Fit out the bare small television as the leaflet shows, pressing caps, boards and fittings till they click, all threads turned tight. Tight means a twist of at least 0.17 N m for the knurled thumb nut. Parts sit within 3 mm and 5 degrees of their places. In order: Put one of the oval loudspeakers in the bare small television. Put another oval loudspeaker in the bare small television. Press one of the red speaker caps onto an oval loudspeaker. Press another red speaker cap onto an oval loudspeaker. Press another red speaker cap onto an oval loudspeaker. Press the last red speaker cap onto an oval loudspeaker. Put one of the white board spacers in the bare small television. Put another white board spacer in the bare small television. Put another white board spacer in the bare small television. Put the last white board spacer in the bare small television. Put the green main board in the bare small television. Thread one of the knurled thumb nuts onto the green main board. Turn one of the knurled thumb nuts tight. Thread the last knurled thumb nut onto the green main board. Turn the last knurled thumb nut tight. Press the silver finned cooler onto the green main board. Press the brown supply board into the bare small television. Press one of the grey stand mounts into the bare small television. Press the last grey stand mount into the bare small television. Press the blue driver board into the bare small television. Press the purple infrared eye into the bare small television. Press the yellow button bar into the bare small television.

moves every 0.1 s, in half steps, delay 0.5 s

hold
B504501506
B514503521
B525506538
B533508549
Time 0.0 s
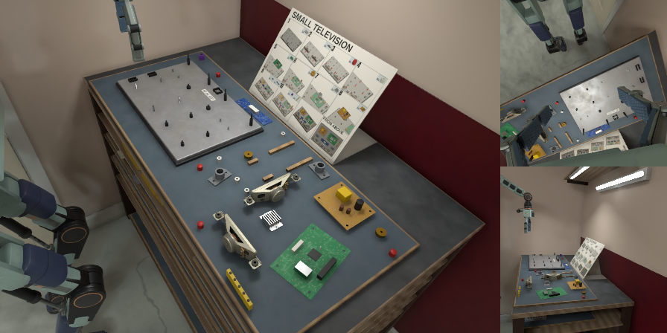C546 R438607447500600500459500591138e371504401

B533508549
B526506539
B513503520
hold
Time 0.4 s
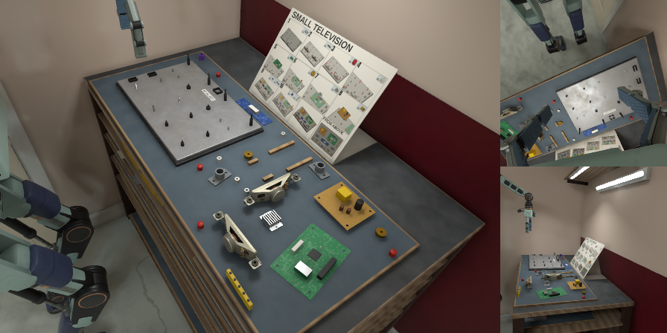C546 R438607452500600501456500590138e373504403

hold
hold
hold
hold
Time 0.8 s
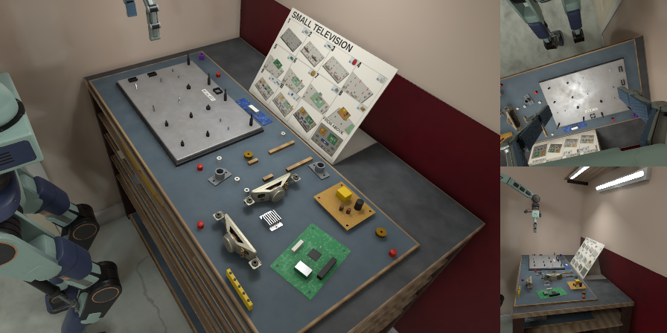C546 R439607473500600500444500583138e381504416

R508508481500506500500
R521518460500514500460
R534528436500524500460
R542536421500532500460
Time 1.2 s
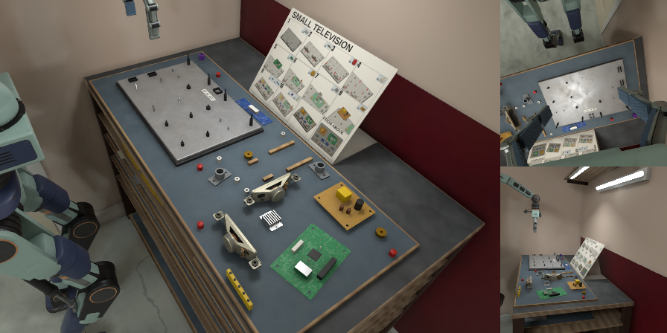C546 R439607472500600500444500583138e381504415

R547540411500534500460
R550540410500534500460
R550538410498534500460
R547538411498534500467
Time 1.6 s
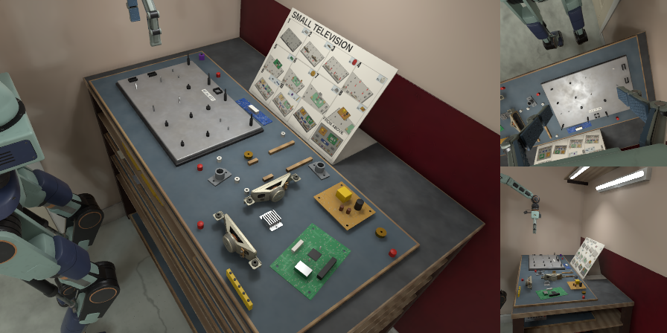C546 R442610466500600500450500587132e381504414

R547538411498534498500
R547538411498534498500
R546538411498534500500
R547538413500534500500
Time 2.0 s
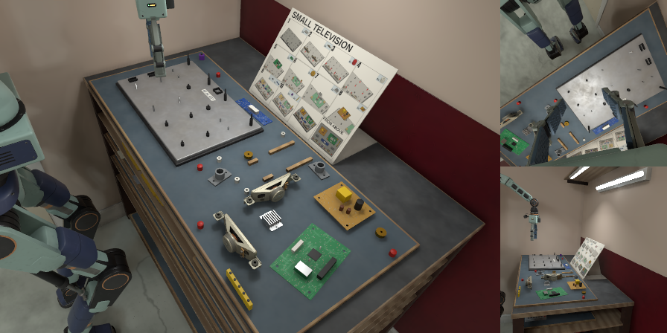C546 R454619445500600501477499597070e386505413

R550540410500536498500
R548540409498534498500
R548538409498534500500
R547538413498534500500
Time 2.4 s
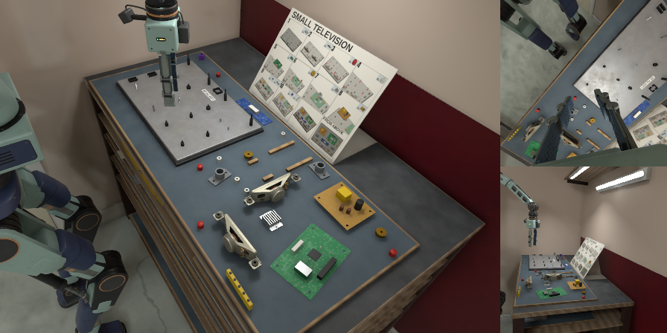C546 R464628425500600500503500600052e394507413

R547540411498534498500
R547538411498534498500
R547538411500534498500
R547540411500534498500
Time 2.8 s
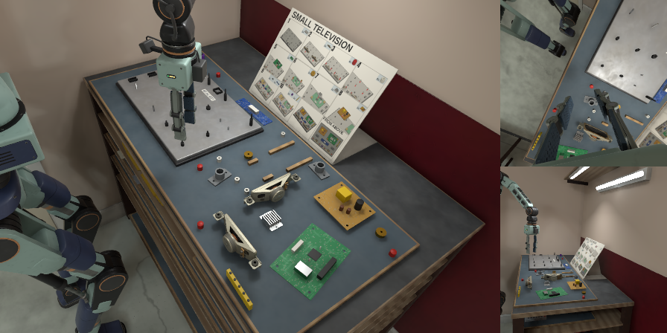C546 R474636406500600500529500596052e407512412

R547540411498534498500
R547538413498534500500
R547538411498534500500
R547538413498534498500
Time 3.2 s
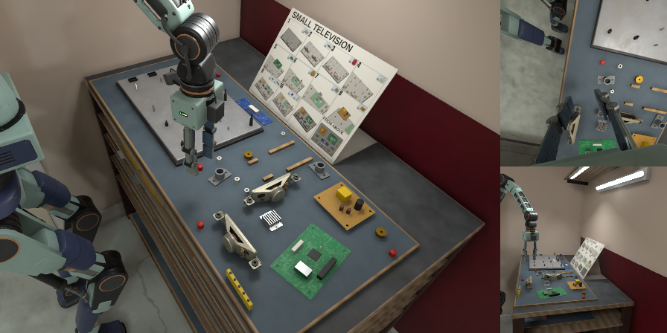C546 R483644388500600500551500586052e417518410

R537532432500528498500
R524522453500518498500
R513512475498508498500
hold
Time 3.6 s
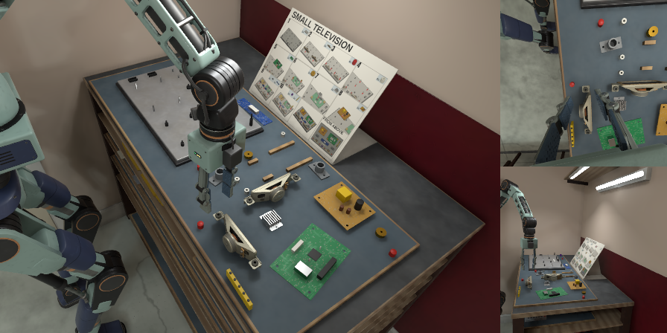C546 R495653366499600500573501568052e434532401

hold
hold
hold
hold
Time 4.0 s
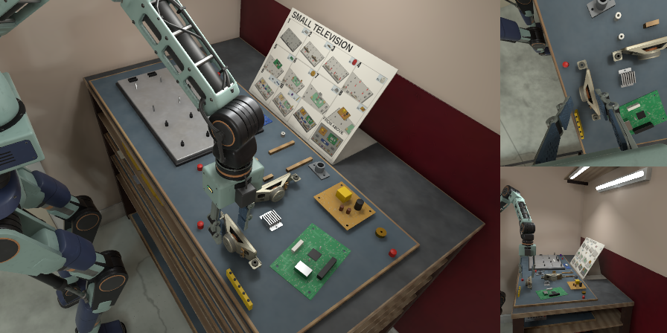C546 R501659355499600500583500556052e441540395

hold
hold
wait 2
R505514507
R511526511500500498500
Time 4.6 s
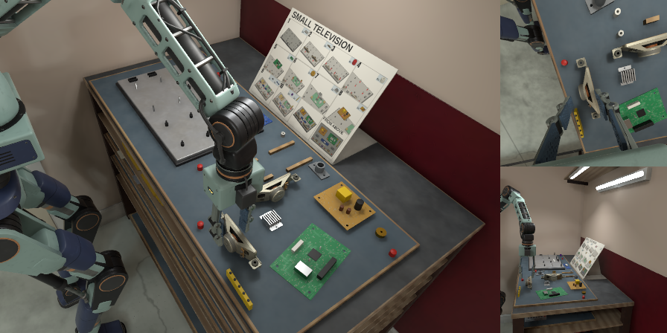C546 R501658355500600499582500557052e440540395

R509534509
R504532502
R500532500
R500528500
R500518500
hold
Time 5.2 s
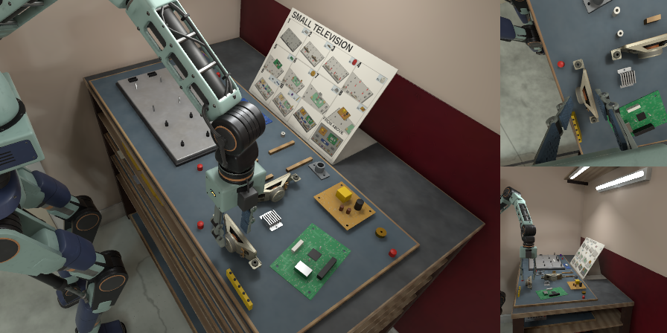C546 R502662357501600500582500557052e442541396

hold
R500498500500500500476
R500500500
hold
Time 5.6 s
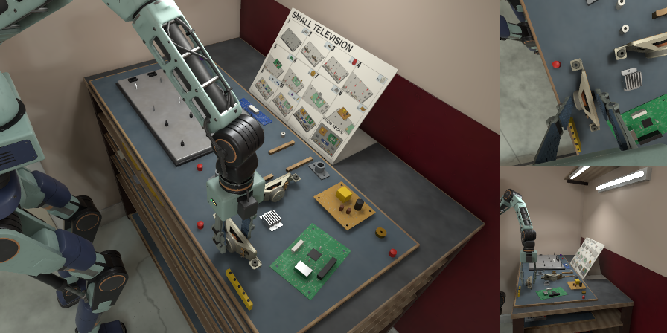C546 R503669357501600500582500557052e444545395

hold
hold
hold
R500500500500500500492
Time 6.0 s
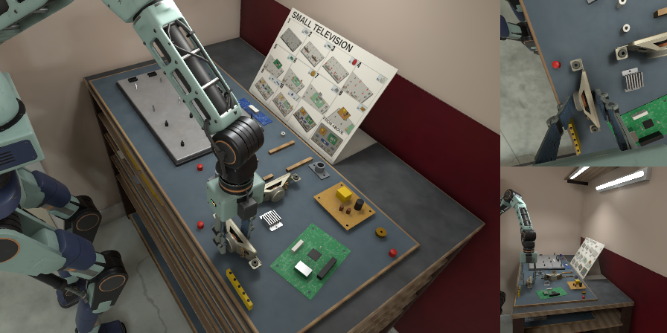C546 R503669357501600500582500557041e444546395

hold
hold
hold
hold
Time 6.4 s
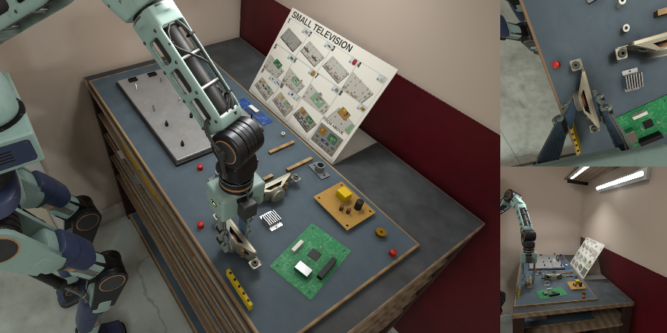C546 R503669357501600500582499557035e444546395

R500478516
R499456536
R499440558
R499434572
R500434579
R500440583
R499462591
R500484599
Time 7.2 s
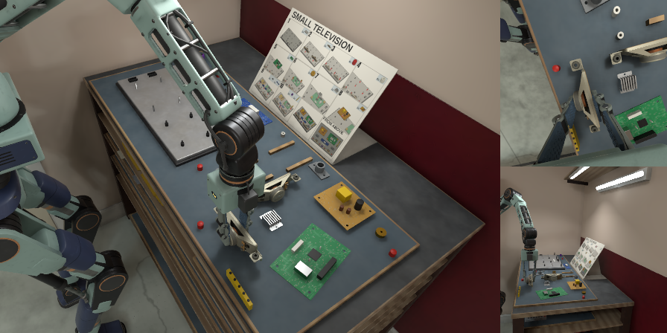C546 R502663362501600500582499557035e441540400

R501496603
R499500603
R499500603
R499500605
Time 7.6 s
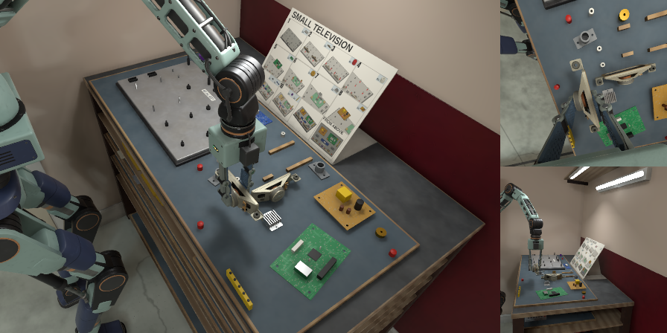C546 R502649380501600499582499557035e434532410

R499500605
R499500603
R499500601
R499500603
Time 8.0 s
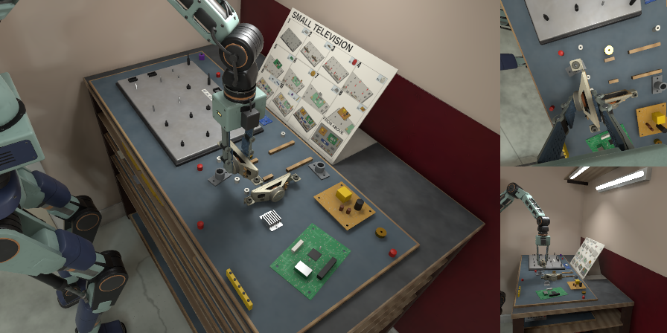C546 R502649402501600499582500557035e430531421

R497500604
R499500605502500498500
R499500603
R499500603
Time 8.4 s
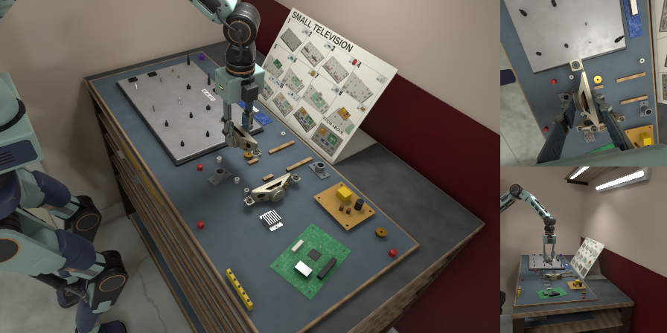C546 R502649422501600499582500557035e428532429

R499500601
R499502591
R500516564
R499532536
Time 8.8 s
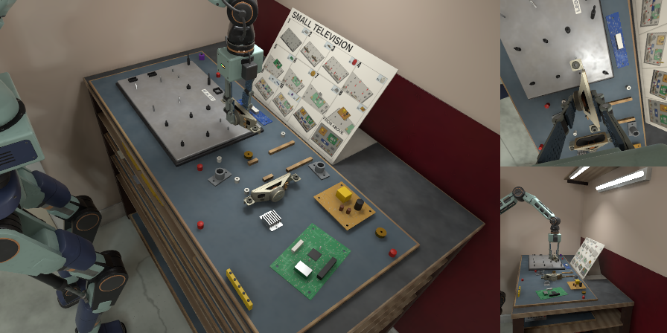C546 R502649445501600500582499557035e426535438

R500538514e506524517
R499532504
R500520500
hold
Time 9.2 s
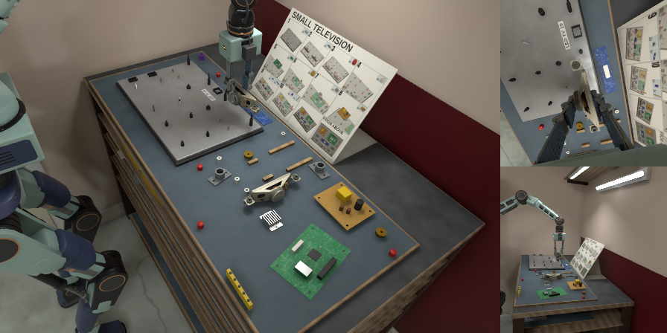C546 R502649469501600500582499557035e425542449

hold
hold
hold
hold
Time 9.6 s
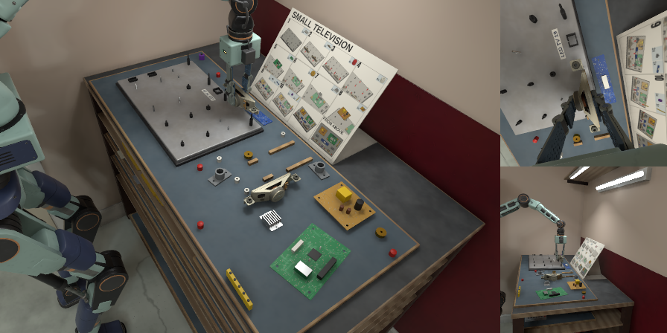C546 R502657472501600500582499557035e426546451

hold
R495506505500502502500
R493512509
R495518509502500502500
R498520504
R500522498
R500522498
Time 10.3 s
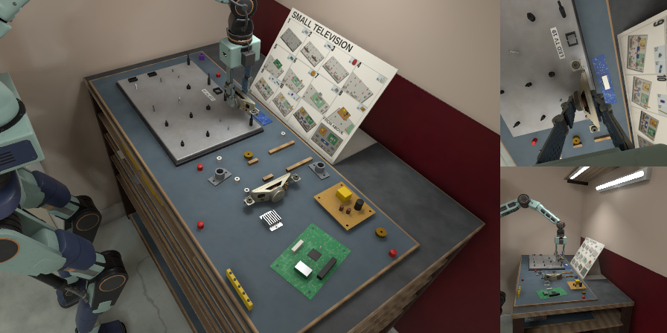C546 R502657472501600500583499556035e427547451

R500514500
hold
hold
hold
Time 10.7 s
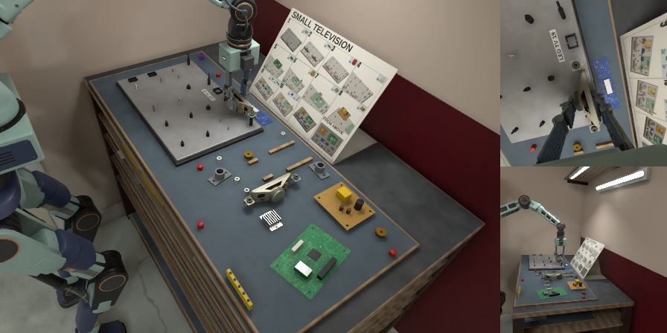C546 R501662473500600501583500556035e428549452

hold
R500500500500500500510
R500500500500500500509
hold
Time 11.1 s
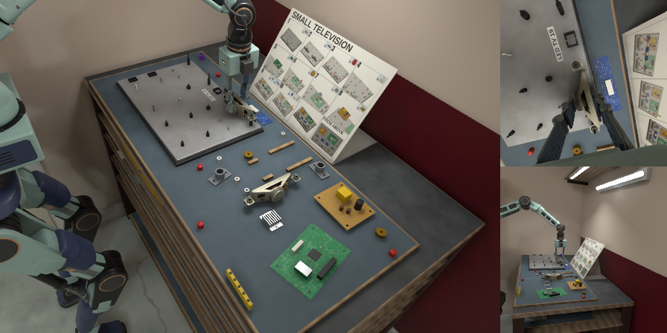C546 R501663473500600501583499556035e428550452

hold
hold
hold
R500476500
R500452498
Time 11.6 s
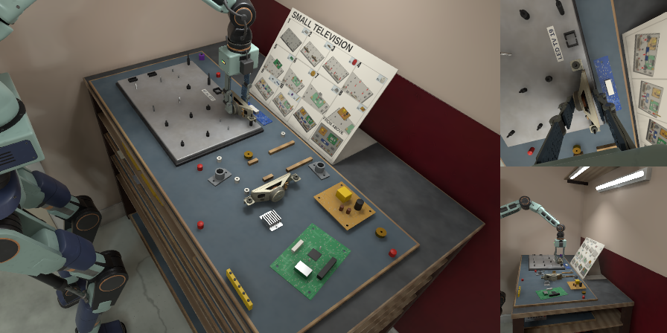C546 R501663473500600501583499556044e428550452

R503440488500494500500
R509448477500488500508
R516468456500478500500
R520488438500468502500
R523500430500464500500
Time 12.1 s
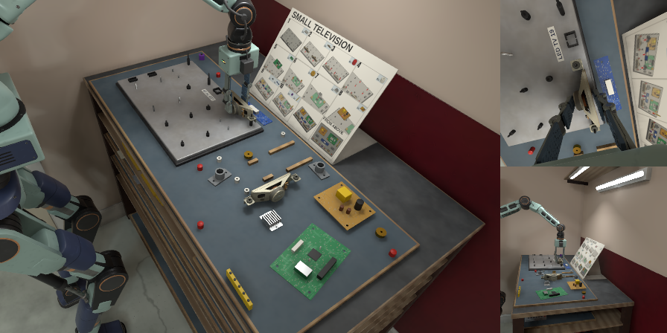C546 R501662473500600501583500556044e428549452

R523502432500464500500
R521500432500464500500
R523498430500464500500
R523500430500464500500
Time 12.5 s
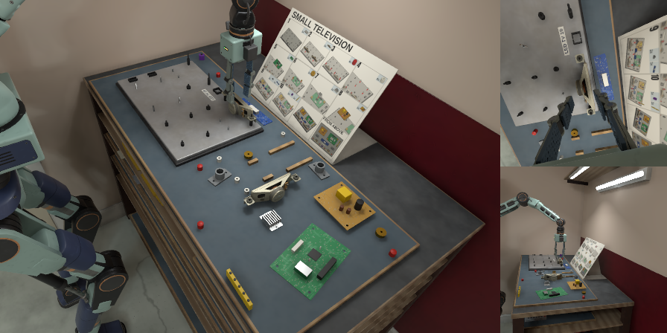C546 R503651466500600501575499566052e428542445

R523500432500462500500
R523500432498464498500
R523500430498464498500
R521500430500464500500
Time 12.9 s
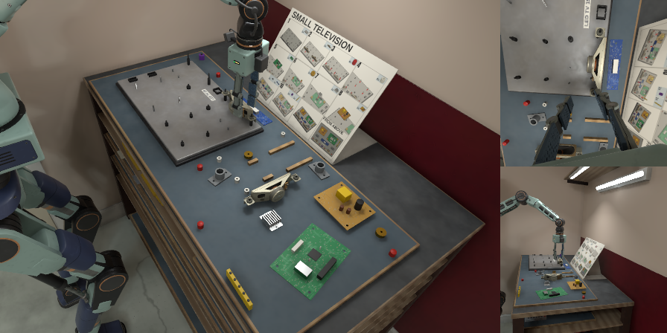C546 R507651453500600501557499582052e431541439

R521500432500464500500
R523502430500464500500
R523506430500464500500
R523512430498464500500
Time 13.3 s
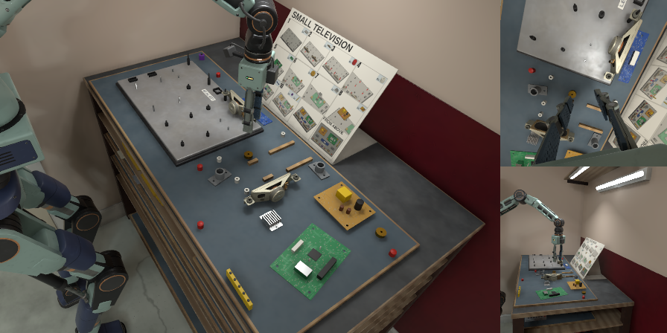C546 R513651435501600500528499596052e436540427

R523514432500464498500
R523516432500464498500
R521518428500464500500
R523518430498464500500
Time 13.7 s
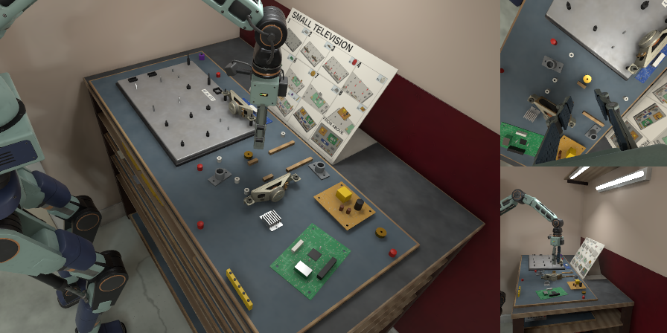C546 R518651420500600501501499600052e440542417

R520518434498464498500
R516512450500472498500
R510508467500482500500
R506504485
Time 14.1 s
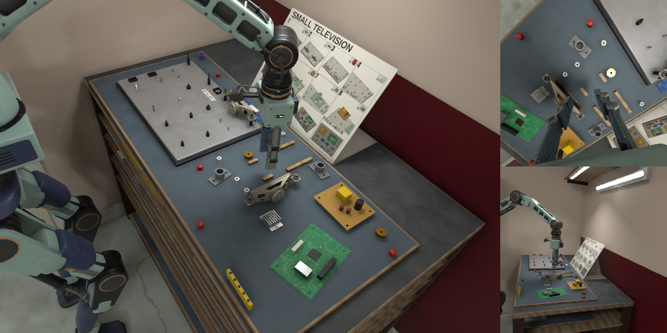C546 R523654405501600500473500596052e445546408

hold
hold
hold
hold
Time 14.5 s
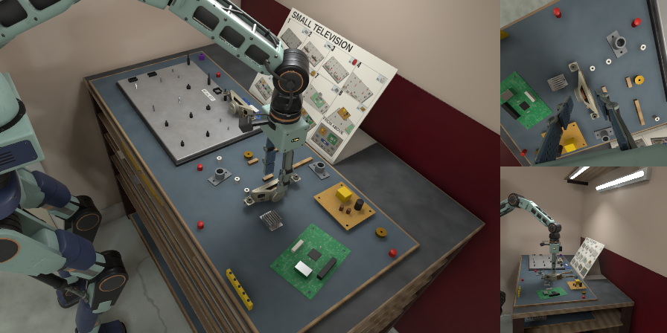C546 R527657392501600500452500587052e448551400

hold
hold
hold
hold
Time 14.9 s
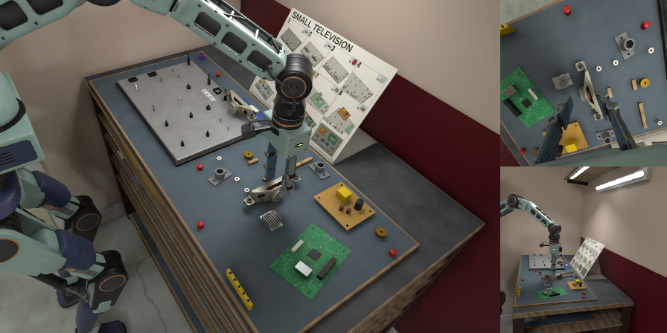C546 R527658390501600500450500586052e448551400

hold
R501514510500492500500
R499528520500486500500
R498534518500488500500
R497534506
R500534498
R500532498
R500520500
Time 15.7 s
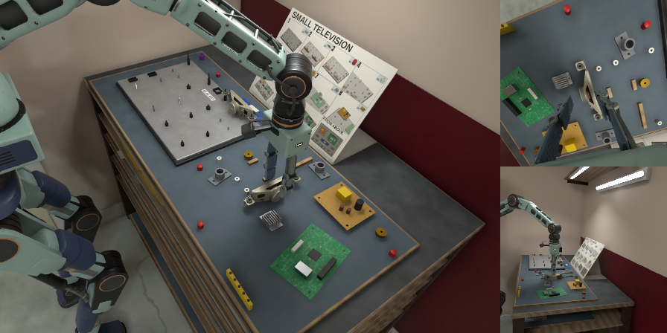C546 R527660392501600500447500585052e448553401

hold
hold
R500498500500500498476
hold
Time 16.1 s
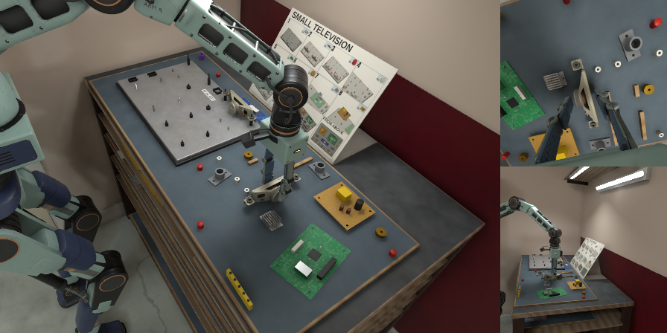C546 R527667393501600500443501582052e450556401

hold
hold
hold
hold
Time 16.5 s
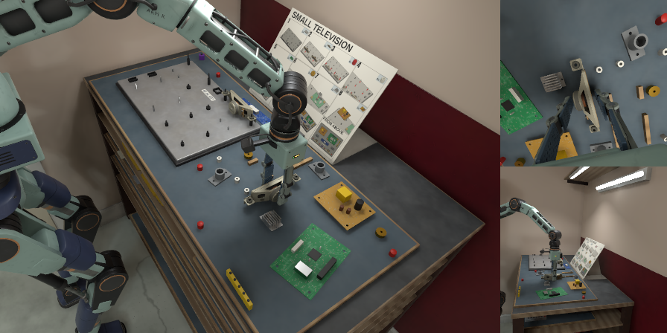C546 R527669393501600500443501582052e450556401

R500500500500500502492
hold
hold
hold
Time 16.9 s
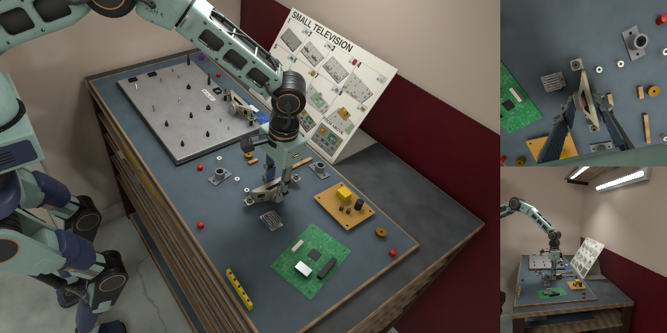C546 R527669393502600500443501582035e450556401

hold
R495478509500504500500
R489452523500508500500
R480432544500514500500
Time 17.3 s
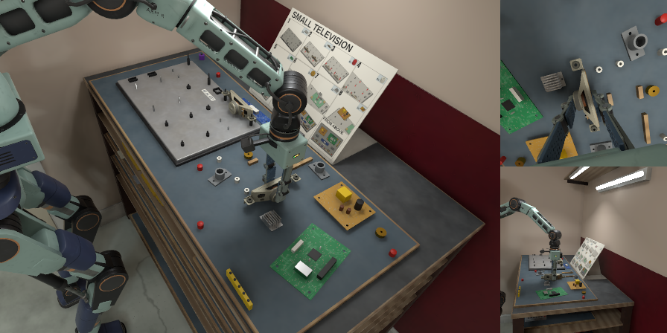C546 R527669393501600500443500582035e450557400

R470428563500522500500
R464430574500526500500
R462440580500528502500
R459462588500530502500
R456486593500532502500
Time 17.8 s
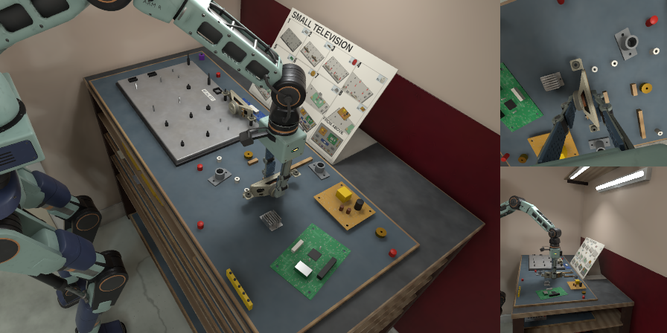C546 R525662397502600500447501585035e447549404

R453496597502532502500
R451498599502534500500
R452500597500534500500
R454500595500532502500e468492559
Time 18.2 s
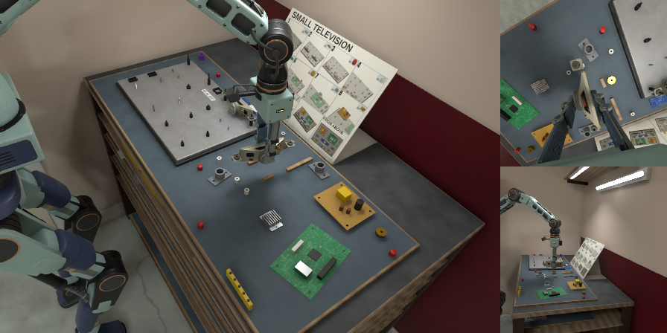C546 R517648413502600500465501594035e438537414

R455500597502532502500e468494559
R454500595502532500500e467496552
R453498597502534500500e466498548
R451498599500534500500e467500550
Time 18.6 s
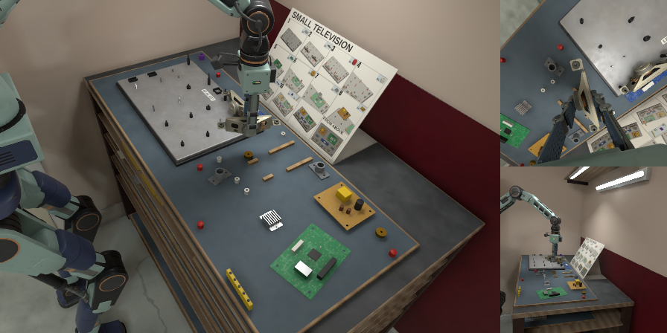C546 R507647435502600500490500600035e430533426

R453500597500534500500
R454502595502534500500
R453500597502534500500
R453500597502534500500
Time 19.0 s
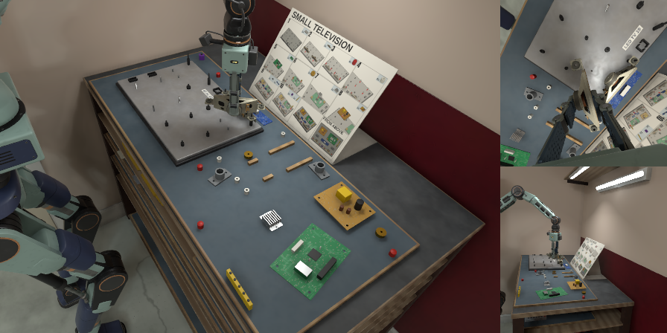C546 R499647453501600501511499599035e425532436

R453500597502534500500
R453500597502532502500
R453498599500532500500
R453502597500534500500
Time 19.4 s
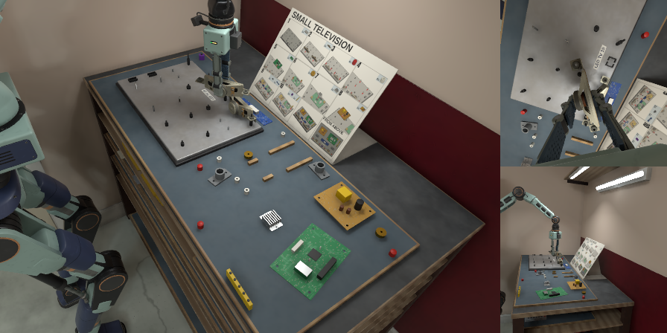C546 R487647478501600501540499592035e416533449

R454500595502534500500
R456502591502532500500
R467518572502526500500
R475534553502518500500
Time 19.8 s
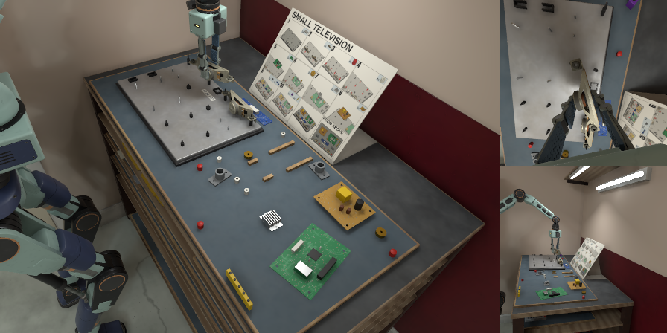C546 R477647499501600501562499579035e409538460

R489540525502508500500
R495536507
R500522498
R500508498
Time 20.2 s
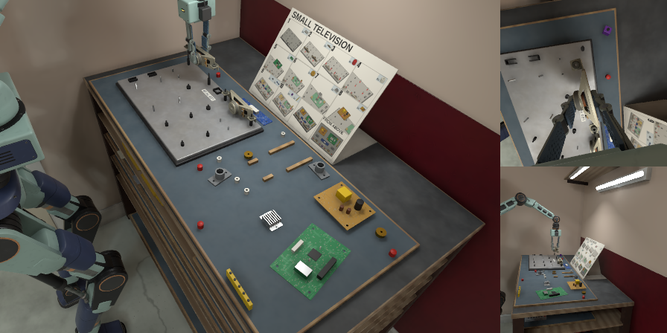C546 R468647517501600501577499563035e405543467

hold
hold
hold
R502498500498502500500
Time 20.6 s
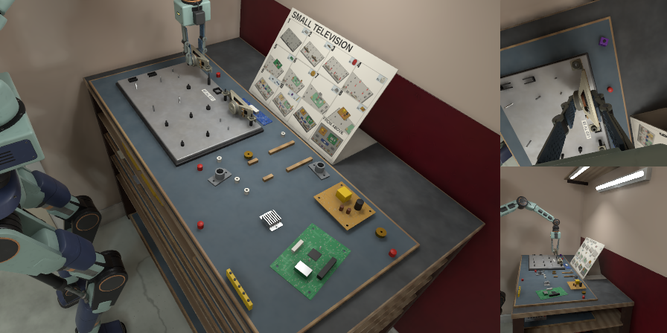C546 R465656525501600502582499557035e404549472

hold
R500500500500500500500
hold
hold
R502510500
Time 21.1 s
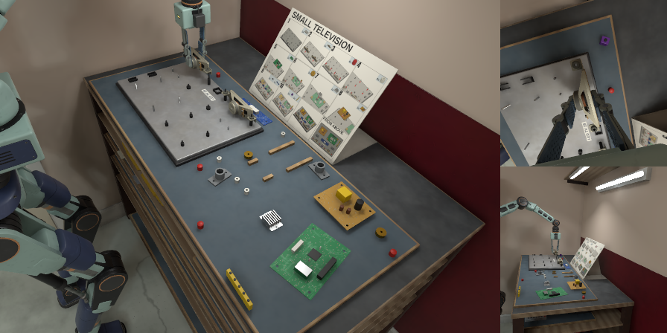C546 R465656525501600501583499556035e404550472

R504522501498498502500
R504526501
R502522500
R498516500
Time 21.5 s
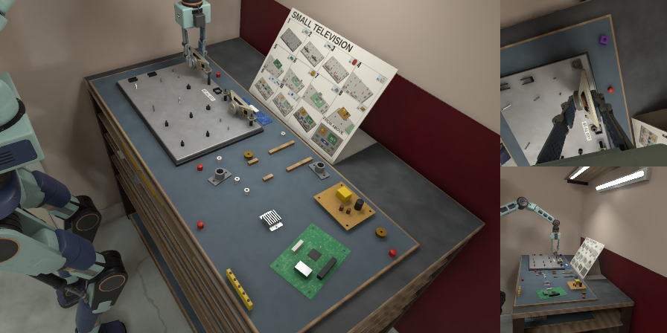C546 R465656525501600501583499556035e404550472

hold
hold
R498506500
R498512500
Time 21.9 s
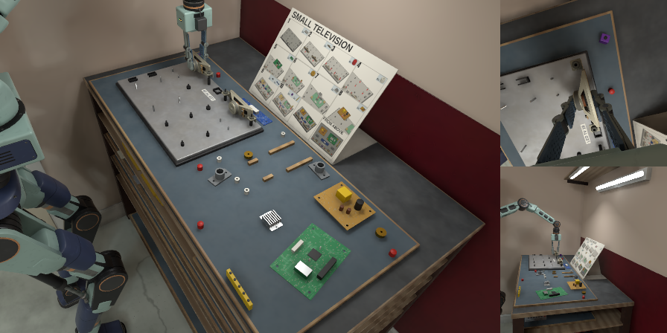C546 R466661525500600501582500557035e406553473

R500510498
hold
hold
R498502500500500500510
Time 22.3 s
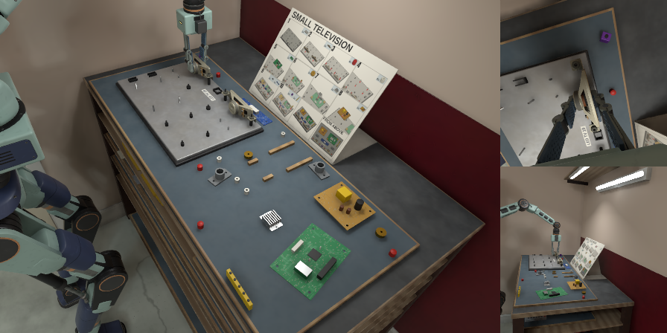C546 R465662525500600501582500557035e406554473

R498500500500500500509
hold
hold
hold
hold
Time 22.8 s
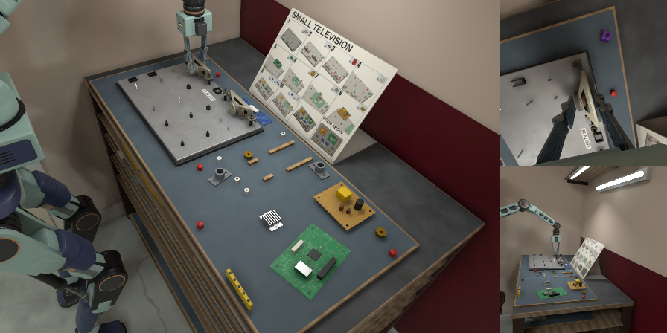C546 R466663525500600501582500557035e406554473

R502476500
R502452500
R504440502500498500500
R509446505500494500487
R537468513500486500500
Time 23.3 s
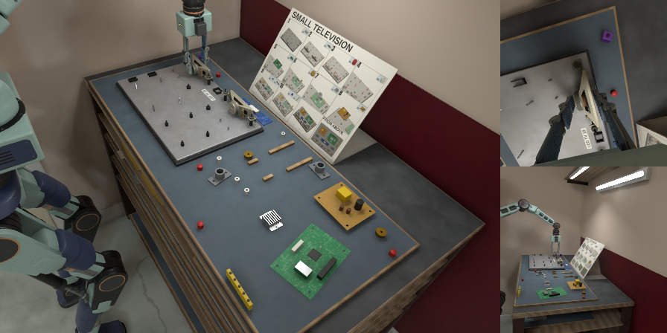C546 R465663525500600501582500557044e406554473

R562492522500476500500
R573510527500470500500
R567518527500472500500
R544540516500482500500
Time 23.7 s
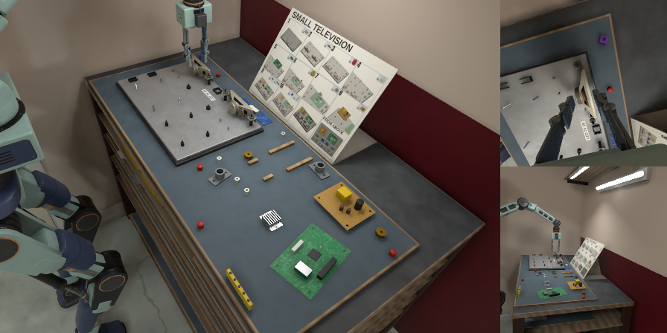C546 R466653525500600501582499558044e405550471

R521562507500490498500
R505560505502496498500
R500544502
R502524500
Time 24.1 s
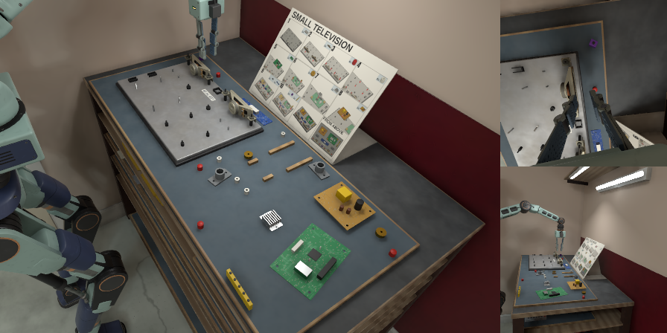C546 R479651530500600500570500572031e418565471

hold
R500498500
hold
hold
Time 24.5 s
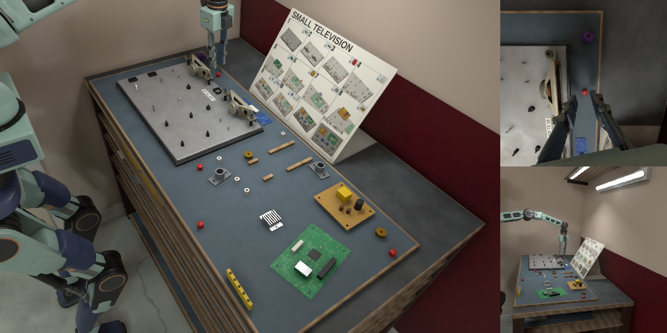C546 R483662531500600500565500576031e421574472

hold
hold
R502504500500488500500
R502510500500474500500
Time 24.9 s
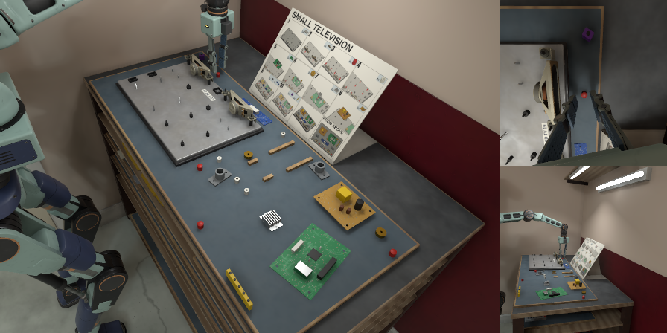C546 R483665531501600500565499576031e421575472

R502516500500468500500
R502518500500470500500
R502524500500480500500
R500528500500490500500
R500518500
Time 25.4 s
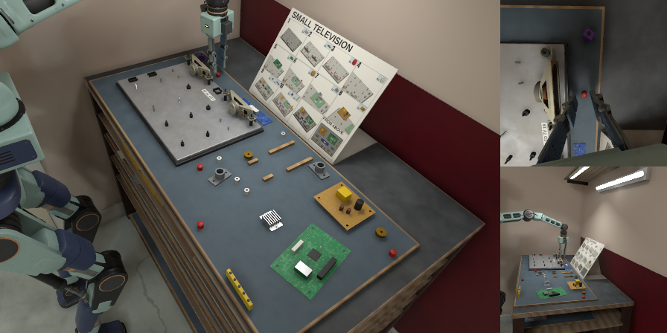C546 R483665531501600501562499578031e421575472

hold
R500500500
R500500500500500500469
hold
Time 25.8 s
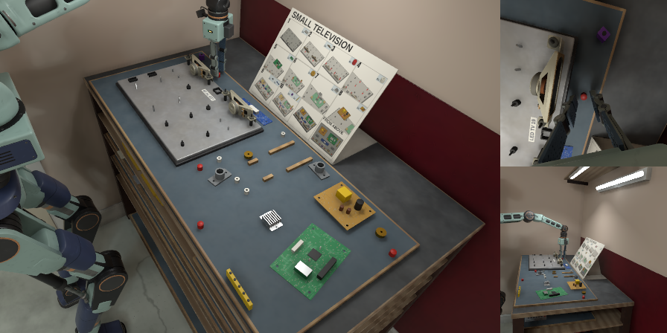C546 R484670531500600500544499590031e422579472

hold
hold
hold
hold
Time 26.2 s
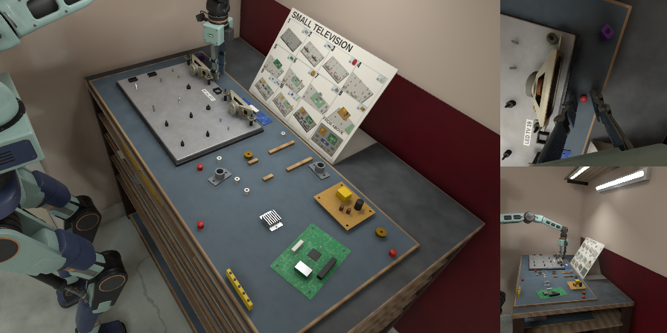C546 R484671531501600500544499590031e423579472

hold
hold
R500478500
R498452502
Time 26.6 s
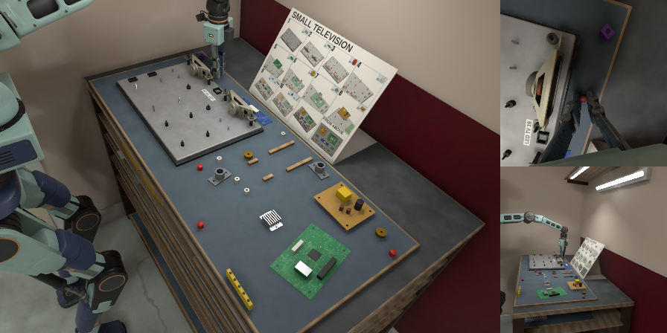C546 R484671531501600500543499590014e423579472

R491428505500498500500
R479416507500494500500
R452426514500488500500
R427444523498480500500
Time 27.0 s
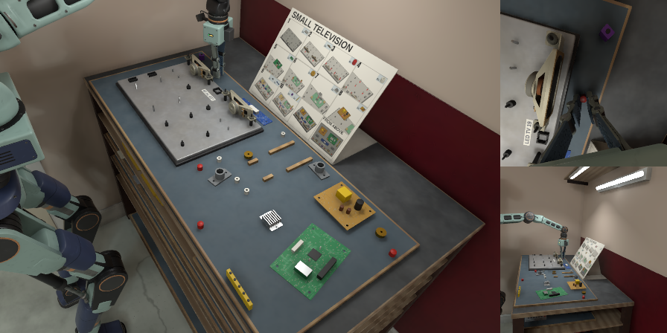C546 R484671531500600500543500590013e423579472

R407470531498476500500
R403492530498474502500e439460517
R422500524500480502500
R447500518500486500500
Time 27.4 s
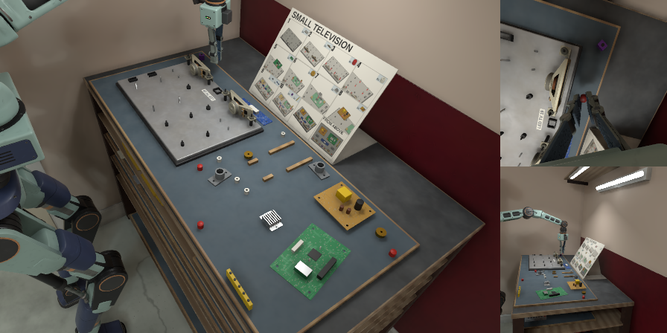C546 R478654533501600501539499592013e418565471

R477500507
hold
R500502500500500502500
R500506500
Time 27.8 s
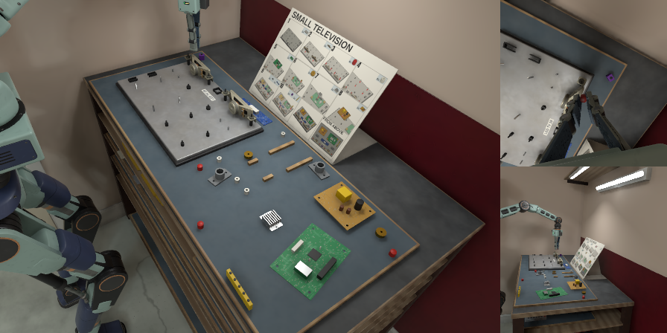C546 R459650539501600500523499597013e405555474

R500514500
R500520500
R500514500
hold
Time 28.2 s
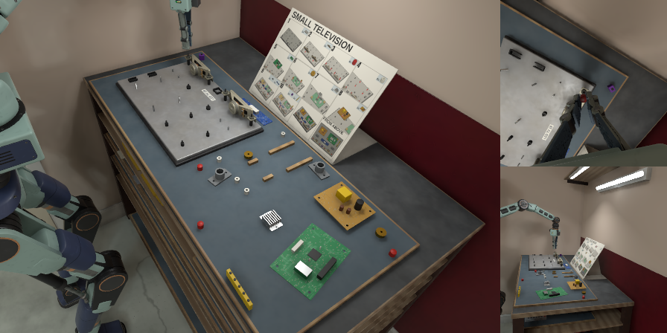C546 R456650540501600501520499598013e403554475

hold
hold
hold
hold
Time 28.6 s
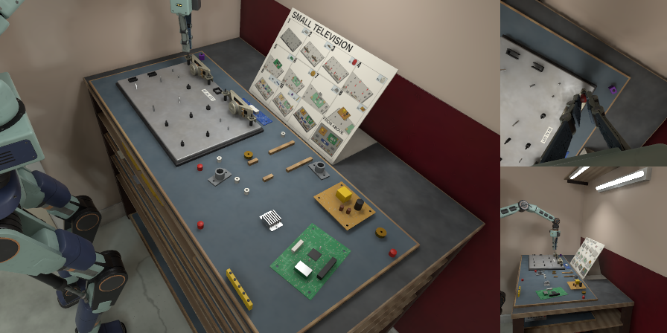C546 R456653540500600500520500598013e404556475

hold
R500512500
R502522500
R502524500
R500518500
R498512500
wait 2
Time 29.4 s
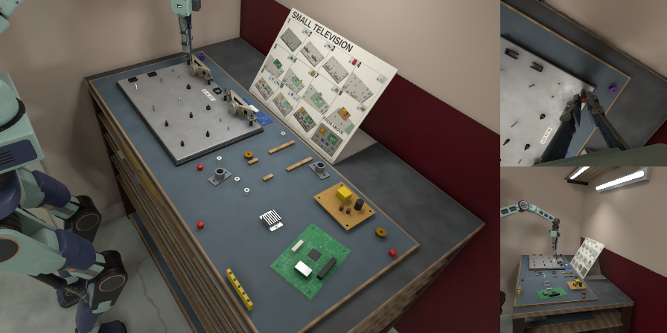C546 R456655540500600500520500598013e404557476

R500512500
R500520500
R500526500
R498532500
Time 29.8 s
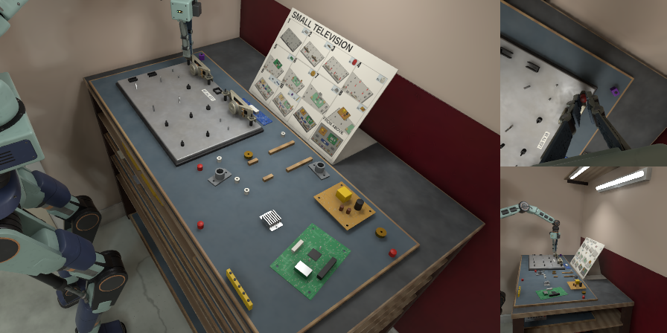C546 R456658540500600501520499598013e404558476

R498532500
R498530500
R498518500
R498506500
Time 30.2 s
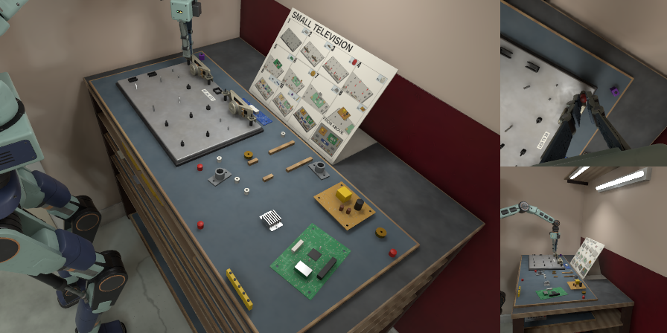C546 R456658540501600501520499598013e405559476

R498500500
R498496500
R498494500
hold
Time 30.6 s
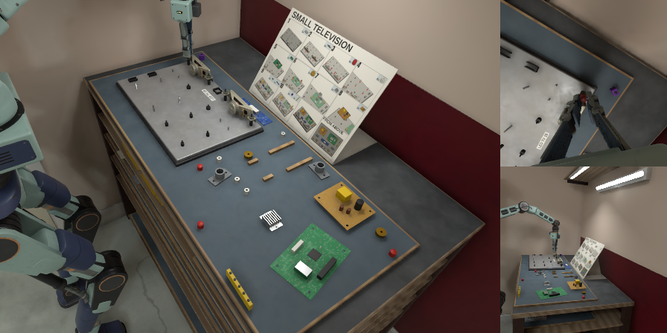C546 R456658540501600501520499598013e405559476

hold
R498498500500500500510
R498500500500500500509
hold
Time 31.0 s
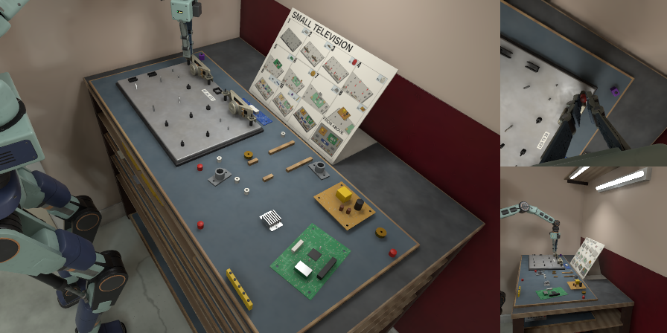C546 R456658540500600500520500598013e405558476

hold
hold
hold
hold
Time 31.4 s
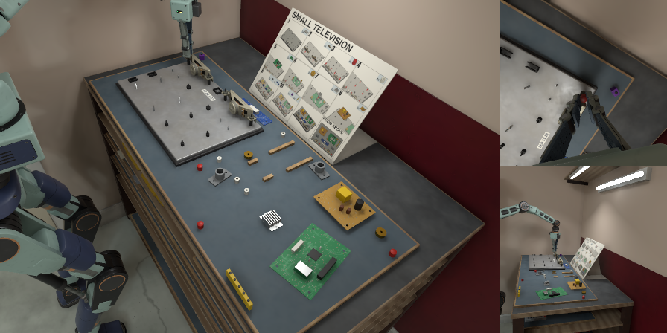C546 R456658540500600500520500598018e404558476

R502476500
R502456498
R503456480500498500500
R507474459500494500508
R513488431500492500500
R518496406500490500500
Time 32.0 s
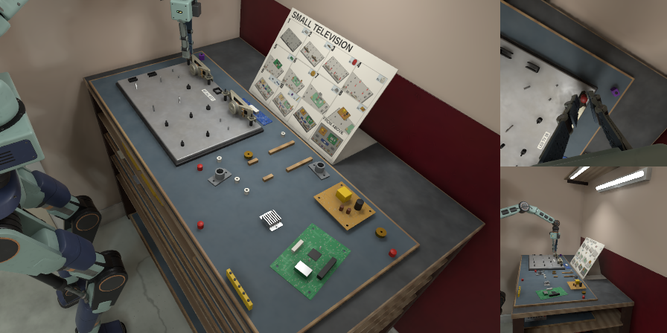C546 R456658540500600500520500598023e404558476

R519498396500488500500
R519498394498486500500
R519500394498486500500
R520500392498488500500
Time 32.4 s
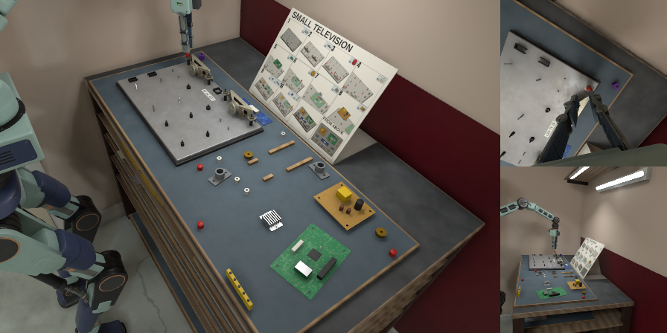C546 R458650532501600501516499599031e403547471

R520498392498488502500
R519498394498488502500
R519500394498488500500
R519500396498488500500
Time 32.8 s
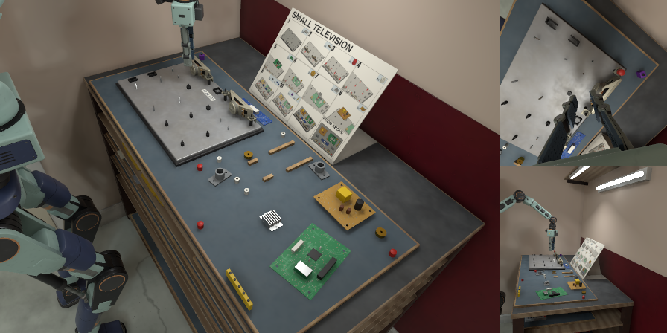C546 R462650508501600501506499600031e405534460

R520500392498486500500
R519500394500486500500
R519504396500488500500
R519512394498488502500
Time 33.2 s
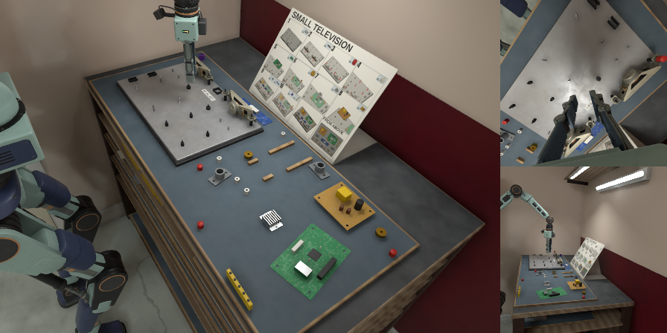C546 R466650485501600501497499600031e407526448

R519522398498488502500
R519532400498488500500e526506469
R519536400498488500500
R518536402498488500500
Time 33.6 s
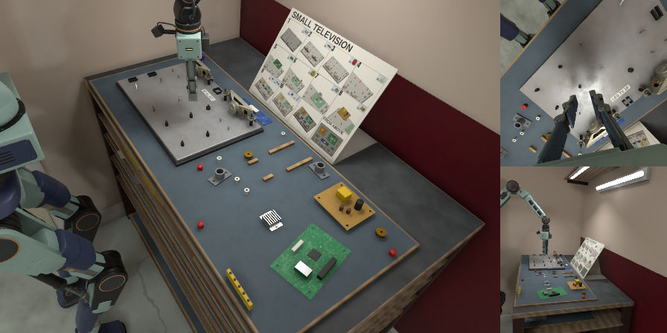C546 R470650461501600501487499599031e410521436

R518538402500490500500
R516536405500490500500
R514530421500492500500
R509520447500494500500
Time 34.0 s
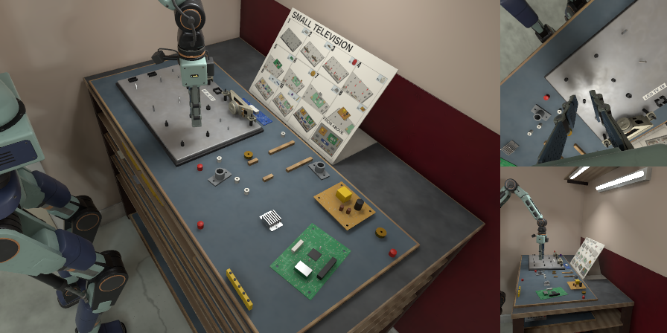C546 R474656441501600500479500598031e415521430

R505510472
R501504492498498498500
hold
hold
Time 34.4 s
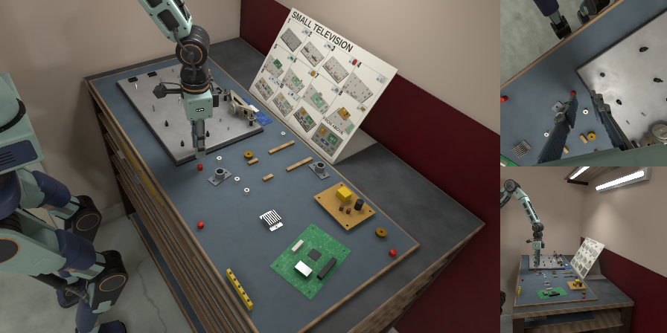C546 R478664419500600501470499596031e425525418

hold
hold
hold
R500512500
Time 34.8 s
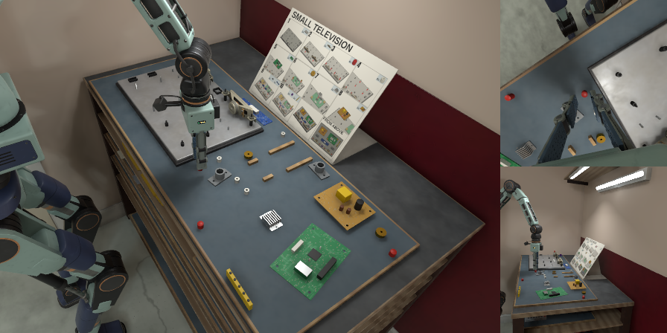C546 R479666415501600500468500595031e426526416

R500526502500502502500
R500532502
R500526502
R498514500
R500504500
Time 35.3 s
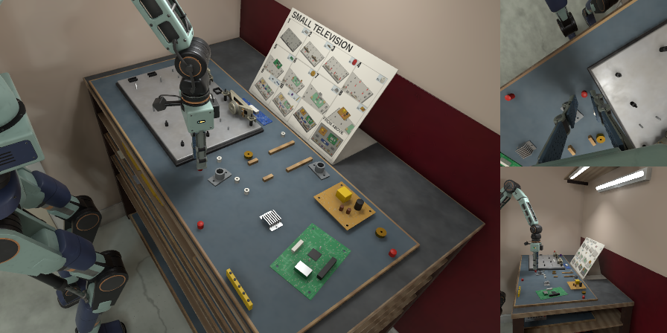C546 R479666415501600500469500595031e426526416

hold
R500500500500500500469
R500500500
hold
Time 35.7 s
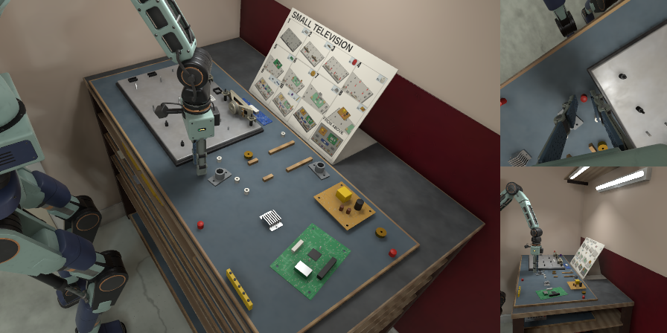C546 R478672415500600500469500595031e430529417

hold
hold
hold
hold
hold
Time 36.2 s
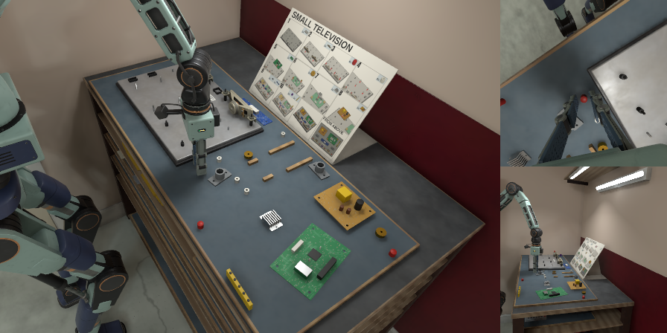C546 R478672415500600500469500595017e430529417

R501478510500496500500
R501454524500492500500
R498436546500486500500
R500432566500478500500
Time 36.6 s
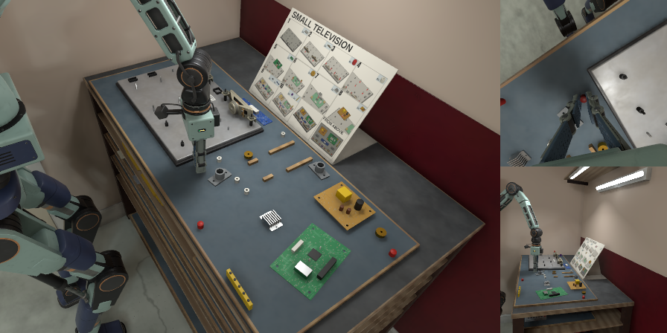C546 R478672415500600500469500595013e430530417

R500436581500474500500
R499446587500474500500
R496468592500470500500
R497486600500466500500
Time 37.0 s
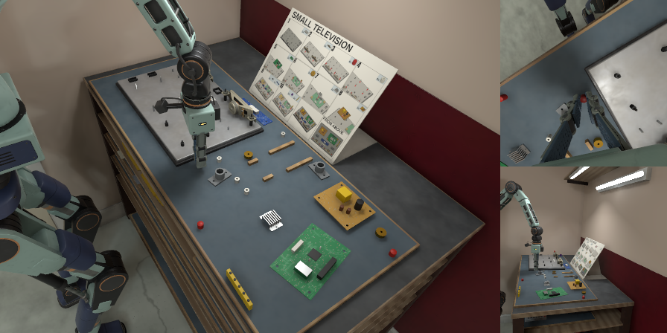C546 R479667418500600500467500594013e427527418

R499498605500466502500
R499502605500468500500
R497502604502466500500
R497500602502466500500
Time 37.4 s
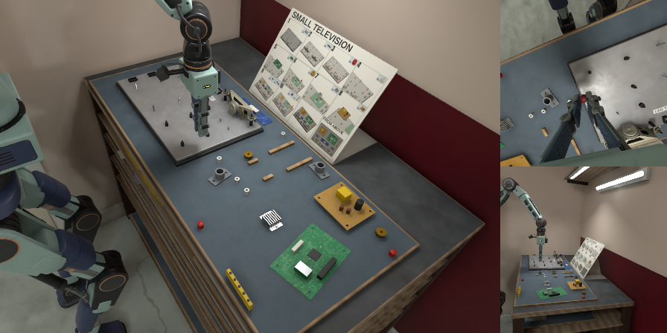C546 R478652437501600500448501585013e417521424

R499502605502466500500
R499502607500466500500
R497502604500466498500
R497500606502466498500
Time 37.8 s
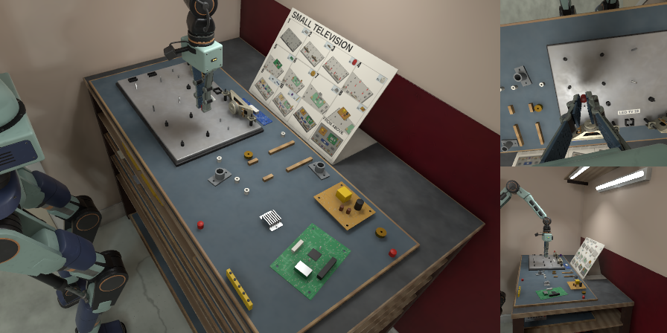C546 R478651460500600499427501569013e418525433

R497504606502466500500
R500506599500468500500
R500510577500476498500
R497510552502484498500
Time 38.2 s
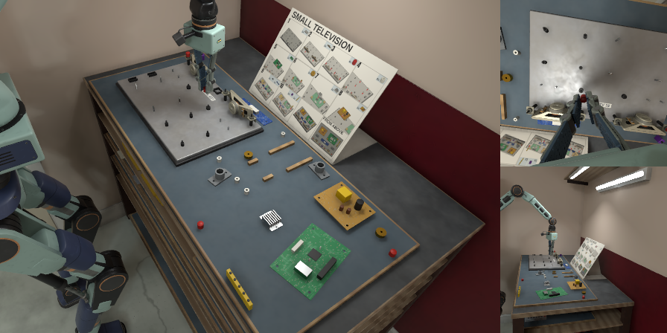C546 R478651483500600499412500548013e420532443

R499506526502492500500
hold
R500500500502500500500
hold
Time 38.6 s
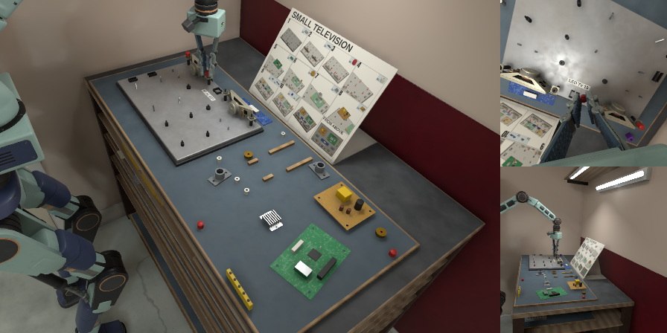C546 R477652505500600499403501525013e422542452

hold
hold
hold
R502510500
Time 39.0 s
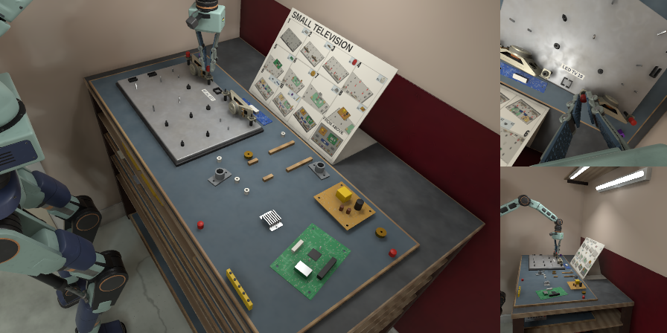C546 R477653510500600499402501519013e423545454

R502522498
R502524498
R500520500
hold
R500504498
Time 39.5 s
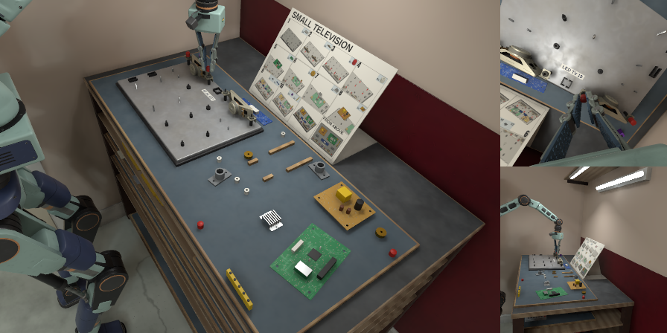C546 R477653510501600500402501520013e423545454

hold
hold
R500512500
R500520498
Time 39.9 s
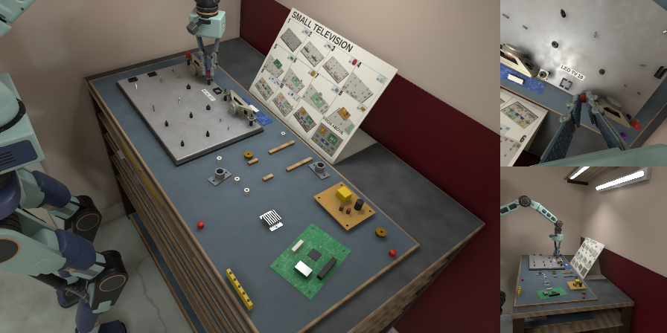C546 R477658510500600500402500520013e424546454

R500526498
R500532498
hold
R500528498
R500518498
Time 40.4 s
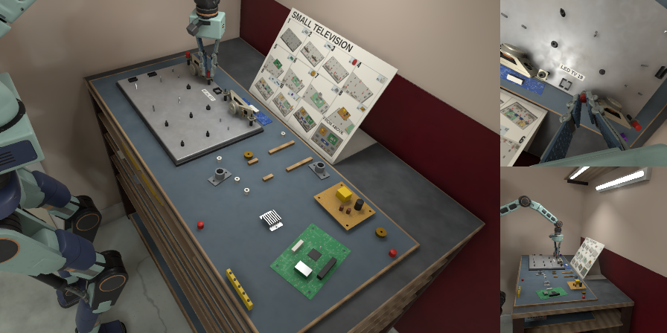C546 R477658510501600500402501520013e424547454

R500506498
R500500498
R500496498
R500494498
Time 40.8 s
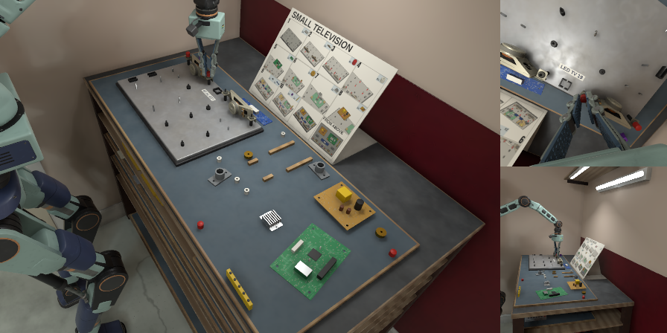C546 R477658510501600501402501520013e424547455

hold
hold
R500496498500500500510
R500498498500500500509
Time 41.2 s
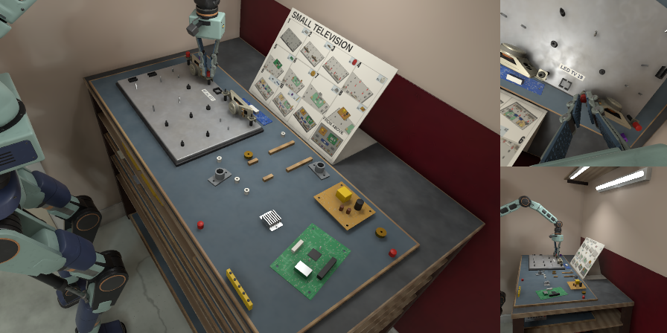C546 R477658510501600500402501520013e424547454

hold
R500502502
hold
hold
R500500500
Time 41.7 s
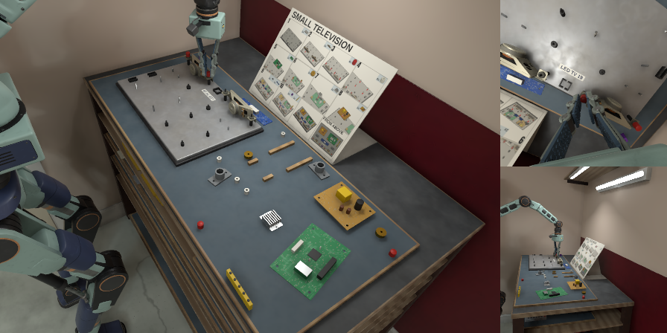C546 R477658510501600500402501520018e424546454

hold
hold
R500476500
R501456496
R501458480500504500500
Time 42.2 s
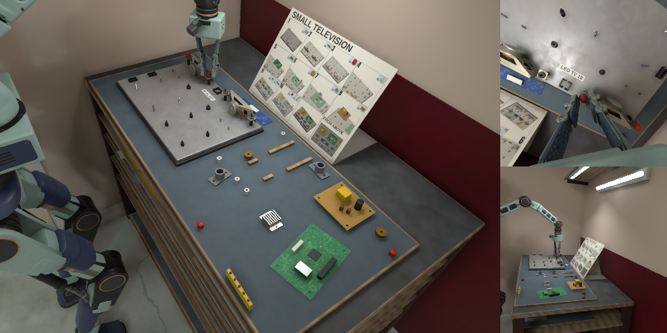C546 R477658510501600500402501520022e424546454

R503476458500512500508
R505488426500520502500
R504496402500526502500
R506498392500528500500e487454458
R505498394498530500500
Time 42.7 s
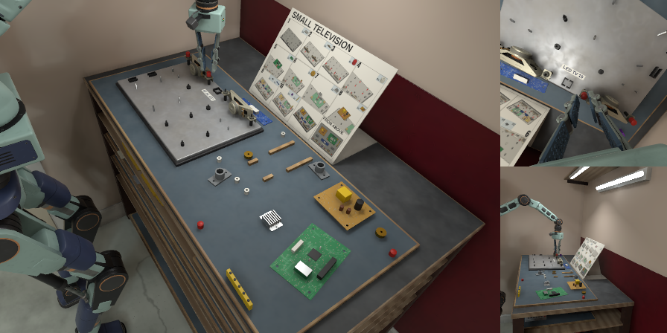C546 R477651508501600500402501521022e422542452

R506500392498530500500
R506500388500530500500
R506500388500530502500
R504500392498528502500
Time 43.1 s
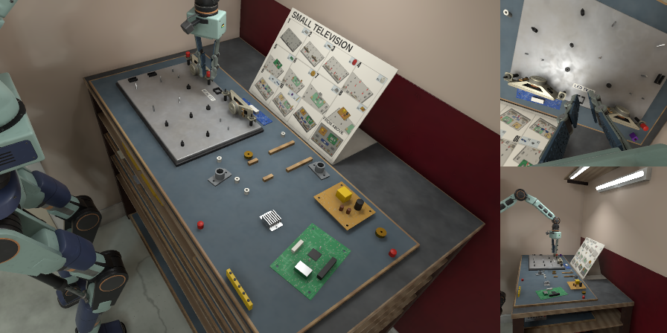C546 R478650491500600500407500536022e421535445

R504500390498528500500
R506498390498530500500
R506500390500530502500
R506500392500528500500
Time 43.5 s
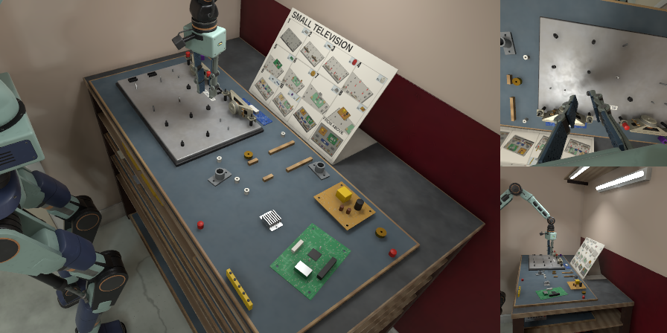C546 R479650468501600501417500556030e419527435

R506500390498530500500
R506500392498530500500
R507504394500528500500
R506510392500528500500
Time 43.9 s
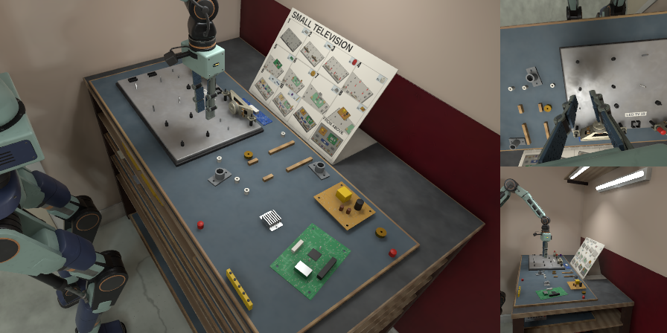C546 R480650443500600500432500573030e418522426

R503522396498528502500
R503532394498528502500
R505536396500528500500
R505536396500528498500
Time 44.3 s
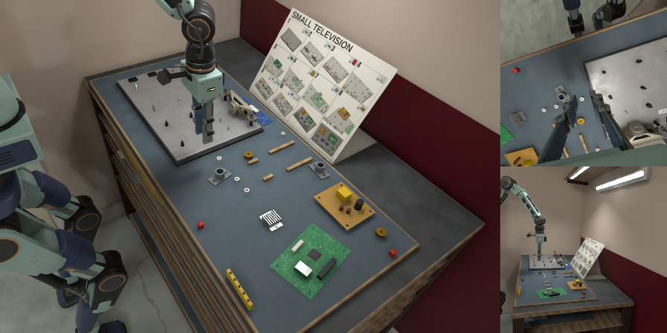C546 R481650416501600500452500588030e418519414

R505536396498528500500
R506534402498526500500
R504530420500522500500
R501522446500514500500
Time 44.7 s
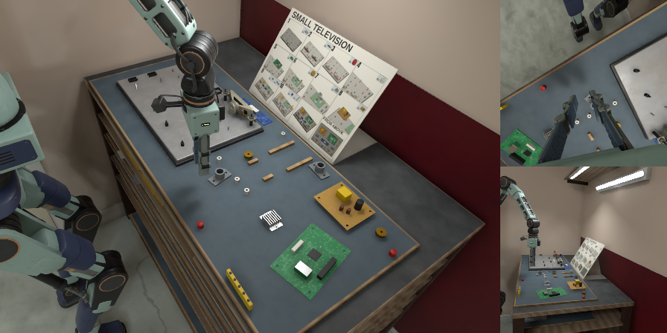C546 R482655396500600500469500595030e422521408

R500512472498508500500
R501502492
hold
hold
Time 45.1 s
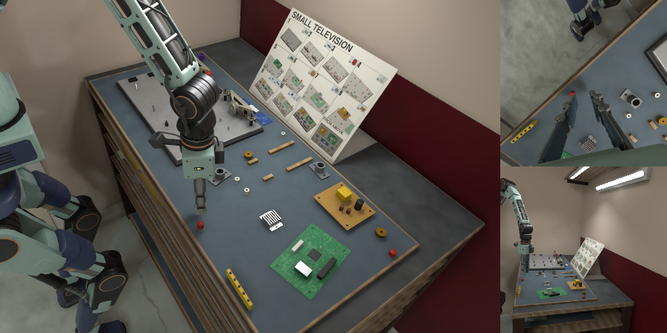C546 R483663374500600500489500599030e429527398

hold
hold
hold
R500516500
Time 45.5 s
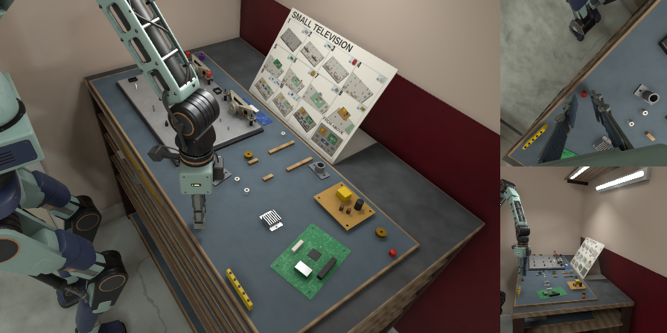C546 R483665369500600500494500600030e432529395

R500530498
R500534498
R500526500500502498500
R500516502
R500504500500500500500
hold
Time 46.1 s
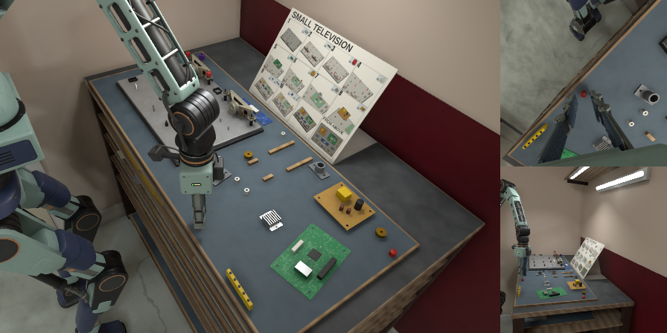C546 R483667369500600500494500600030e433531394

R500500500
R500500500500500500470
hold
hold
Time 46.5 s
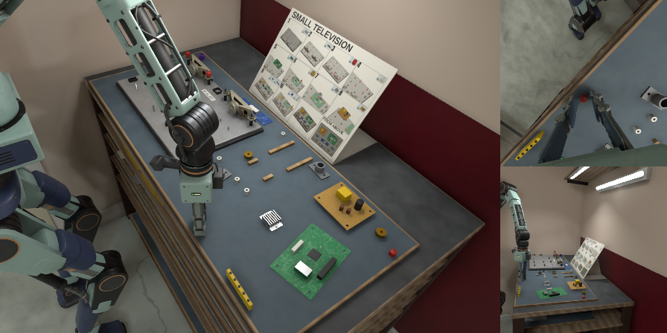C546 R483672369500600500495500600030e435533393

hold
hold
hold
hold
hold
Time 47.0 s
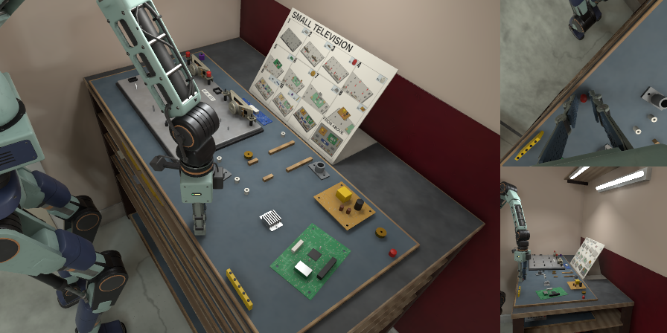C546 R483672369500600500495500600017e435533393

R502478518
R503454539500502500500
R504438561500504500500
R505434573500504500500
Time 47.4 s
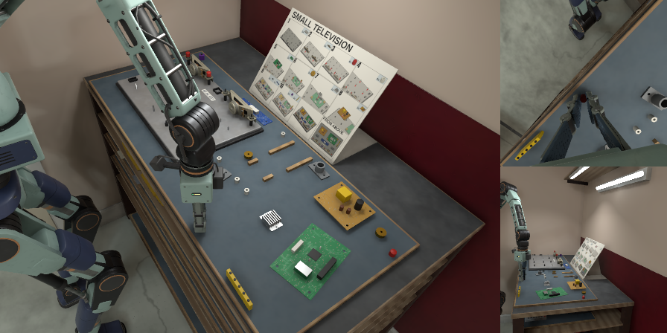C546 R483672369500600500495500600013e435533393

R506434579500504500500
R507438586500506502500
R507458592500506502500
R507480602500506500500
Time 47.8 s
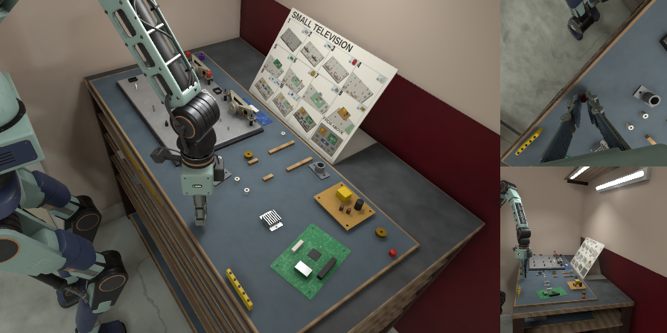C546 R484665374501600500496500600013e430528399

R507494608502506500500
R507500606502506500500
R509502604500506500500
R509502608500506500500
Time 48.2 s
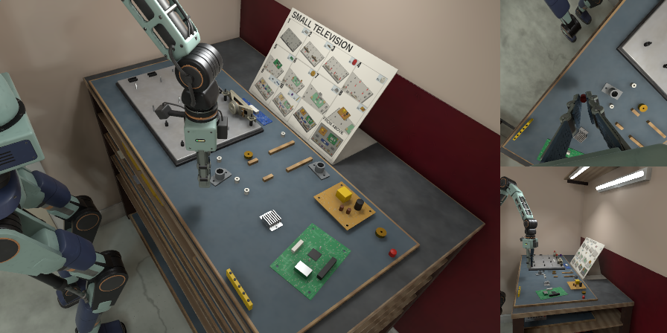C546 R485653390501600500499500600013e424522407

R507500608502506500500
R505500605502506500500
R507500606502506500500
R509502608502506500500
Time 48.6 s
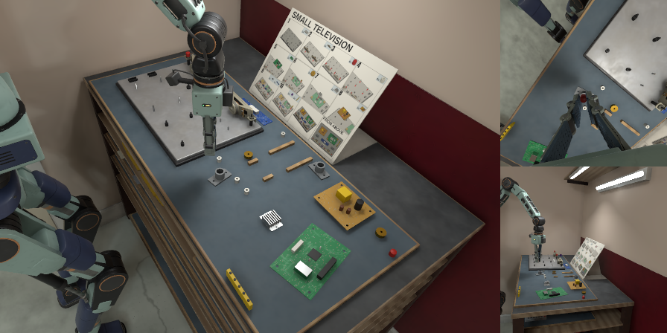C546 R486650412500600500504500600013e421522418

R507502606500506498500
R507500604500506498500
R507500606502506500500
R509502606502506500500
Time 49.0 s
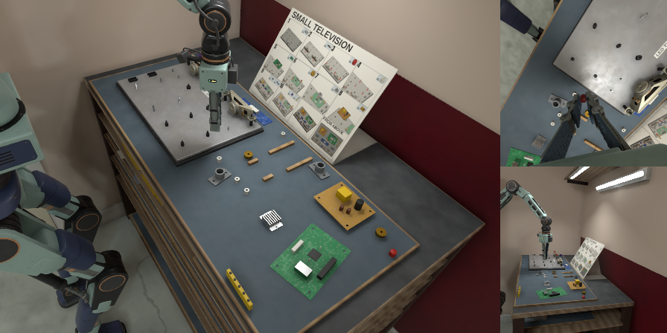C546 R488650439500600500509500600013e421526431

R507504604500506498500e499540554
R506506599500506498500e500544550
R505512575502506500500e503540537
R504518547e507530523
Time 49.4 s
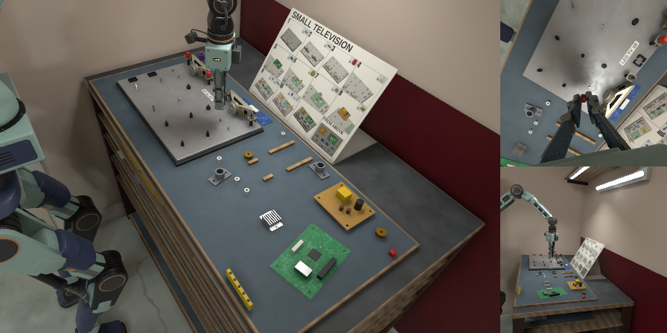C546 R490650459500600500513500599013e421531440

R501512520e505512509
R499504508
R500500502
hold
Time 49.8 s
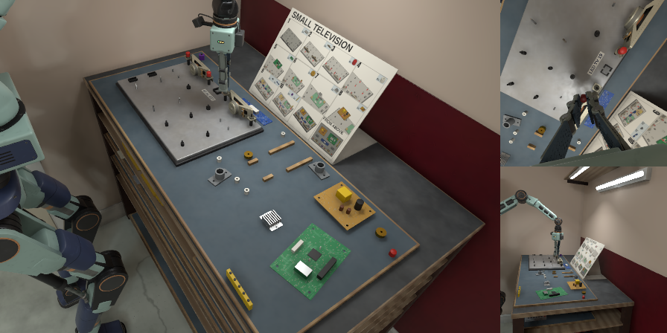C546 R491651482500600499518501598013e421540451

hold
hold
hold
R500512498
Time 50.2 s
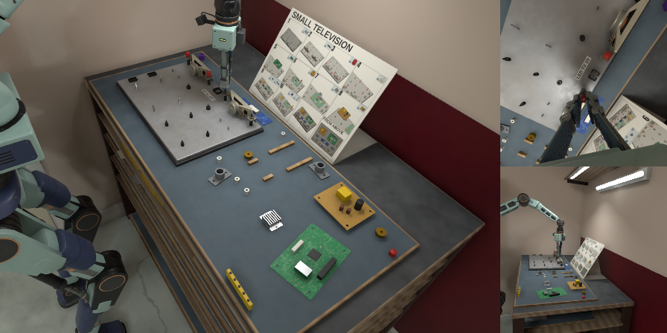C546 R492653489500600500519500598013e422544454

R500522498
R500524500
R500518500
R498512500
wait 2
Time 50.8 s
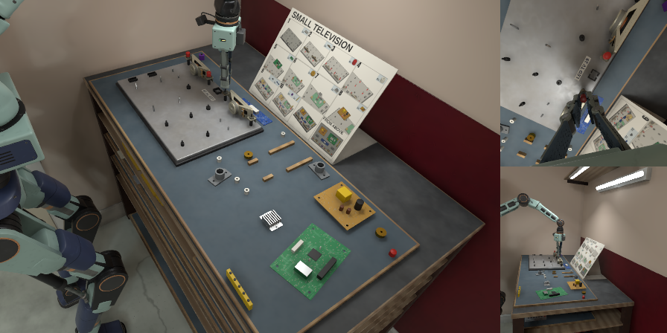C546 R492655489500600500519500598013e423545454

R500512500
R500520500
R500526500
R500532500
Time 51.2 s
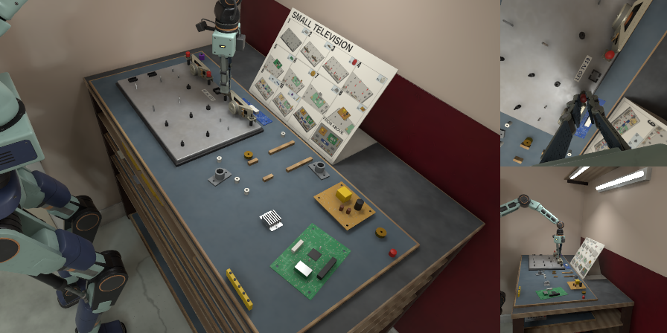C546 R492658489500600501519499598013e423546455

hold
hold
R498518500
R498506500
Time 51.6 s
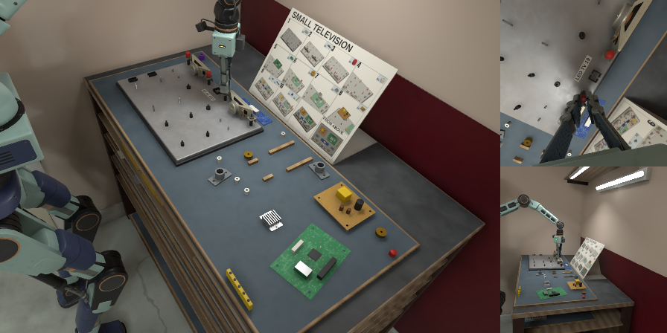C546 R492658489500600501519499598013e423546455

R498498500
R500494500
hold
hold
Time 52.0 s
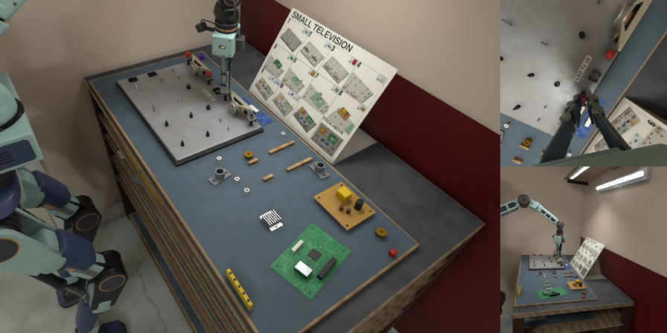C546 R492658489500600501519499598013e423546455

hold
R498496500500500500510
R498500500500500500509
hold
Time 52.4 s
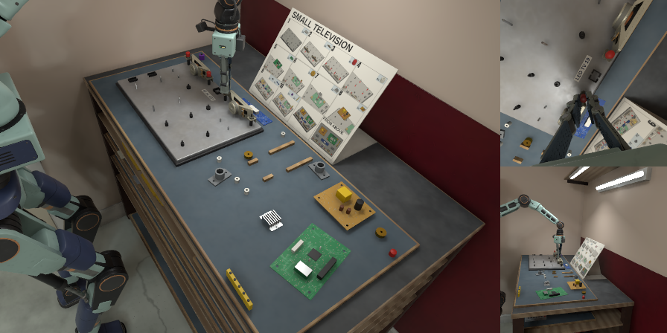C546 R492658489500600500519500598013e423546455

hold
hold
hold
hold
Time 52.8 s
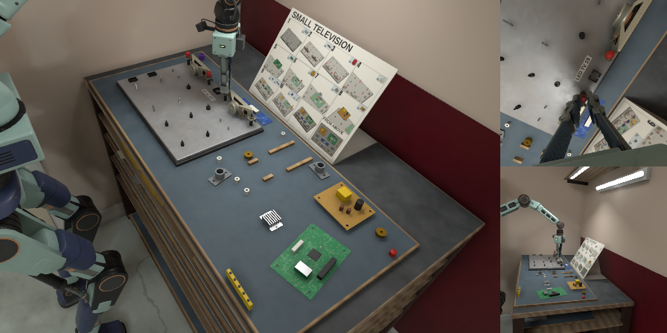C546 R492658489500600501519499598023e423546455

hold
R500482500
R502464500
R500456500
R500464500
R500480500
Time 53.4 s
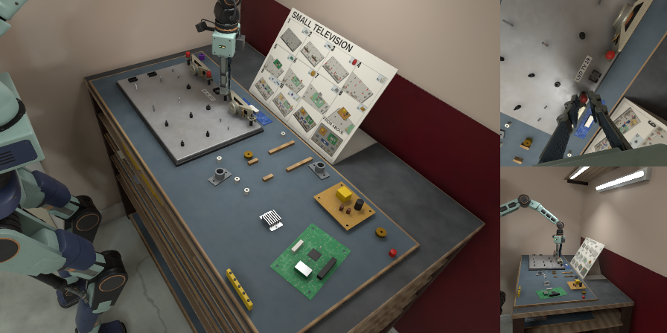C546 R492658489500600500519500598022e423546455

hold
hold
hold
B500498500
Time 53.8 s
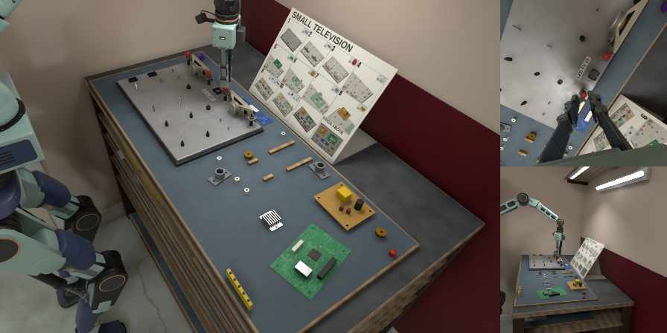C546 R492650489500600501519499598022e421542453

B500496500
B500493500
B500490500
B500487500
B500484500
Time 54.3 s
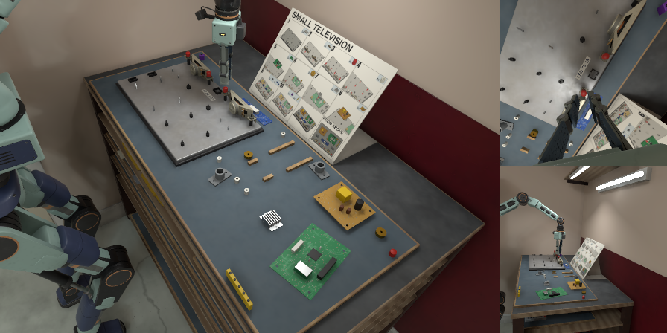C546 R492649489500600500519500598022e421542453

B500481500
B500479500
B500477500
B500475500
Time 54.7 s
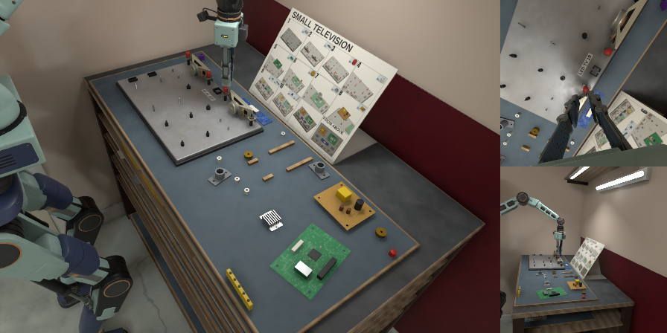C546 R494649486500600500519500598022e423542451

B501472500
B501470500
B500468500
B500467500
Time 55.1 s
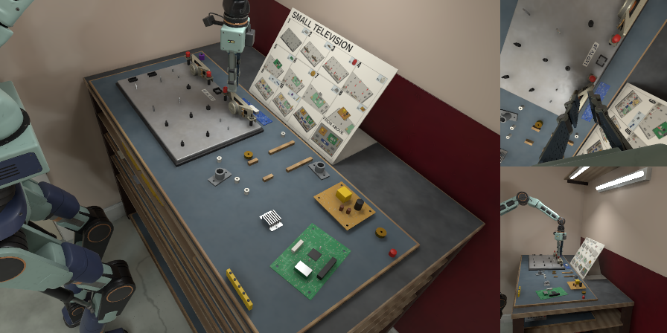C546 R499649479500600500519500598022e427542444

B500464500
B501463500
B501463500
B501463500
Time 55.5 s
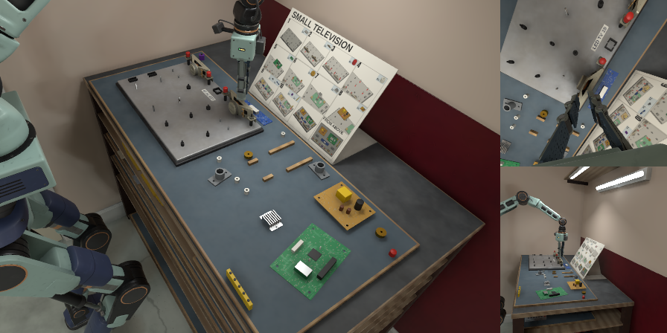C546 R507649467500600500519500598022e436542432

B500462500
B500461500
B500461500
B501461500
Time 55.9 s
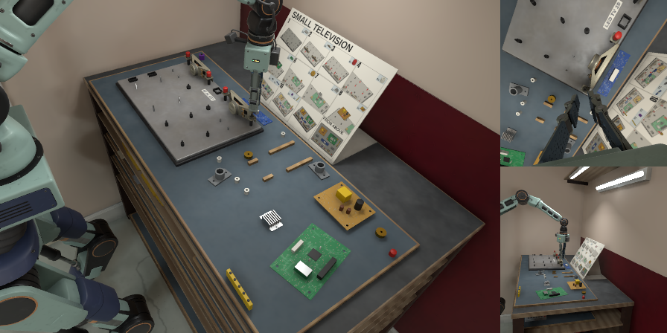C546 R515649455500600500519500598022e443542422

B501461500
B500462500
B500462500
B500463500
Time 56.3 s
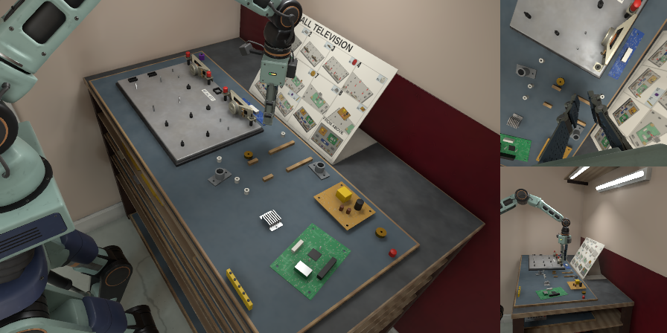C546 R526649440500600500519500598022e455542404

B501464500
B501466501
B501467501
B500469500
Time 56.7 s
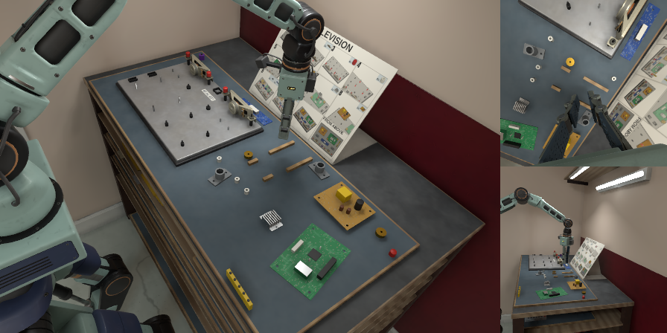C546 R535649426500600500519500598022e465542390

B500470499
B500473500
B500475500
B500478500
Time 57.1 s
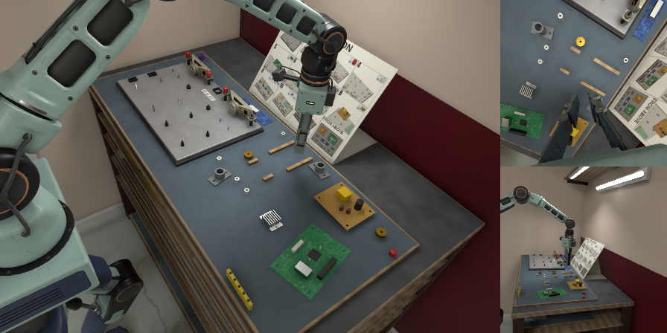C546 R544649414500600500519500598022e473542378

B500480500
B501483500
B501485500
B500488500
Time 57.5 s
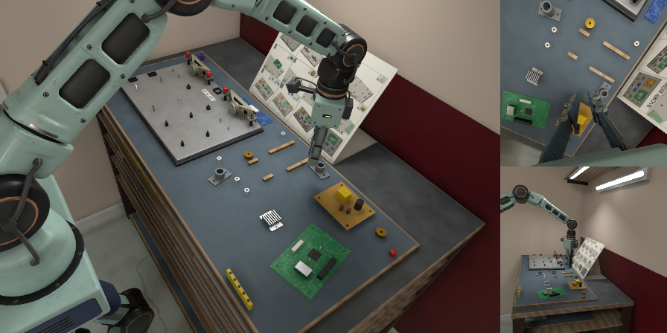C546 R550649404500600500519500598022e479542370

B500491500
B500494500
hold
hold
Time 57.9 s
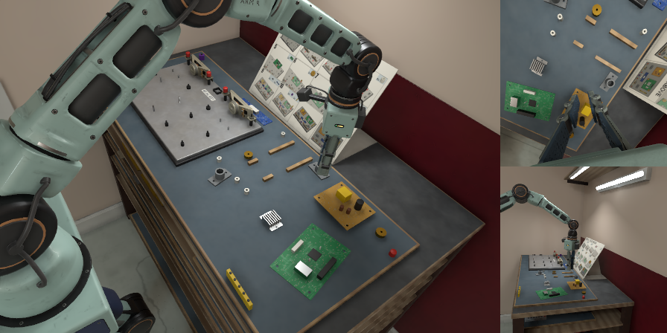C546 R555649398500600501519500598022e484542363

hold
hold
hold
R512506485500498500500
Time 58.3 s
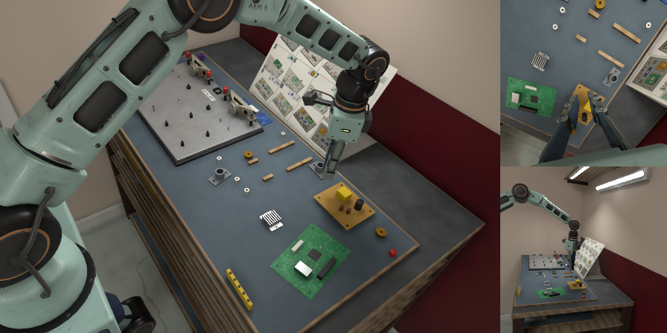C546 R557649395500600500519500598022e486542359

R526512469500498500508
R547520449500496500500
R561526435500494500500
R566530426500494500500
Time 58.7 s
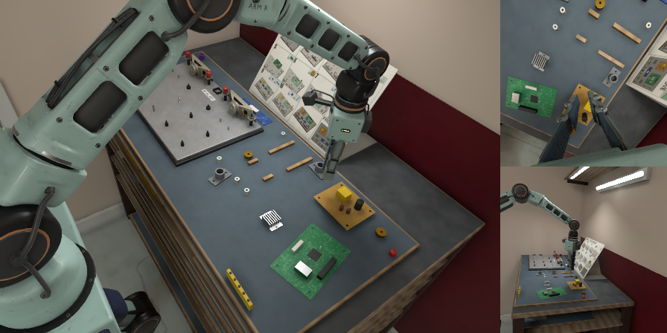C546 R557649395500600500519500598022e486542359

R566530422500492500500
R566528426500492498500
R566528428500494498500
R566528428500494500500
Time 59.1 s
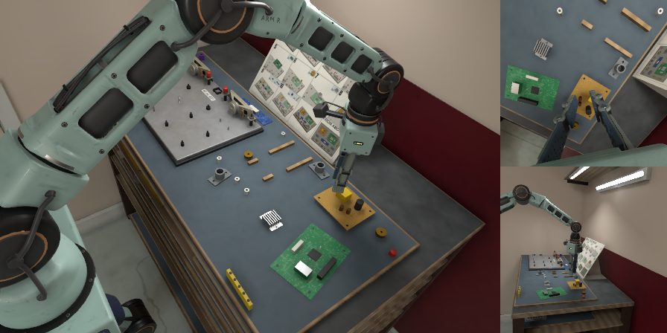C546 R564653387500600500517500599030e491544357

R564528427500494500500
R550522442500494498500
R533516462
R516508484
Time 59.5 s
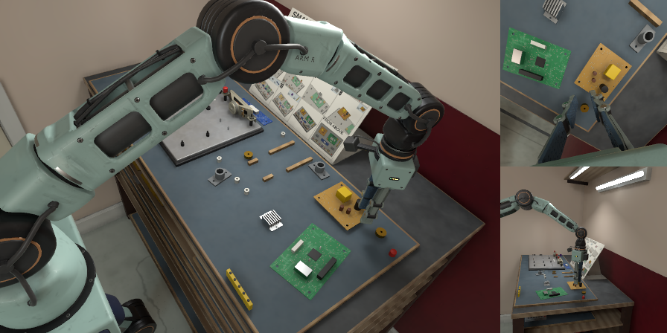C546 R580660368500600500511500599030e504554347

hold
hold
hold
hold
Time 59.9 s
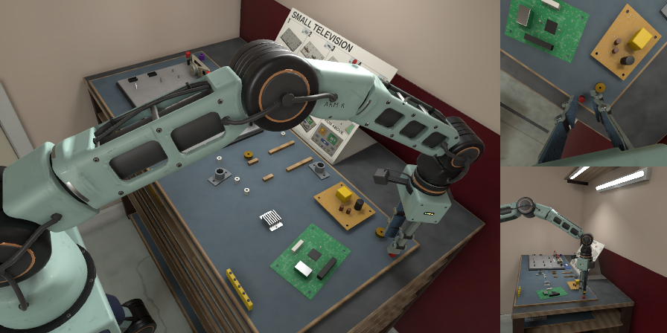C546 R591664356500600500507500600030e511562341

hold
hold
R504512501500486500500
R506524499500476500500
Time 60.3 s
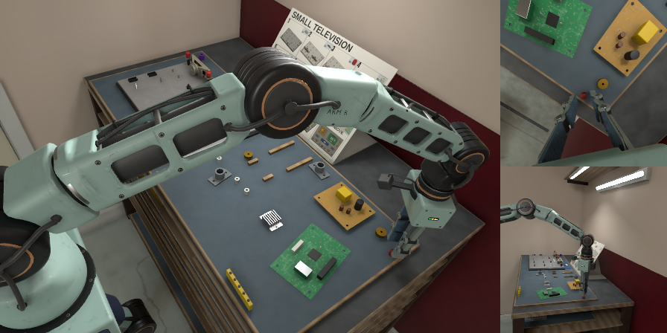C546 R592665355500600500507500600030e512563339

R504532499500482500500
R502530498500492500500
R500520500
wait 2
R500498500500500500470
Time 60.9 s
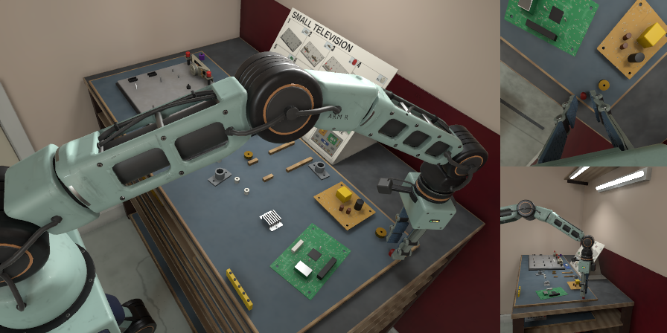C546 R593668355500600500497500600030e513566339

hold
hold
hold
hold
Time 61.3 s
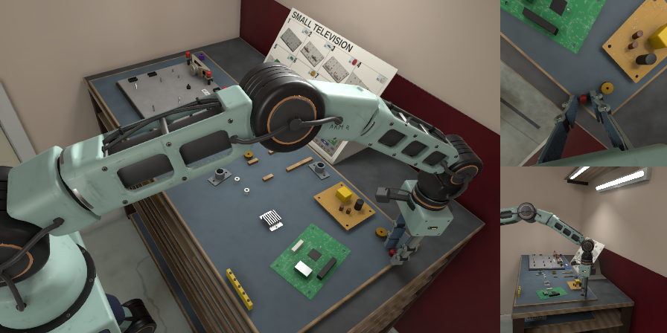C546 R593672355500600500494500600030e514568339

hold
hold
hold
R500470500
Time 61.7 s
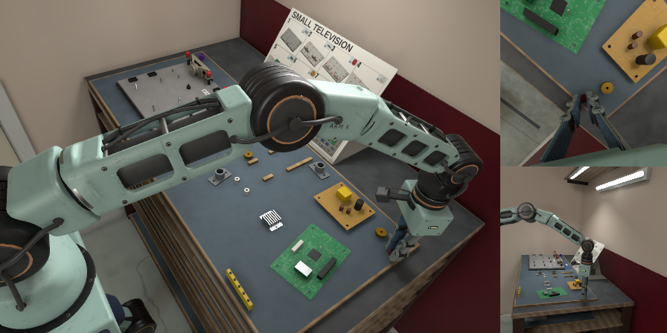C546 R593671355500600500494500600014e514568339

R500440500
R502426500
R500438500
R500464500
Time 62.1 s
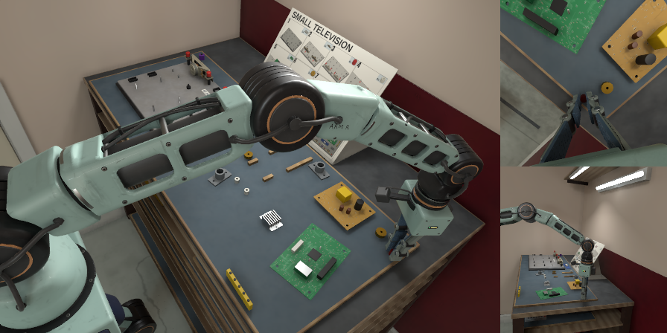C546 R593671355500600500494500600013e514568339

hold
hold
hold
R500500500
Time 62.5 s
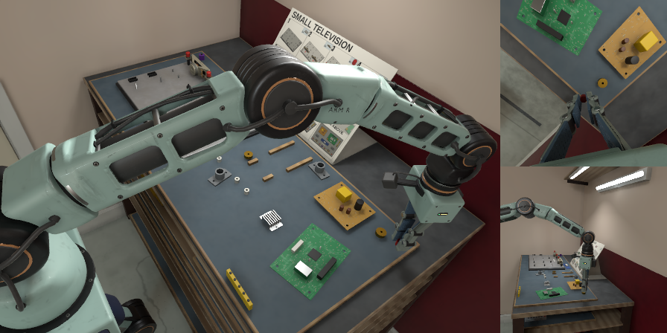C546 R593658355500600500494500600013e511561338

B500503500
B500507500
B500512500
B500516500
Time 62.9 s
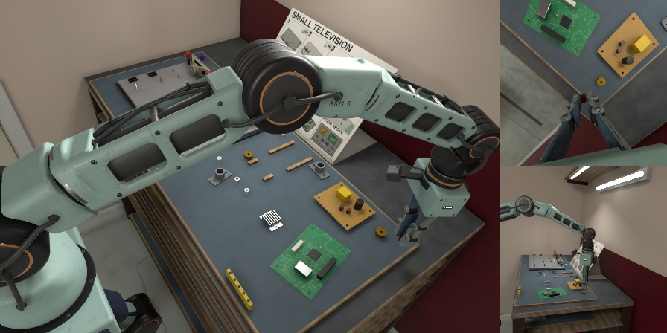C546 R593657355500600500494500600013e511560338

B500520500
B500524500
B500527500
B500530500
B500533500
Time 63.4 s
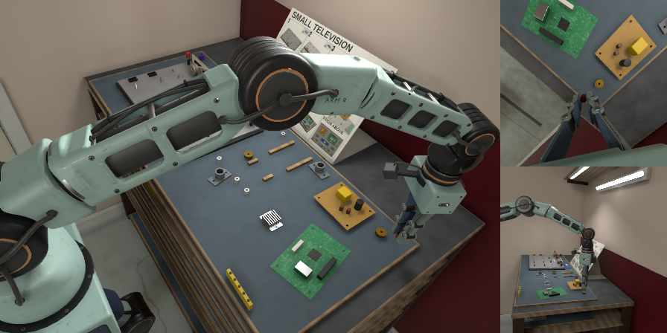C546 R591657358500600500494500600013e509560342

B501535500
B501537500
B500538500
B500537500
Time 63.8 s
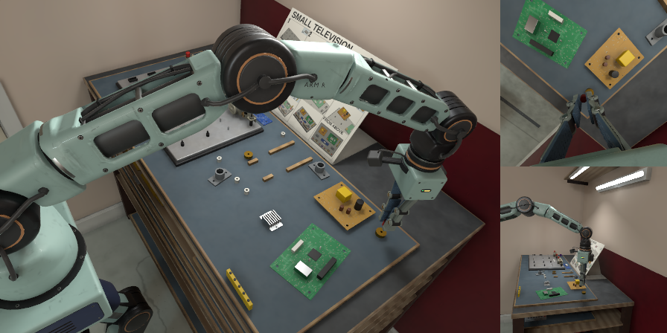C546 R586657365500600500494500600013e504560348

B500536500
B500535500
B500534500
B500532500
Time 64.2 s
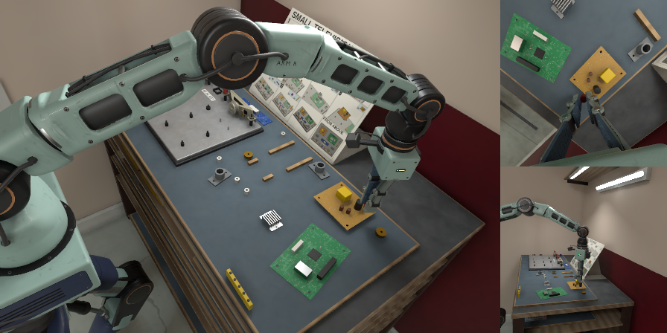C546 R578657378500600500494500600013e496560361

B500528500
B500525500
B500521500
B500518500
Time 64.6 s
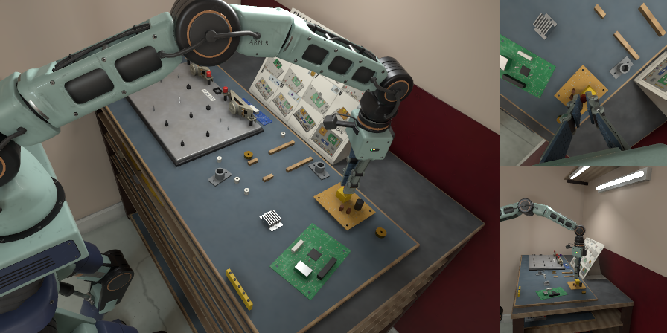C546 R567657393500600500494500600013e485560378

B500513500
B500508500
B500504500
hold
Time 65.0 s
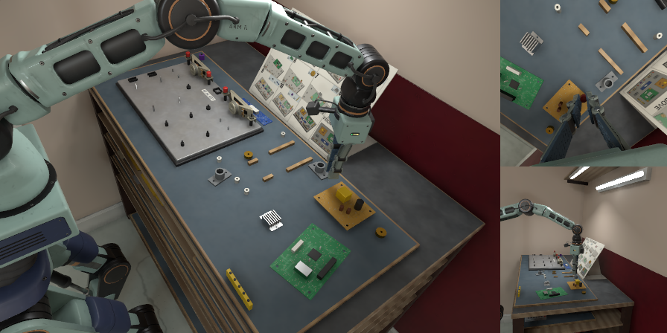C546 R561657403500600500494500600013e478560387

hold
R493486507500494500500
R484472518500486500500
R472476533500476500500
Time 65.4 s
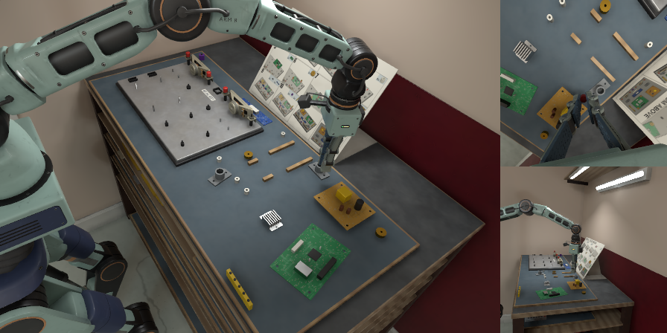C546 R558657407500600500494500600013e476560390

R464490542500470500500
R462498548500466500500
R460500547500464500500
R460500547500464500500
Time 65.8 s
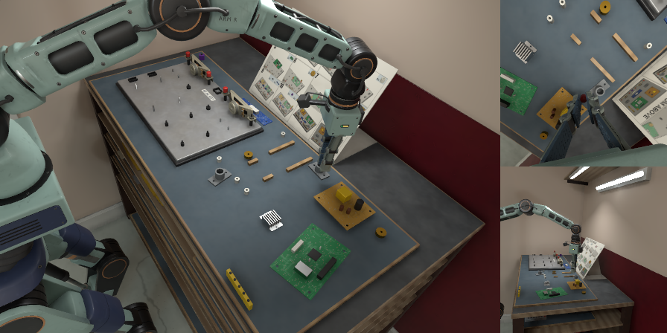C546 R557655408500600500491500600013e474557391

R458500547500466502500
R458500547500464502500
R460500547500464500500
R460498547500464500500
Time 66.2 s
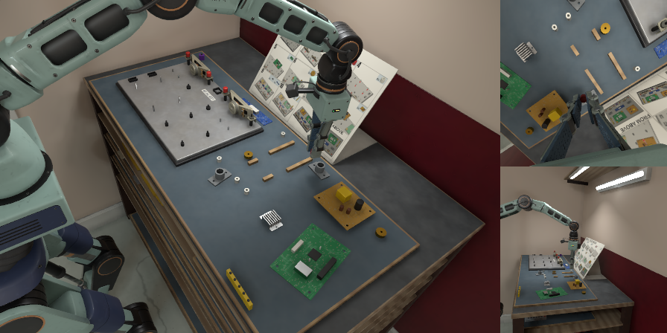C546 R549652417501600500468500595013e470551395

R460500547500466500500
R460500545500466500500
R460500547500466502500
R460500547500466500500
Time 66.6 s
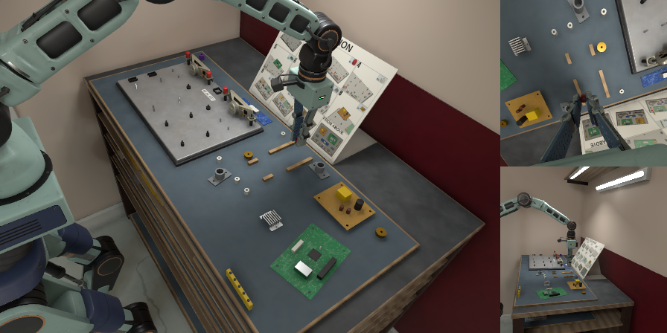C546 R540653428500600500444500583013e465547398

R460500547500464500500
R460498545500466500500
R460500545500466502500
R458504547500466502500
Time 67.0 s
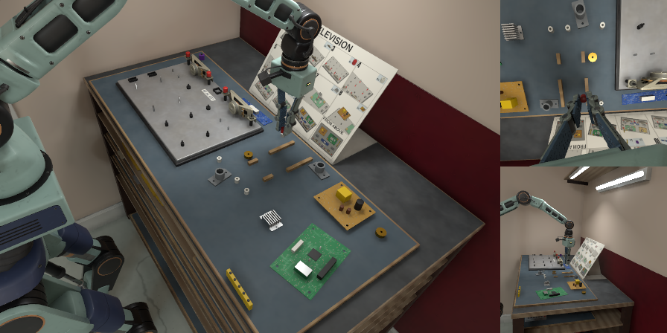C546 R531652438500600500424501565013e461545402

R460506545500466500500
R469504534502474500500
R481502522502484500500
R493502511500492500500
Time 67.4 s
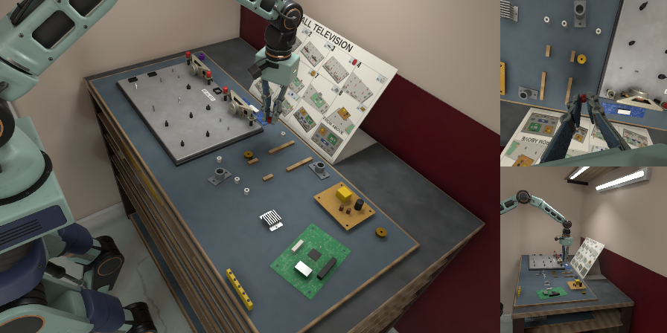C546 R524652447501600499411501546013e459543404

hold
R500500500
hold
hold
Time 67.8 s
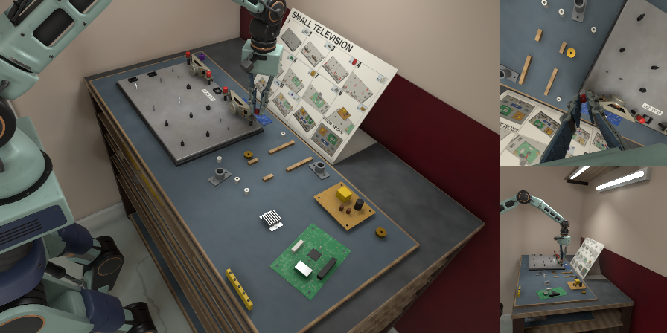C546 R515653457500600500402500522013e456543407

hold
hold
R494506501
R487510504
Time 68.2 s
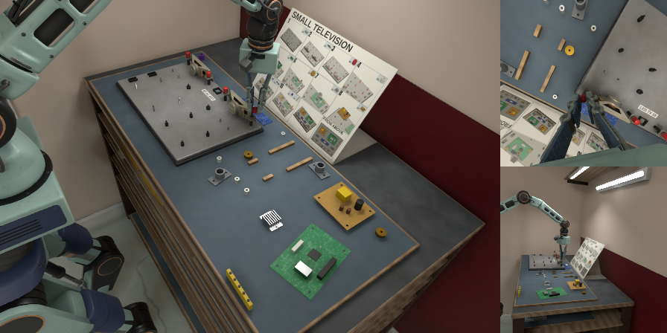C546 R514653458500600499402501520013e456543408

R489514505
R494516501
R498518498
R500516500
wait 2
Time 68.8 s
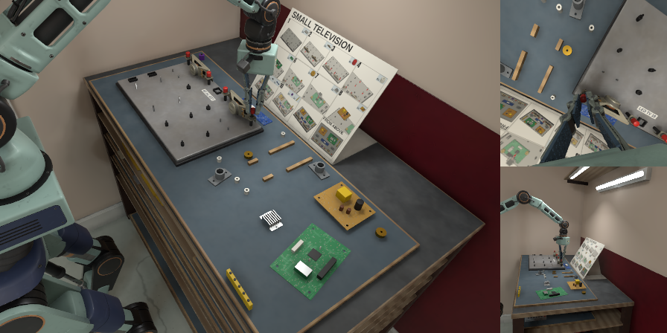C546 R513655458501600499402501520013e455543408

R500504498
hold
hold
R500512498
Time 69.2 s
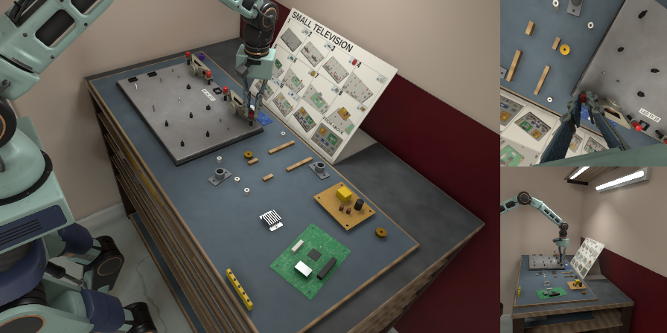C546 R512658458501600500402501520013e456544409

R500520498
R500526498
R500532498
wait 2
R500518498
R500506498
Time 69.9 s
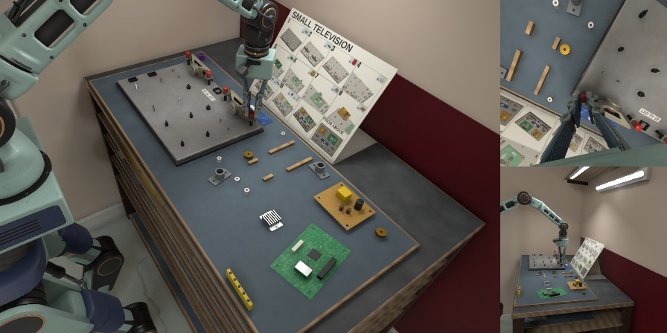C546 R512658458501600500402501520013e456544409

R500500498
R500496498
R500494498
hold
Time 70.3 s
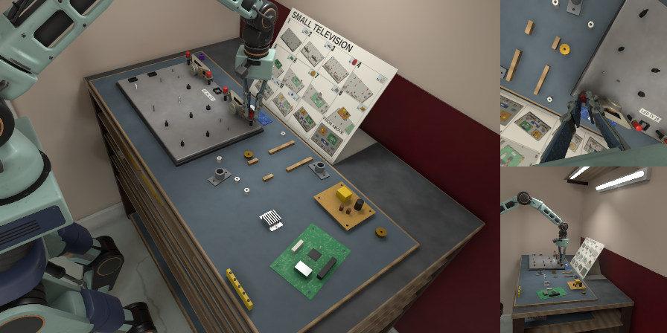C546 R512658459501600500402501520013e456545409

hold
R500498498500500500510
R500500498500500500509
hold
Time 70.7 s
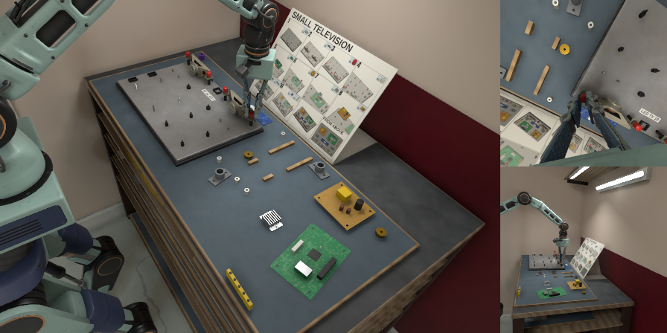C546 R512658459500600500402500520013e456544409

hold
hold
hold
hold
hold
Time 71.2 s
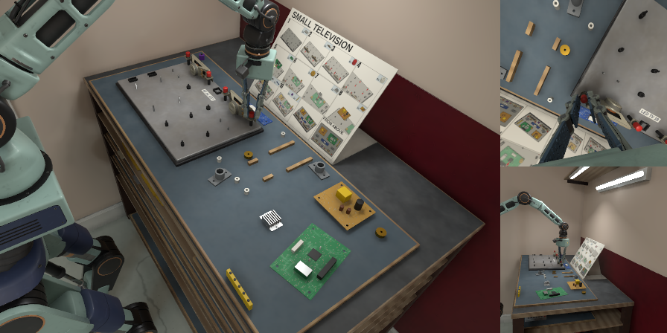C546 R513658458500600500402500520022e456544408

R500480500
R502460500
R514456498500504500500
R531470494500510500506
R560486489500518500500
R583500482500526500500
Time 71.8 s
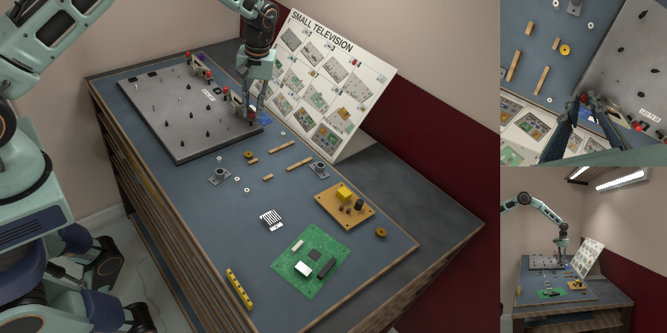C546 R512658458500600500402500520022e456544408

R587518481500528500500
R579532484500524500500
R554552489500516500500
R529566494502508498500
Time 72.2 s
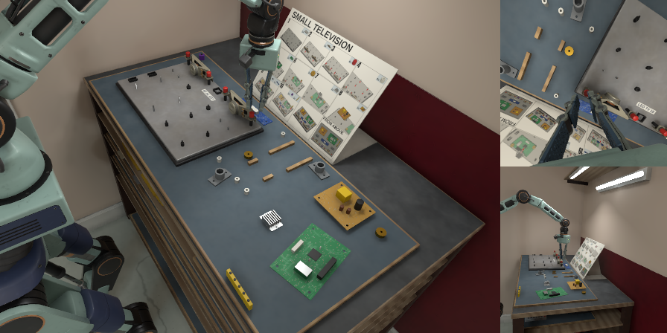C546 R517650457500600500403500525025e457544407

R510558499502504498500
R502540500
R498520500
hold
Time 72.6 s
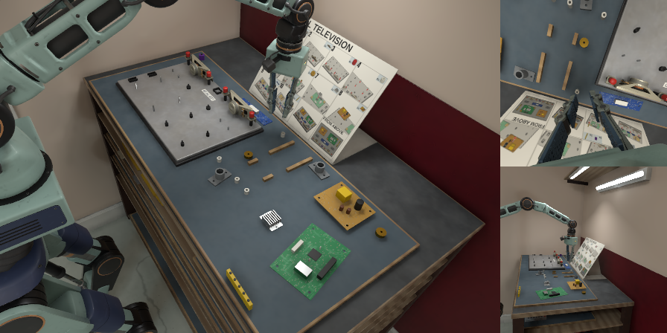C546 R535654454500600499410500543028e467560407

hold
hold
hold
hold
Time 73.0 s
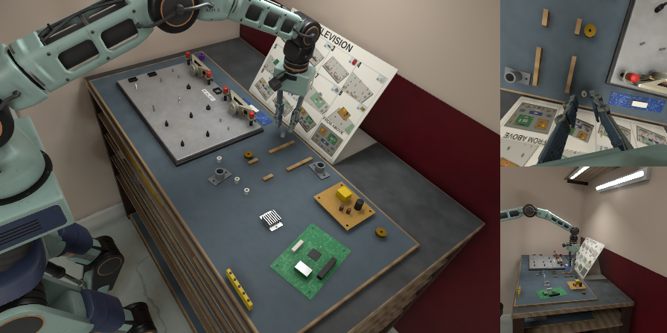C546 R537665453499600500411499545028e469565408

hold
R500514502
R500526502
R500530502
R500524500
R500514500
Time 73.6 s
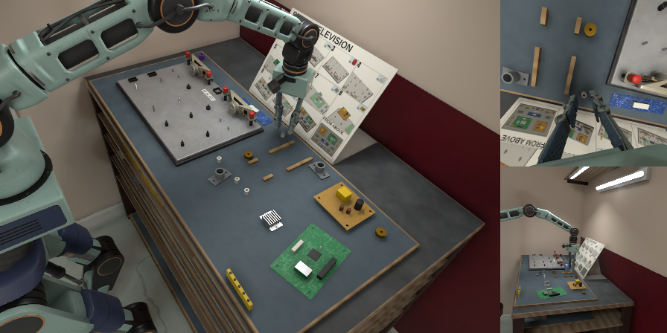C546 R537666453500600500411500545029e469565408

hold
hold
R500500500498502500471
hold
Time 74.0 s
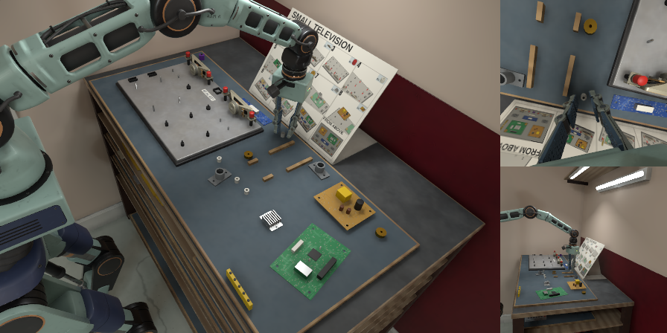C546 R537670453500600500411500545029e469568408

R500500500500500500500
hold
hold
hold
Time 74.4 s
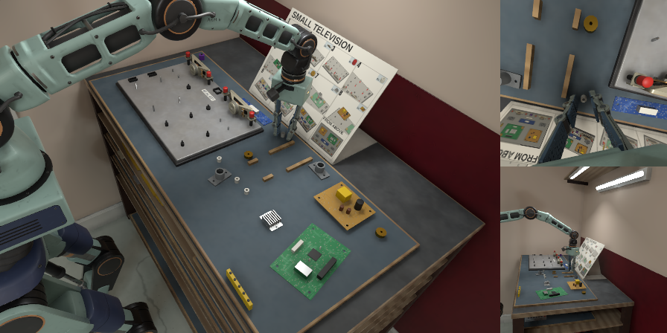C546 R537672453500600500411500545028e469569409

hold
hold
hold
hold
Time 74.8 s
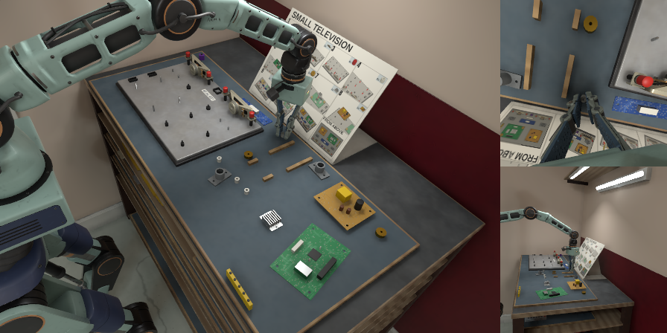C546 R537672453500600500411500545012e469569409

R500476500
R498452502
R487430508500502500500
R471422519500504500500
R450428530500508500500
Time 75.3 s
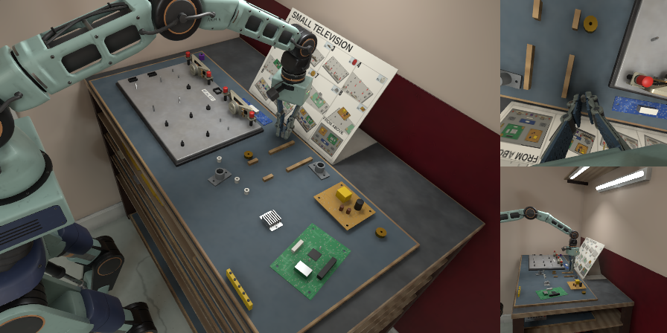C546 R537672453500600500411500545011e469569409

R429442539500510502500
R416470546498512502500
R411490549498512502500
R409500553500514502500
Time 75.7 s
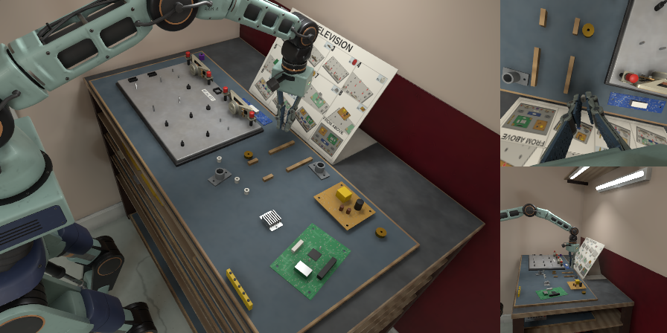C546 R536663454500600500411500546011e467562408

R409500553500514500500
R409500551500514500500e446476529
R409500549500512500500e446480527
R409498551500512502500e451484524
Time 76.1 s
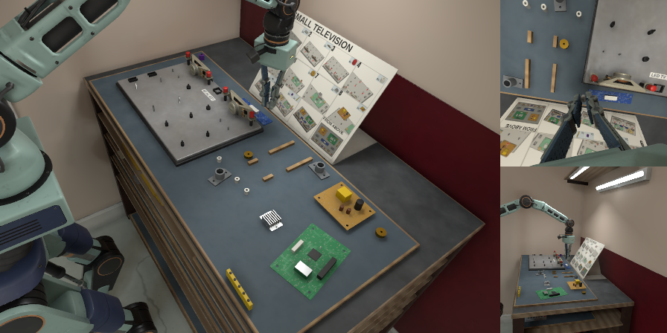C546 R522650462500600500415500552011e458549411

R409500551500514502500e453490524
R409500551500514500500
R409500549500512500500
R409498551502512502500
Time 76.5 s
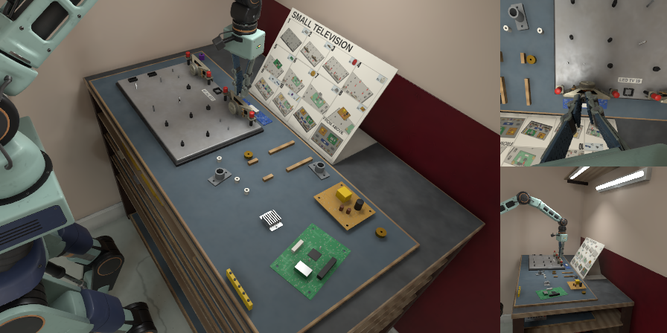C546 R499650475500600500421500562011e444542419

R411500551502514502500
R409500551500514500500
R407500551500512500500
R409500551500512502500
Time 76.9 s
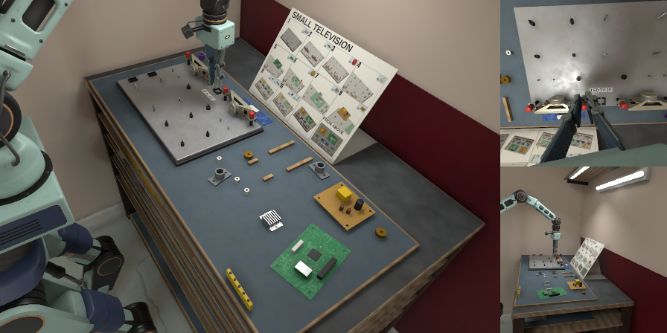C546 R482650485500600500427500569011e435540423

R409504551500514502500
R418516546500512500500
R433528538502510500500
R461534521
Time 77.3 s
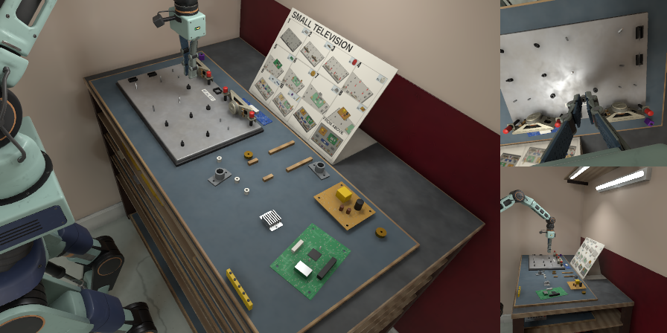C546 R459650498500600500435500576011e422541429

R485534508
R496522501
R500508502500500500500
hold
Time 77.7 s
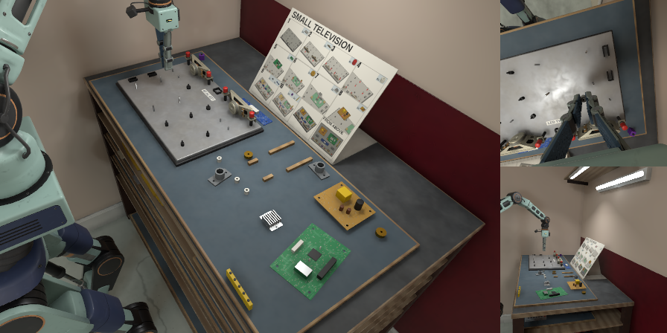C546 R442652507500600500442500582011e415544434

hold
hold
hold
hold
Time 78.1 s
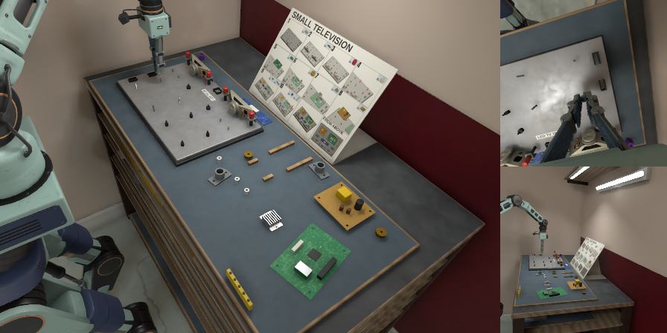C546 R437658510499600501444499583011e413548436

R500510500
R502522500
R502526502
R500522502
R500524500
R500528498
R500518500
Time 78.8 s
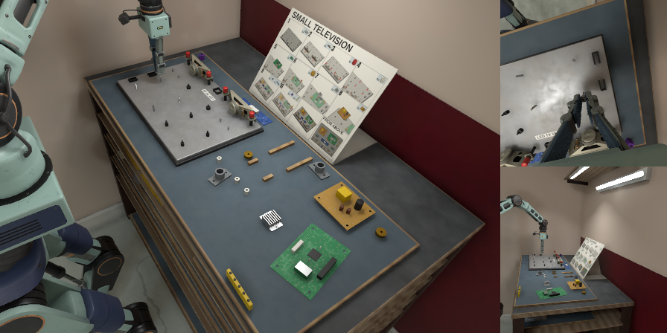C546 R437659510499600500444499583011e413548437

hold
hold
hold
R500500500500500500510
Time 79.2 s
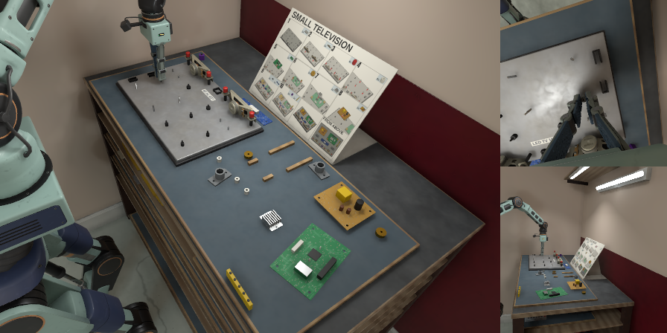C546 R437665511499600500444499583011e414552439

R500500500500500500509
hold
hold
hold
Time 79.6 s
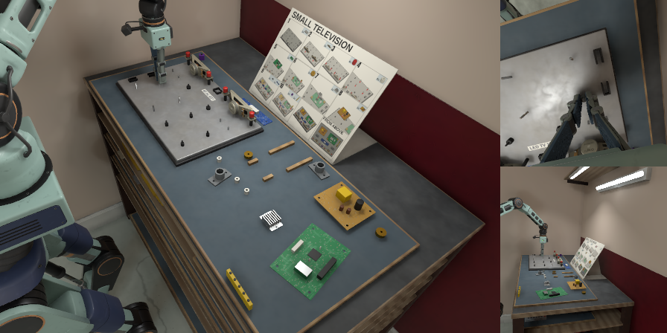C546 R437667511499600500444499583011e414553439

hold
R500474500
R502450496
R512444481
R525456463500500500508
R540476437
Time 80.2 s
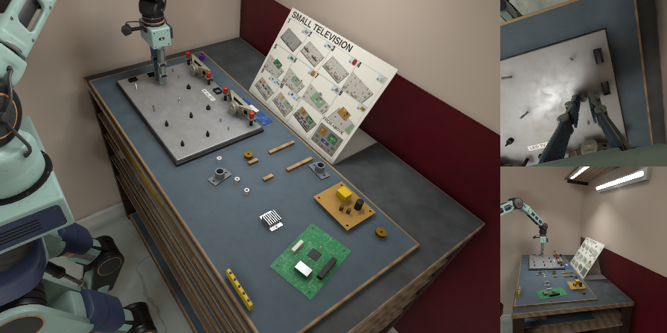C546 R437667511499600500444499583021e414553439

R553490414
R558498407
R560500407
R560500405
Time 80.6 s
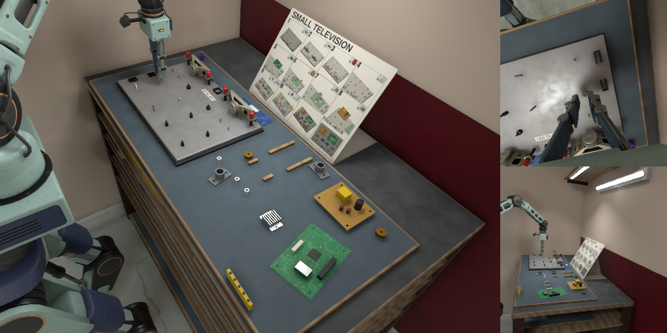C546 R438659509500600501444499583021e414547436

R558500409
R558500407
R560500405
R560498405498502500500
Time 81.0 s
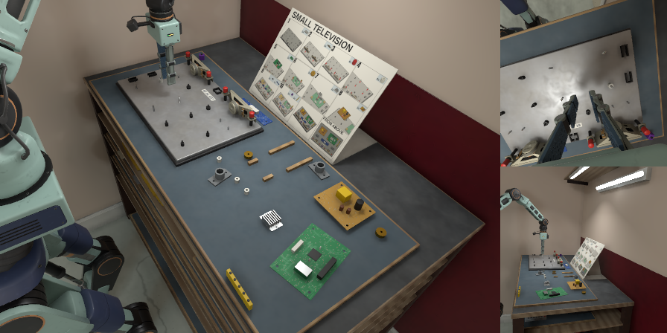C546 R448655492499600501444499583029e419536427

R560498405
R558500407e521484464
R558500407e520486466
R560500405e527488463
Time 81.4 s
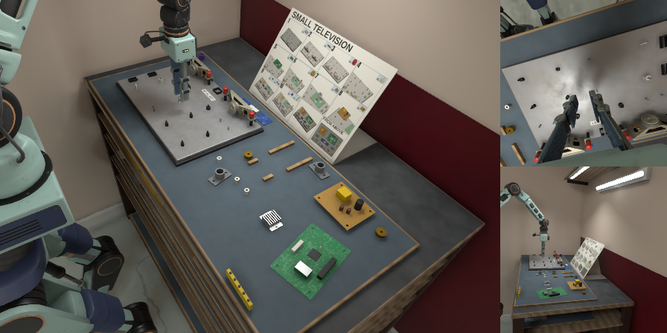C546 R463656469499600501444499583029e427527414

R558504409e531492462
R553522414e538504471
R543540429e542516485
R528548457e536522499
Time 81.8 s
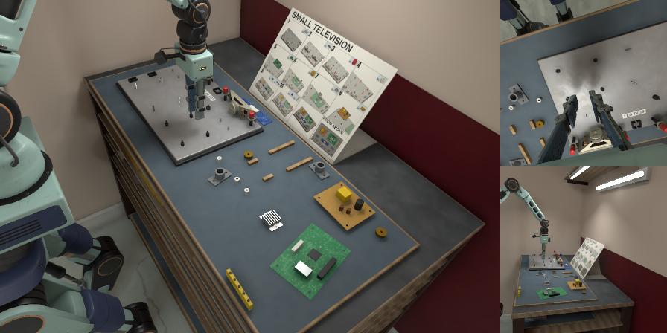C546 R476656448499600501445499583029e432523405

R512544481498500498500e525522507
R502524496
hold
hold
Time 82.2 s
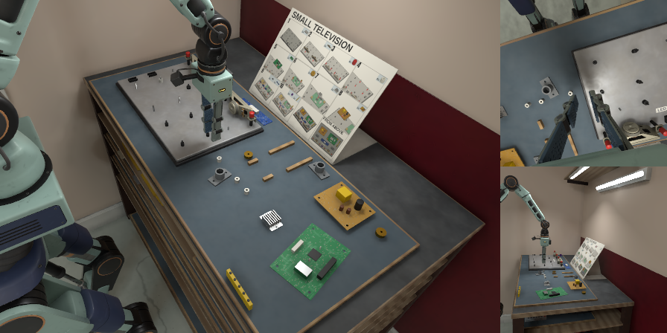C546 R488659428499600501445499583029e441523398

hold
hold
hold
hold
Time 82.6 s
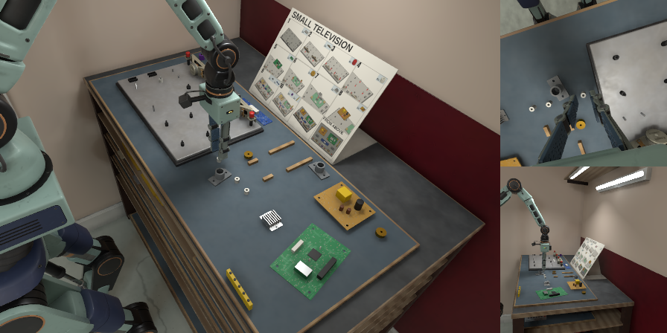C546 R491666424500600500445500583029e445526399

R500514500
R502526500500502500500
R502530500
R500526500
R500514500
hold
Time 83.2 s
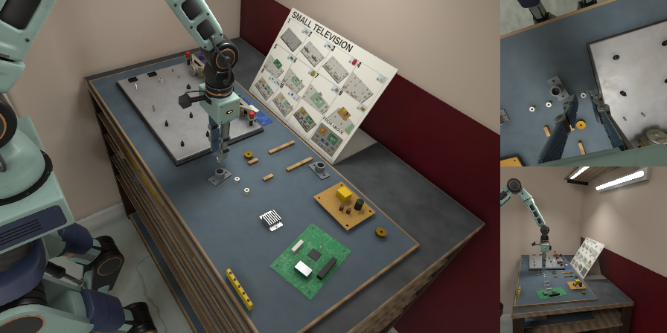C546 R491666424500600500445500583029e445527400

hold
R500500500500500500471
R500500500
hold
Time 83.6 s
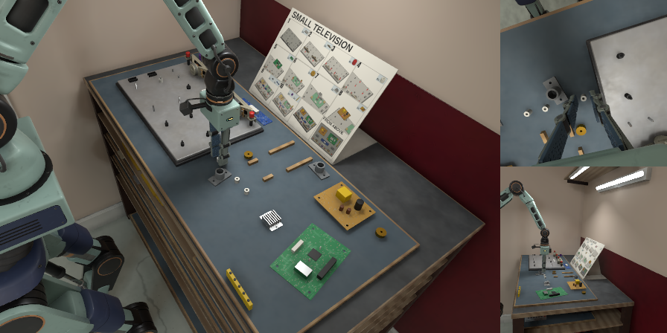C546 R491672424500600500446500584029e448530401

hold
hold
hold
hold
hold
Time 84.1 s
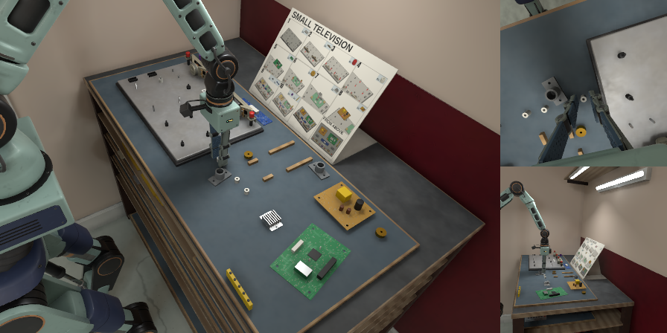C546 R491672424500600500446500584016e448530401

hold
hold
R500478500
R498452504
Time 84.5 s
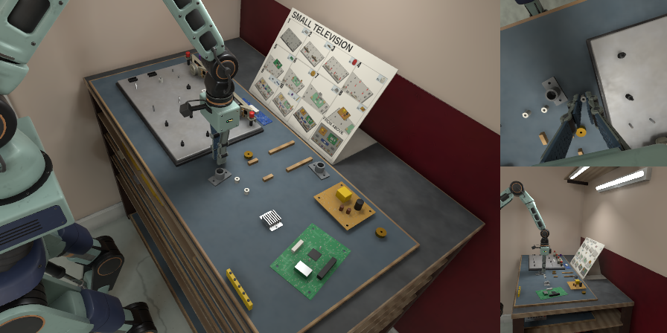C546 R491672424500600500446500584012e448530401

R487434521
R474428543
R462450564
R452476579
R449492588
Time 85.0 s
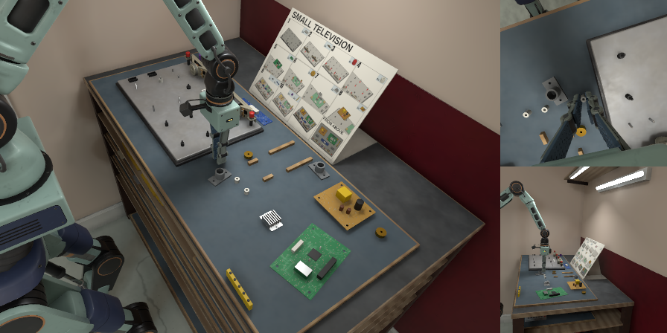C546 R491669424500600500445500584012e445527400

R446498590
R446502592
R446502592502498500500
R447502588
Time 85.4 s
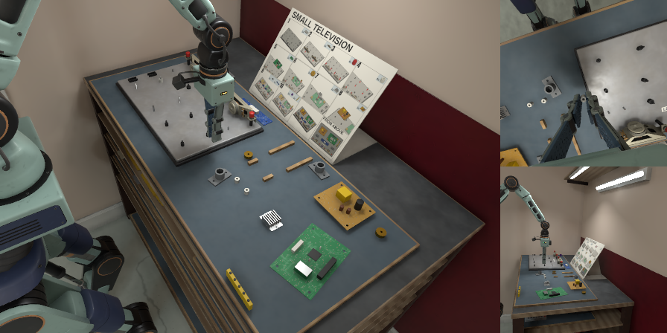C546 R486657433500600500446500584012e437522400

R447502586
R447506586
R449510584
R459512565
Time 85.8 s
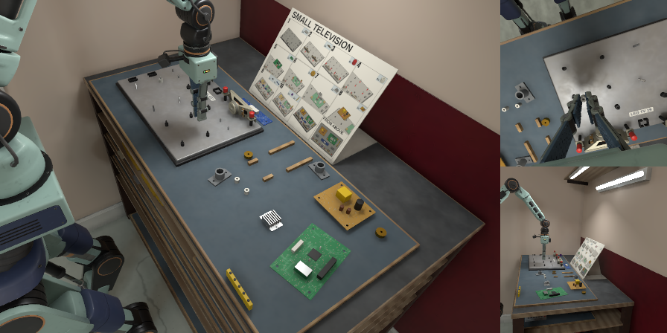C546 R473656455500600499445501584012e429526411

R474510543
R487504521
R497500506
hold
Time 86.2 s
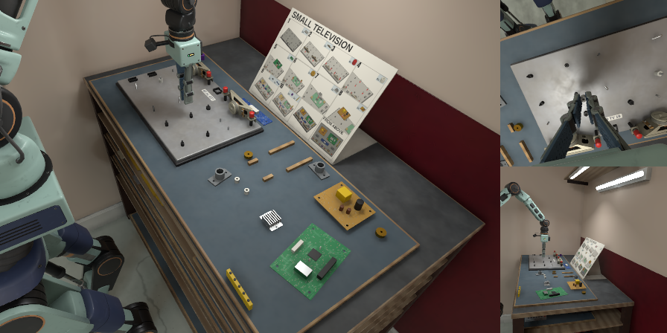C546 R463656472500600500445500583012e425529418

hold
hold
hold
hold
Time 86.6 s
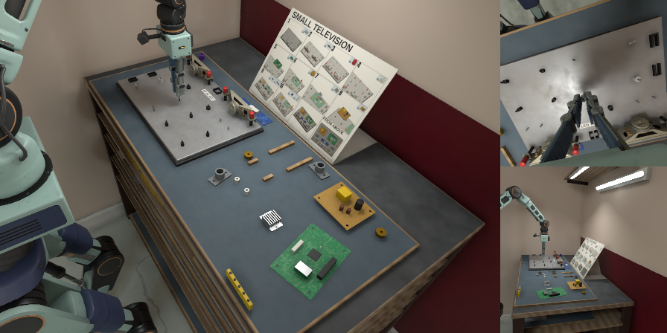C546 R456658482500600500445500583012e422534424

R500512500
R500522500
R500524500
R500518500
R500510500
R500504500
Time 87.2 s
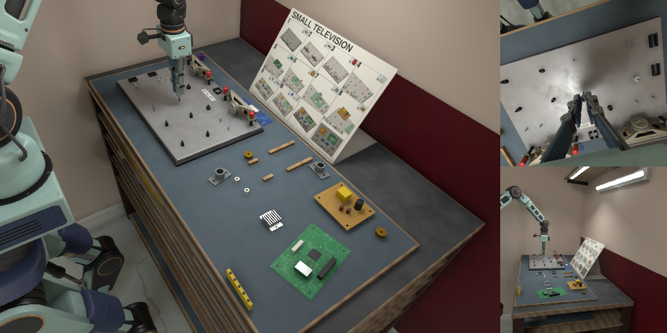C546 R456658483500600500445500583012e422534424

hold
hold
R500514500
R500526500
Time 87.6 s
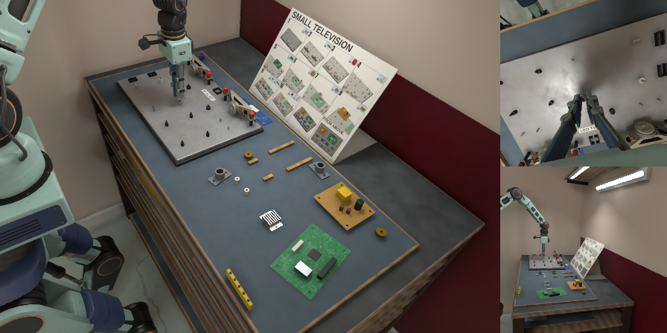C546 R456663483500600500445500583012e423536425

R500520500
R500506500500500500500
hold
hold
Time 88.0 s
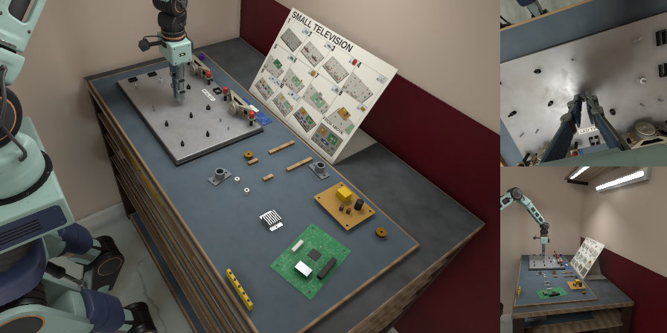C546 R456664482500600500445500583012e423537426

R500500500500500500510
R500500500500500500509
hold
hold
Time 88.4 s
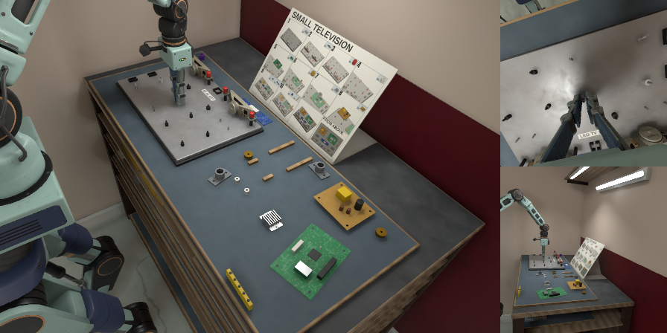C546 R456667483500600500445500583012e424538427

hold
hold
R500474500
R502452498
R507446491500502500500
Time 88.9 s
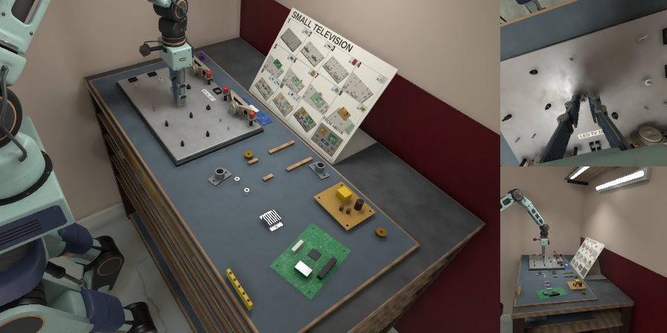C546 R456667483500600500445500583021e424538427

R513458477498506500508
R530476451500516500500
R548492425500522500500
R558498411500526500500
R558500409500528500500
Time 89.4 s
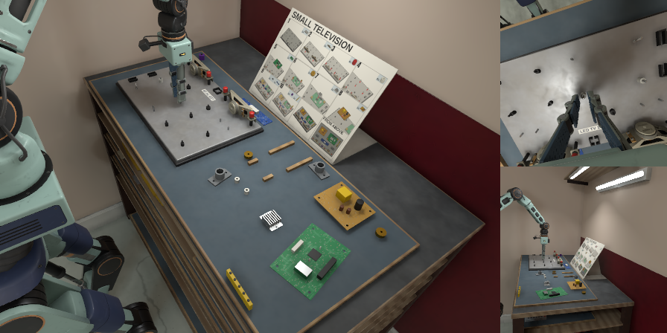C546 R456660482500600500445500583021e423534423

R558500407500528500500
R558500409498526502500
R558500407498528500500
R560500405498528500500
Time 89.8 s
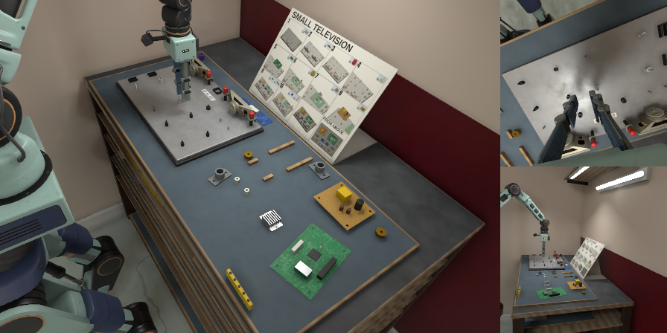C546 R464656470500600500456500590029e425528416

R558498407500528500500
R560500405500528500500
R558502409498526500500e525498477
R556508410498526500500e529504481
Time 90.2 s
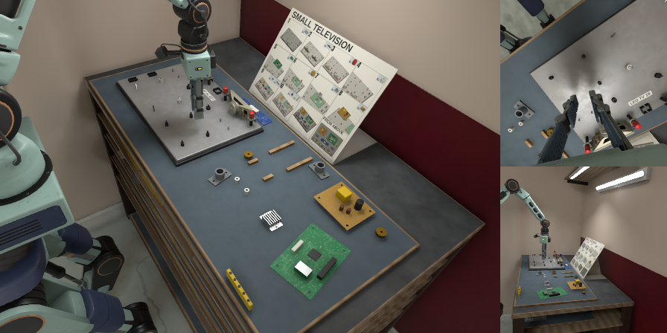C546 R475656452500600500473500596029e430525410

R553526412500528500500
R551542418500524500500
R541544435498518500500
R528536455498514498500
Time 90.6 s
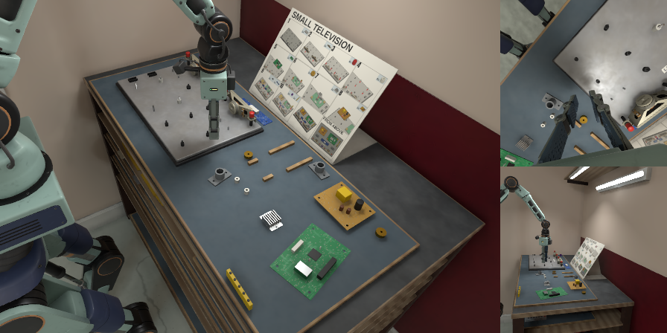C546 R490656429500600501497499600029e437523401

R515520476
R505506493500502500500
R500500502
hold
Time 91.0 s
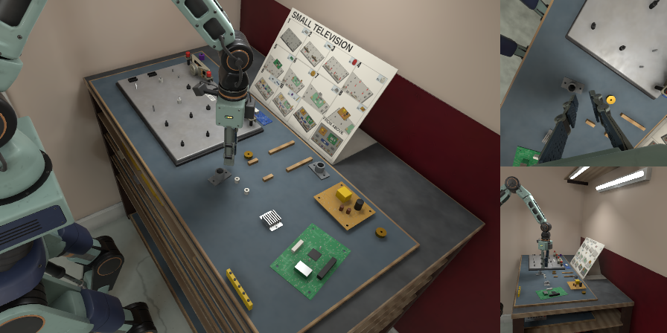C546 R500661412499600501514499599029e445525397

hold
hold
hold
R498512500
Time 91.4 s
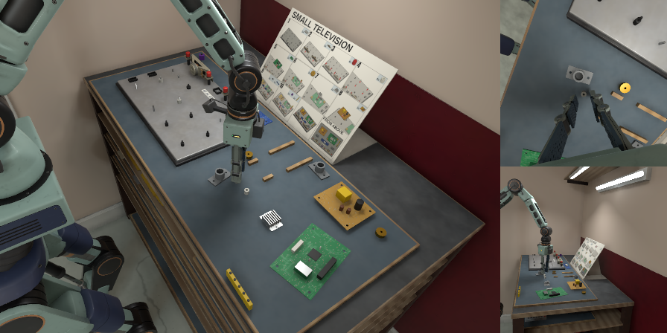C546 R504666405500600500520500598029e450528396

R498526502500502500500
R498530500
R500524500
R500514500
hold
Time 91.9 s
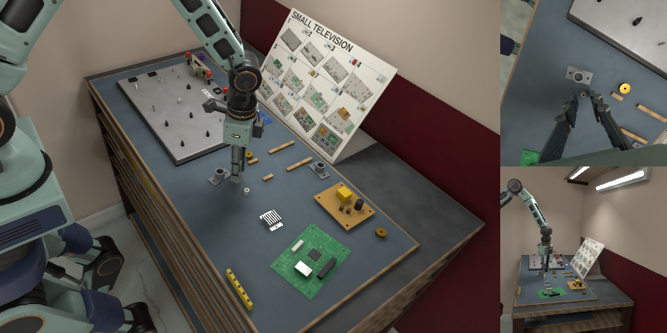C546 R504666406500600500520500598029e450529396

R500500500
R500498500500500500471
hold
R500500500
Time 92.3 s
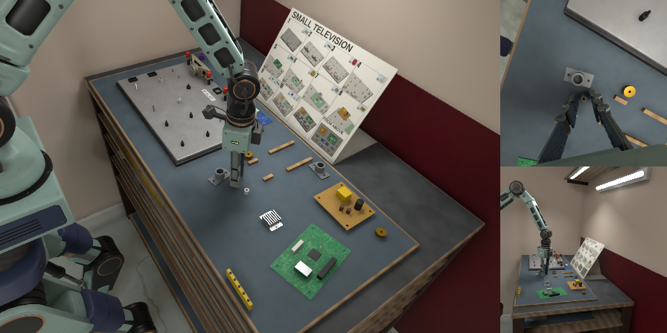C546 R503672406500600500521500598029e453532398

hold
hold
hold
hold
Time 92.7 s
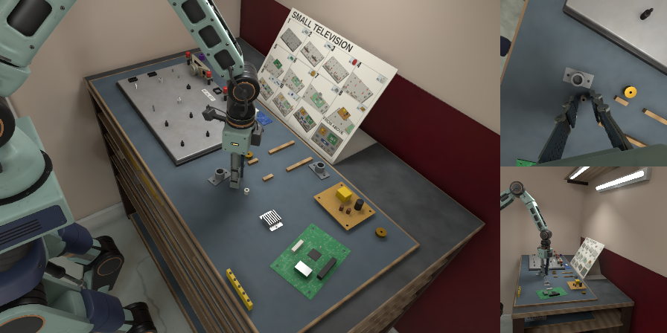C546 R503672406500600500521500598026e453532398

hold
R498476504
R491448511500496500500
R472432531500492500500
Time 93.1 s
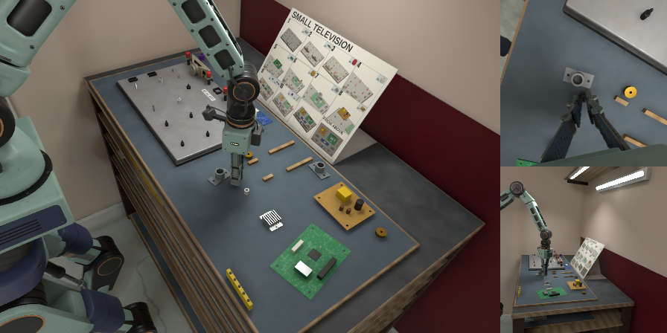C546 R503672406500600500521500598012e453532398

R453432551500488500500
R439456567498484500500
R430482576498480500500
R425496581500480502500
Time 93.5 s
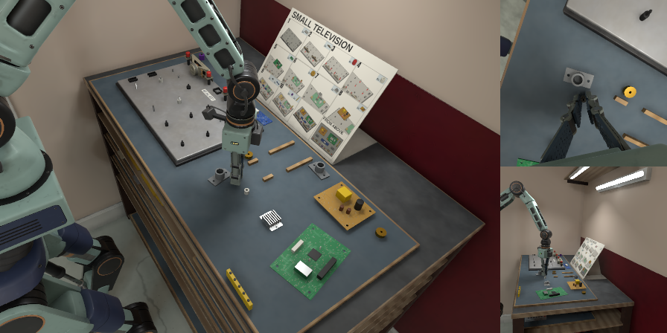C546 R503669406500600500521500598012e449528397

R425498583500480502500
R425500583500478500500
R425500583502478500500
R425500581502480502500
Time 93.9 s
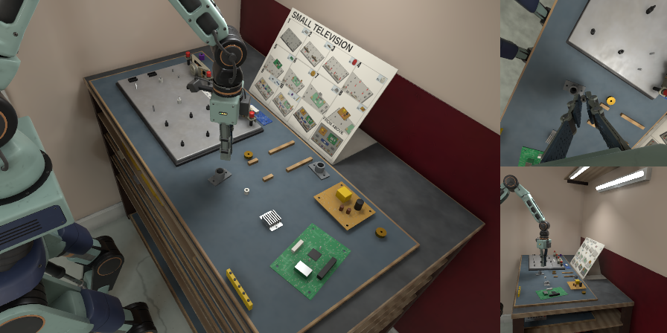C546 R492657418501600500511500599012e436521399

R425500581502480502500
R425500581500480500500
R425500581500480500500
R423500583502480500500
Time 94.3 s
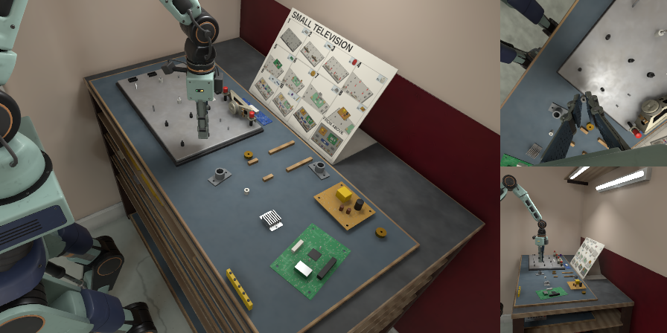C546 R478656434500600499496501600012e429521404

R423502581502480500500
R425500581500480502500
R427500582500480502500
R425502581502480500500
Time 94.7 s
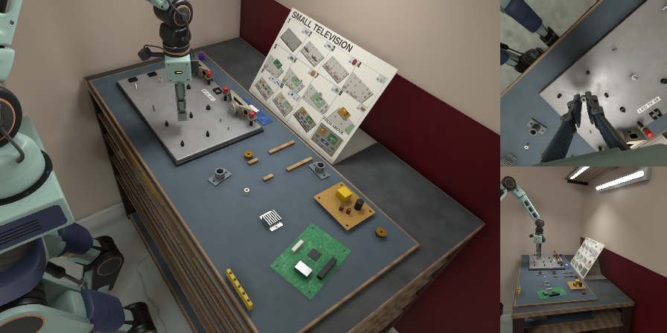C546 R461656452500600500481500598012e421521410

R425502581502480500500
R425500583502480500500
R427502580500480500500
R442508561502484500500
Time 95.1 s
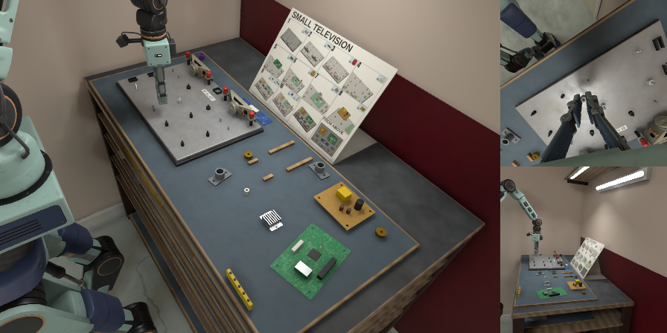C546 R443656473500600499464501593012e412526419

R462512542502490500500
R483508520502494502500
R495502505
hold
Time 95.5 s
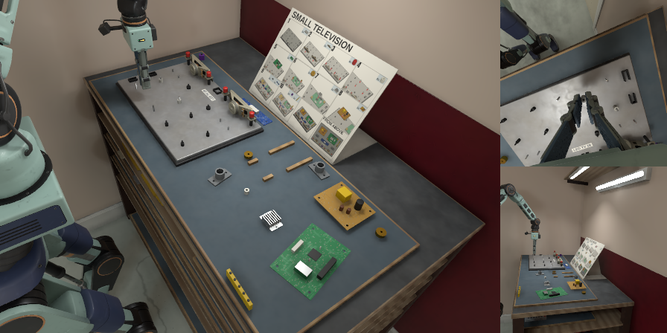C546 R426656491500600499450501587012e406533427

hold
hold
hold
R500500500
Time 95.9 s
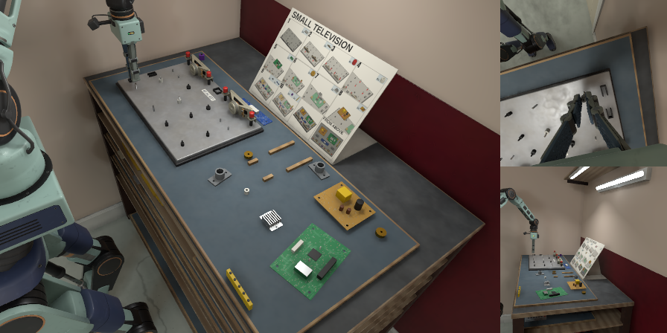C546 R419658499500600500444500583012e404536430

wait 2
R500512500
R500524500
R502526500500500498500
R500522500
R500524500
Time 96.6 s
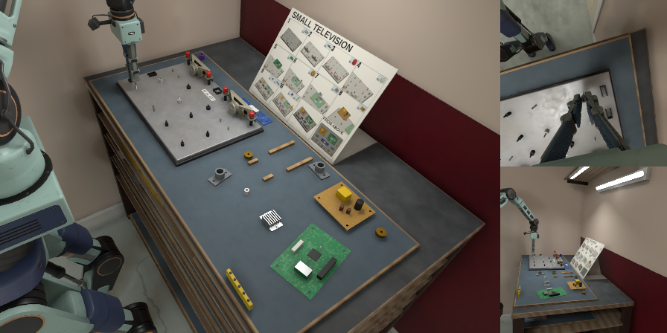C546 R419658498499600500444500583012e404536430

R500528500
R500518500
hold
hold
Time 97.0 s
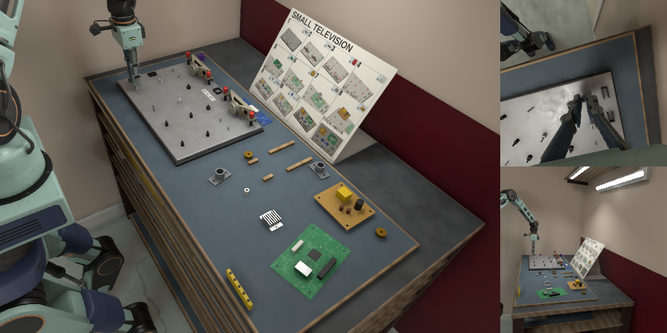C546 R419663498500600500444500583012e404539432

hold
R500500500500500500510
R500500500500500500509
hold
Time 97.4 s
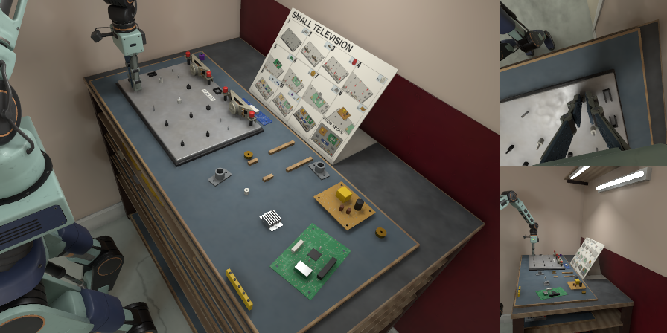C546 R419667499500600500444500583012e404541433

hold
hold
hold
R500476500
R502452498
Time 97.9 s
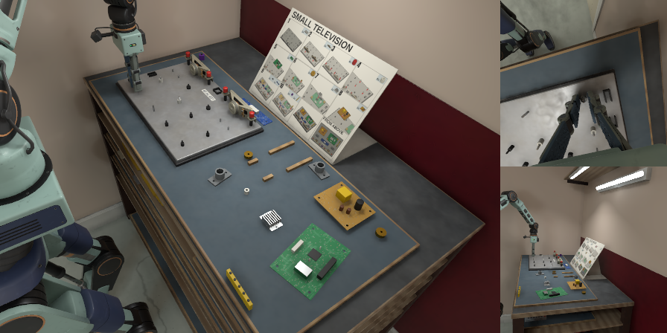C546 R419667499500600500444500583021e404541433

R507446493
R516456482498500500508e499472478
R538474458e509470473
R556492437e524468467
R570500424e535468464
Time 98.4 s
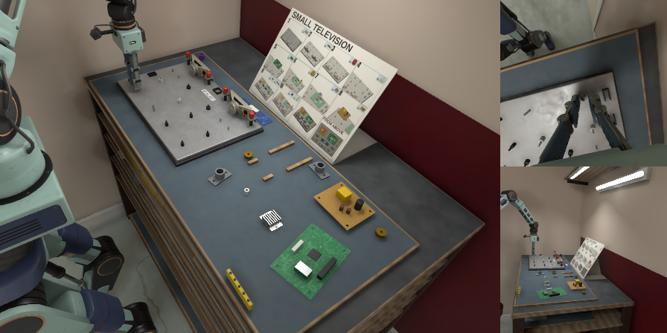C546 R419662498500600500444500583021e404538431

R573500420e537468462
R573500418e535472462
R573500420e533476464
R573498418e535478464
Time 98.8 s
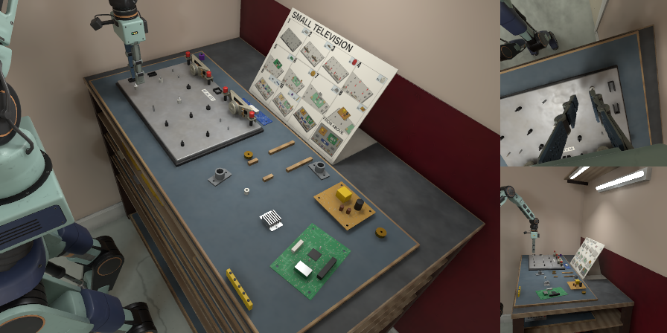C546 R427656490500600500444501583029e406531425

R571498420e535480464
R573500418e537484464
R571500420e535488466
R573500420e535490466
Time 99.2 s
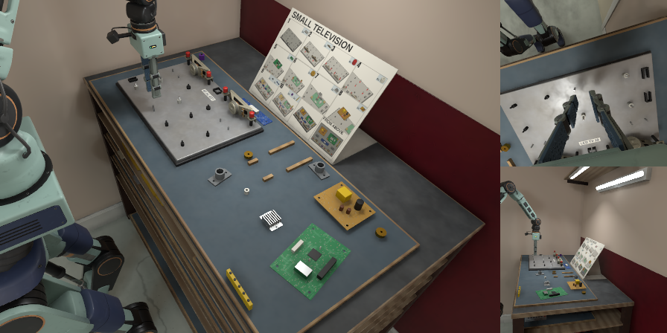C546 R443656472500600500444500583029e414525417

R573500420500500500500e535492466
R573500418e536494468
R573500418
R575500419
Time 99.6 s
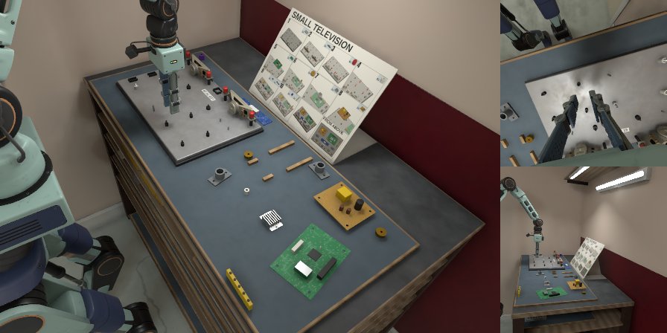C546 R458656454500600500444500583029e422521409

R575500419
R571500420
R571500420
R573502420
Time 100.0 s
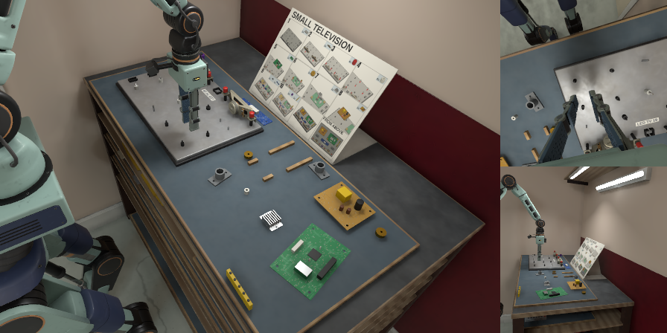C546 R472656439500600500444500583029e428520403

R573508420
R568526424
R561542433
R549546444
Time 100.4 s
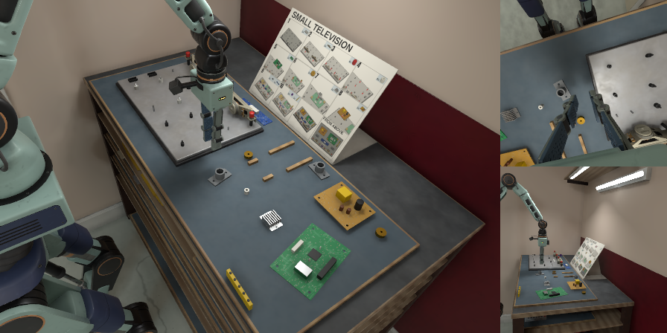C546 R488656421500600500444500583029e437519395

R535536460
R519520480500502498500
hold
hold
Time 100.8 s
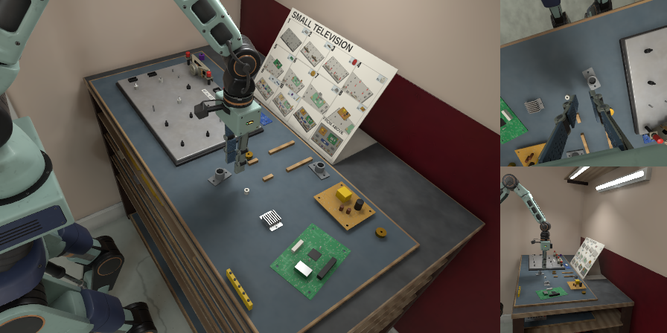C546 R505661402500600500444500583029e450525387

hold
R500500500
hold
hold
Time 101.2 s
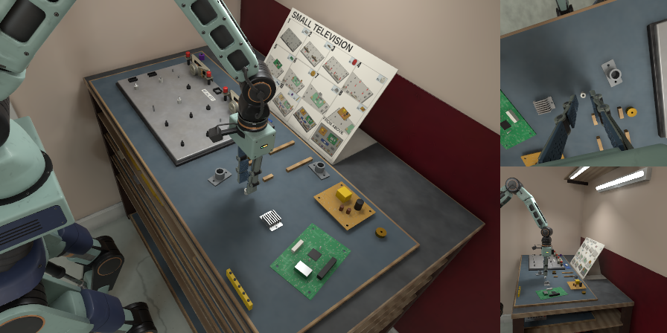C546 R510666396500600500445500584029e456529385

R500514498
R502526498
R502530498
R500524498
R500514500
hold
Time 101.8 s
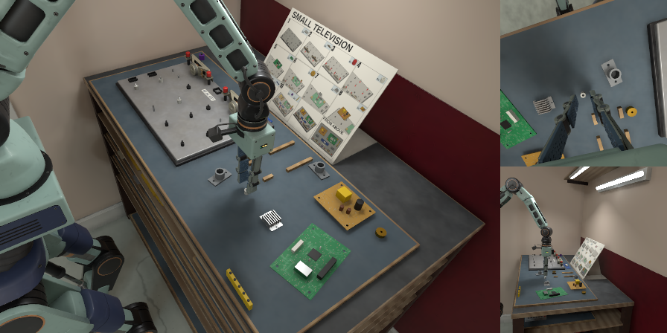C546 R510666396500600500445500584029e456528385

R500500500
R500498500500500500471
hold
hold
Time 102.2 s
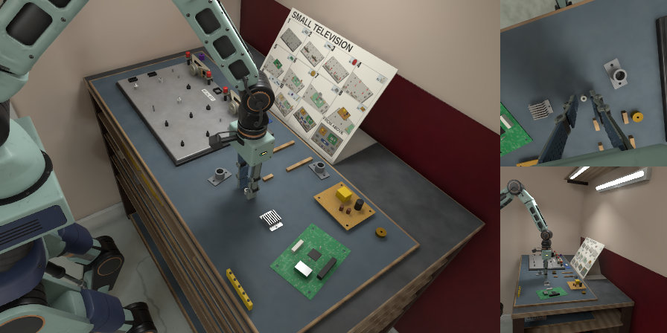C546 R510672396500600500445500584029e459532386

hold
hold
hold
hold
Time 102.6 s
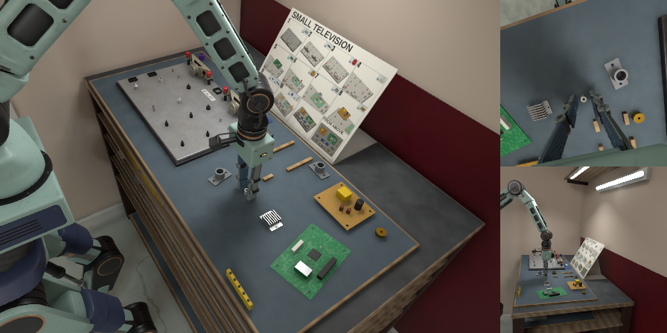C546 R510672396500600500445500584023e459532386

hold
R486478512
R472454529
R456436545
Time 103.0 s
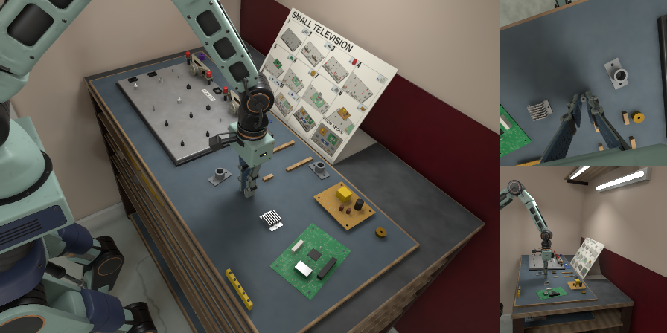C546 R510672396500600500445500584012e459532386

R446434558
R435450566
R428470574
R426486577
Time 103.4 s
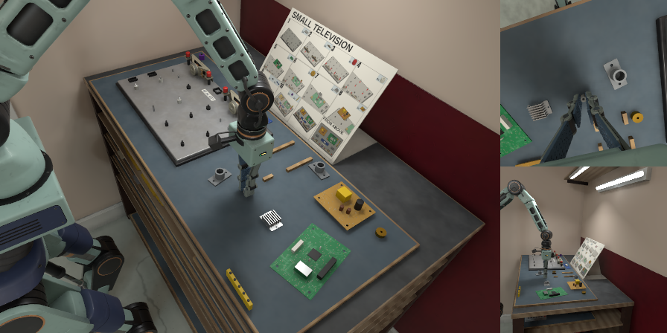C546 R509670397500600500445500584012e457531386

R426496577
R424500577
R422500579
R422500579
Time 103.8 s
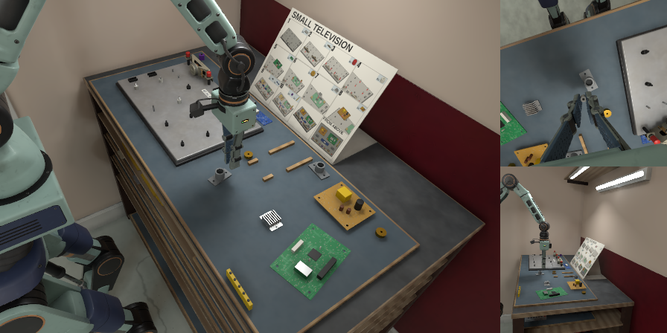C546 R496657411501600500445501584012e441520391

R423502581
R425502579
R424500577
R424500577
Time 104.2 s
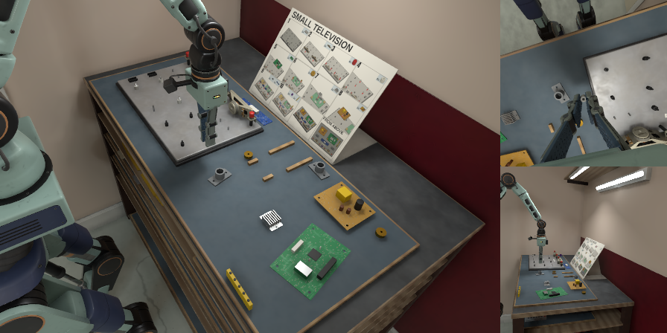C546 R479656428501600500445501584012e432518398

R423502579
R426506577
R426510575
R442512559500498500500
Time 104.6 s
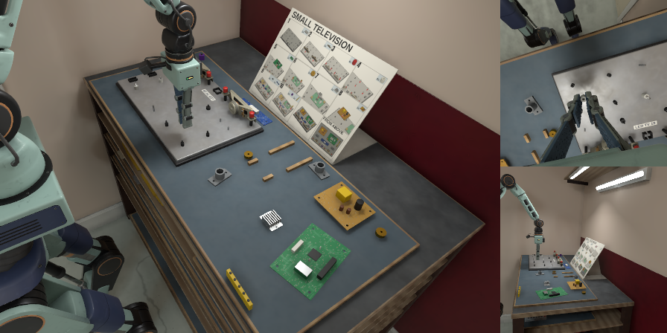C546 R462656446500600500445501584012e423519406

R463510540
R481504520
hold
hold
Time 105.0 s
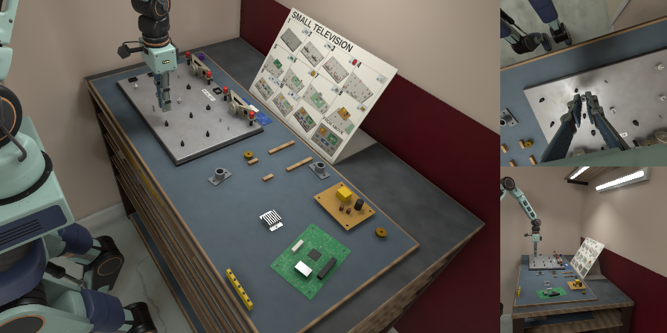C546 R448656461500600500445501584012e417521412

R502500500
hold
hold
hold
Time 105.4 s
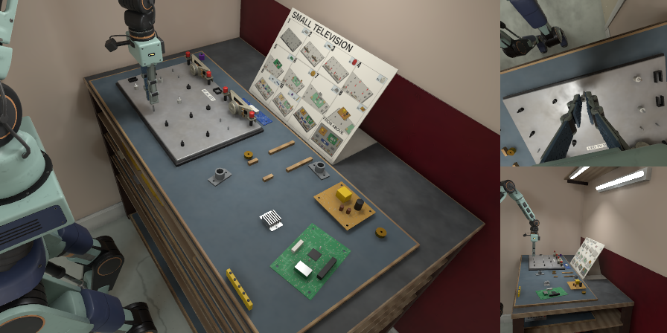C546 R438658471500600499444501583012e413525417

R500510500
R500522500
R500524500
R500520500
R500512500
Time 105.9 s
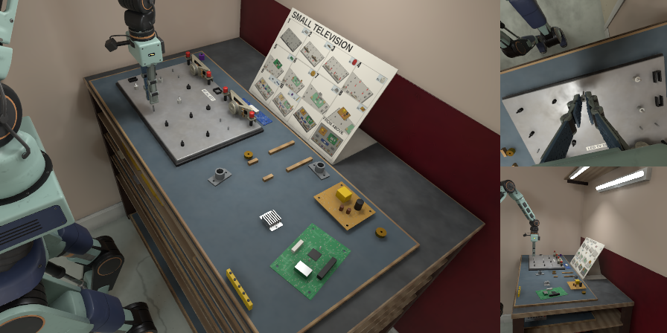C546 R439658471500600500444500583012e413525417

R500504500
hold
hold
R500514500
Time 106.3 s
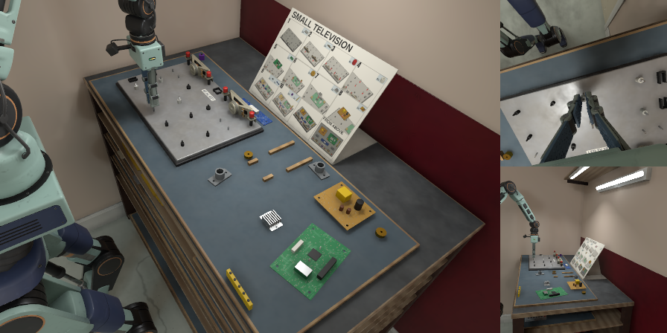C546 R439662471500600499444501583012e414526419

R500526500
R500520500
R500506500
hold
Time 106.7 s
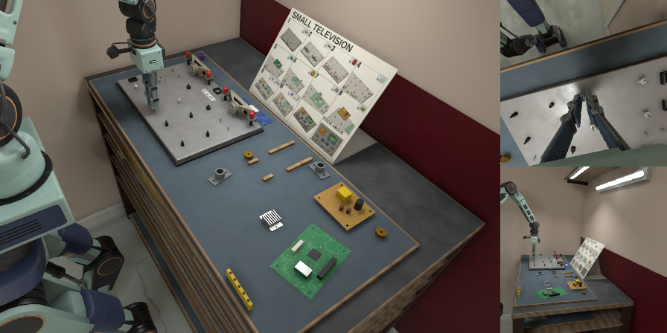C546 R439663471500600500444500583012e414527420

hold
R500500500500500500510
R500500500500500500509
hold
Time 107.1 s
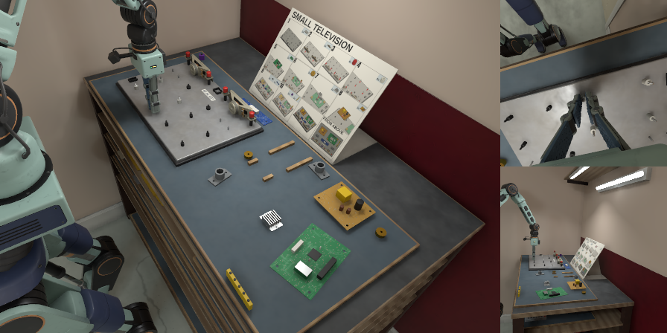C546 R439667471500600500444501583012e415529421

hold
hold
hold
R500476500
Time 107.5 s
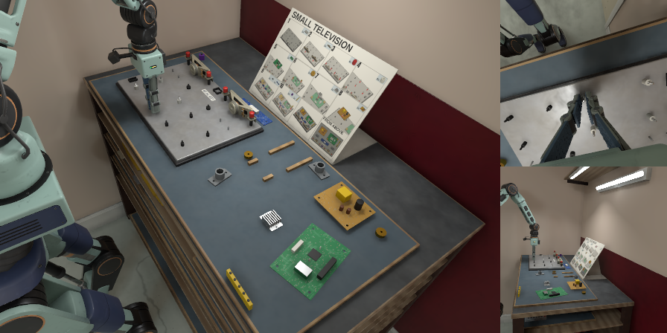C546 R439667470500600500444501583014e415529421

R502452498
R512448485
R524460469500498500529
R543478443500496500500e512476465
R560492425500496500500
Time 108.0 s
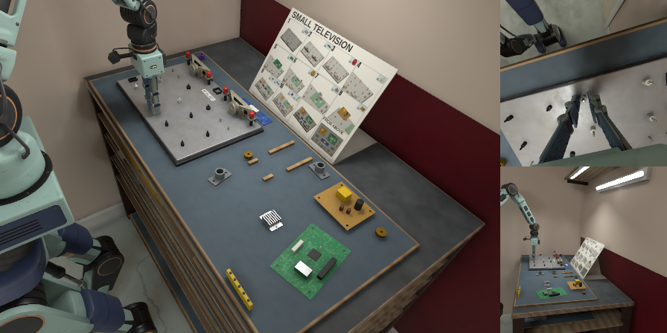C546 R439667470500600499444501583021e415529421

R567500416500496502500
R567500416500496502500
R565500414498494500500
R565500414
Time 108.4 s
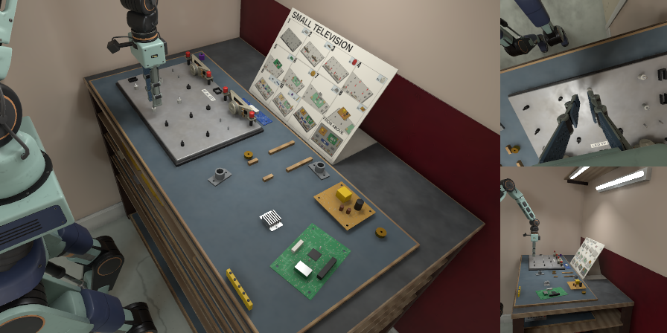C546 R444656464500600500443500582028e415522413

R565500415498496500500
R567500416500494500500
R567500414
R567500414498496500500
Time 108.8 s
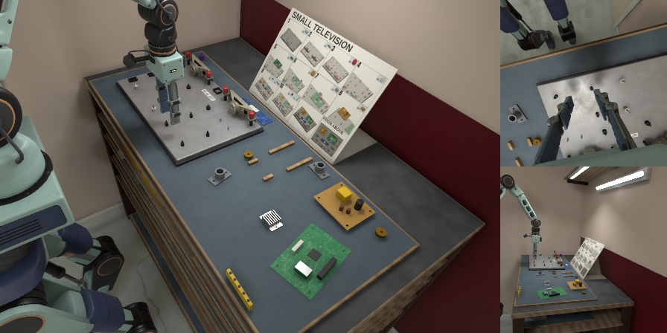C546 R458656445500600500440500580050e423518404

R565500417498494500500
R567500418
R567500416500496498500
R567500416498494498500
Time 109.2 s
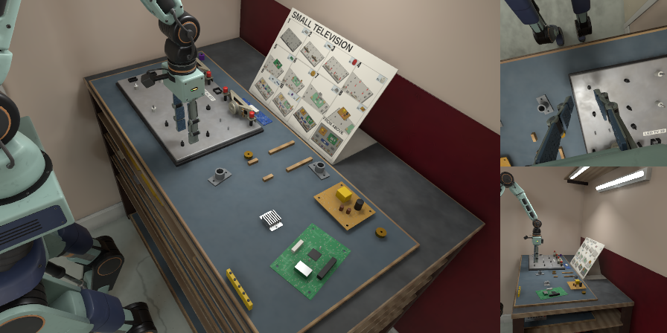C546 R473656426500600500438499578050e431516395

R565500415498494500500
R565500415
R567500414500496500500
R567502416500494498500
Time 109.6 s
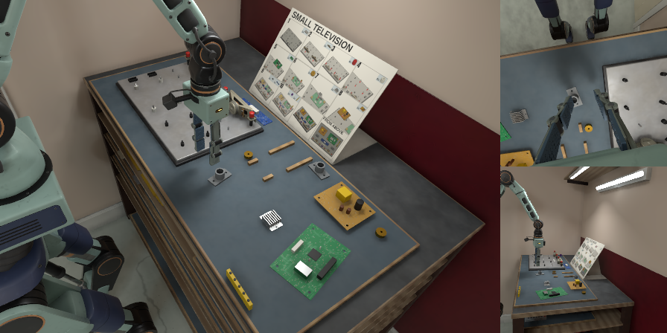C546 R488656407500600500435500576050e439517386

R567504416
R565506417498496500500e538524473
R565510415498496500500
R565518415500496498500
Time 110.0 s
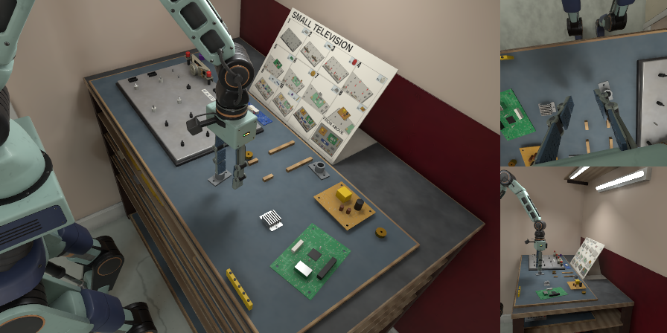C546 R500656391499600500432500574050e445519380

R565520415500496498500
R565522417498494498500
R565522419498494498500
R562520421500496500500
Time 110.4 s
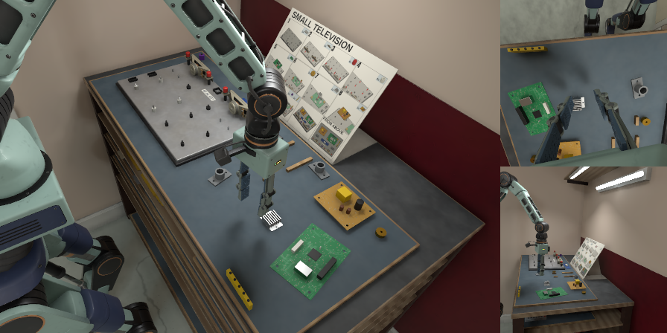C546 R515657372499600500429500571050e454523372

R551516434
R534512456498498498500
R517506480
hold
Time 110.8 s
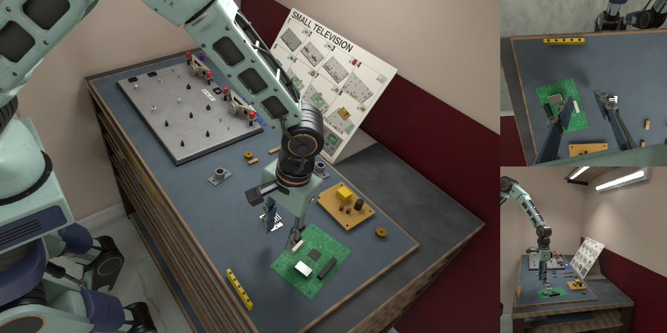C546 R530662351500600500426500568050e466534360

hold
hold
hold
hold
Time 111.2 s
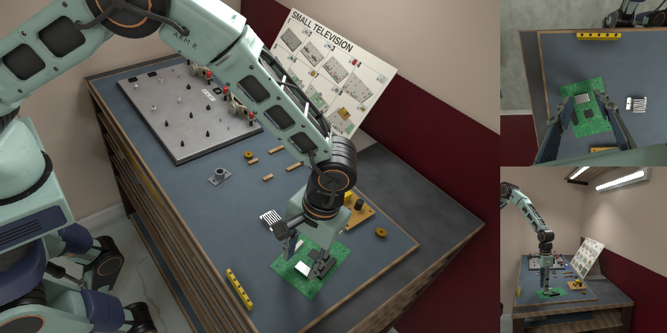C546 R538665340500600499425500567050e471541354

hold
R502512500
R504526499502502500500
R504530499
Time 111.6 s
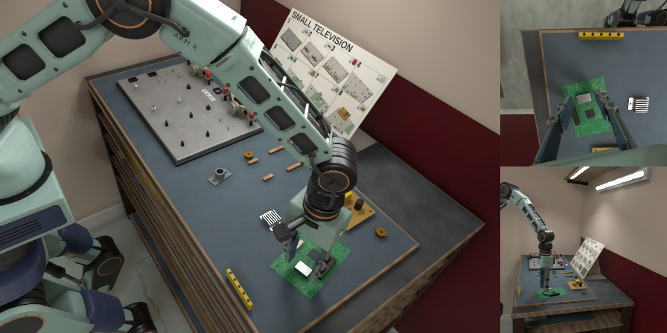C546 R538665340500600499425501567050e471541354

R500524498
R500514500
R500504500
hold
R500500500500500500470
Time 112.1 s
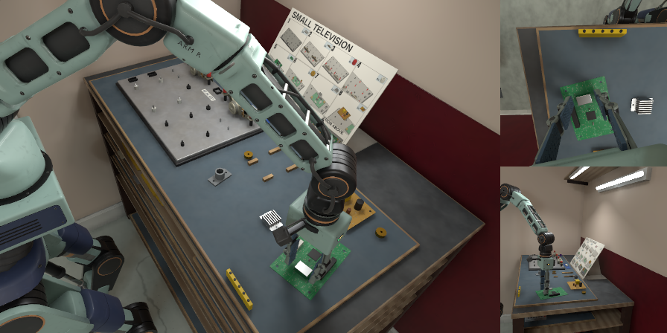C546 R539668340500600500426500567050e472543354

hold
R500500500
hold
hold
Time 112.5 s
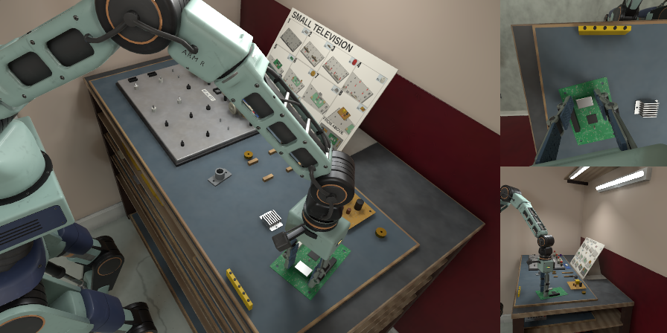C546 R539671340500600500426500567050e474545353

hold
hold
hold
R490476515500506500500
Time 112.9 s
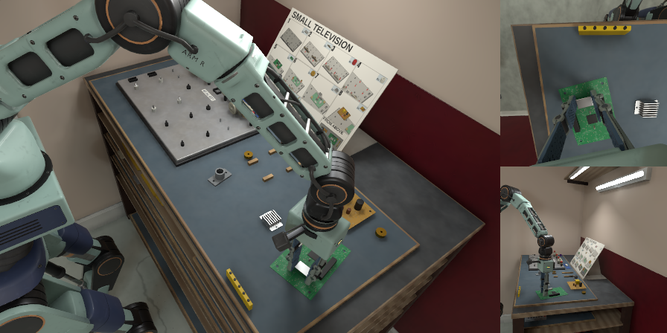C546 R539671340500600500426500567033e474545353

R478452533500512500500
R465436550498516500500
R456436561500520500500
R451446572500522500500
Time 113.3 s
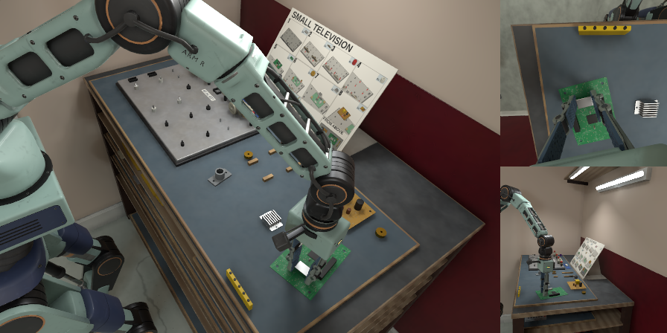C546 R539671340500600500426500567033e474545353

R446464580500526502500
R441482587500528502500
R438494589500528502500
R439498585502528500500
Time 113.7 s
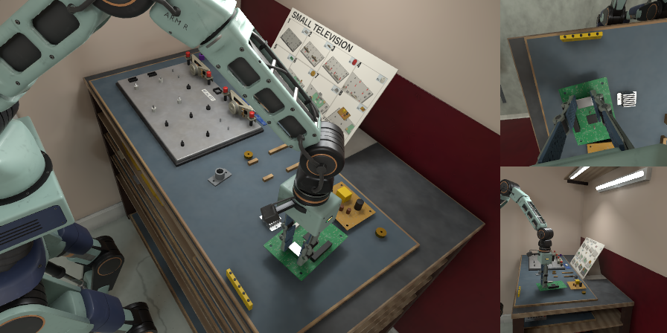C546 R533661348501600499433501574033e468537358

R439500587502528500500
R439500587500528502500
R438500589500528502500
R439498587502528500500
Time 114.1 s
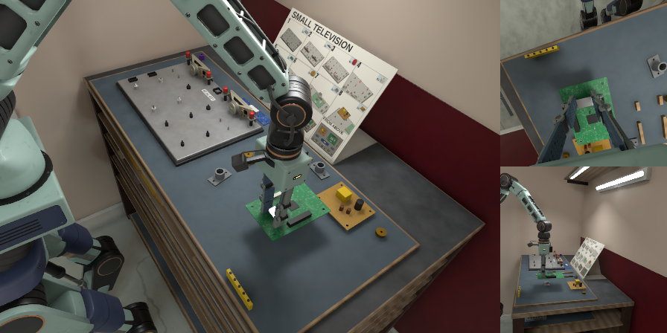C546 R521654366501600499449501586033e458526369

R439498585502528500500
R439500587500530500500
R441500587500530500500
R438498589502528500500
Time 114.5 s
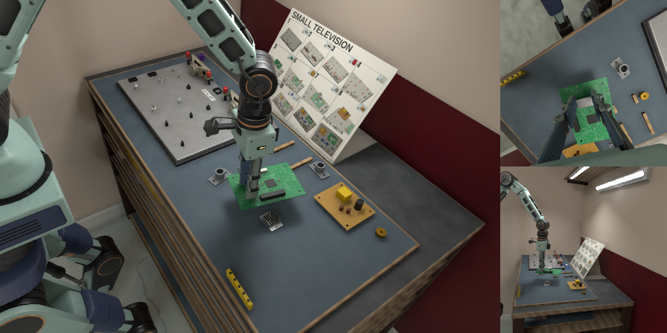C546 R506654388500600499471501596033e447521382

R439498587502528500500
R439500587500528500500
R441500587500528500500
R441500587502528500500
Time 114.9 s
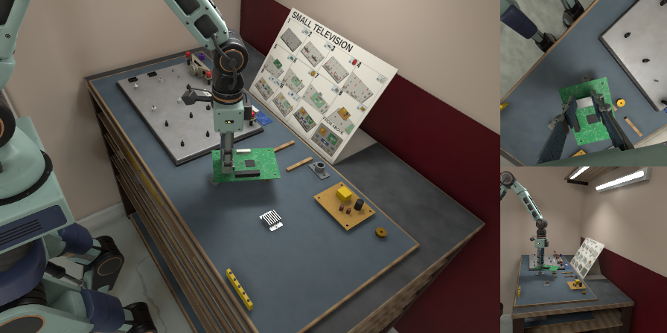C546 R495654405500600499490501600033e440519389

R441500587502528500500e456508543
R439500587502530500500
R438500589502530500500
R438500589502528500500
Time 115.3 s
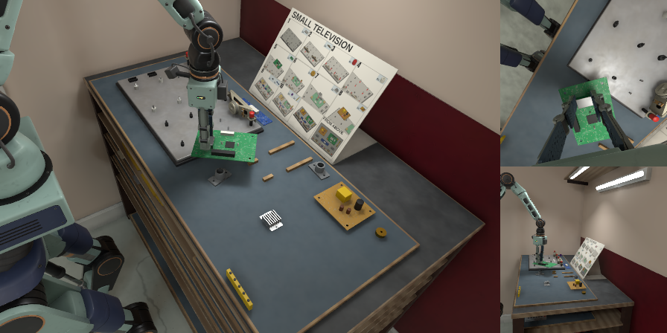C546 R479654427500600499515501599033e429518400

R441500585500528500500
R439500587500528500500
R441500587502528500500
R441500587502528500500
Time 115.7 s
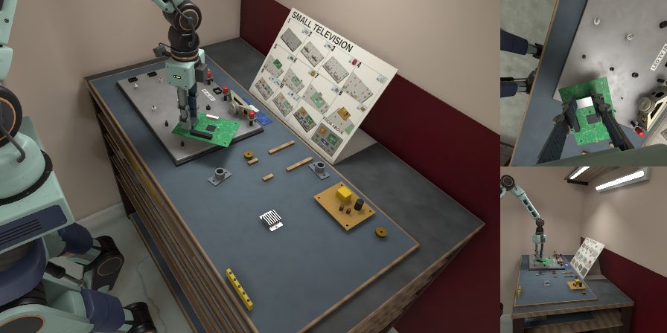C546 R468654444500600500534500594033e422520407

R441500587502528500500
R439500587502528500500
R439500587500530498500
R441502587500530498500
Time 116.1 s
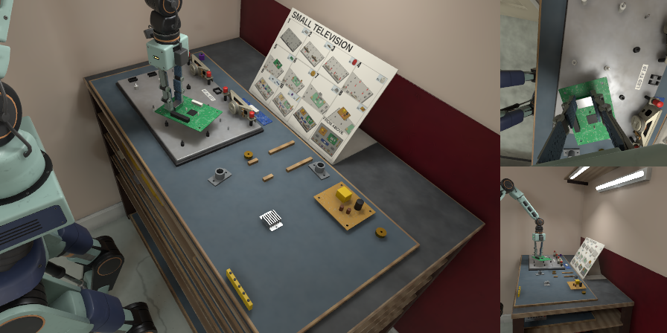C546 R454654463500600500553500585033e412524416

R443506584502526500500
R458512563502520500500
R473518541502514500500
R488514519
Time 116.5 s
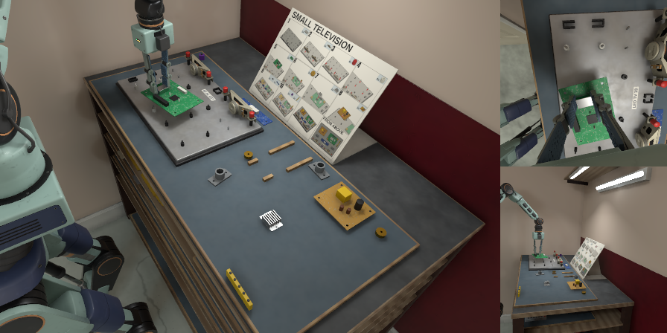C546 R441654483500600500570500571033e403530425

hold
hold
hold
hold
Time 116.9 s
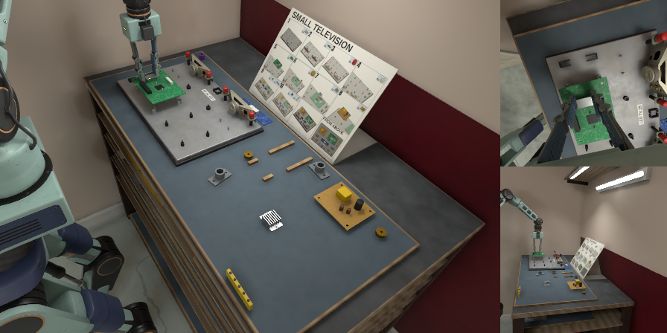C546 R430656498500600500582500558033e395539433

hold
hold
R500512500
R502524498
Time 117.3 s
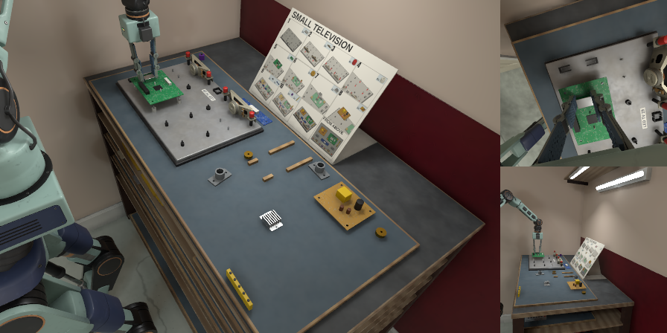C546 R429657500500600501582500557033e395541434

R502526498500500498500
R502522500
R500512500
R500504500
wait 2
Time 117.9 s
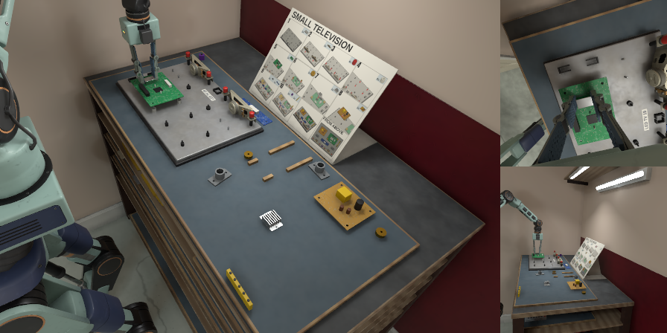C546 R430660500500600501582500557033e395542435

R500502500500500500510
R500500500500500500509
hold
hold
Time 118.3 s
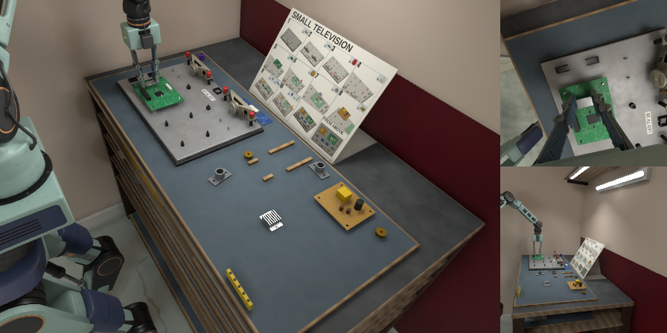C546 R430663500500600501582499557033e395544436

hold
hold
R500482500
R500466500
R500460500
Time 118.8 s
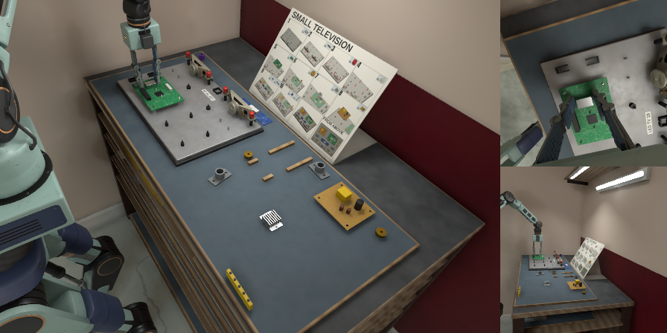C546 R430663500500600501582499557042e395544436

R500468500
R500482502
R500494500
hold
hold
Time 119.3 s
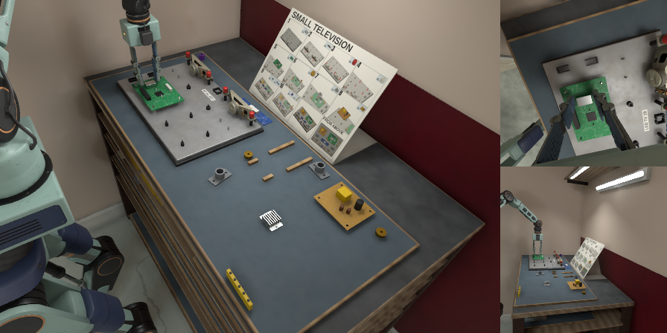C546 R430659500501600501582499557042e395542434

B500499500
B500496500
B500491500
B500486500
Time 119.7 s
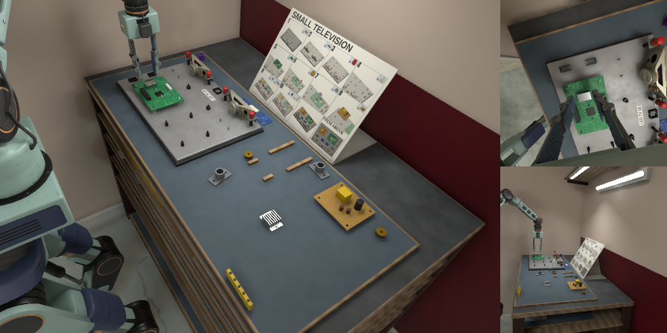C546 R430655500500600501582499557042e395540433

B500482500
B500478500
B500474500
B500471500
B500468500
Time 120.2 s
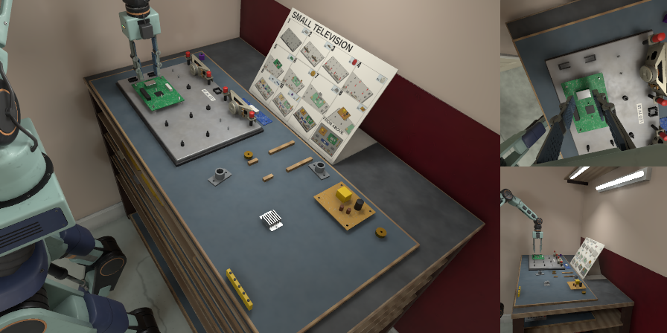C546 R431655498501600501582499557042e396540431

B500466501
B500464501
B500464500
B500463500
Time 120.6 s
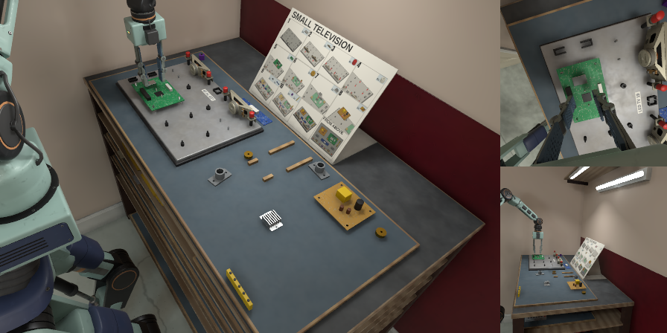C546 R437655489501600501582499557042e401540424

B500463500
B499464500
B499465500
B500467500
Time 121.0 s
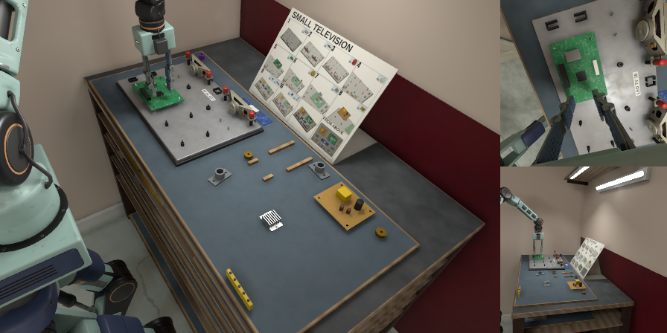C546 R445655477500600501582499557042e409540412

B500470500
B500473501
B500476501
B500480500
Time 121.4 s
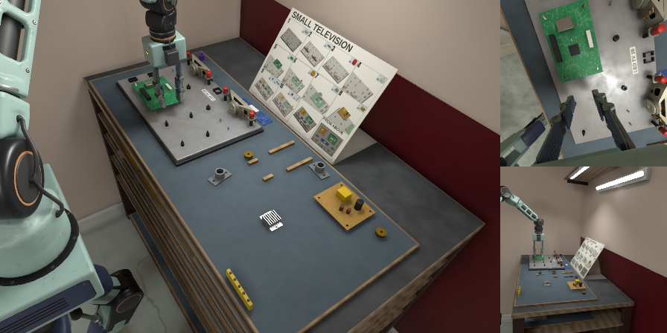C546 R454655463500600501582499557042e418540398

B500484500
B500489500
B500494500
hold
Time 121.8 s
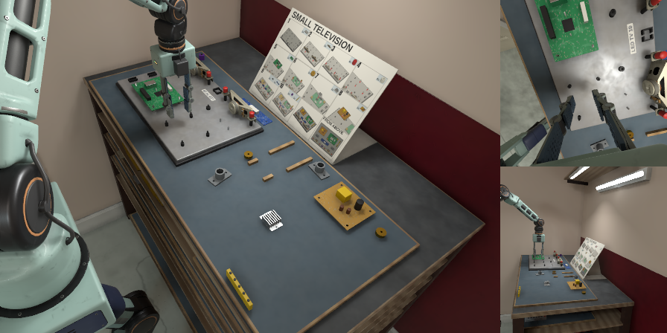C546 R462655452500600501582499557042e427540385

hold
R517500490500494500500
R537500476500488500500
R564500460500480500500
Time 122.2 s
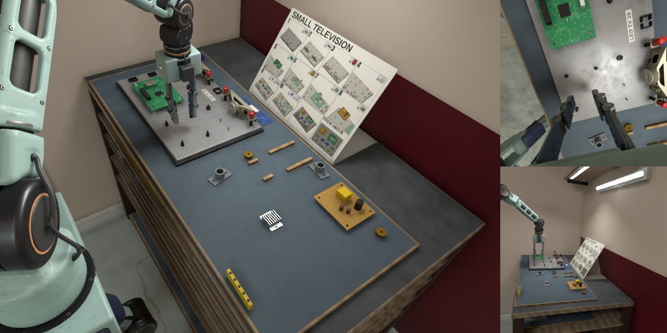C546 R465655447500600501582499557042e430540380

R583498448500472500500
R592500441500470500500
R592500441498470500500
R590500443498470500500
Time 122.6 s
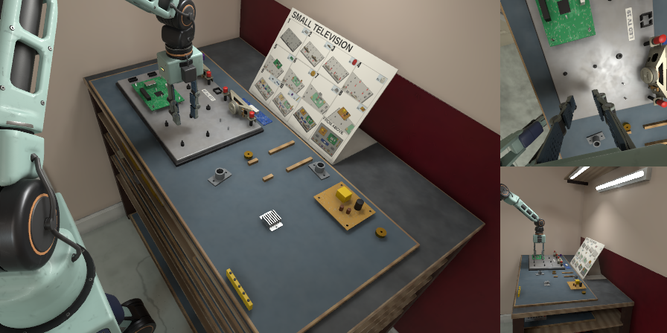C546 R468655445501600501580499561042e432539380

R592498443500468500500
R594498441500468500500
R590500443500470500500
R594502443498470500500
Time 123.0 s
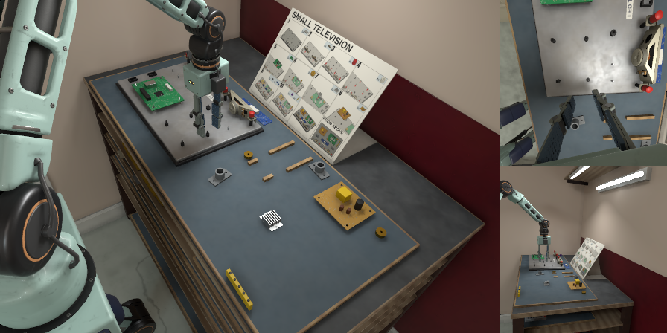C546 R485655434501600501567499574042e441535377

R594500443498470500500
R592500441500470500500
R590500443500470500500
R592500443500468500500
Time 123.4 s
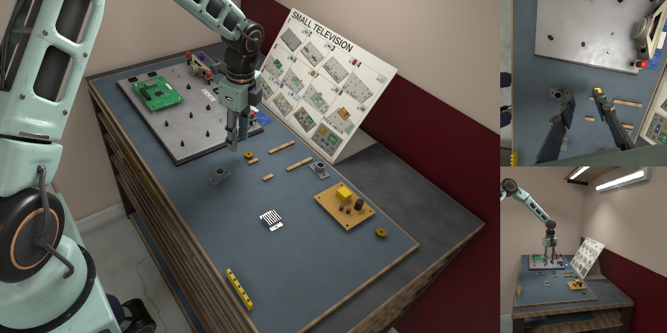C546 R507655420500600501545499589042e457533370

R592502443500468500500
R592500443500470500500
R590500443500470500500
R592500443500470498500
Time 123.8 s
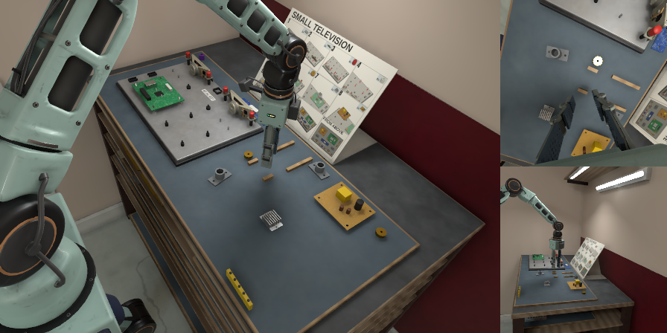C546 R525655409500600501526499597042e467534366

R594500441500470498500
R592500443500470500500
R592502441500470500500
R590502445500470498500
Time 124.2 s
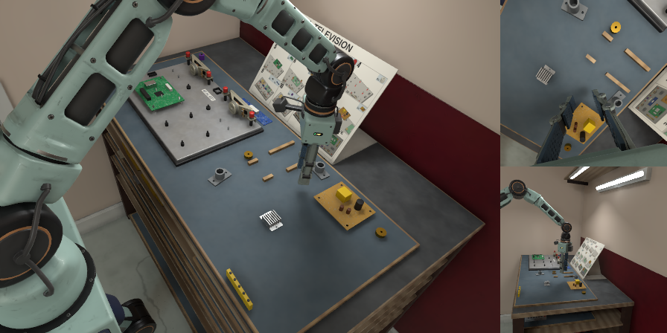C546 R548655395500600500500500600042e484538358

R592506445500470498500
R583524450500472500500
R570544454500476500500
R542548473500486498500
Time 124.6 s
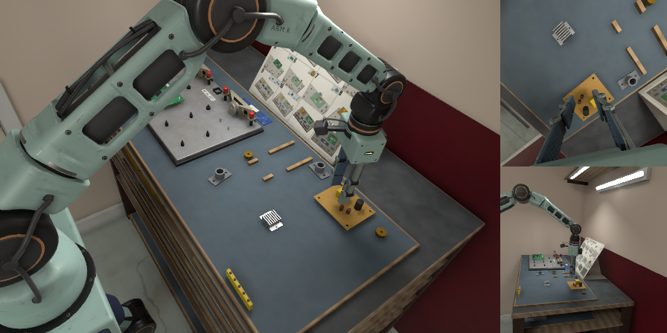C546 R568655382500600500477500597042e497546350

R515540490
R504522501
hold
R500500500
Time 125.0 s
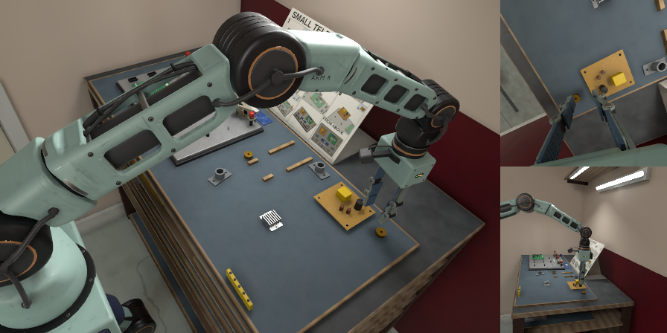C546 R586660370499600500457500590042e509560343

hold
hold
hold
hold
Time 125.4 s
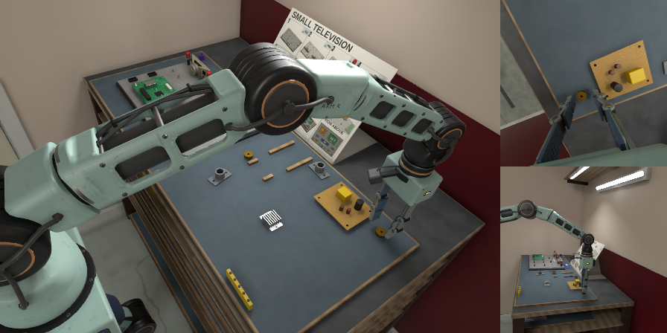C546 R589665369500600500455500589042e511564342

R502504498500486500500
R504508497500474500500
R505512495500470500500
R502514496500474500500
R502520496500480500500
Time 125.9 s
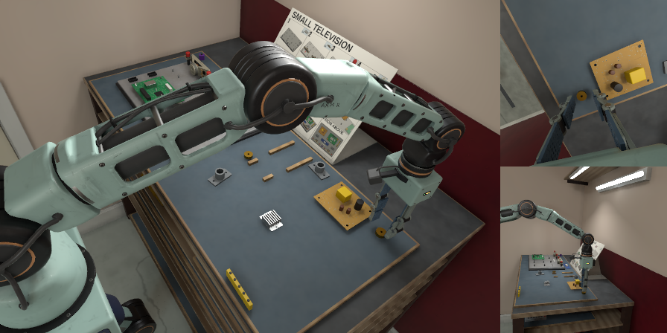C546 R588665369500600500455500589042e511564342

R502524498500488500500
R500518500500494500500
hold
hold
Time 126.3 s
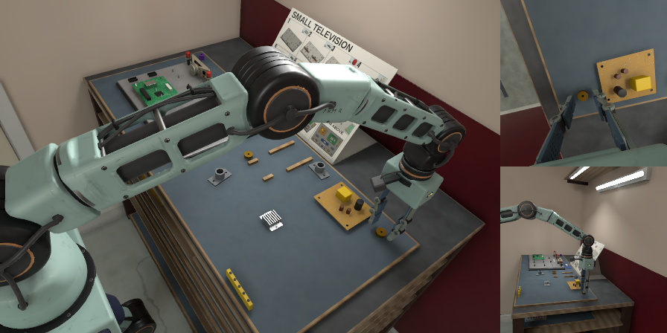C546 R589667368500600500440500580042e512565341

R500500500500500500460
R500500500500500500460
R500500500500500500460
R500500500500500500466
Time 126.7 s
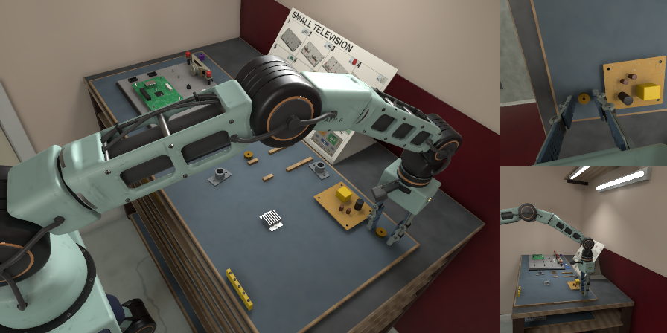C546 R589671368500600500433501575042e513568341

hold
hold
hold
hold
hold
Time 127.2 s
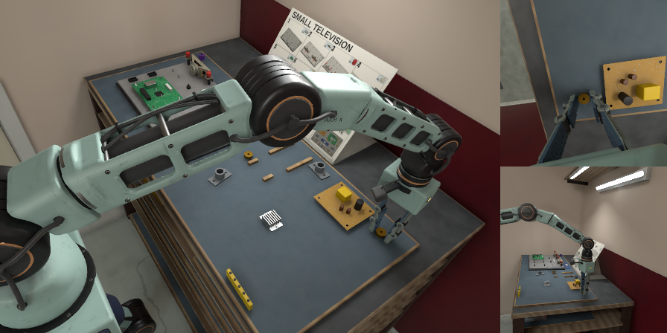C546 R589671368500600500433501575024e513568341

hold
R500470500
R500438500
R500426500
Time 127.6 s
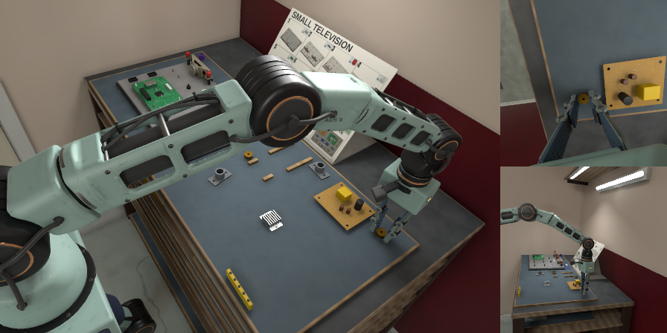C546 R589671368500600500433501575024e513568341

R500438500
R500464500
R500488500
hold
hold
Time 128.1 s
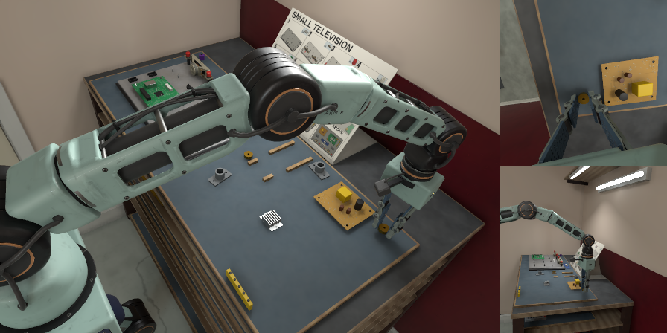C546 R589662368501600500433501575024e511562340

hold
B500501500
B500503500
B500506500
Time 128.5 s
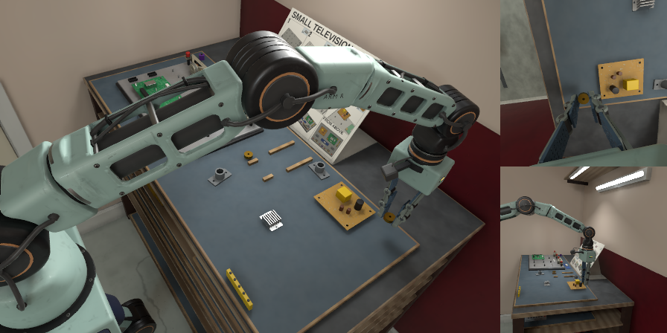C546 R589656368500600500433501575024e510560340

B500510500
B500513500
B500515500
B500517500
B500519500
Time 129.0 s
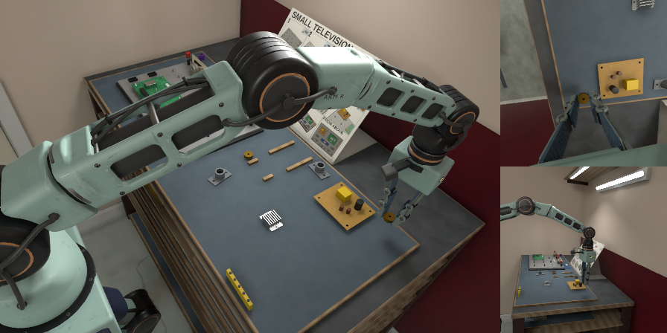C546 R589656368500600500433501575024e510560340

B500522500
B500525500
B500527500
B500528500
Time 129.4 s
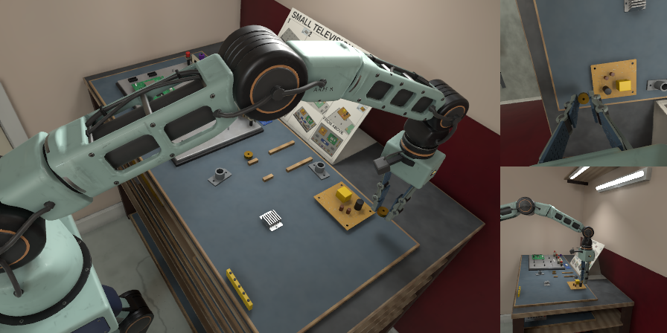C546 R586656373500600500433501575024e506560346

B500529500
B500531500
B500534500
B500535499
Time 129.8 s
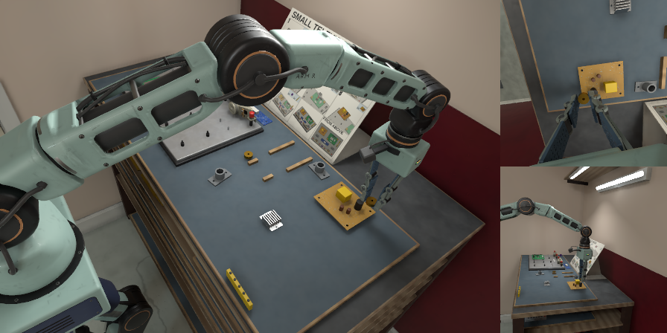C546 R581656380500600500433500575024e502560352

B500536499
B500537500
B500538500
B500538500
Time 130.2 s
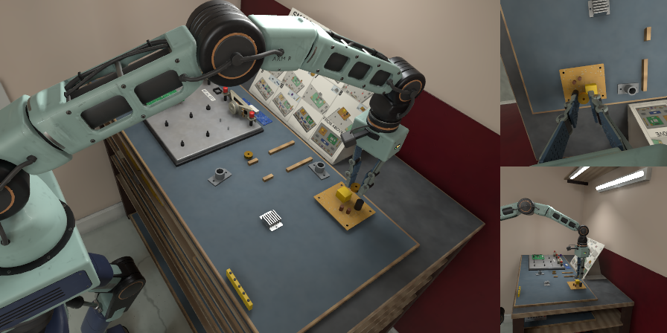C546 R574656391500600500433500575024e495560363

B500540500
B500539500
B500540500
B500540500
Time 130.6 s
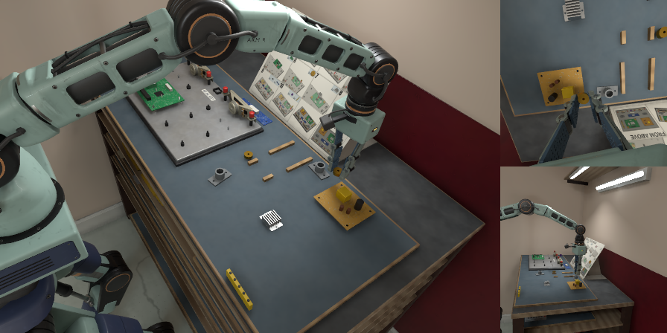C546 R565656404500600500434500575024e486560376

B500539500
B500539500
B500538500
B500537500
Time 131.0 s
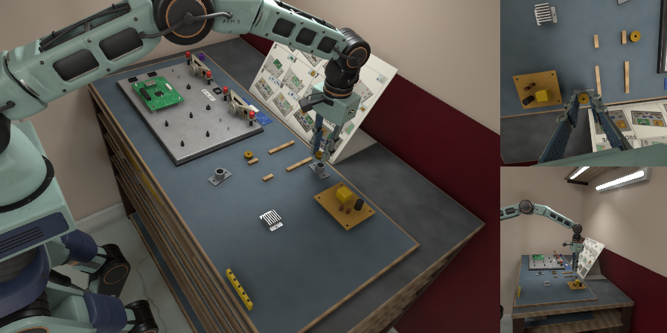C546 R555656418500600500434501575024e476560390

B500536500
B500535500
B500533499
B500532499
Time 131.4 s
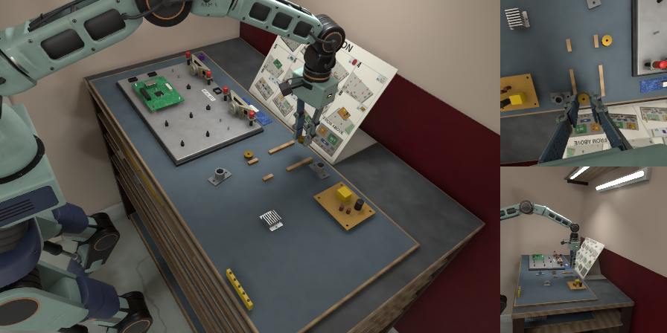C546 R545656432500600500434501575024e466560405

B500531500
B500529500
B500526500
B500524500
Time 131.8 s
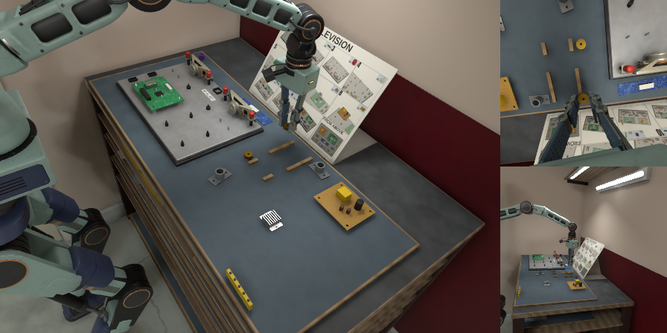C546 R535656447500600500434501575024e455560421

B500523500
B500520500
B500517500
B500515500
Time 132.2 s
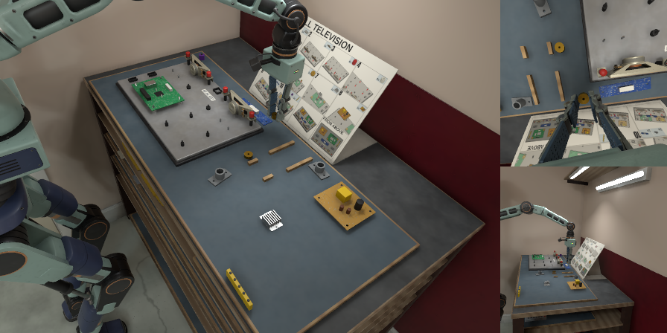C546 R529656457501600500434501575024e450560429

B500513500
B500510500
B500507500
B500504500
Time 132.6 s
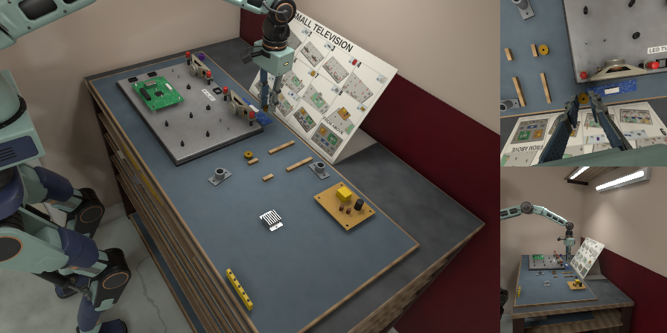C546 R523656465500600500434501575024e444560437

hold
hold
hold
hold
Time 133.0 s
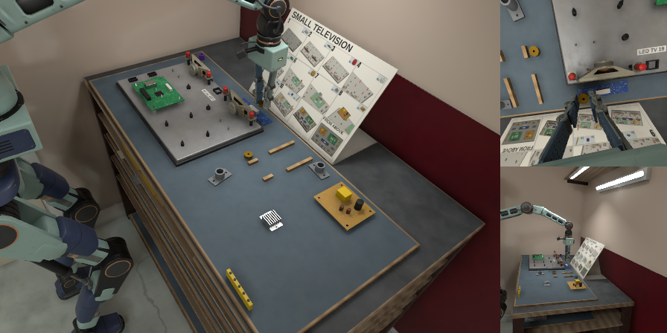C546 R520656470500600500434501575024e440560443

hold
R496480501500498500500
R490462503500496500500
R465466510500486500500
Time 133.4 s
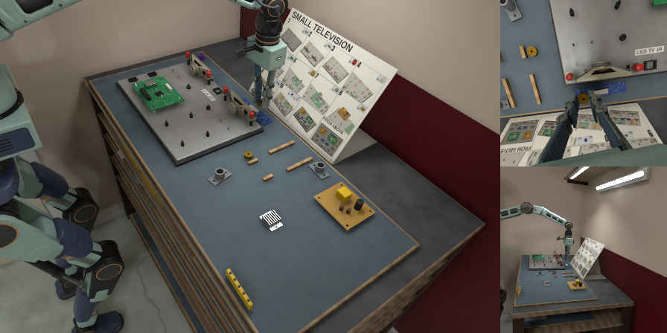C546 R519656470500600500434501575024e440560443

R439482517500474500500
R423492522500468500500
R417496522498466502500
R412500523498464502500
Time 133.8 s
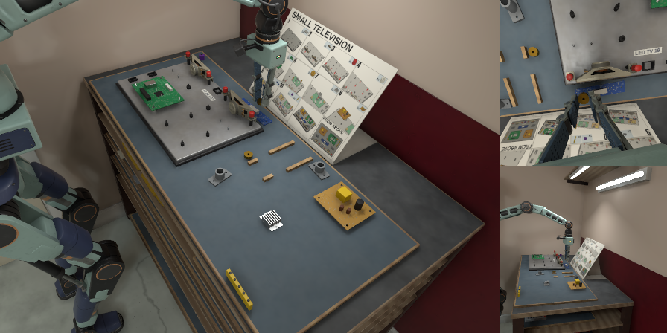C546 R519653471501600500433501574024e440559443

R412498525500464502500
R412498525500464502500
R410500525500462502500
R412500523500464502500
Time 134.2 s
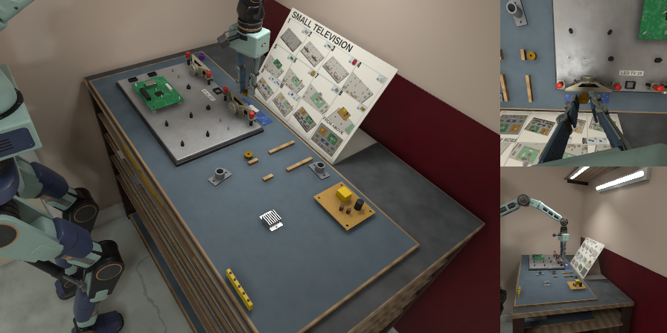C546 R505650474501600500420501560024e433546443

R412498523500464502500
R412498523500464502500
R412498523500464500500
R414498523500464500500
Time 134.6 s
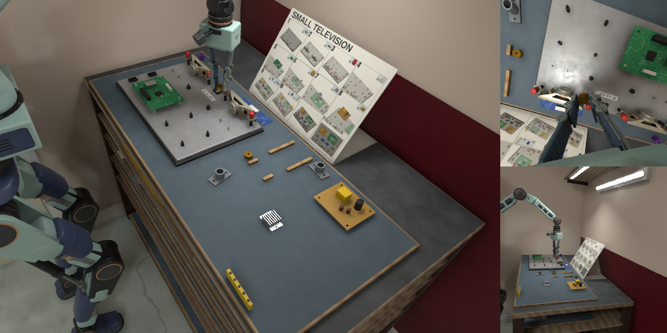C546 R484650480501600500405501532024e421532443

R414500523500464502500
R412502525500464502500
R412504525500464502500
R410512523500464502500
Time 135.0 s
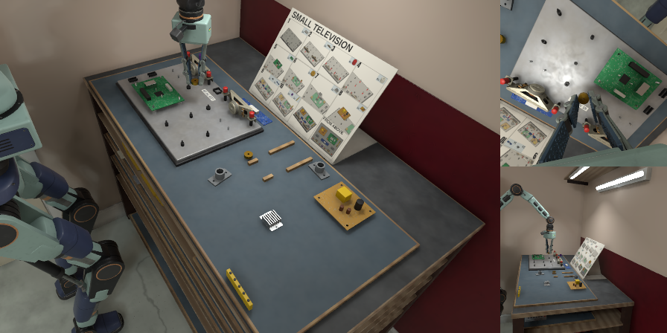C546 R464650486501600500400501505024e412524443

R412522523500464502500
R414528523500464502500
R417528522500466500500
R433524518500472500500
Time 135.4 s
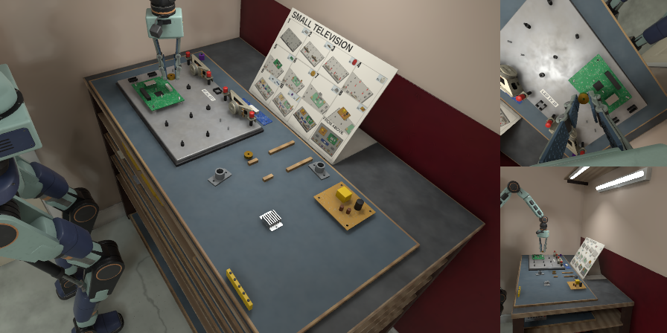C546 R445650491501600500403501477024e404520443

R456516513500476502500
R479508505500452502500
R494502501502424502500
R500500498502410500500
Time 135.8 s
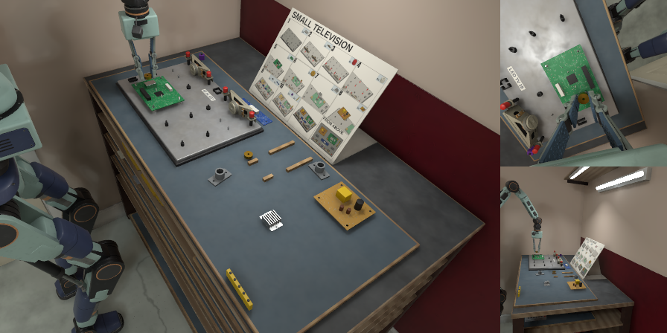C546 R427656496501600499412501452024e400519447

R502500498500408500500
R500500500500408500500
R500500502500410500500
R500500500500408500500
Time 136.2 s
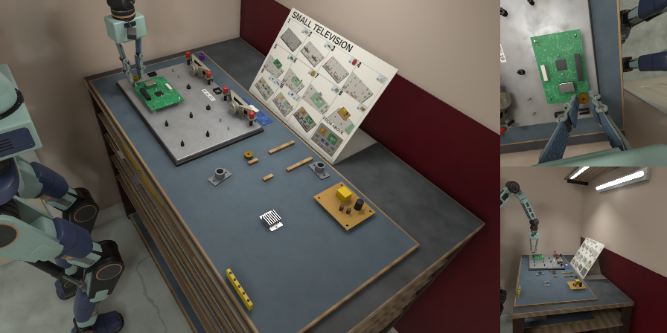C546 R420658498501600499430500429024e400520449

R500500500500406500500e524508485
R500500500500408500500
R500500500500414500500
R500500500500448502500
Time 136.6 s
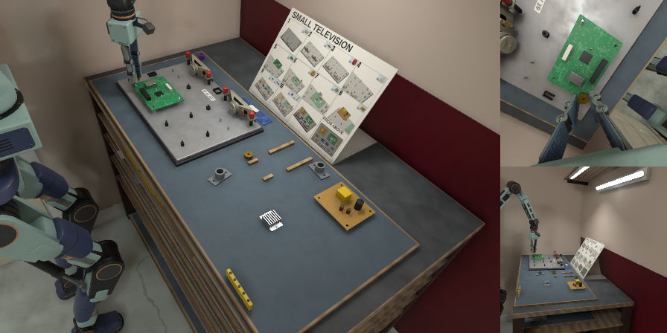C546 R421659498501600500492500400024e406521445

R500500500500482502500
R500500500
hold
hold
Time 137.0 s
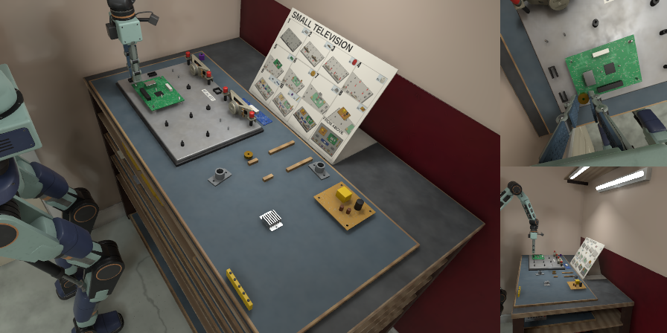C546 R421659498502600499564498423024e412523440

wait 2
R496508499
R494518501
R494522501
R498520500
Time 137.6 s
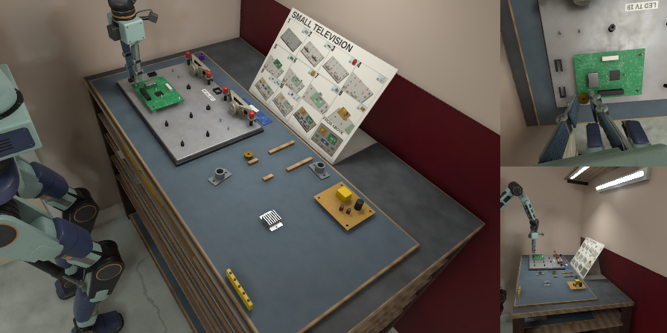C546 R421659498501600499570499429024e414524440

R500512500
hold
hold
R500504500500514500500
R500504500500530500500
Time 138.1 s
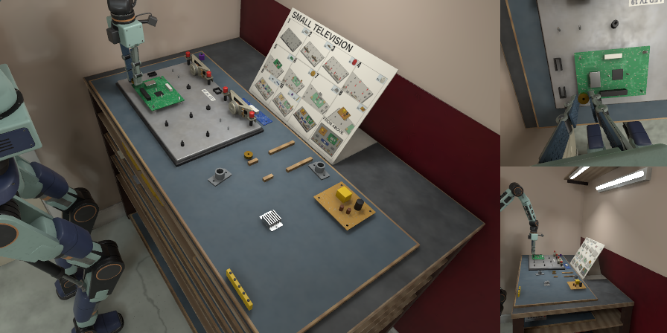C546 R420662498501600499570499429024e415526442

R500504500500536498500
R500504500500538500500
R502504500500538500500
R500504500500544500500
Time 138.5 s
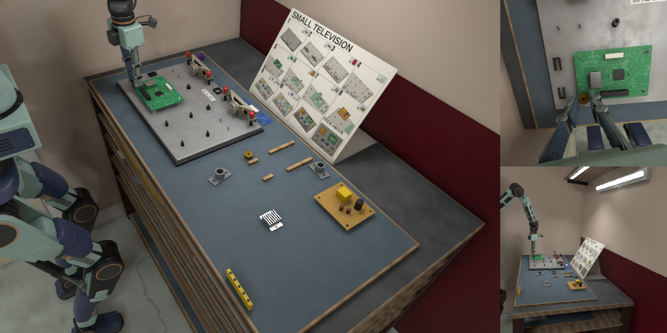C546 R420663498501600499569499428024e414526443

R500504500500568500500
R500504500500594500500
R500504500500606500500
R500504500500610500500
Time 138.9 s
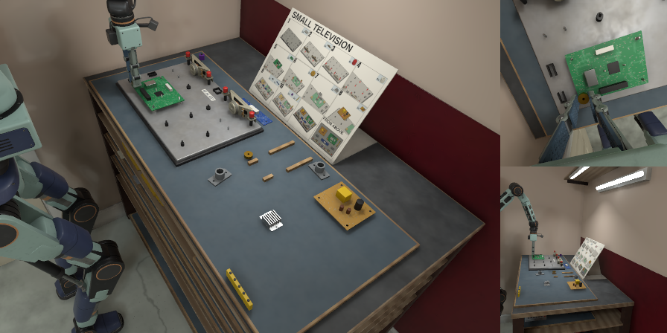C546 R420663498501600499548499412024e412525444

R500504500500612500500
R500504500500610500500
R500504500500608500500
R500504500500610500500
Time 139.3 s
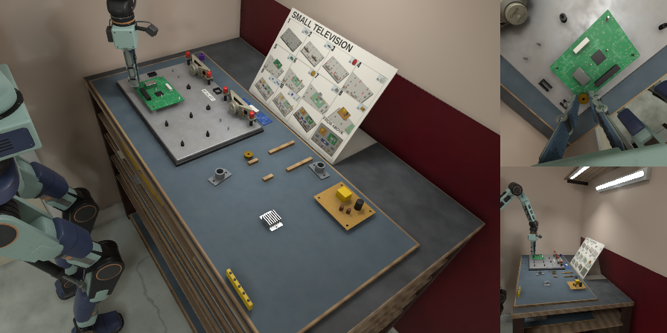C546 R420663498501600500494500400024e407523448

R500504500498608500500
R500504500498612500500
R500504500500610500500
R500504500500608500500
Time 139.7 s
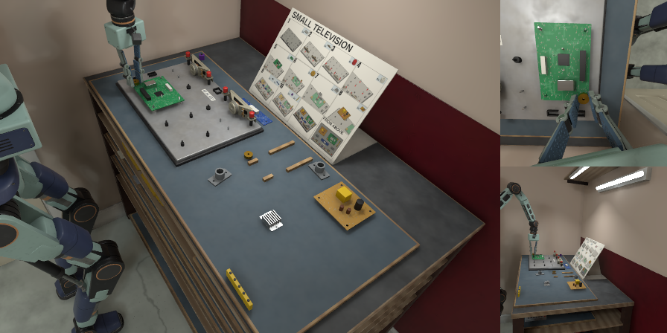C546 R420663498500600500430500429024e401522451

R500504500500608500500
R500504500500610500500
R500504500500610500500
R498504500500610500500
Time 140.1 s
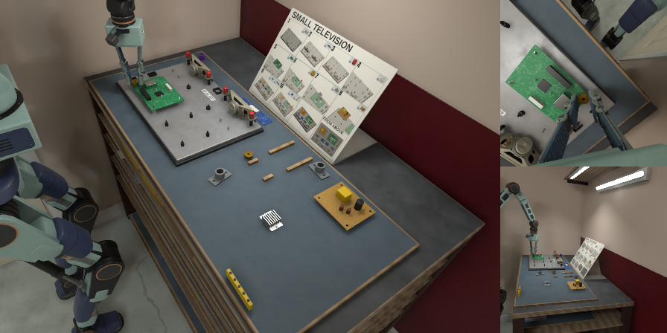C546 R419663498500600500401500514024e393521456

R498504500500610500500
R498504500500608500500
R500504500500608500500
R498504500500612500500
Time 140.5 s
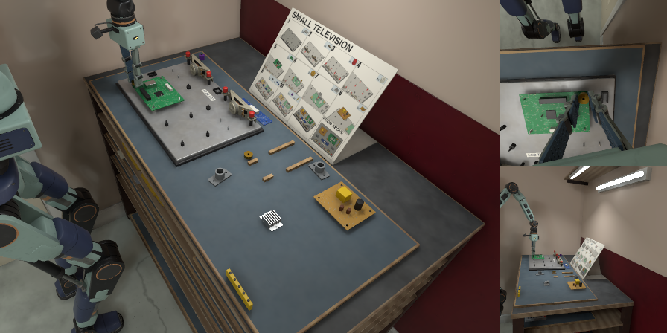C546 R419663498500600500442500582024e387521460

R498504500500610500500
R498504500500610500500e460516527
R498504500500608500500
R500504502500610500500
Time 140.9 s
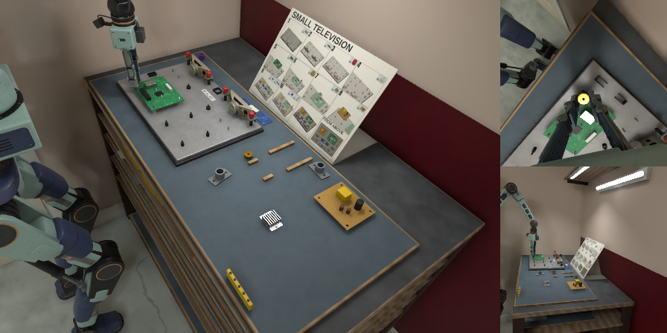C546 R419663499500600501520499598024e380522465

R500504502500608500500
R500504502500610500500
R500504502500608500500
R500504502500610500500
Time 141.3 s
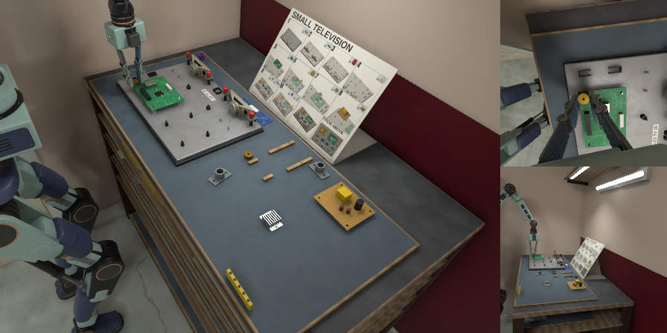C546 R419663499500600501579500561024e374524468

R500504502500610500500
R500504502500604500500
R500504502500562500500
R500504500500524500500
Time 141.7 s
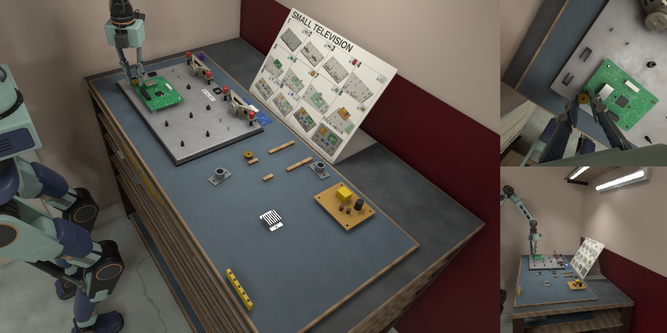C546 R419663499500600501596501473024e365529474

hold
hold
R500504500500500500510
R500504500500500500507
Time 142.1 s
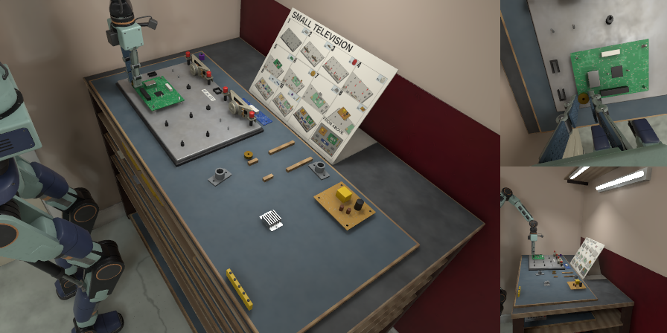C546 R419663499500600501552501415024e359533478

hold
hold
R500496502
R500484502
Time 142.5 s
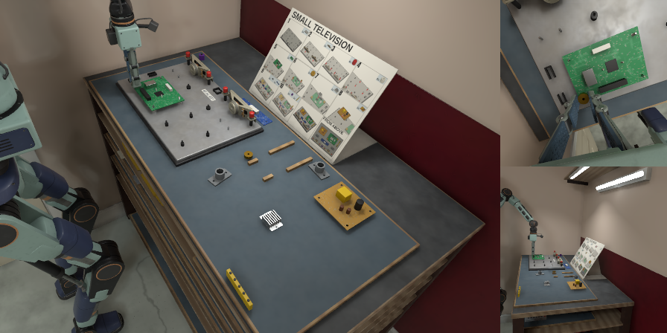C546 R419663499500600501548501412024e358533478

R500474500500494500500
R500480500500458500500
R500494500500418500500
R500500500500398500500
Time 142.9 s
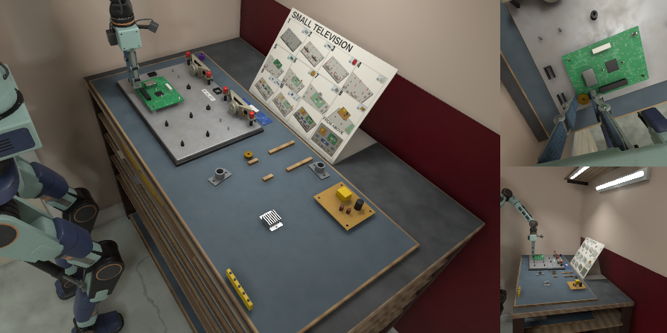C546 R419663499500600501548501412031e358533478

R500500500500396500500
R500500500500396500500
R500500500500396500500e528486483
R500500500498396500500
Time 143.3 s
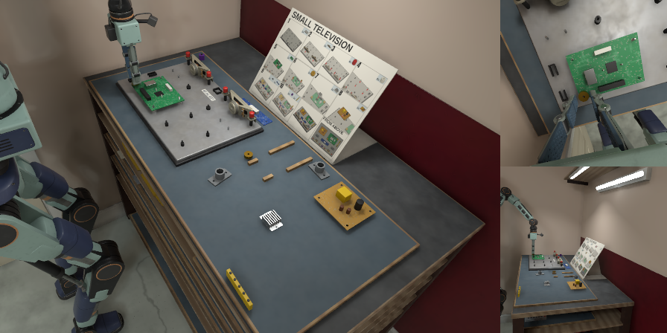C546 R419659499500600501559501419031e358530476

R500500500498396500500
R500500500500398502500
R500500500500396502500
R500500500500396500500
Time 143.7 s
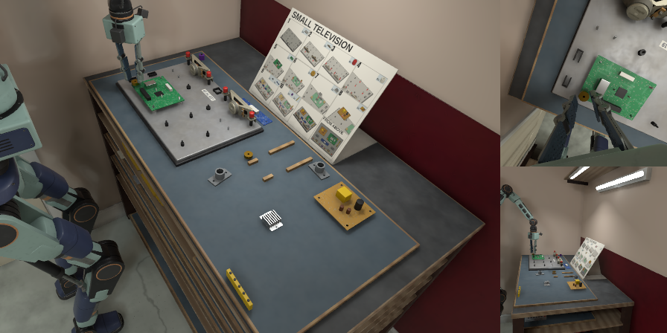C546 R419659499500600501600500493031e367525470

R500500500500396500500
R500500498500398502500
R500500500500396502500
R500498500500398500500
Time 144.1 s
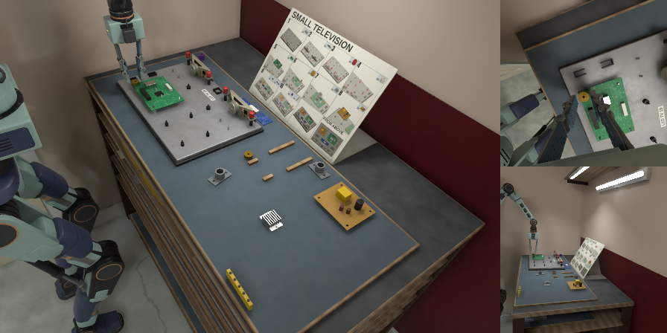C546 R419659499500600500581500558031e372523467

R500500500500396500500
R500500500500398502500
R502500500500398502500
R500500500500398500500
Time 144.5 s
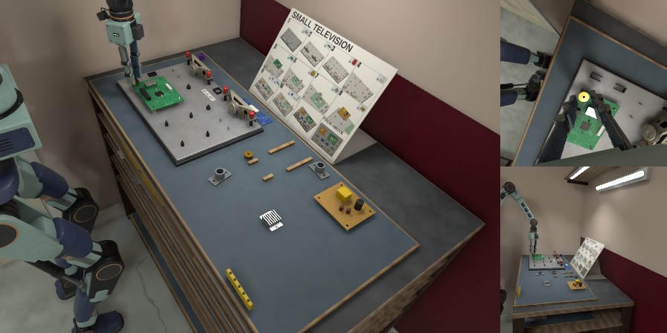C546 R419659498500600500507500600031e381520462

R500500500500396500500e520498484
R500500500500398500500
R500500500500398502500
R500500500500396502500
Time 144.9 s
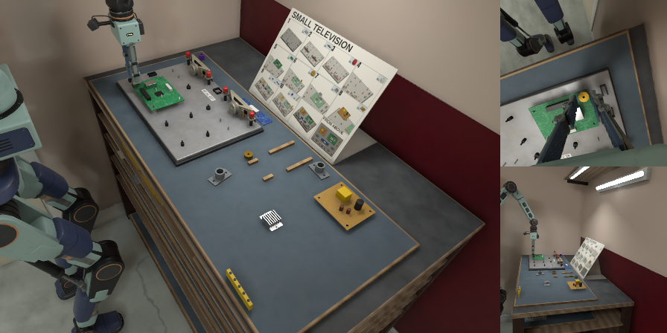C546 R419659498500600500442500581031e385519458

R500500500500396500500
R500500500500396500500
R500500500500398500500
R500500500500398500500
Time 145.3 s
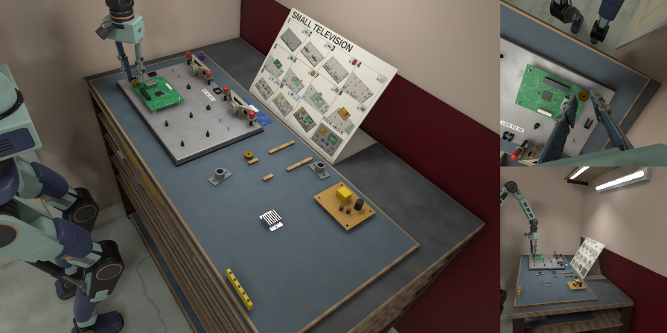C546 R419659498501600500400501507031e392519454

R498502500500396502500
R500502500500398502500
R502500498500398500500e524506485
R500500500500396500500
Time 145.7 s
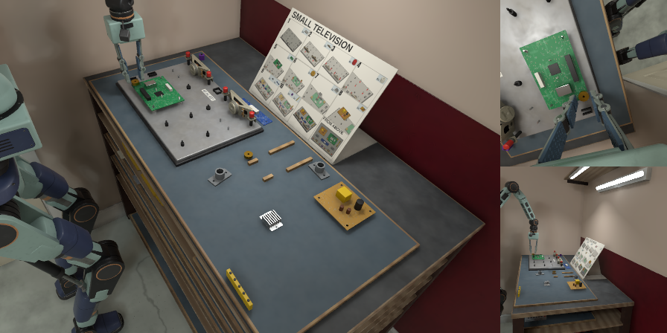C546 R420659498501600500425500434031e399520450

R498502500500404500500
R500512500500442500500
R500522500
R500518500500498500500
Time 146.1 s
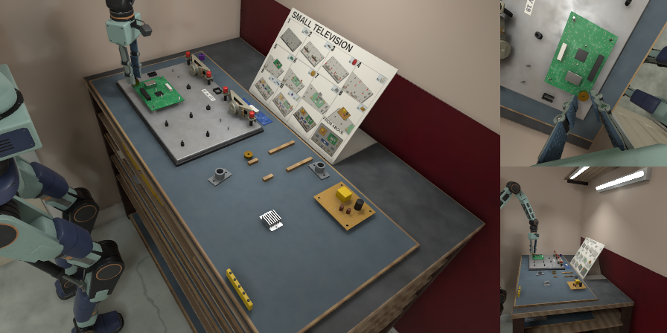C546 R420659498501600499493499400031e405521446

hold
hold
R500500500500500500469
hold
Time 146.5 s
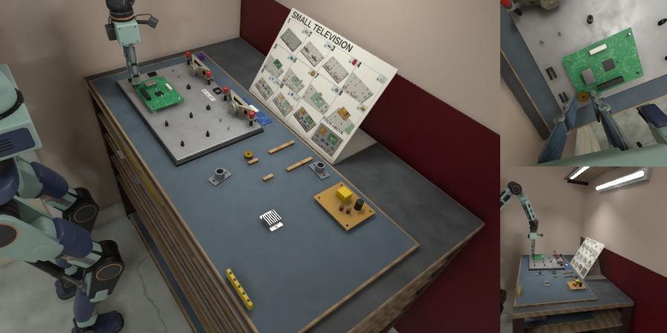C546 R420661498501600499548499412031e409524445

hold
hold
hold
hold
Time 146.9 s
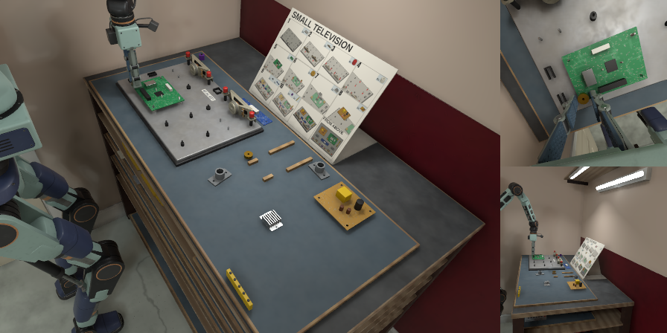C546 R420663498501600499547499412031e410524445

R500498500500508500500
R500498500500544500500
R500500500500582500500
R500500500500600500500
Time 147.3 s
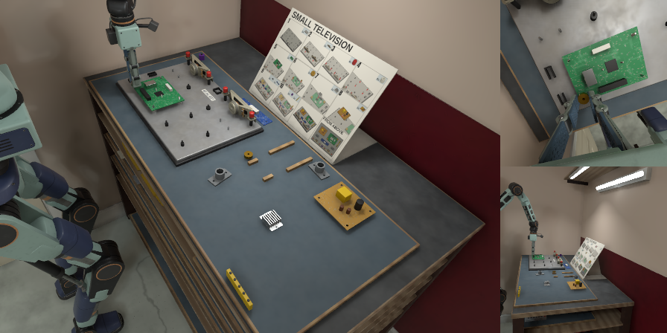C546 R420663498501600499548499412024e410524446

R500500500500602500500
R500500500500606500500
R500500500500604498500
R500500500500604498500
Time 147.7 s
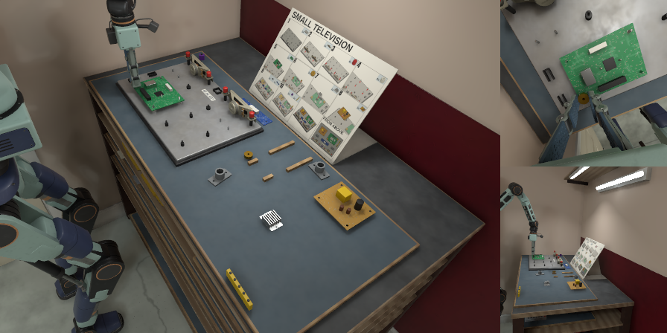C546 R420663498501600499527499404024e407523447

R500500500500602498500
R500500500500602498500
R500498500500602498500
R500500500500604498500
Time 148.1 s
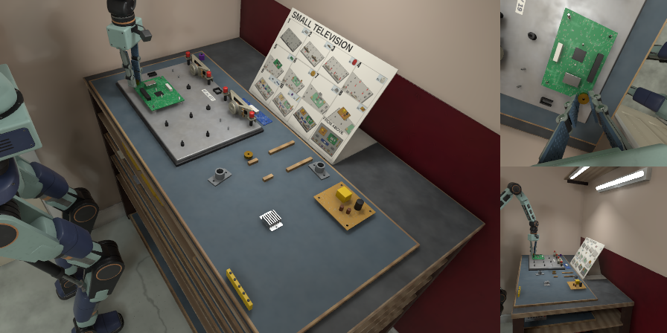C546 R420663498500600499451500413024e401522451

R500500500500604498500
R500500500500602498500
R500500500498602498500
R498500500498604498500e461502523
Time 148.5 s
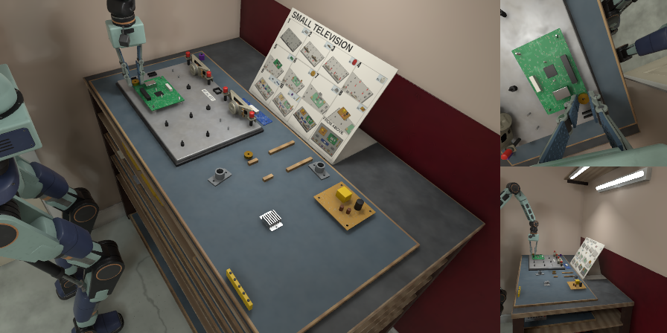C546 R420663498500600500404500473024e395521455

R498500500500602498500
R498498500498602498500
R498498500498604500500
R498500500500604500500
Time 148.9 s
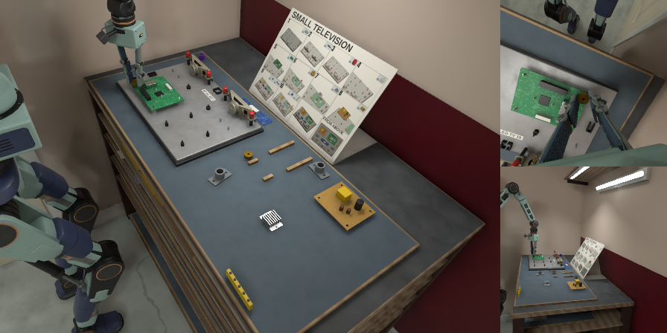C546 R419663498500600500413500549024e389521459

R498500500500602500500
R498500500498604500500
R498500500500604500500
R498500500500604500500
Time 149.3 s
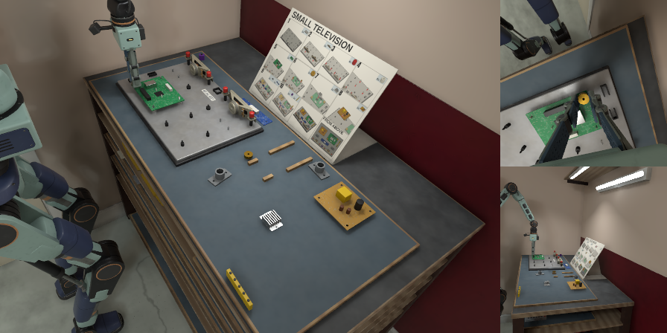C546 R419663499500600501473499596024e382522463

R498500500500604500500
R498500500500604500500e461518525
R498500500500604500500
R498500500498602500500
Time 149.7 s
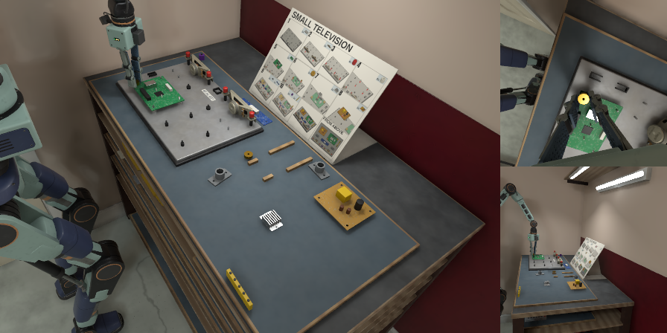C546 R419663499500600501540499592024e377523466

R498500500498604500500
R500500500500602500500
R500500500500604500500
R500500500500602500500
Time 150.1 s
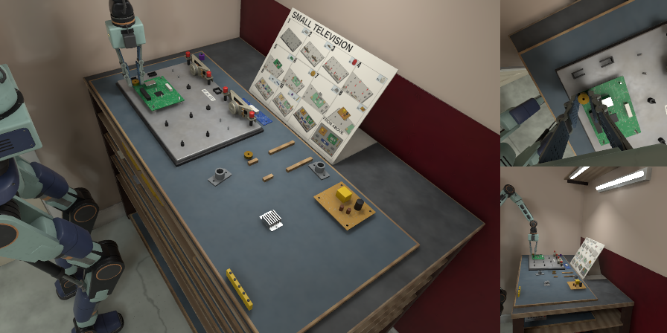C546 R419663499500600501593500536024e370526471

R498500500500596500500
R500498500500562500500
hold
hold
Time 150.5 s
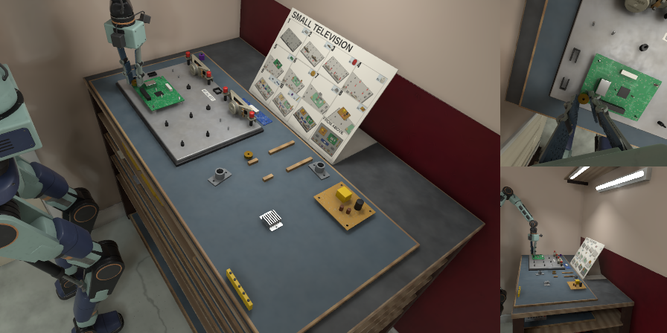C546 R419663499500600501587501451024e360531477

hold
hold
R500498500500500500500
hold
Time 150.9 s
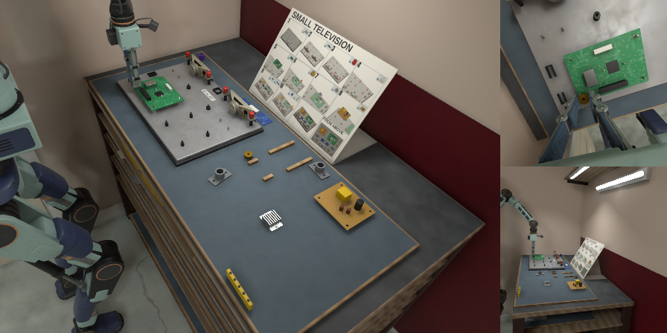C546 R419663499500600501549501413024e357534479

hold
R500496500500500500510
R500496500500500500507
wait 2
R500494500
R500482500
R500478500500478500500
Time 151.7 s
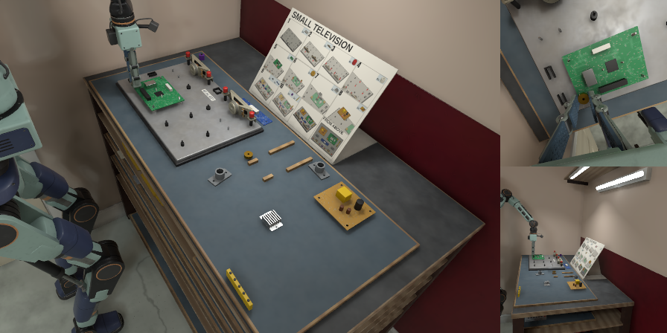C546 R419662499500600501548501412029e356534479

R500488498500436500500
R500498500500406500500
R500500500500396500500
R500500500500398500500e528482483
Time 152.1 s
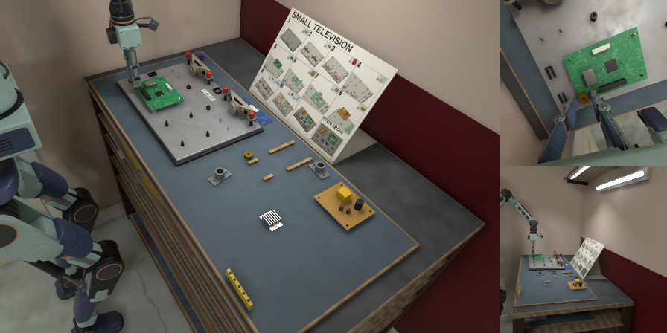C546 R419661499500600501548501412031e356533478

R500500500500398500500
R500500500500398500500
R500498500500396500500
R500500500500396500500
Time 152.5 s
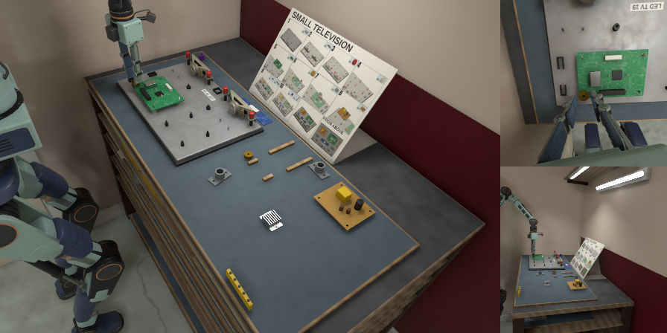C546 R419659499500600501585501448031e361528474

R500500500500394500500
R500500500500396502500
R500500498500398500500
R500500500500398500500
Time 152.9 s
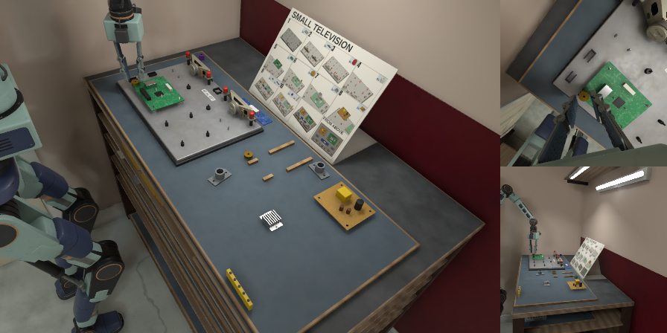C546 R419659499500600501599500513031e366525471

R500500500500398500500
R502500500500398500500
R500498500500396500500
R500500500500396502500e522496485
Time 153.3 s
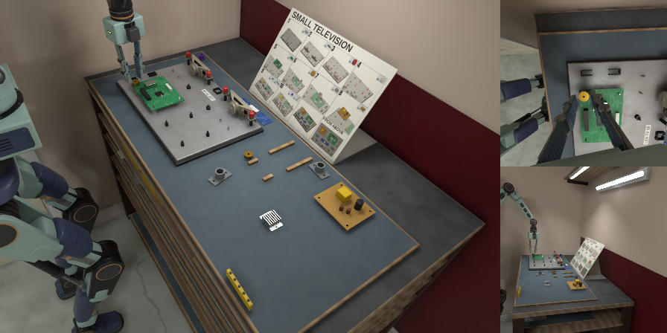C546 R419659499500600501553500585031e375521465

R500500500498396500500
R500500500498394500500
R500500500500394500500
R500500500500396502500
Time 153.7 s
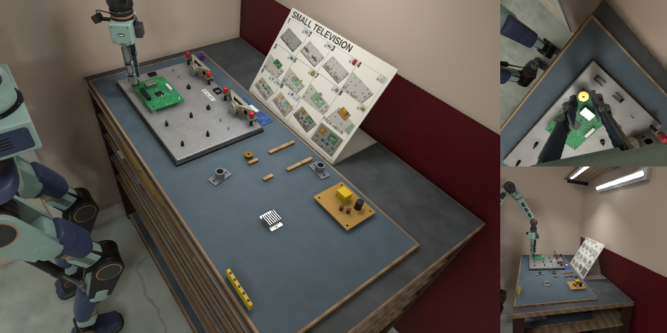C546 R419659498500600501478500598031e382520460

R500500500500398502500
R500500500500396500500
R500500498500398500500
R500500500500398500500
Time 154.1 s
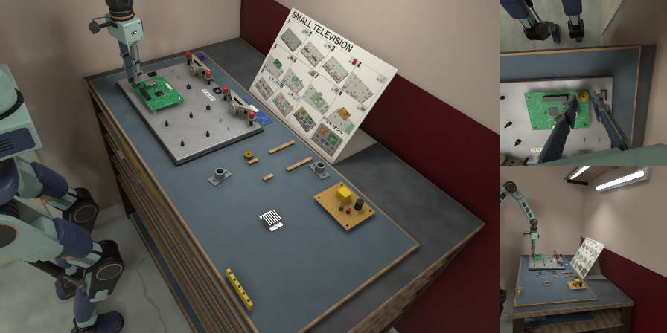C546 R419659498501600500415501553031e387519457

R500500500500398502500
R500500500500398502500
R500500500500398500500
R500500500500396500500
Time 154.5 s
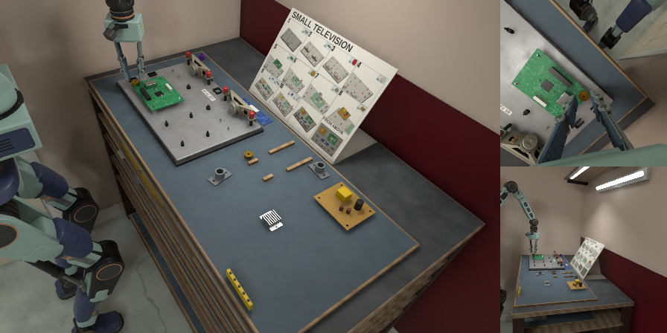C546 R419659498501600500401501487031e391519454

R500500500500396500500e524504485
R500500500500398500500
R498502500500396502500
R500508498500420502500
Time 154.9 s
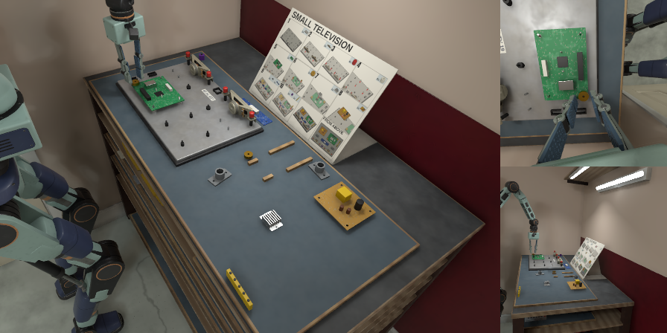C546 R420659498501600500446500416031e399520449

R502518500500462500500
R498520500
R500510500
hold
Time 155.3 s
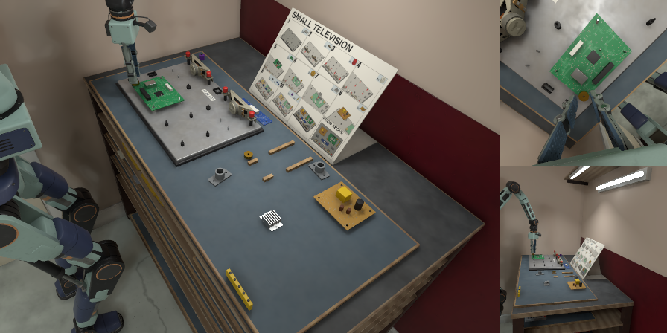C546 R420659498501600499522499403031e405521445

R500500500
R500500500500500500469
R500500500
hold
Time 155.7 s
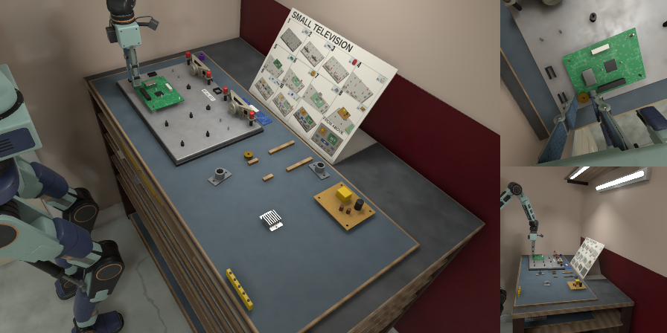C546 R420662498501600499547499412031e408523446

hold
hold
hold
hold
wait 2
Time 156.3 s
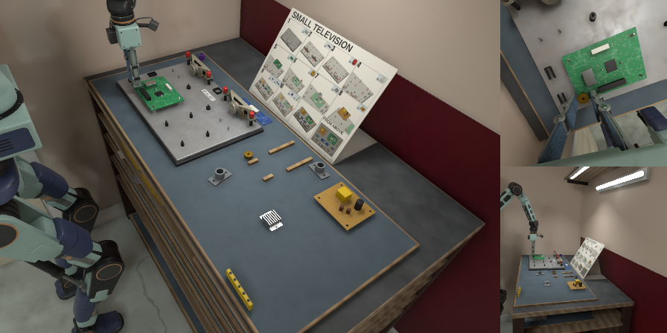C546 R420662498501600499547499412031e408523446

hold
R500500500500524500500
R500500500500566500500
R500500498500594500500
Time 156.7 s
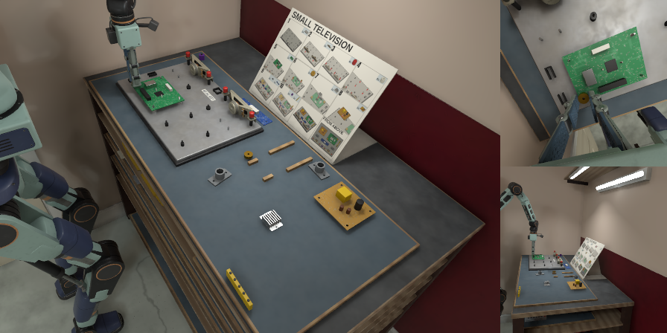C546 R420662498501600499547499412024e408523446

R500500498500602500500
R500500500500604500500
R500500500500604498500
R500500500500604498500
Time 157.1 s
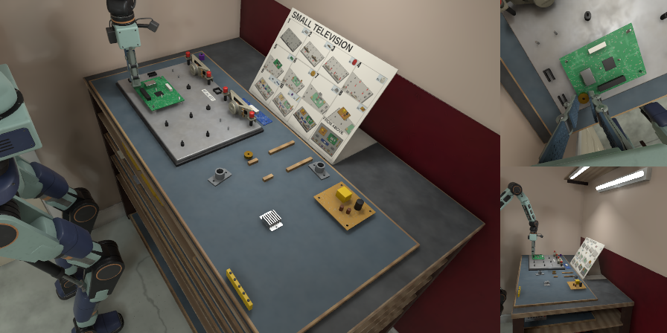C546 R420662498501600499535499406024e407523447

R500500500500604500500
R500500500500604500500e465496522
R500500500500604498500
R500500500498602498500
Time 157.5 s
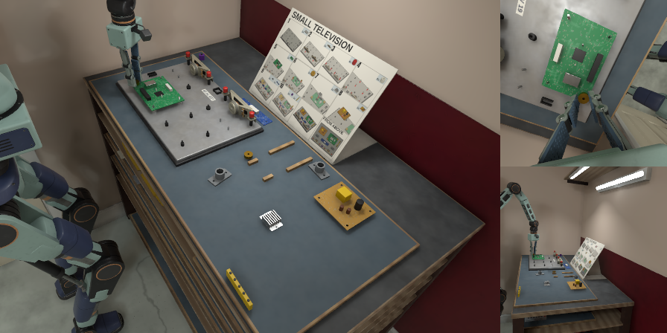C546 R420662498500600500460500409024e402522450

R500500500500602500500
R500500500500604500500
R500500500500604500500
R500500500498602500500
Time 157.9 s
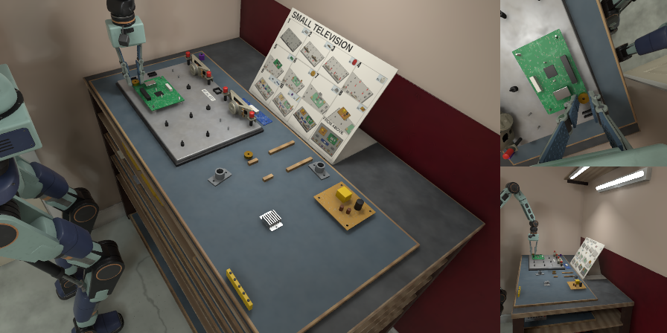C546 R419662498500600500403500474024e393521456

R500500500498606500500
R500500500500602498500
R500500500500600498500
R500500500498604500500
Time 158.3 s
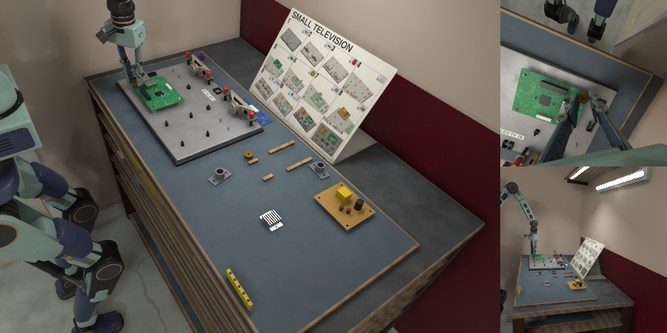C546 R419662498500600500408500540024e389521459

R500500500498604500500
R500500500498604500500
R500500500498604498500
R498500500498604498500
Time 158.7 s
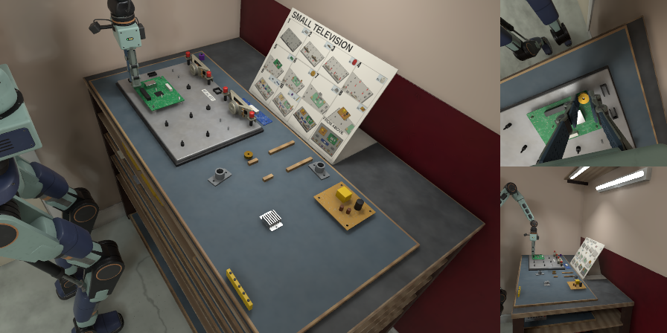C546 R419662499500600501473499596024e381522463

R500500500498604500500e461516525
R500500500500602500500
R500500500500602500500
R500500500500602500500
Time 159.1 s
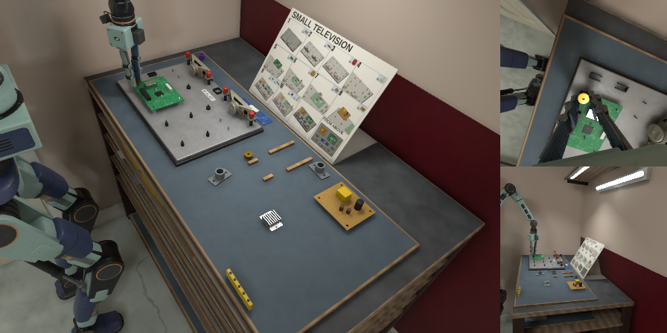C546 R419662499499600501540499591024e376523467

R500500500500604500500
R498500500498604500500
R498500500498604500500
R498500500500604500500
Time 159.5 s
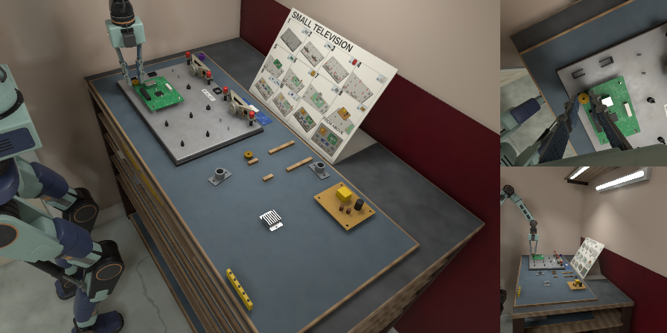C546 R419662499500600501593500536024e369526471

R498500500500604500500e463530524
R498500500500580500500
R498500500500536500500
hold
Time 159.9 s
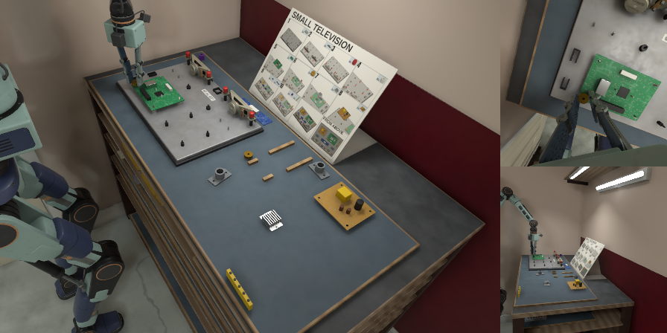C546 R419662499499600501592501460024e362530476

R498500500500500500500
hold
hold
R498500500500498500510
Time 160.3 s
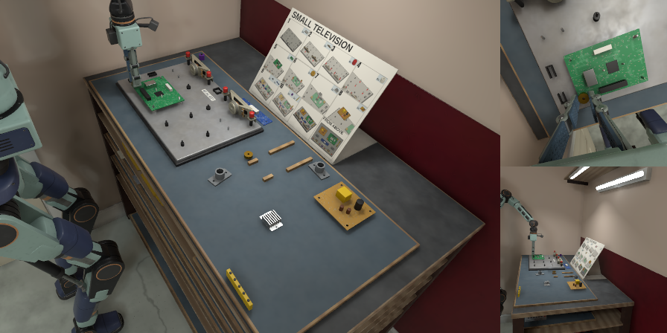C546 R419662499499600501548501412024e354536481

R498500500500498500507
hold
hold
R502496500
R502484498
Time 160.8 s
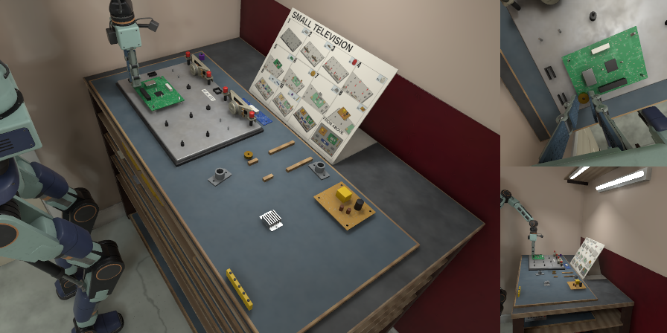C546 R419662499499600501547501412024e354536481

R500482500500478500500
R500490500500436500500
R500498500500406500500
R500500500500398500500
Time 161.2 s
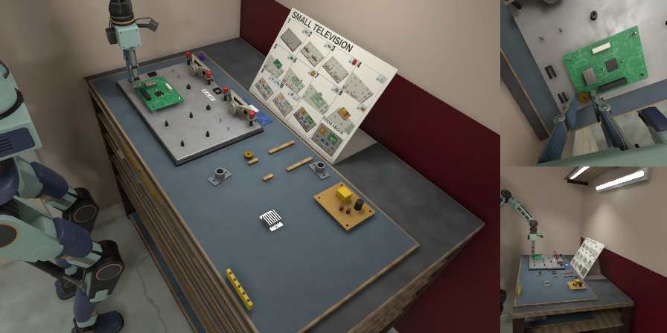C546 R418662499499600501548501412031e354536480

R500500500500398500500
R500500500500396500500
R502500500500396500500
R500500500500396500500e529484481
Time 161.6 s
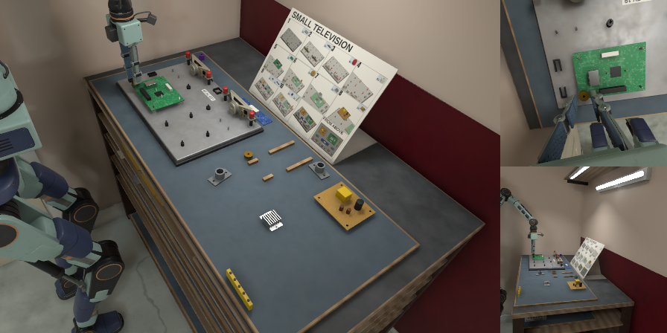C546 R419660499499600501579501439031e358531477

R500500500500398500500
R500500498500396500500
R502498498500398500500
R500500500500396500500
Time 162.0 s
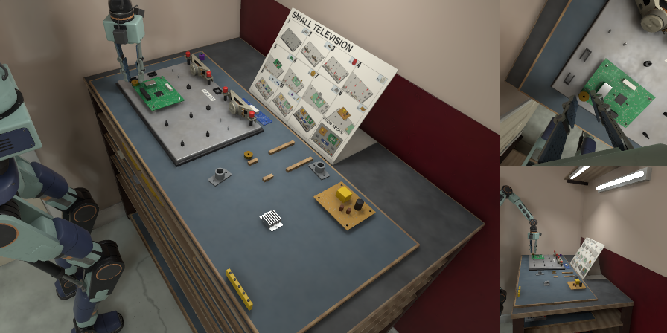C546 R419660499500600501599500513031e365526472

R500500502500398500500
R500500500500396502500
R500500500500398502500
R500500500500398500500
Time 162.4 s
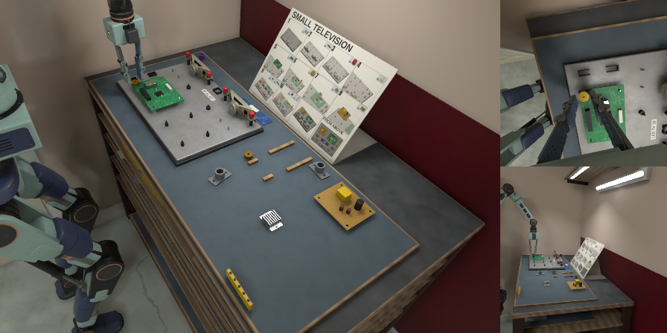C546 R419660498500600501561499579031e372523467

R500500500500398500500e520494484
R500500498500398500500
R500500500500398500500
R500500500500398500500
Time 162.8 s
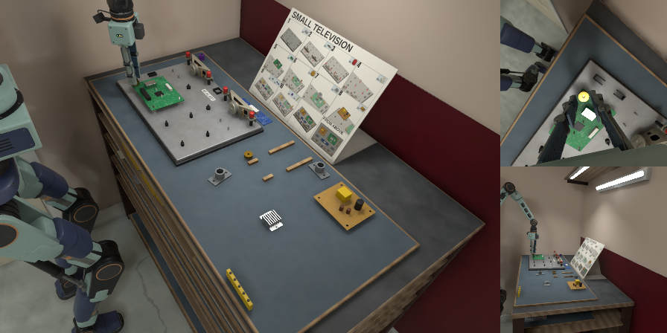C546 R419660498500600500487500599031e379521463

R500500500500396500500
R500500500500394500500
R500500500500398500500
R500500500500396500500
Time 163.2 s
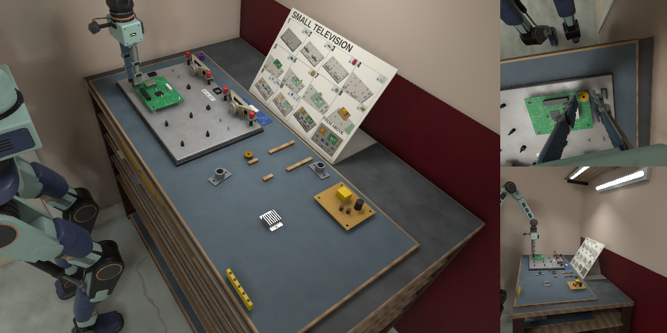C546 R419660498500600500428500569031e383520460

R500500500500396502500
R500500500498398502500
R500500500500398500500e522502489
R500500500500398500500
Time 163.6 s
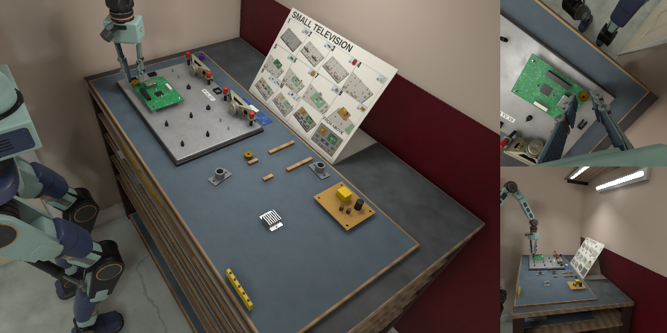C546 R419660498501600500401501488031e391519455

R500500500500396500500
R500500500500398500500
R500500498500396500500
R500500498500398502500
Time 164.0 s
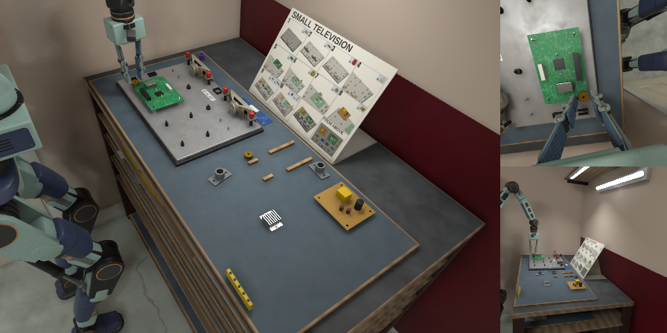C546 R420660498500600500438500421031e397520452

R500508500500422502500
R500520502500462500500
R498520502
R500510500
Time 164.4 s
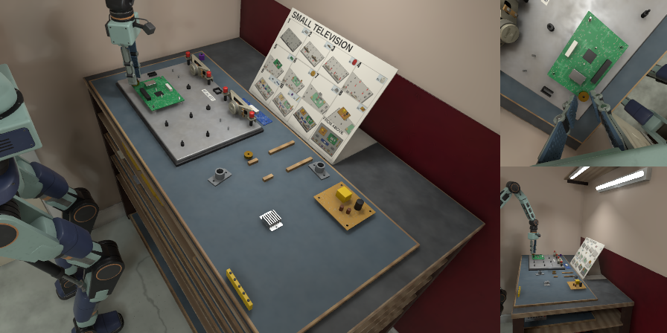C546 R420660498501600499513499401031e403521448

hold
hold
R500500500500502500469
hold
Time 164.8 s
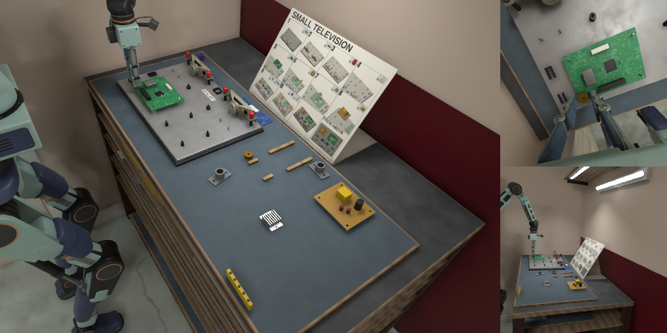C546 R420662498501600499548499412031e407523447

hold
hold
hold
hold
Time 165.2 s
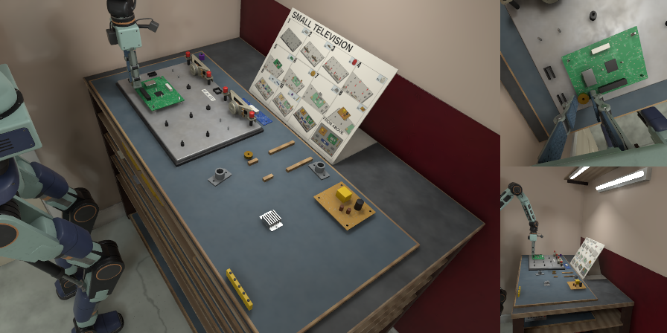C546 R420663498501600499547499412031e407523448

R500500500500522500500
R500500500500564500500
R500500500500594500500
R500500500500604500500
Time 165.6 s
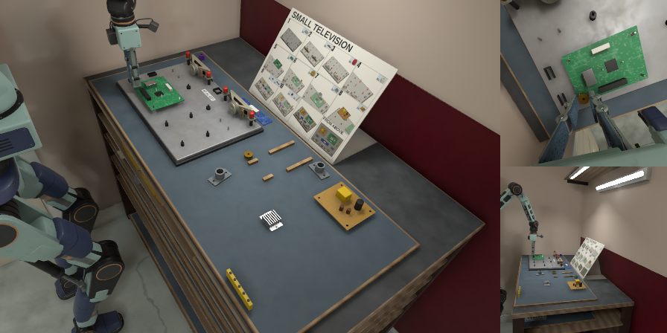C546 R420663498501600499547499412024e407523448

R500500500500602498500e463494522
R500500500500604498500
R500500500500602500500
R500500500500604500500
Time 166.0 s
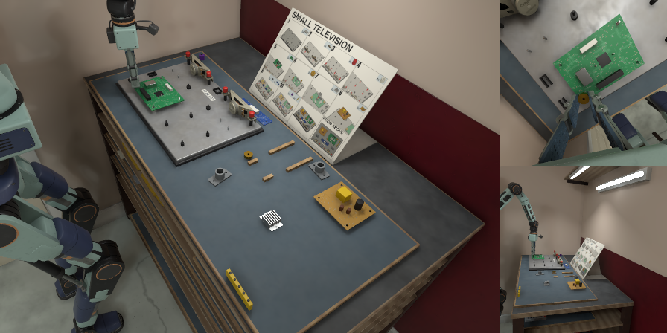C546 R420663498500600499507499400024e404522450

R500500500500604498500
R500500500500602498500
R500500500500602500500
R500500500500602500500
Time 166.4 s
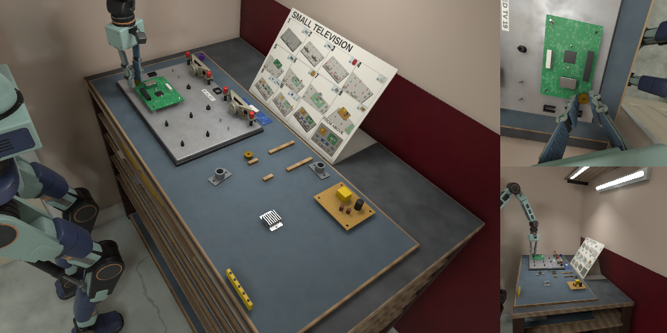C546 R420663498500600500442500418024e399522453

R500500500498604500500
R500500500498604500500e463504526
R500500500500604498500
R500500500500604498500
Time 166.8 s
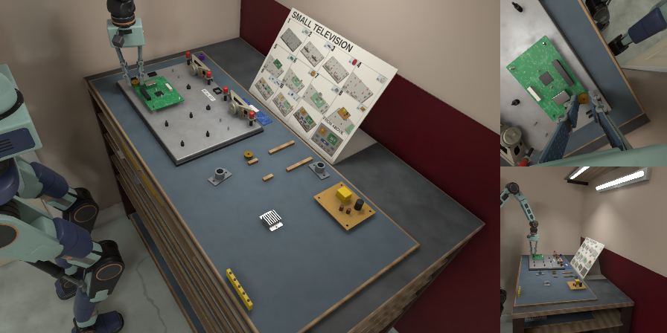C546 R419663498500600500401500483024e393521457

R500500500500604500500
R500500500498604500500
R500500500498602500500
R498500500498602500500
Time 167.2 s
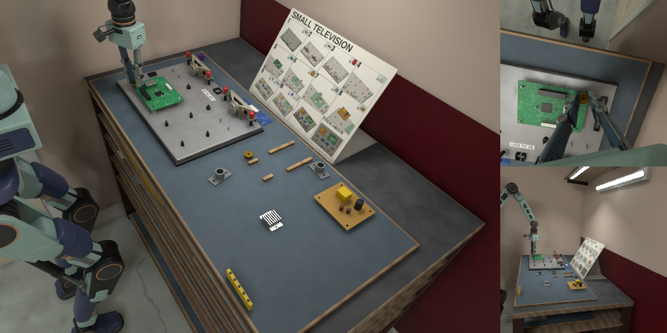C546 R419663499500600501424499565024e384522462

R498500500498602500500
R498500500498604500500
R498500500498604500500
R498500500498604500500
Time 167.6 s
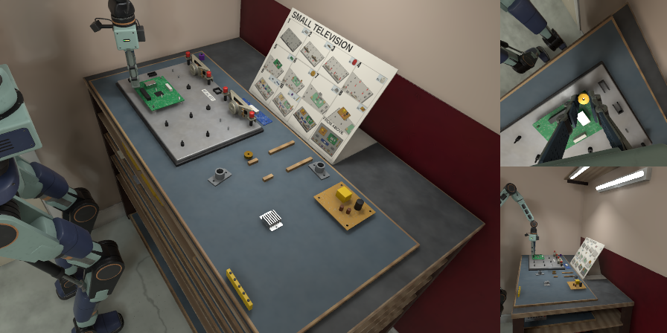C546 R419663499499600501494499600024e378523466

R500500500498602500500
R500500500498604500500e460522527
R500500500498604500500
R498500500500604500500
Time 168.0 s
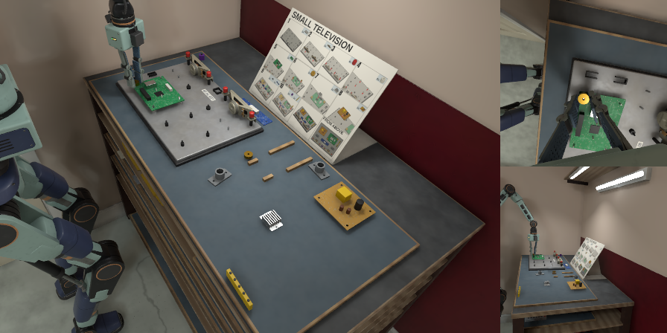C546 R419663499499600501566499575024e371525470

R498500500500604500500
R500500500500602500500
R500500500500604500500
R500500500500602500500e465532522
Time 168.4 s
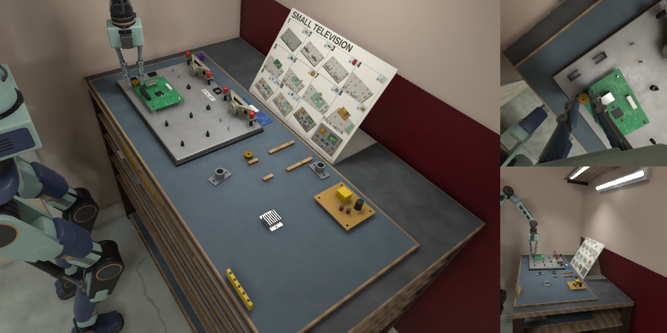C546 R419663499500600501599500517024e366528474

R500500500500580500500
R500500500500538500500
hold
hold
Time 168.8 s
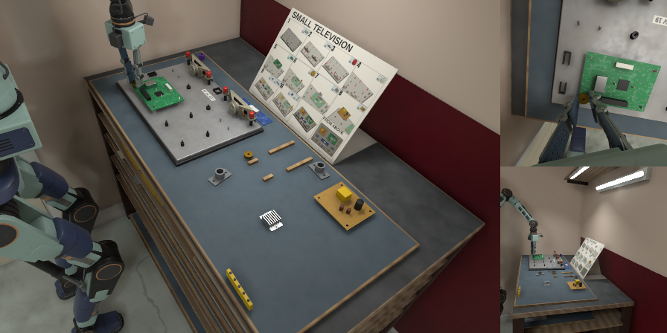C546 R419663499500600501576501435024e357534479

hold
hold
R498502500
hold
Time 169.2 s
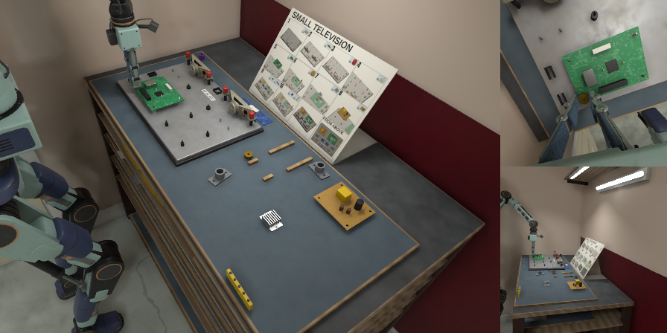C546 R419663499500600501548501412023e353538482

hold
R498502500500502500510
R498502500500502500507
R500502500
hold
R502492500
R500480500
R500480500500476500500
R500490500500436500500
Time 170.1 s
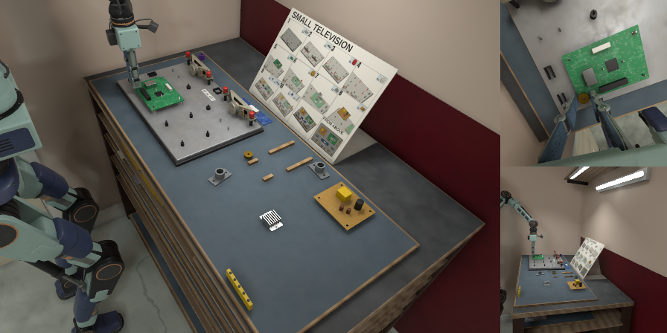C546 R418663499500600501547501412031e353538482

R502498500500408500500
R500500500498398500500
R500498500500394500500
R500498500500396502500
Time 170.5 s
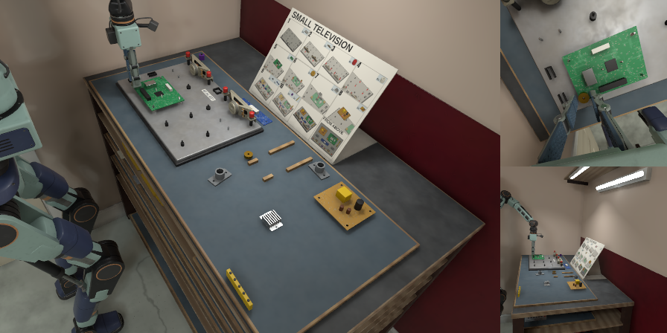C546 R418661499500600501549501413031e353536480

R500500500500398502500e528482483
R500500502500394500500
R500500500500398500500
R500500498500398500500
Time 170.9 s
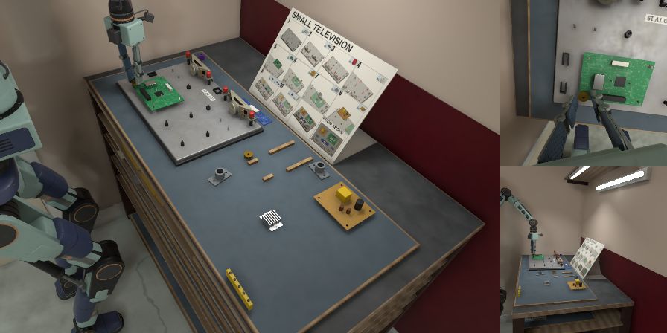C546 R419660499500600501589500454031e358531477

R500500498500396500500
R500500500500396500500
R500500500500396502500
R500500500500396502500
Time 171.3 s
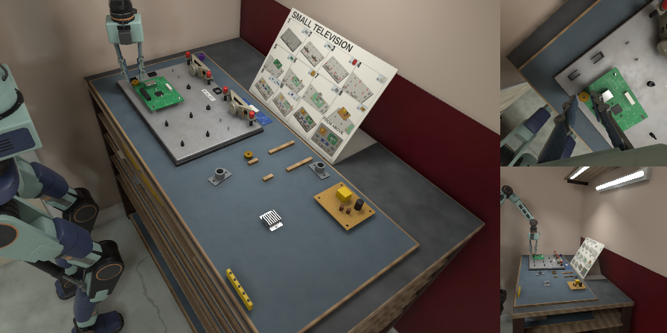C546 R419660499500600501595500532031e365527472

R500500500500398500500
R500498500500396500500e524492483
R500506500500420500500
R500520500500464500500
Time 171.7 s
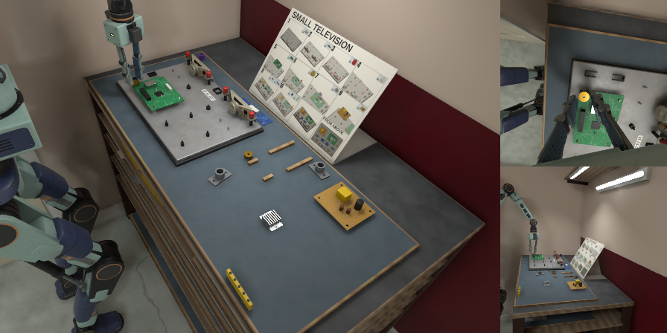C546 R419660499500600500535500594031e374523466

R500522500500492500500
hold
hold
R500498500500502500469
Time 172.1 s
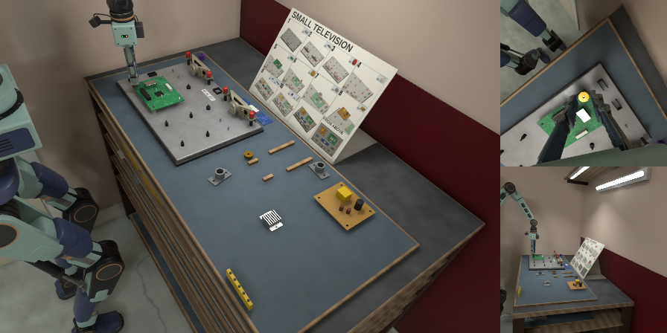C546 R419660499500600500461500592031e380521463

R500500500
hold
hold
hold
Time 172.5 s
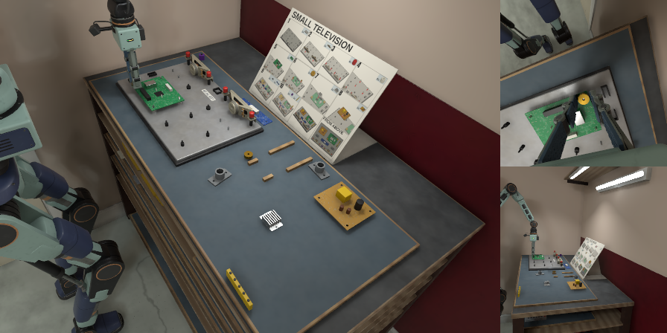C546 R419663499500600500453500588031e381522464

hold
R500500500500504500500
R500500500500522500500
R500500500500546500500
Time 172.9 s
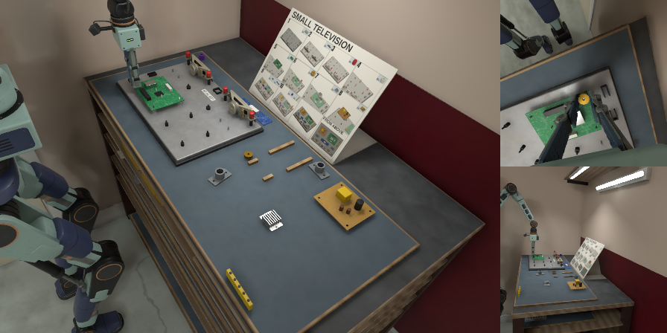C546 R419663499500600500453500589024e381522464

R500500500500556500500
R500500500500552500500
R500500500500532500500
hold
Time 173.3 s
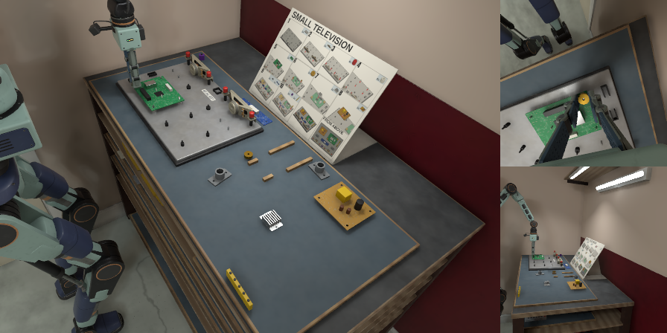C546 R419663499500600500456500590023e380523465

R500500500500504500500
hold
R500500500500502500510
R500500500500502500507
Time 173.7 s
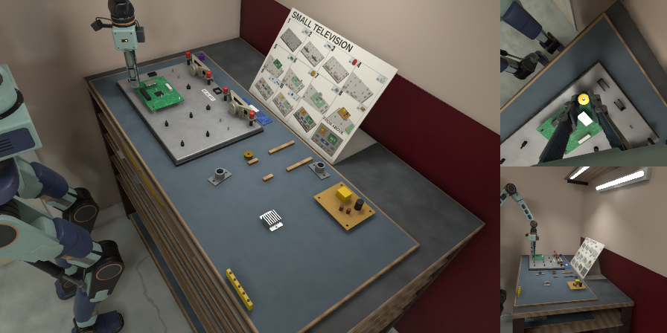C546 R419663499500600500488500599022e378523466

hold
hold
hold
hold
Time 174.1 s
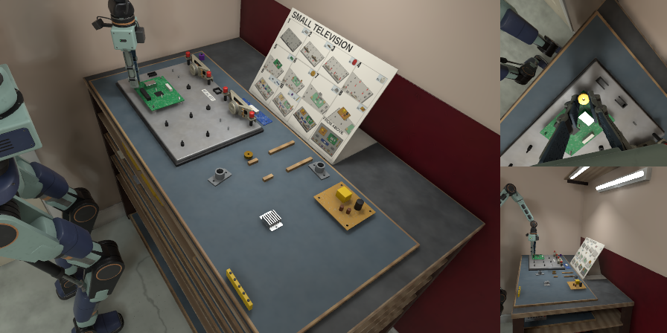C546 R419663499500600500493500600022e378523467

R500478498
R502458496500498500500
R516462488500490500500
R531480478500482500512
R546490468500472500500
R554496458500466500500
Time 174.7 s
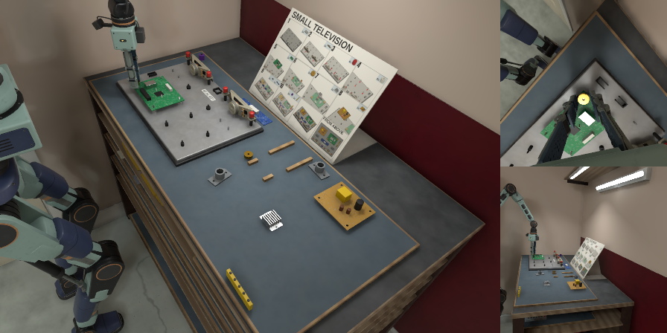C546 R419663499500600500493500600029e378523467

R560500455500464500500
R562500455500464500500
R560500457500464500500e538504487
R558500455498464500500e536504486
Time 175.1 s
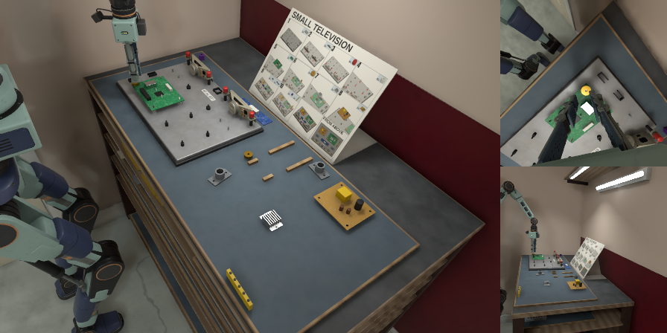C546 R424656495500600501484499599031e380519460

R558500455498464500500e541504481
R560500455500462500500e543506477
R558502455500464500500
R558500457500464500500
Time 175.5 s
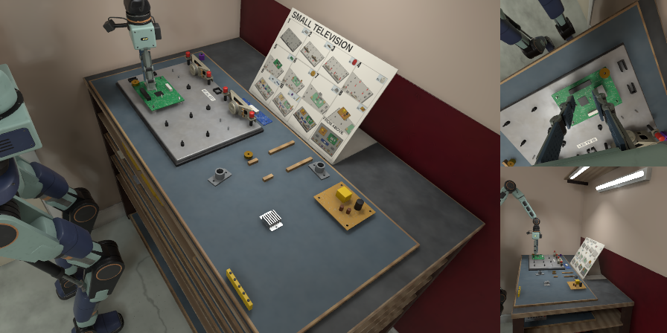C546 R437656485500600501458499591041e389519456

R558500457500464500500
R560500455500464500500
R560500455500464498500
R560500455500464498500
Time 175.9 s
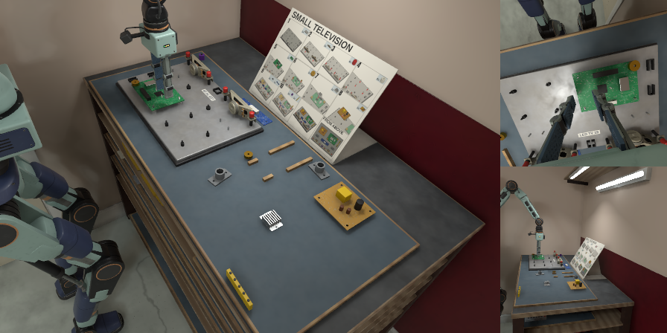C546 R450656475500600500434500575041e398520451

R560500455500464500500
R560500457500464500500
R560502455500462500500
R558500455500464500500
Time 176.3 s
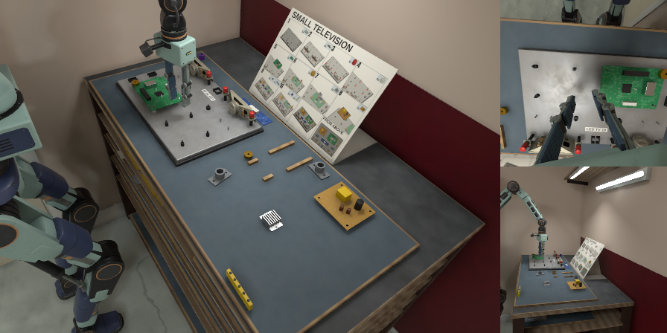C546 R463656465500600500416500554041e407522445

R558500455500464498500
R560500455500464498500
R560504455500464500500e535524476
R560508457500464500500
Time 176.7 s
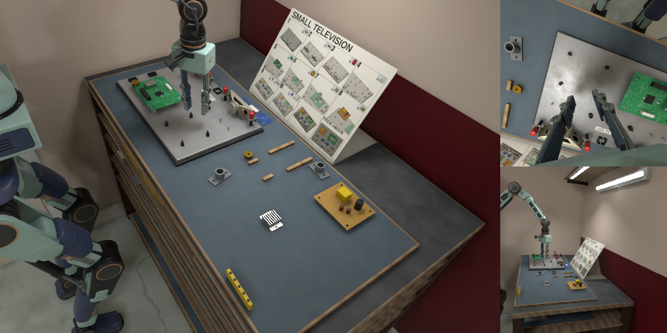C546 R476656455500600500404500529041e416526438

R560518455500464498500
R558528457500464498500
R558532457500464498500
R556532459500466498500
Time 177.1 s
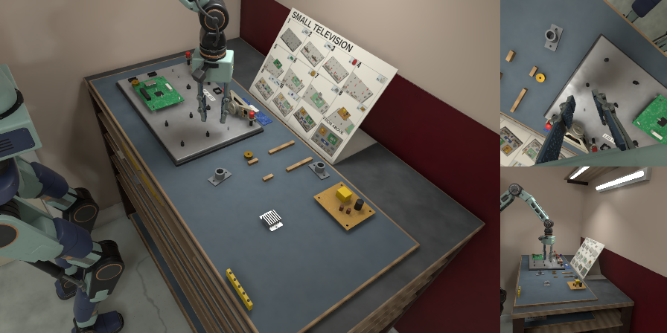C546 R489656445500600500400500502041e424530432

R545526465500474498500
R529518477500482500500
R515508490
R506502499500498498500
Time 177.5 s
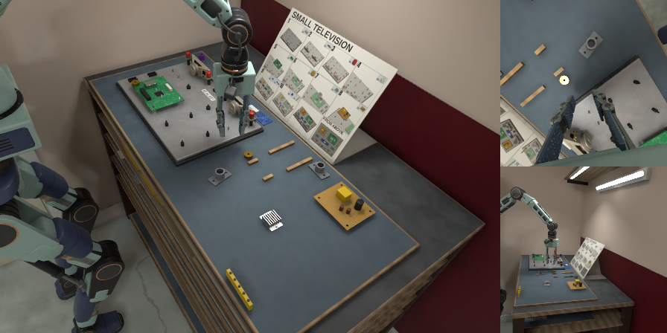C546 R500659436500600500403500477041e432537427

R500500500
hold
hold
hold
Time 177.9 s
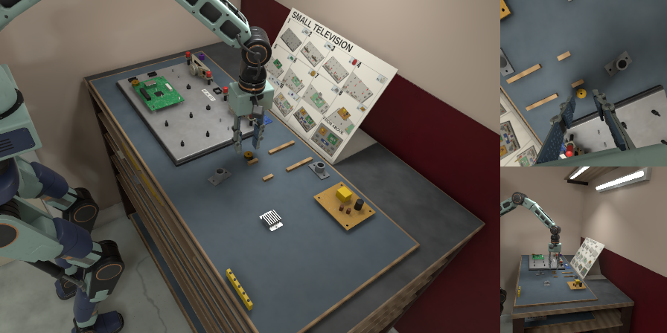C546 R510665429499600500409499458041e439545421

hold
R500514500
R502526500
R502530500
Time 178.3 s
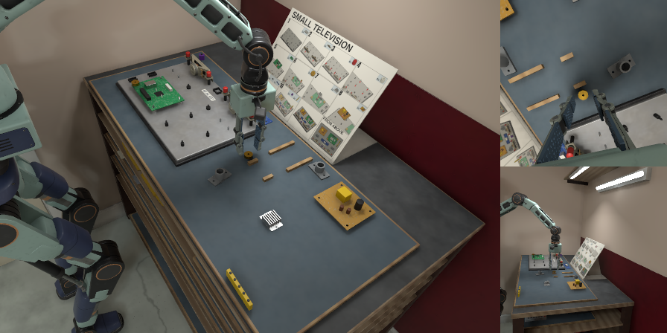C546 R511665429500600500410500457041e439546421

R502524500
R500512500
hold
R500500500
R500500500500500500460
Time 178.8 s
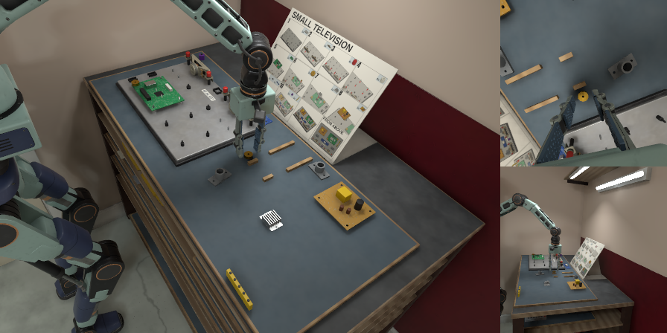C546 R511669429500600500410500457041e441548421

hold
hold
hold
hold
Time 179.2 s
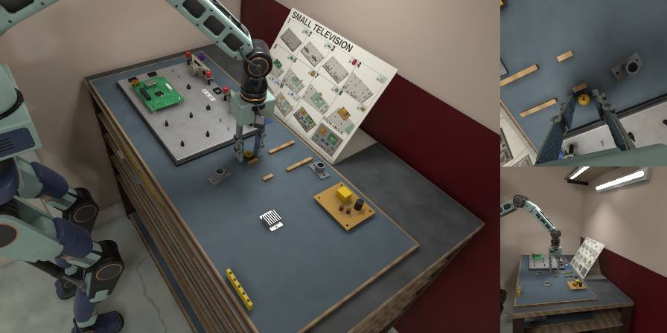C546 R511671429500600500410500457041e441549421

hold
hold
hold
R486478512500498500500
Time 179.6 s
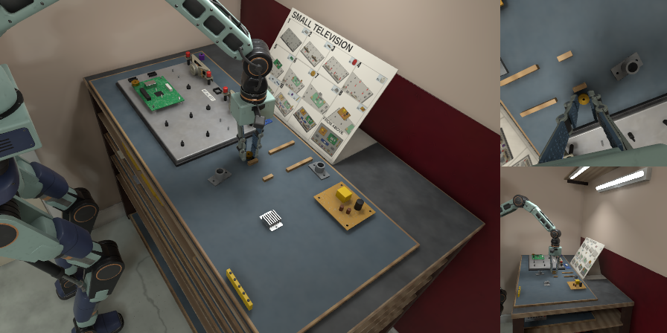C546 R511671429500600500410500457023e441549421

R472454529500494500500
R456438543500492500500
R445438552500490502500
R436450562500486502500
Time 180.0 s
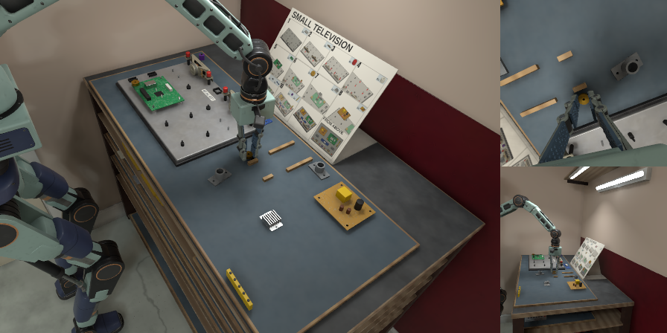C546 R511671429500600500410500457022e441549421

R431468568500484502500
R426486571500484502500e457466535
R424496573500484502500
R422500575500484500500
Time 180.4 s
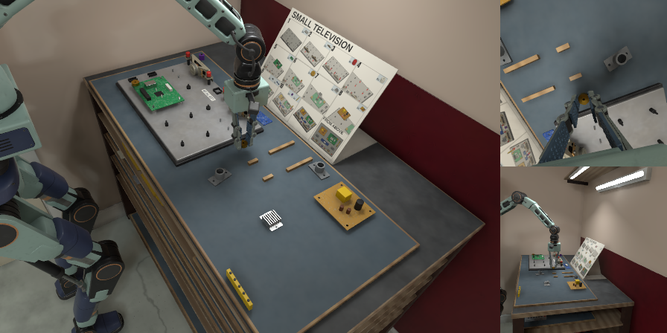C546 R504661436501600500412501453022e433537424

R424500575500484500500
R424498573500484502500
R424500573500484502500
R424504573500484502500
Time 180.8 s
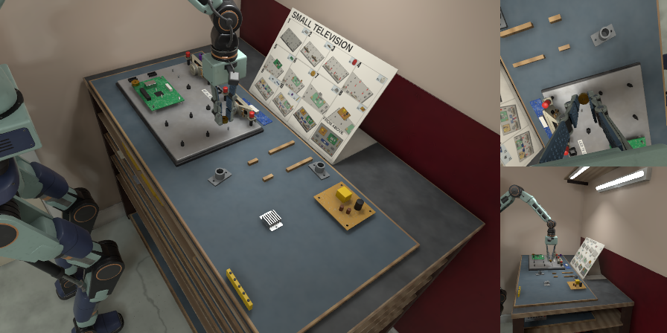C546 R491655449501600500417500444022e425530429

R426506571500484500500
R443510555502488500500
R459514537502486502500
R480510518502460502500
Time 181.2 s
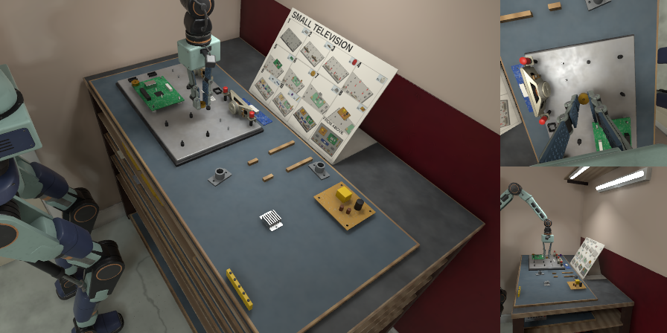C546 R472655467501600499425500433022e415525438

R495504505500432500500
R500500500500418500500
R502500500500416500500e514502482
R502500498502418500500
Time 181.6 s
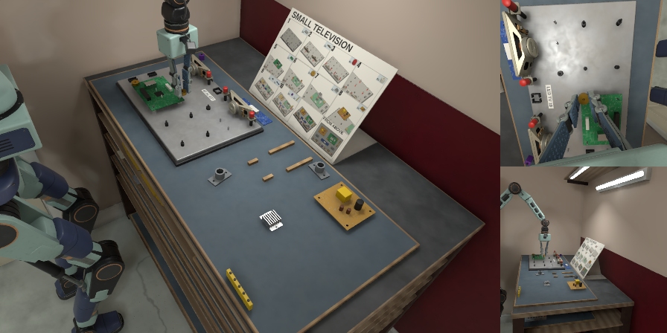C546 R458657481501600500433500426022e411524443

R500498498500416500500
R500500498500416500500
R500500502500424502500
R500500502500452502500
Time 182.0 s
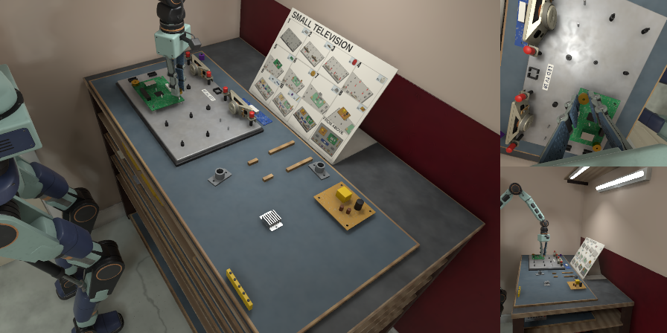C546 R456658482500600499478499402022e414525440

R500500500
hold
hold
hold
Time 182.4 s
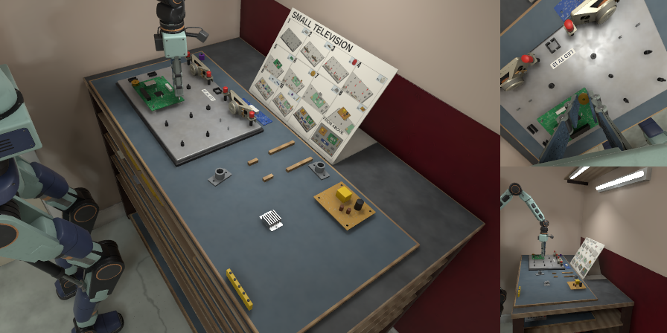C546 R457658482501600499540499408022e418526435

hold
hold
R500510500500500498500
R500520500
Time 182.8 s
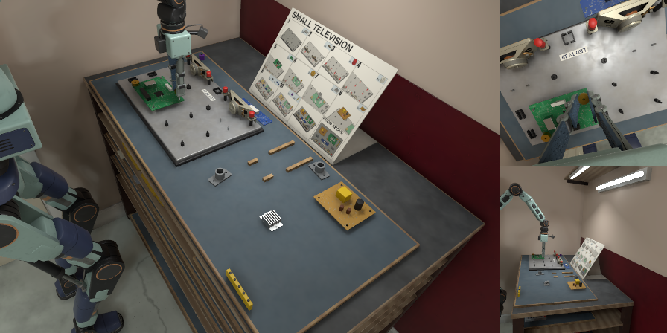C546 R457658482500600499552499415022e419526434

R500524500
R502518500
R500510500
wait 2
R500504500500516500500
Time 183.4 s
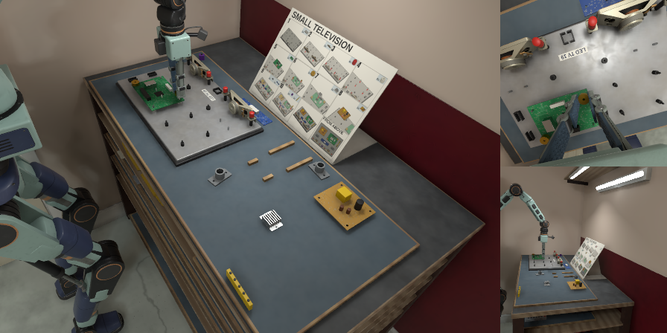C546 R457660482501600499552499415022e419527435

R500504500500530500500
R500502500500536500500
R500502500500538500500
R500502500500538500500
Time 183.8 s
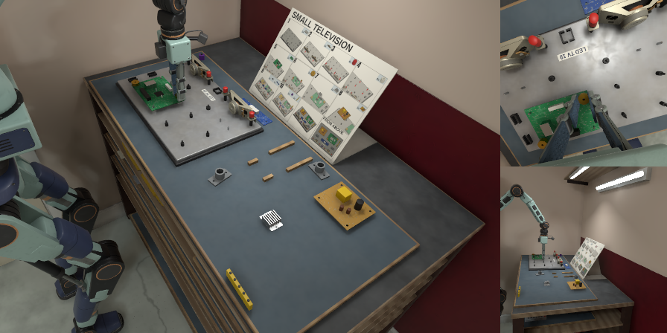C546 R457662482501600499552499415022e420528436

R500502500500542500500e488496517
R500502500500566500500
R500502500500594500500
R500502500500608500500
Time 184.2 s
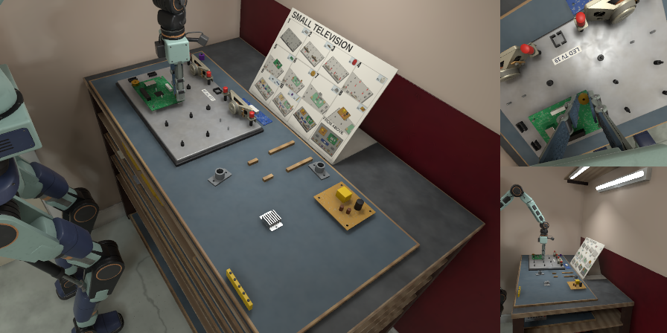C546 R457662482501600499533499406022e419528438

R500502500500610500500
R500502500500608500500
R500502500500608498500
R500502500500610498500e471500535
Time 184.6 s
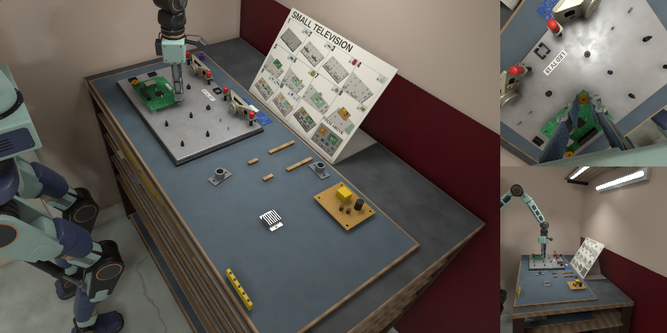C546 R457662482500600499490499400022e416527442

R500502500500610500500
R498502500500608500500
R498502500500610498500
R498502500500610500500
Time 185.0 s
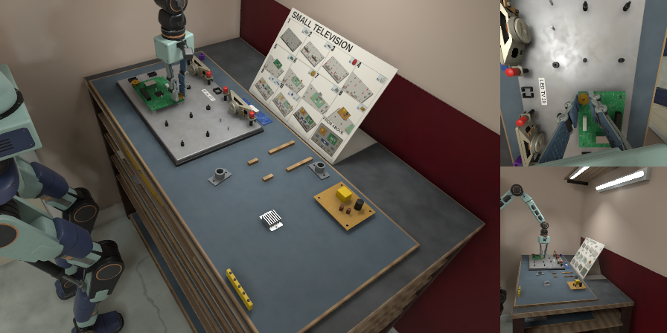C546 R456662482500600500421500438022e411526448

R498502500500608500500
R498502500500610500500
R498502500500610500500e473512539
R498502500498608500500
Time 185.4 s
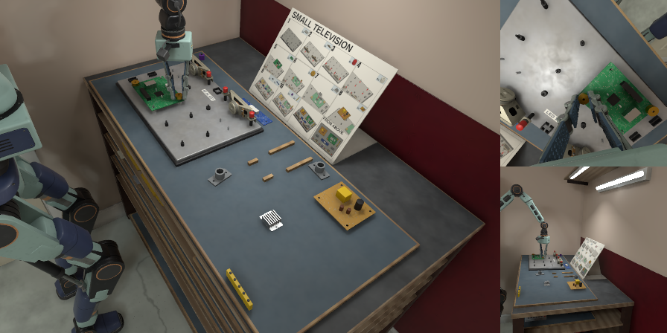C546 R456662482500600500400500505022e407527453

R498502502500606500500
R498502502500606500500
R498502502500608500500
R498502502500608500500
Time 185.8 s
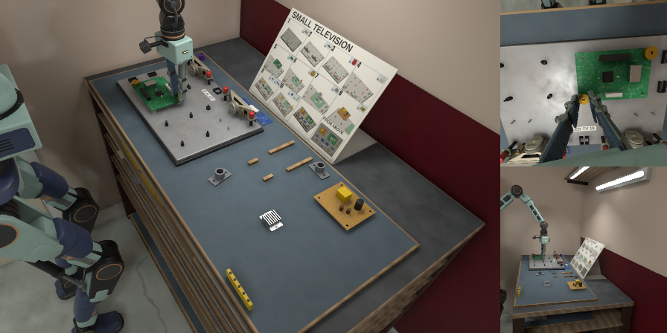C546 R456662482500600501445499584022e401528461

R500502502500606500500
R500502502500606500500
R500502502500610500500e473528535
R500502502500608500500
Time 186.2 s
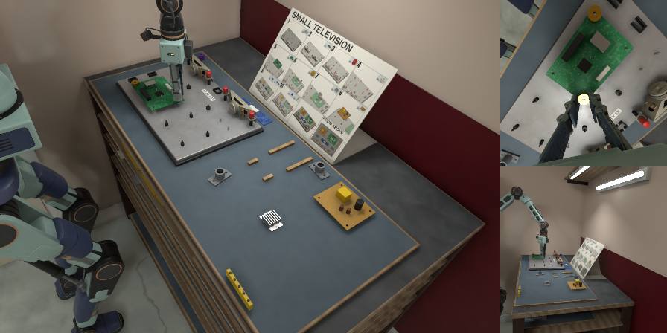C546 R456662483500600501523499597022e395531468

R500502502500608500500
R500502502500608500500
R500502502500608500500
R500502502500606500500
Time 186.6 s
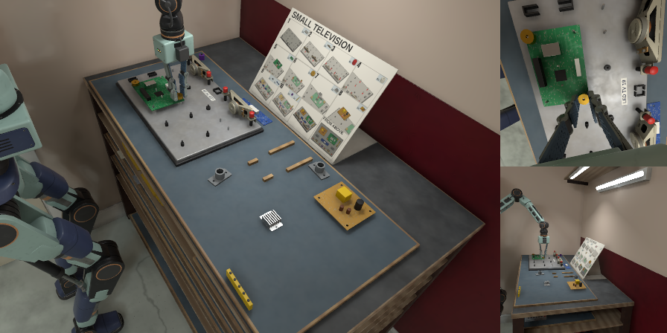C546 R456662483500600501587499550022e390536475

R500502500500608500500e478532529
R500502500500608500500
R500502500500600500500
R500502502500564500500
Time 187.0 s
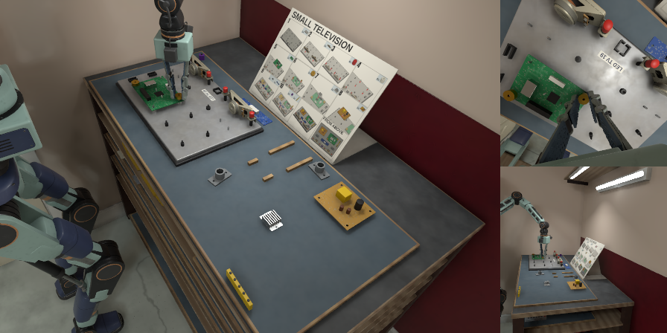C546 R456662483500600501596500471022e385541481

hold
hold
hold
R500502502500500500510
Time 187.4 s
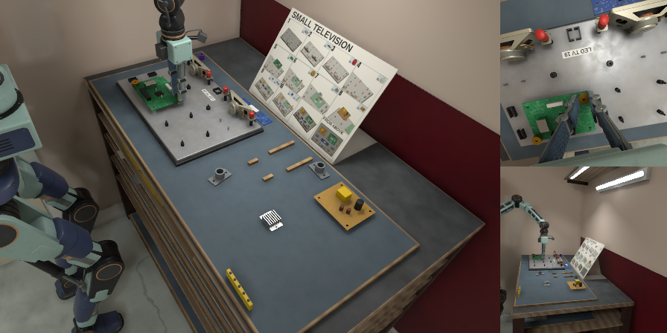C546 R456663483500600501545501411022e381547486

R500502502500500500509
R500502500500498500500
hold
R500500498500476500500
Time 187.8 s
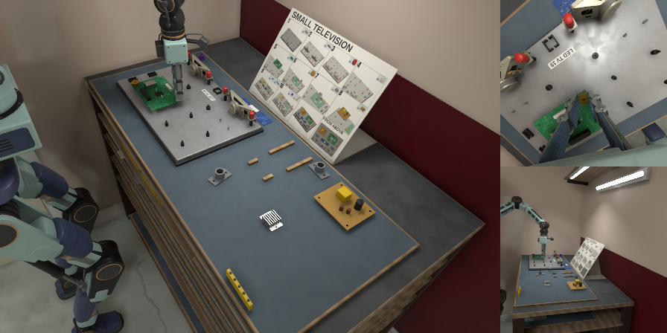C546 R456663483500600501527501404022e381548487

R500498500500436500500e507484489
R500498498500406500500
R498498498500398500500
R498498500500396500500
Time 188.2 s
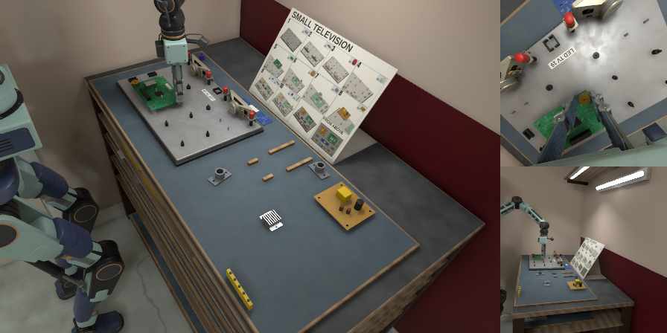C546 R456663483500600501527501404031e381548487

R500498500500396500500e517476478
R500498500500396500500
R500500500500398500500
R500500500500396500500
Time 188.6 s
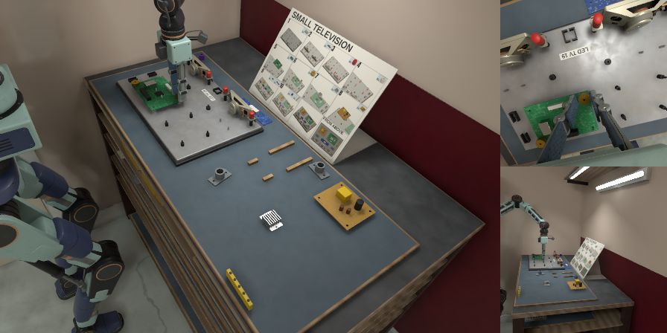C546 R456663483500600501564501423031e383545485

R500500500500396500500
R500500500500396500500
R500500500500398500500e521484474
R500498500500396502500
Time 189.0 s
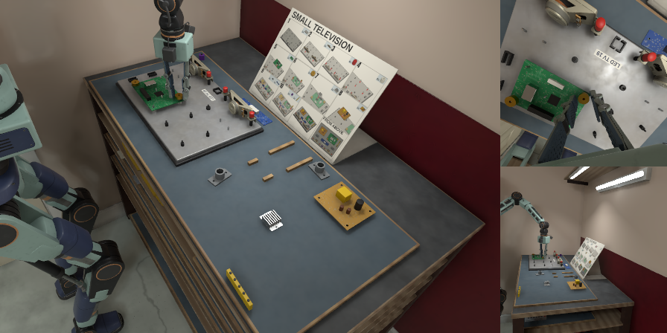C546 R456662483500600501600500501031e388537477

R500498500500398502500
R502500500500396500500
R500500500500396500500
R498500500500396500500
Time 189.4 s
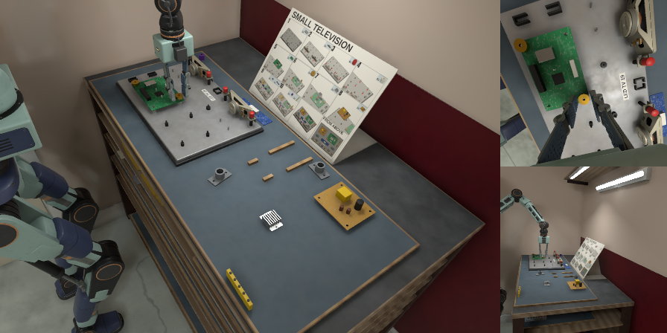C546 R456662483500600501577499564031e392534472

R500500500500396500500e519490474
R500500500500396500500
R500500500500398500500
R500500498500398500500
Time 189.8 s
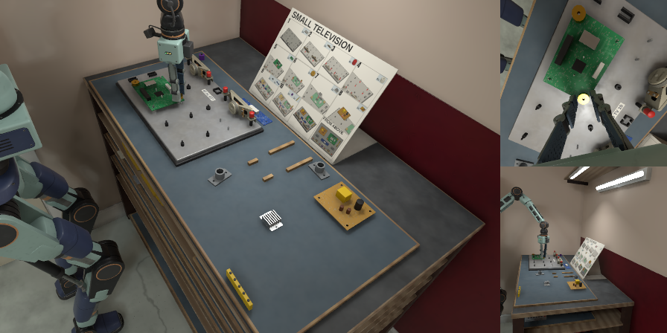C546 R456662483500600501510499600031e397530466

R500500500500398502500
R500500500500398502500e521496476
R500500500500396500500
R500500500500398500500
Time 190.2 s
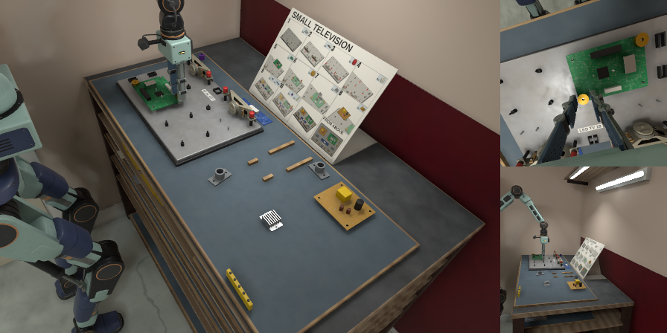C546 R456662483501600500428500570031e403527458

R502500500500398500500
R500500500500398500500
R500500500500396500500
R500500500500398500500
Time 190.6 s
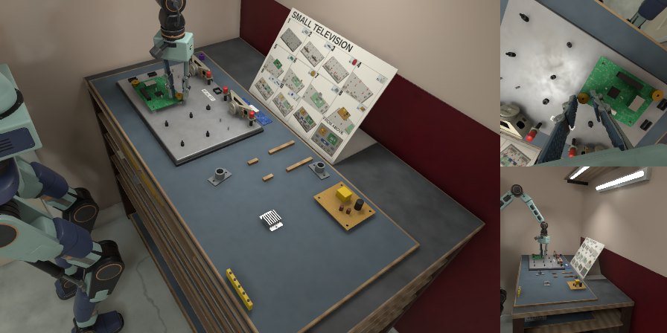C546 R456662482500600500400500499031e408526452

R500500500500396502500e519504474
R498500500500398502500
R500500500502396500500
R500500498502422500500
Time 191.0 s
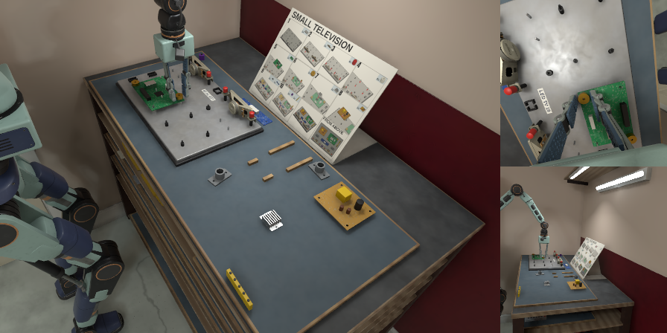C546 R456662482501600500423500436031e411526448

R500500500500464500500
hold
hold
R500500498500500500469
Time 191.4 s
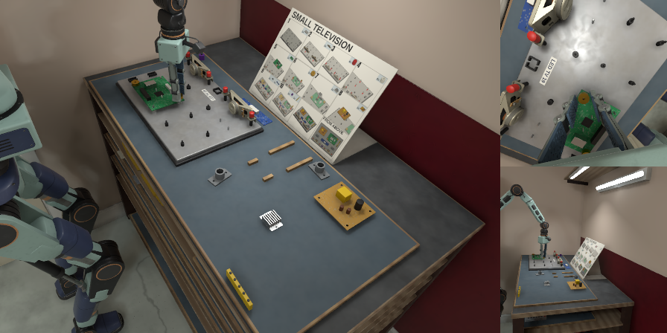C546 R456662482500600499491499400031e416527442

hold
hold
hold
hold
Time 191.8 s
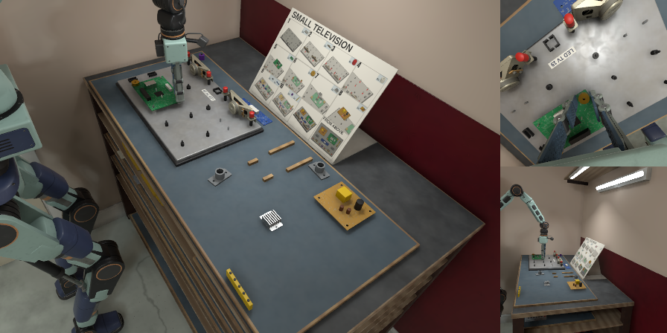C546 R456662482501600500527499404031e418527438

hold
R500500500500508500500
R500500500500544500500
R500500500500584500500
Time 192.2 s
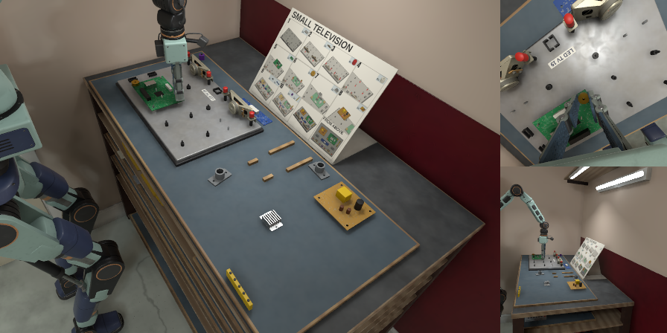C546 R456662482501600500527499404023e418527438

R500500500500600500500
R500500500500602500500
R500500500500604500500e476498533
R500500500500604500500
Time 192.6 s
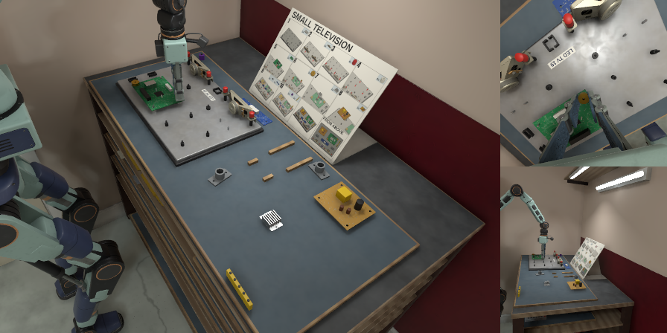C546 R456662482501600500521499402022e417527439

R500500500500602500500
R500500500500604500500
R500500500500602500500
R500500500500604500500
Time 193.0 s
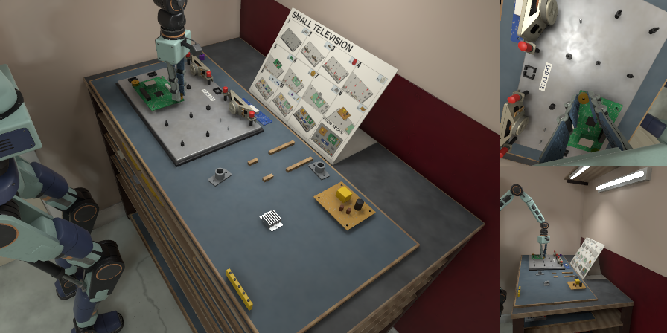C546 R456662482500600500458500409022e414526444

R500500500500604500500
R500500502498602500500e473506535
R500500502498604500500
R498500502500604500500
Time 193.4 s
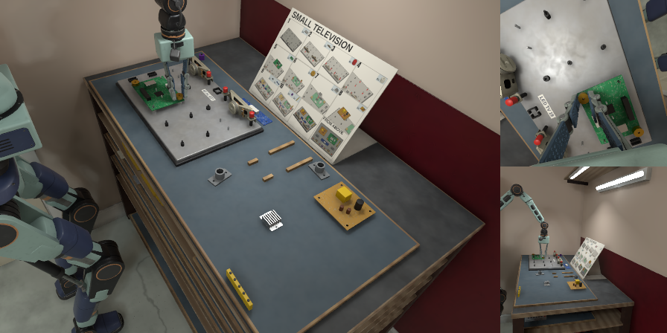C546 R456662482500600500406500466022e409526450

R498500500500602500500
R500500500500602500500
R500502502500602500500
R498502502500602500500e471516535
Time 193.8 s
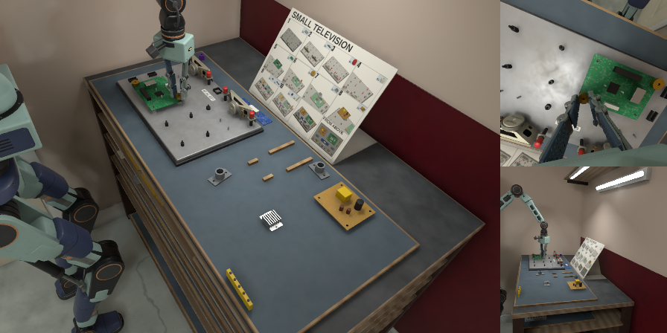C546 R456662482500600501410500543022e405527456

R498502502500606500500
R498502502500604500500
R500502502500604500500
R500502502500604500500
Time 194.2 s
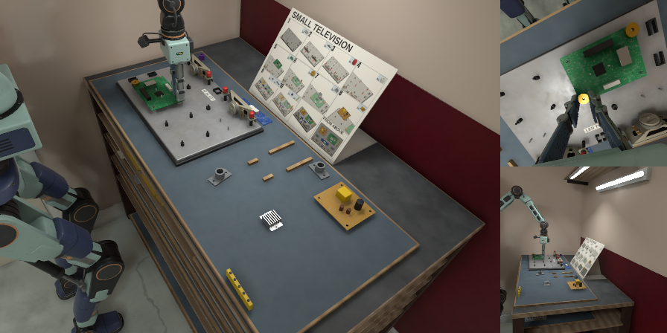C546 R456662483500600501475499597022e399529464

R498502502500604500500
R498502502500606500500
R498502502500602500500
R498502502500602500500e476528533
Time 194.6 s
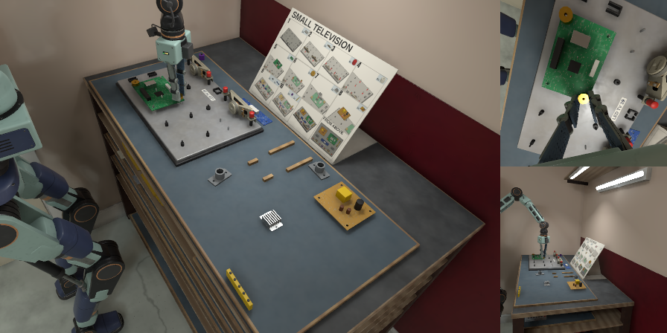C546 R456662483500600501542499591022e394532469

R500502502500604500500
R498502502500606500500
R498502502500602500500
R498502502500604500500
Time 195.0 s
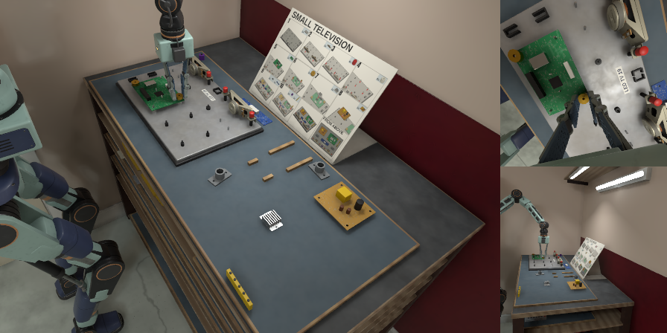C546 R456662483500600501597500524022e388537477

R500502502500604500500e481532526
R500502502500596500500
R500500502500562500500
hold
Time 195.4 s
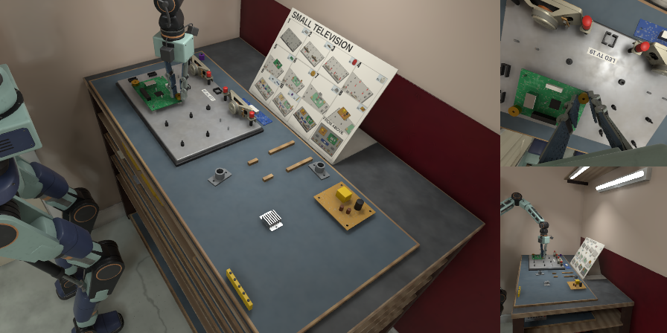C546 R456662483500600501591500458022e385541482

hold
hold
R500500502500500500510
R500500502500500500509
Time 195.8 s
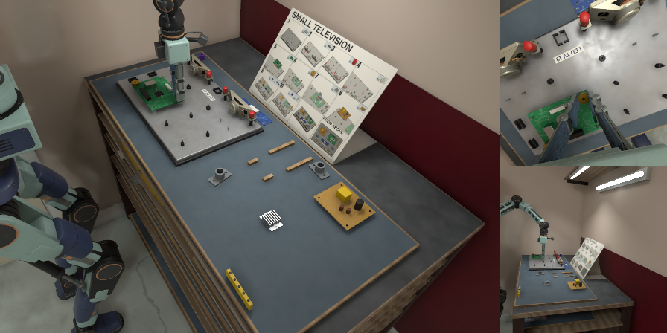C546 R456662483500600501531501405022e380548487

hold
R498502498
R500502498500476500500
R500502498500434502500
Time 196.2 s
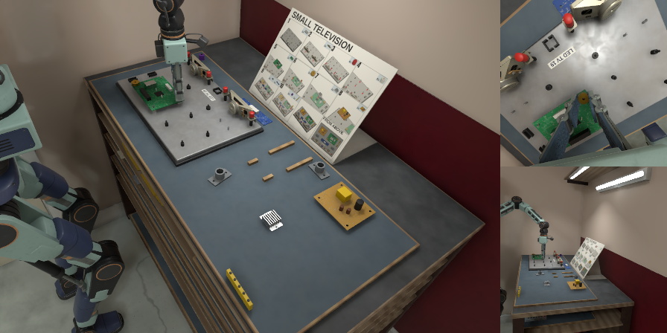C546 R456662483500600501527501404022e380548487

R500500498500406502500e516478482
R500500498500396500500
R498500500500398500500
R500500500500396500500
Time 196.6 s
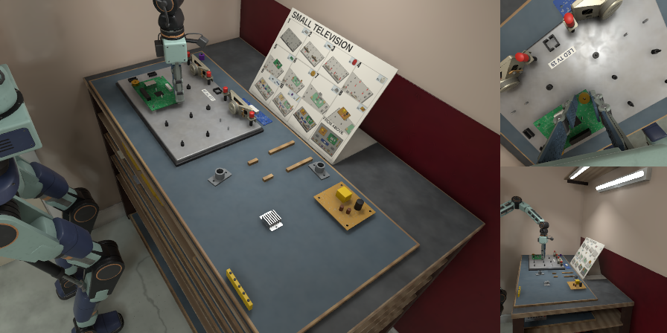C546 R456663483500600501529501404031e380548487

R502500500500396500500e519476476
R500500500500396500500
R500500500500396500500
R500500500500396500500
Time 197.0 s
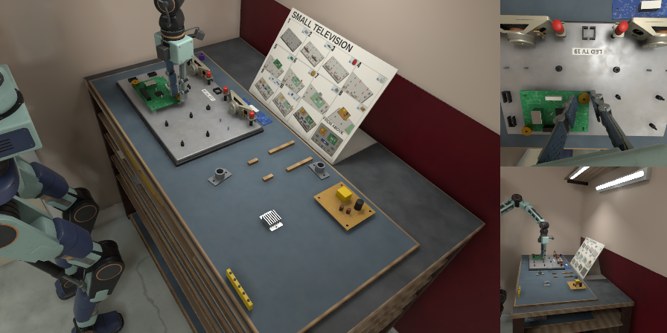C546 R456663483500600501588501453031e385542482

R500498500500396500500e521480474
R500498500500398500500
R500500498500398500500
R500500498500396500500
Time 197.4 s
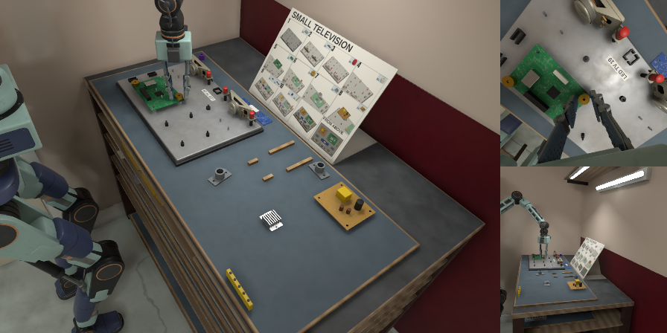C546 R456663483500600501598500520031e388538478

R500500500500396502500
R500500502500398502500e521490474
R500500500500396500500
R500500500500398500500
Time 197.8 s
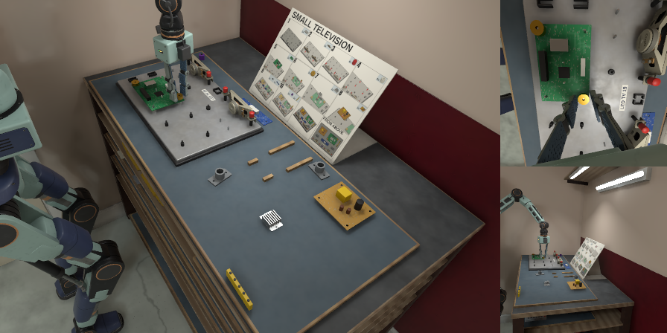C546 R456663483500600501556499583031e392533472

R500500498500396500500
R500500500500398500500
R500500500500396500500
R500500500500398502500e521496476
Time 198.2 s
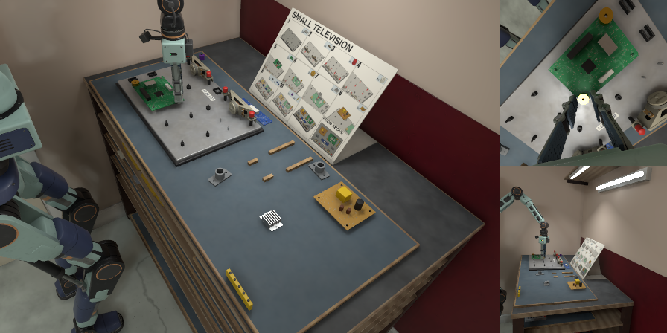C546 R456663483500600500471500596031e399529464

R500500500500396502500
R500500500500396500500
R500500500500398500500
R500500500500398500500
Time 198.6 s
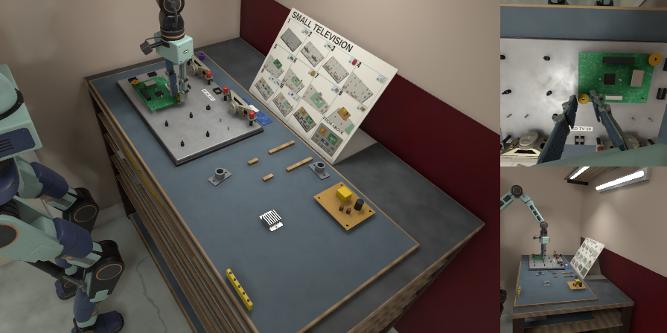C546 R456663483501600500417500555031e403528458

R500500500500398500500
R500500500500398500500e519500474
R500500500500398502500
R500500500500396502500
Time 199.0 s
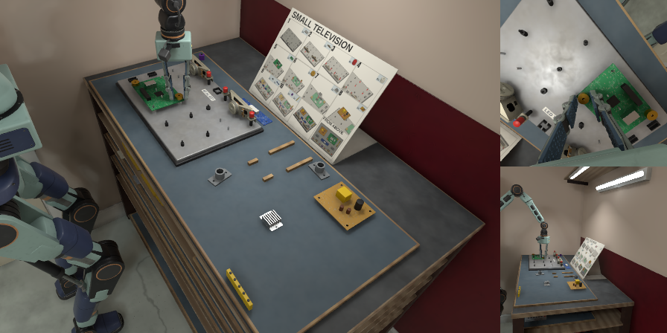C546 R456663482500600500405500470031e409526451

R500500498502396500500
R500500500502396500500e519502474
R500500500500420500500
R500500502500462500500
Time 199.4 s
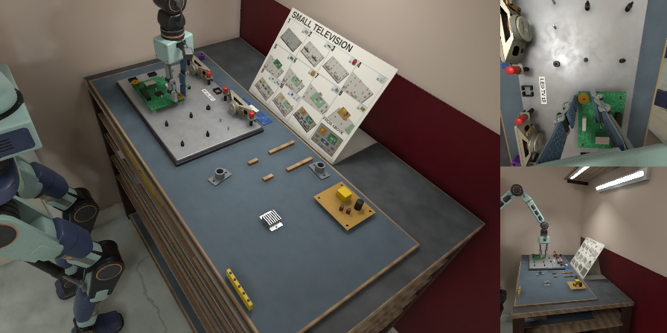C546 R456663482501600499453500412031e414527445

hold
R500500500500500500500
R500500500500500500469
hold
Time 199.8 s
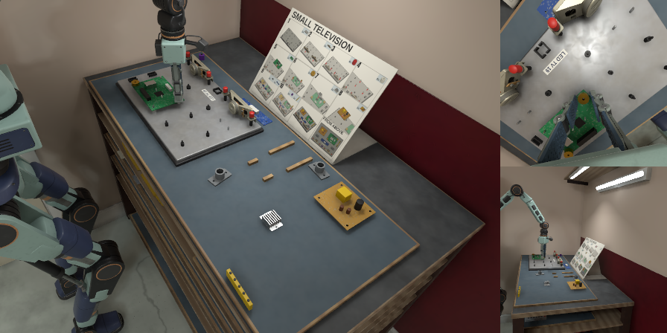C546 R457663482501600500523499403031e418527440

hold
hold
hold
hold
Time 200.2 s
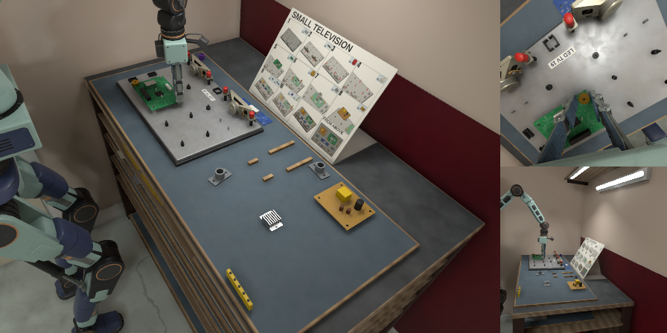C546 R457663482501600500527499404031e418527439

R500500500500508500500
R500500500500544500500
R498500500500582500500
R498500502500600500500
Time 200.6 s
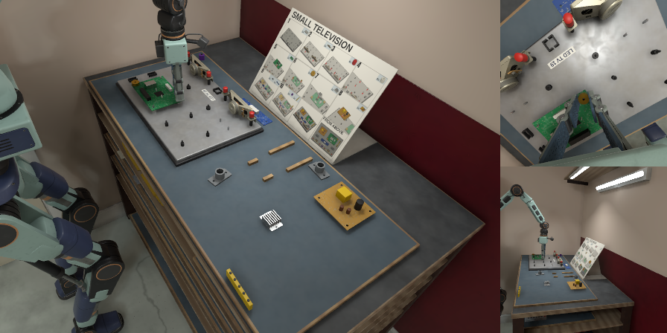C546 R457663482501600500527499404022e418527439

R498500502500604500500
R498500502500602500500
R498500502500602500500
R498500502500606500500
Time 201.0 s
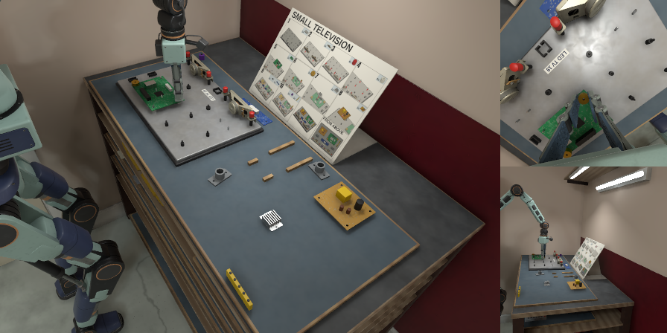C546 R457663482501600500495500400022e416527441

R498500502500606500500
R498500502500602500500
R498500502500604500500e474504533
R498500502500602500500
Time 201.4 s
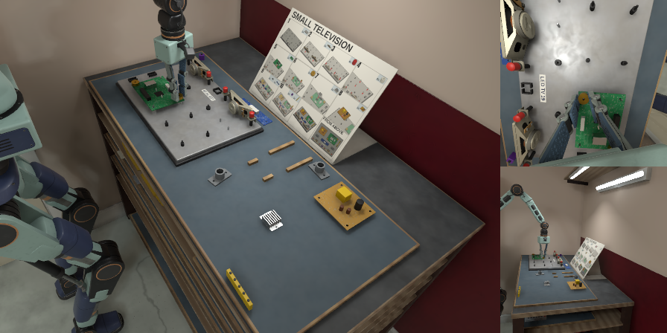C546 R456663482500600500426500432022e412526447

R498500502500602500500
R500500502500602500500
R500500502500604500500
R500500502500606500500
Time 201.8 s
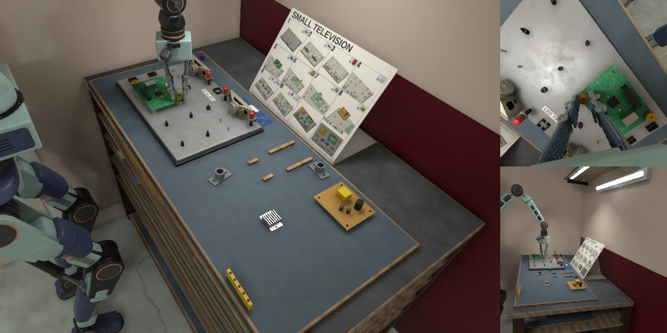C546 R456663482500600500400500505022e407527454

R498500502500604500500
R500500502500602500500e473514535
R500500502500602500500
R500500502500604500500
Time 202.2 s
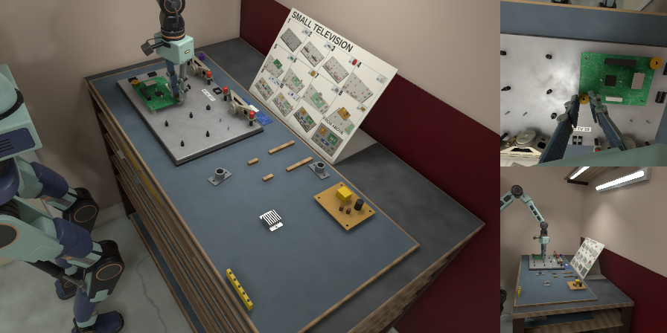C546 R456663482500600501432500574022e402528460

R500500502500604500500
R500500502500604500500
R500500502500602500500
R498500502500602500500
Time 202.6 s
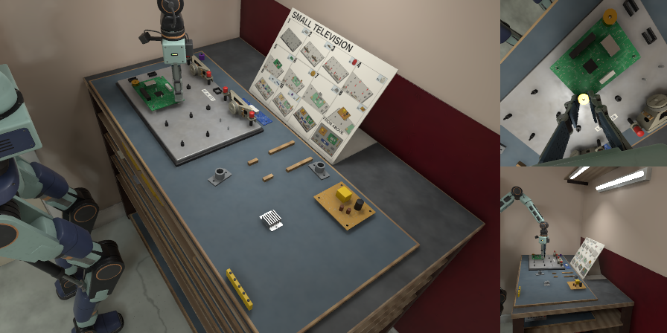C546 R456663483500600501505499600022e397531467

R498500502500602500500e474524533
R498500502500606500500
R498500502500606500500
R498500502500604500500
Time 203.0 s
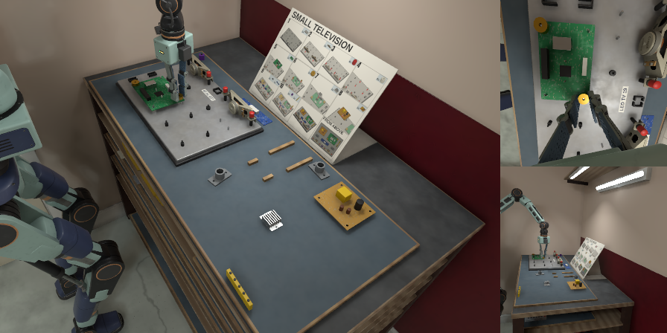C546 R456663483500600501574499567022e392534473

R498500502500602500500
R498500502500604500500
R498500502500604500500e478532528
R498500502500604500500
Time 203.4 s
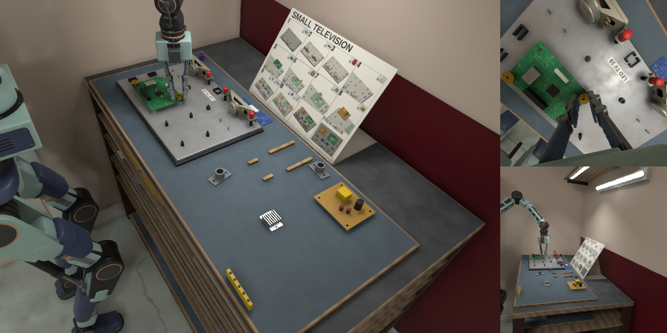C546 R456663483500600501600500505022e388538478

R498500502500596500500
R498500502500560500500
hold
hold
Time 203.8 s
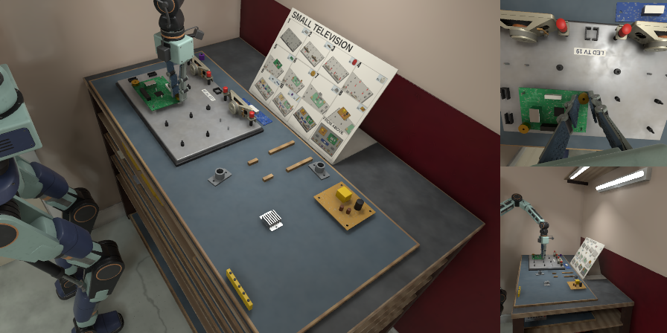C546 R456663483500600501574501433022e384543483

R498500502500500500500
hold
hold
R498500502500498500510
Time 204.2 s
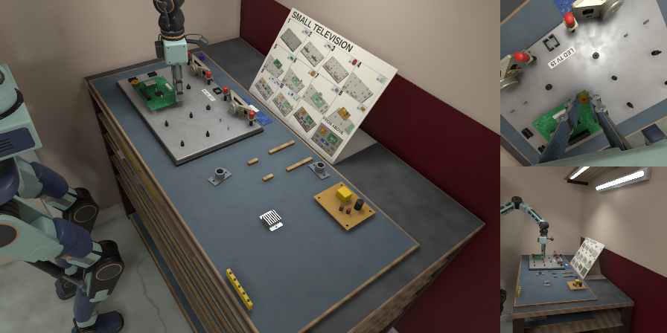C546 R456663483500600501527501404022e380548487

R498500502500498500509
hold
hold
R500502498500492502500
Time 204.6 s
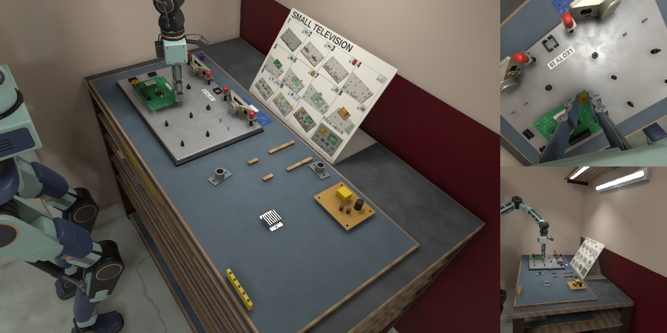C546 R456663483500600501526501404022e380548487

R500500498500456502500
R500500498500418500500e510482485
R500500498500400500500
R500500500500398500500
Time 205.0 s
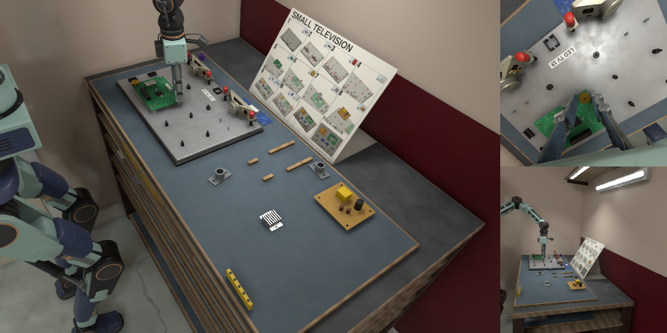C546 R456663484500600501527501404031e380548487

R502498500500396500500
R500500500500394500500e517474478
R500500500500394500500
R500500500500396500500
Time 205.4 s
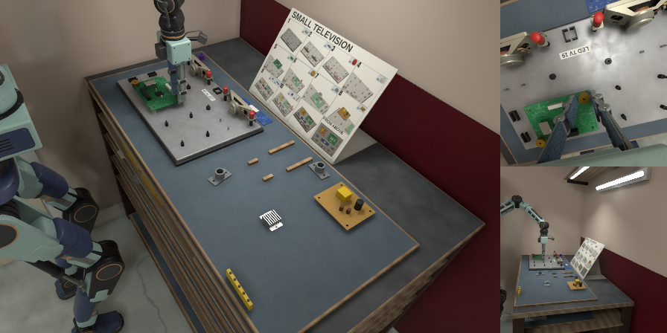C546 R456663483500600501571501429031e383545484

R500500498500398500500
R500500500500398500500
R500498500500398500500e522480472
R500498500500396500500
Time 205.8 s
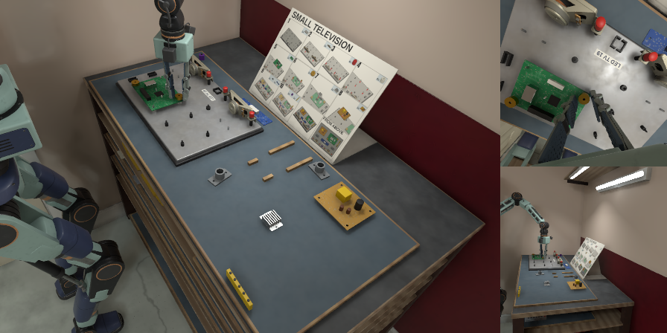C546 R456663483500600501600500501031e387539479

R498500500500396502500
R500500500500396502500e524486473
R502500500500396500500
R500500500502398500500
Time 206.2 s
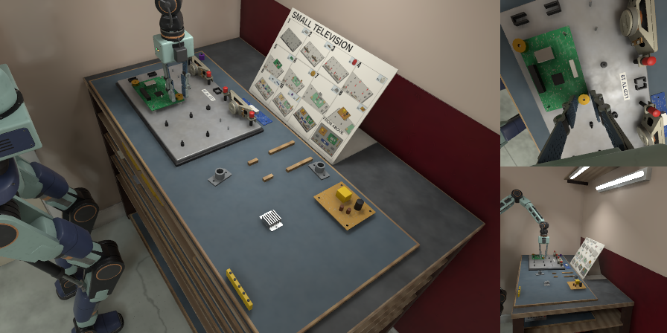C546 R456663483500600501571499570031e392534473

R500500498500396500500
R500500500500396500500
R498500502500398502500e519492476
R500500500500396500500
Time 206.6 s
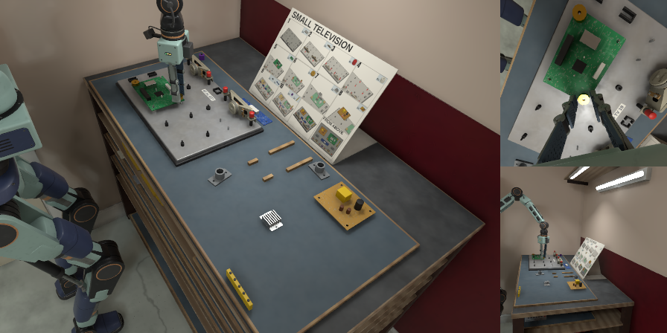C546 R456663483500600500510500600031e396531468

R502500500500398500500
R500500500500398500500
R500500500500398500500
R500500498500398500500
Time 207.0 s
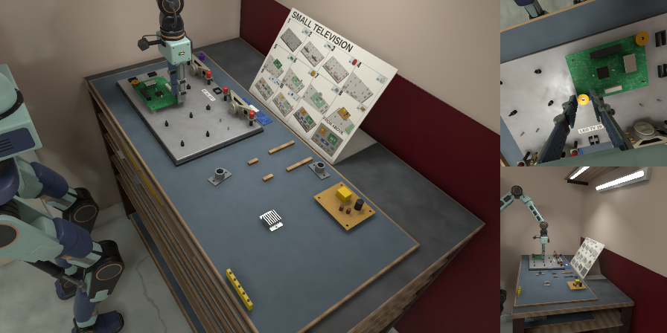C546 R456663483500600500429500570031e402528460

R500500500500396500500e521498474
R500500500500396502500
R500500500500398502500
R500500498500396500500
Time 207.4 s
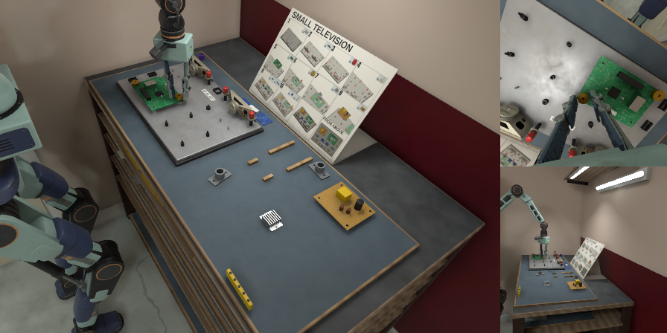C546 R456663483501600500400501510031e406527455

R500500500500398500500
R500500502500398500500e517502476
R500500500500396500500
R500500500500404500500
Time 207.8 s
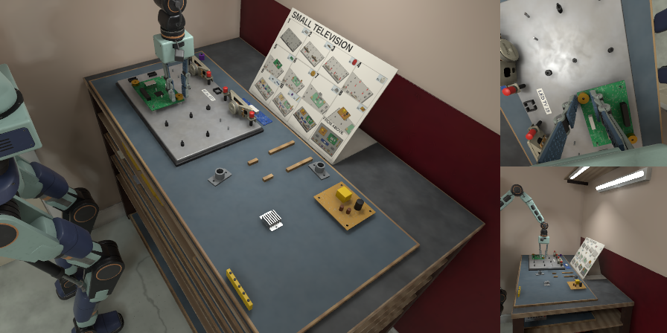C546 R456663482500600500430500429031e412526447

R500500500502442500500
R500500500502480500500
hold
hold
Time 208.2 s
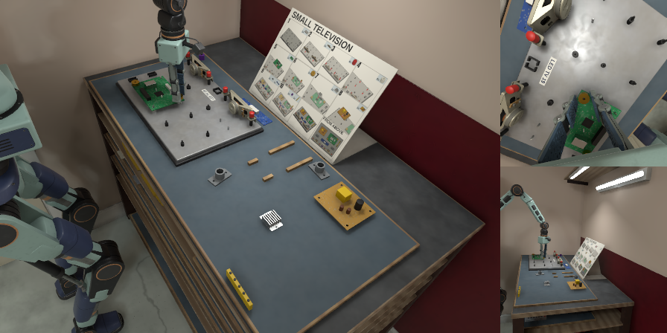C546 R456663482501600499500499400031e416527442

R500500500500500500469
hold
hold
hold
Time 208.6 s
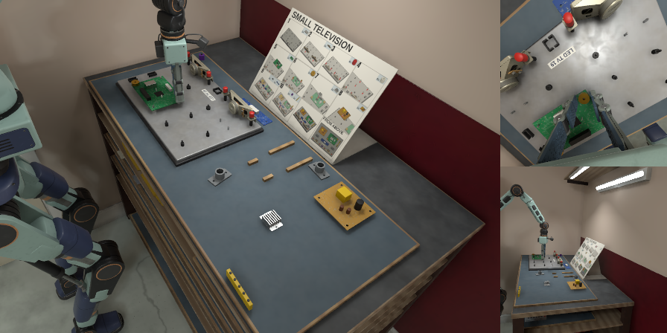C546 R456663482501600500527500404031e418527439

hold
hold
R500500502500508500500
R500500502500546500500
R500500502500584500500
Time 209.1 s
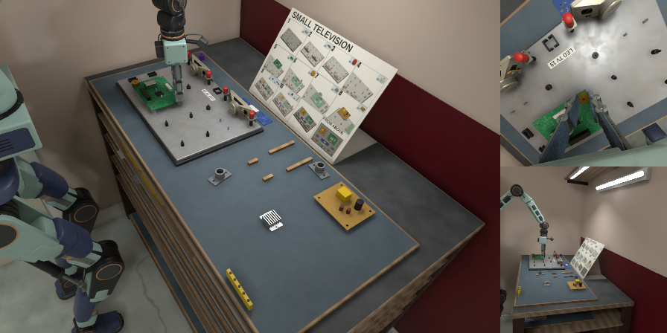C546 R456663482501600500527500404023e418527439

R500500502500604500500
R500500502500606500500e475498535
R500500502500606500500
R500500502500606500500
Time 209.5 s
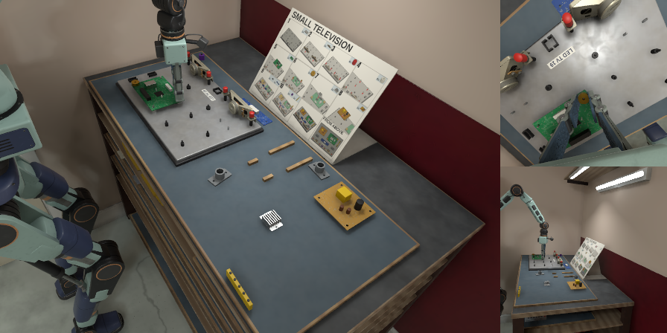C546 R456663482501600500520500402022e417527440

R500500500500606500500
R500500500500606500500
R498500502500606500500
R498500502500606500500
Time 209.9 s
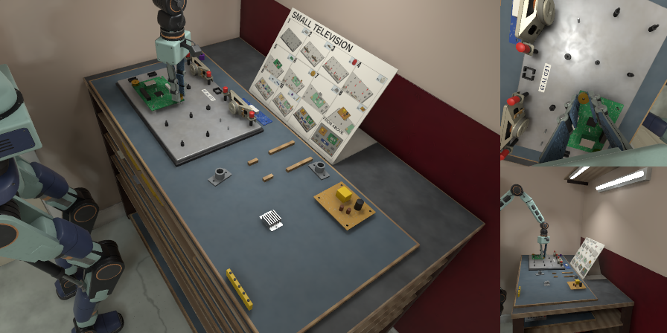C546 R456663482501600500447500415022e412526447

R498500502500604500500e474506533
R498500502500604500500
R498500502500608500500
R498500502500606500500
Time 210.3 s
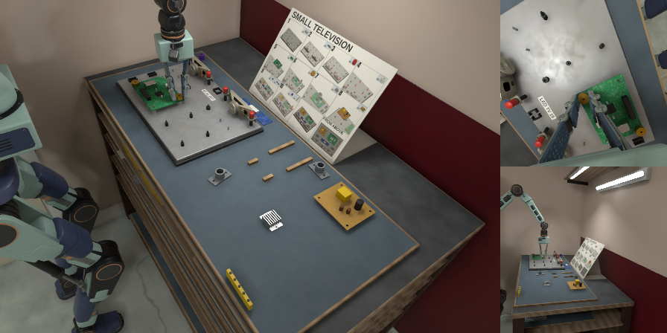C546 R456663482500600500402500480022e408527453

R498500502500604500500
R498500502500604500500
R498500502500606500500e473514535
R498500502500608500500
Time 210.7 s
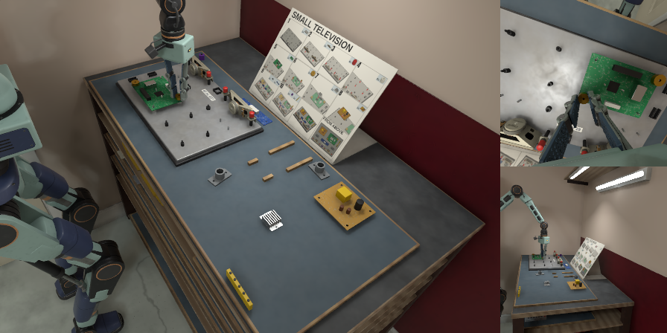C546 R456663483500600500418500557022e402528459

R498500502500606500500
R498500502500604500500
R498500502500606500500
R498500502500606500500
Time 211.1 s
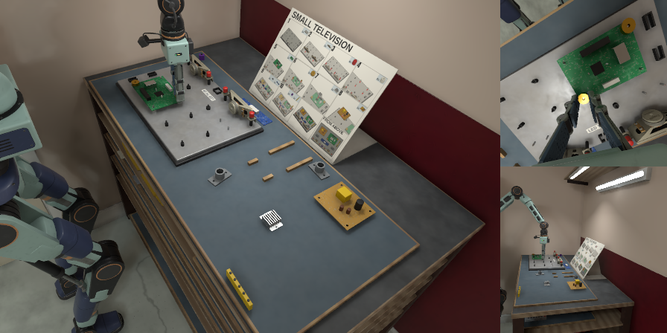C546 R456663483500600501483499599022e397530466

R498500502500604500500e474524533
R498500502500606500500
R498500502500606500500
R498500502500608500500
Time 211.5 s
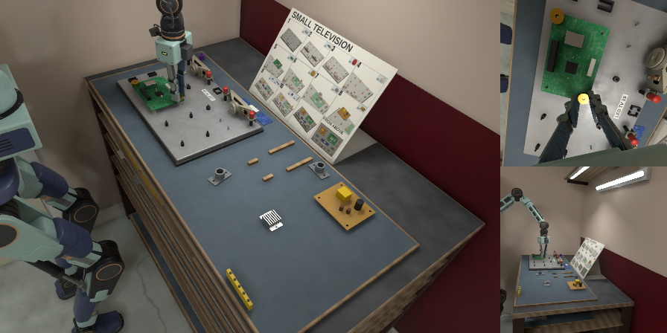C546 R456663483500600501560499580022e392534472

R498500502500608500500
R498500502500606500500e476532529
R498500502500606500500
R498500502500606500500
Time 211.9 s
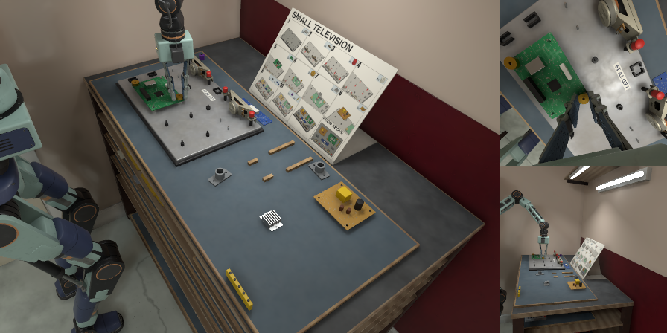C546 R456663483500600501599500514022e387539479

R500500502500606500500
R500500502500598500500
R500500502500562500500
hold
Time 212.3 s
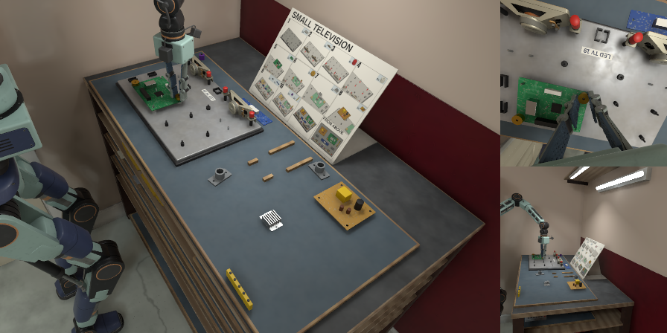C546 R456663483500600501578501438022e383545485

hold
hold
R498500502500502500510
R498500502500502500507
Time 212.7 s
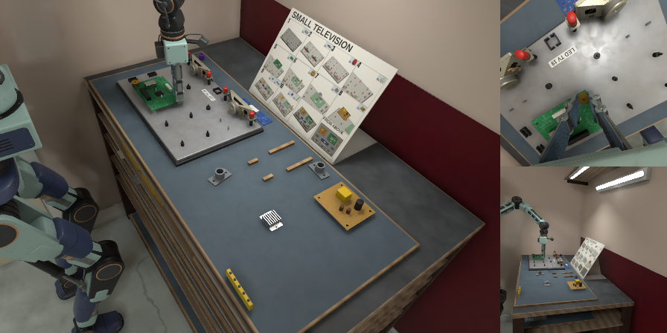C546 R456663483500600501517501401022e380550488

hold
hold
R500500498
hold
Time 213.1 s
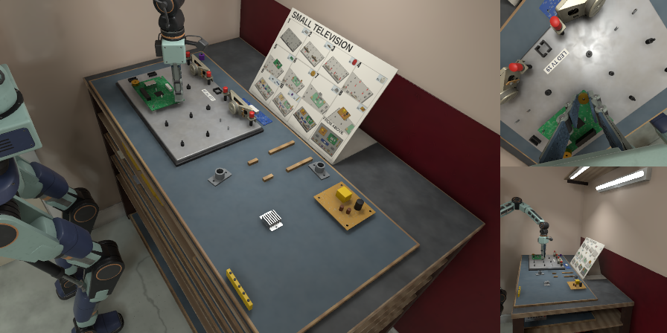C546 R456663483500600501513501401022e380550488

hold
R500484500e494498499
R500472500500492500500e493490495
R500478500500456500500e502480488
R500494498500416500500e512474481
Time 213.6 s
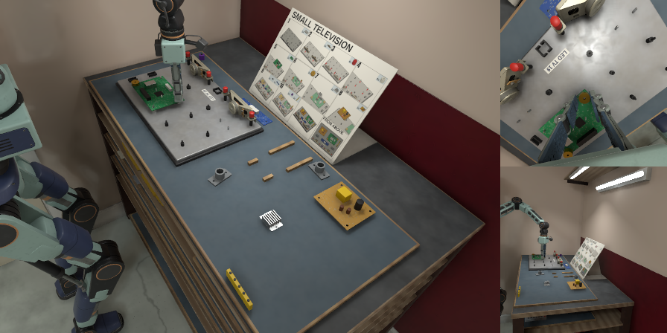C546 R456663484500600501512501401029e380550488

R500500500500398500500
R498500500500394500500
R500500500500394500500
R500500500500394500500e519476478
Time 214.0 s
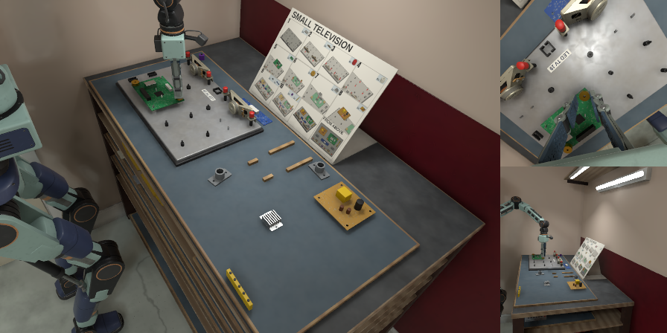C546 R456659484500600501526501403029e379547487

R500500502500394500500
R498500502500394500500
R500500500500396500500
R500500500500394500500
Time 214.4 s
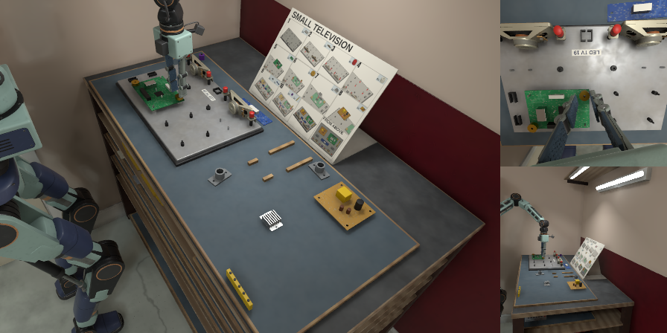C546 R456659483500600501586500449029e383540481

R500500502500394500500
R500496500500402500500e517482476
R500484500500440500500
R500476500500478500500
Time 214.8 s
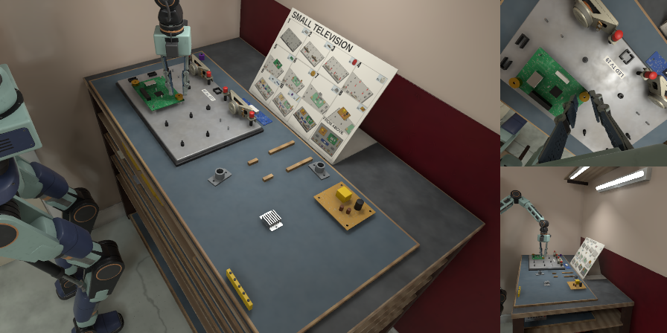C546 R456659483500600501596500526029e387535476

R500482500
R500494500
hold
hold
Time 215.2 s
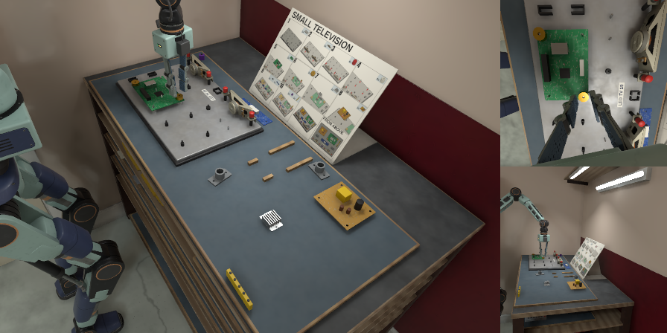C546 R456658483500600501560499580029e390531470

hold
B500498500
B500495500
B500491500
B500488500
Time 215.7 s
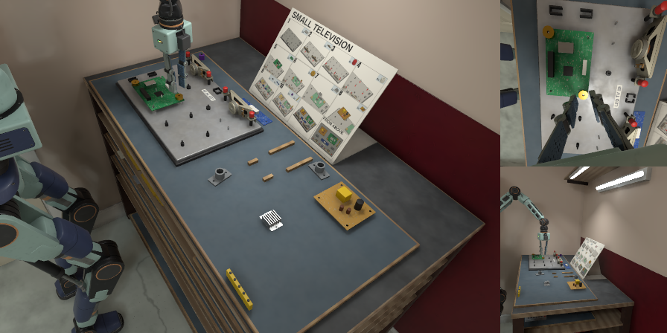C546 R456655483500600501558499581029e390530469

B500485500
B500481500
B500478500
B500476500
B500473500
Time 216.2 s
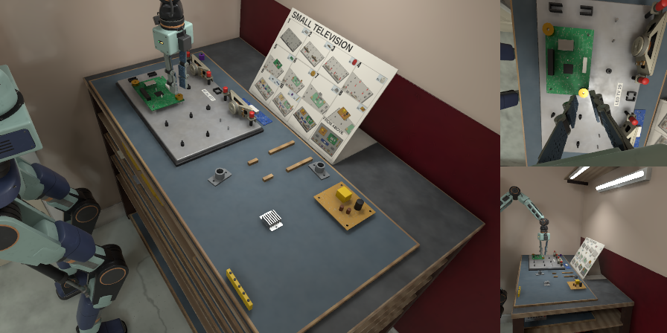C546 R457655481500600501559499581029e391530467

B500470500
B500468500
B500467500
B500465500
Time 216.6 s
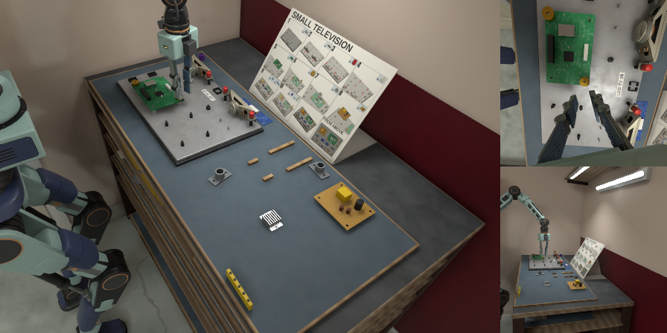C546 R462655474500600501559499581029e397530459

B500464500
B500462500
B500462500
B500462500
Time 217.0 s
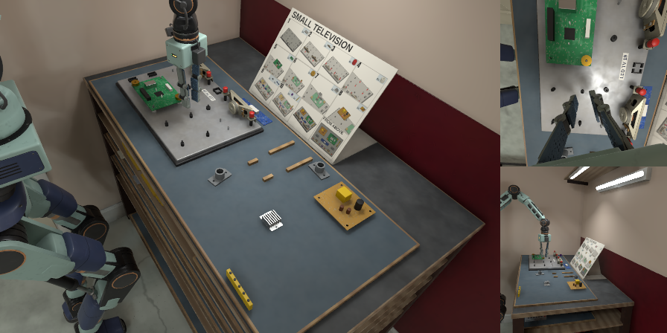C546 R468655465500600501559499581029e402530451

B500461501
B500461501
B500462500
B500464500
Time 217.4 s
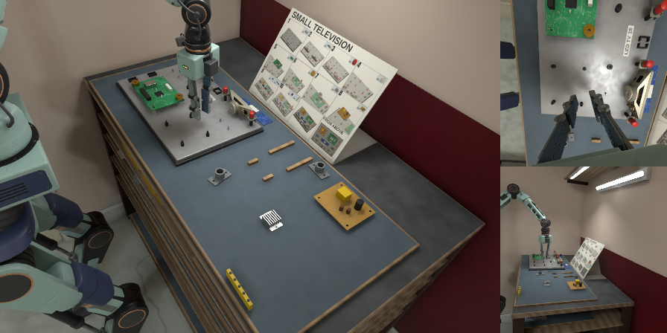C546 R479655450500600501559499581029e414530434

B500464500
B500466500
B500468500
B500470500
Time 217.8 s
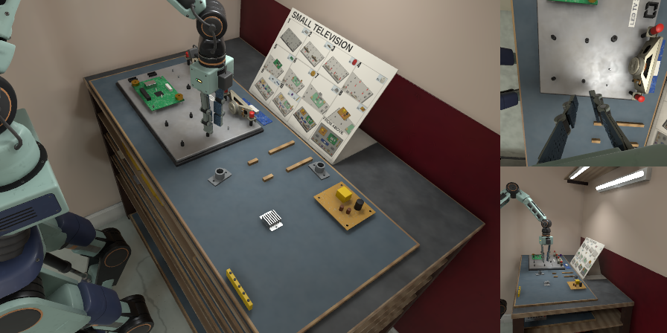C546 R488655436500600501559499581029e423530420

B500472500
B500474500
B500477500
B500480500
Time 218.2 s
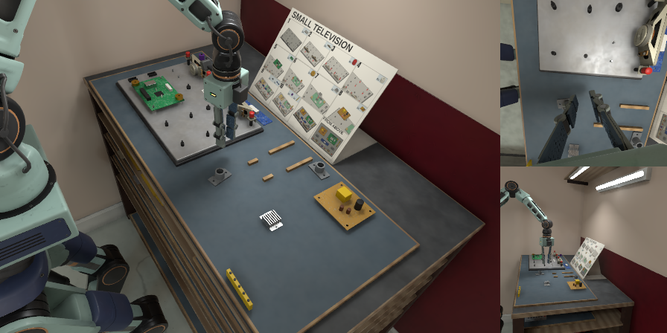C546 R496655424500600501559499581029e430530410

B500484500
B500487500
B500490500
B500494500
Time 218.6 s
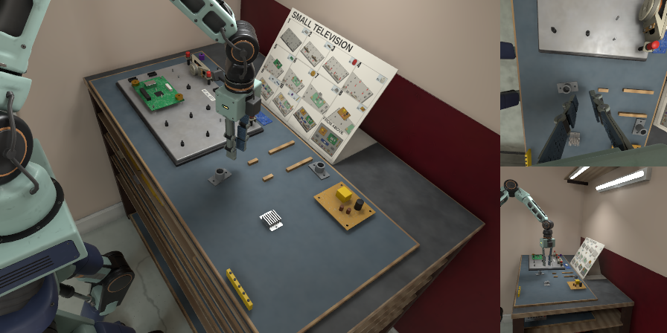C546 R503655413500600501559499581029e438530398

B500498500
hold
hold
hold
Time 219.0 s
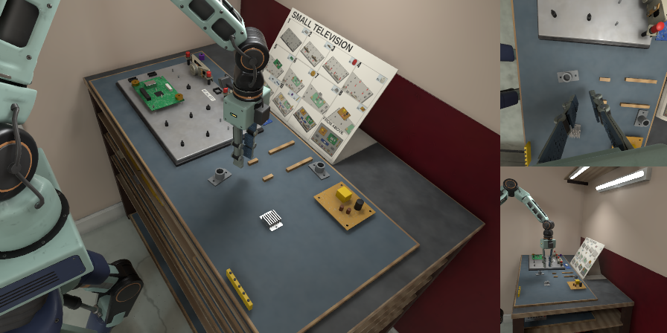C546 R507655408500600501559499581029e441530394

R503502494500494500500
R508504487500486500500
R513506477500476500500
R516508472500468500500
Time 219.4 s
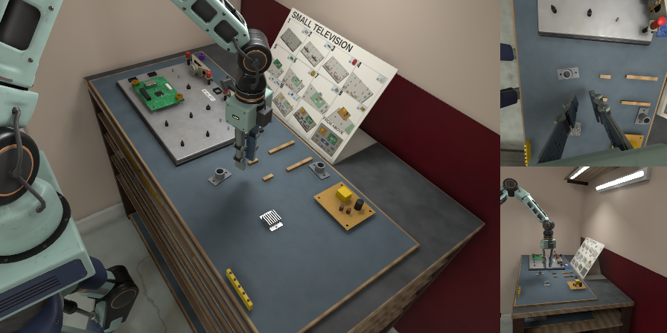C546 R508655407500600501559499581029e442530393

R516510468500464500500
R518510468500464500519
R518510468500462500500
R518508468500464500500
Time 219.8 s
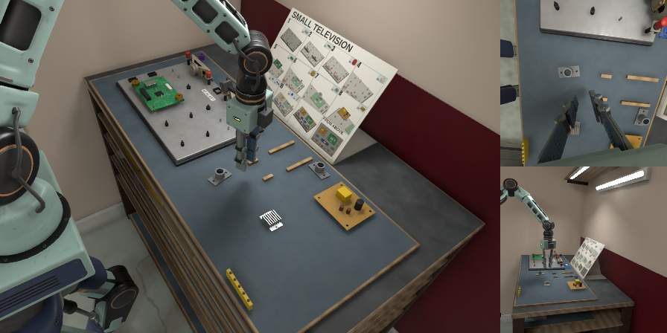C546 R508656405500600501555499584029e443529392

R516508466500464500500
R516510466500464500500
R518510468500464500500
R518510468500464500500
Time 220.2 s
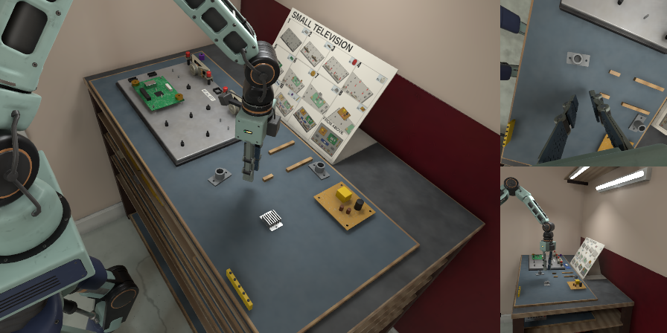C546 R512658399500600501531499595030e449529388

R516508470500464500500
R516508468498464498500
R518510468500464498500e520504484
R516510468500466500500e522504483
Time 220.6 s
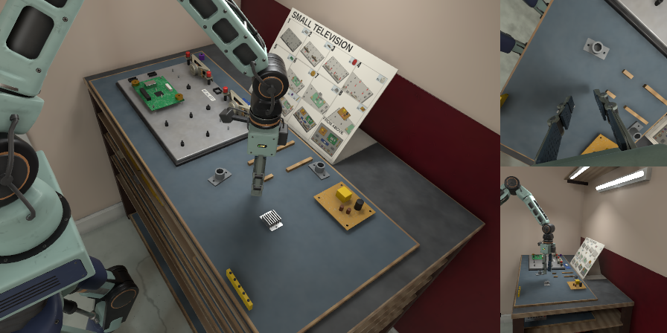C546 R516660390500600501500499600048e456528382

R518510466500464500500
R518510468500466500500
R513508477500474500500
R508504485498482500500
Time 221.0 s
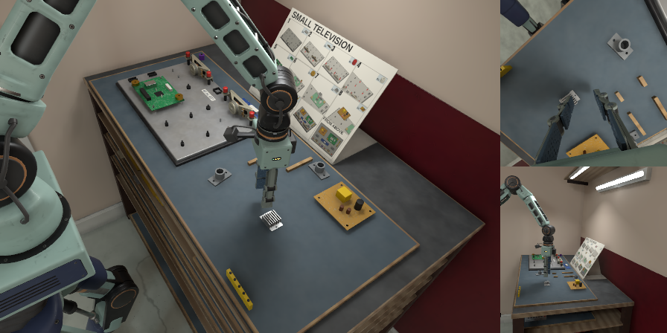C546 R520662384501600501476500597048e460528378

R505502493498490500500
hold
R500500500
hold
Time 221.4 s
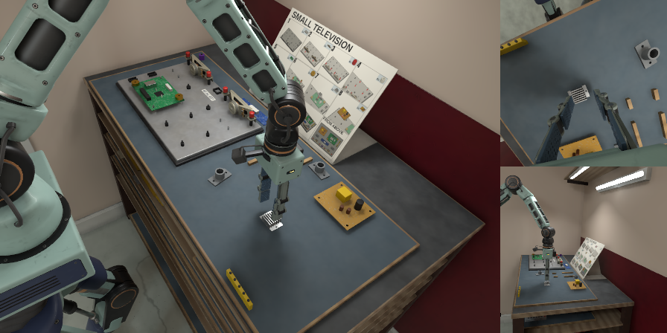C546 R524664377501600501451499587048e465529373

hold
hold
hold
R498512500
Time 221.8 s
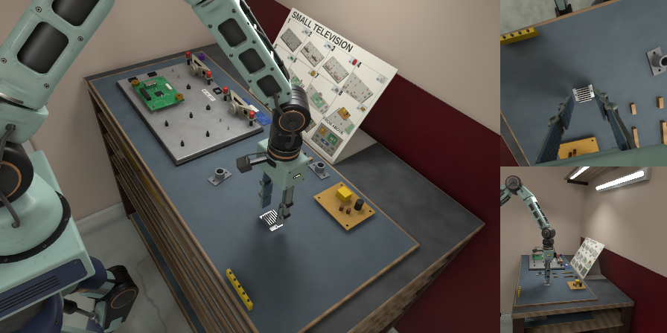C546 R525665375500600500443500583048e467529372

R498522500500502500500
R500524500
R502520500
R500512498
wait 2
R500500500500500500470
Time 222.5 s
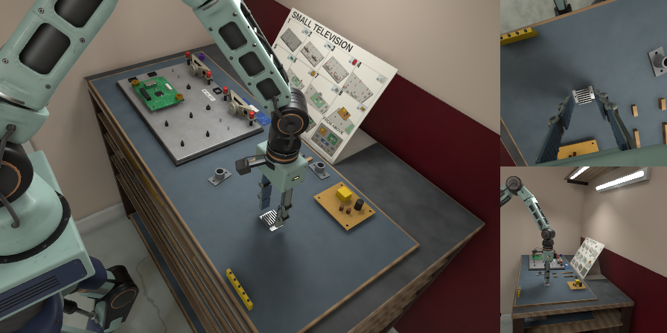C546 R525668375500600500444500583048e469531372

hold
hold
hold
hold
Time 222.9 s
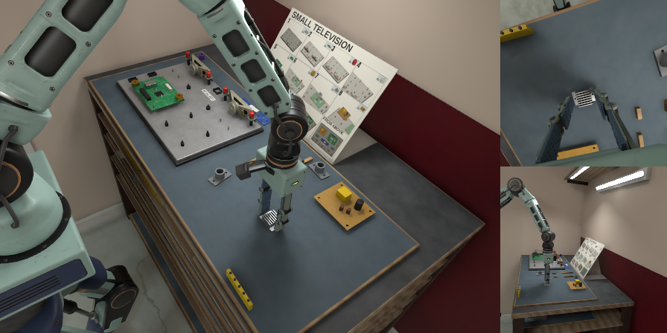C546 R525670375500600500444500583048e470532372

hold
hold
hold
R490478515
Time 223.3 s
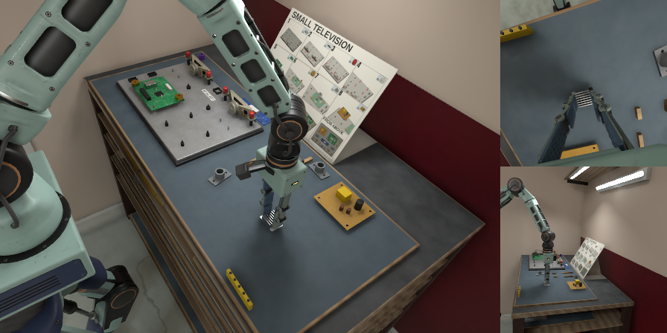C546 R525670375500600500444500583031e470532372

R478454531
R464440546
R455438557
R447444568
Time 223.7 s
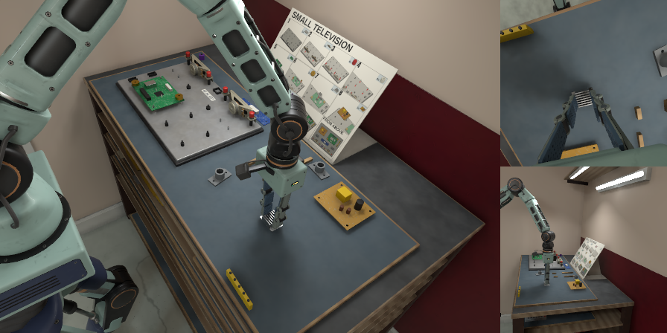C546 R525670375500600500444500583030e470532372

R444462574
R442482577
R439494583e452496530
R437500583
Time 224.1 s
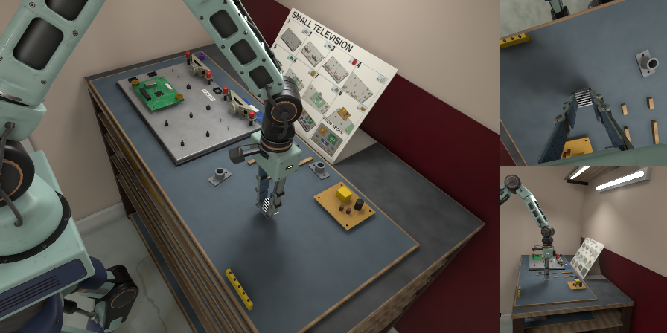C546 R519660383501600500444500583030e458524374

R437500583
R437500581
R437502583
R435502585
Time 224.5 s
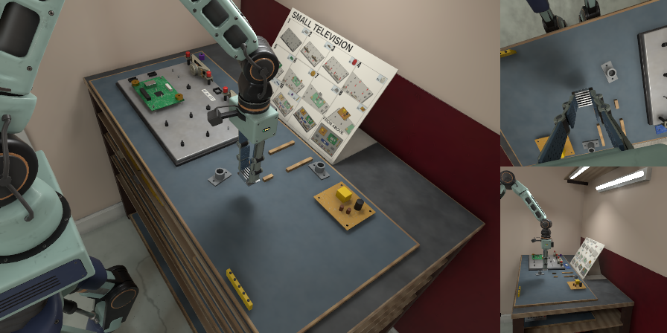C546 R508653397501600500444500583030e449521377

R437500585
R437500583
R437500583
R437500583e458518531
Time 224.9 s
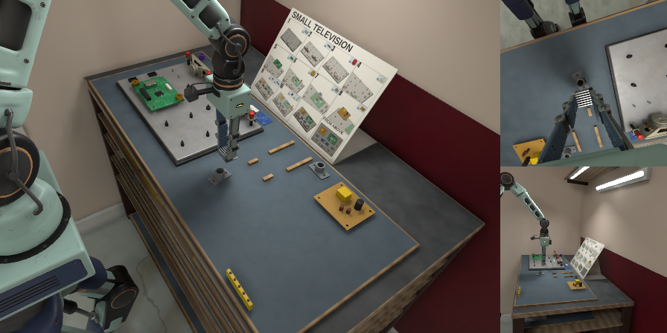C546 R494653415500600500444500583030e440522384

R435500583
R435500585
R439502581
R437502583502498500500
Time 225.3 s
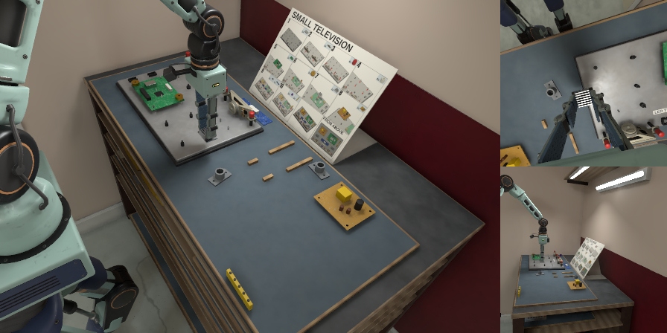C546 R480653433500600500444500583030e432524390

R437500583
R437500585
R435502585
R437504581
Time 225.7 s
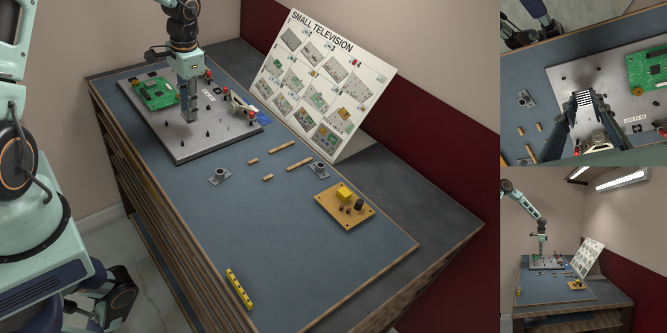C546 R465653454500600500444500583030e422531400

R442506575
R457514557
R473520537
R488514517
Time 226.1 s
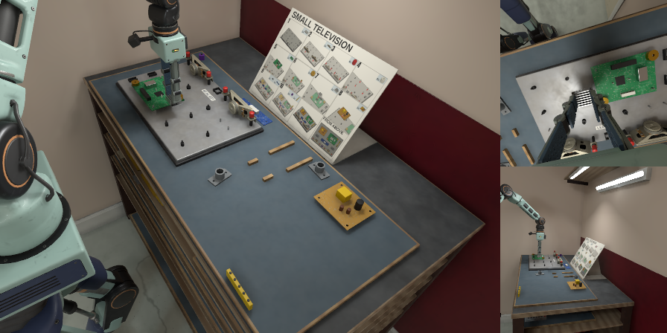C546 R451653472500600500444501583030e416540407

hold
hold
hold
hold
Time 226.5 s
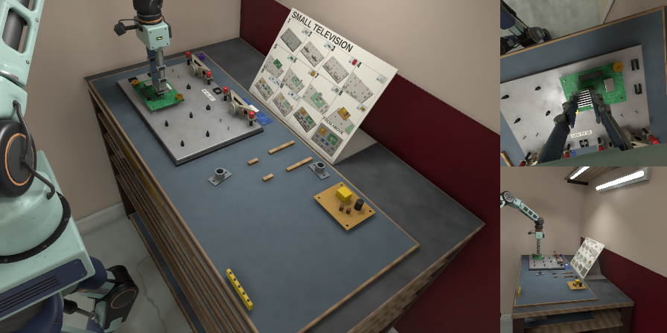C546 R440654486501600499444501583030e413547412

R500500500
hold
hold
R500510500
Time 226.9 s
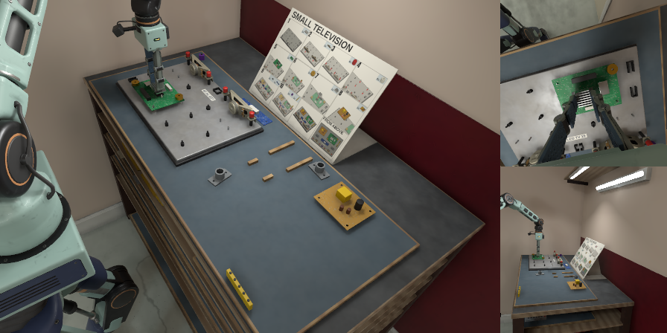C546 R439656488500600500444500583030e413549413

R502520500
R502522500
R500516500
R500510500
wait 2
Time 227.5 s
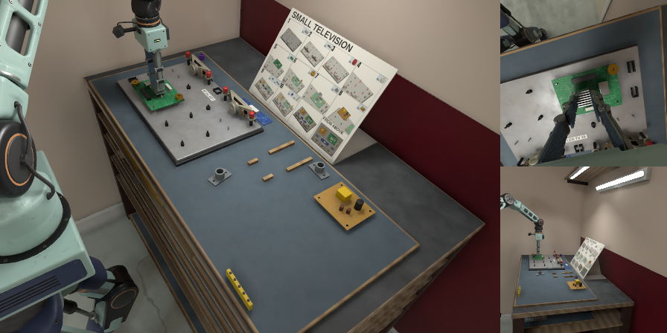C546 R439658488500600500443500583030e413551414

R500516500e493510505
R500530500
R500540500
R500548500
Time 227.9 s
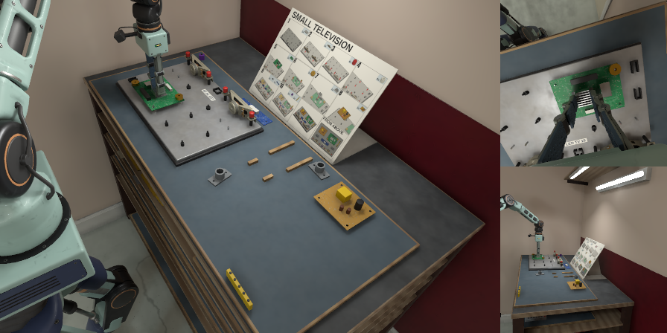C546 R439660488500600500443500582030e413552414

R500548500
R500544500
R500526500
R500506500
R500500500
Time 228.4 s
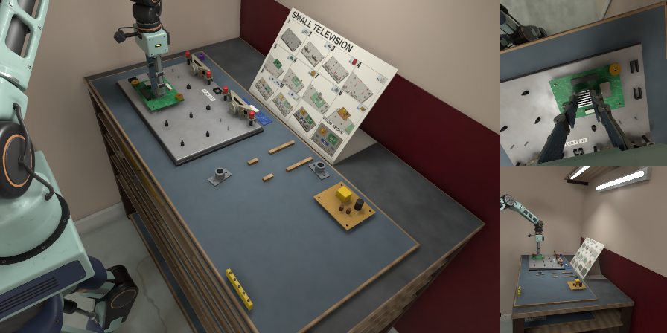C546 R439660488500600501443499582030e413552415

R500494500
hold
hold
hold
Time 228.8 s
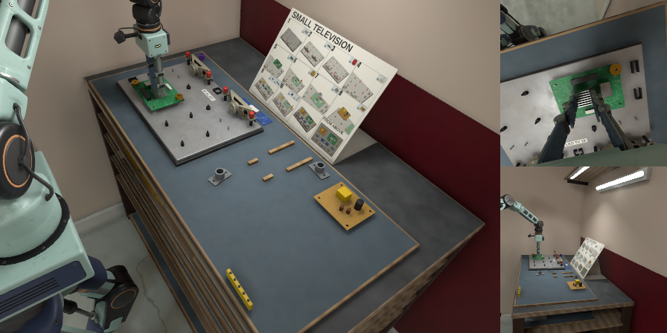C546 R439660488500600501443499582030e413552414

R500498502498500500510
R500500502498500500507
R500502500
hold
hold
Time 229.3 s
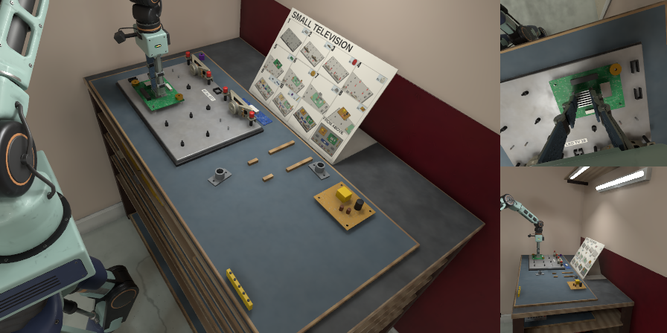C546 R439660488500600501443499582030e413551414

hold
hold
hold
R500478498
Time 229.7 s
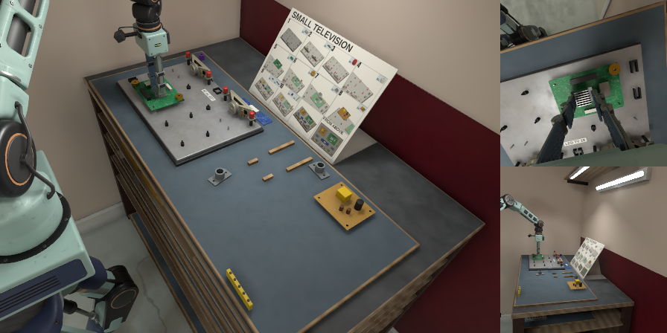C546 R439660488501600501443500582038e413552414

R507460495500502500500
R527462481500510500500
R553482464500518500504
R575492449500524500500
R584498438500528500500
R591500433500532500500e530476484
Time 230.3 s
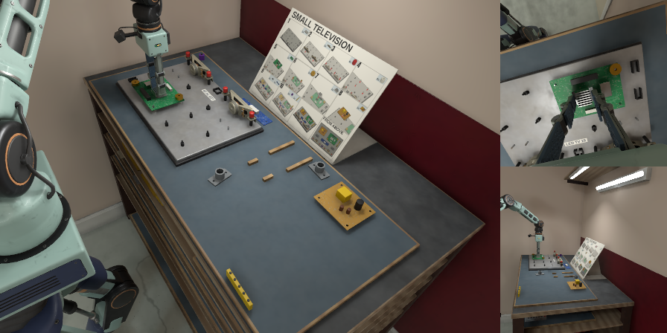C546 R439659488500600500443500582038e413551414

R591500437500532500500e530484488
R591500437498532500500
R591498437498530500500
R591500433500530500500
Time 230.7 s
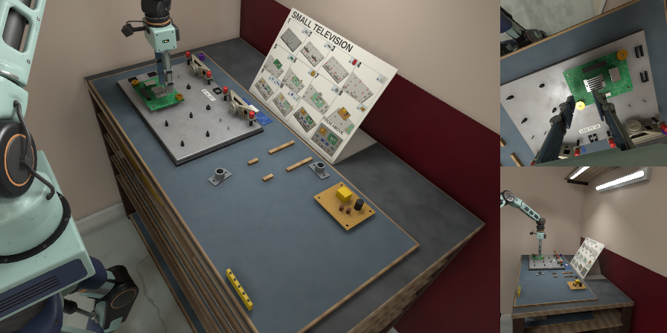C546 R452654479501600500456500590042e418542409

R591500435500532500500
R591500437498532498500
R591500437498530498500
R591500435500530500500
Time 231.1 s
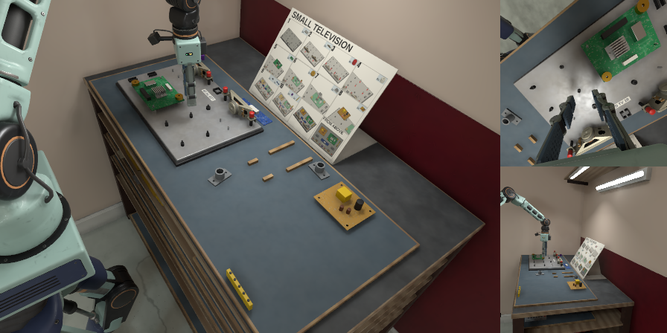C546 R472654465500600500479500598042e426539406

R591500435500532500500e543508491
R593500435500532500500e543512493
R588500439500530500500
R589500437500530498500
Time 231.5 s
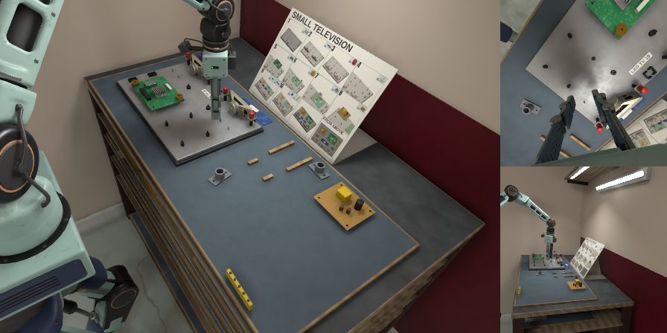C546 R492654450501600500503500600042e435538403

R591500435500530498500
R589500437500530500500
R591502435500532500500
R591506437500532500500
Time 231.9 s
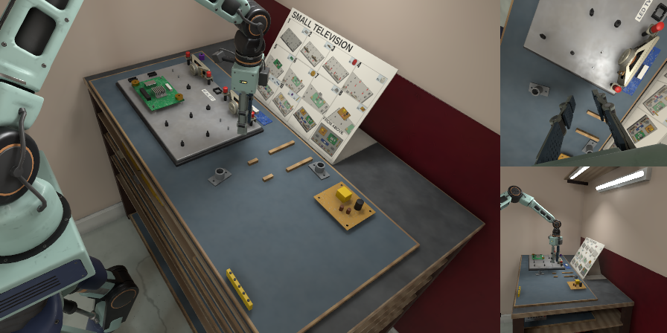C546 R511653436500600501526500596042e446540400

R591510435500532498500
R589514437500530498500
R591514435500530498500
R593514435500530498500e567556468
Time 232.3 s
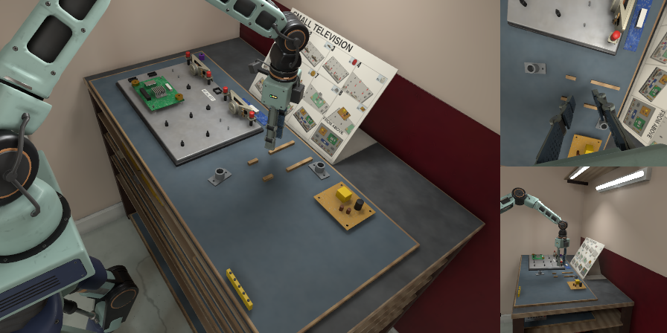C546 R529653424500600500546500589042e456543398

R586514440500530500500e561560465
R567512452500524500500
R549508466500516498500
R524504483500508498500
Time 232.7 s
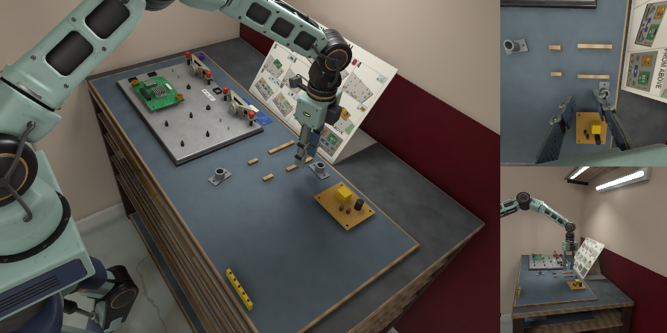C546 R548655410500600500565500576042e470551392

hold
hold
hold
hold
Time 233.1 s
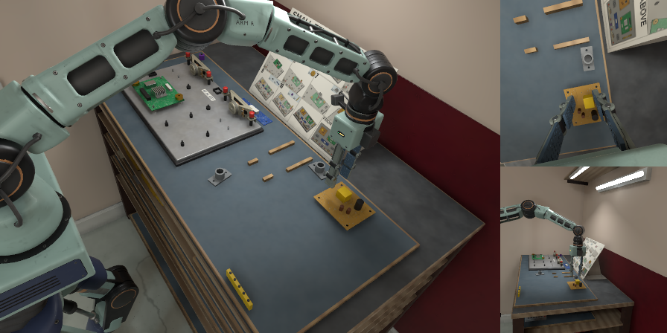C546 R568658396500600500581500559042e485565383

hold
hold
hold
hold
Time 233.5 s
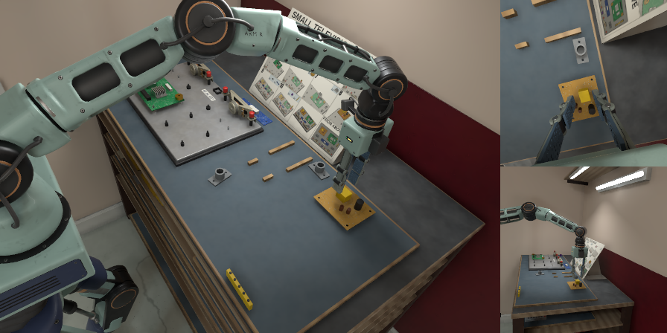C546 R569659394500600500582500557042e486566383

hold
R504512497
R507526493500502500500
R505532495
R502530498
R500526500
R500526500
R500516500
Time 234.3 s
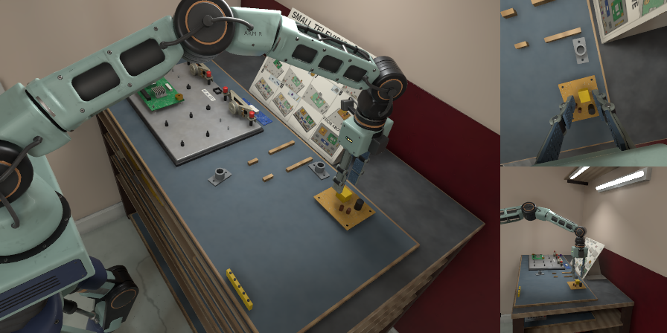C546 R570660394500600500582500557042e487568382

hold
hold
R500498500502500500460
R500500500500500500460
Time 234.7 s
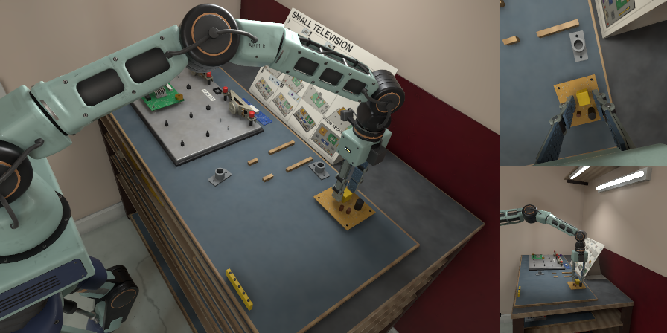C546 R571666393500600500583500556042e488570382

R500500500500500500461
hold
hold
hold
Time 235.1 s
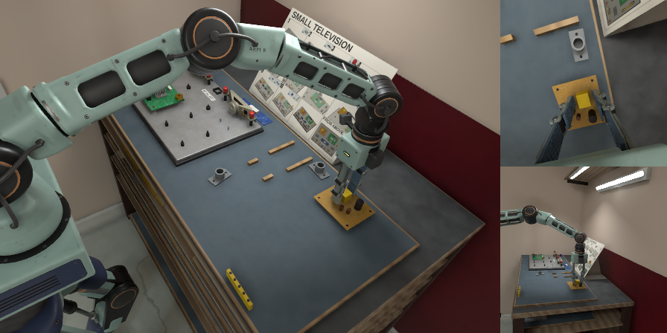C546 R571668393500600500583500556042e488571382

hold
hold
R491476505500494500500
R483450510500484500500
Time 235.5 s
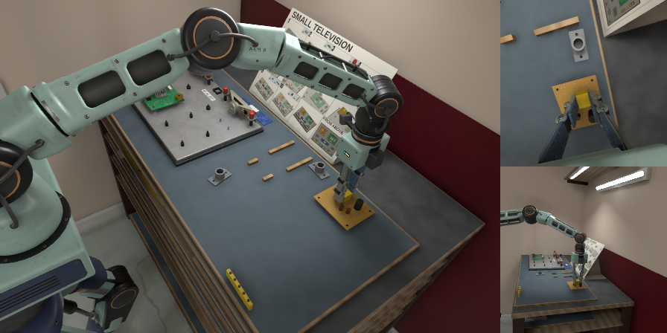C546 R571668393500600500582500557025e488571382

R470434514500474498500
R462440517500466500500
R457462521498464502500
R455486521498462502500
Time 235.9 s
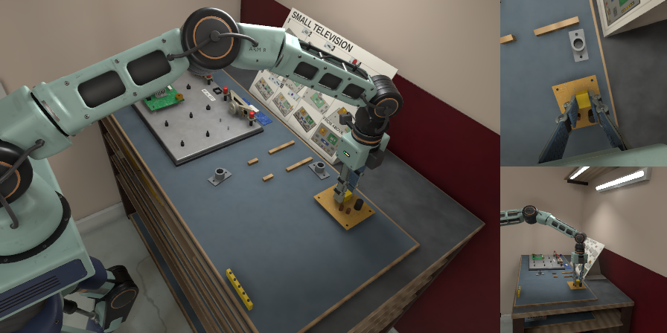C546 R570668393500600500582500557025e488571382

R455500523500462500500e467472518
R457498521500462500500
R457498519498464500500
R457498521500462502500
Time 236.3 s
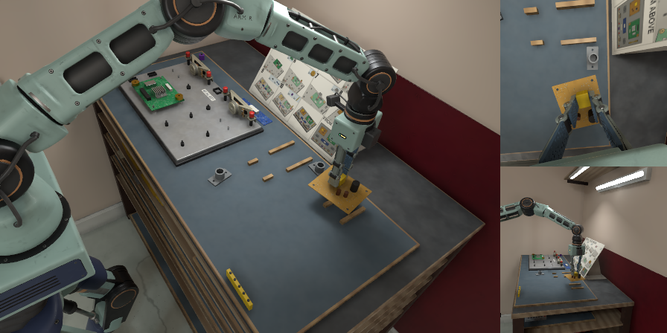C546 R564655397501600501568498573025e481559384

R455500523500462502500
R457498519500464500500
R455498523500462500500
R457498521498464502500
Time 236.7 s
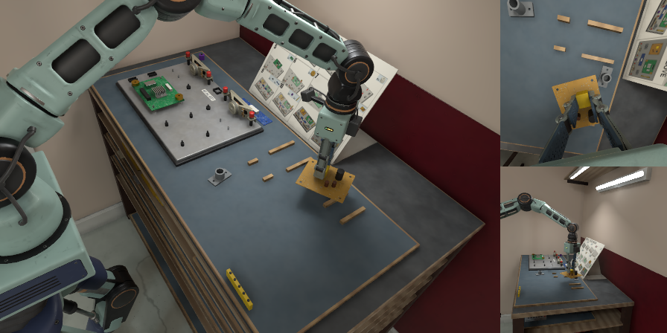C546 R554655401501600501545499589025e474552388

R457500521498464502500
R455500521500462500500
R455498521500462500500
R455498521500462500500
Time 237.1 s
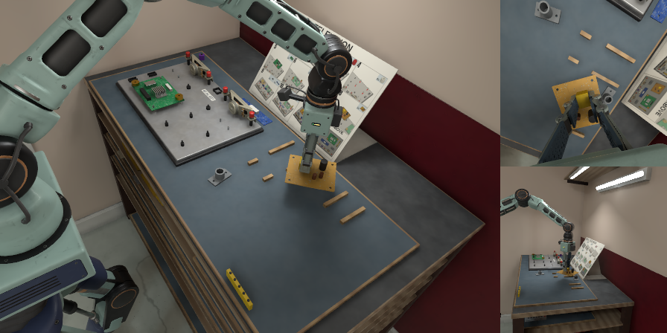C546 R544655406501600501518499598025e468546389

R457500521500464502500
R457498521500462502500
R457498521500462500500
R455498521500462500500e475482503
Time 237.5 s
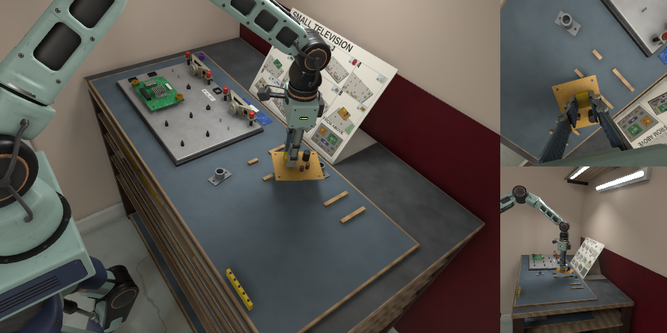C546 R533655411501600500485500599025e462539389

R455500521500464500500
R457500521500464500500
R457500521500462500500
R455498521500462502500
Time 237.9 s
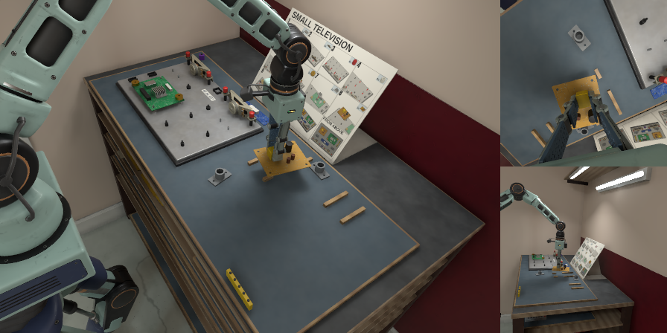C546 R525655415500600500461500592025e459536389

R457498521500464502500
R457500523500462500500
R455498523500462500500
R455498521500462500500
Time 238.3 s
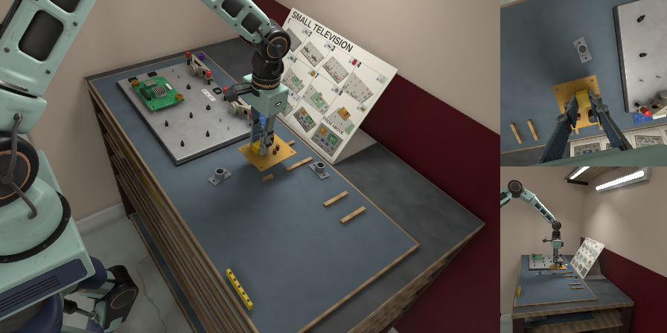C546 R514655420501600500434500575025e453531389

R457500519500464500500
R457500521500462500500
R457498523500464500500
R457498521500464500500
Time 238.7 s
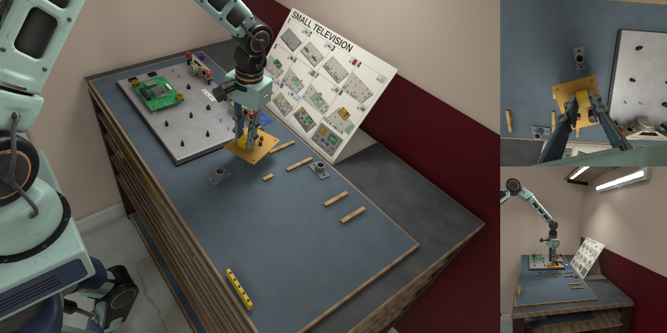C546 R505655425500600500415500553025e449529388

R457498521500462500500
R455498521500462502500
R455500519500464502500
R457500521500464500500
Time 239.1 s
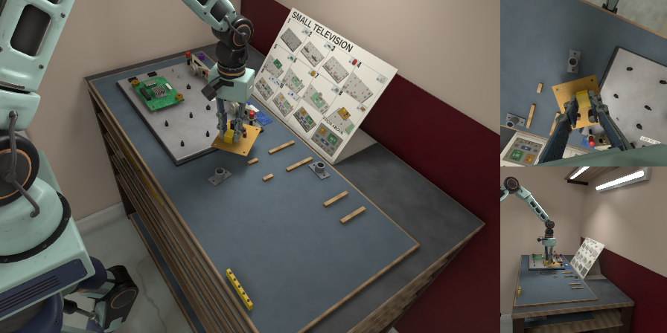C546 R495655430501600500404501528025e446527387

R457500521500462500500e481496504
R457500521502462500500
R457500521502462500500
R457502519500464500500
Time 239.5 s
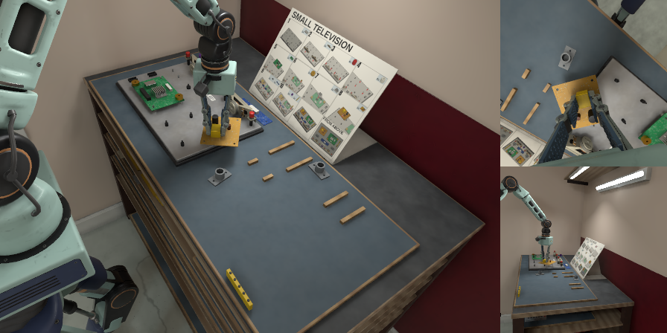C546 R487655434500600500400500503025e444525387

R455508521500464500500
R457512521500466500500
R468512516500472502500
R478508511500480502500
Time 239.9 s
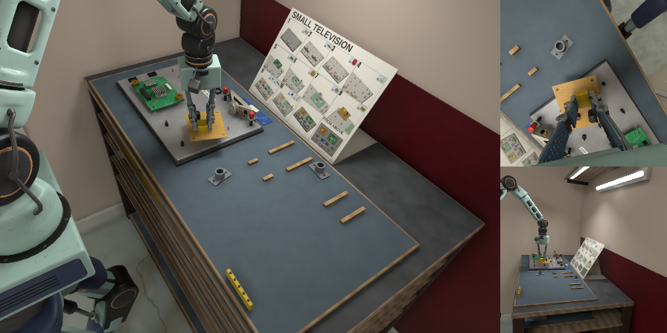C546 R477655438501600501403501474025e440525387

R489504505
hold
hold
hold
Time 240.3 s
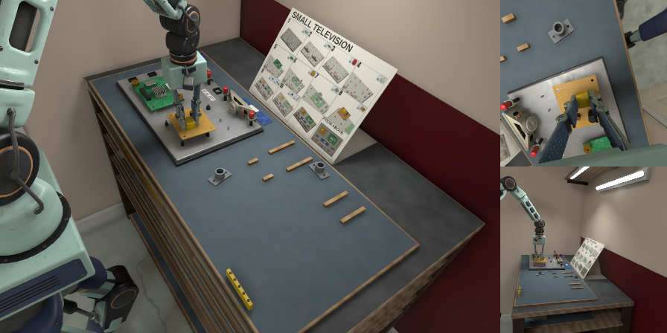C546 R467657443501600500415501448025e438525389

hold
hold
R500500500500498498500
hold
R500498500500500500500
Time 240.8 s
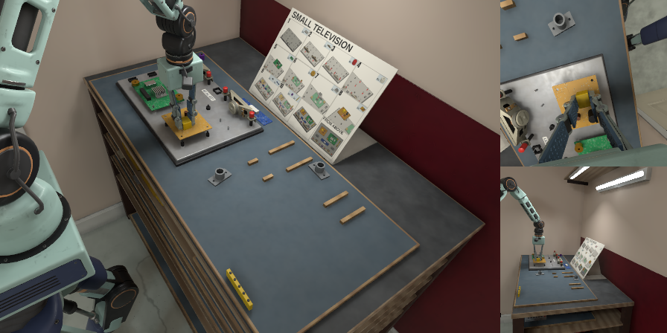C546 R466658444500600500417500444025e438526390

hold
R500502500
R500512502
R500522502500500502500
R500526502
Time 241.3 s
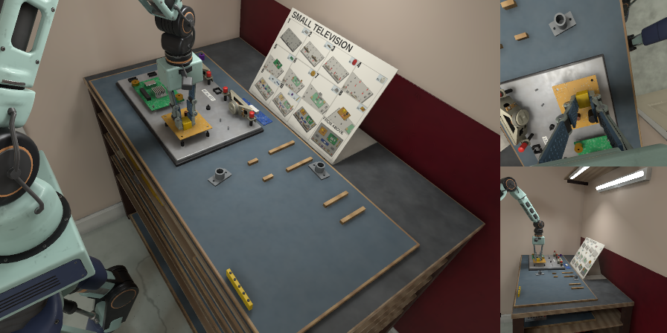C546 R466658444501600500417501444025e438525390

R500522500
R500514500
hold
R500504502
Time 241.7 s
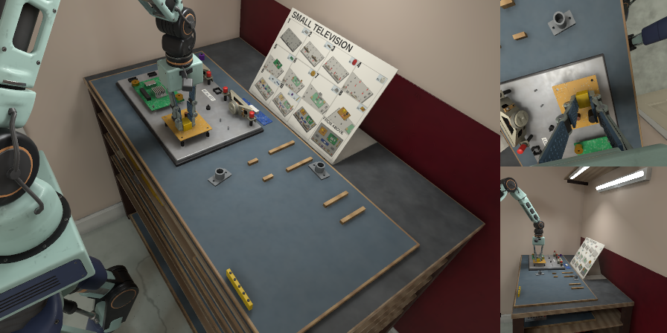C546 R466661444500600500417500444025e439527391

hold
R500506502
R500514502
R500526502
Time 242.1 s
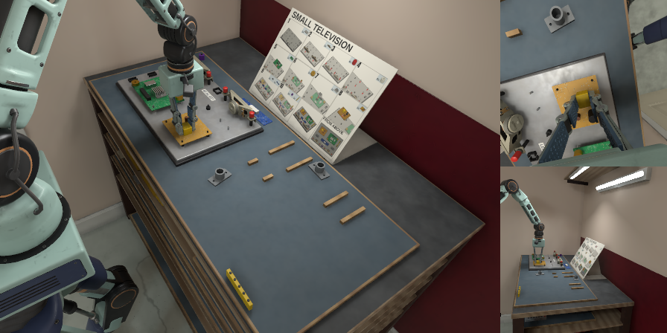C546 R466663444500600500417500444025e440528392

R500534502
R500540502
R500542502
R500538502
R500524502
R500508502
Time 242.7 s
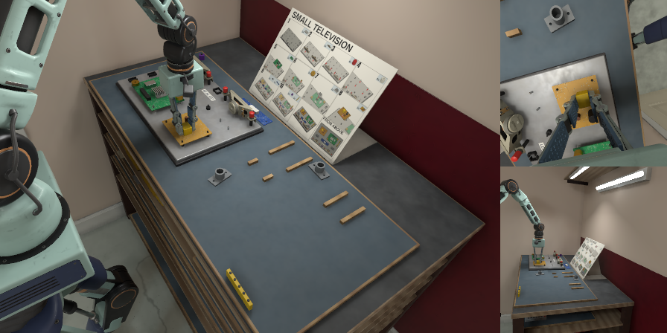C546 R466663444500600500417500444025e440529392

R500500502
R500496502
hold
hold
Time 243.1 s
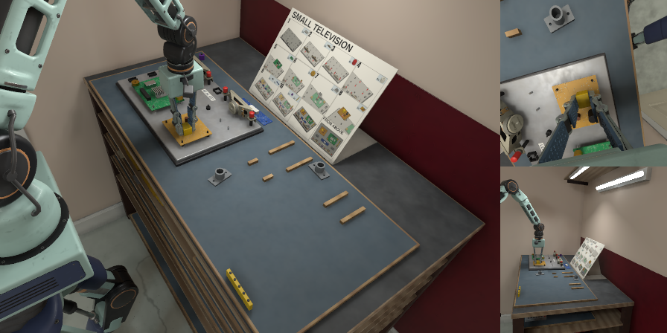C546 R466663444500600500417500444025e440529393

hold
R499498504500500500510
R500500502500500500509
hold
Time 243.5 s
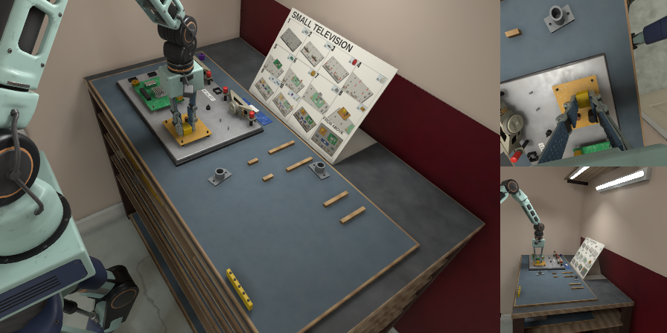C546 R466663444500600500417500444025e440528392

hold
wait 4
R502476498
R505454495500504500500
R514454482500516500500
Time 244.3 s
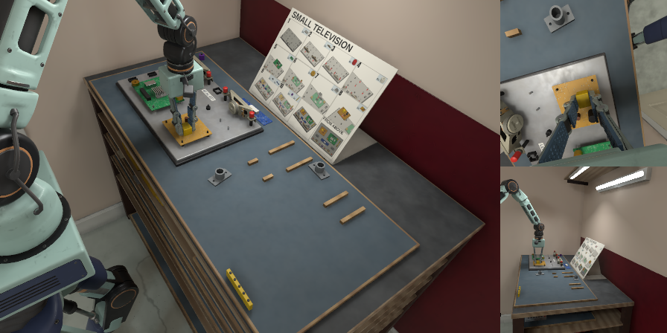C546 R466663444500600500417500444034e440528392

R522466469500526500507
R529482463500534500500
R532494458498536500500e496490487
R534500456498538500500
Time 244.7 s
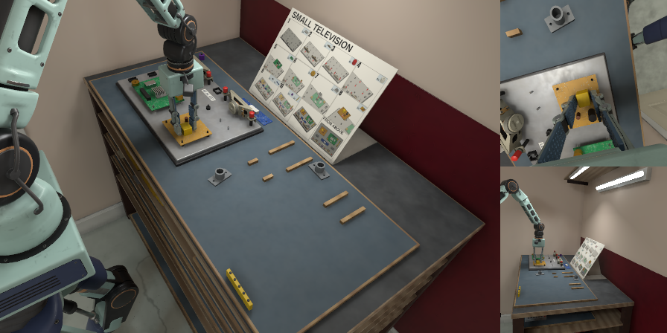C546 R466661444500600500417500444034e440527391

R532500458500538500500
R534500456500538500500
R534502456500536500500
R534508456500538500500
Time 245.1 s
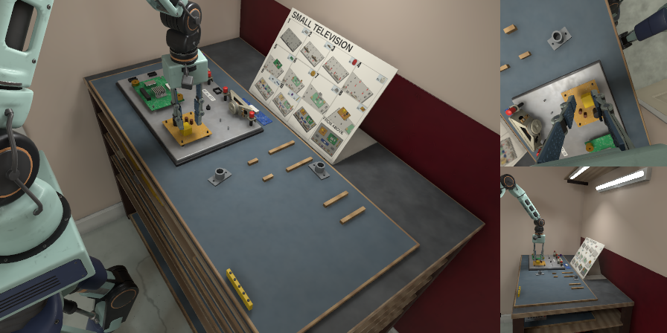C546 R470654438500600501409500459041e439522385

R532514458498536500500
R532522456498536500500
R532526456500538500500
R534524456500538498500
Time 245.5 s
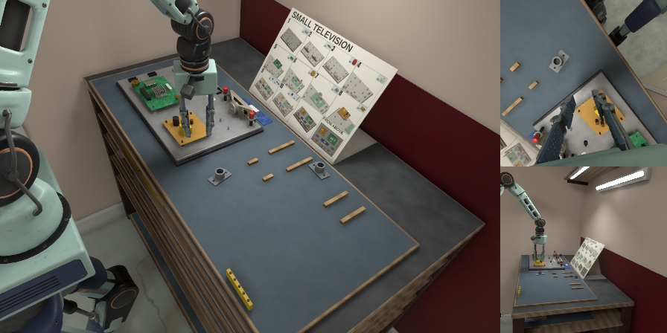C546 R479654427500600501400500491041e440520381

R530522457500536498500
R524520467500528500500
R517514476500520500500
R509508489
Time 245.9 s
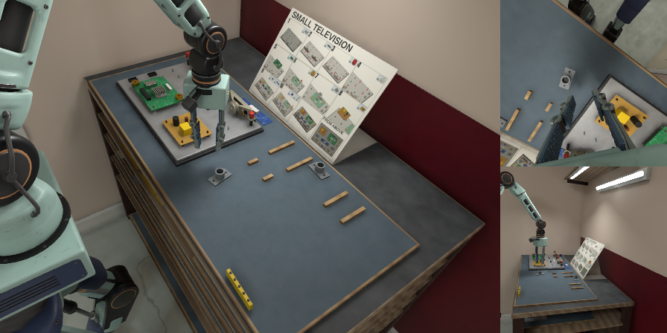C546 R485657419500600500401500515041e442521381

hold
hold
hold
hold
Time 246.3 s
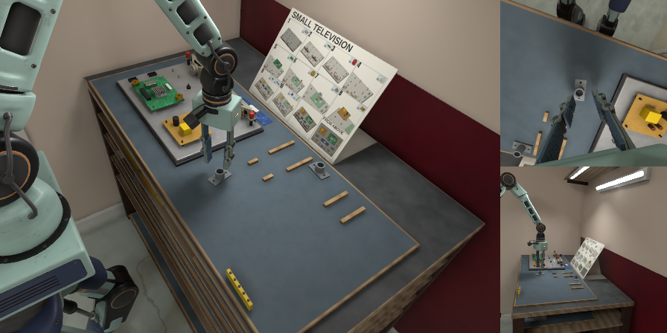C546 R491662410500600501408500540041e447522381

hold
hold
R500508500500512500500
R500516500500522500500
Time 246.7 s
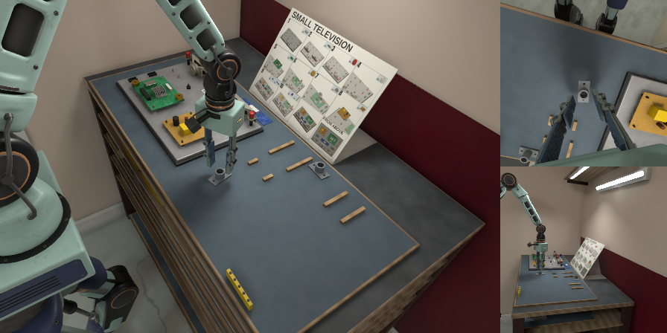C546 R492663409501600501410500544041e447523381

R500524500500520500500
R500528498500512500500
R500528498500506500500
R498526498
R500516500
hold
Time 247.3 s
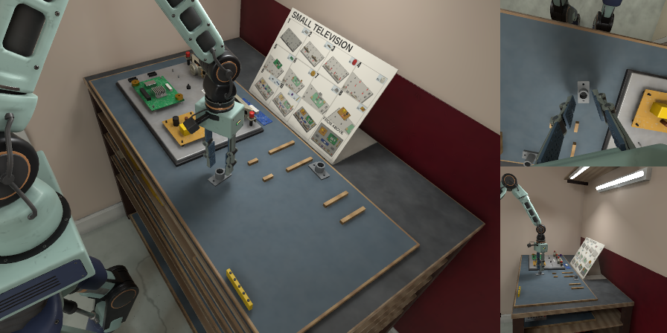C546 R492665409501600501415500553041e448525383

hold
R498500500500500500460
hold
hold
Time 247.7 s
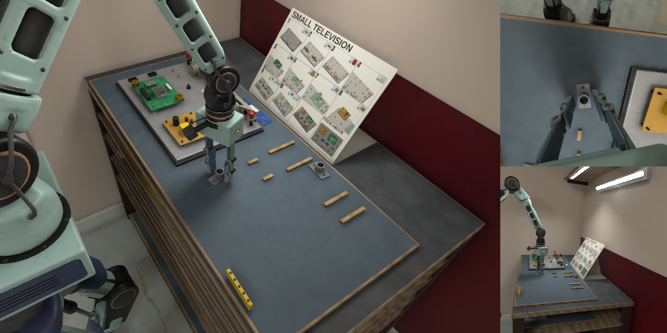C546 R492671409501600501417500556041e451528385

hold
hold
hold
hold
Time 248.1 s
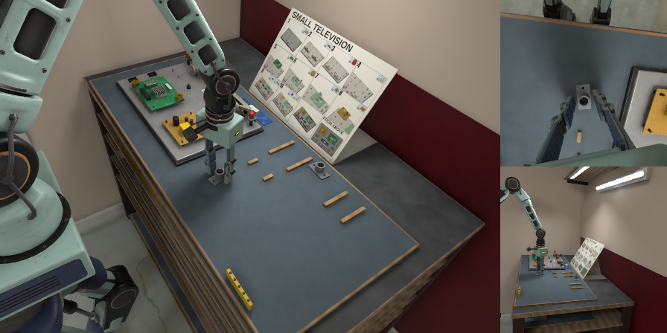C546 R492671409501600501417500556037e451528385

hold
R501476510500492500500
R501452520500484500500
R500438530500476500500e469476490
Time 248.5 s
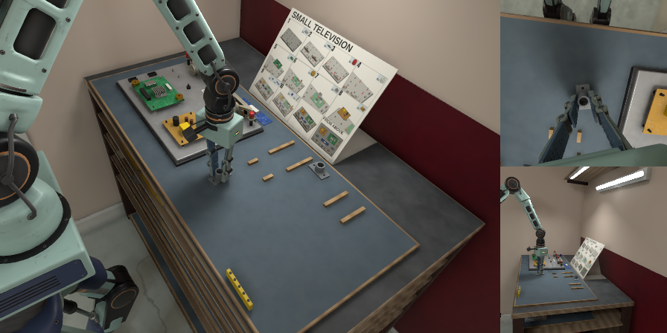C546 R492671409501600501417500556023e451528385

R501442538500468500500
R500464544500464500500
R500488546500464500500
R500500546500464500500
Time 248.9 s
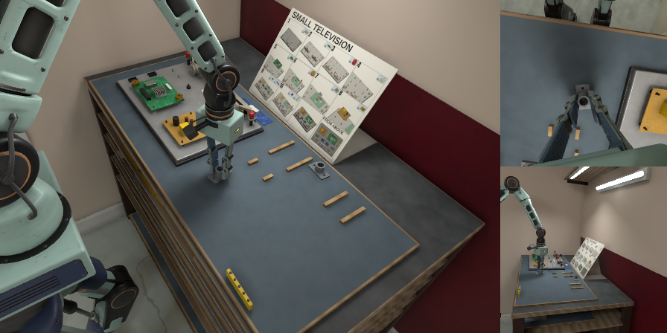C546 R492666411501600501414500551023e448525383

R500502544500464500500
R502500545500464500500
R500500544502464500500
R500500544502464500500
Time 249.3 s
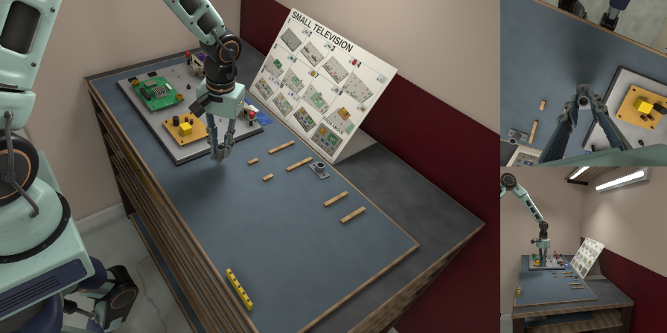C546 R492658420500600501404500528023e445523383

R500500544502464500500
R500502544500464498500
R500502544500464498500
R498500544500464500500
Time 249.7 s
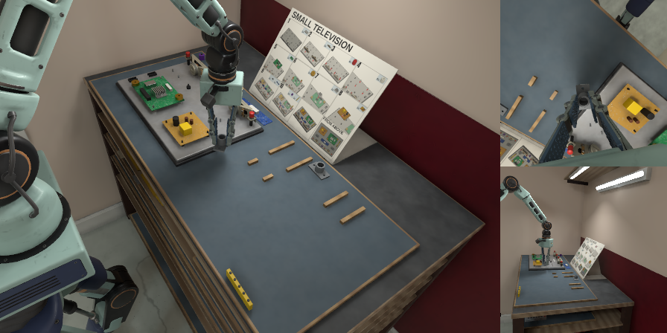C546 R492658429500600500400500500023e447527386

R500500544502464500500
R500502544502464500500
R500506544500464500500
R500508544500464500500
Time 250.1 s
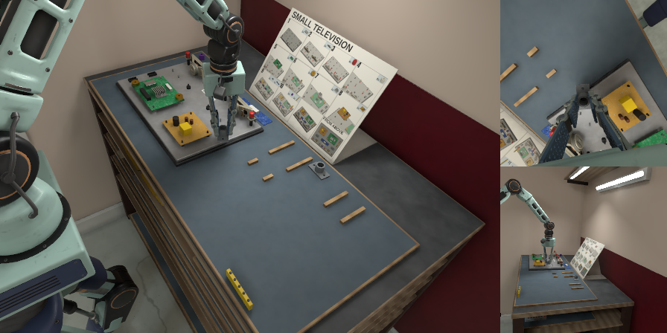C546 R492658439501600500404501473023e449530389

R501510542502466498500
R502508532502474498500
R501506522502482500500
R500502512500490500500
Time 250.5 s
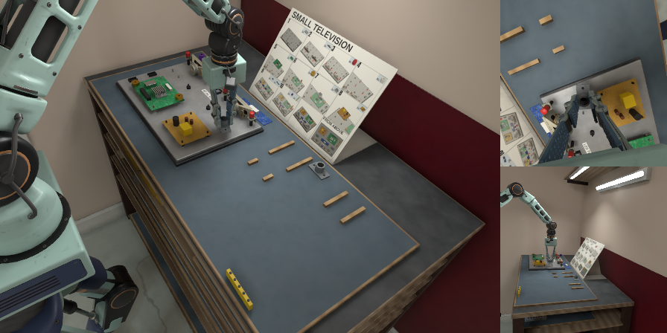C546 R493658448500600501413501450023e451533392

hold
hold
hold
hold
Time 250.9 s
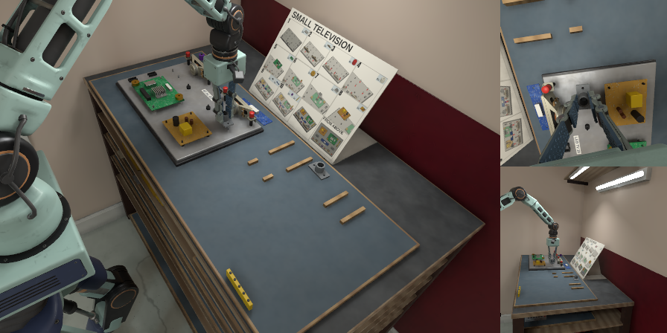C546 R493660456501600501428501431023e454540395

hold
hold
R500514498
R500526498
R500528498
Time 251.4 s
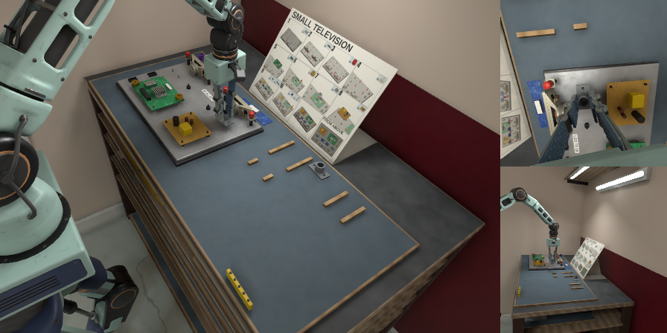C546 R493660457501600501429501430023e454540396

R500522500500502500500e497512510
hold
R500504500
hold
hold
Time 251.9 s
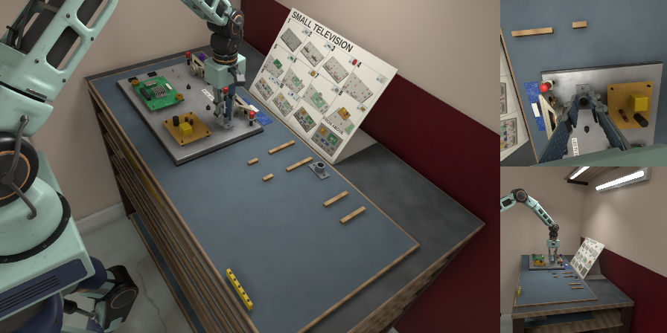C546 R493664456501600501429501430023e455542397

R500518500
R500530500
R500540500
R500548498
R500550498
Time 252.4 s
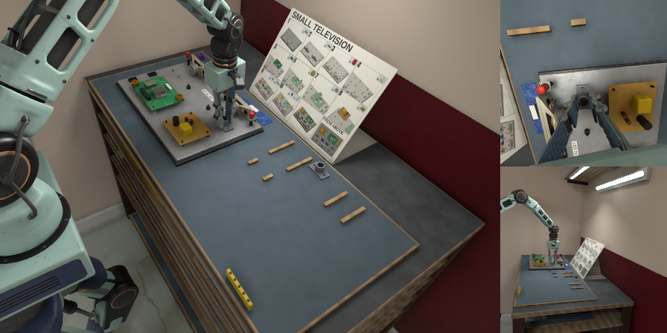C546 R493665457501600501428501431023e454543398

R500544498
R500524498
R500504498
R500496498
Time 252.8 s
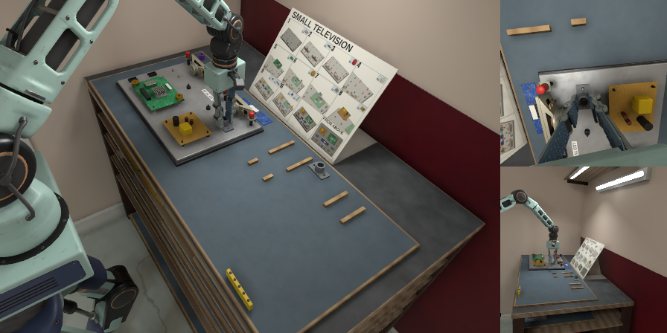C546 R493666457501600501428502430024e455544398

R500492500
hold
hold
hold
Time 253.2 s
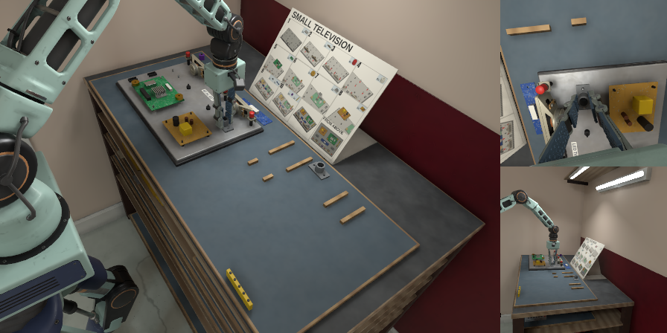C546 R493666457501600501428501430023e455543398

R500496500500500500510
R500498500500500500509
R500502498
hold
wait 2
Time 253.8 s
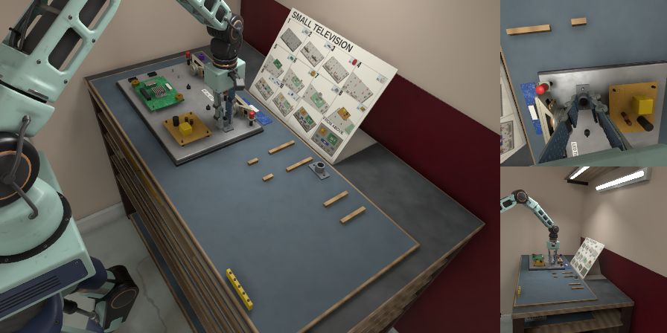C546 R493666457501600501428501430023e455543398

hold
hold
R500478500
R500454500
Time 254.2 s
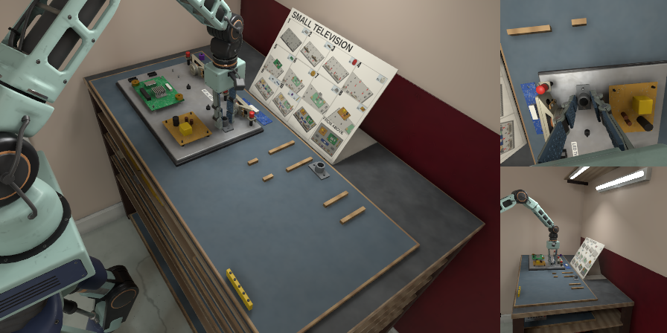C546 R493666456501600501428501430032e455543398

R500434500
R504430499500502500508
R519448490500506500500
R539476477500514502500
R565494464500522502500
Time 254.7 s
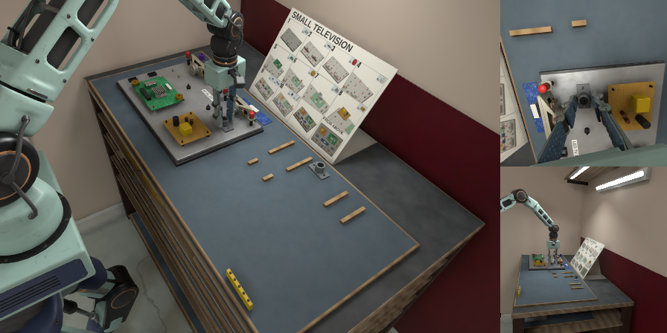C546 R493661456501600501428501430032e454540396

R582500454498528500500
R587500450500530500500
R589500449500530500500e534514488
R589500449500530500500
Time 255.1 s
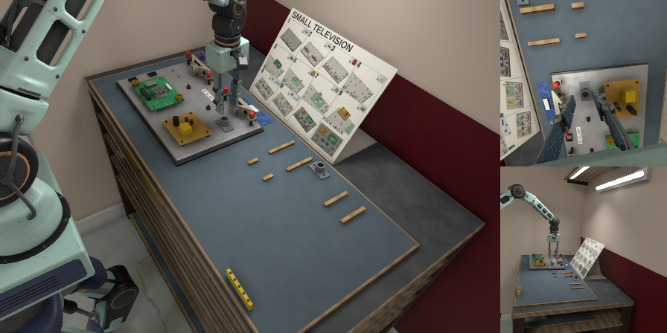C546 R496650455501600501426501433040e453536393

R591504451500530500500
R591510449500530500500
R589518449500530500500
R587528450500530498500
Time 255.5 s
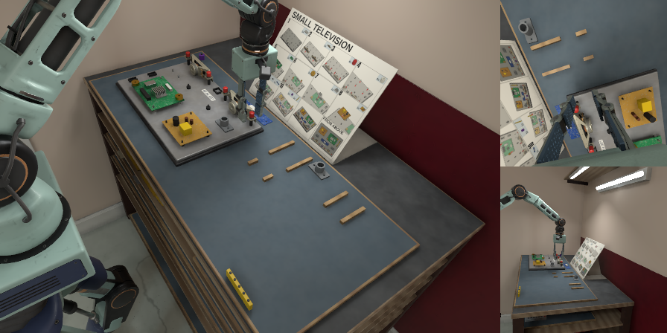C546 R516650443500600501412501452040e461538388

R584534454500528498500
R582536454500528500500
R580534454500528500500
R563528464500522498500
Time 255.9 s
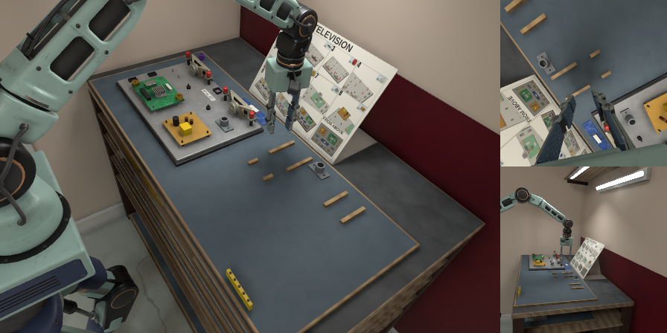C546 R535652432500600500404500474040e471545385

R543520475500514498500
R522510487500508498500
hold
hold
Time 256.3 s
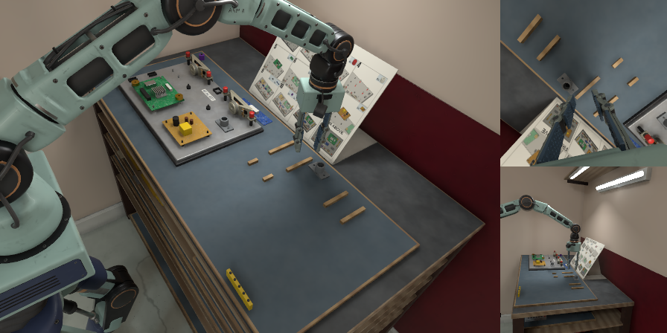C546 R551658423500600500400500492040e480554383

hold
hold
hold
hold
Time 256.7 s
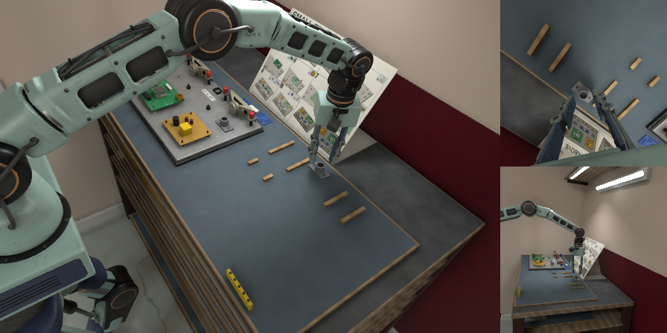C546 R559662418500600500400500502040e486562380

R502518500
R502534500
R500542500
R500534500
R500520500
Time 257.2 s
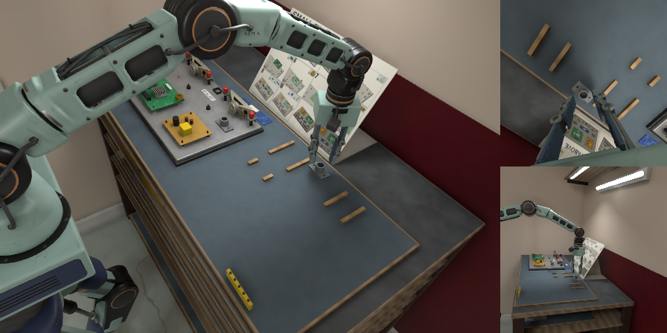C546 R559662418501600500400501502040e486562381

hold
hold
R500498500500500500460
hold
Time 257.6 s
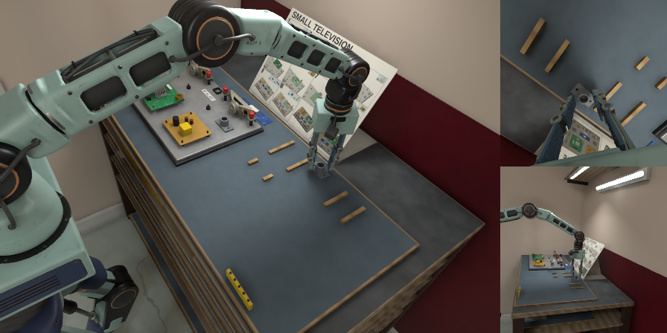C546 R559669418500600500400500502040e487565381

hold
hold
hold
hold
hold
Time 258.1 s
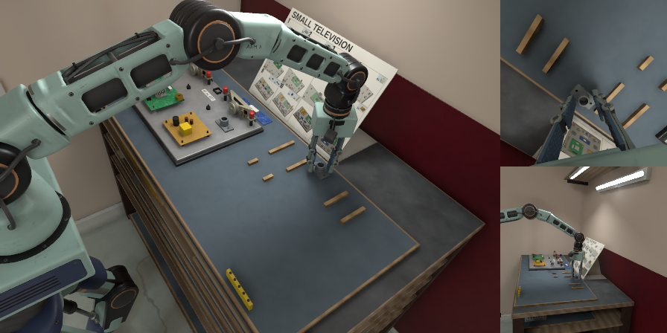C546 R559670418501600500400501502036e487567381

hold
R500482500
R500464500
R500456500
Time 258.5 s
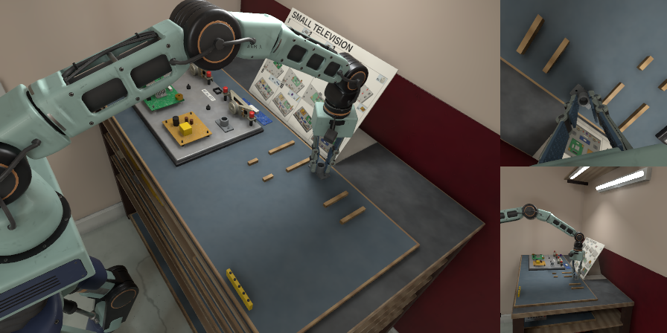C546 R559670418501600500400501502024e487567381

R500466500
R500480500
hold
hold
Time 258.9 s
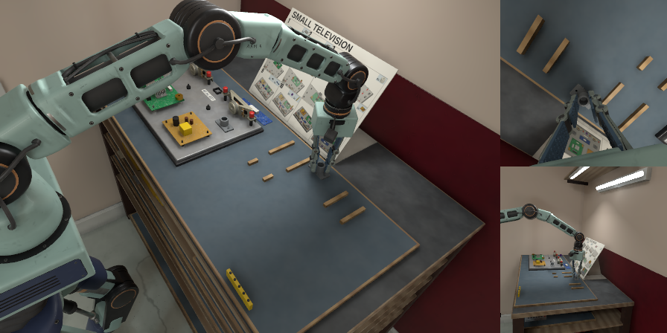C546 R559669418500600500400500502023e487566381

hold
B500501500
B500503500
B500506500
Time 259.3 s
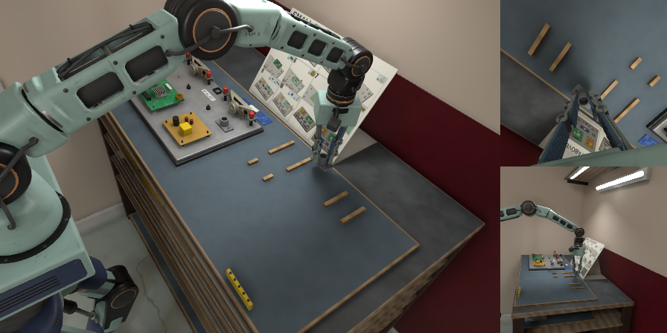C546 R559661418500600500400500502023e486562380

B500509500
B500513500
B500516500
R500498502 B500519500
B500522500
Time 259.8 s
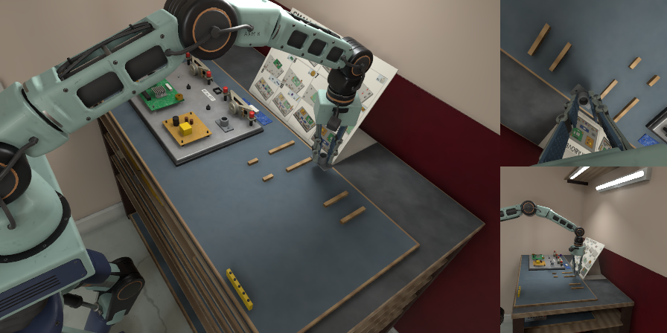C546 R559661418500600500400500502023e485562381

B499524500
B499527500
B500529500
B500531500
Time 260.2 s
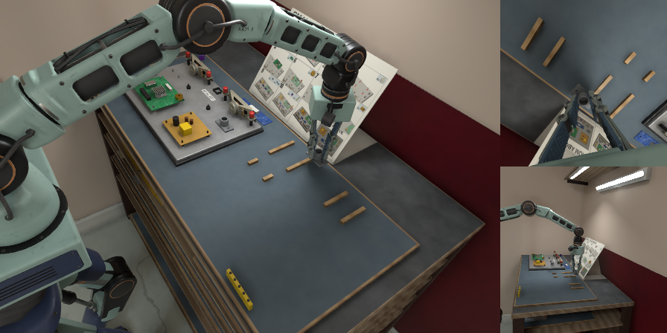C546 R556661423500600500400500502023e483562385

B500533500
B500535500
B499536500
B499537500
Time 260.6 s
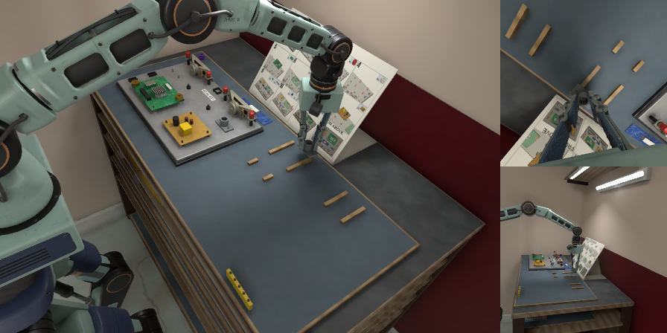C546 R549661433500600500400500502023e475562396

B500538500
B500539500
B500539500
B499539500
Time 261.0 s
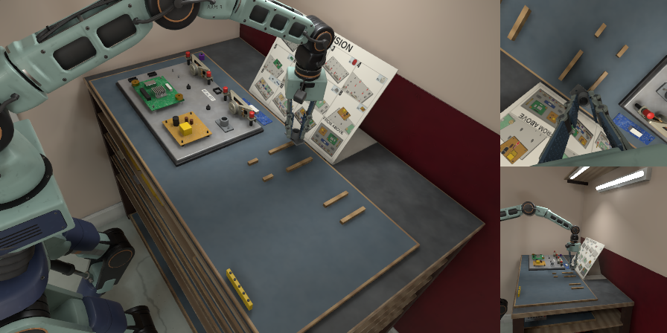C546 R541661445500600500400500502023e466562409

B499539500
B500539500
B500537500
B500537500
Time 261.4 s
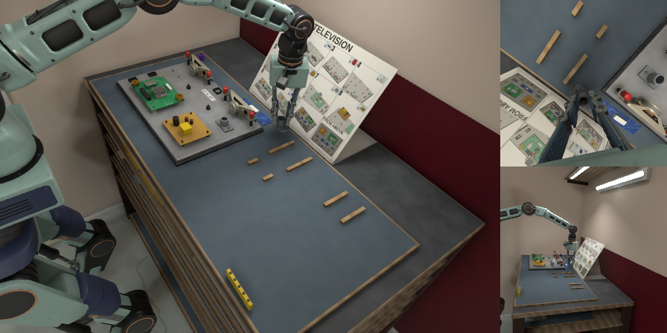C546 R531661459500600500400500502023e456562423

R500500500 B499535500
B499533500
B500532500
B500530500
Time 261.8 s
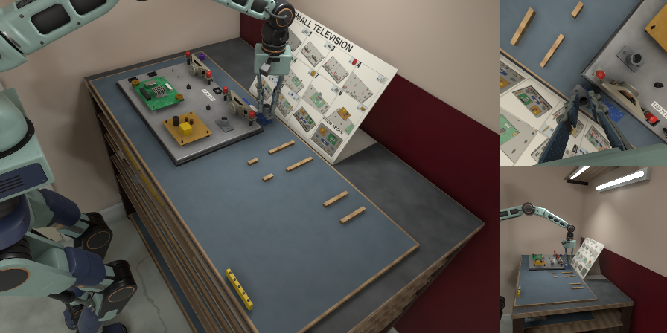C546 R522661473501600500400501502023e447562437

B500528500
B500525500
B500522500
B499520500
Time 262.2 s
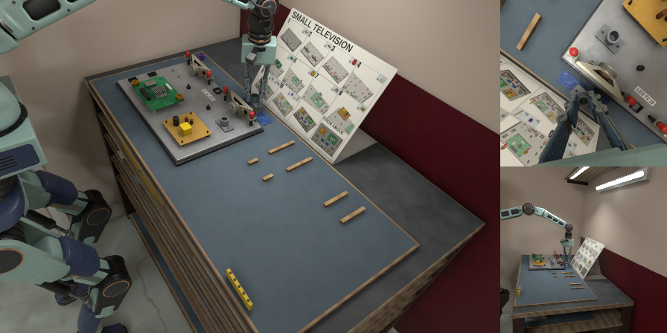C546 R513661485501600500400501502023e438562449

B499517500
B500514500
B500511500
B500507500
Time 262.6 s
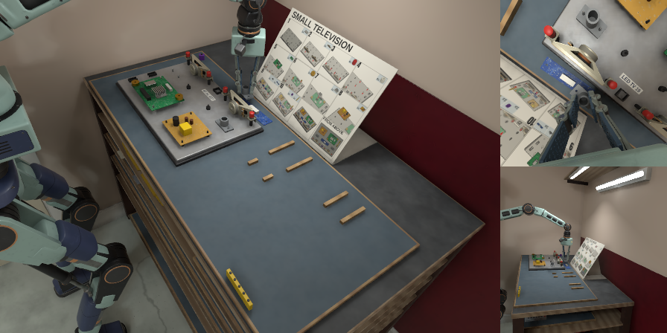C546 R506661495501600500400501502023e432562458

B500504500
hold
hold
hold
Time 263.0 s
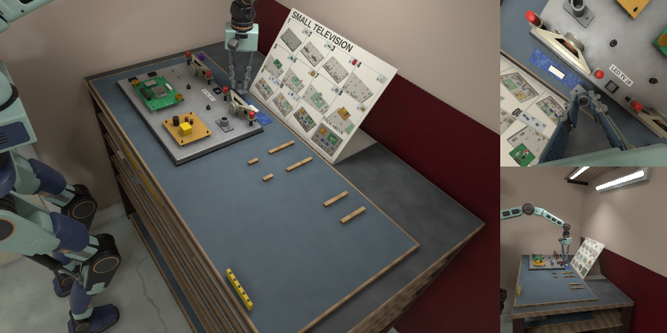C546 R502661501501600500400501502023e428562463

R500476500
R498452502
R483438506
R462442513
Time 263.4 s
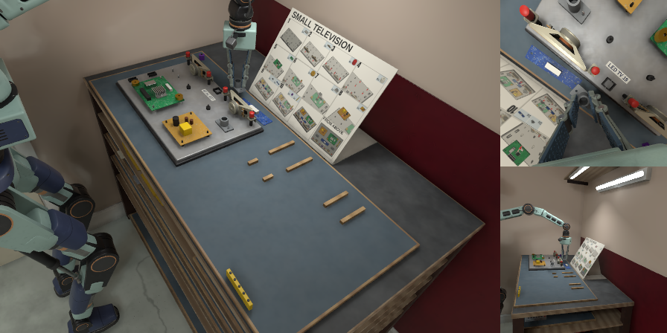C546 R501661502501600500400501502023e428562464

R434460524500498500500
R411484533500496500500
R398498538498496502500
R398500538498496502500
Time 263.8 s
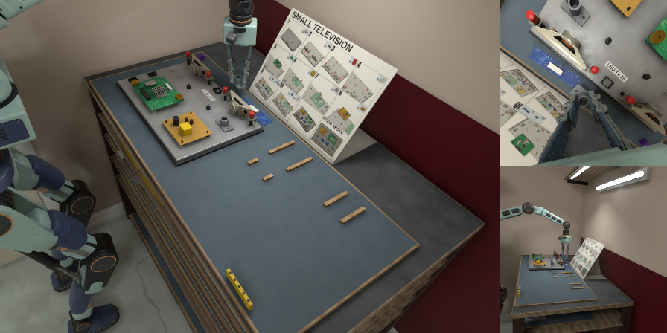C546 R501655502501600500400501502023e425557463

R399500536500496502500
R399500536
R398502538500496502500
R403508536
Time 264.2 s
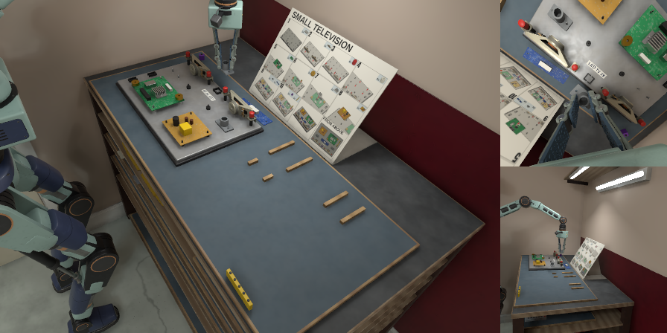C546 R485648508501600501400501500023e414543466

R420530530500498500500
R441550521500498500500
R468554512e493518523
R490542503
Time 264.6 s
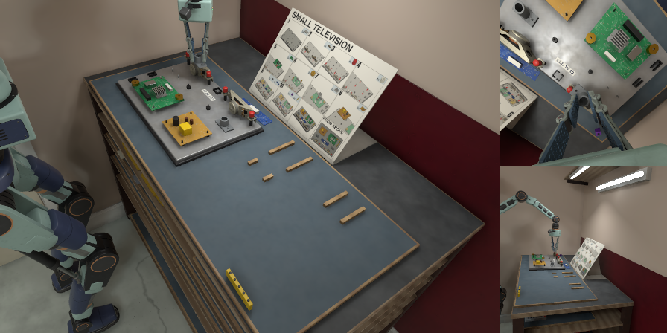C546 R466648515501600501400501498023e405535468

R500522500
R502508500
hold
hold
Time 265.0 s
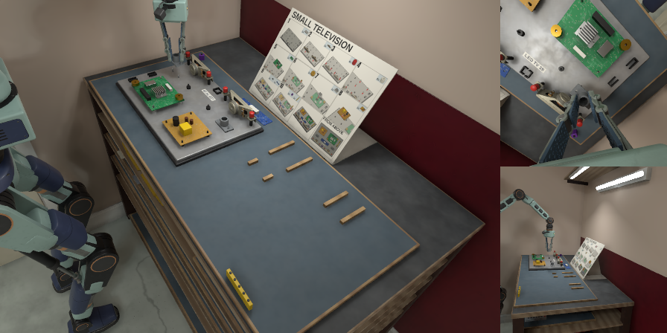C546 R448654522501600500400501496023e397533472

hold
hold
hold
R502512500
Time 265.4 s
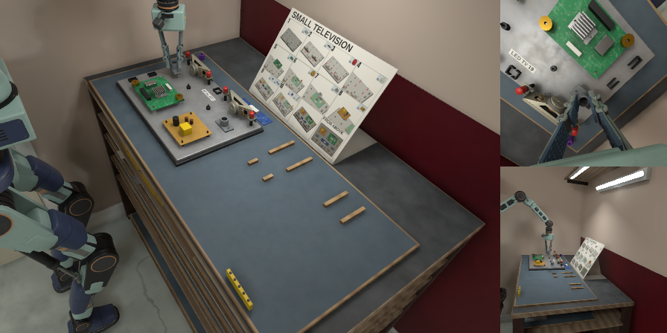C546 R447660522501600501400501496023e398536474

R504524502
R502526502
R502522500
hold
R500504500
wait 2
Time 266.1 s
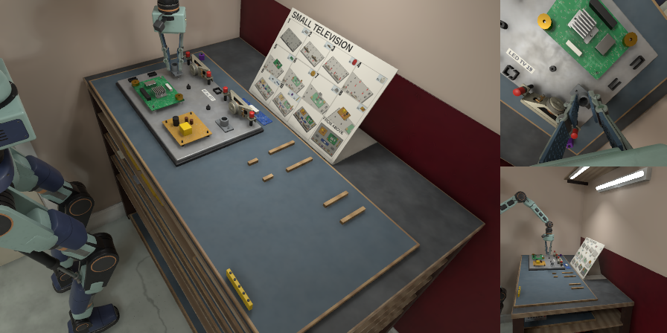C546 R448663523500600500400500496023e399538475

R500516500
R500528500
R500538500
R500546500
R500546498
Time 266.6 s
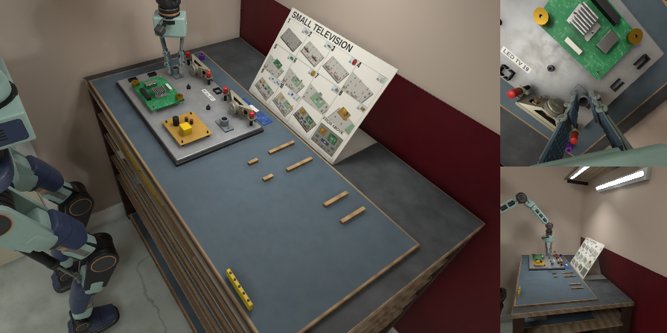C546 R448665523501600501400501496023e400539476

R500538498
R500520498
R500502498
R500494498500498500500
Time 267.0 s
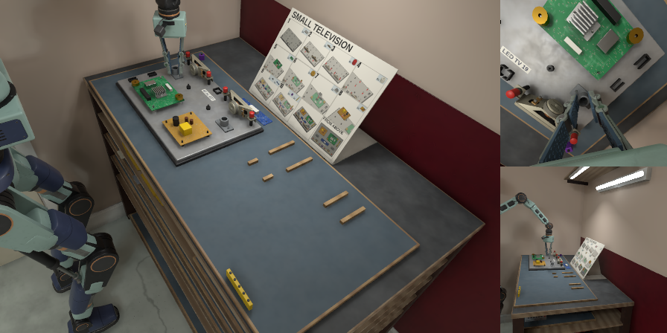C546 R447666523501600501400501496024e400540476

R500490498
hold
hold
hold
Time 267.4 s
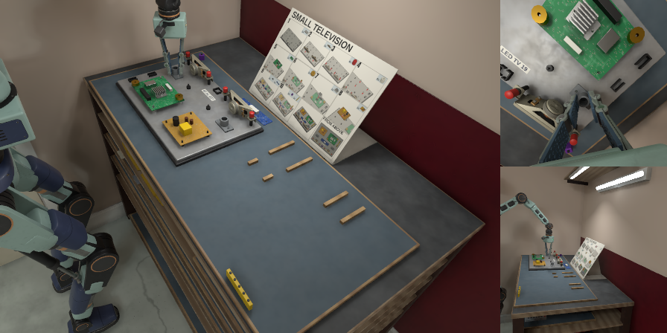C546 R447666523501600501400501496024e400540476

R500494498500500500510
R500498498500500500509
hold
R500502502
R500502502
hold
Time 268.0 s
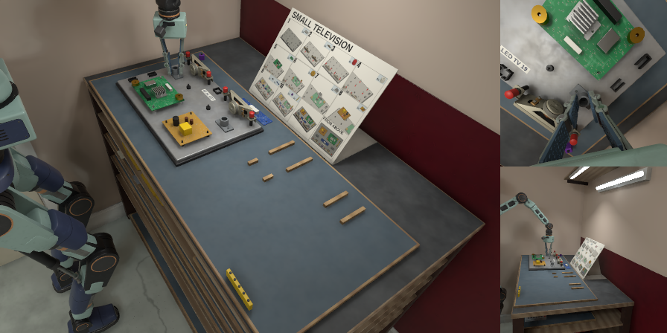C546 R447666523501600501400501496023e400539476

hold
hold
R500478500
R502454500
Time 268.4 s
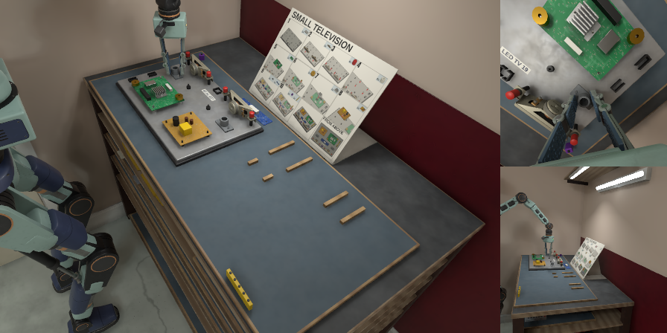C546 R448666523501600501400501496033e400539476

R507432495500502500500
R517428490500506500523
R543448475500516502500
R567476462498526502500
R583494452498534502500
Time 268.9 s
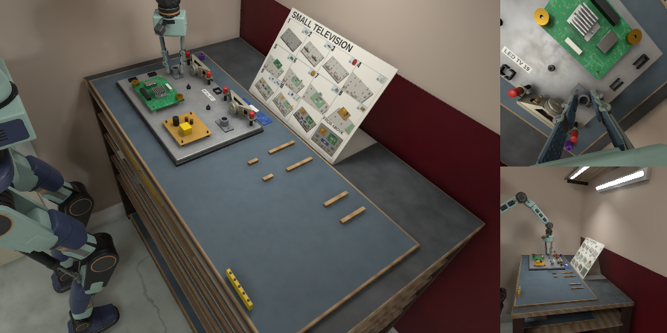C546 R448663523501600501400501496033e399538475

R587500450500536500500e535520494
R587502449500536500500
R589502447500536500500
R587502447500534500500
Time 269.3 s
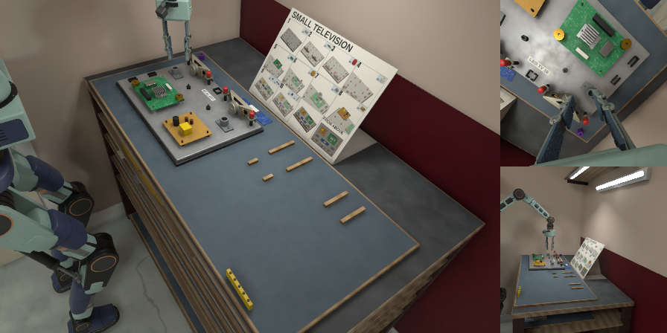C546 R454650519500600501400500504048e398532470

R587500449500536498500
R589500449500536498500
R589502449500536498500
R587502449500536500500
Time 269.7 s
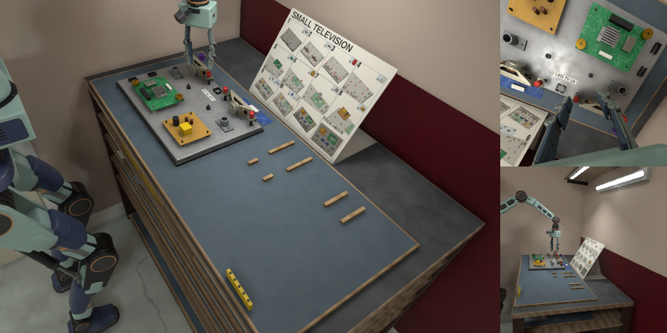C546 R473650508500600500405500531056e406537468

R587502449500534500500
R580514454500532498500
R572528459500528498500
R546548474500518498500
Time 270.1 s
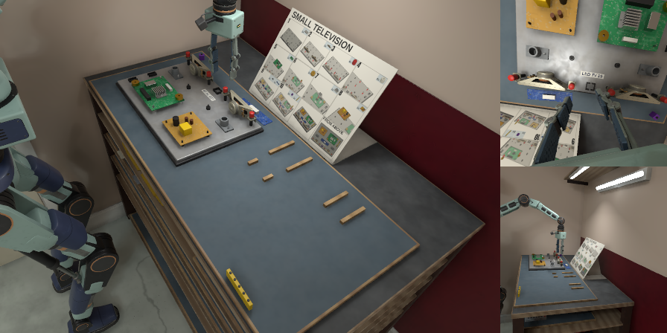C546 R495650494500600501419500558056e420547463

R522566487500508498500
R506560499
R502542500
R500520500500500500500
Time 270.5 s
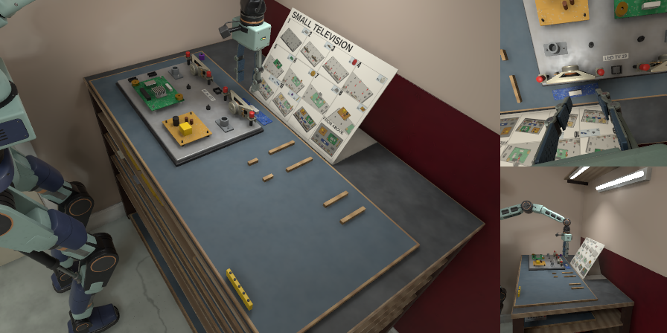C546 R512652484500600500435500576056e431562458

hold
hold
hold
hold
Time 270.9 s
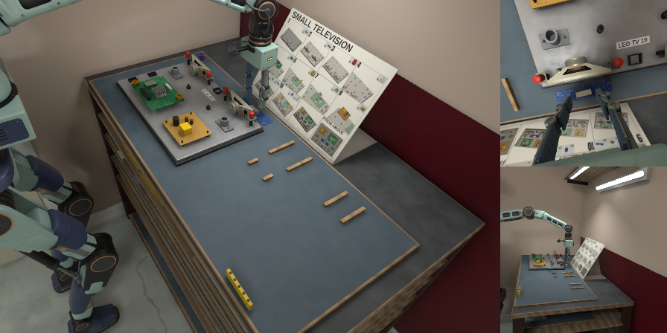C546 R515664482500600500438500579056e434570457

hold
hold
R498512500
R498524500500502500500
R500528500
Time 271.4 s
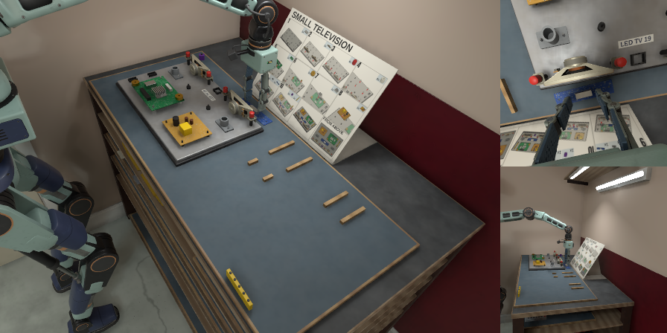C546 R515665482500600500438500579056e435571457

R500520500
R500512500
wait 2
R500500500500500500470
hold
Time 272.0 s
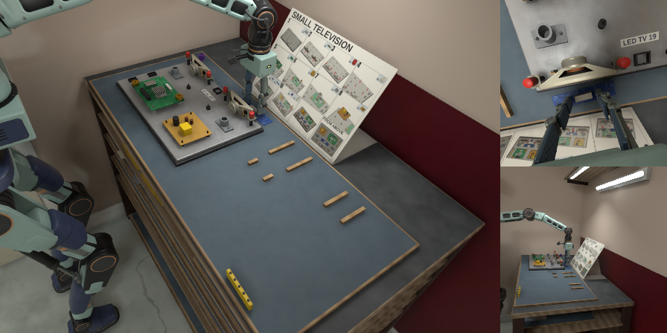C546 R515670482500600500439500579056e435573457

hold
hold
hold
hold
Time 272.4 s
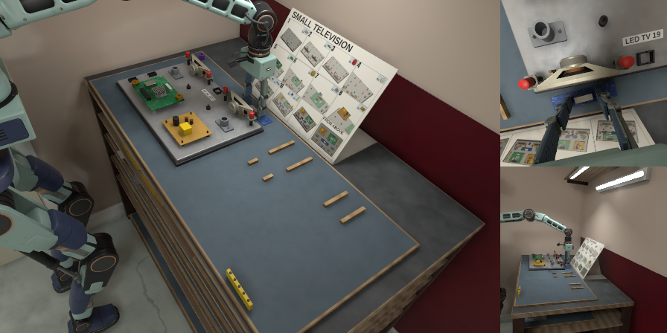C546 R515671482500600500439500579056e435574457

hold
hold
R500478500
R500454500
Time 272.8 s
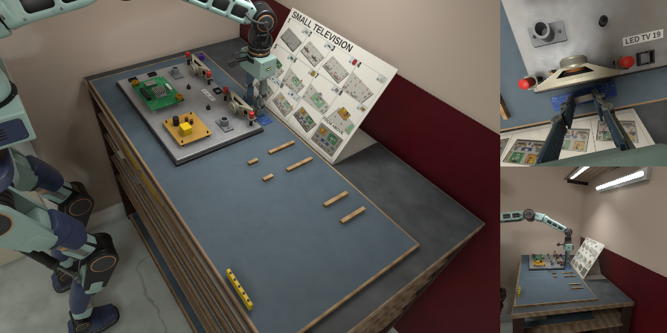C546 R515671482500600500439500579039e435574457

R500432500
R500422500
R496424501
R488434502
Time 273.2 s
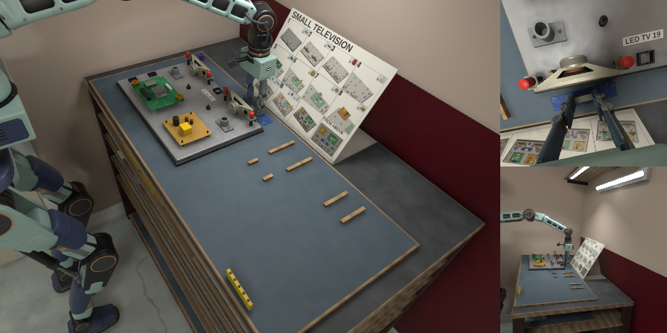C546 R515671482500600500439500579038e435574457

R463462505e465444518
R436486510500502500500e450428526
R413496515498504500500
R403498514
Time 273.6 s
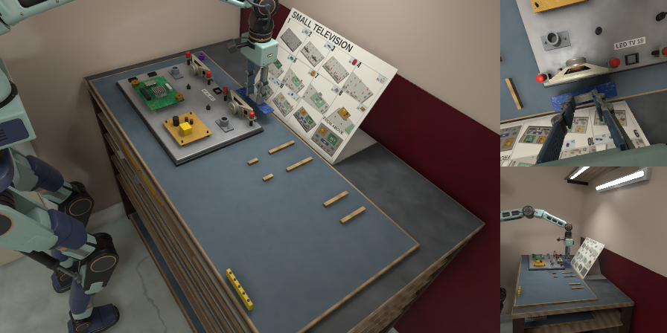C546 R515658482500600500439500579038e434567457

R400500514500504502500
R400500514
R401502516500504502500
R409508515
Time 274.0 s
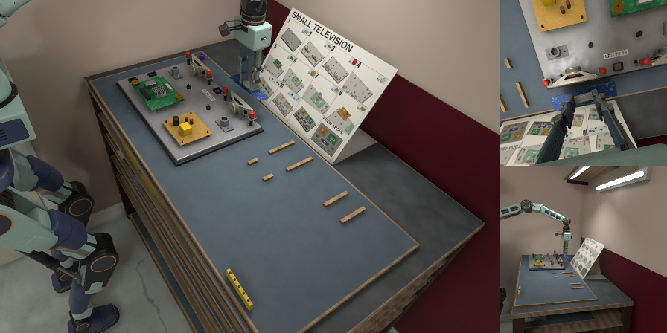C546 R505649484501600501440500580038e423549461

R432528510500502502500
R459546505500502502500
R481548504
R494536501
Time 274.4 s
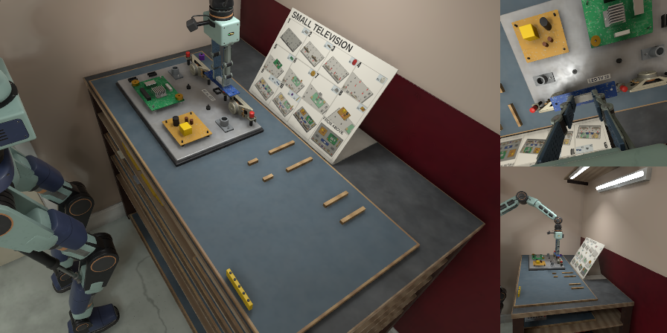C546 R483649488501600501442500581038e409535463

R500520498
hold
hold
hold
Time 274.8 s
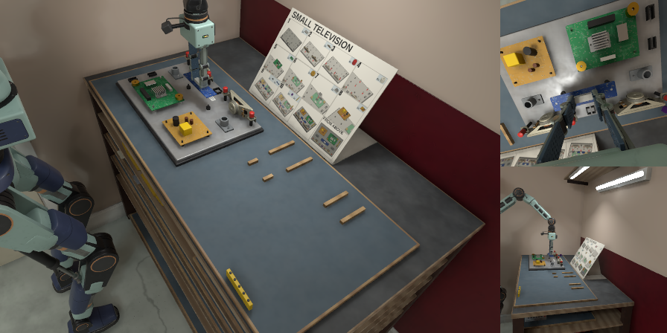C546 R471654489500600501443500582038e405532465

hold
hold
hold
R500510502
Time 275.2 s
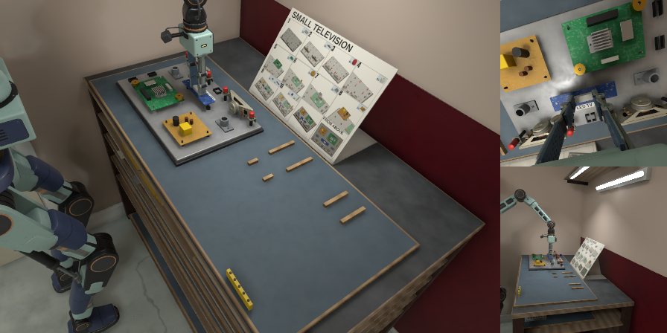C546 R470659490500600501444499583038e407535466

R500522502502500500500
R500524500
R500520498
R500510500
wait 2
R500516500
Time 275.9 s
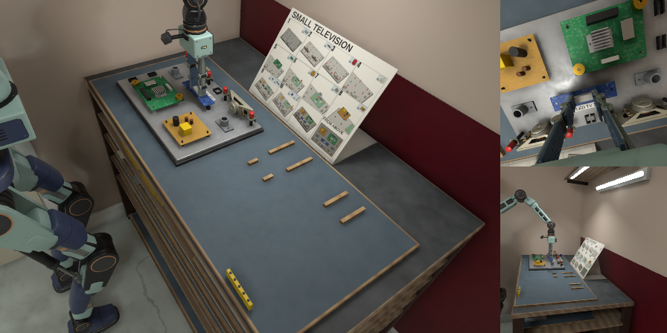C546 R470662490500600501444499583038e408536466

R500528500
R498538500
R500544500
R500546500
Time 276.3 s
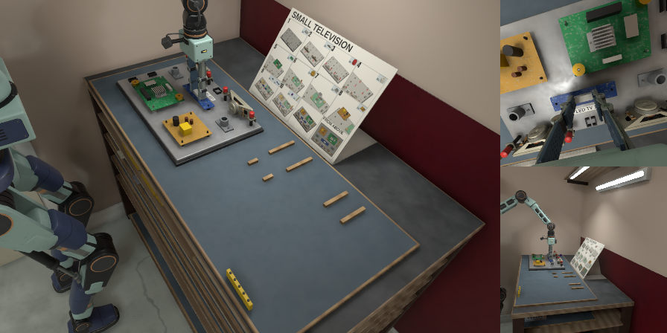C546 R470664490500600501444499583038e408537466

R500540500
R500522500
R500504500
R500496500
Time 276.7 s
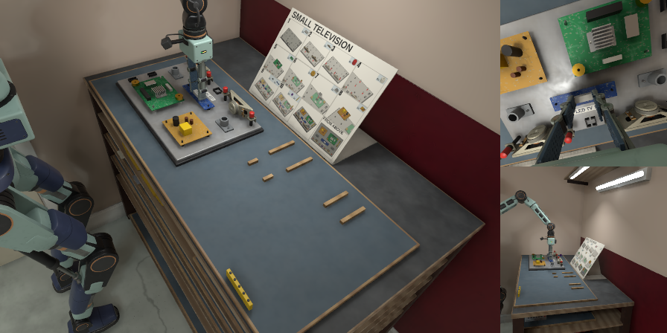C546 R470664490501600502444499583039e409538466

R500492500
hold
hold
hold
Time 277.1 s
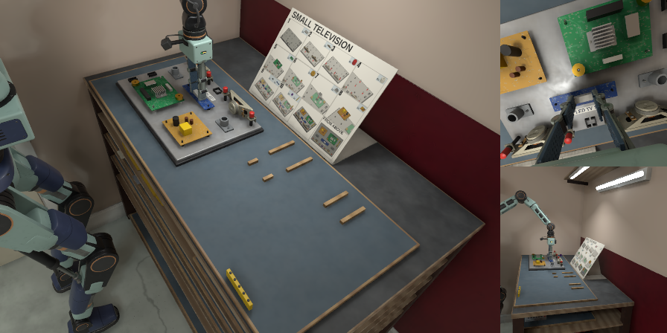C546 R470665490501600502444499583038e408537466

R500496500500500502510
R500498500500500502509
hold
hold
R498504500
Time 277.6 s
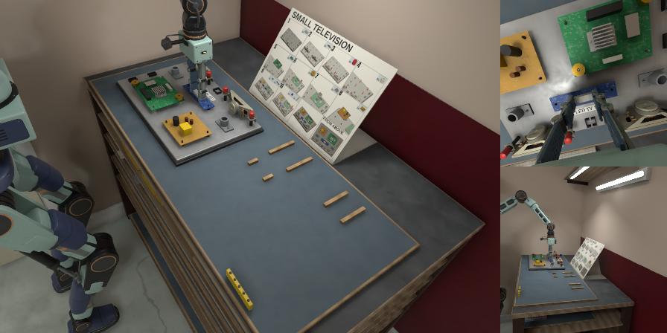C546 R470665490501600502444499583038e408537466

hold
hold
hold
R500476500
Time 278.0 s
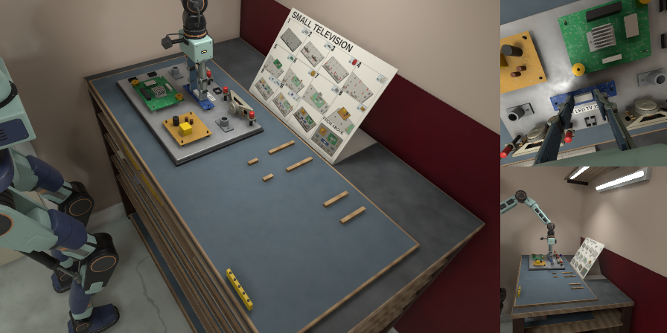C546 R470664490500600502444499583048e409537466

R501452504500498500500
R499432522500490500500e472474496
R498432546502480500488e474480501
R495456568504472501500
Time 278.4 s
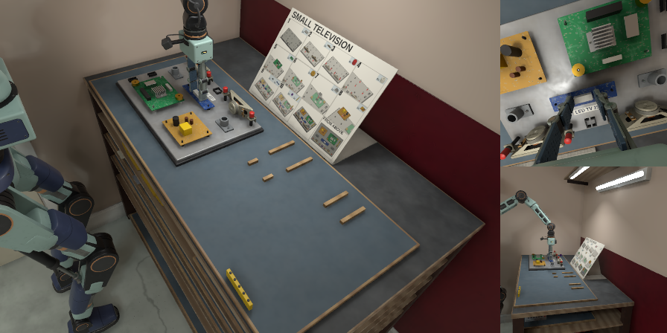C546 R470664490500600502444499583048e409537466

R496482578504466499500
R495498584504464499500
R495500588504464499500
R495502586504464499500
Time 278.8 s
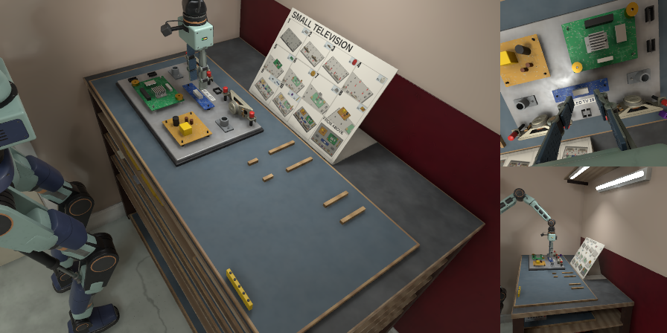C546 R470652495500600503437498578046e404532465

R495502586506464499500
R495502584506464497500
R495500584506464497500
R493500586506464497500
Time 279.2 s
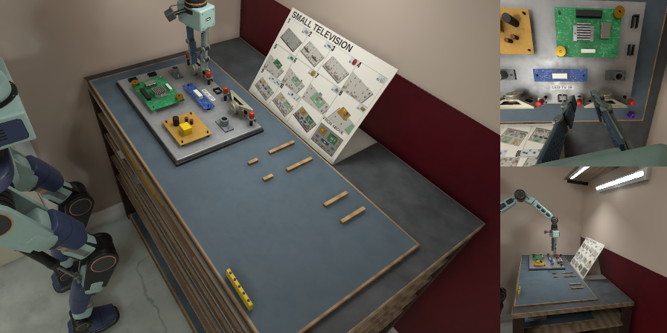C546 R469649510500600505421497562036e404535468

R495502584506464497500
R495506584506464497500
R495514584506464497500
R496538576505468495500
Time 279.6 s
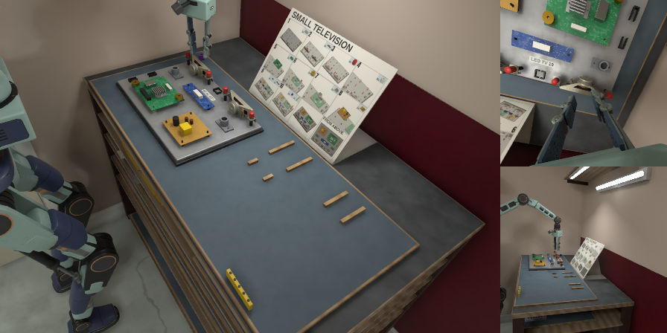C546 R468649531500600509406497534036e407544475

R498558562505474495500
R499558538504484499500
R500544514
R502522502502500498500
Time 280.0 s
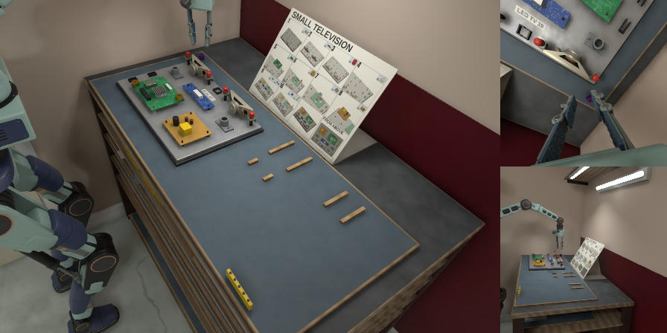C546 R467650550499599512400498507036e410557481

R500508500
hold
hold
hold
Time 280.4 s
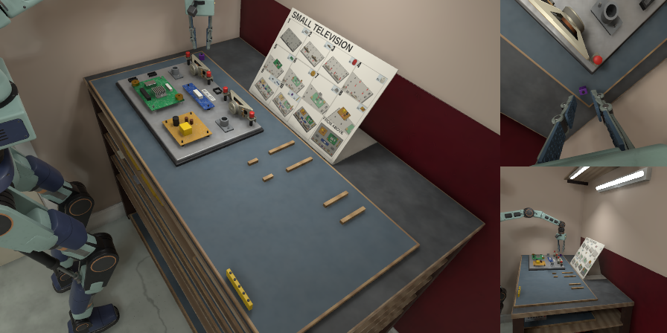C546 R467662559499599513400500493036e412571485

hold
hold
R500512500500498500500
R500524500500496500500
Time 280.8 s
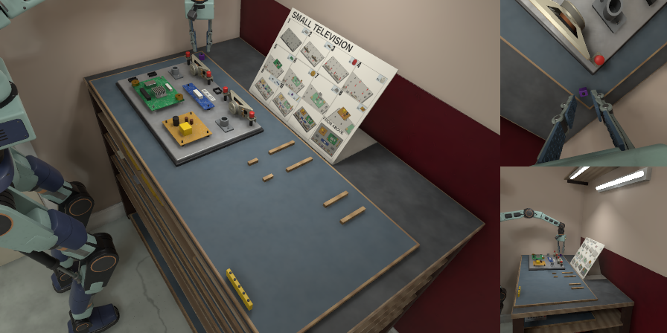C546 R467663559500599514400501494036e412570485

R500528500
R500524500500498500500
R500514500
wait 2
R498500500500500500464
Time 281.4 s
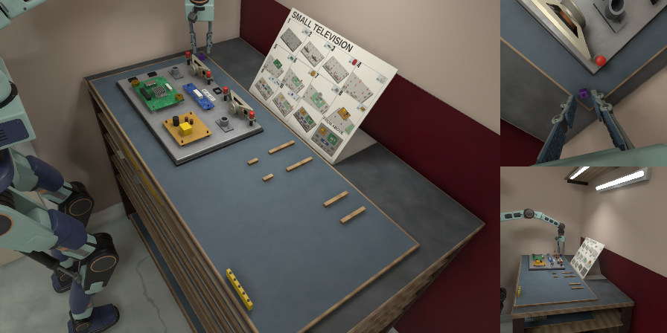C546 R467665559499599514400501492036e412572486

hold
R500500500
hold
hold
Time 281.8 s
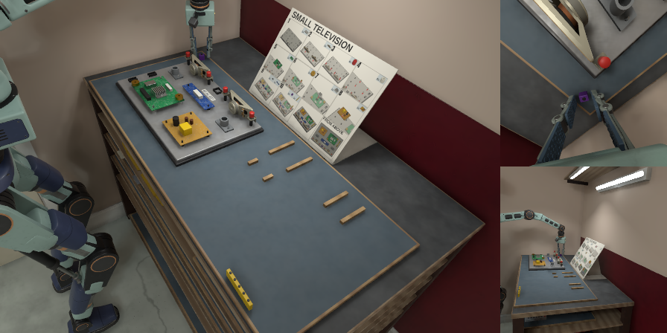C546 R467668559499599514400501491036e412574486

hold
hold
hold
R504476486500506500500
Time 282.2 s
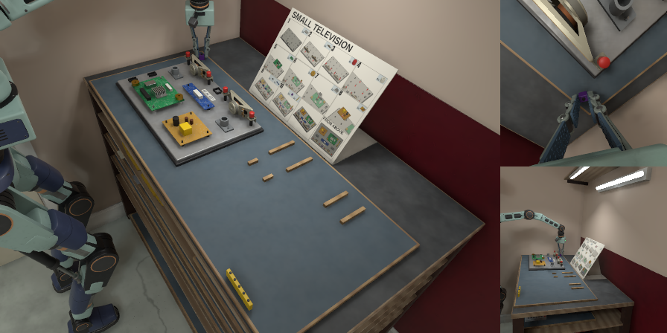C546 R466668559499599514400501491019e412574486

R509452473498514500500
R516428456498524500500
R517426442498530502500e485420476
R520426436498532502500
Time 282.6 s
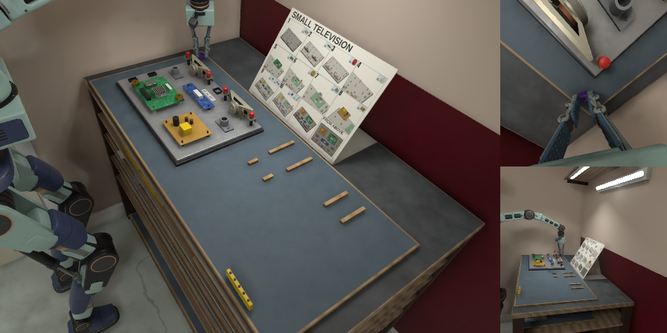C546 R467668559499599514400501491019e412574486

R518436434498534502500
R521462430498536502500
R521488430498534500500
R523500432498536500500
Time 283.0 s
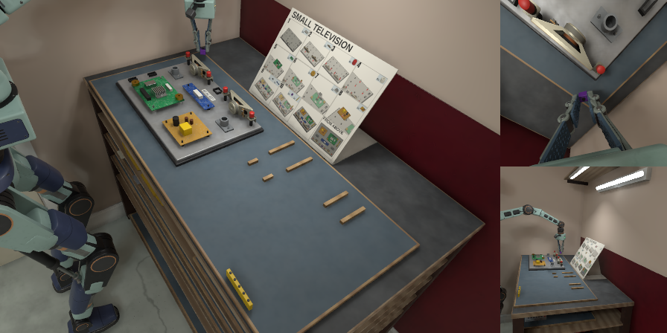C546 R470655550502599514400501508019e410558481

R523500432498536500500
R523500428498536500500
R521500428500536500500
R521500432500536500500
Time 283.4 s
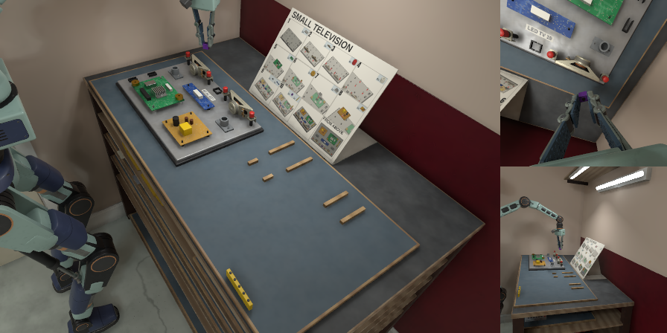C546 R474646535504599512406500534019e408545475

R521500432500534500500
R521504432500534498500
R520512434500534498500
R517536448500526500500
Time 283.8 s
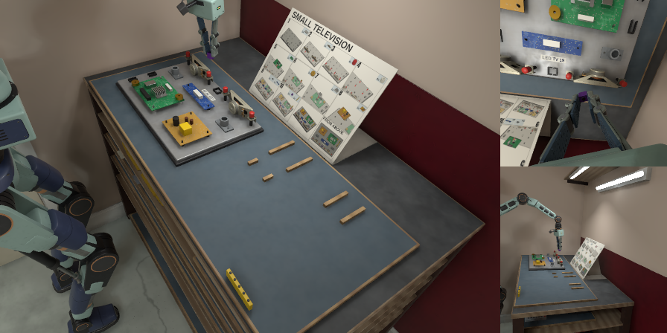C546 R479646519508599511419500558019e407539470

R512556465500518500500
R504558482
R501542496
R498522500
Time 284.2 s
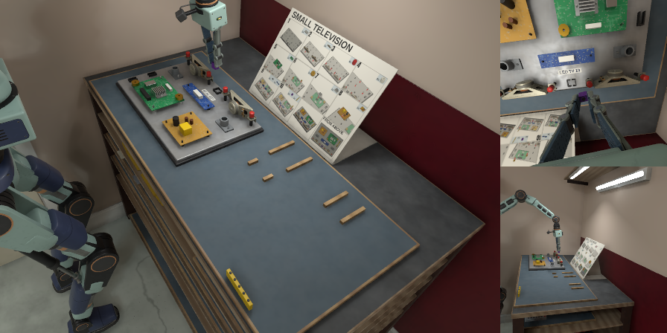C546 R483648504511599509437500578019e407535466

hold
hold
hold
hold
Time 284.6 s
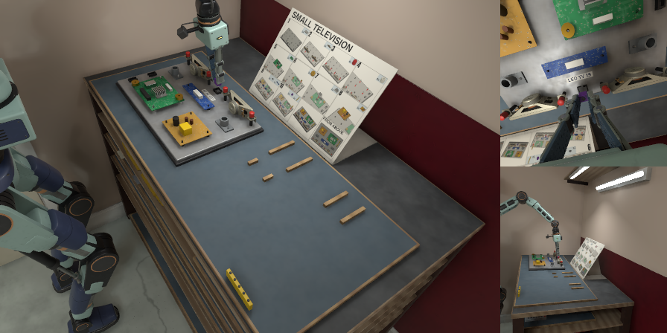C546 R485658500511599508444500583019e410538466

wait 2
R498504500500500488500
R498508500499500478500
R496506501498500471500
R496506501497500473500
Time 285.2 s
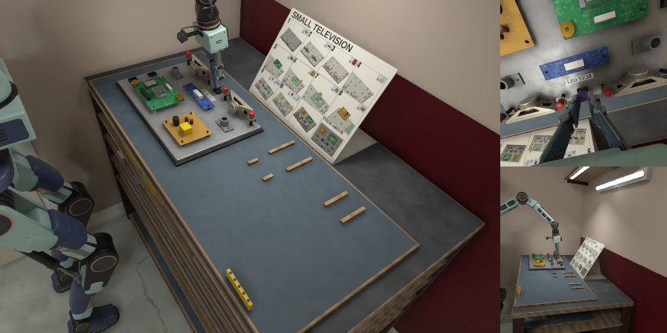C546 R484659500512599508443500582019e411540467

R496508499498500484500
R498508500
R498506500
R494502501
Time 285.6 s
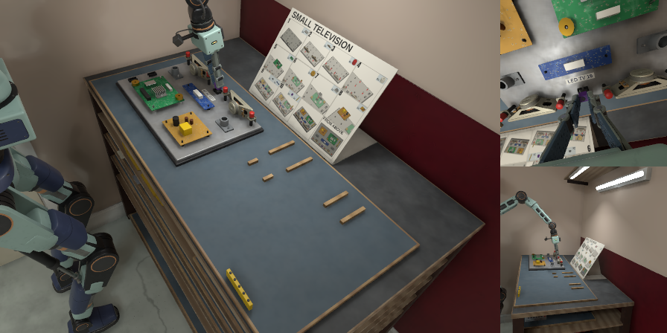C546 R484661500525597507444508582019e405537470

R490500503
R492500503502500502500
R496502501500500512500
R500504502501500524500
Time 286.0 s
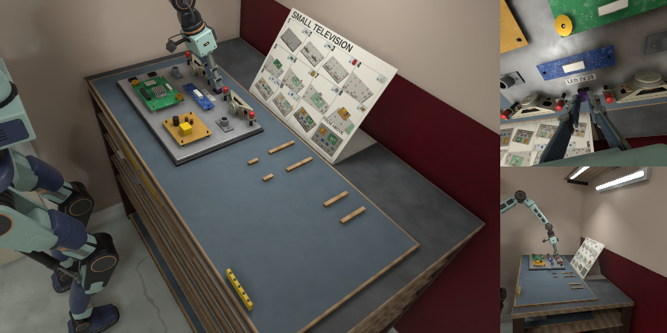C546 R483662500532595506445513582019e402537472

R502504500502500531500
R502506500503500527500
R500508500502500516500
R500508500
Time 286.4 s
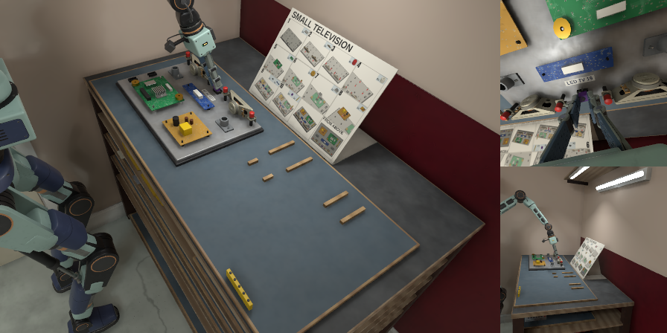C546 R483662500531595507445512583019e401536472

R500508500
R500506500
hold
hold
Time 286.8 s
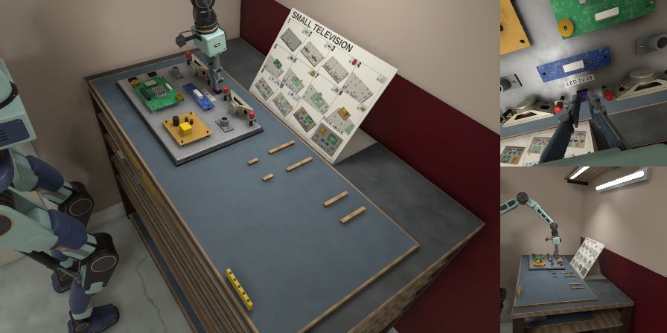C546 R484662500513599508444501583019e410540468

R500508500e499506508
R500514500
R500520500
R500524500
hold
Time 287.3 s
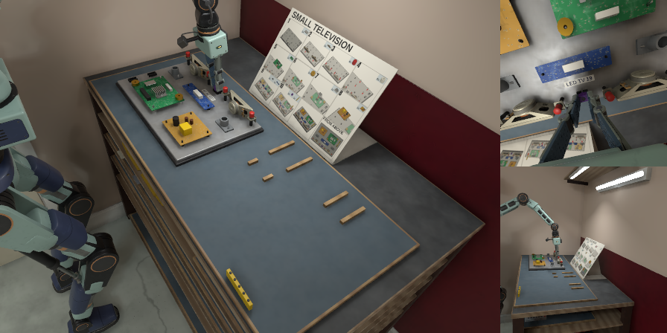C546 R484663500512599508444500583019e412542467

hold
R500514500
R500506500
R500500500
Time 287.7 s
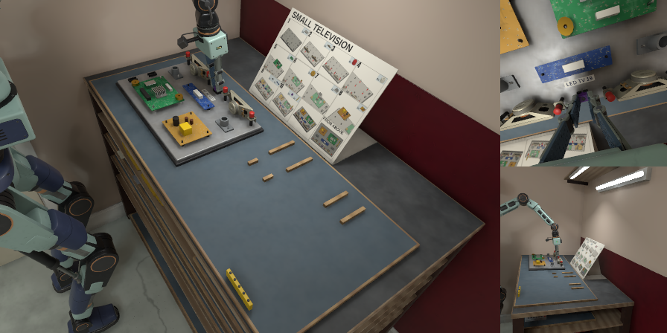C546 R485664500512599509444500583019e412542468

R500498500
hold
hold
hold
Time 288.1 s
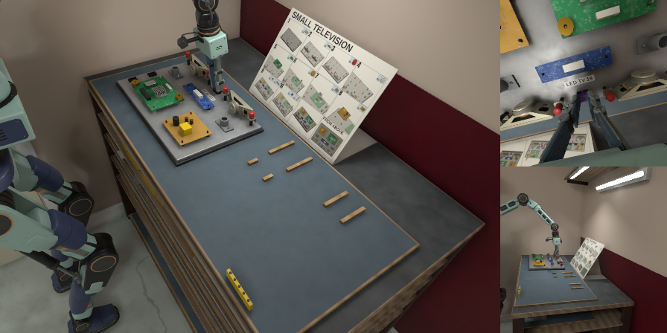C546 R485664500511599508443500582019e412542468

R500498500500500498510
R500500500
hold
hold
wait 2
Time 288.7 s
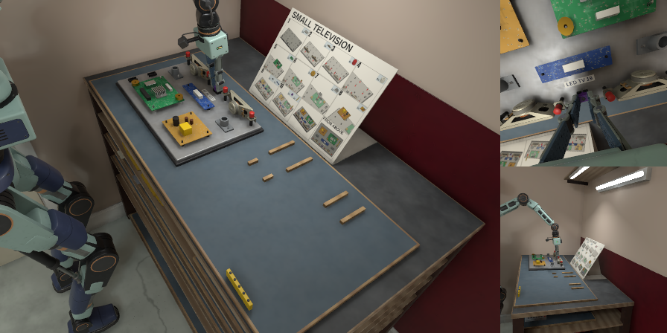C546 R485664500511599508443499582019e412542468

hold
R500476500
R500450500
R501432496
R502438486498496502495
R506462456498488502500
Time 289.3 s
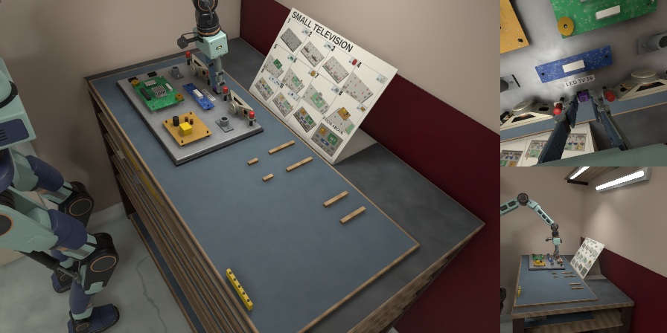C546 R485664500512599508443500582029e412542468

R511486427496482499500
R514498405496476499500
R515500397496472501500
R514500391496472501500
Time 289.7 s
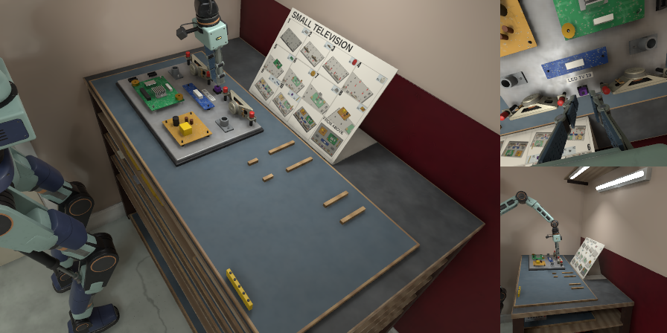C546 R484655499512599509443500582029e409537466

R514500391496472501500
R514500391496472501500
R516502391496472501500e516494450
R516502391496472499500
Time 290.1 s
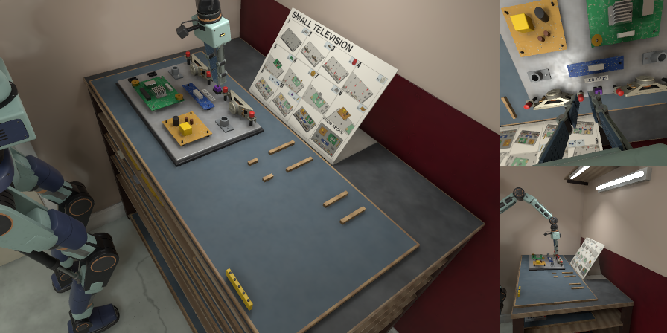C546 R486650485511599507433502574024e410532458

R514500391496472499500
R514500393496472501500
R514500393496472501500
R516500393496472501500
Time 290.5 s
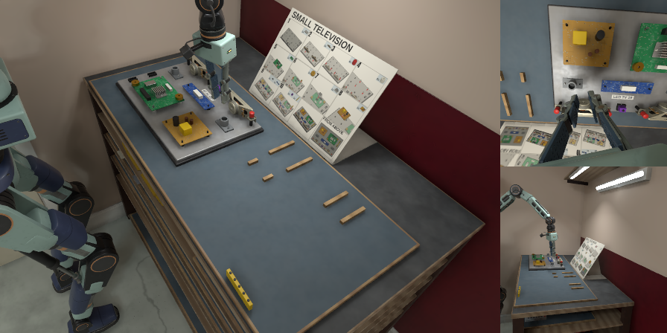C546 R490650458508599506417503556024e415528442

R516500393496472499500
R516502391496472499500
R514500391496472501500
R514500393496472501500
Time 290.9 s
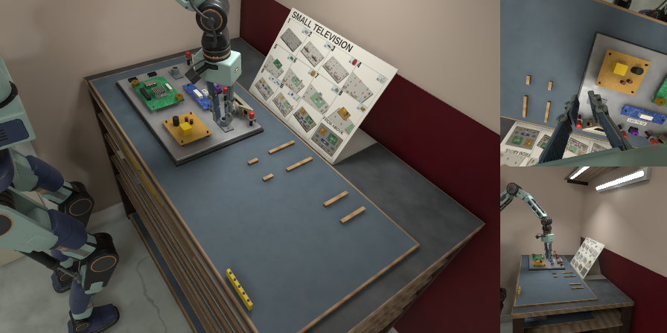C546 R492650437507600506408505539024e418528432

R516502391498470500500
R516502391498470500500e515524447
R514502391496472501500
R516504393496472501500
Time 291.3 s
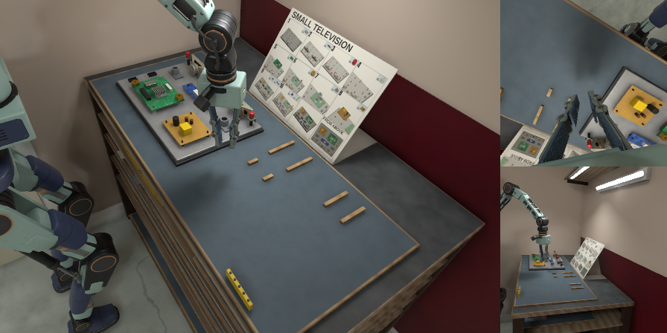C546 R496650410506600504401505516024e422530416

R516508391498472500500
R513518395498474500500
R513526395498474500500
R515532395498472502500
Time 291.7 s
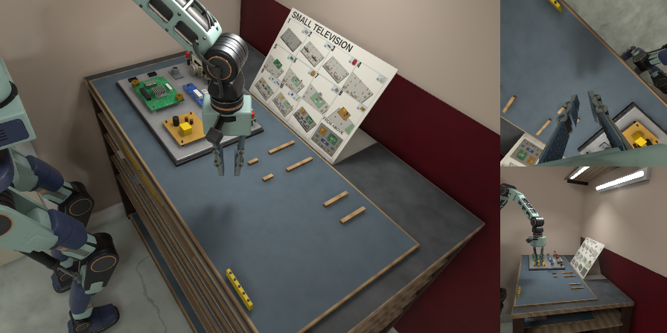C546 R498650389504600503400504497024e424534407

R515534395496472501500
R515534397496474499500
R513532399498474500500
R510524421498480500500
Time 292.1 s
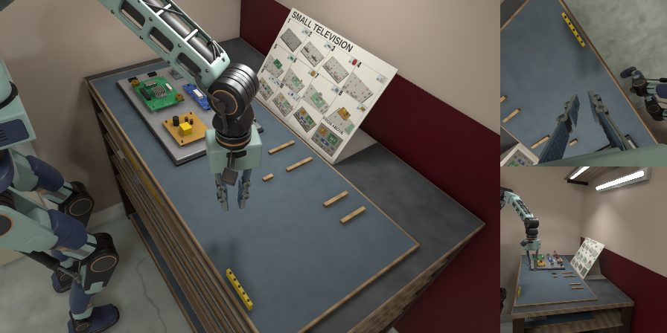C546 R502653363502600502404503473024e429545390

R509518445498486500500
R505508472
hold
hold
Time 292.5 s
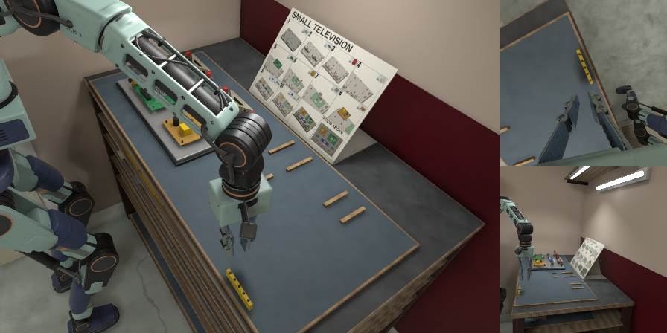C546 R505660340500600500411500454024e432563377

R502498500
hold
hold
R500500500500498500500
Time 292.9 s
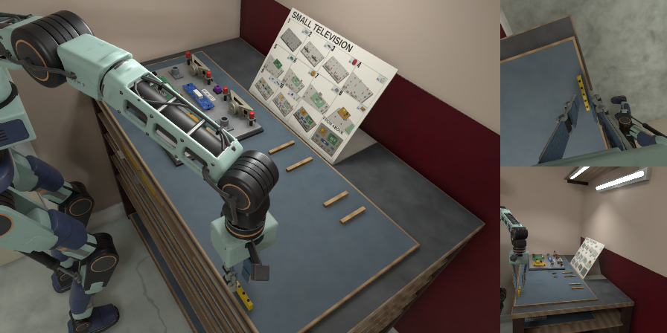C546 R506663330500600500416500446024e433572373

hold
hold
R500514500
R500526500
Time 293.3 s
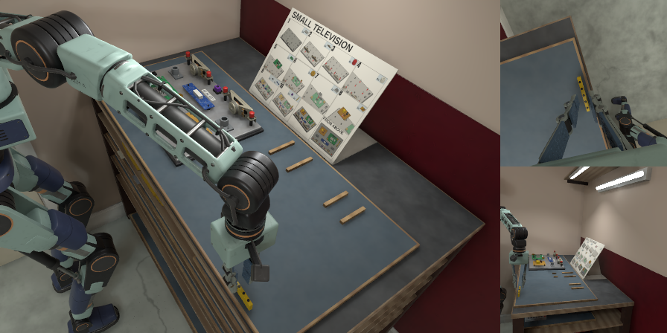C546 R506663330500600500416500446024e433572373

R500530500
R500524500
R500514500
R500504500
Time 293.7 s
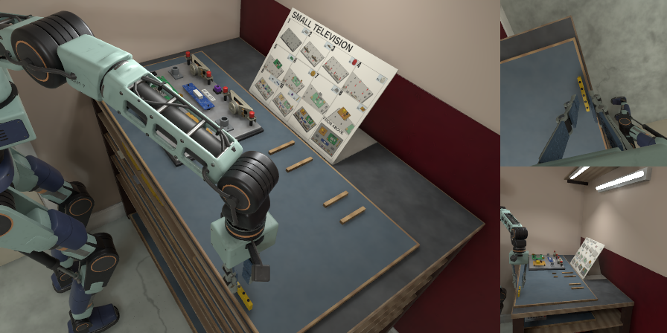C546 R506663330500600500416500445024e433573373

hold
R500500500500500500476
R500500500
hold
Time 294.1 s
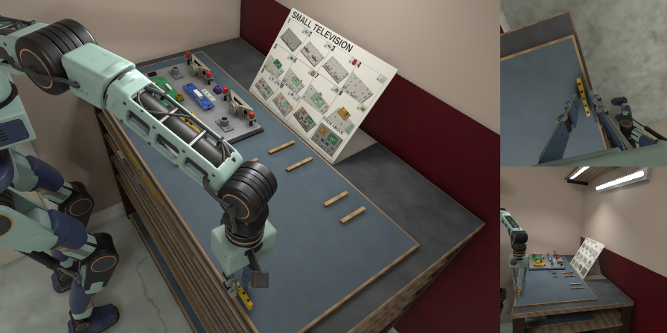C546 R506669330500600500416500445024e433576373

hold
hold
hold
hold
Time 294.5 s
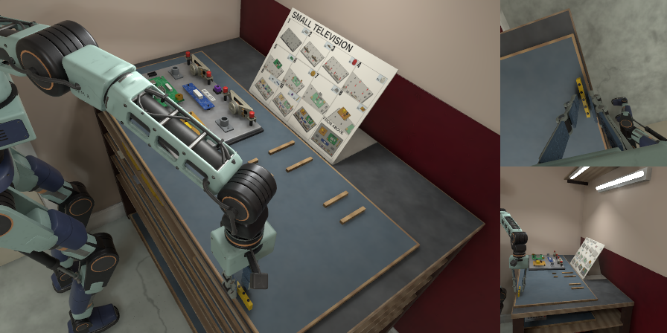C546 R506669330500600500416500445019e433576372

hold
R492476517500504500500
R483452538500508500500
R475434557500512500500
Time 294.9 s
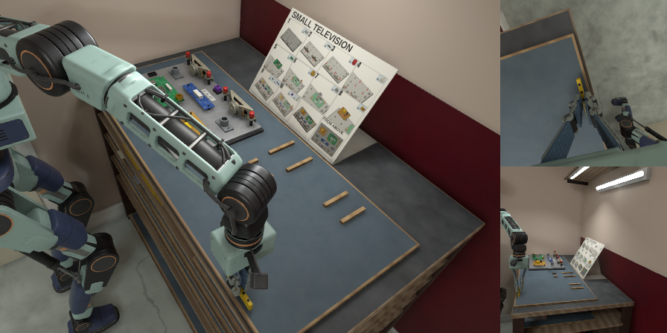C546 R506669330500600500416500445007e433576373

R467434570500516500500
R462436580500518502500
R459450586502520502500e474414559
R456472593502522502500
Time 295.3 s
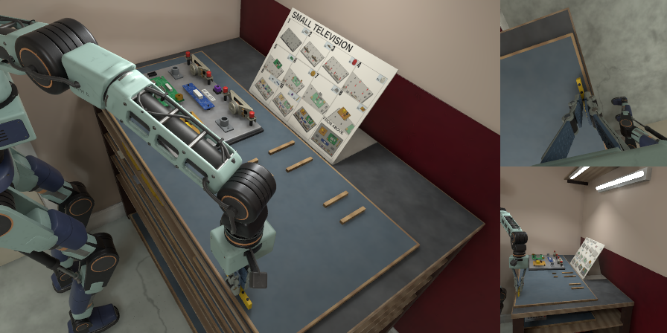C546 R505668331500600500415500447007e433572373

R453490599502524502500
R453500599502524502500
R453500597502524502500
R453500597500524502500
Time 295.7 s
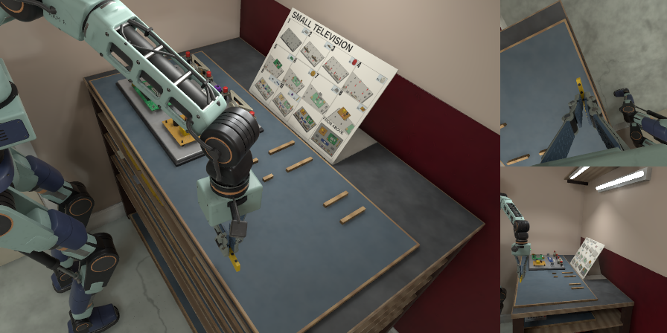C546 R498652348501600499409501458007e426543386

R453500601500524502500
R453500601502524502500
R453498599502524502500
R453498599502522500500
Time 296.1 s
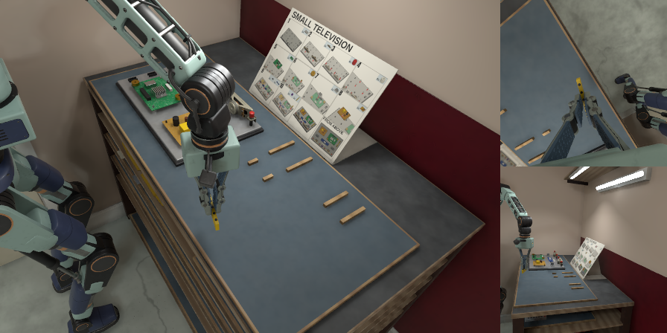C546 R489650367501600500404501473007e421533396

R453498597500522500500
R453500597500524502500
R453500599502524502500
R455500599502524502500
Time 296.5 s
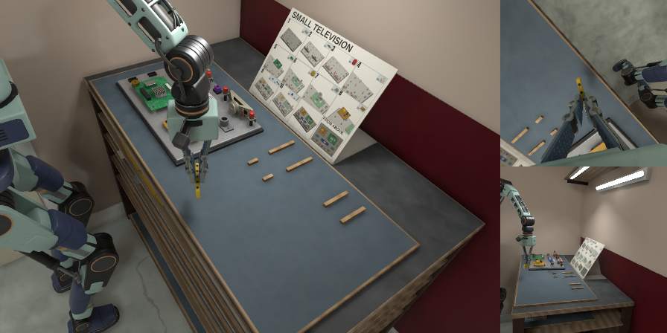C546 R479650388501600500400501491007e415524408

R455498597500524500500
R453500597500524500500
R451500599502524500500
R455500597502522500500
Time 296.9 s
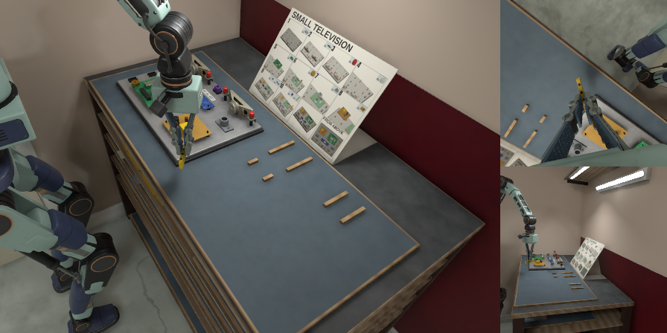C546 R468650413501600500401501512007e406517422

R453500599502524502500e472496549
R453500597502524502500
R453500599500524500500
R455498597500524500500
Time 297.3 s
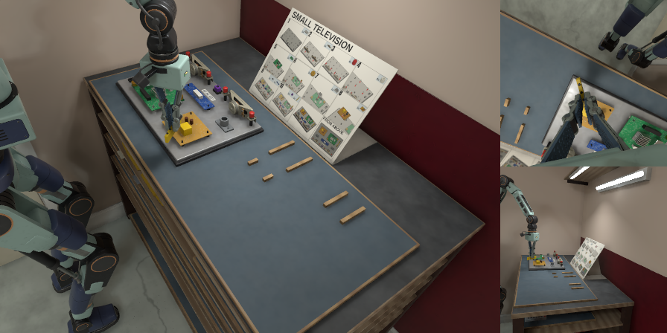C546 R458650434501600499404501529007e399514431

R455498599502524500500
R455500597502524500500
R453500599502524500500
R453500599502524500500
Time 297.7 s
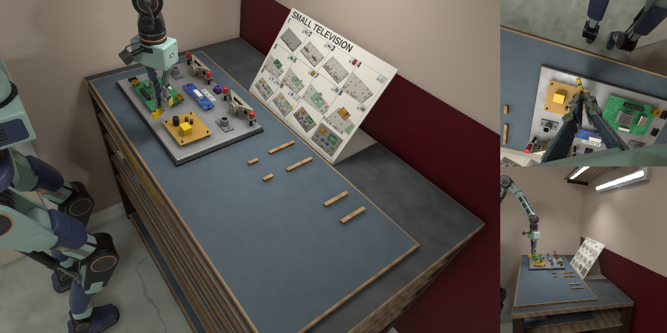C546 R448650456500600500411500546007e392513442

R453500599502524500500
R455502597502524500500
R456506595502524500500
R458524591502522500500
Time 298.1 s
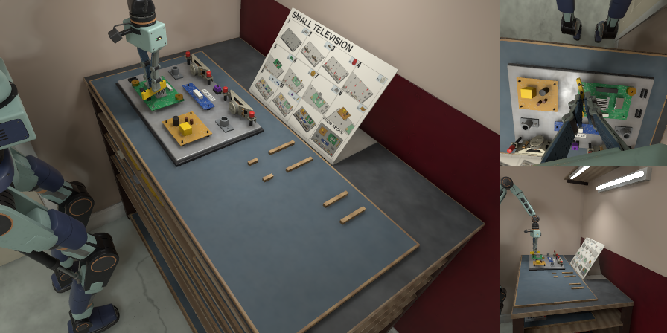C546 R438650478501600500421500561007e387514451

R462542580500518502500
R473548555502514502500
R486540529
R495524509502502498500
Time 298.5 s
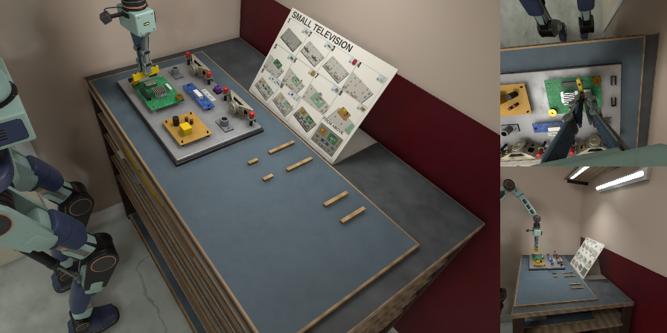C546 R429650497501600500432500573007e382516459

hold
R500500498500500500500
hold
hold
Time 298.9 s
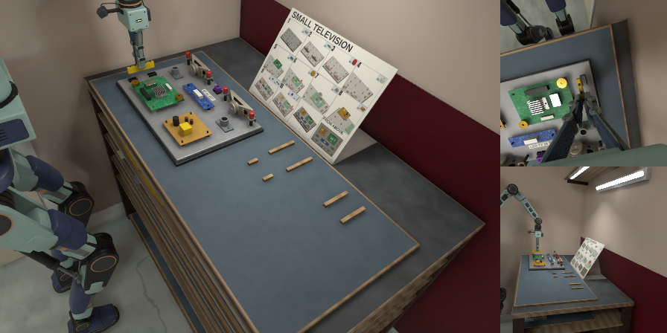C546 R421659515500600500443500582007e381525472

hold
hold
R502504498511500509500
R503506494522500519500
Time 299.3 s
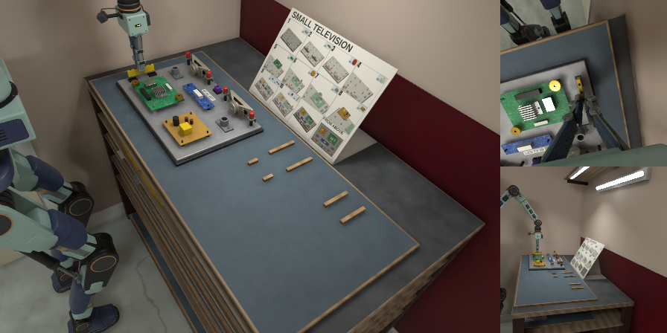C546 R420660515500600501444500583007e381525472

R505508489527502524500
R505506493526500521500
R502506496517500512500
R502508500
R504506502
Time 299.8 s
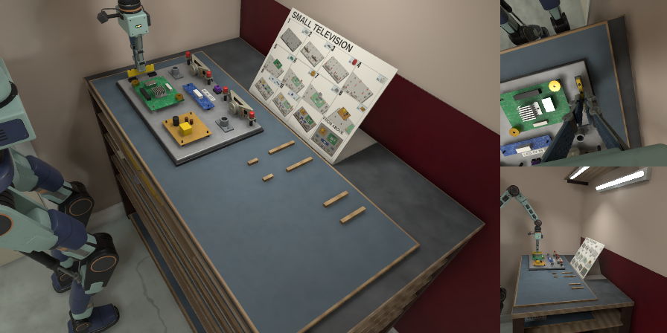C546 R420661515496600506444493582007e387524468

R507502505
R506502503502500498500
R504502499502500496500
R506502497
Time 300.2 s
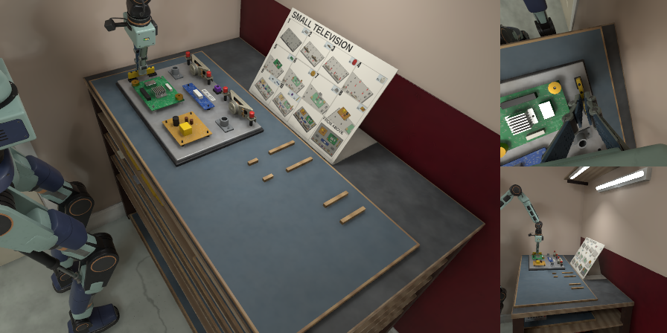C546 R421663514484597521446474580007e398525461

R507502495498502498500
R504502499489502491500
R499502504478500483500
R497502506471500478500
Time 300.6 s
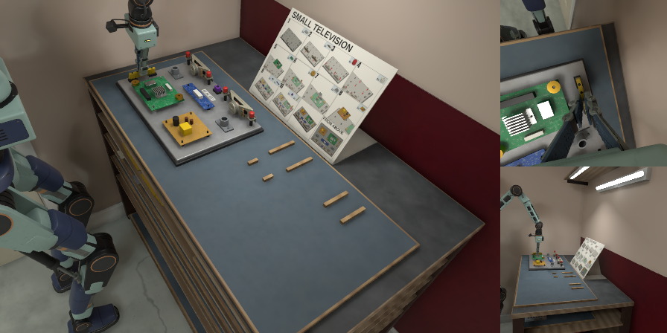C546 R422663514485596522446474580006e398525461

R497504506474500481500
R499504504485500488500
R500504502497500496500
R500504500
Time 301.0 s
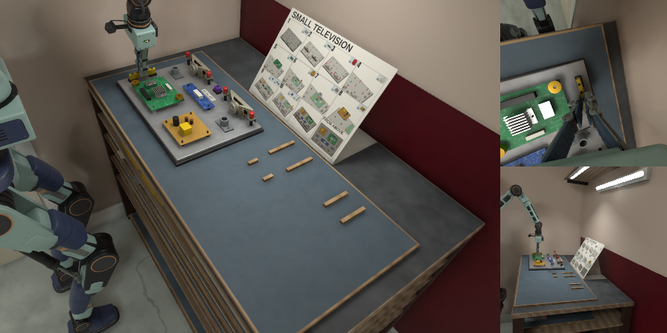C546 R422663514489598516445481581007e392525466

R498506500
hold
hold
R500508502
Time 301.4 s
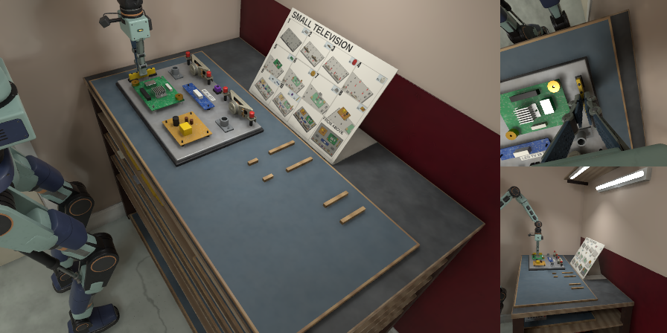C546 R421664515500600501444500583007e382527474

R500512502
R500514500
R500518500500500500500
hold
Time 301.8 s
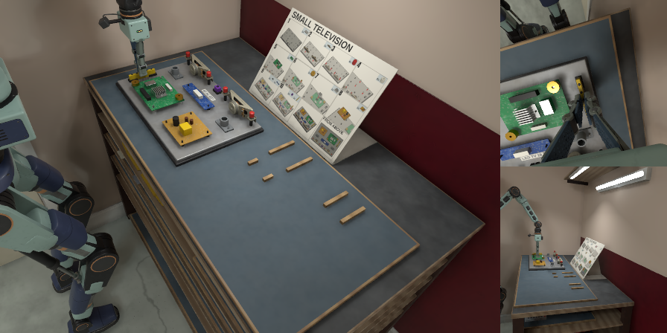C546 R421664515501600501444499583006e382527474

hold
R500512500
R500504500
R500502500
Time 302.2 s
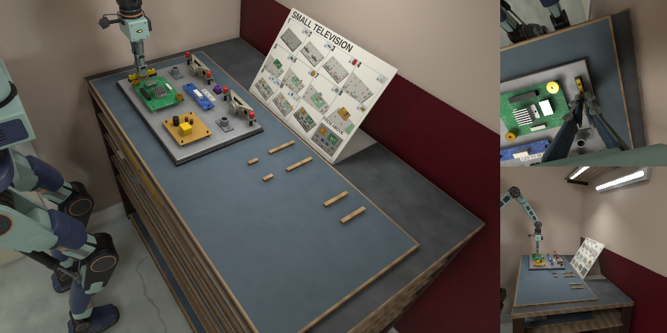C546 R421665515500600501444500583006e382528475

R500498500
hold
hold
hold
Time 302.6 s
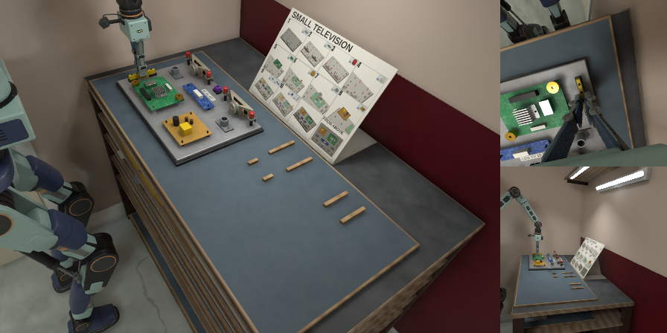C546 R421665515500600500444500583006e382528475

R500498500500500500510
R500500500
hold
hold
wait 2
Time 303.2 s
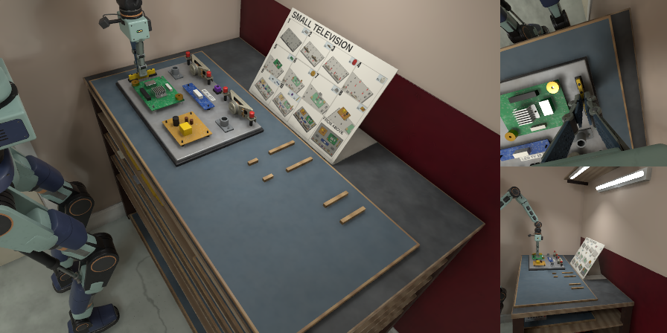C546 R421665515500600500444500583009e382528475

R502480498
R505458493
R515440476
R527432459
R537432446
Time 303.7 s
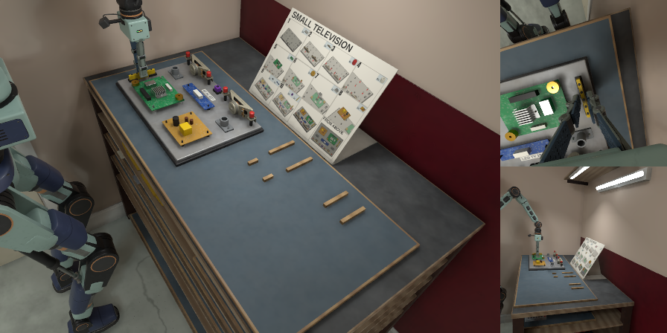C546 R421665515500600500444500583017e382528475

R542436441500500500540
R540432442500500500540
R534428452498500500540
R520424470498500500540
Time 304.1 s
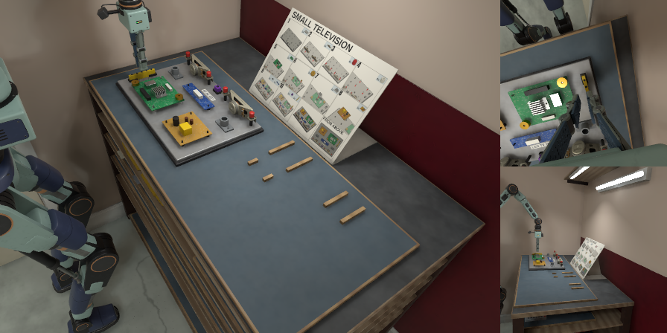C546 R424653510501600501444500583017e380521467

R509424489498500500540
R504432497498500500530
R500450500
R500474502
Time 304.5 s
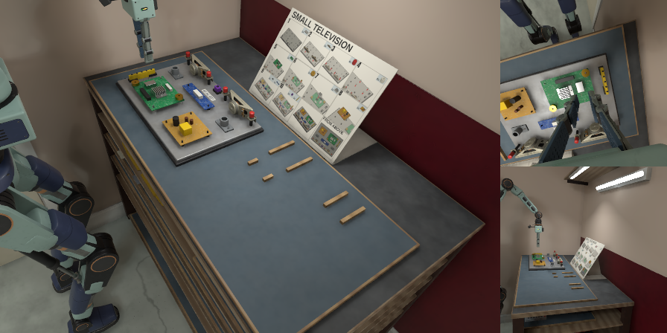C546 R432637498501600501444499583037e379513454

R500492502
R500500500500500502500
hold
hold
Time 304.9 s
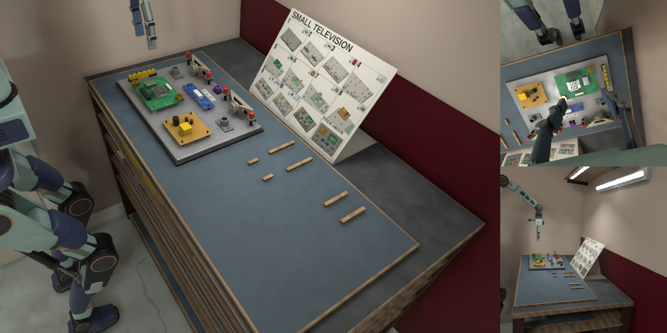C546 R433624496501600501444500583081e376510448

hold
hold
hold
hold
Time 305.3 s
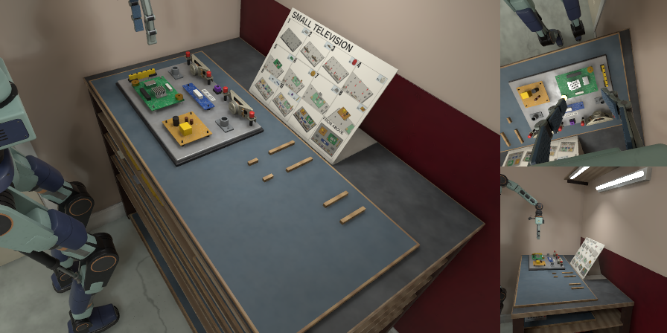C546 R433622496500600500444500583080e375509447

hold
hold
hold
hold
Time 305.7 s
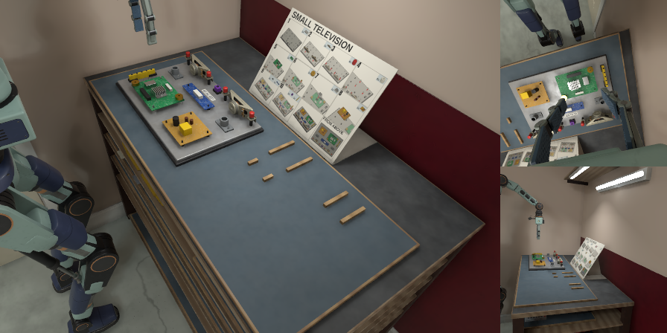C546 R433622496500600500444500583080e375509447

hold
hold
hold
hold
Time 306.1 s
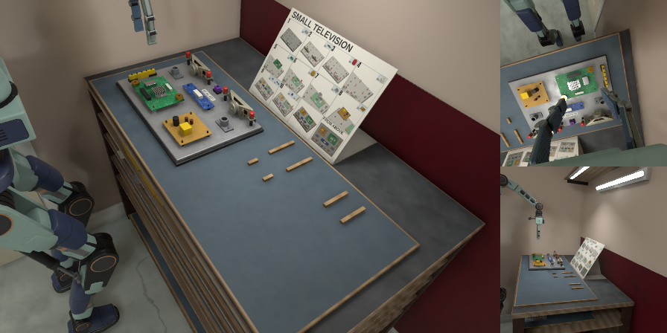C546 R433622496500600500444500583080e375509447

done
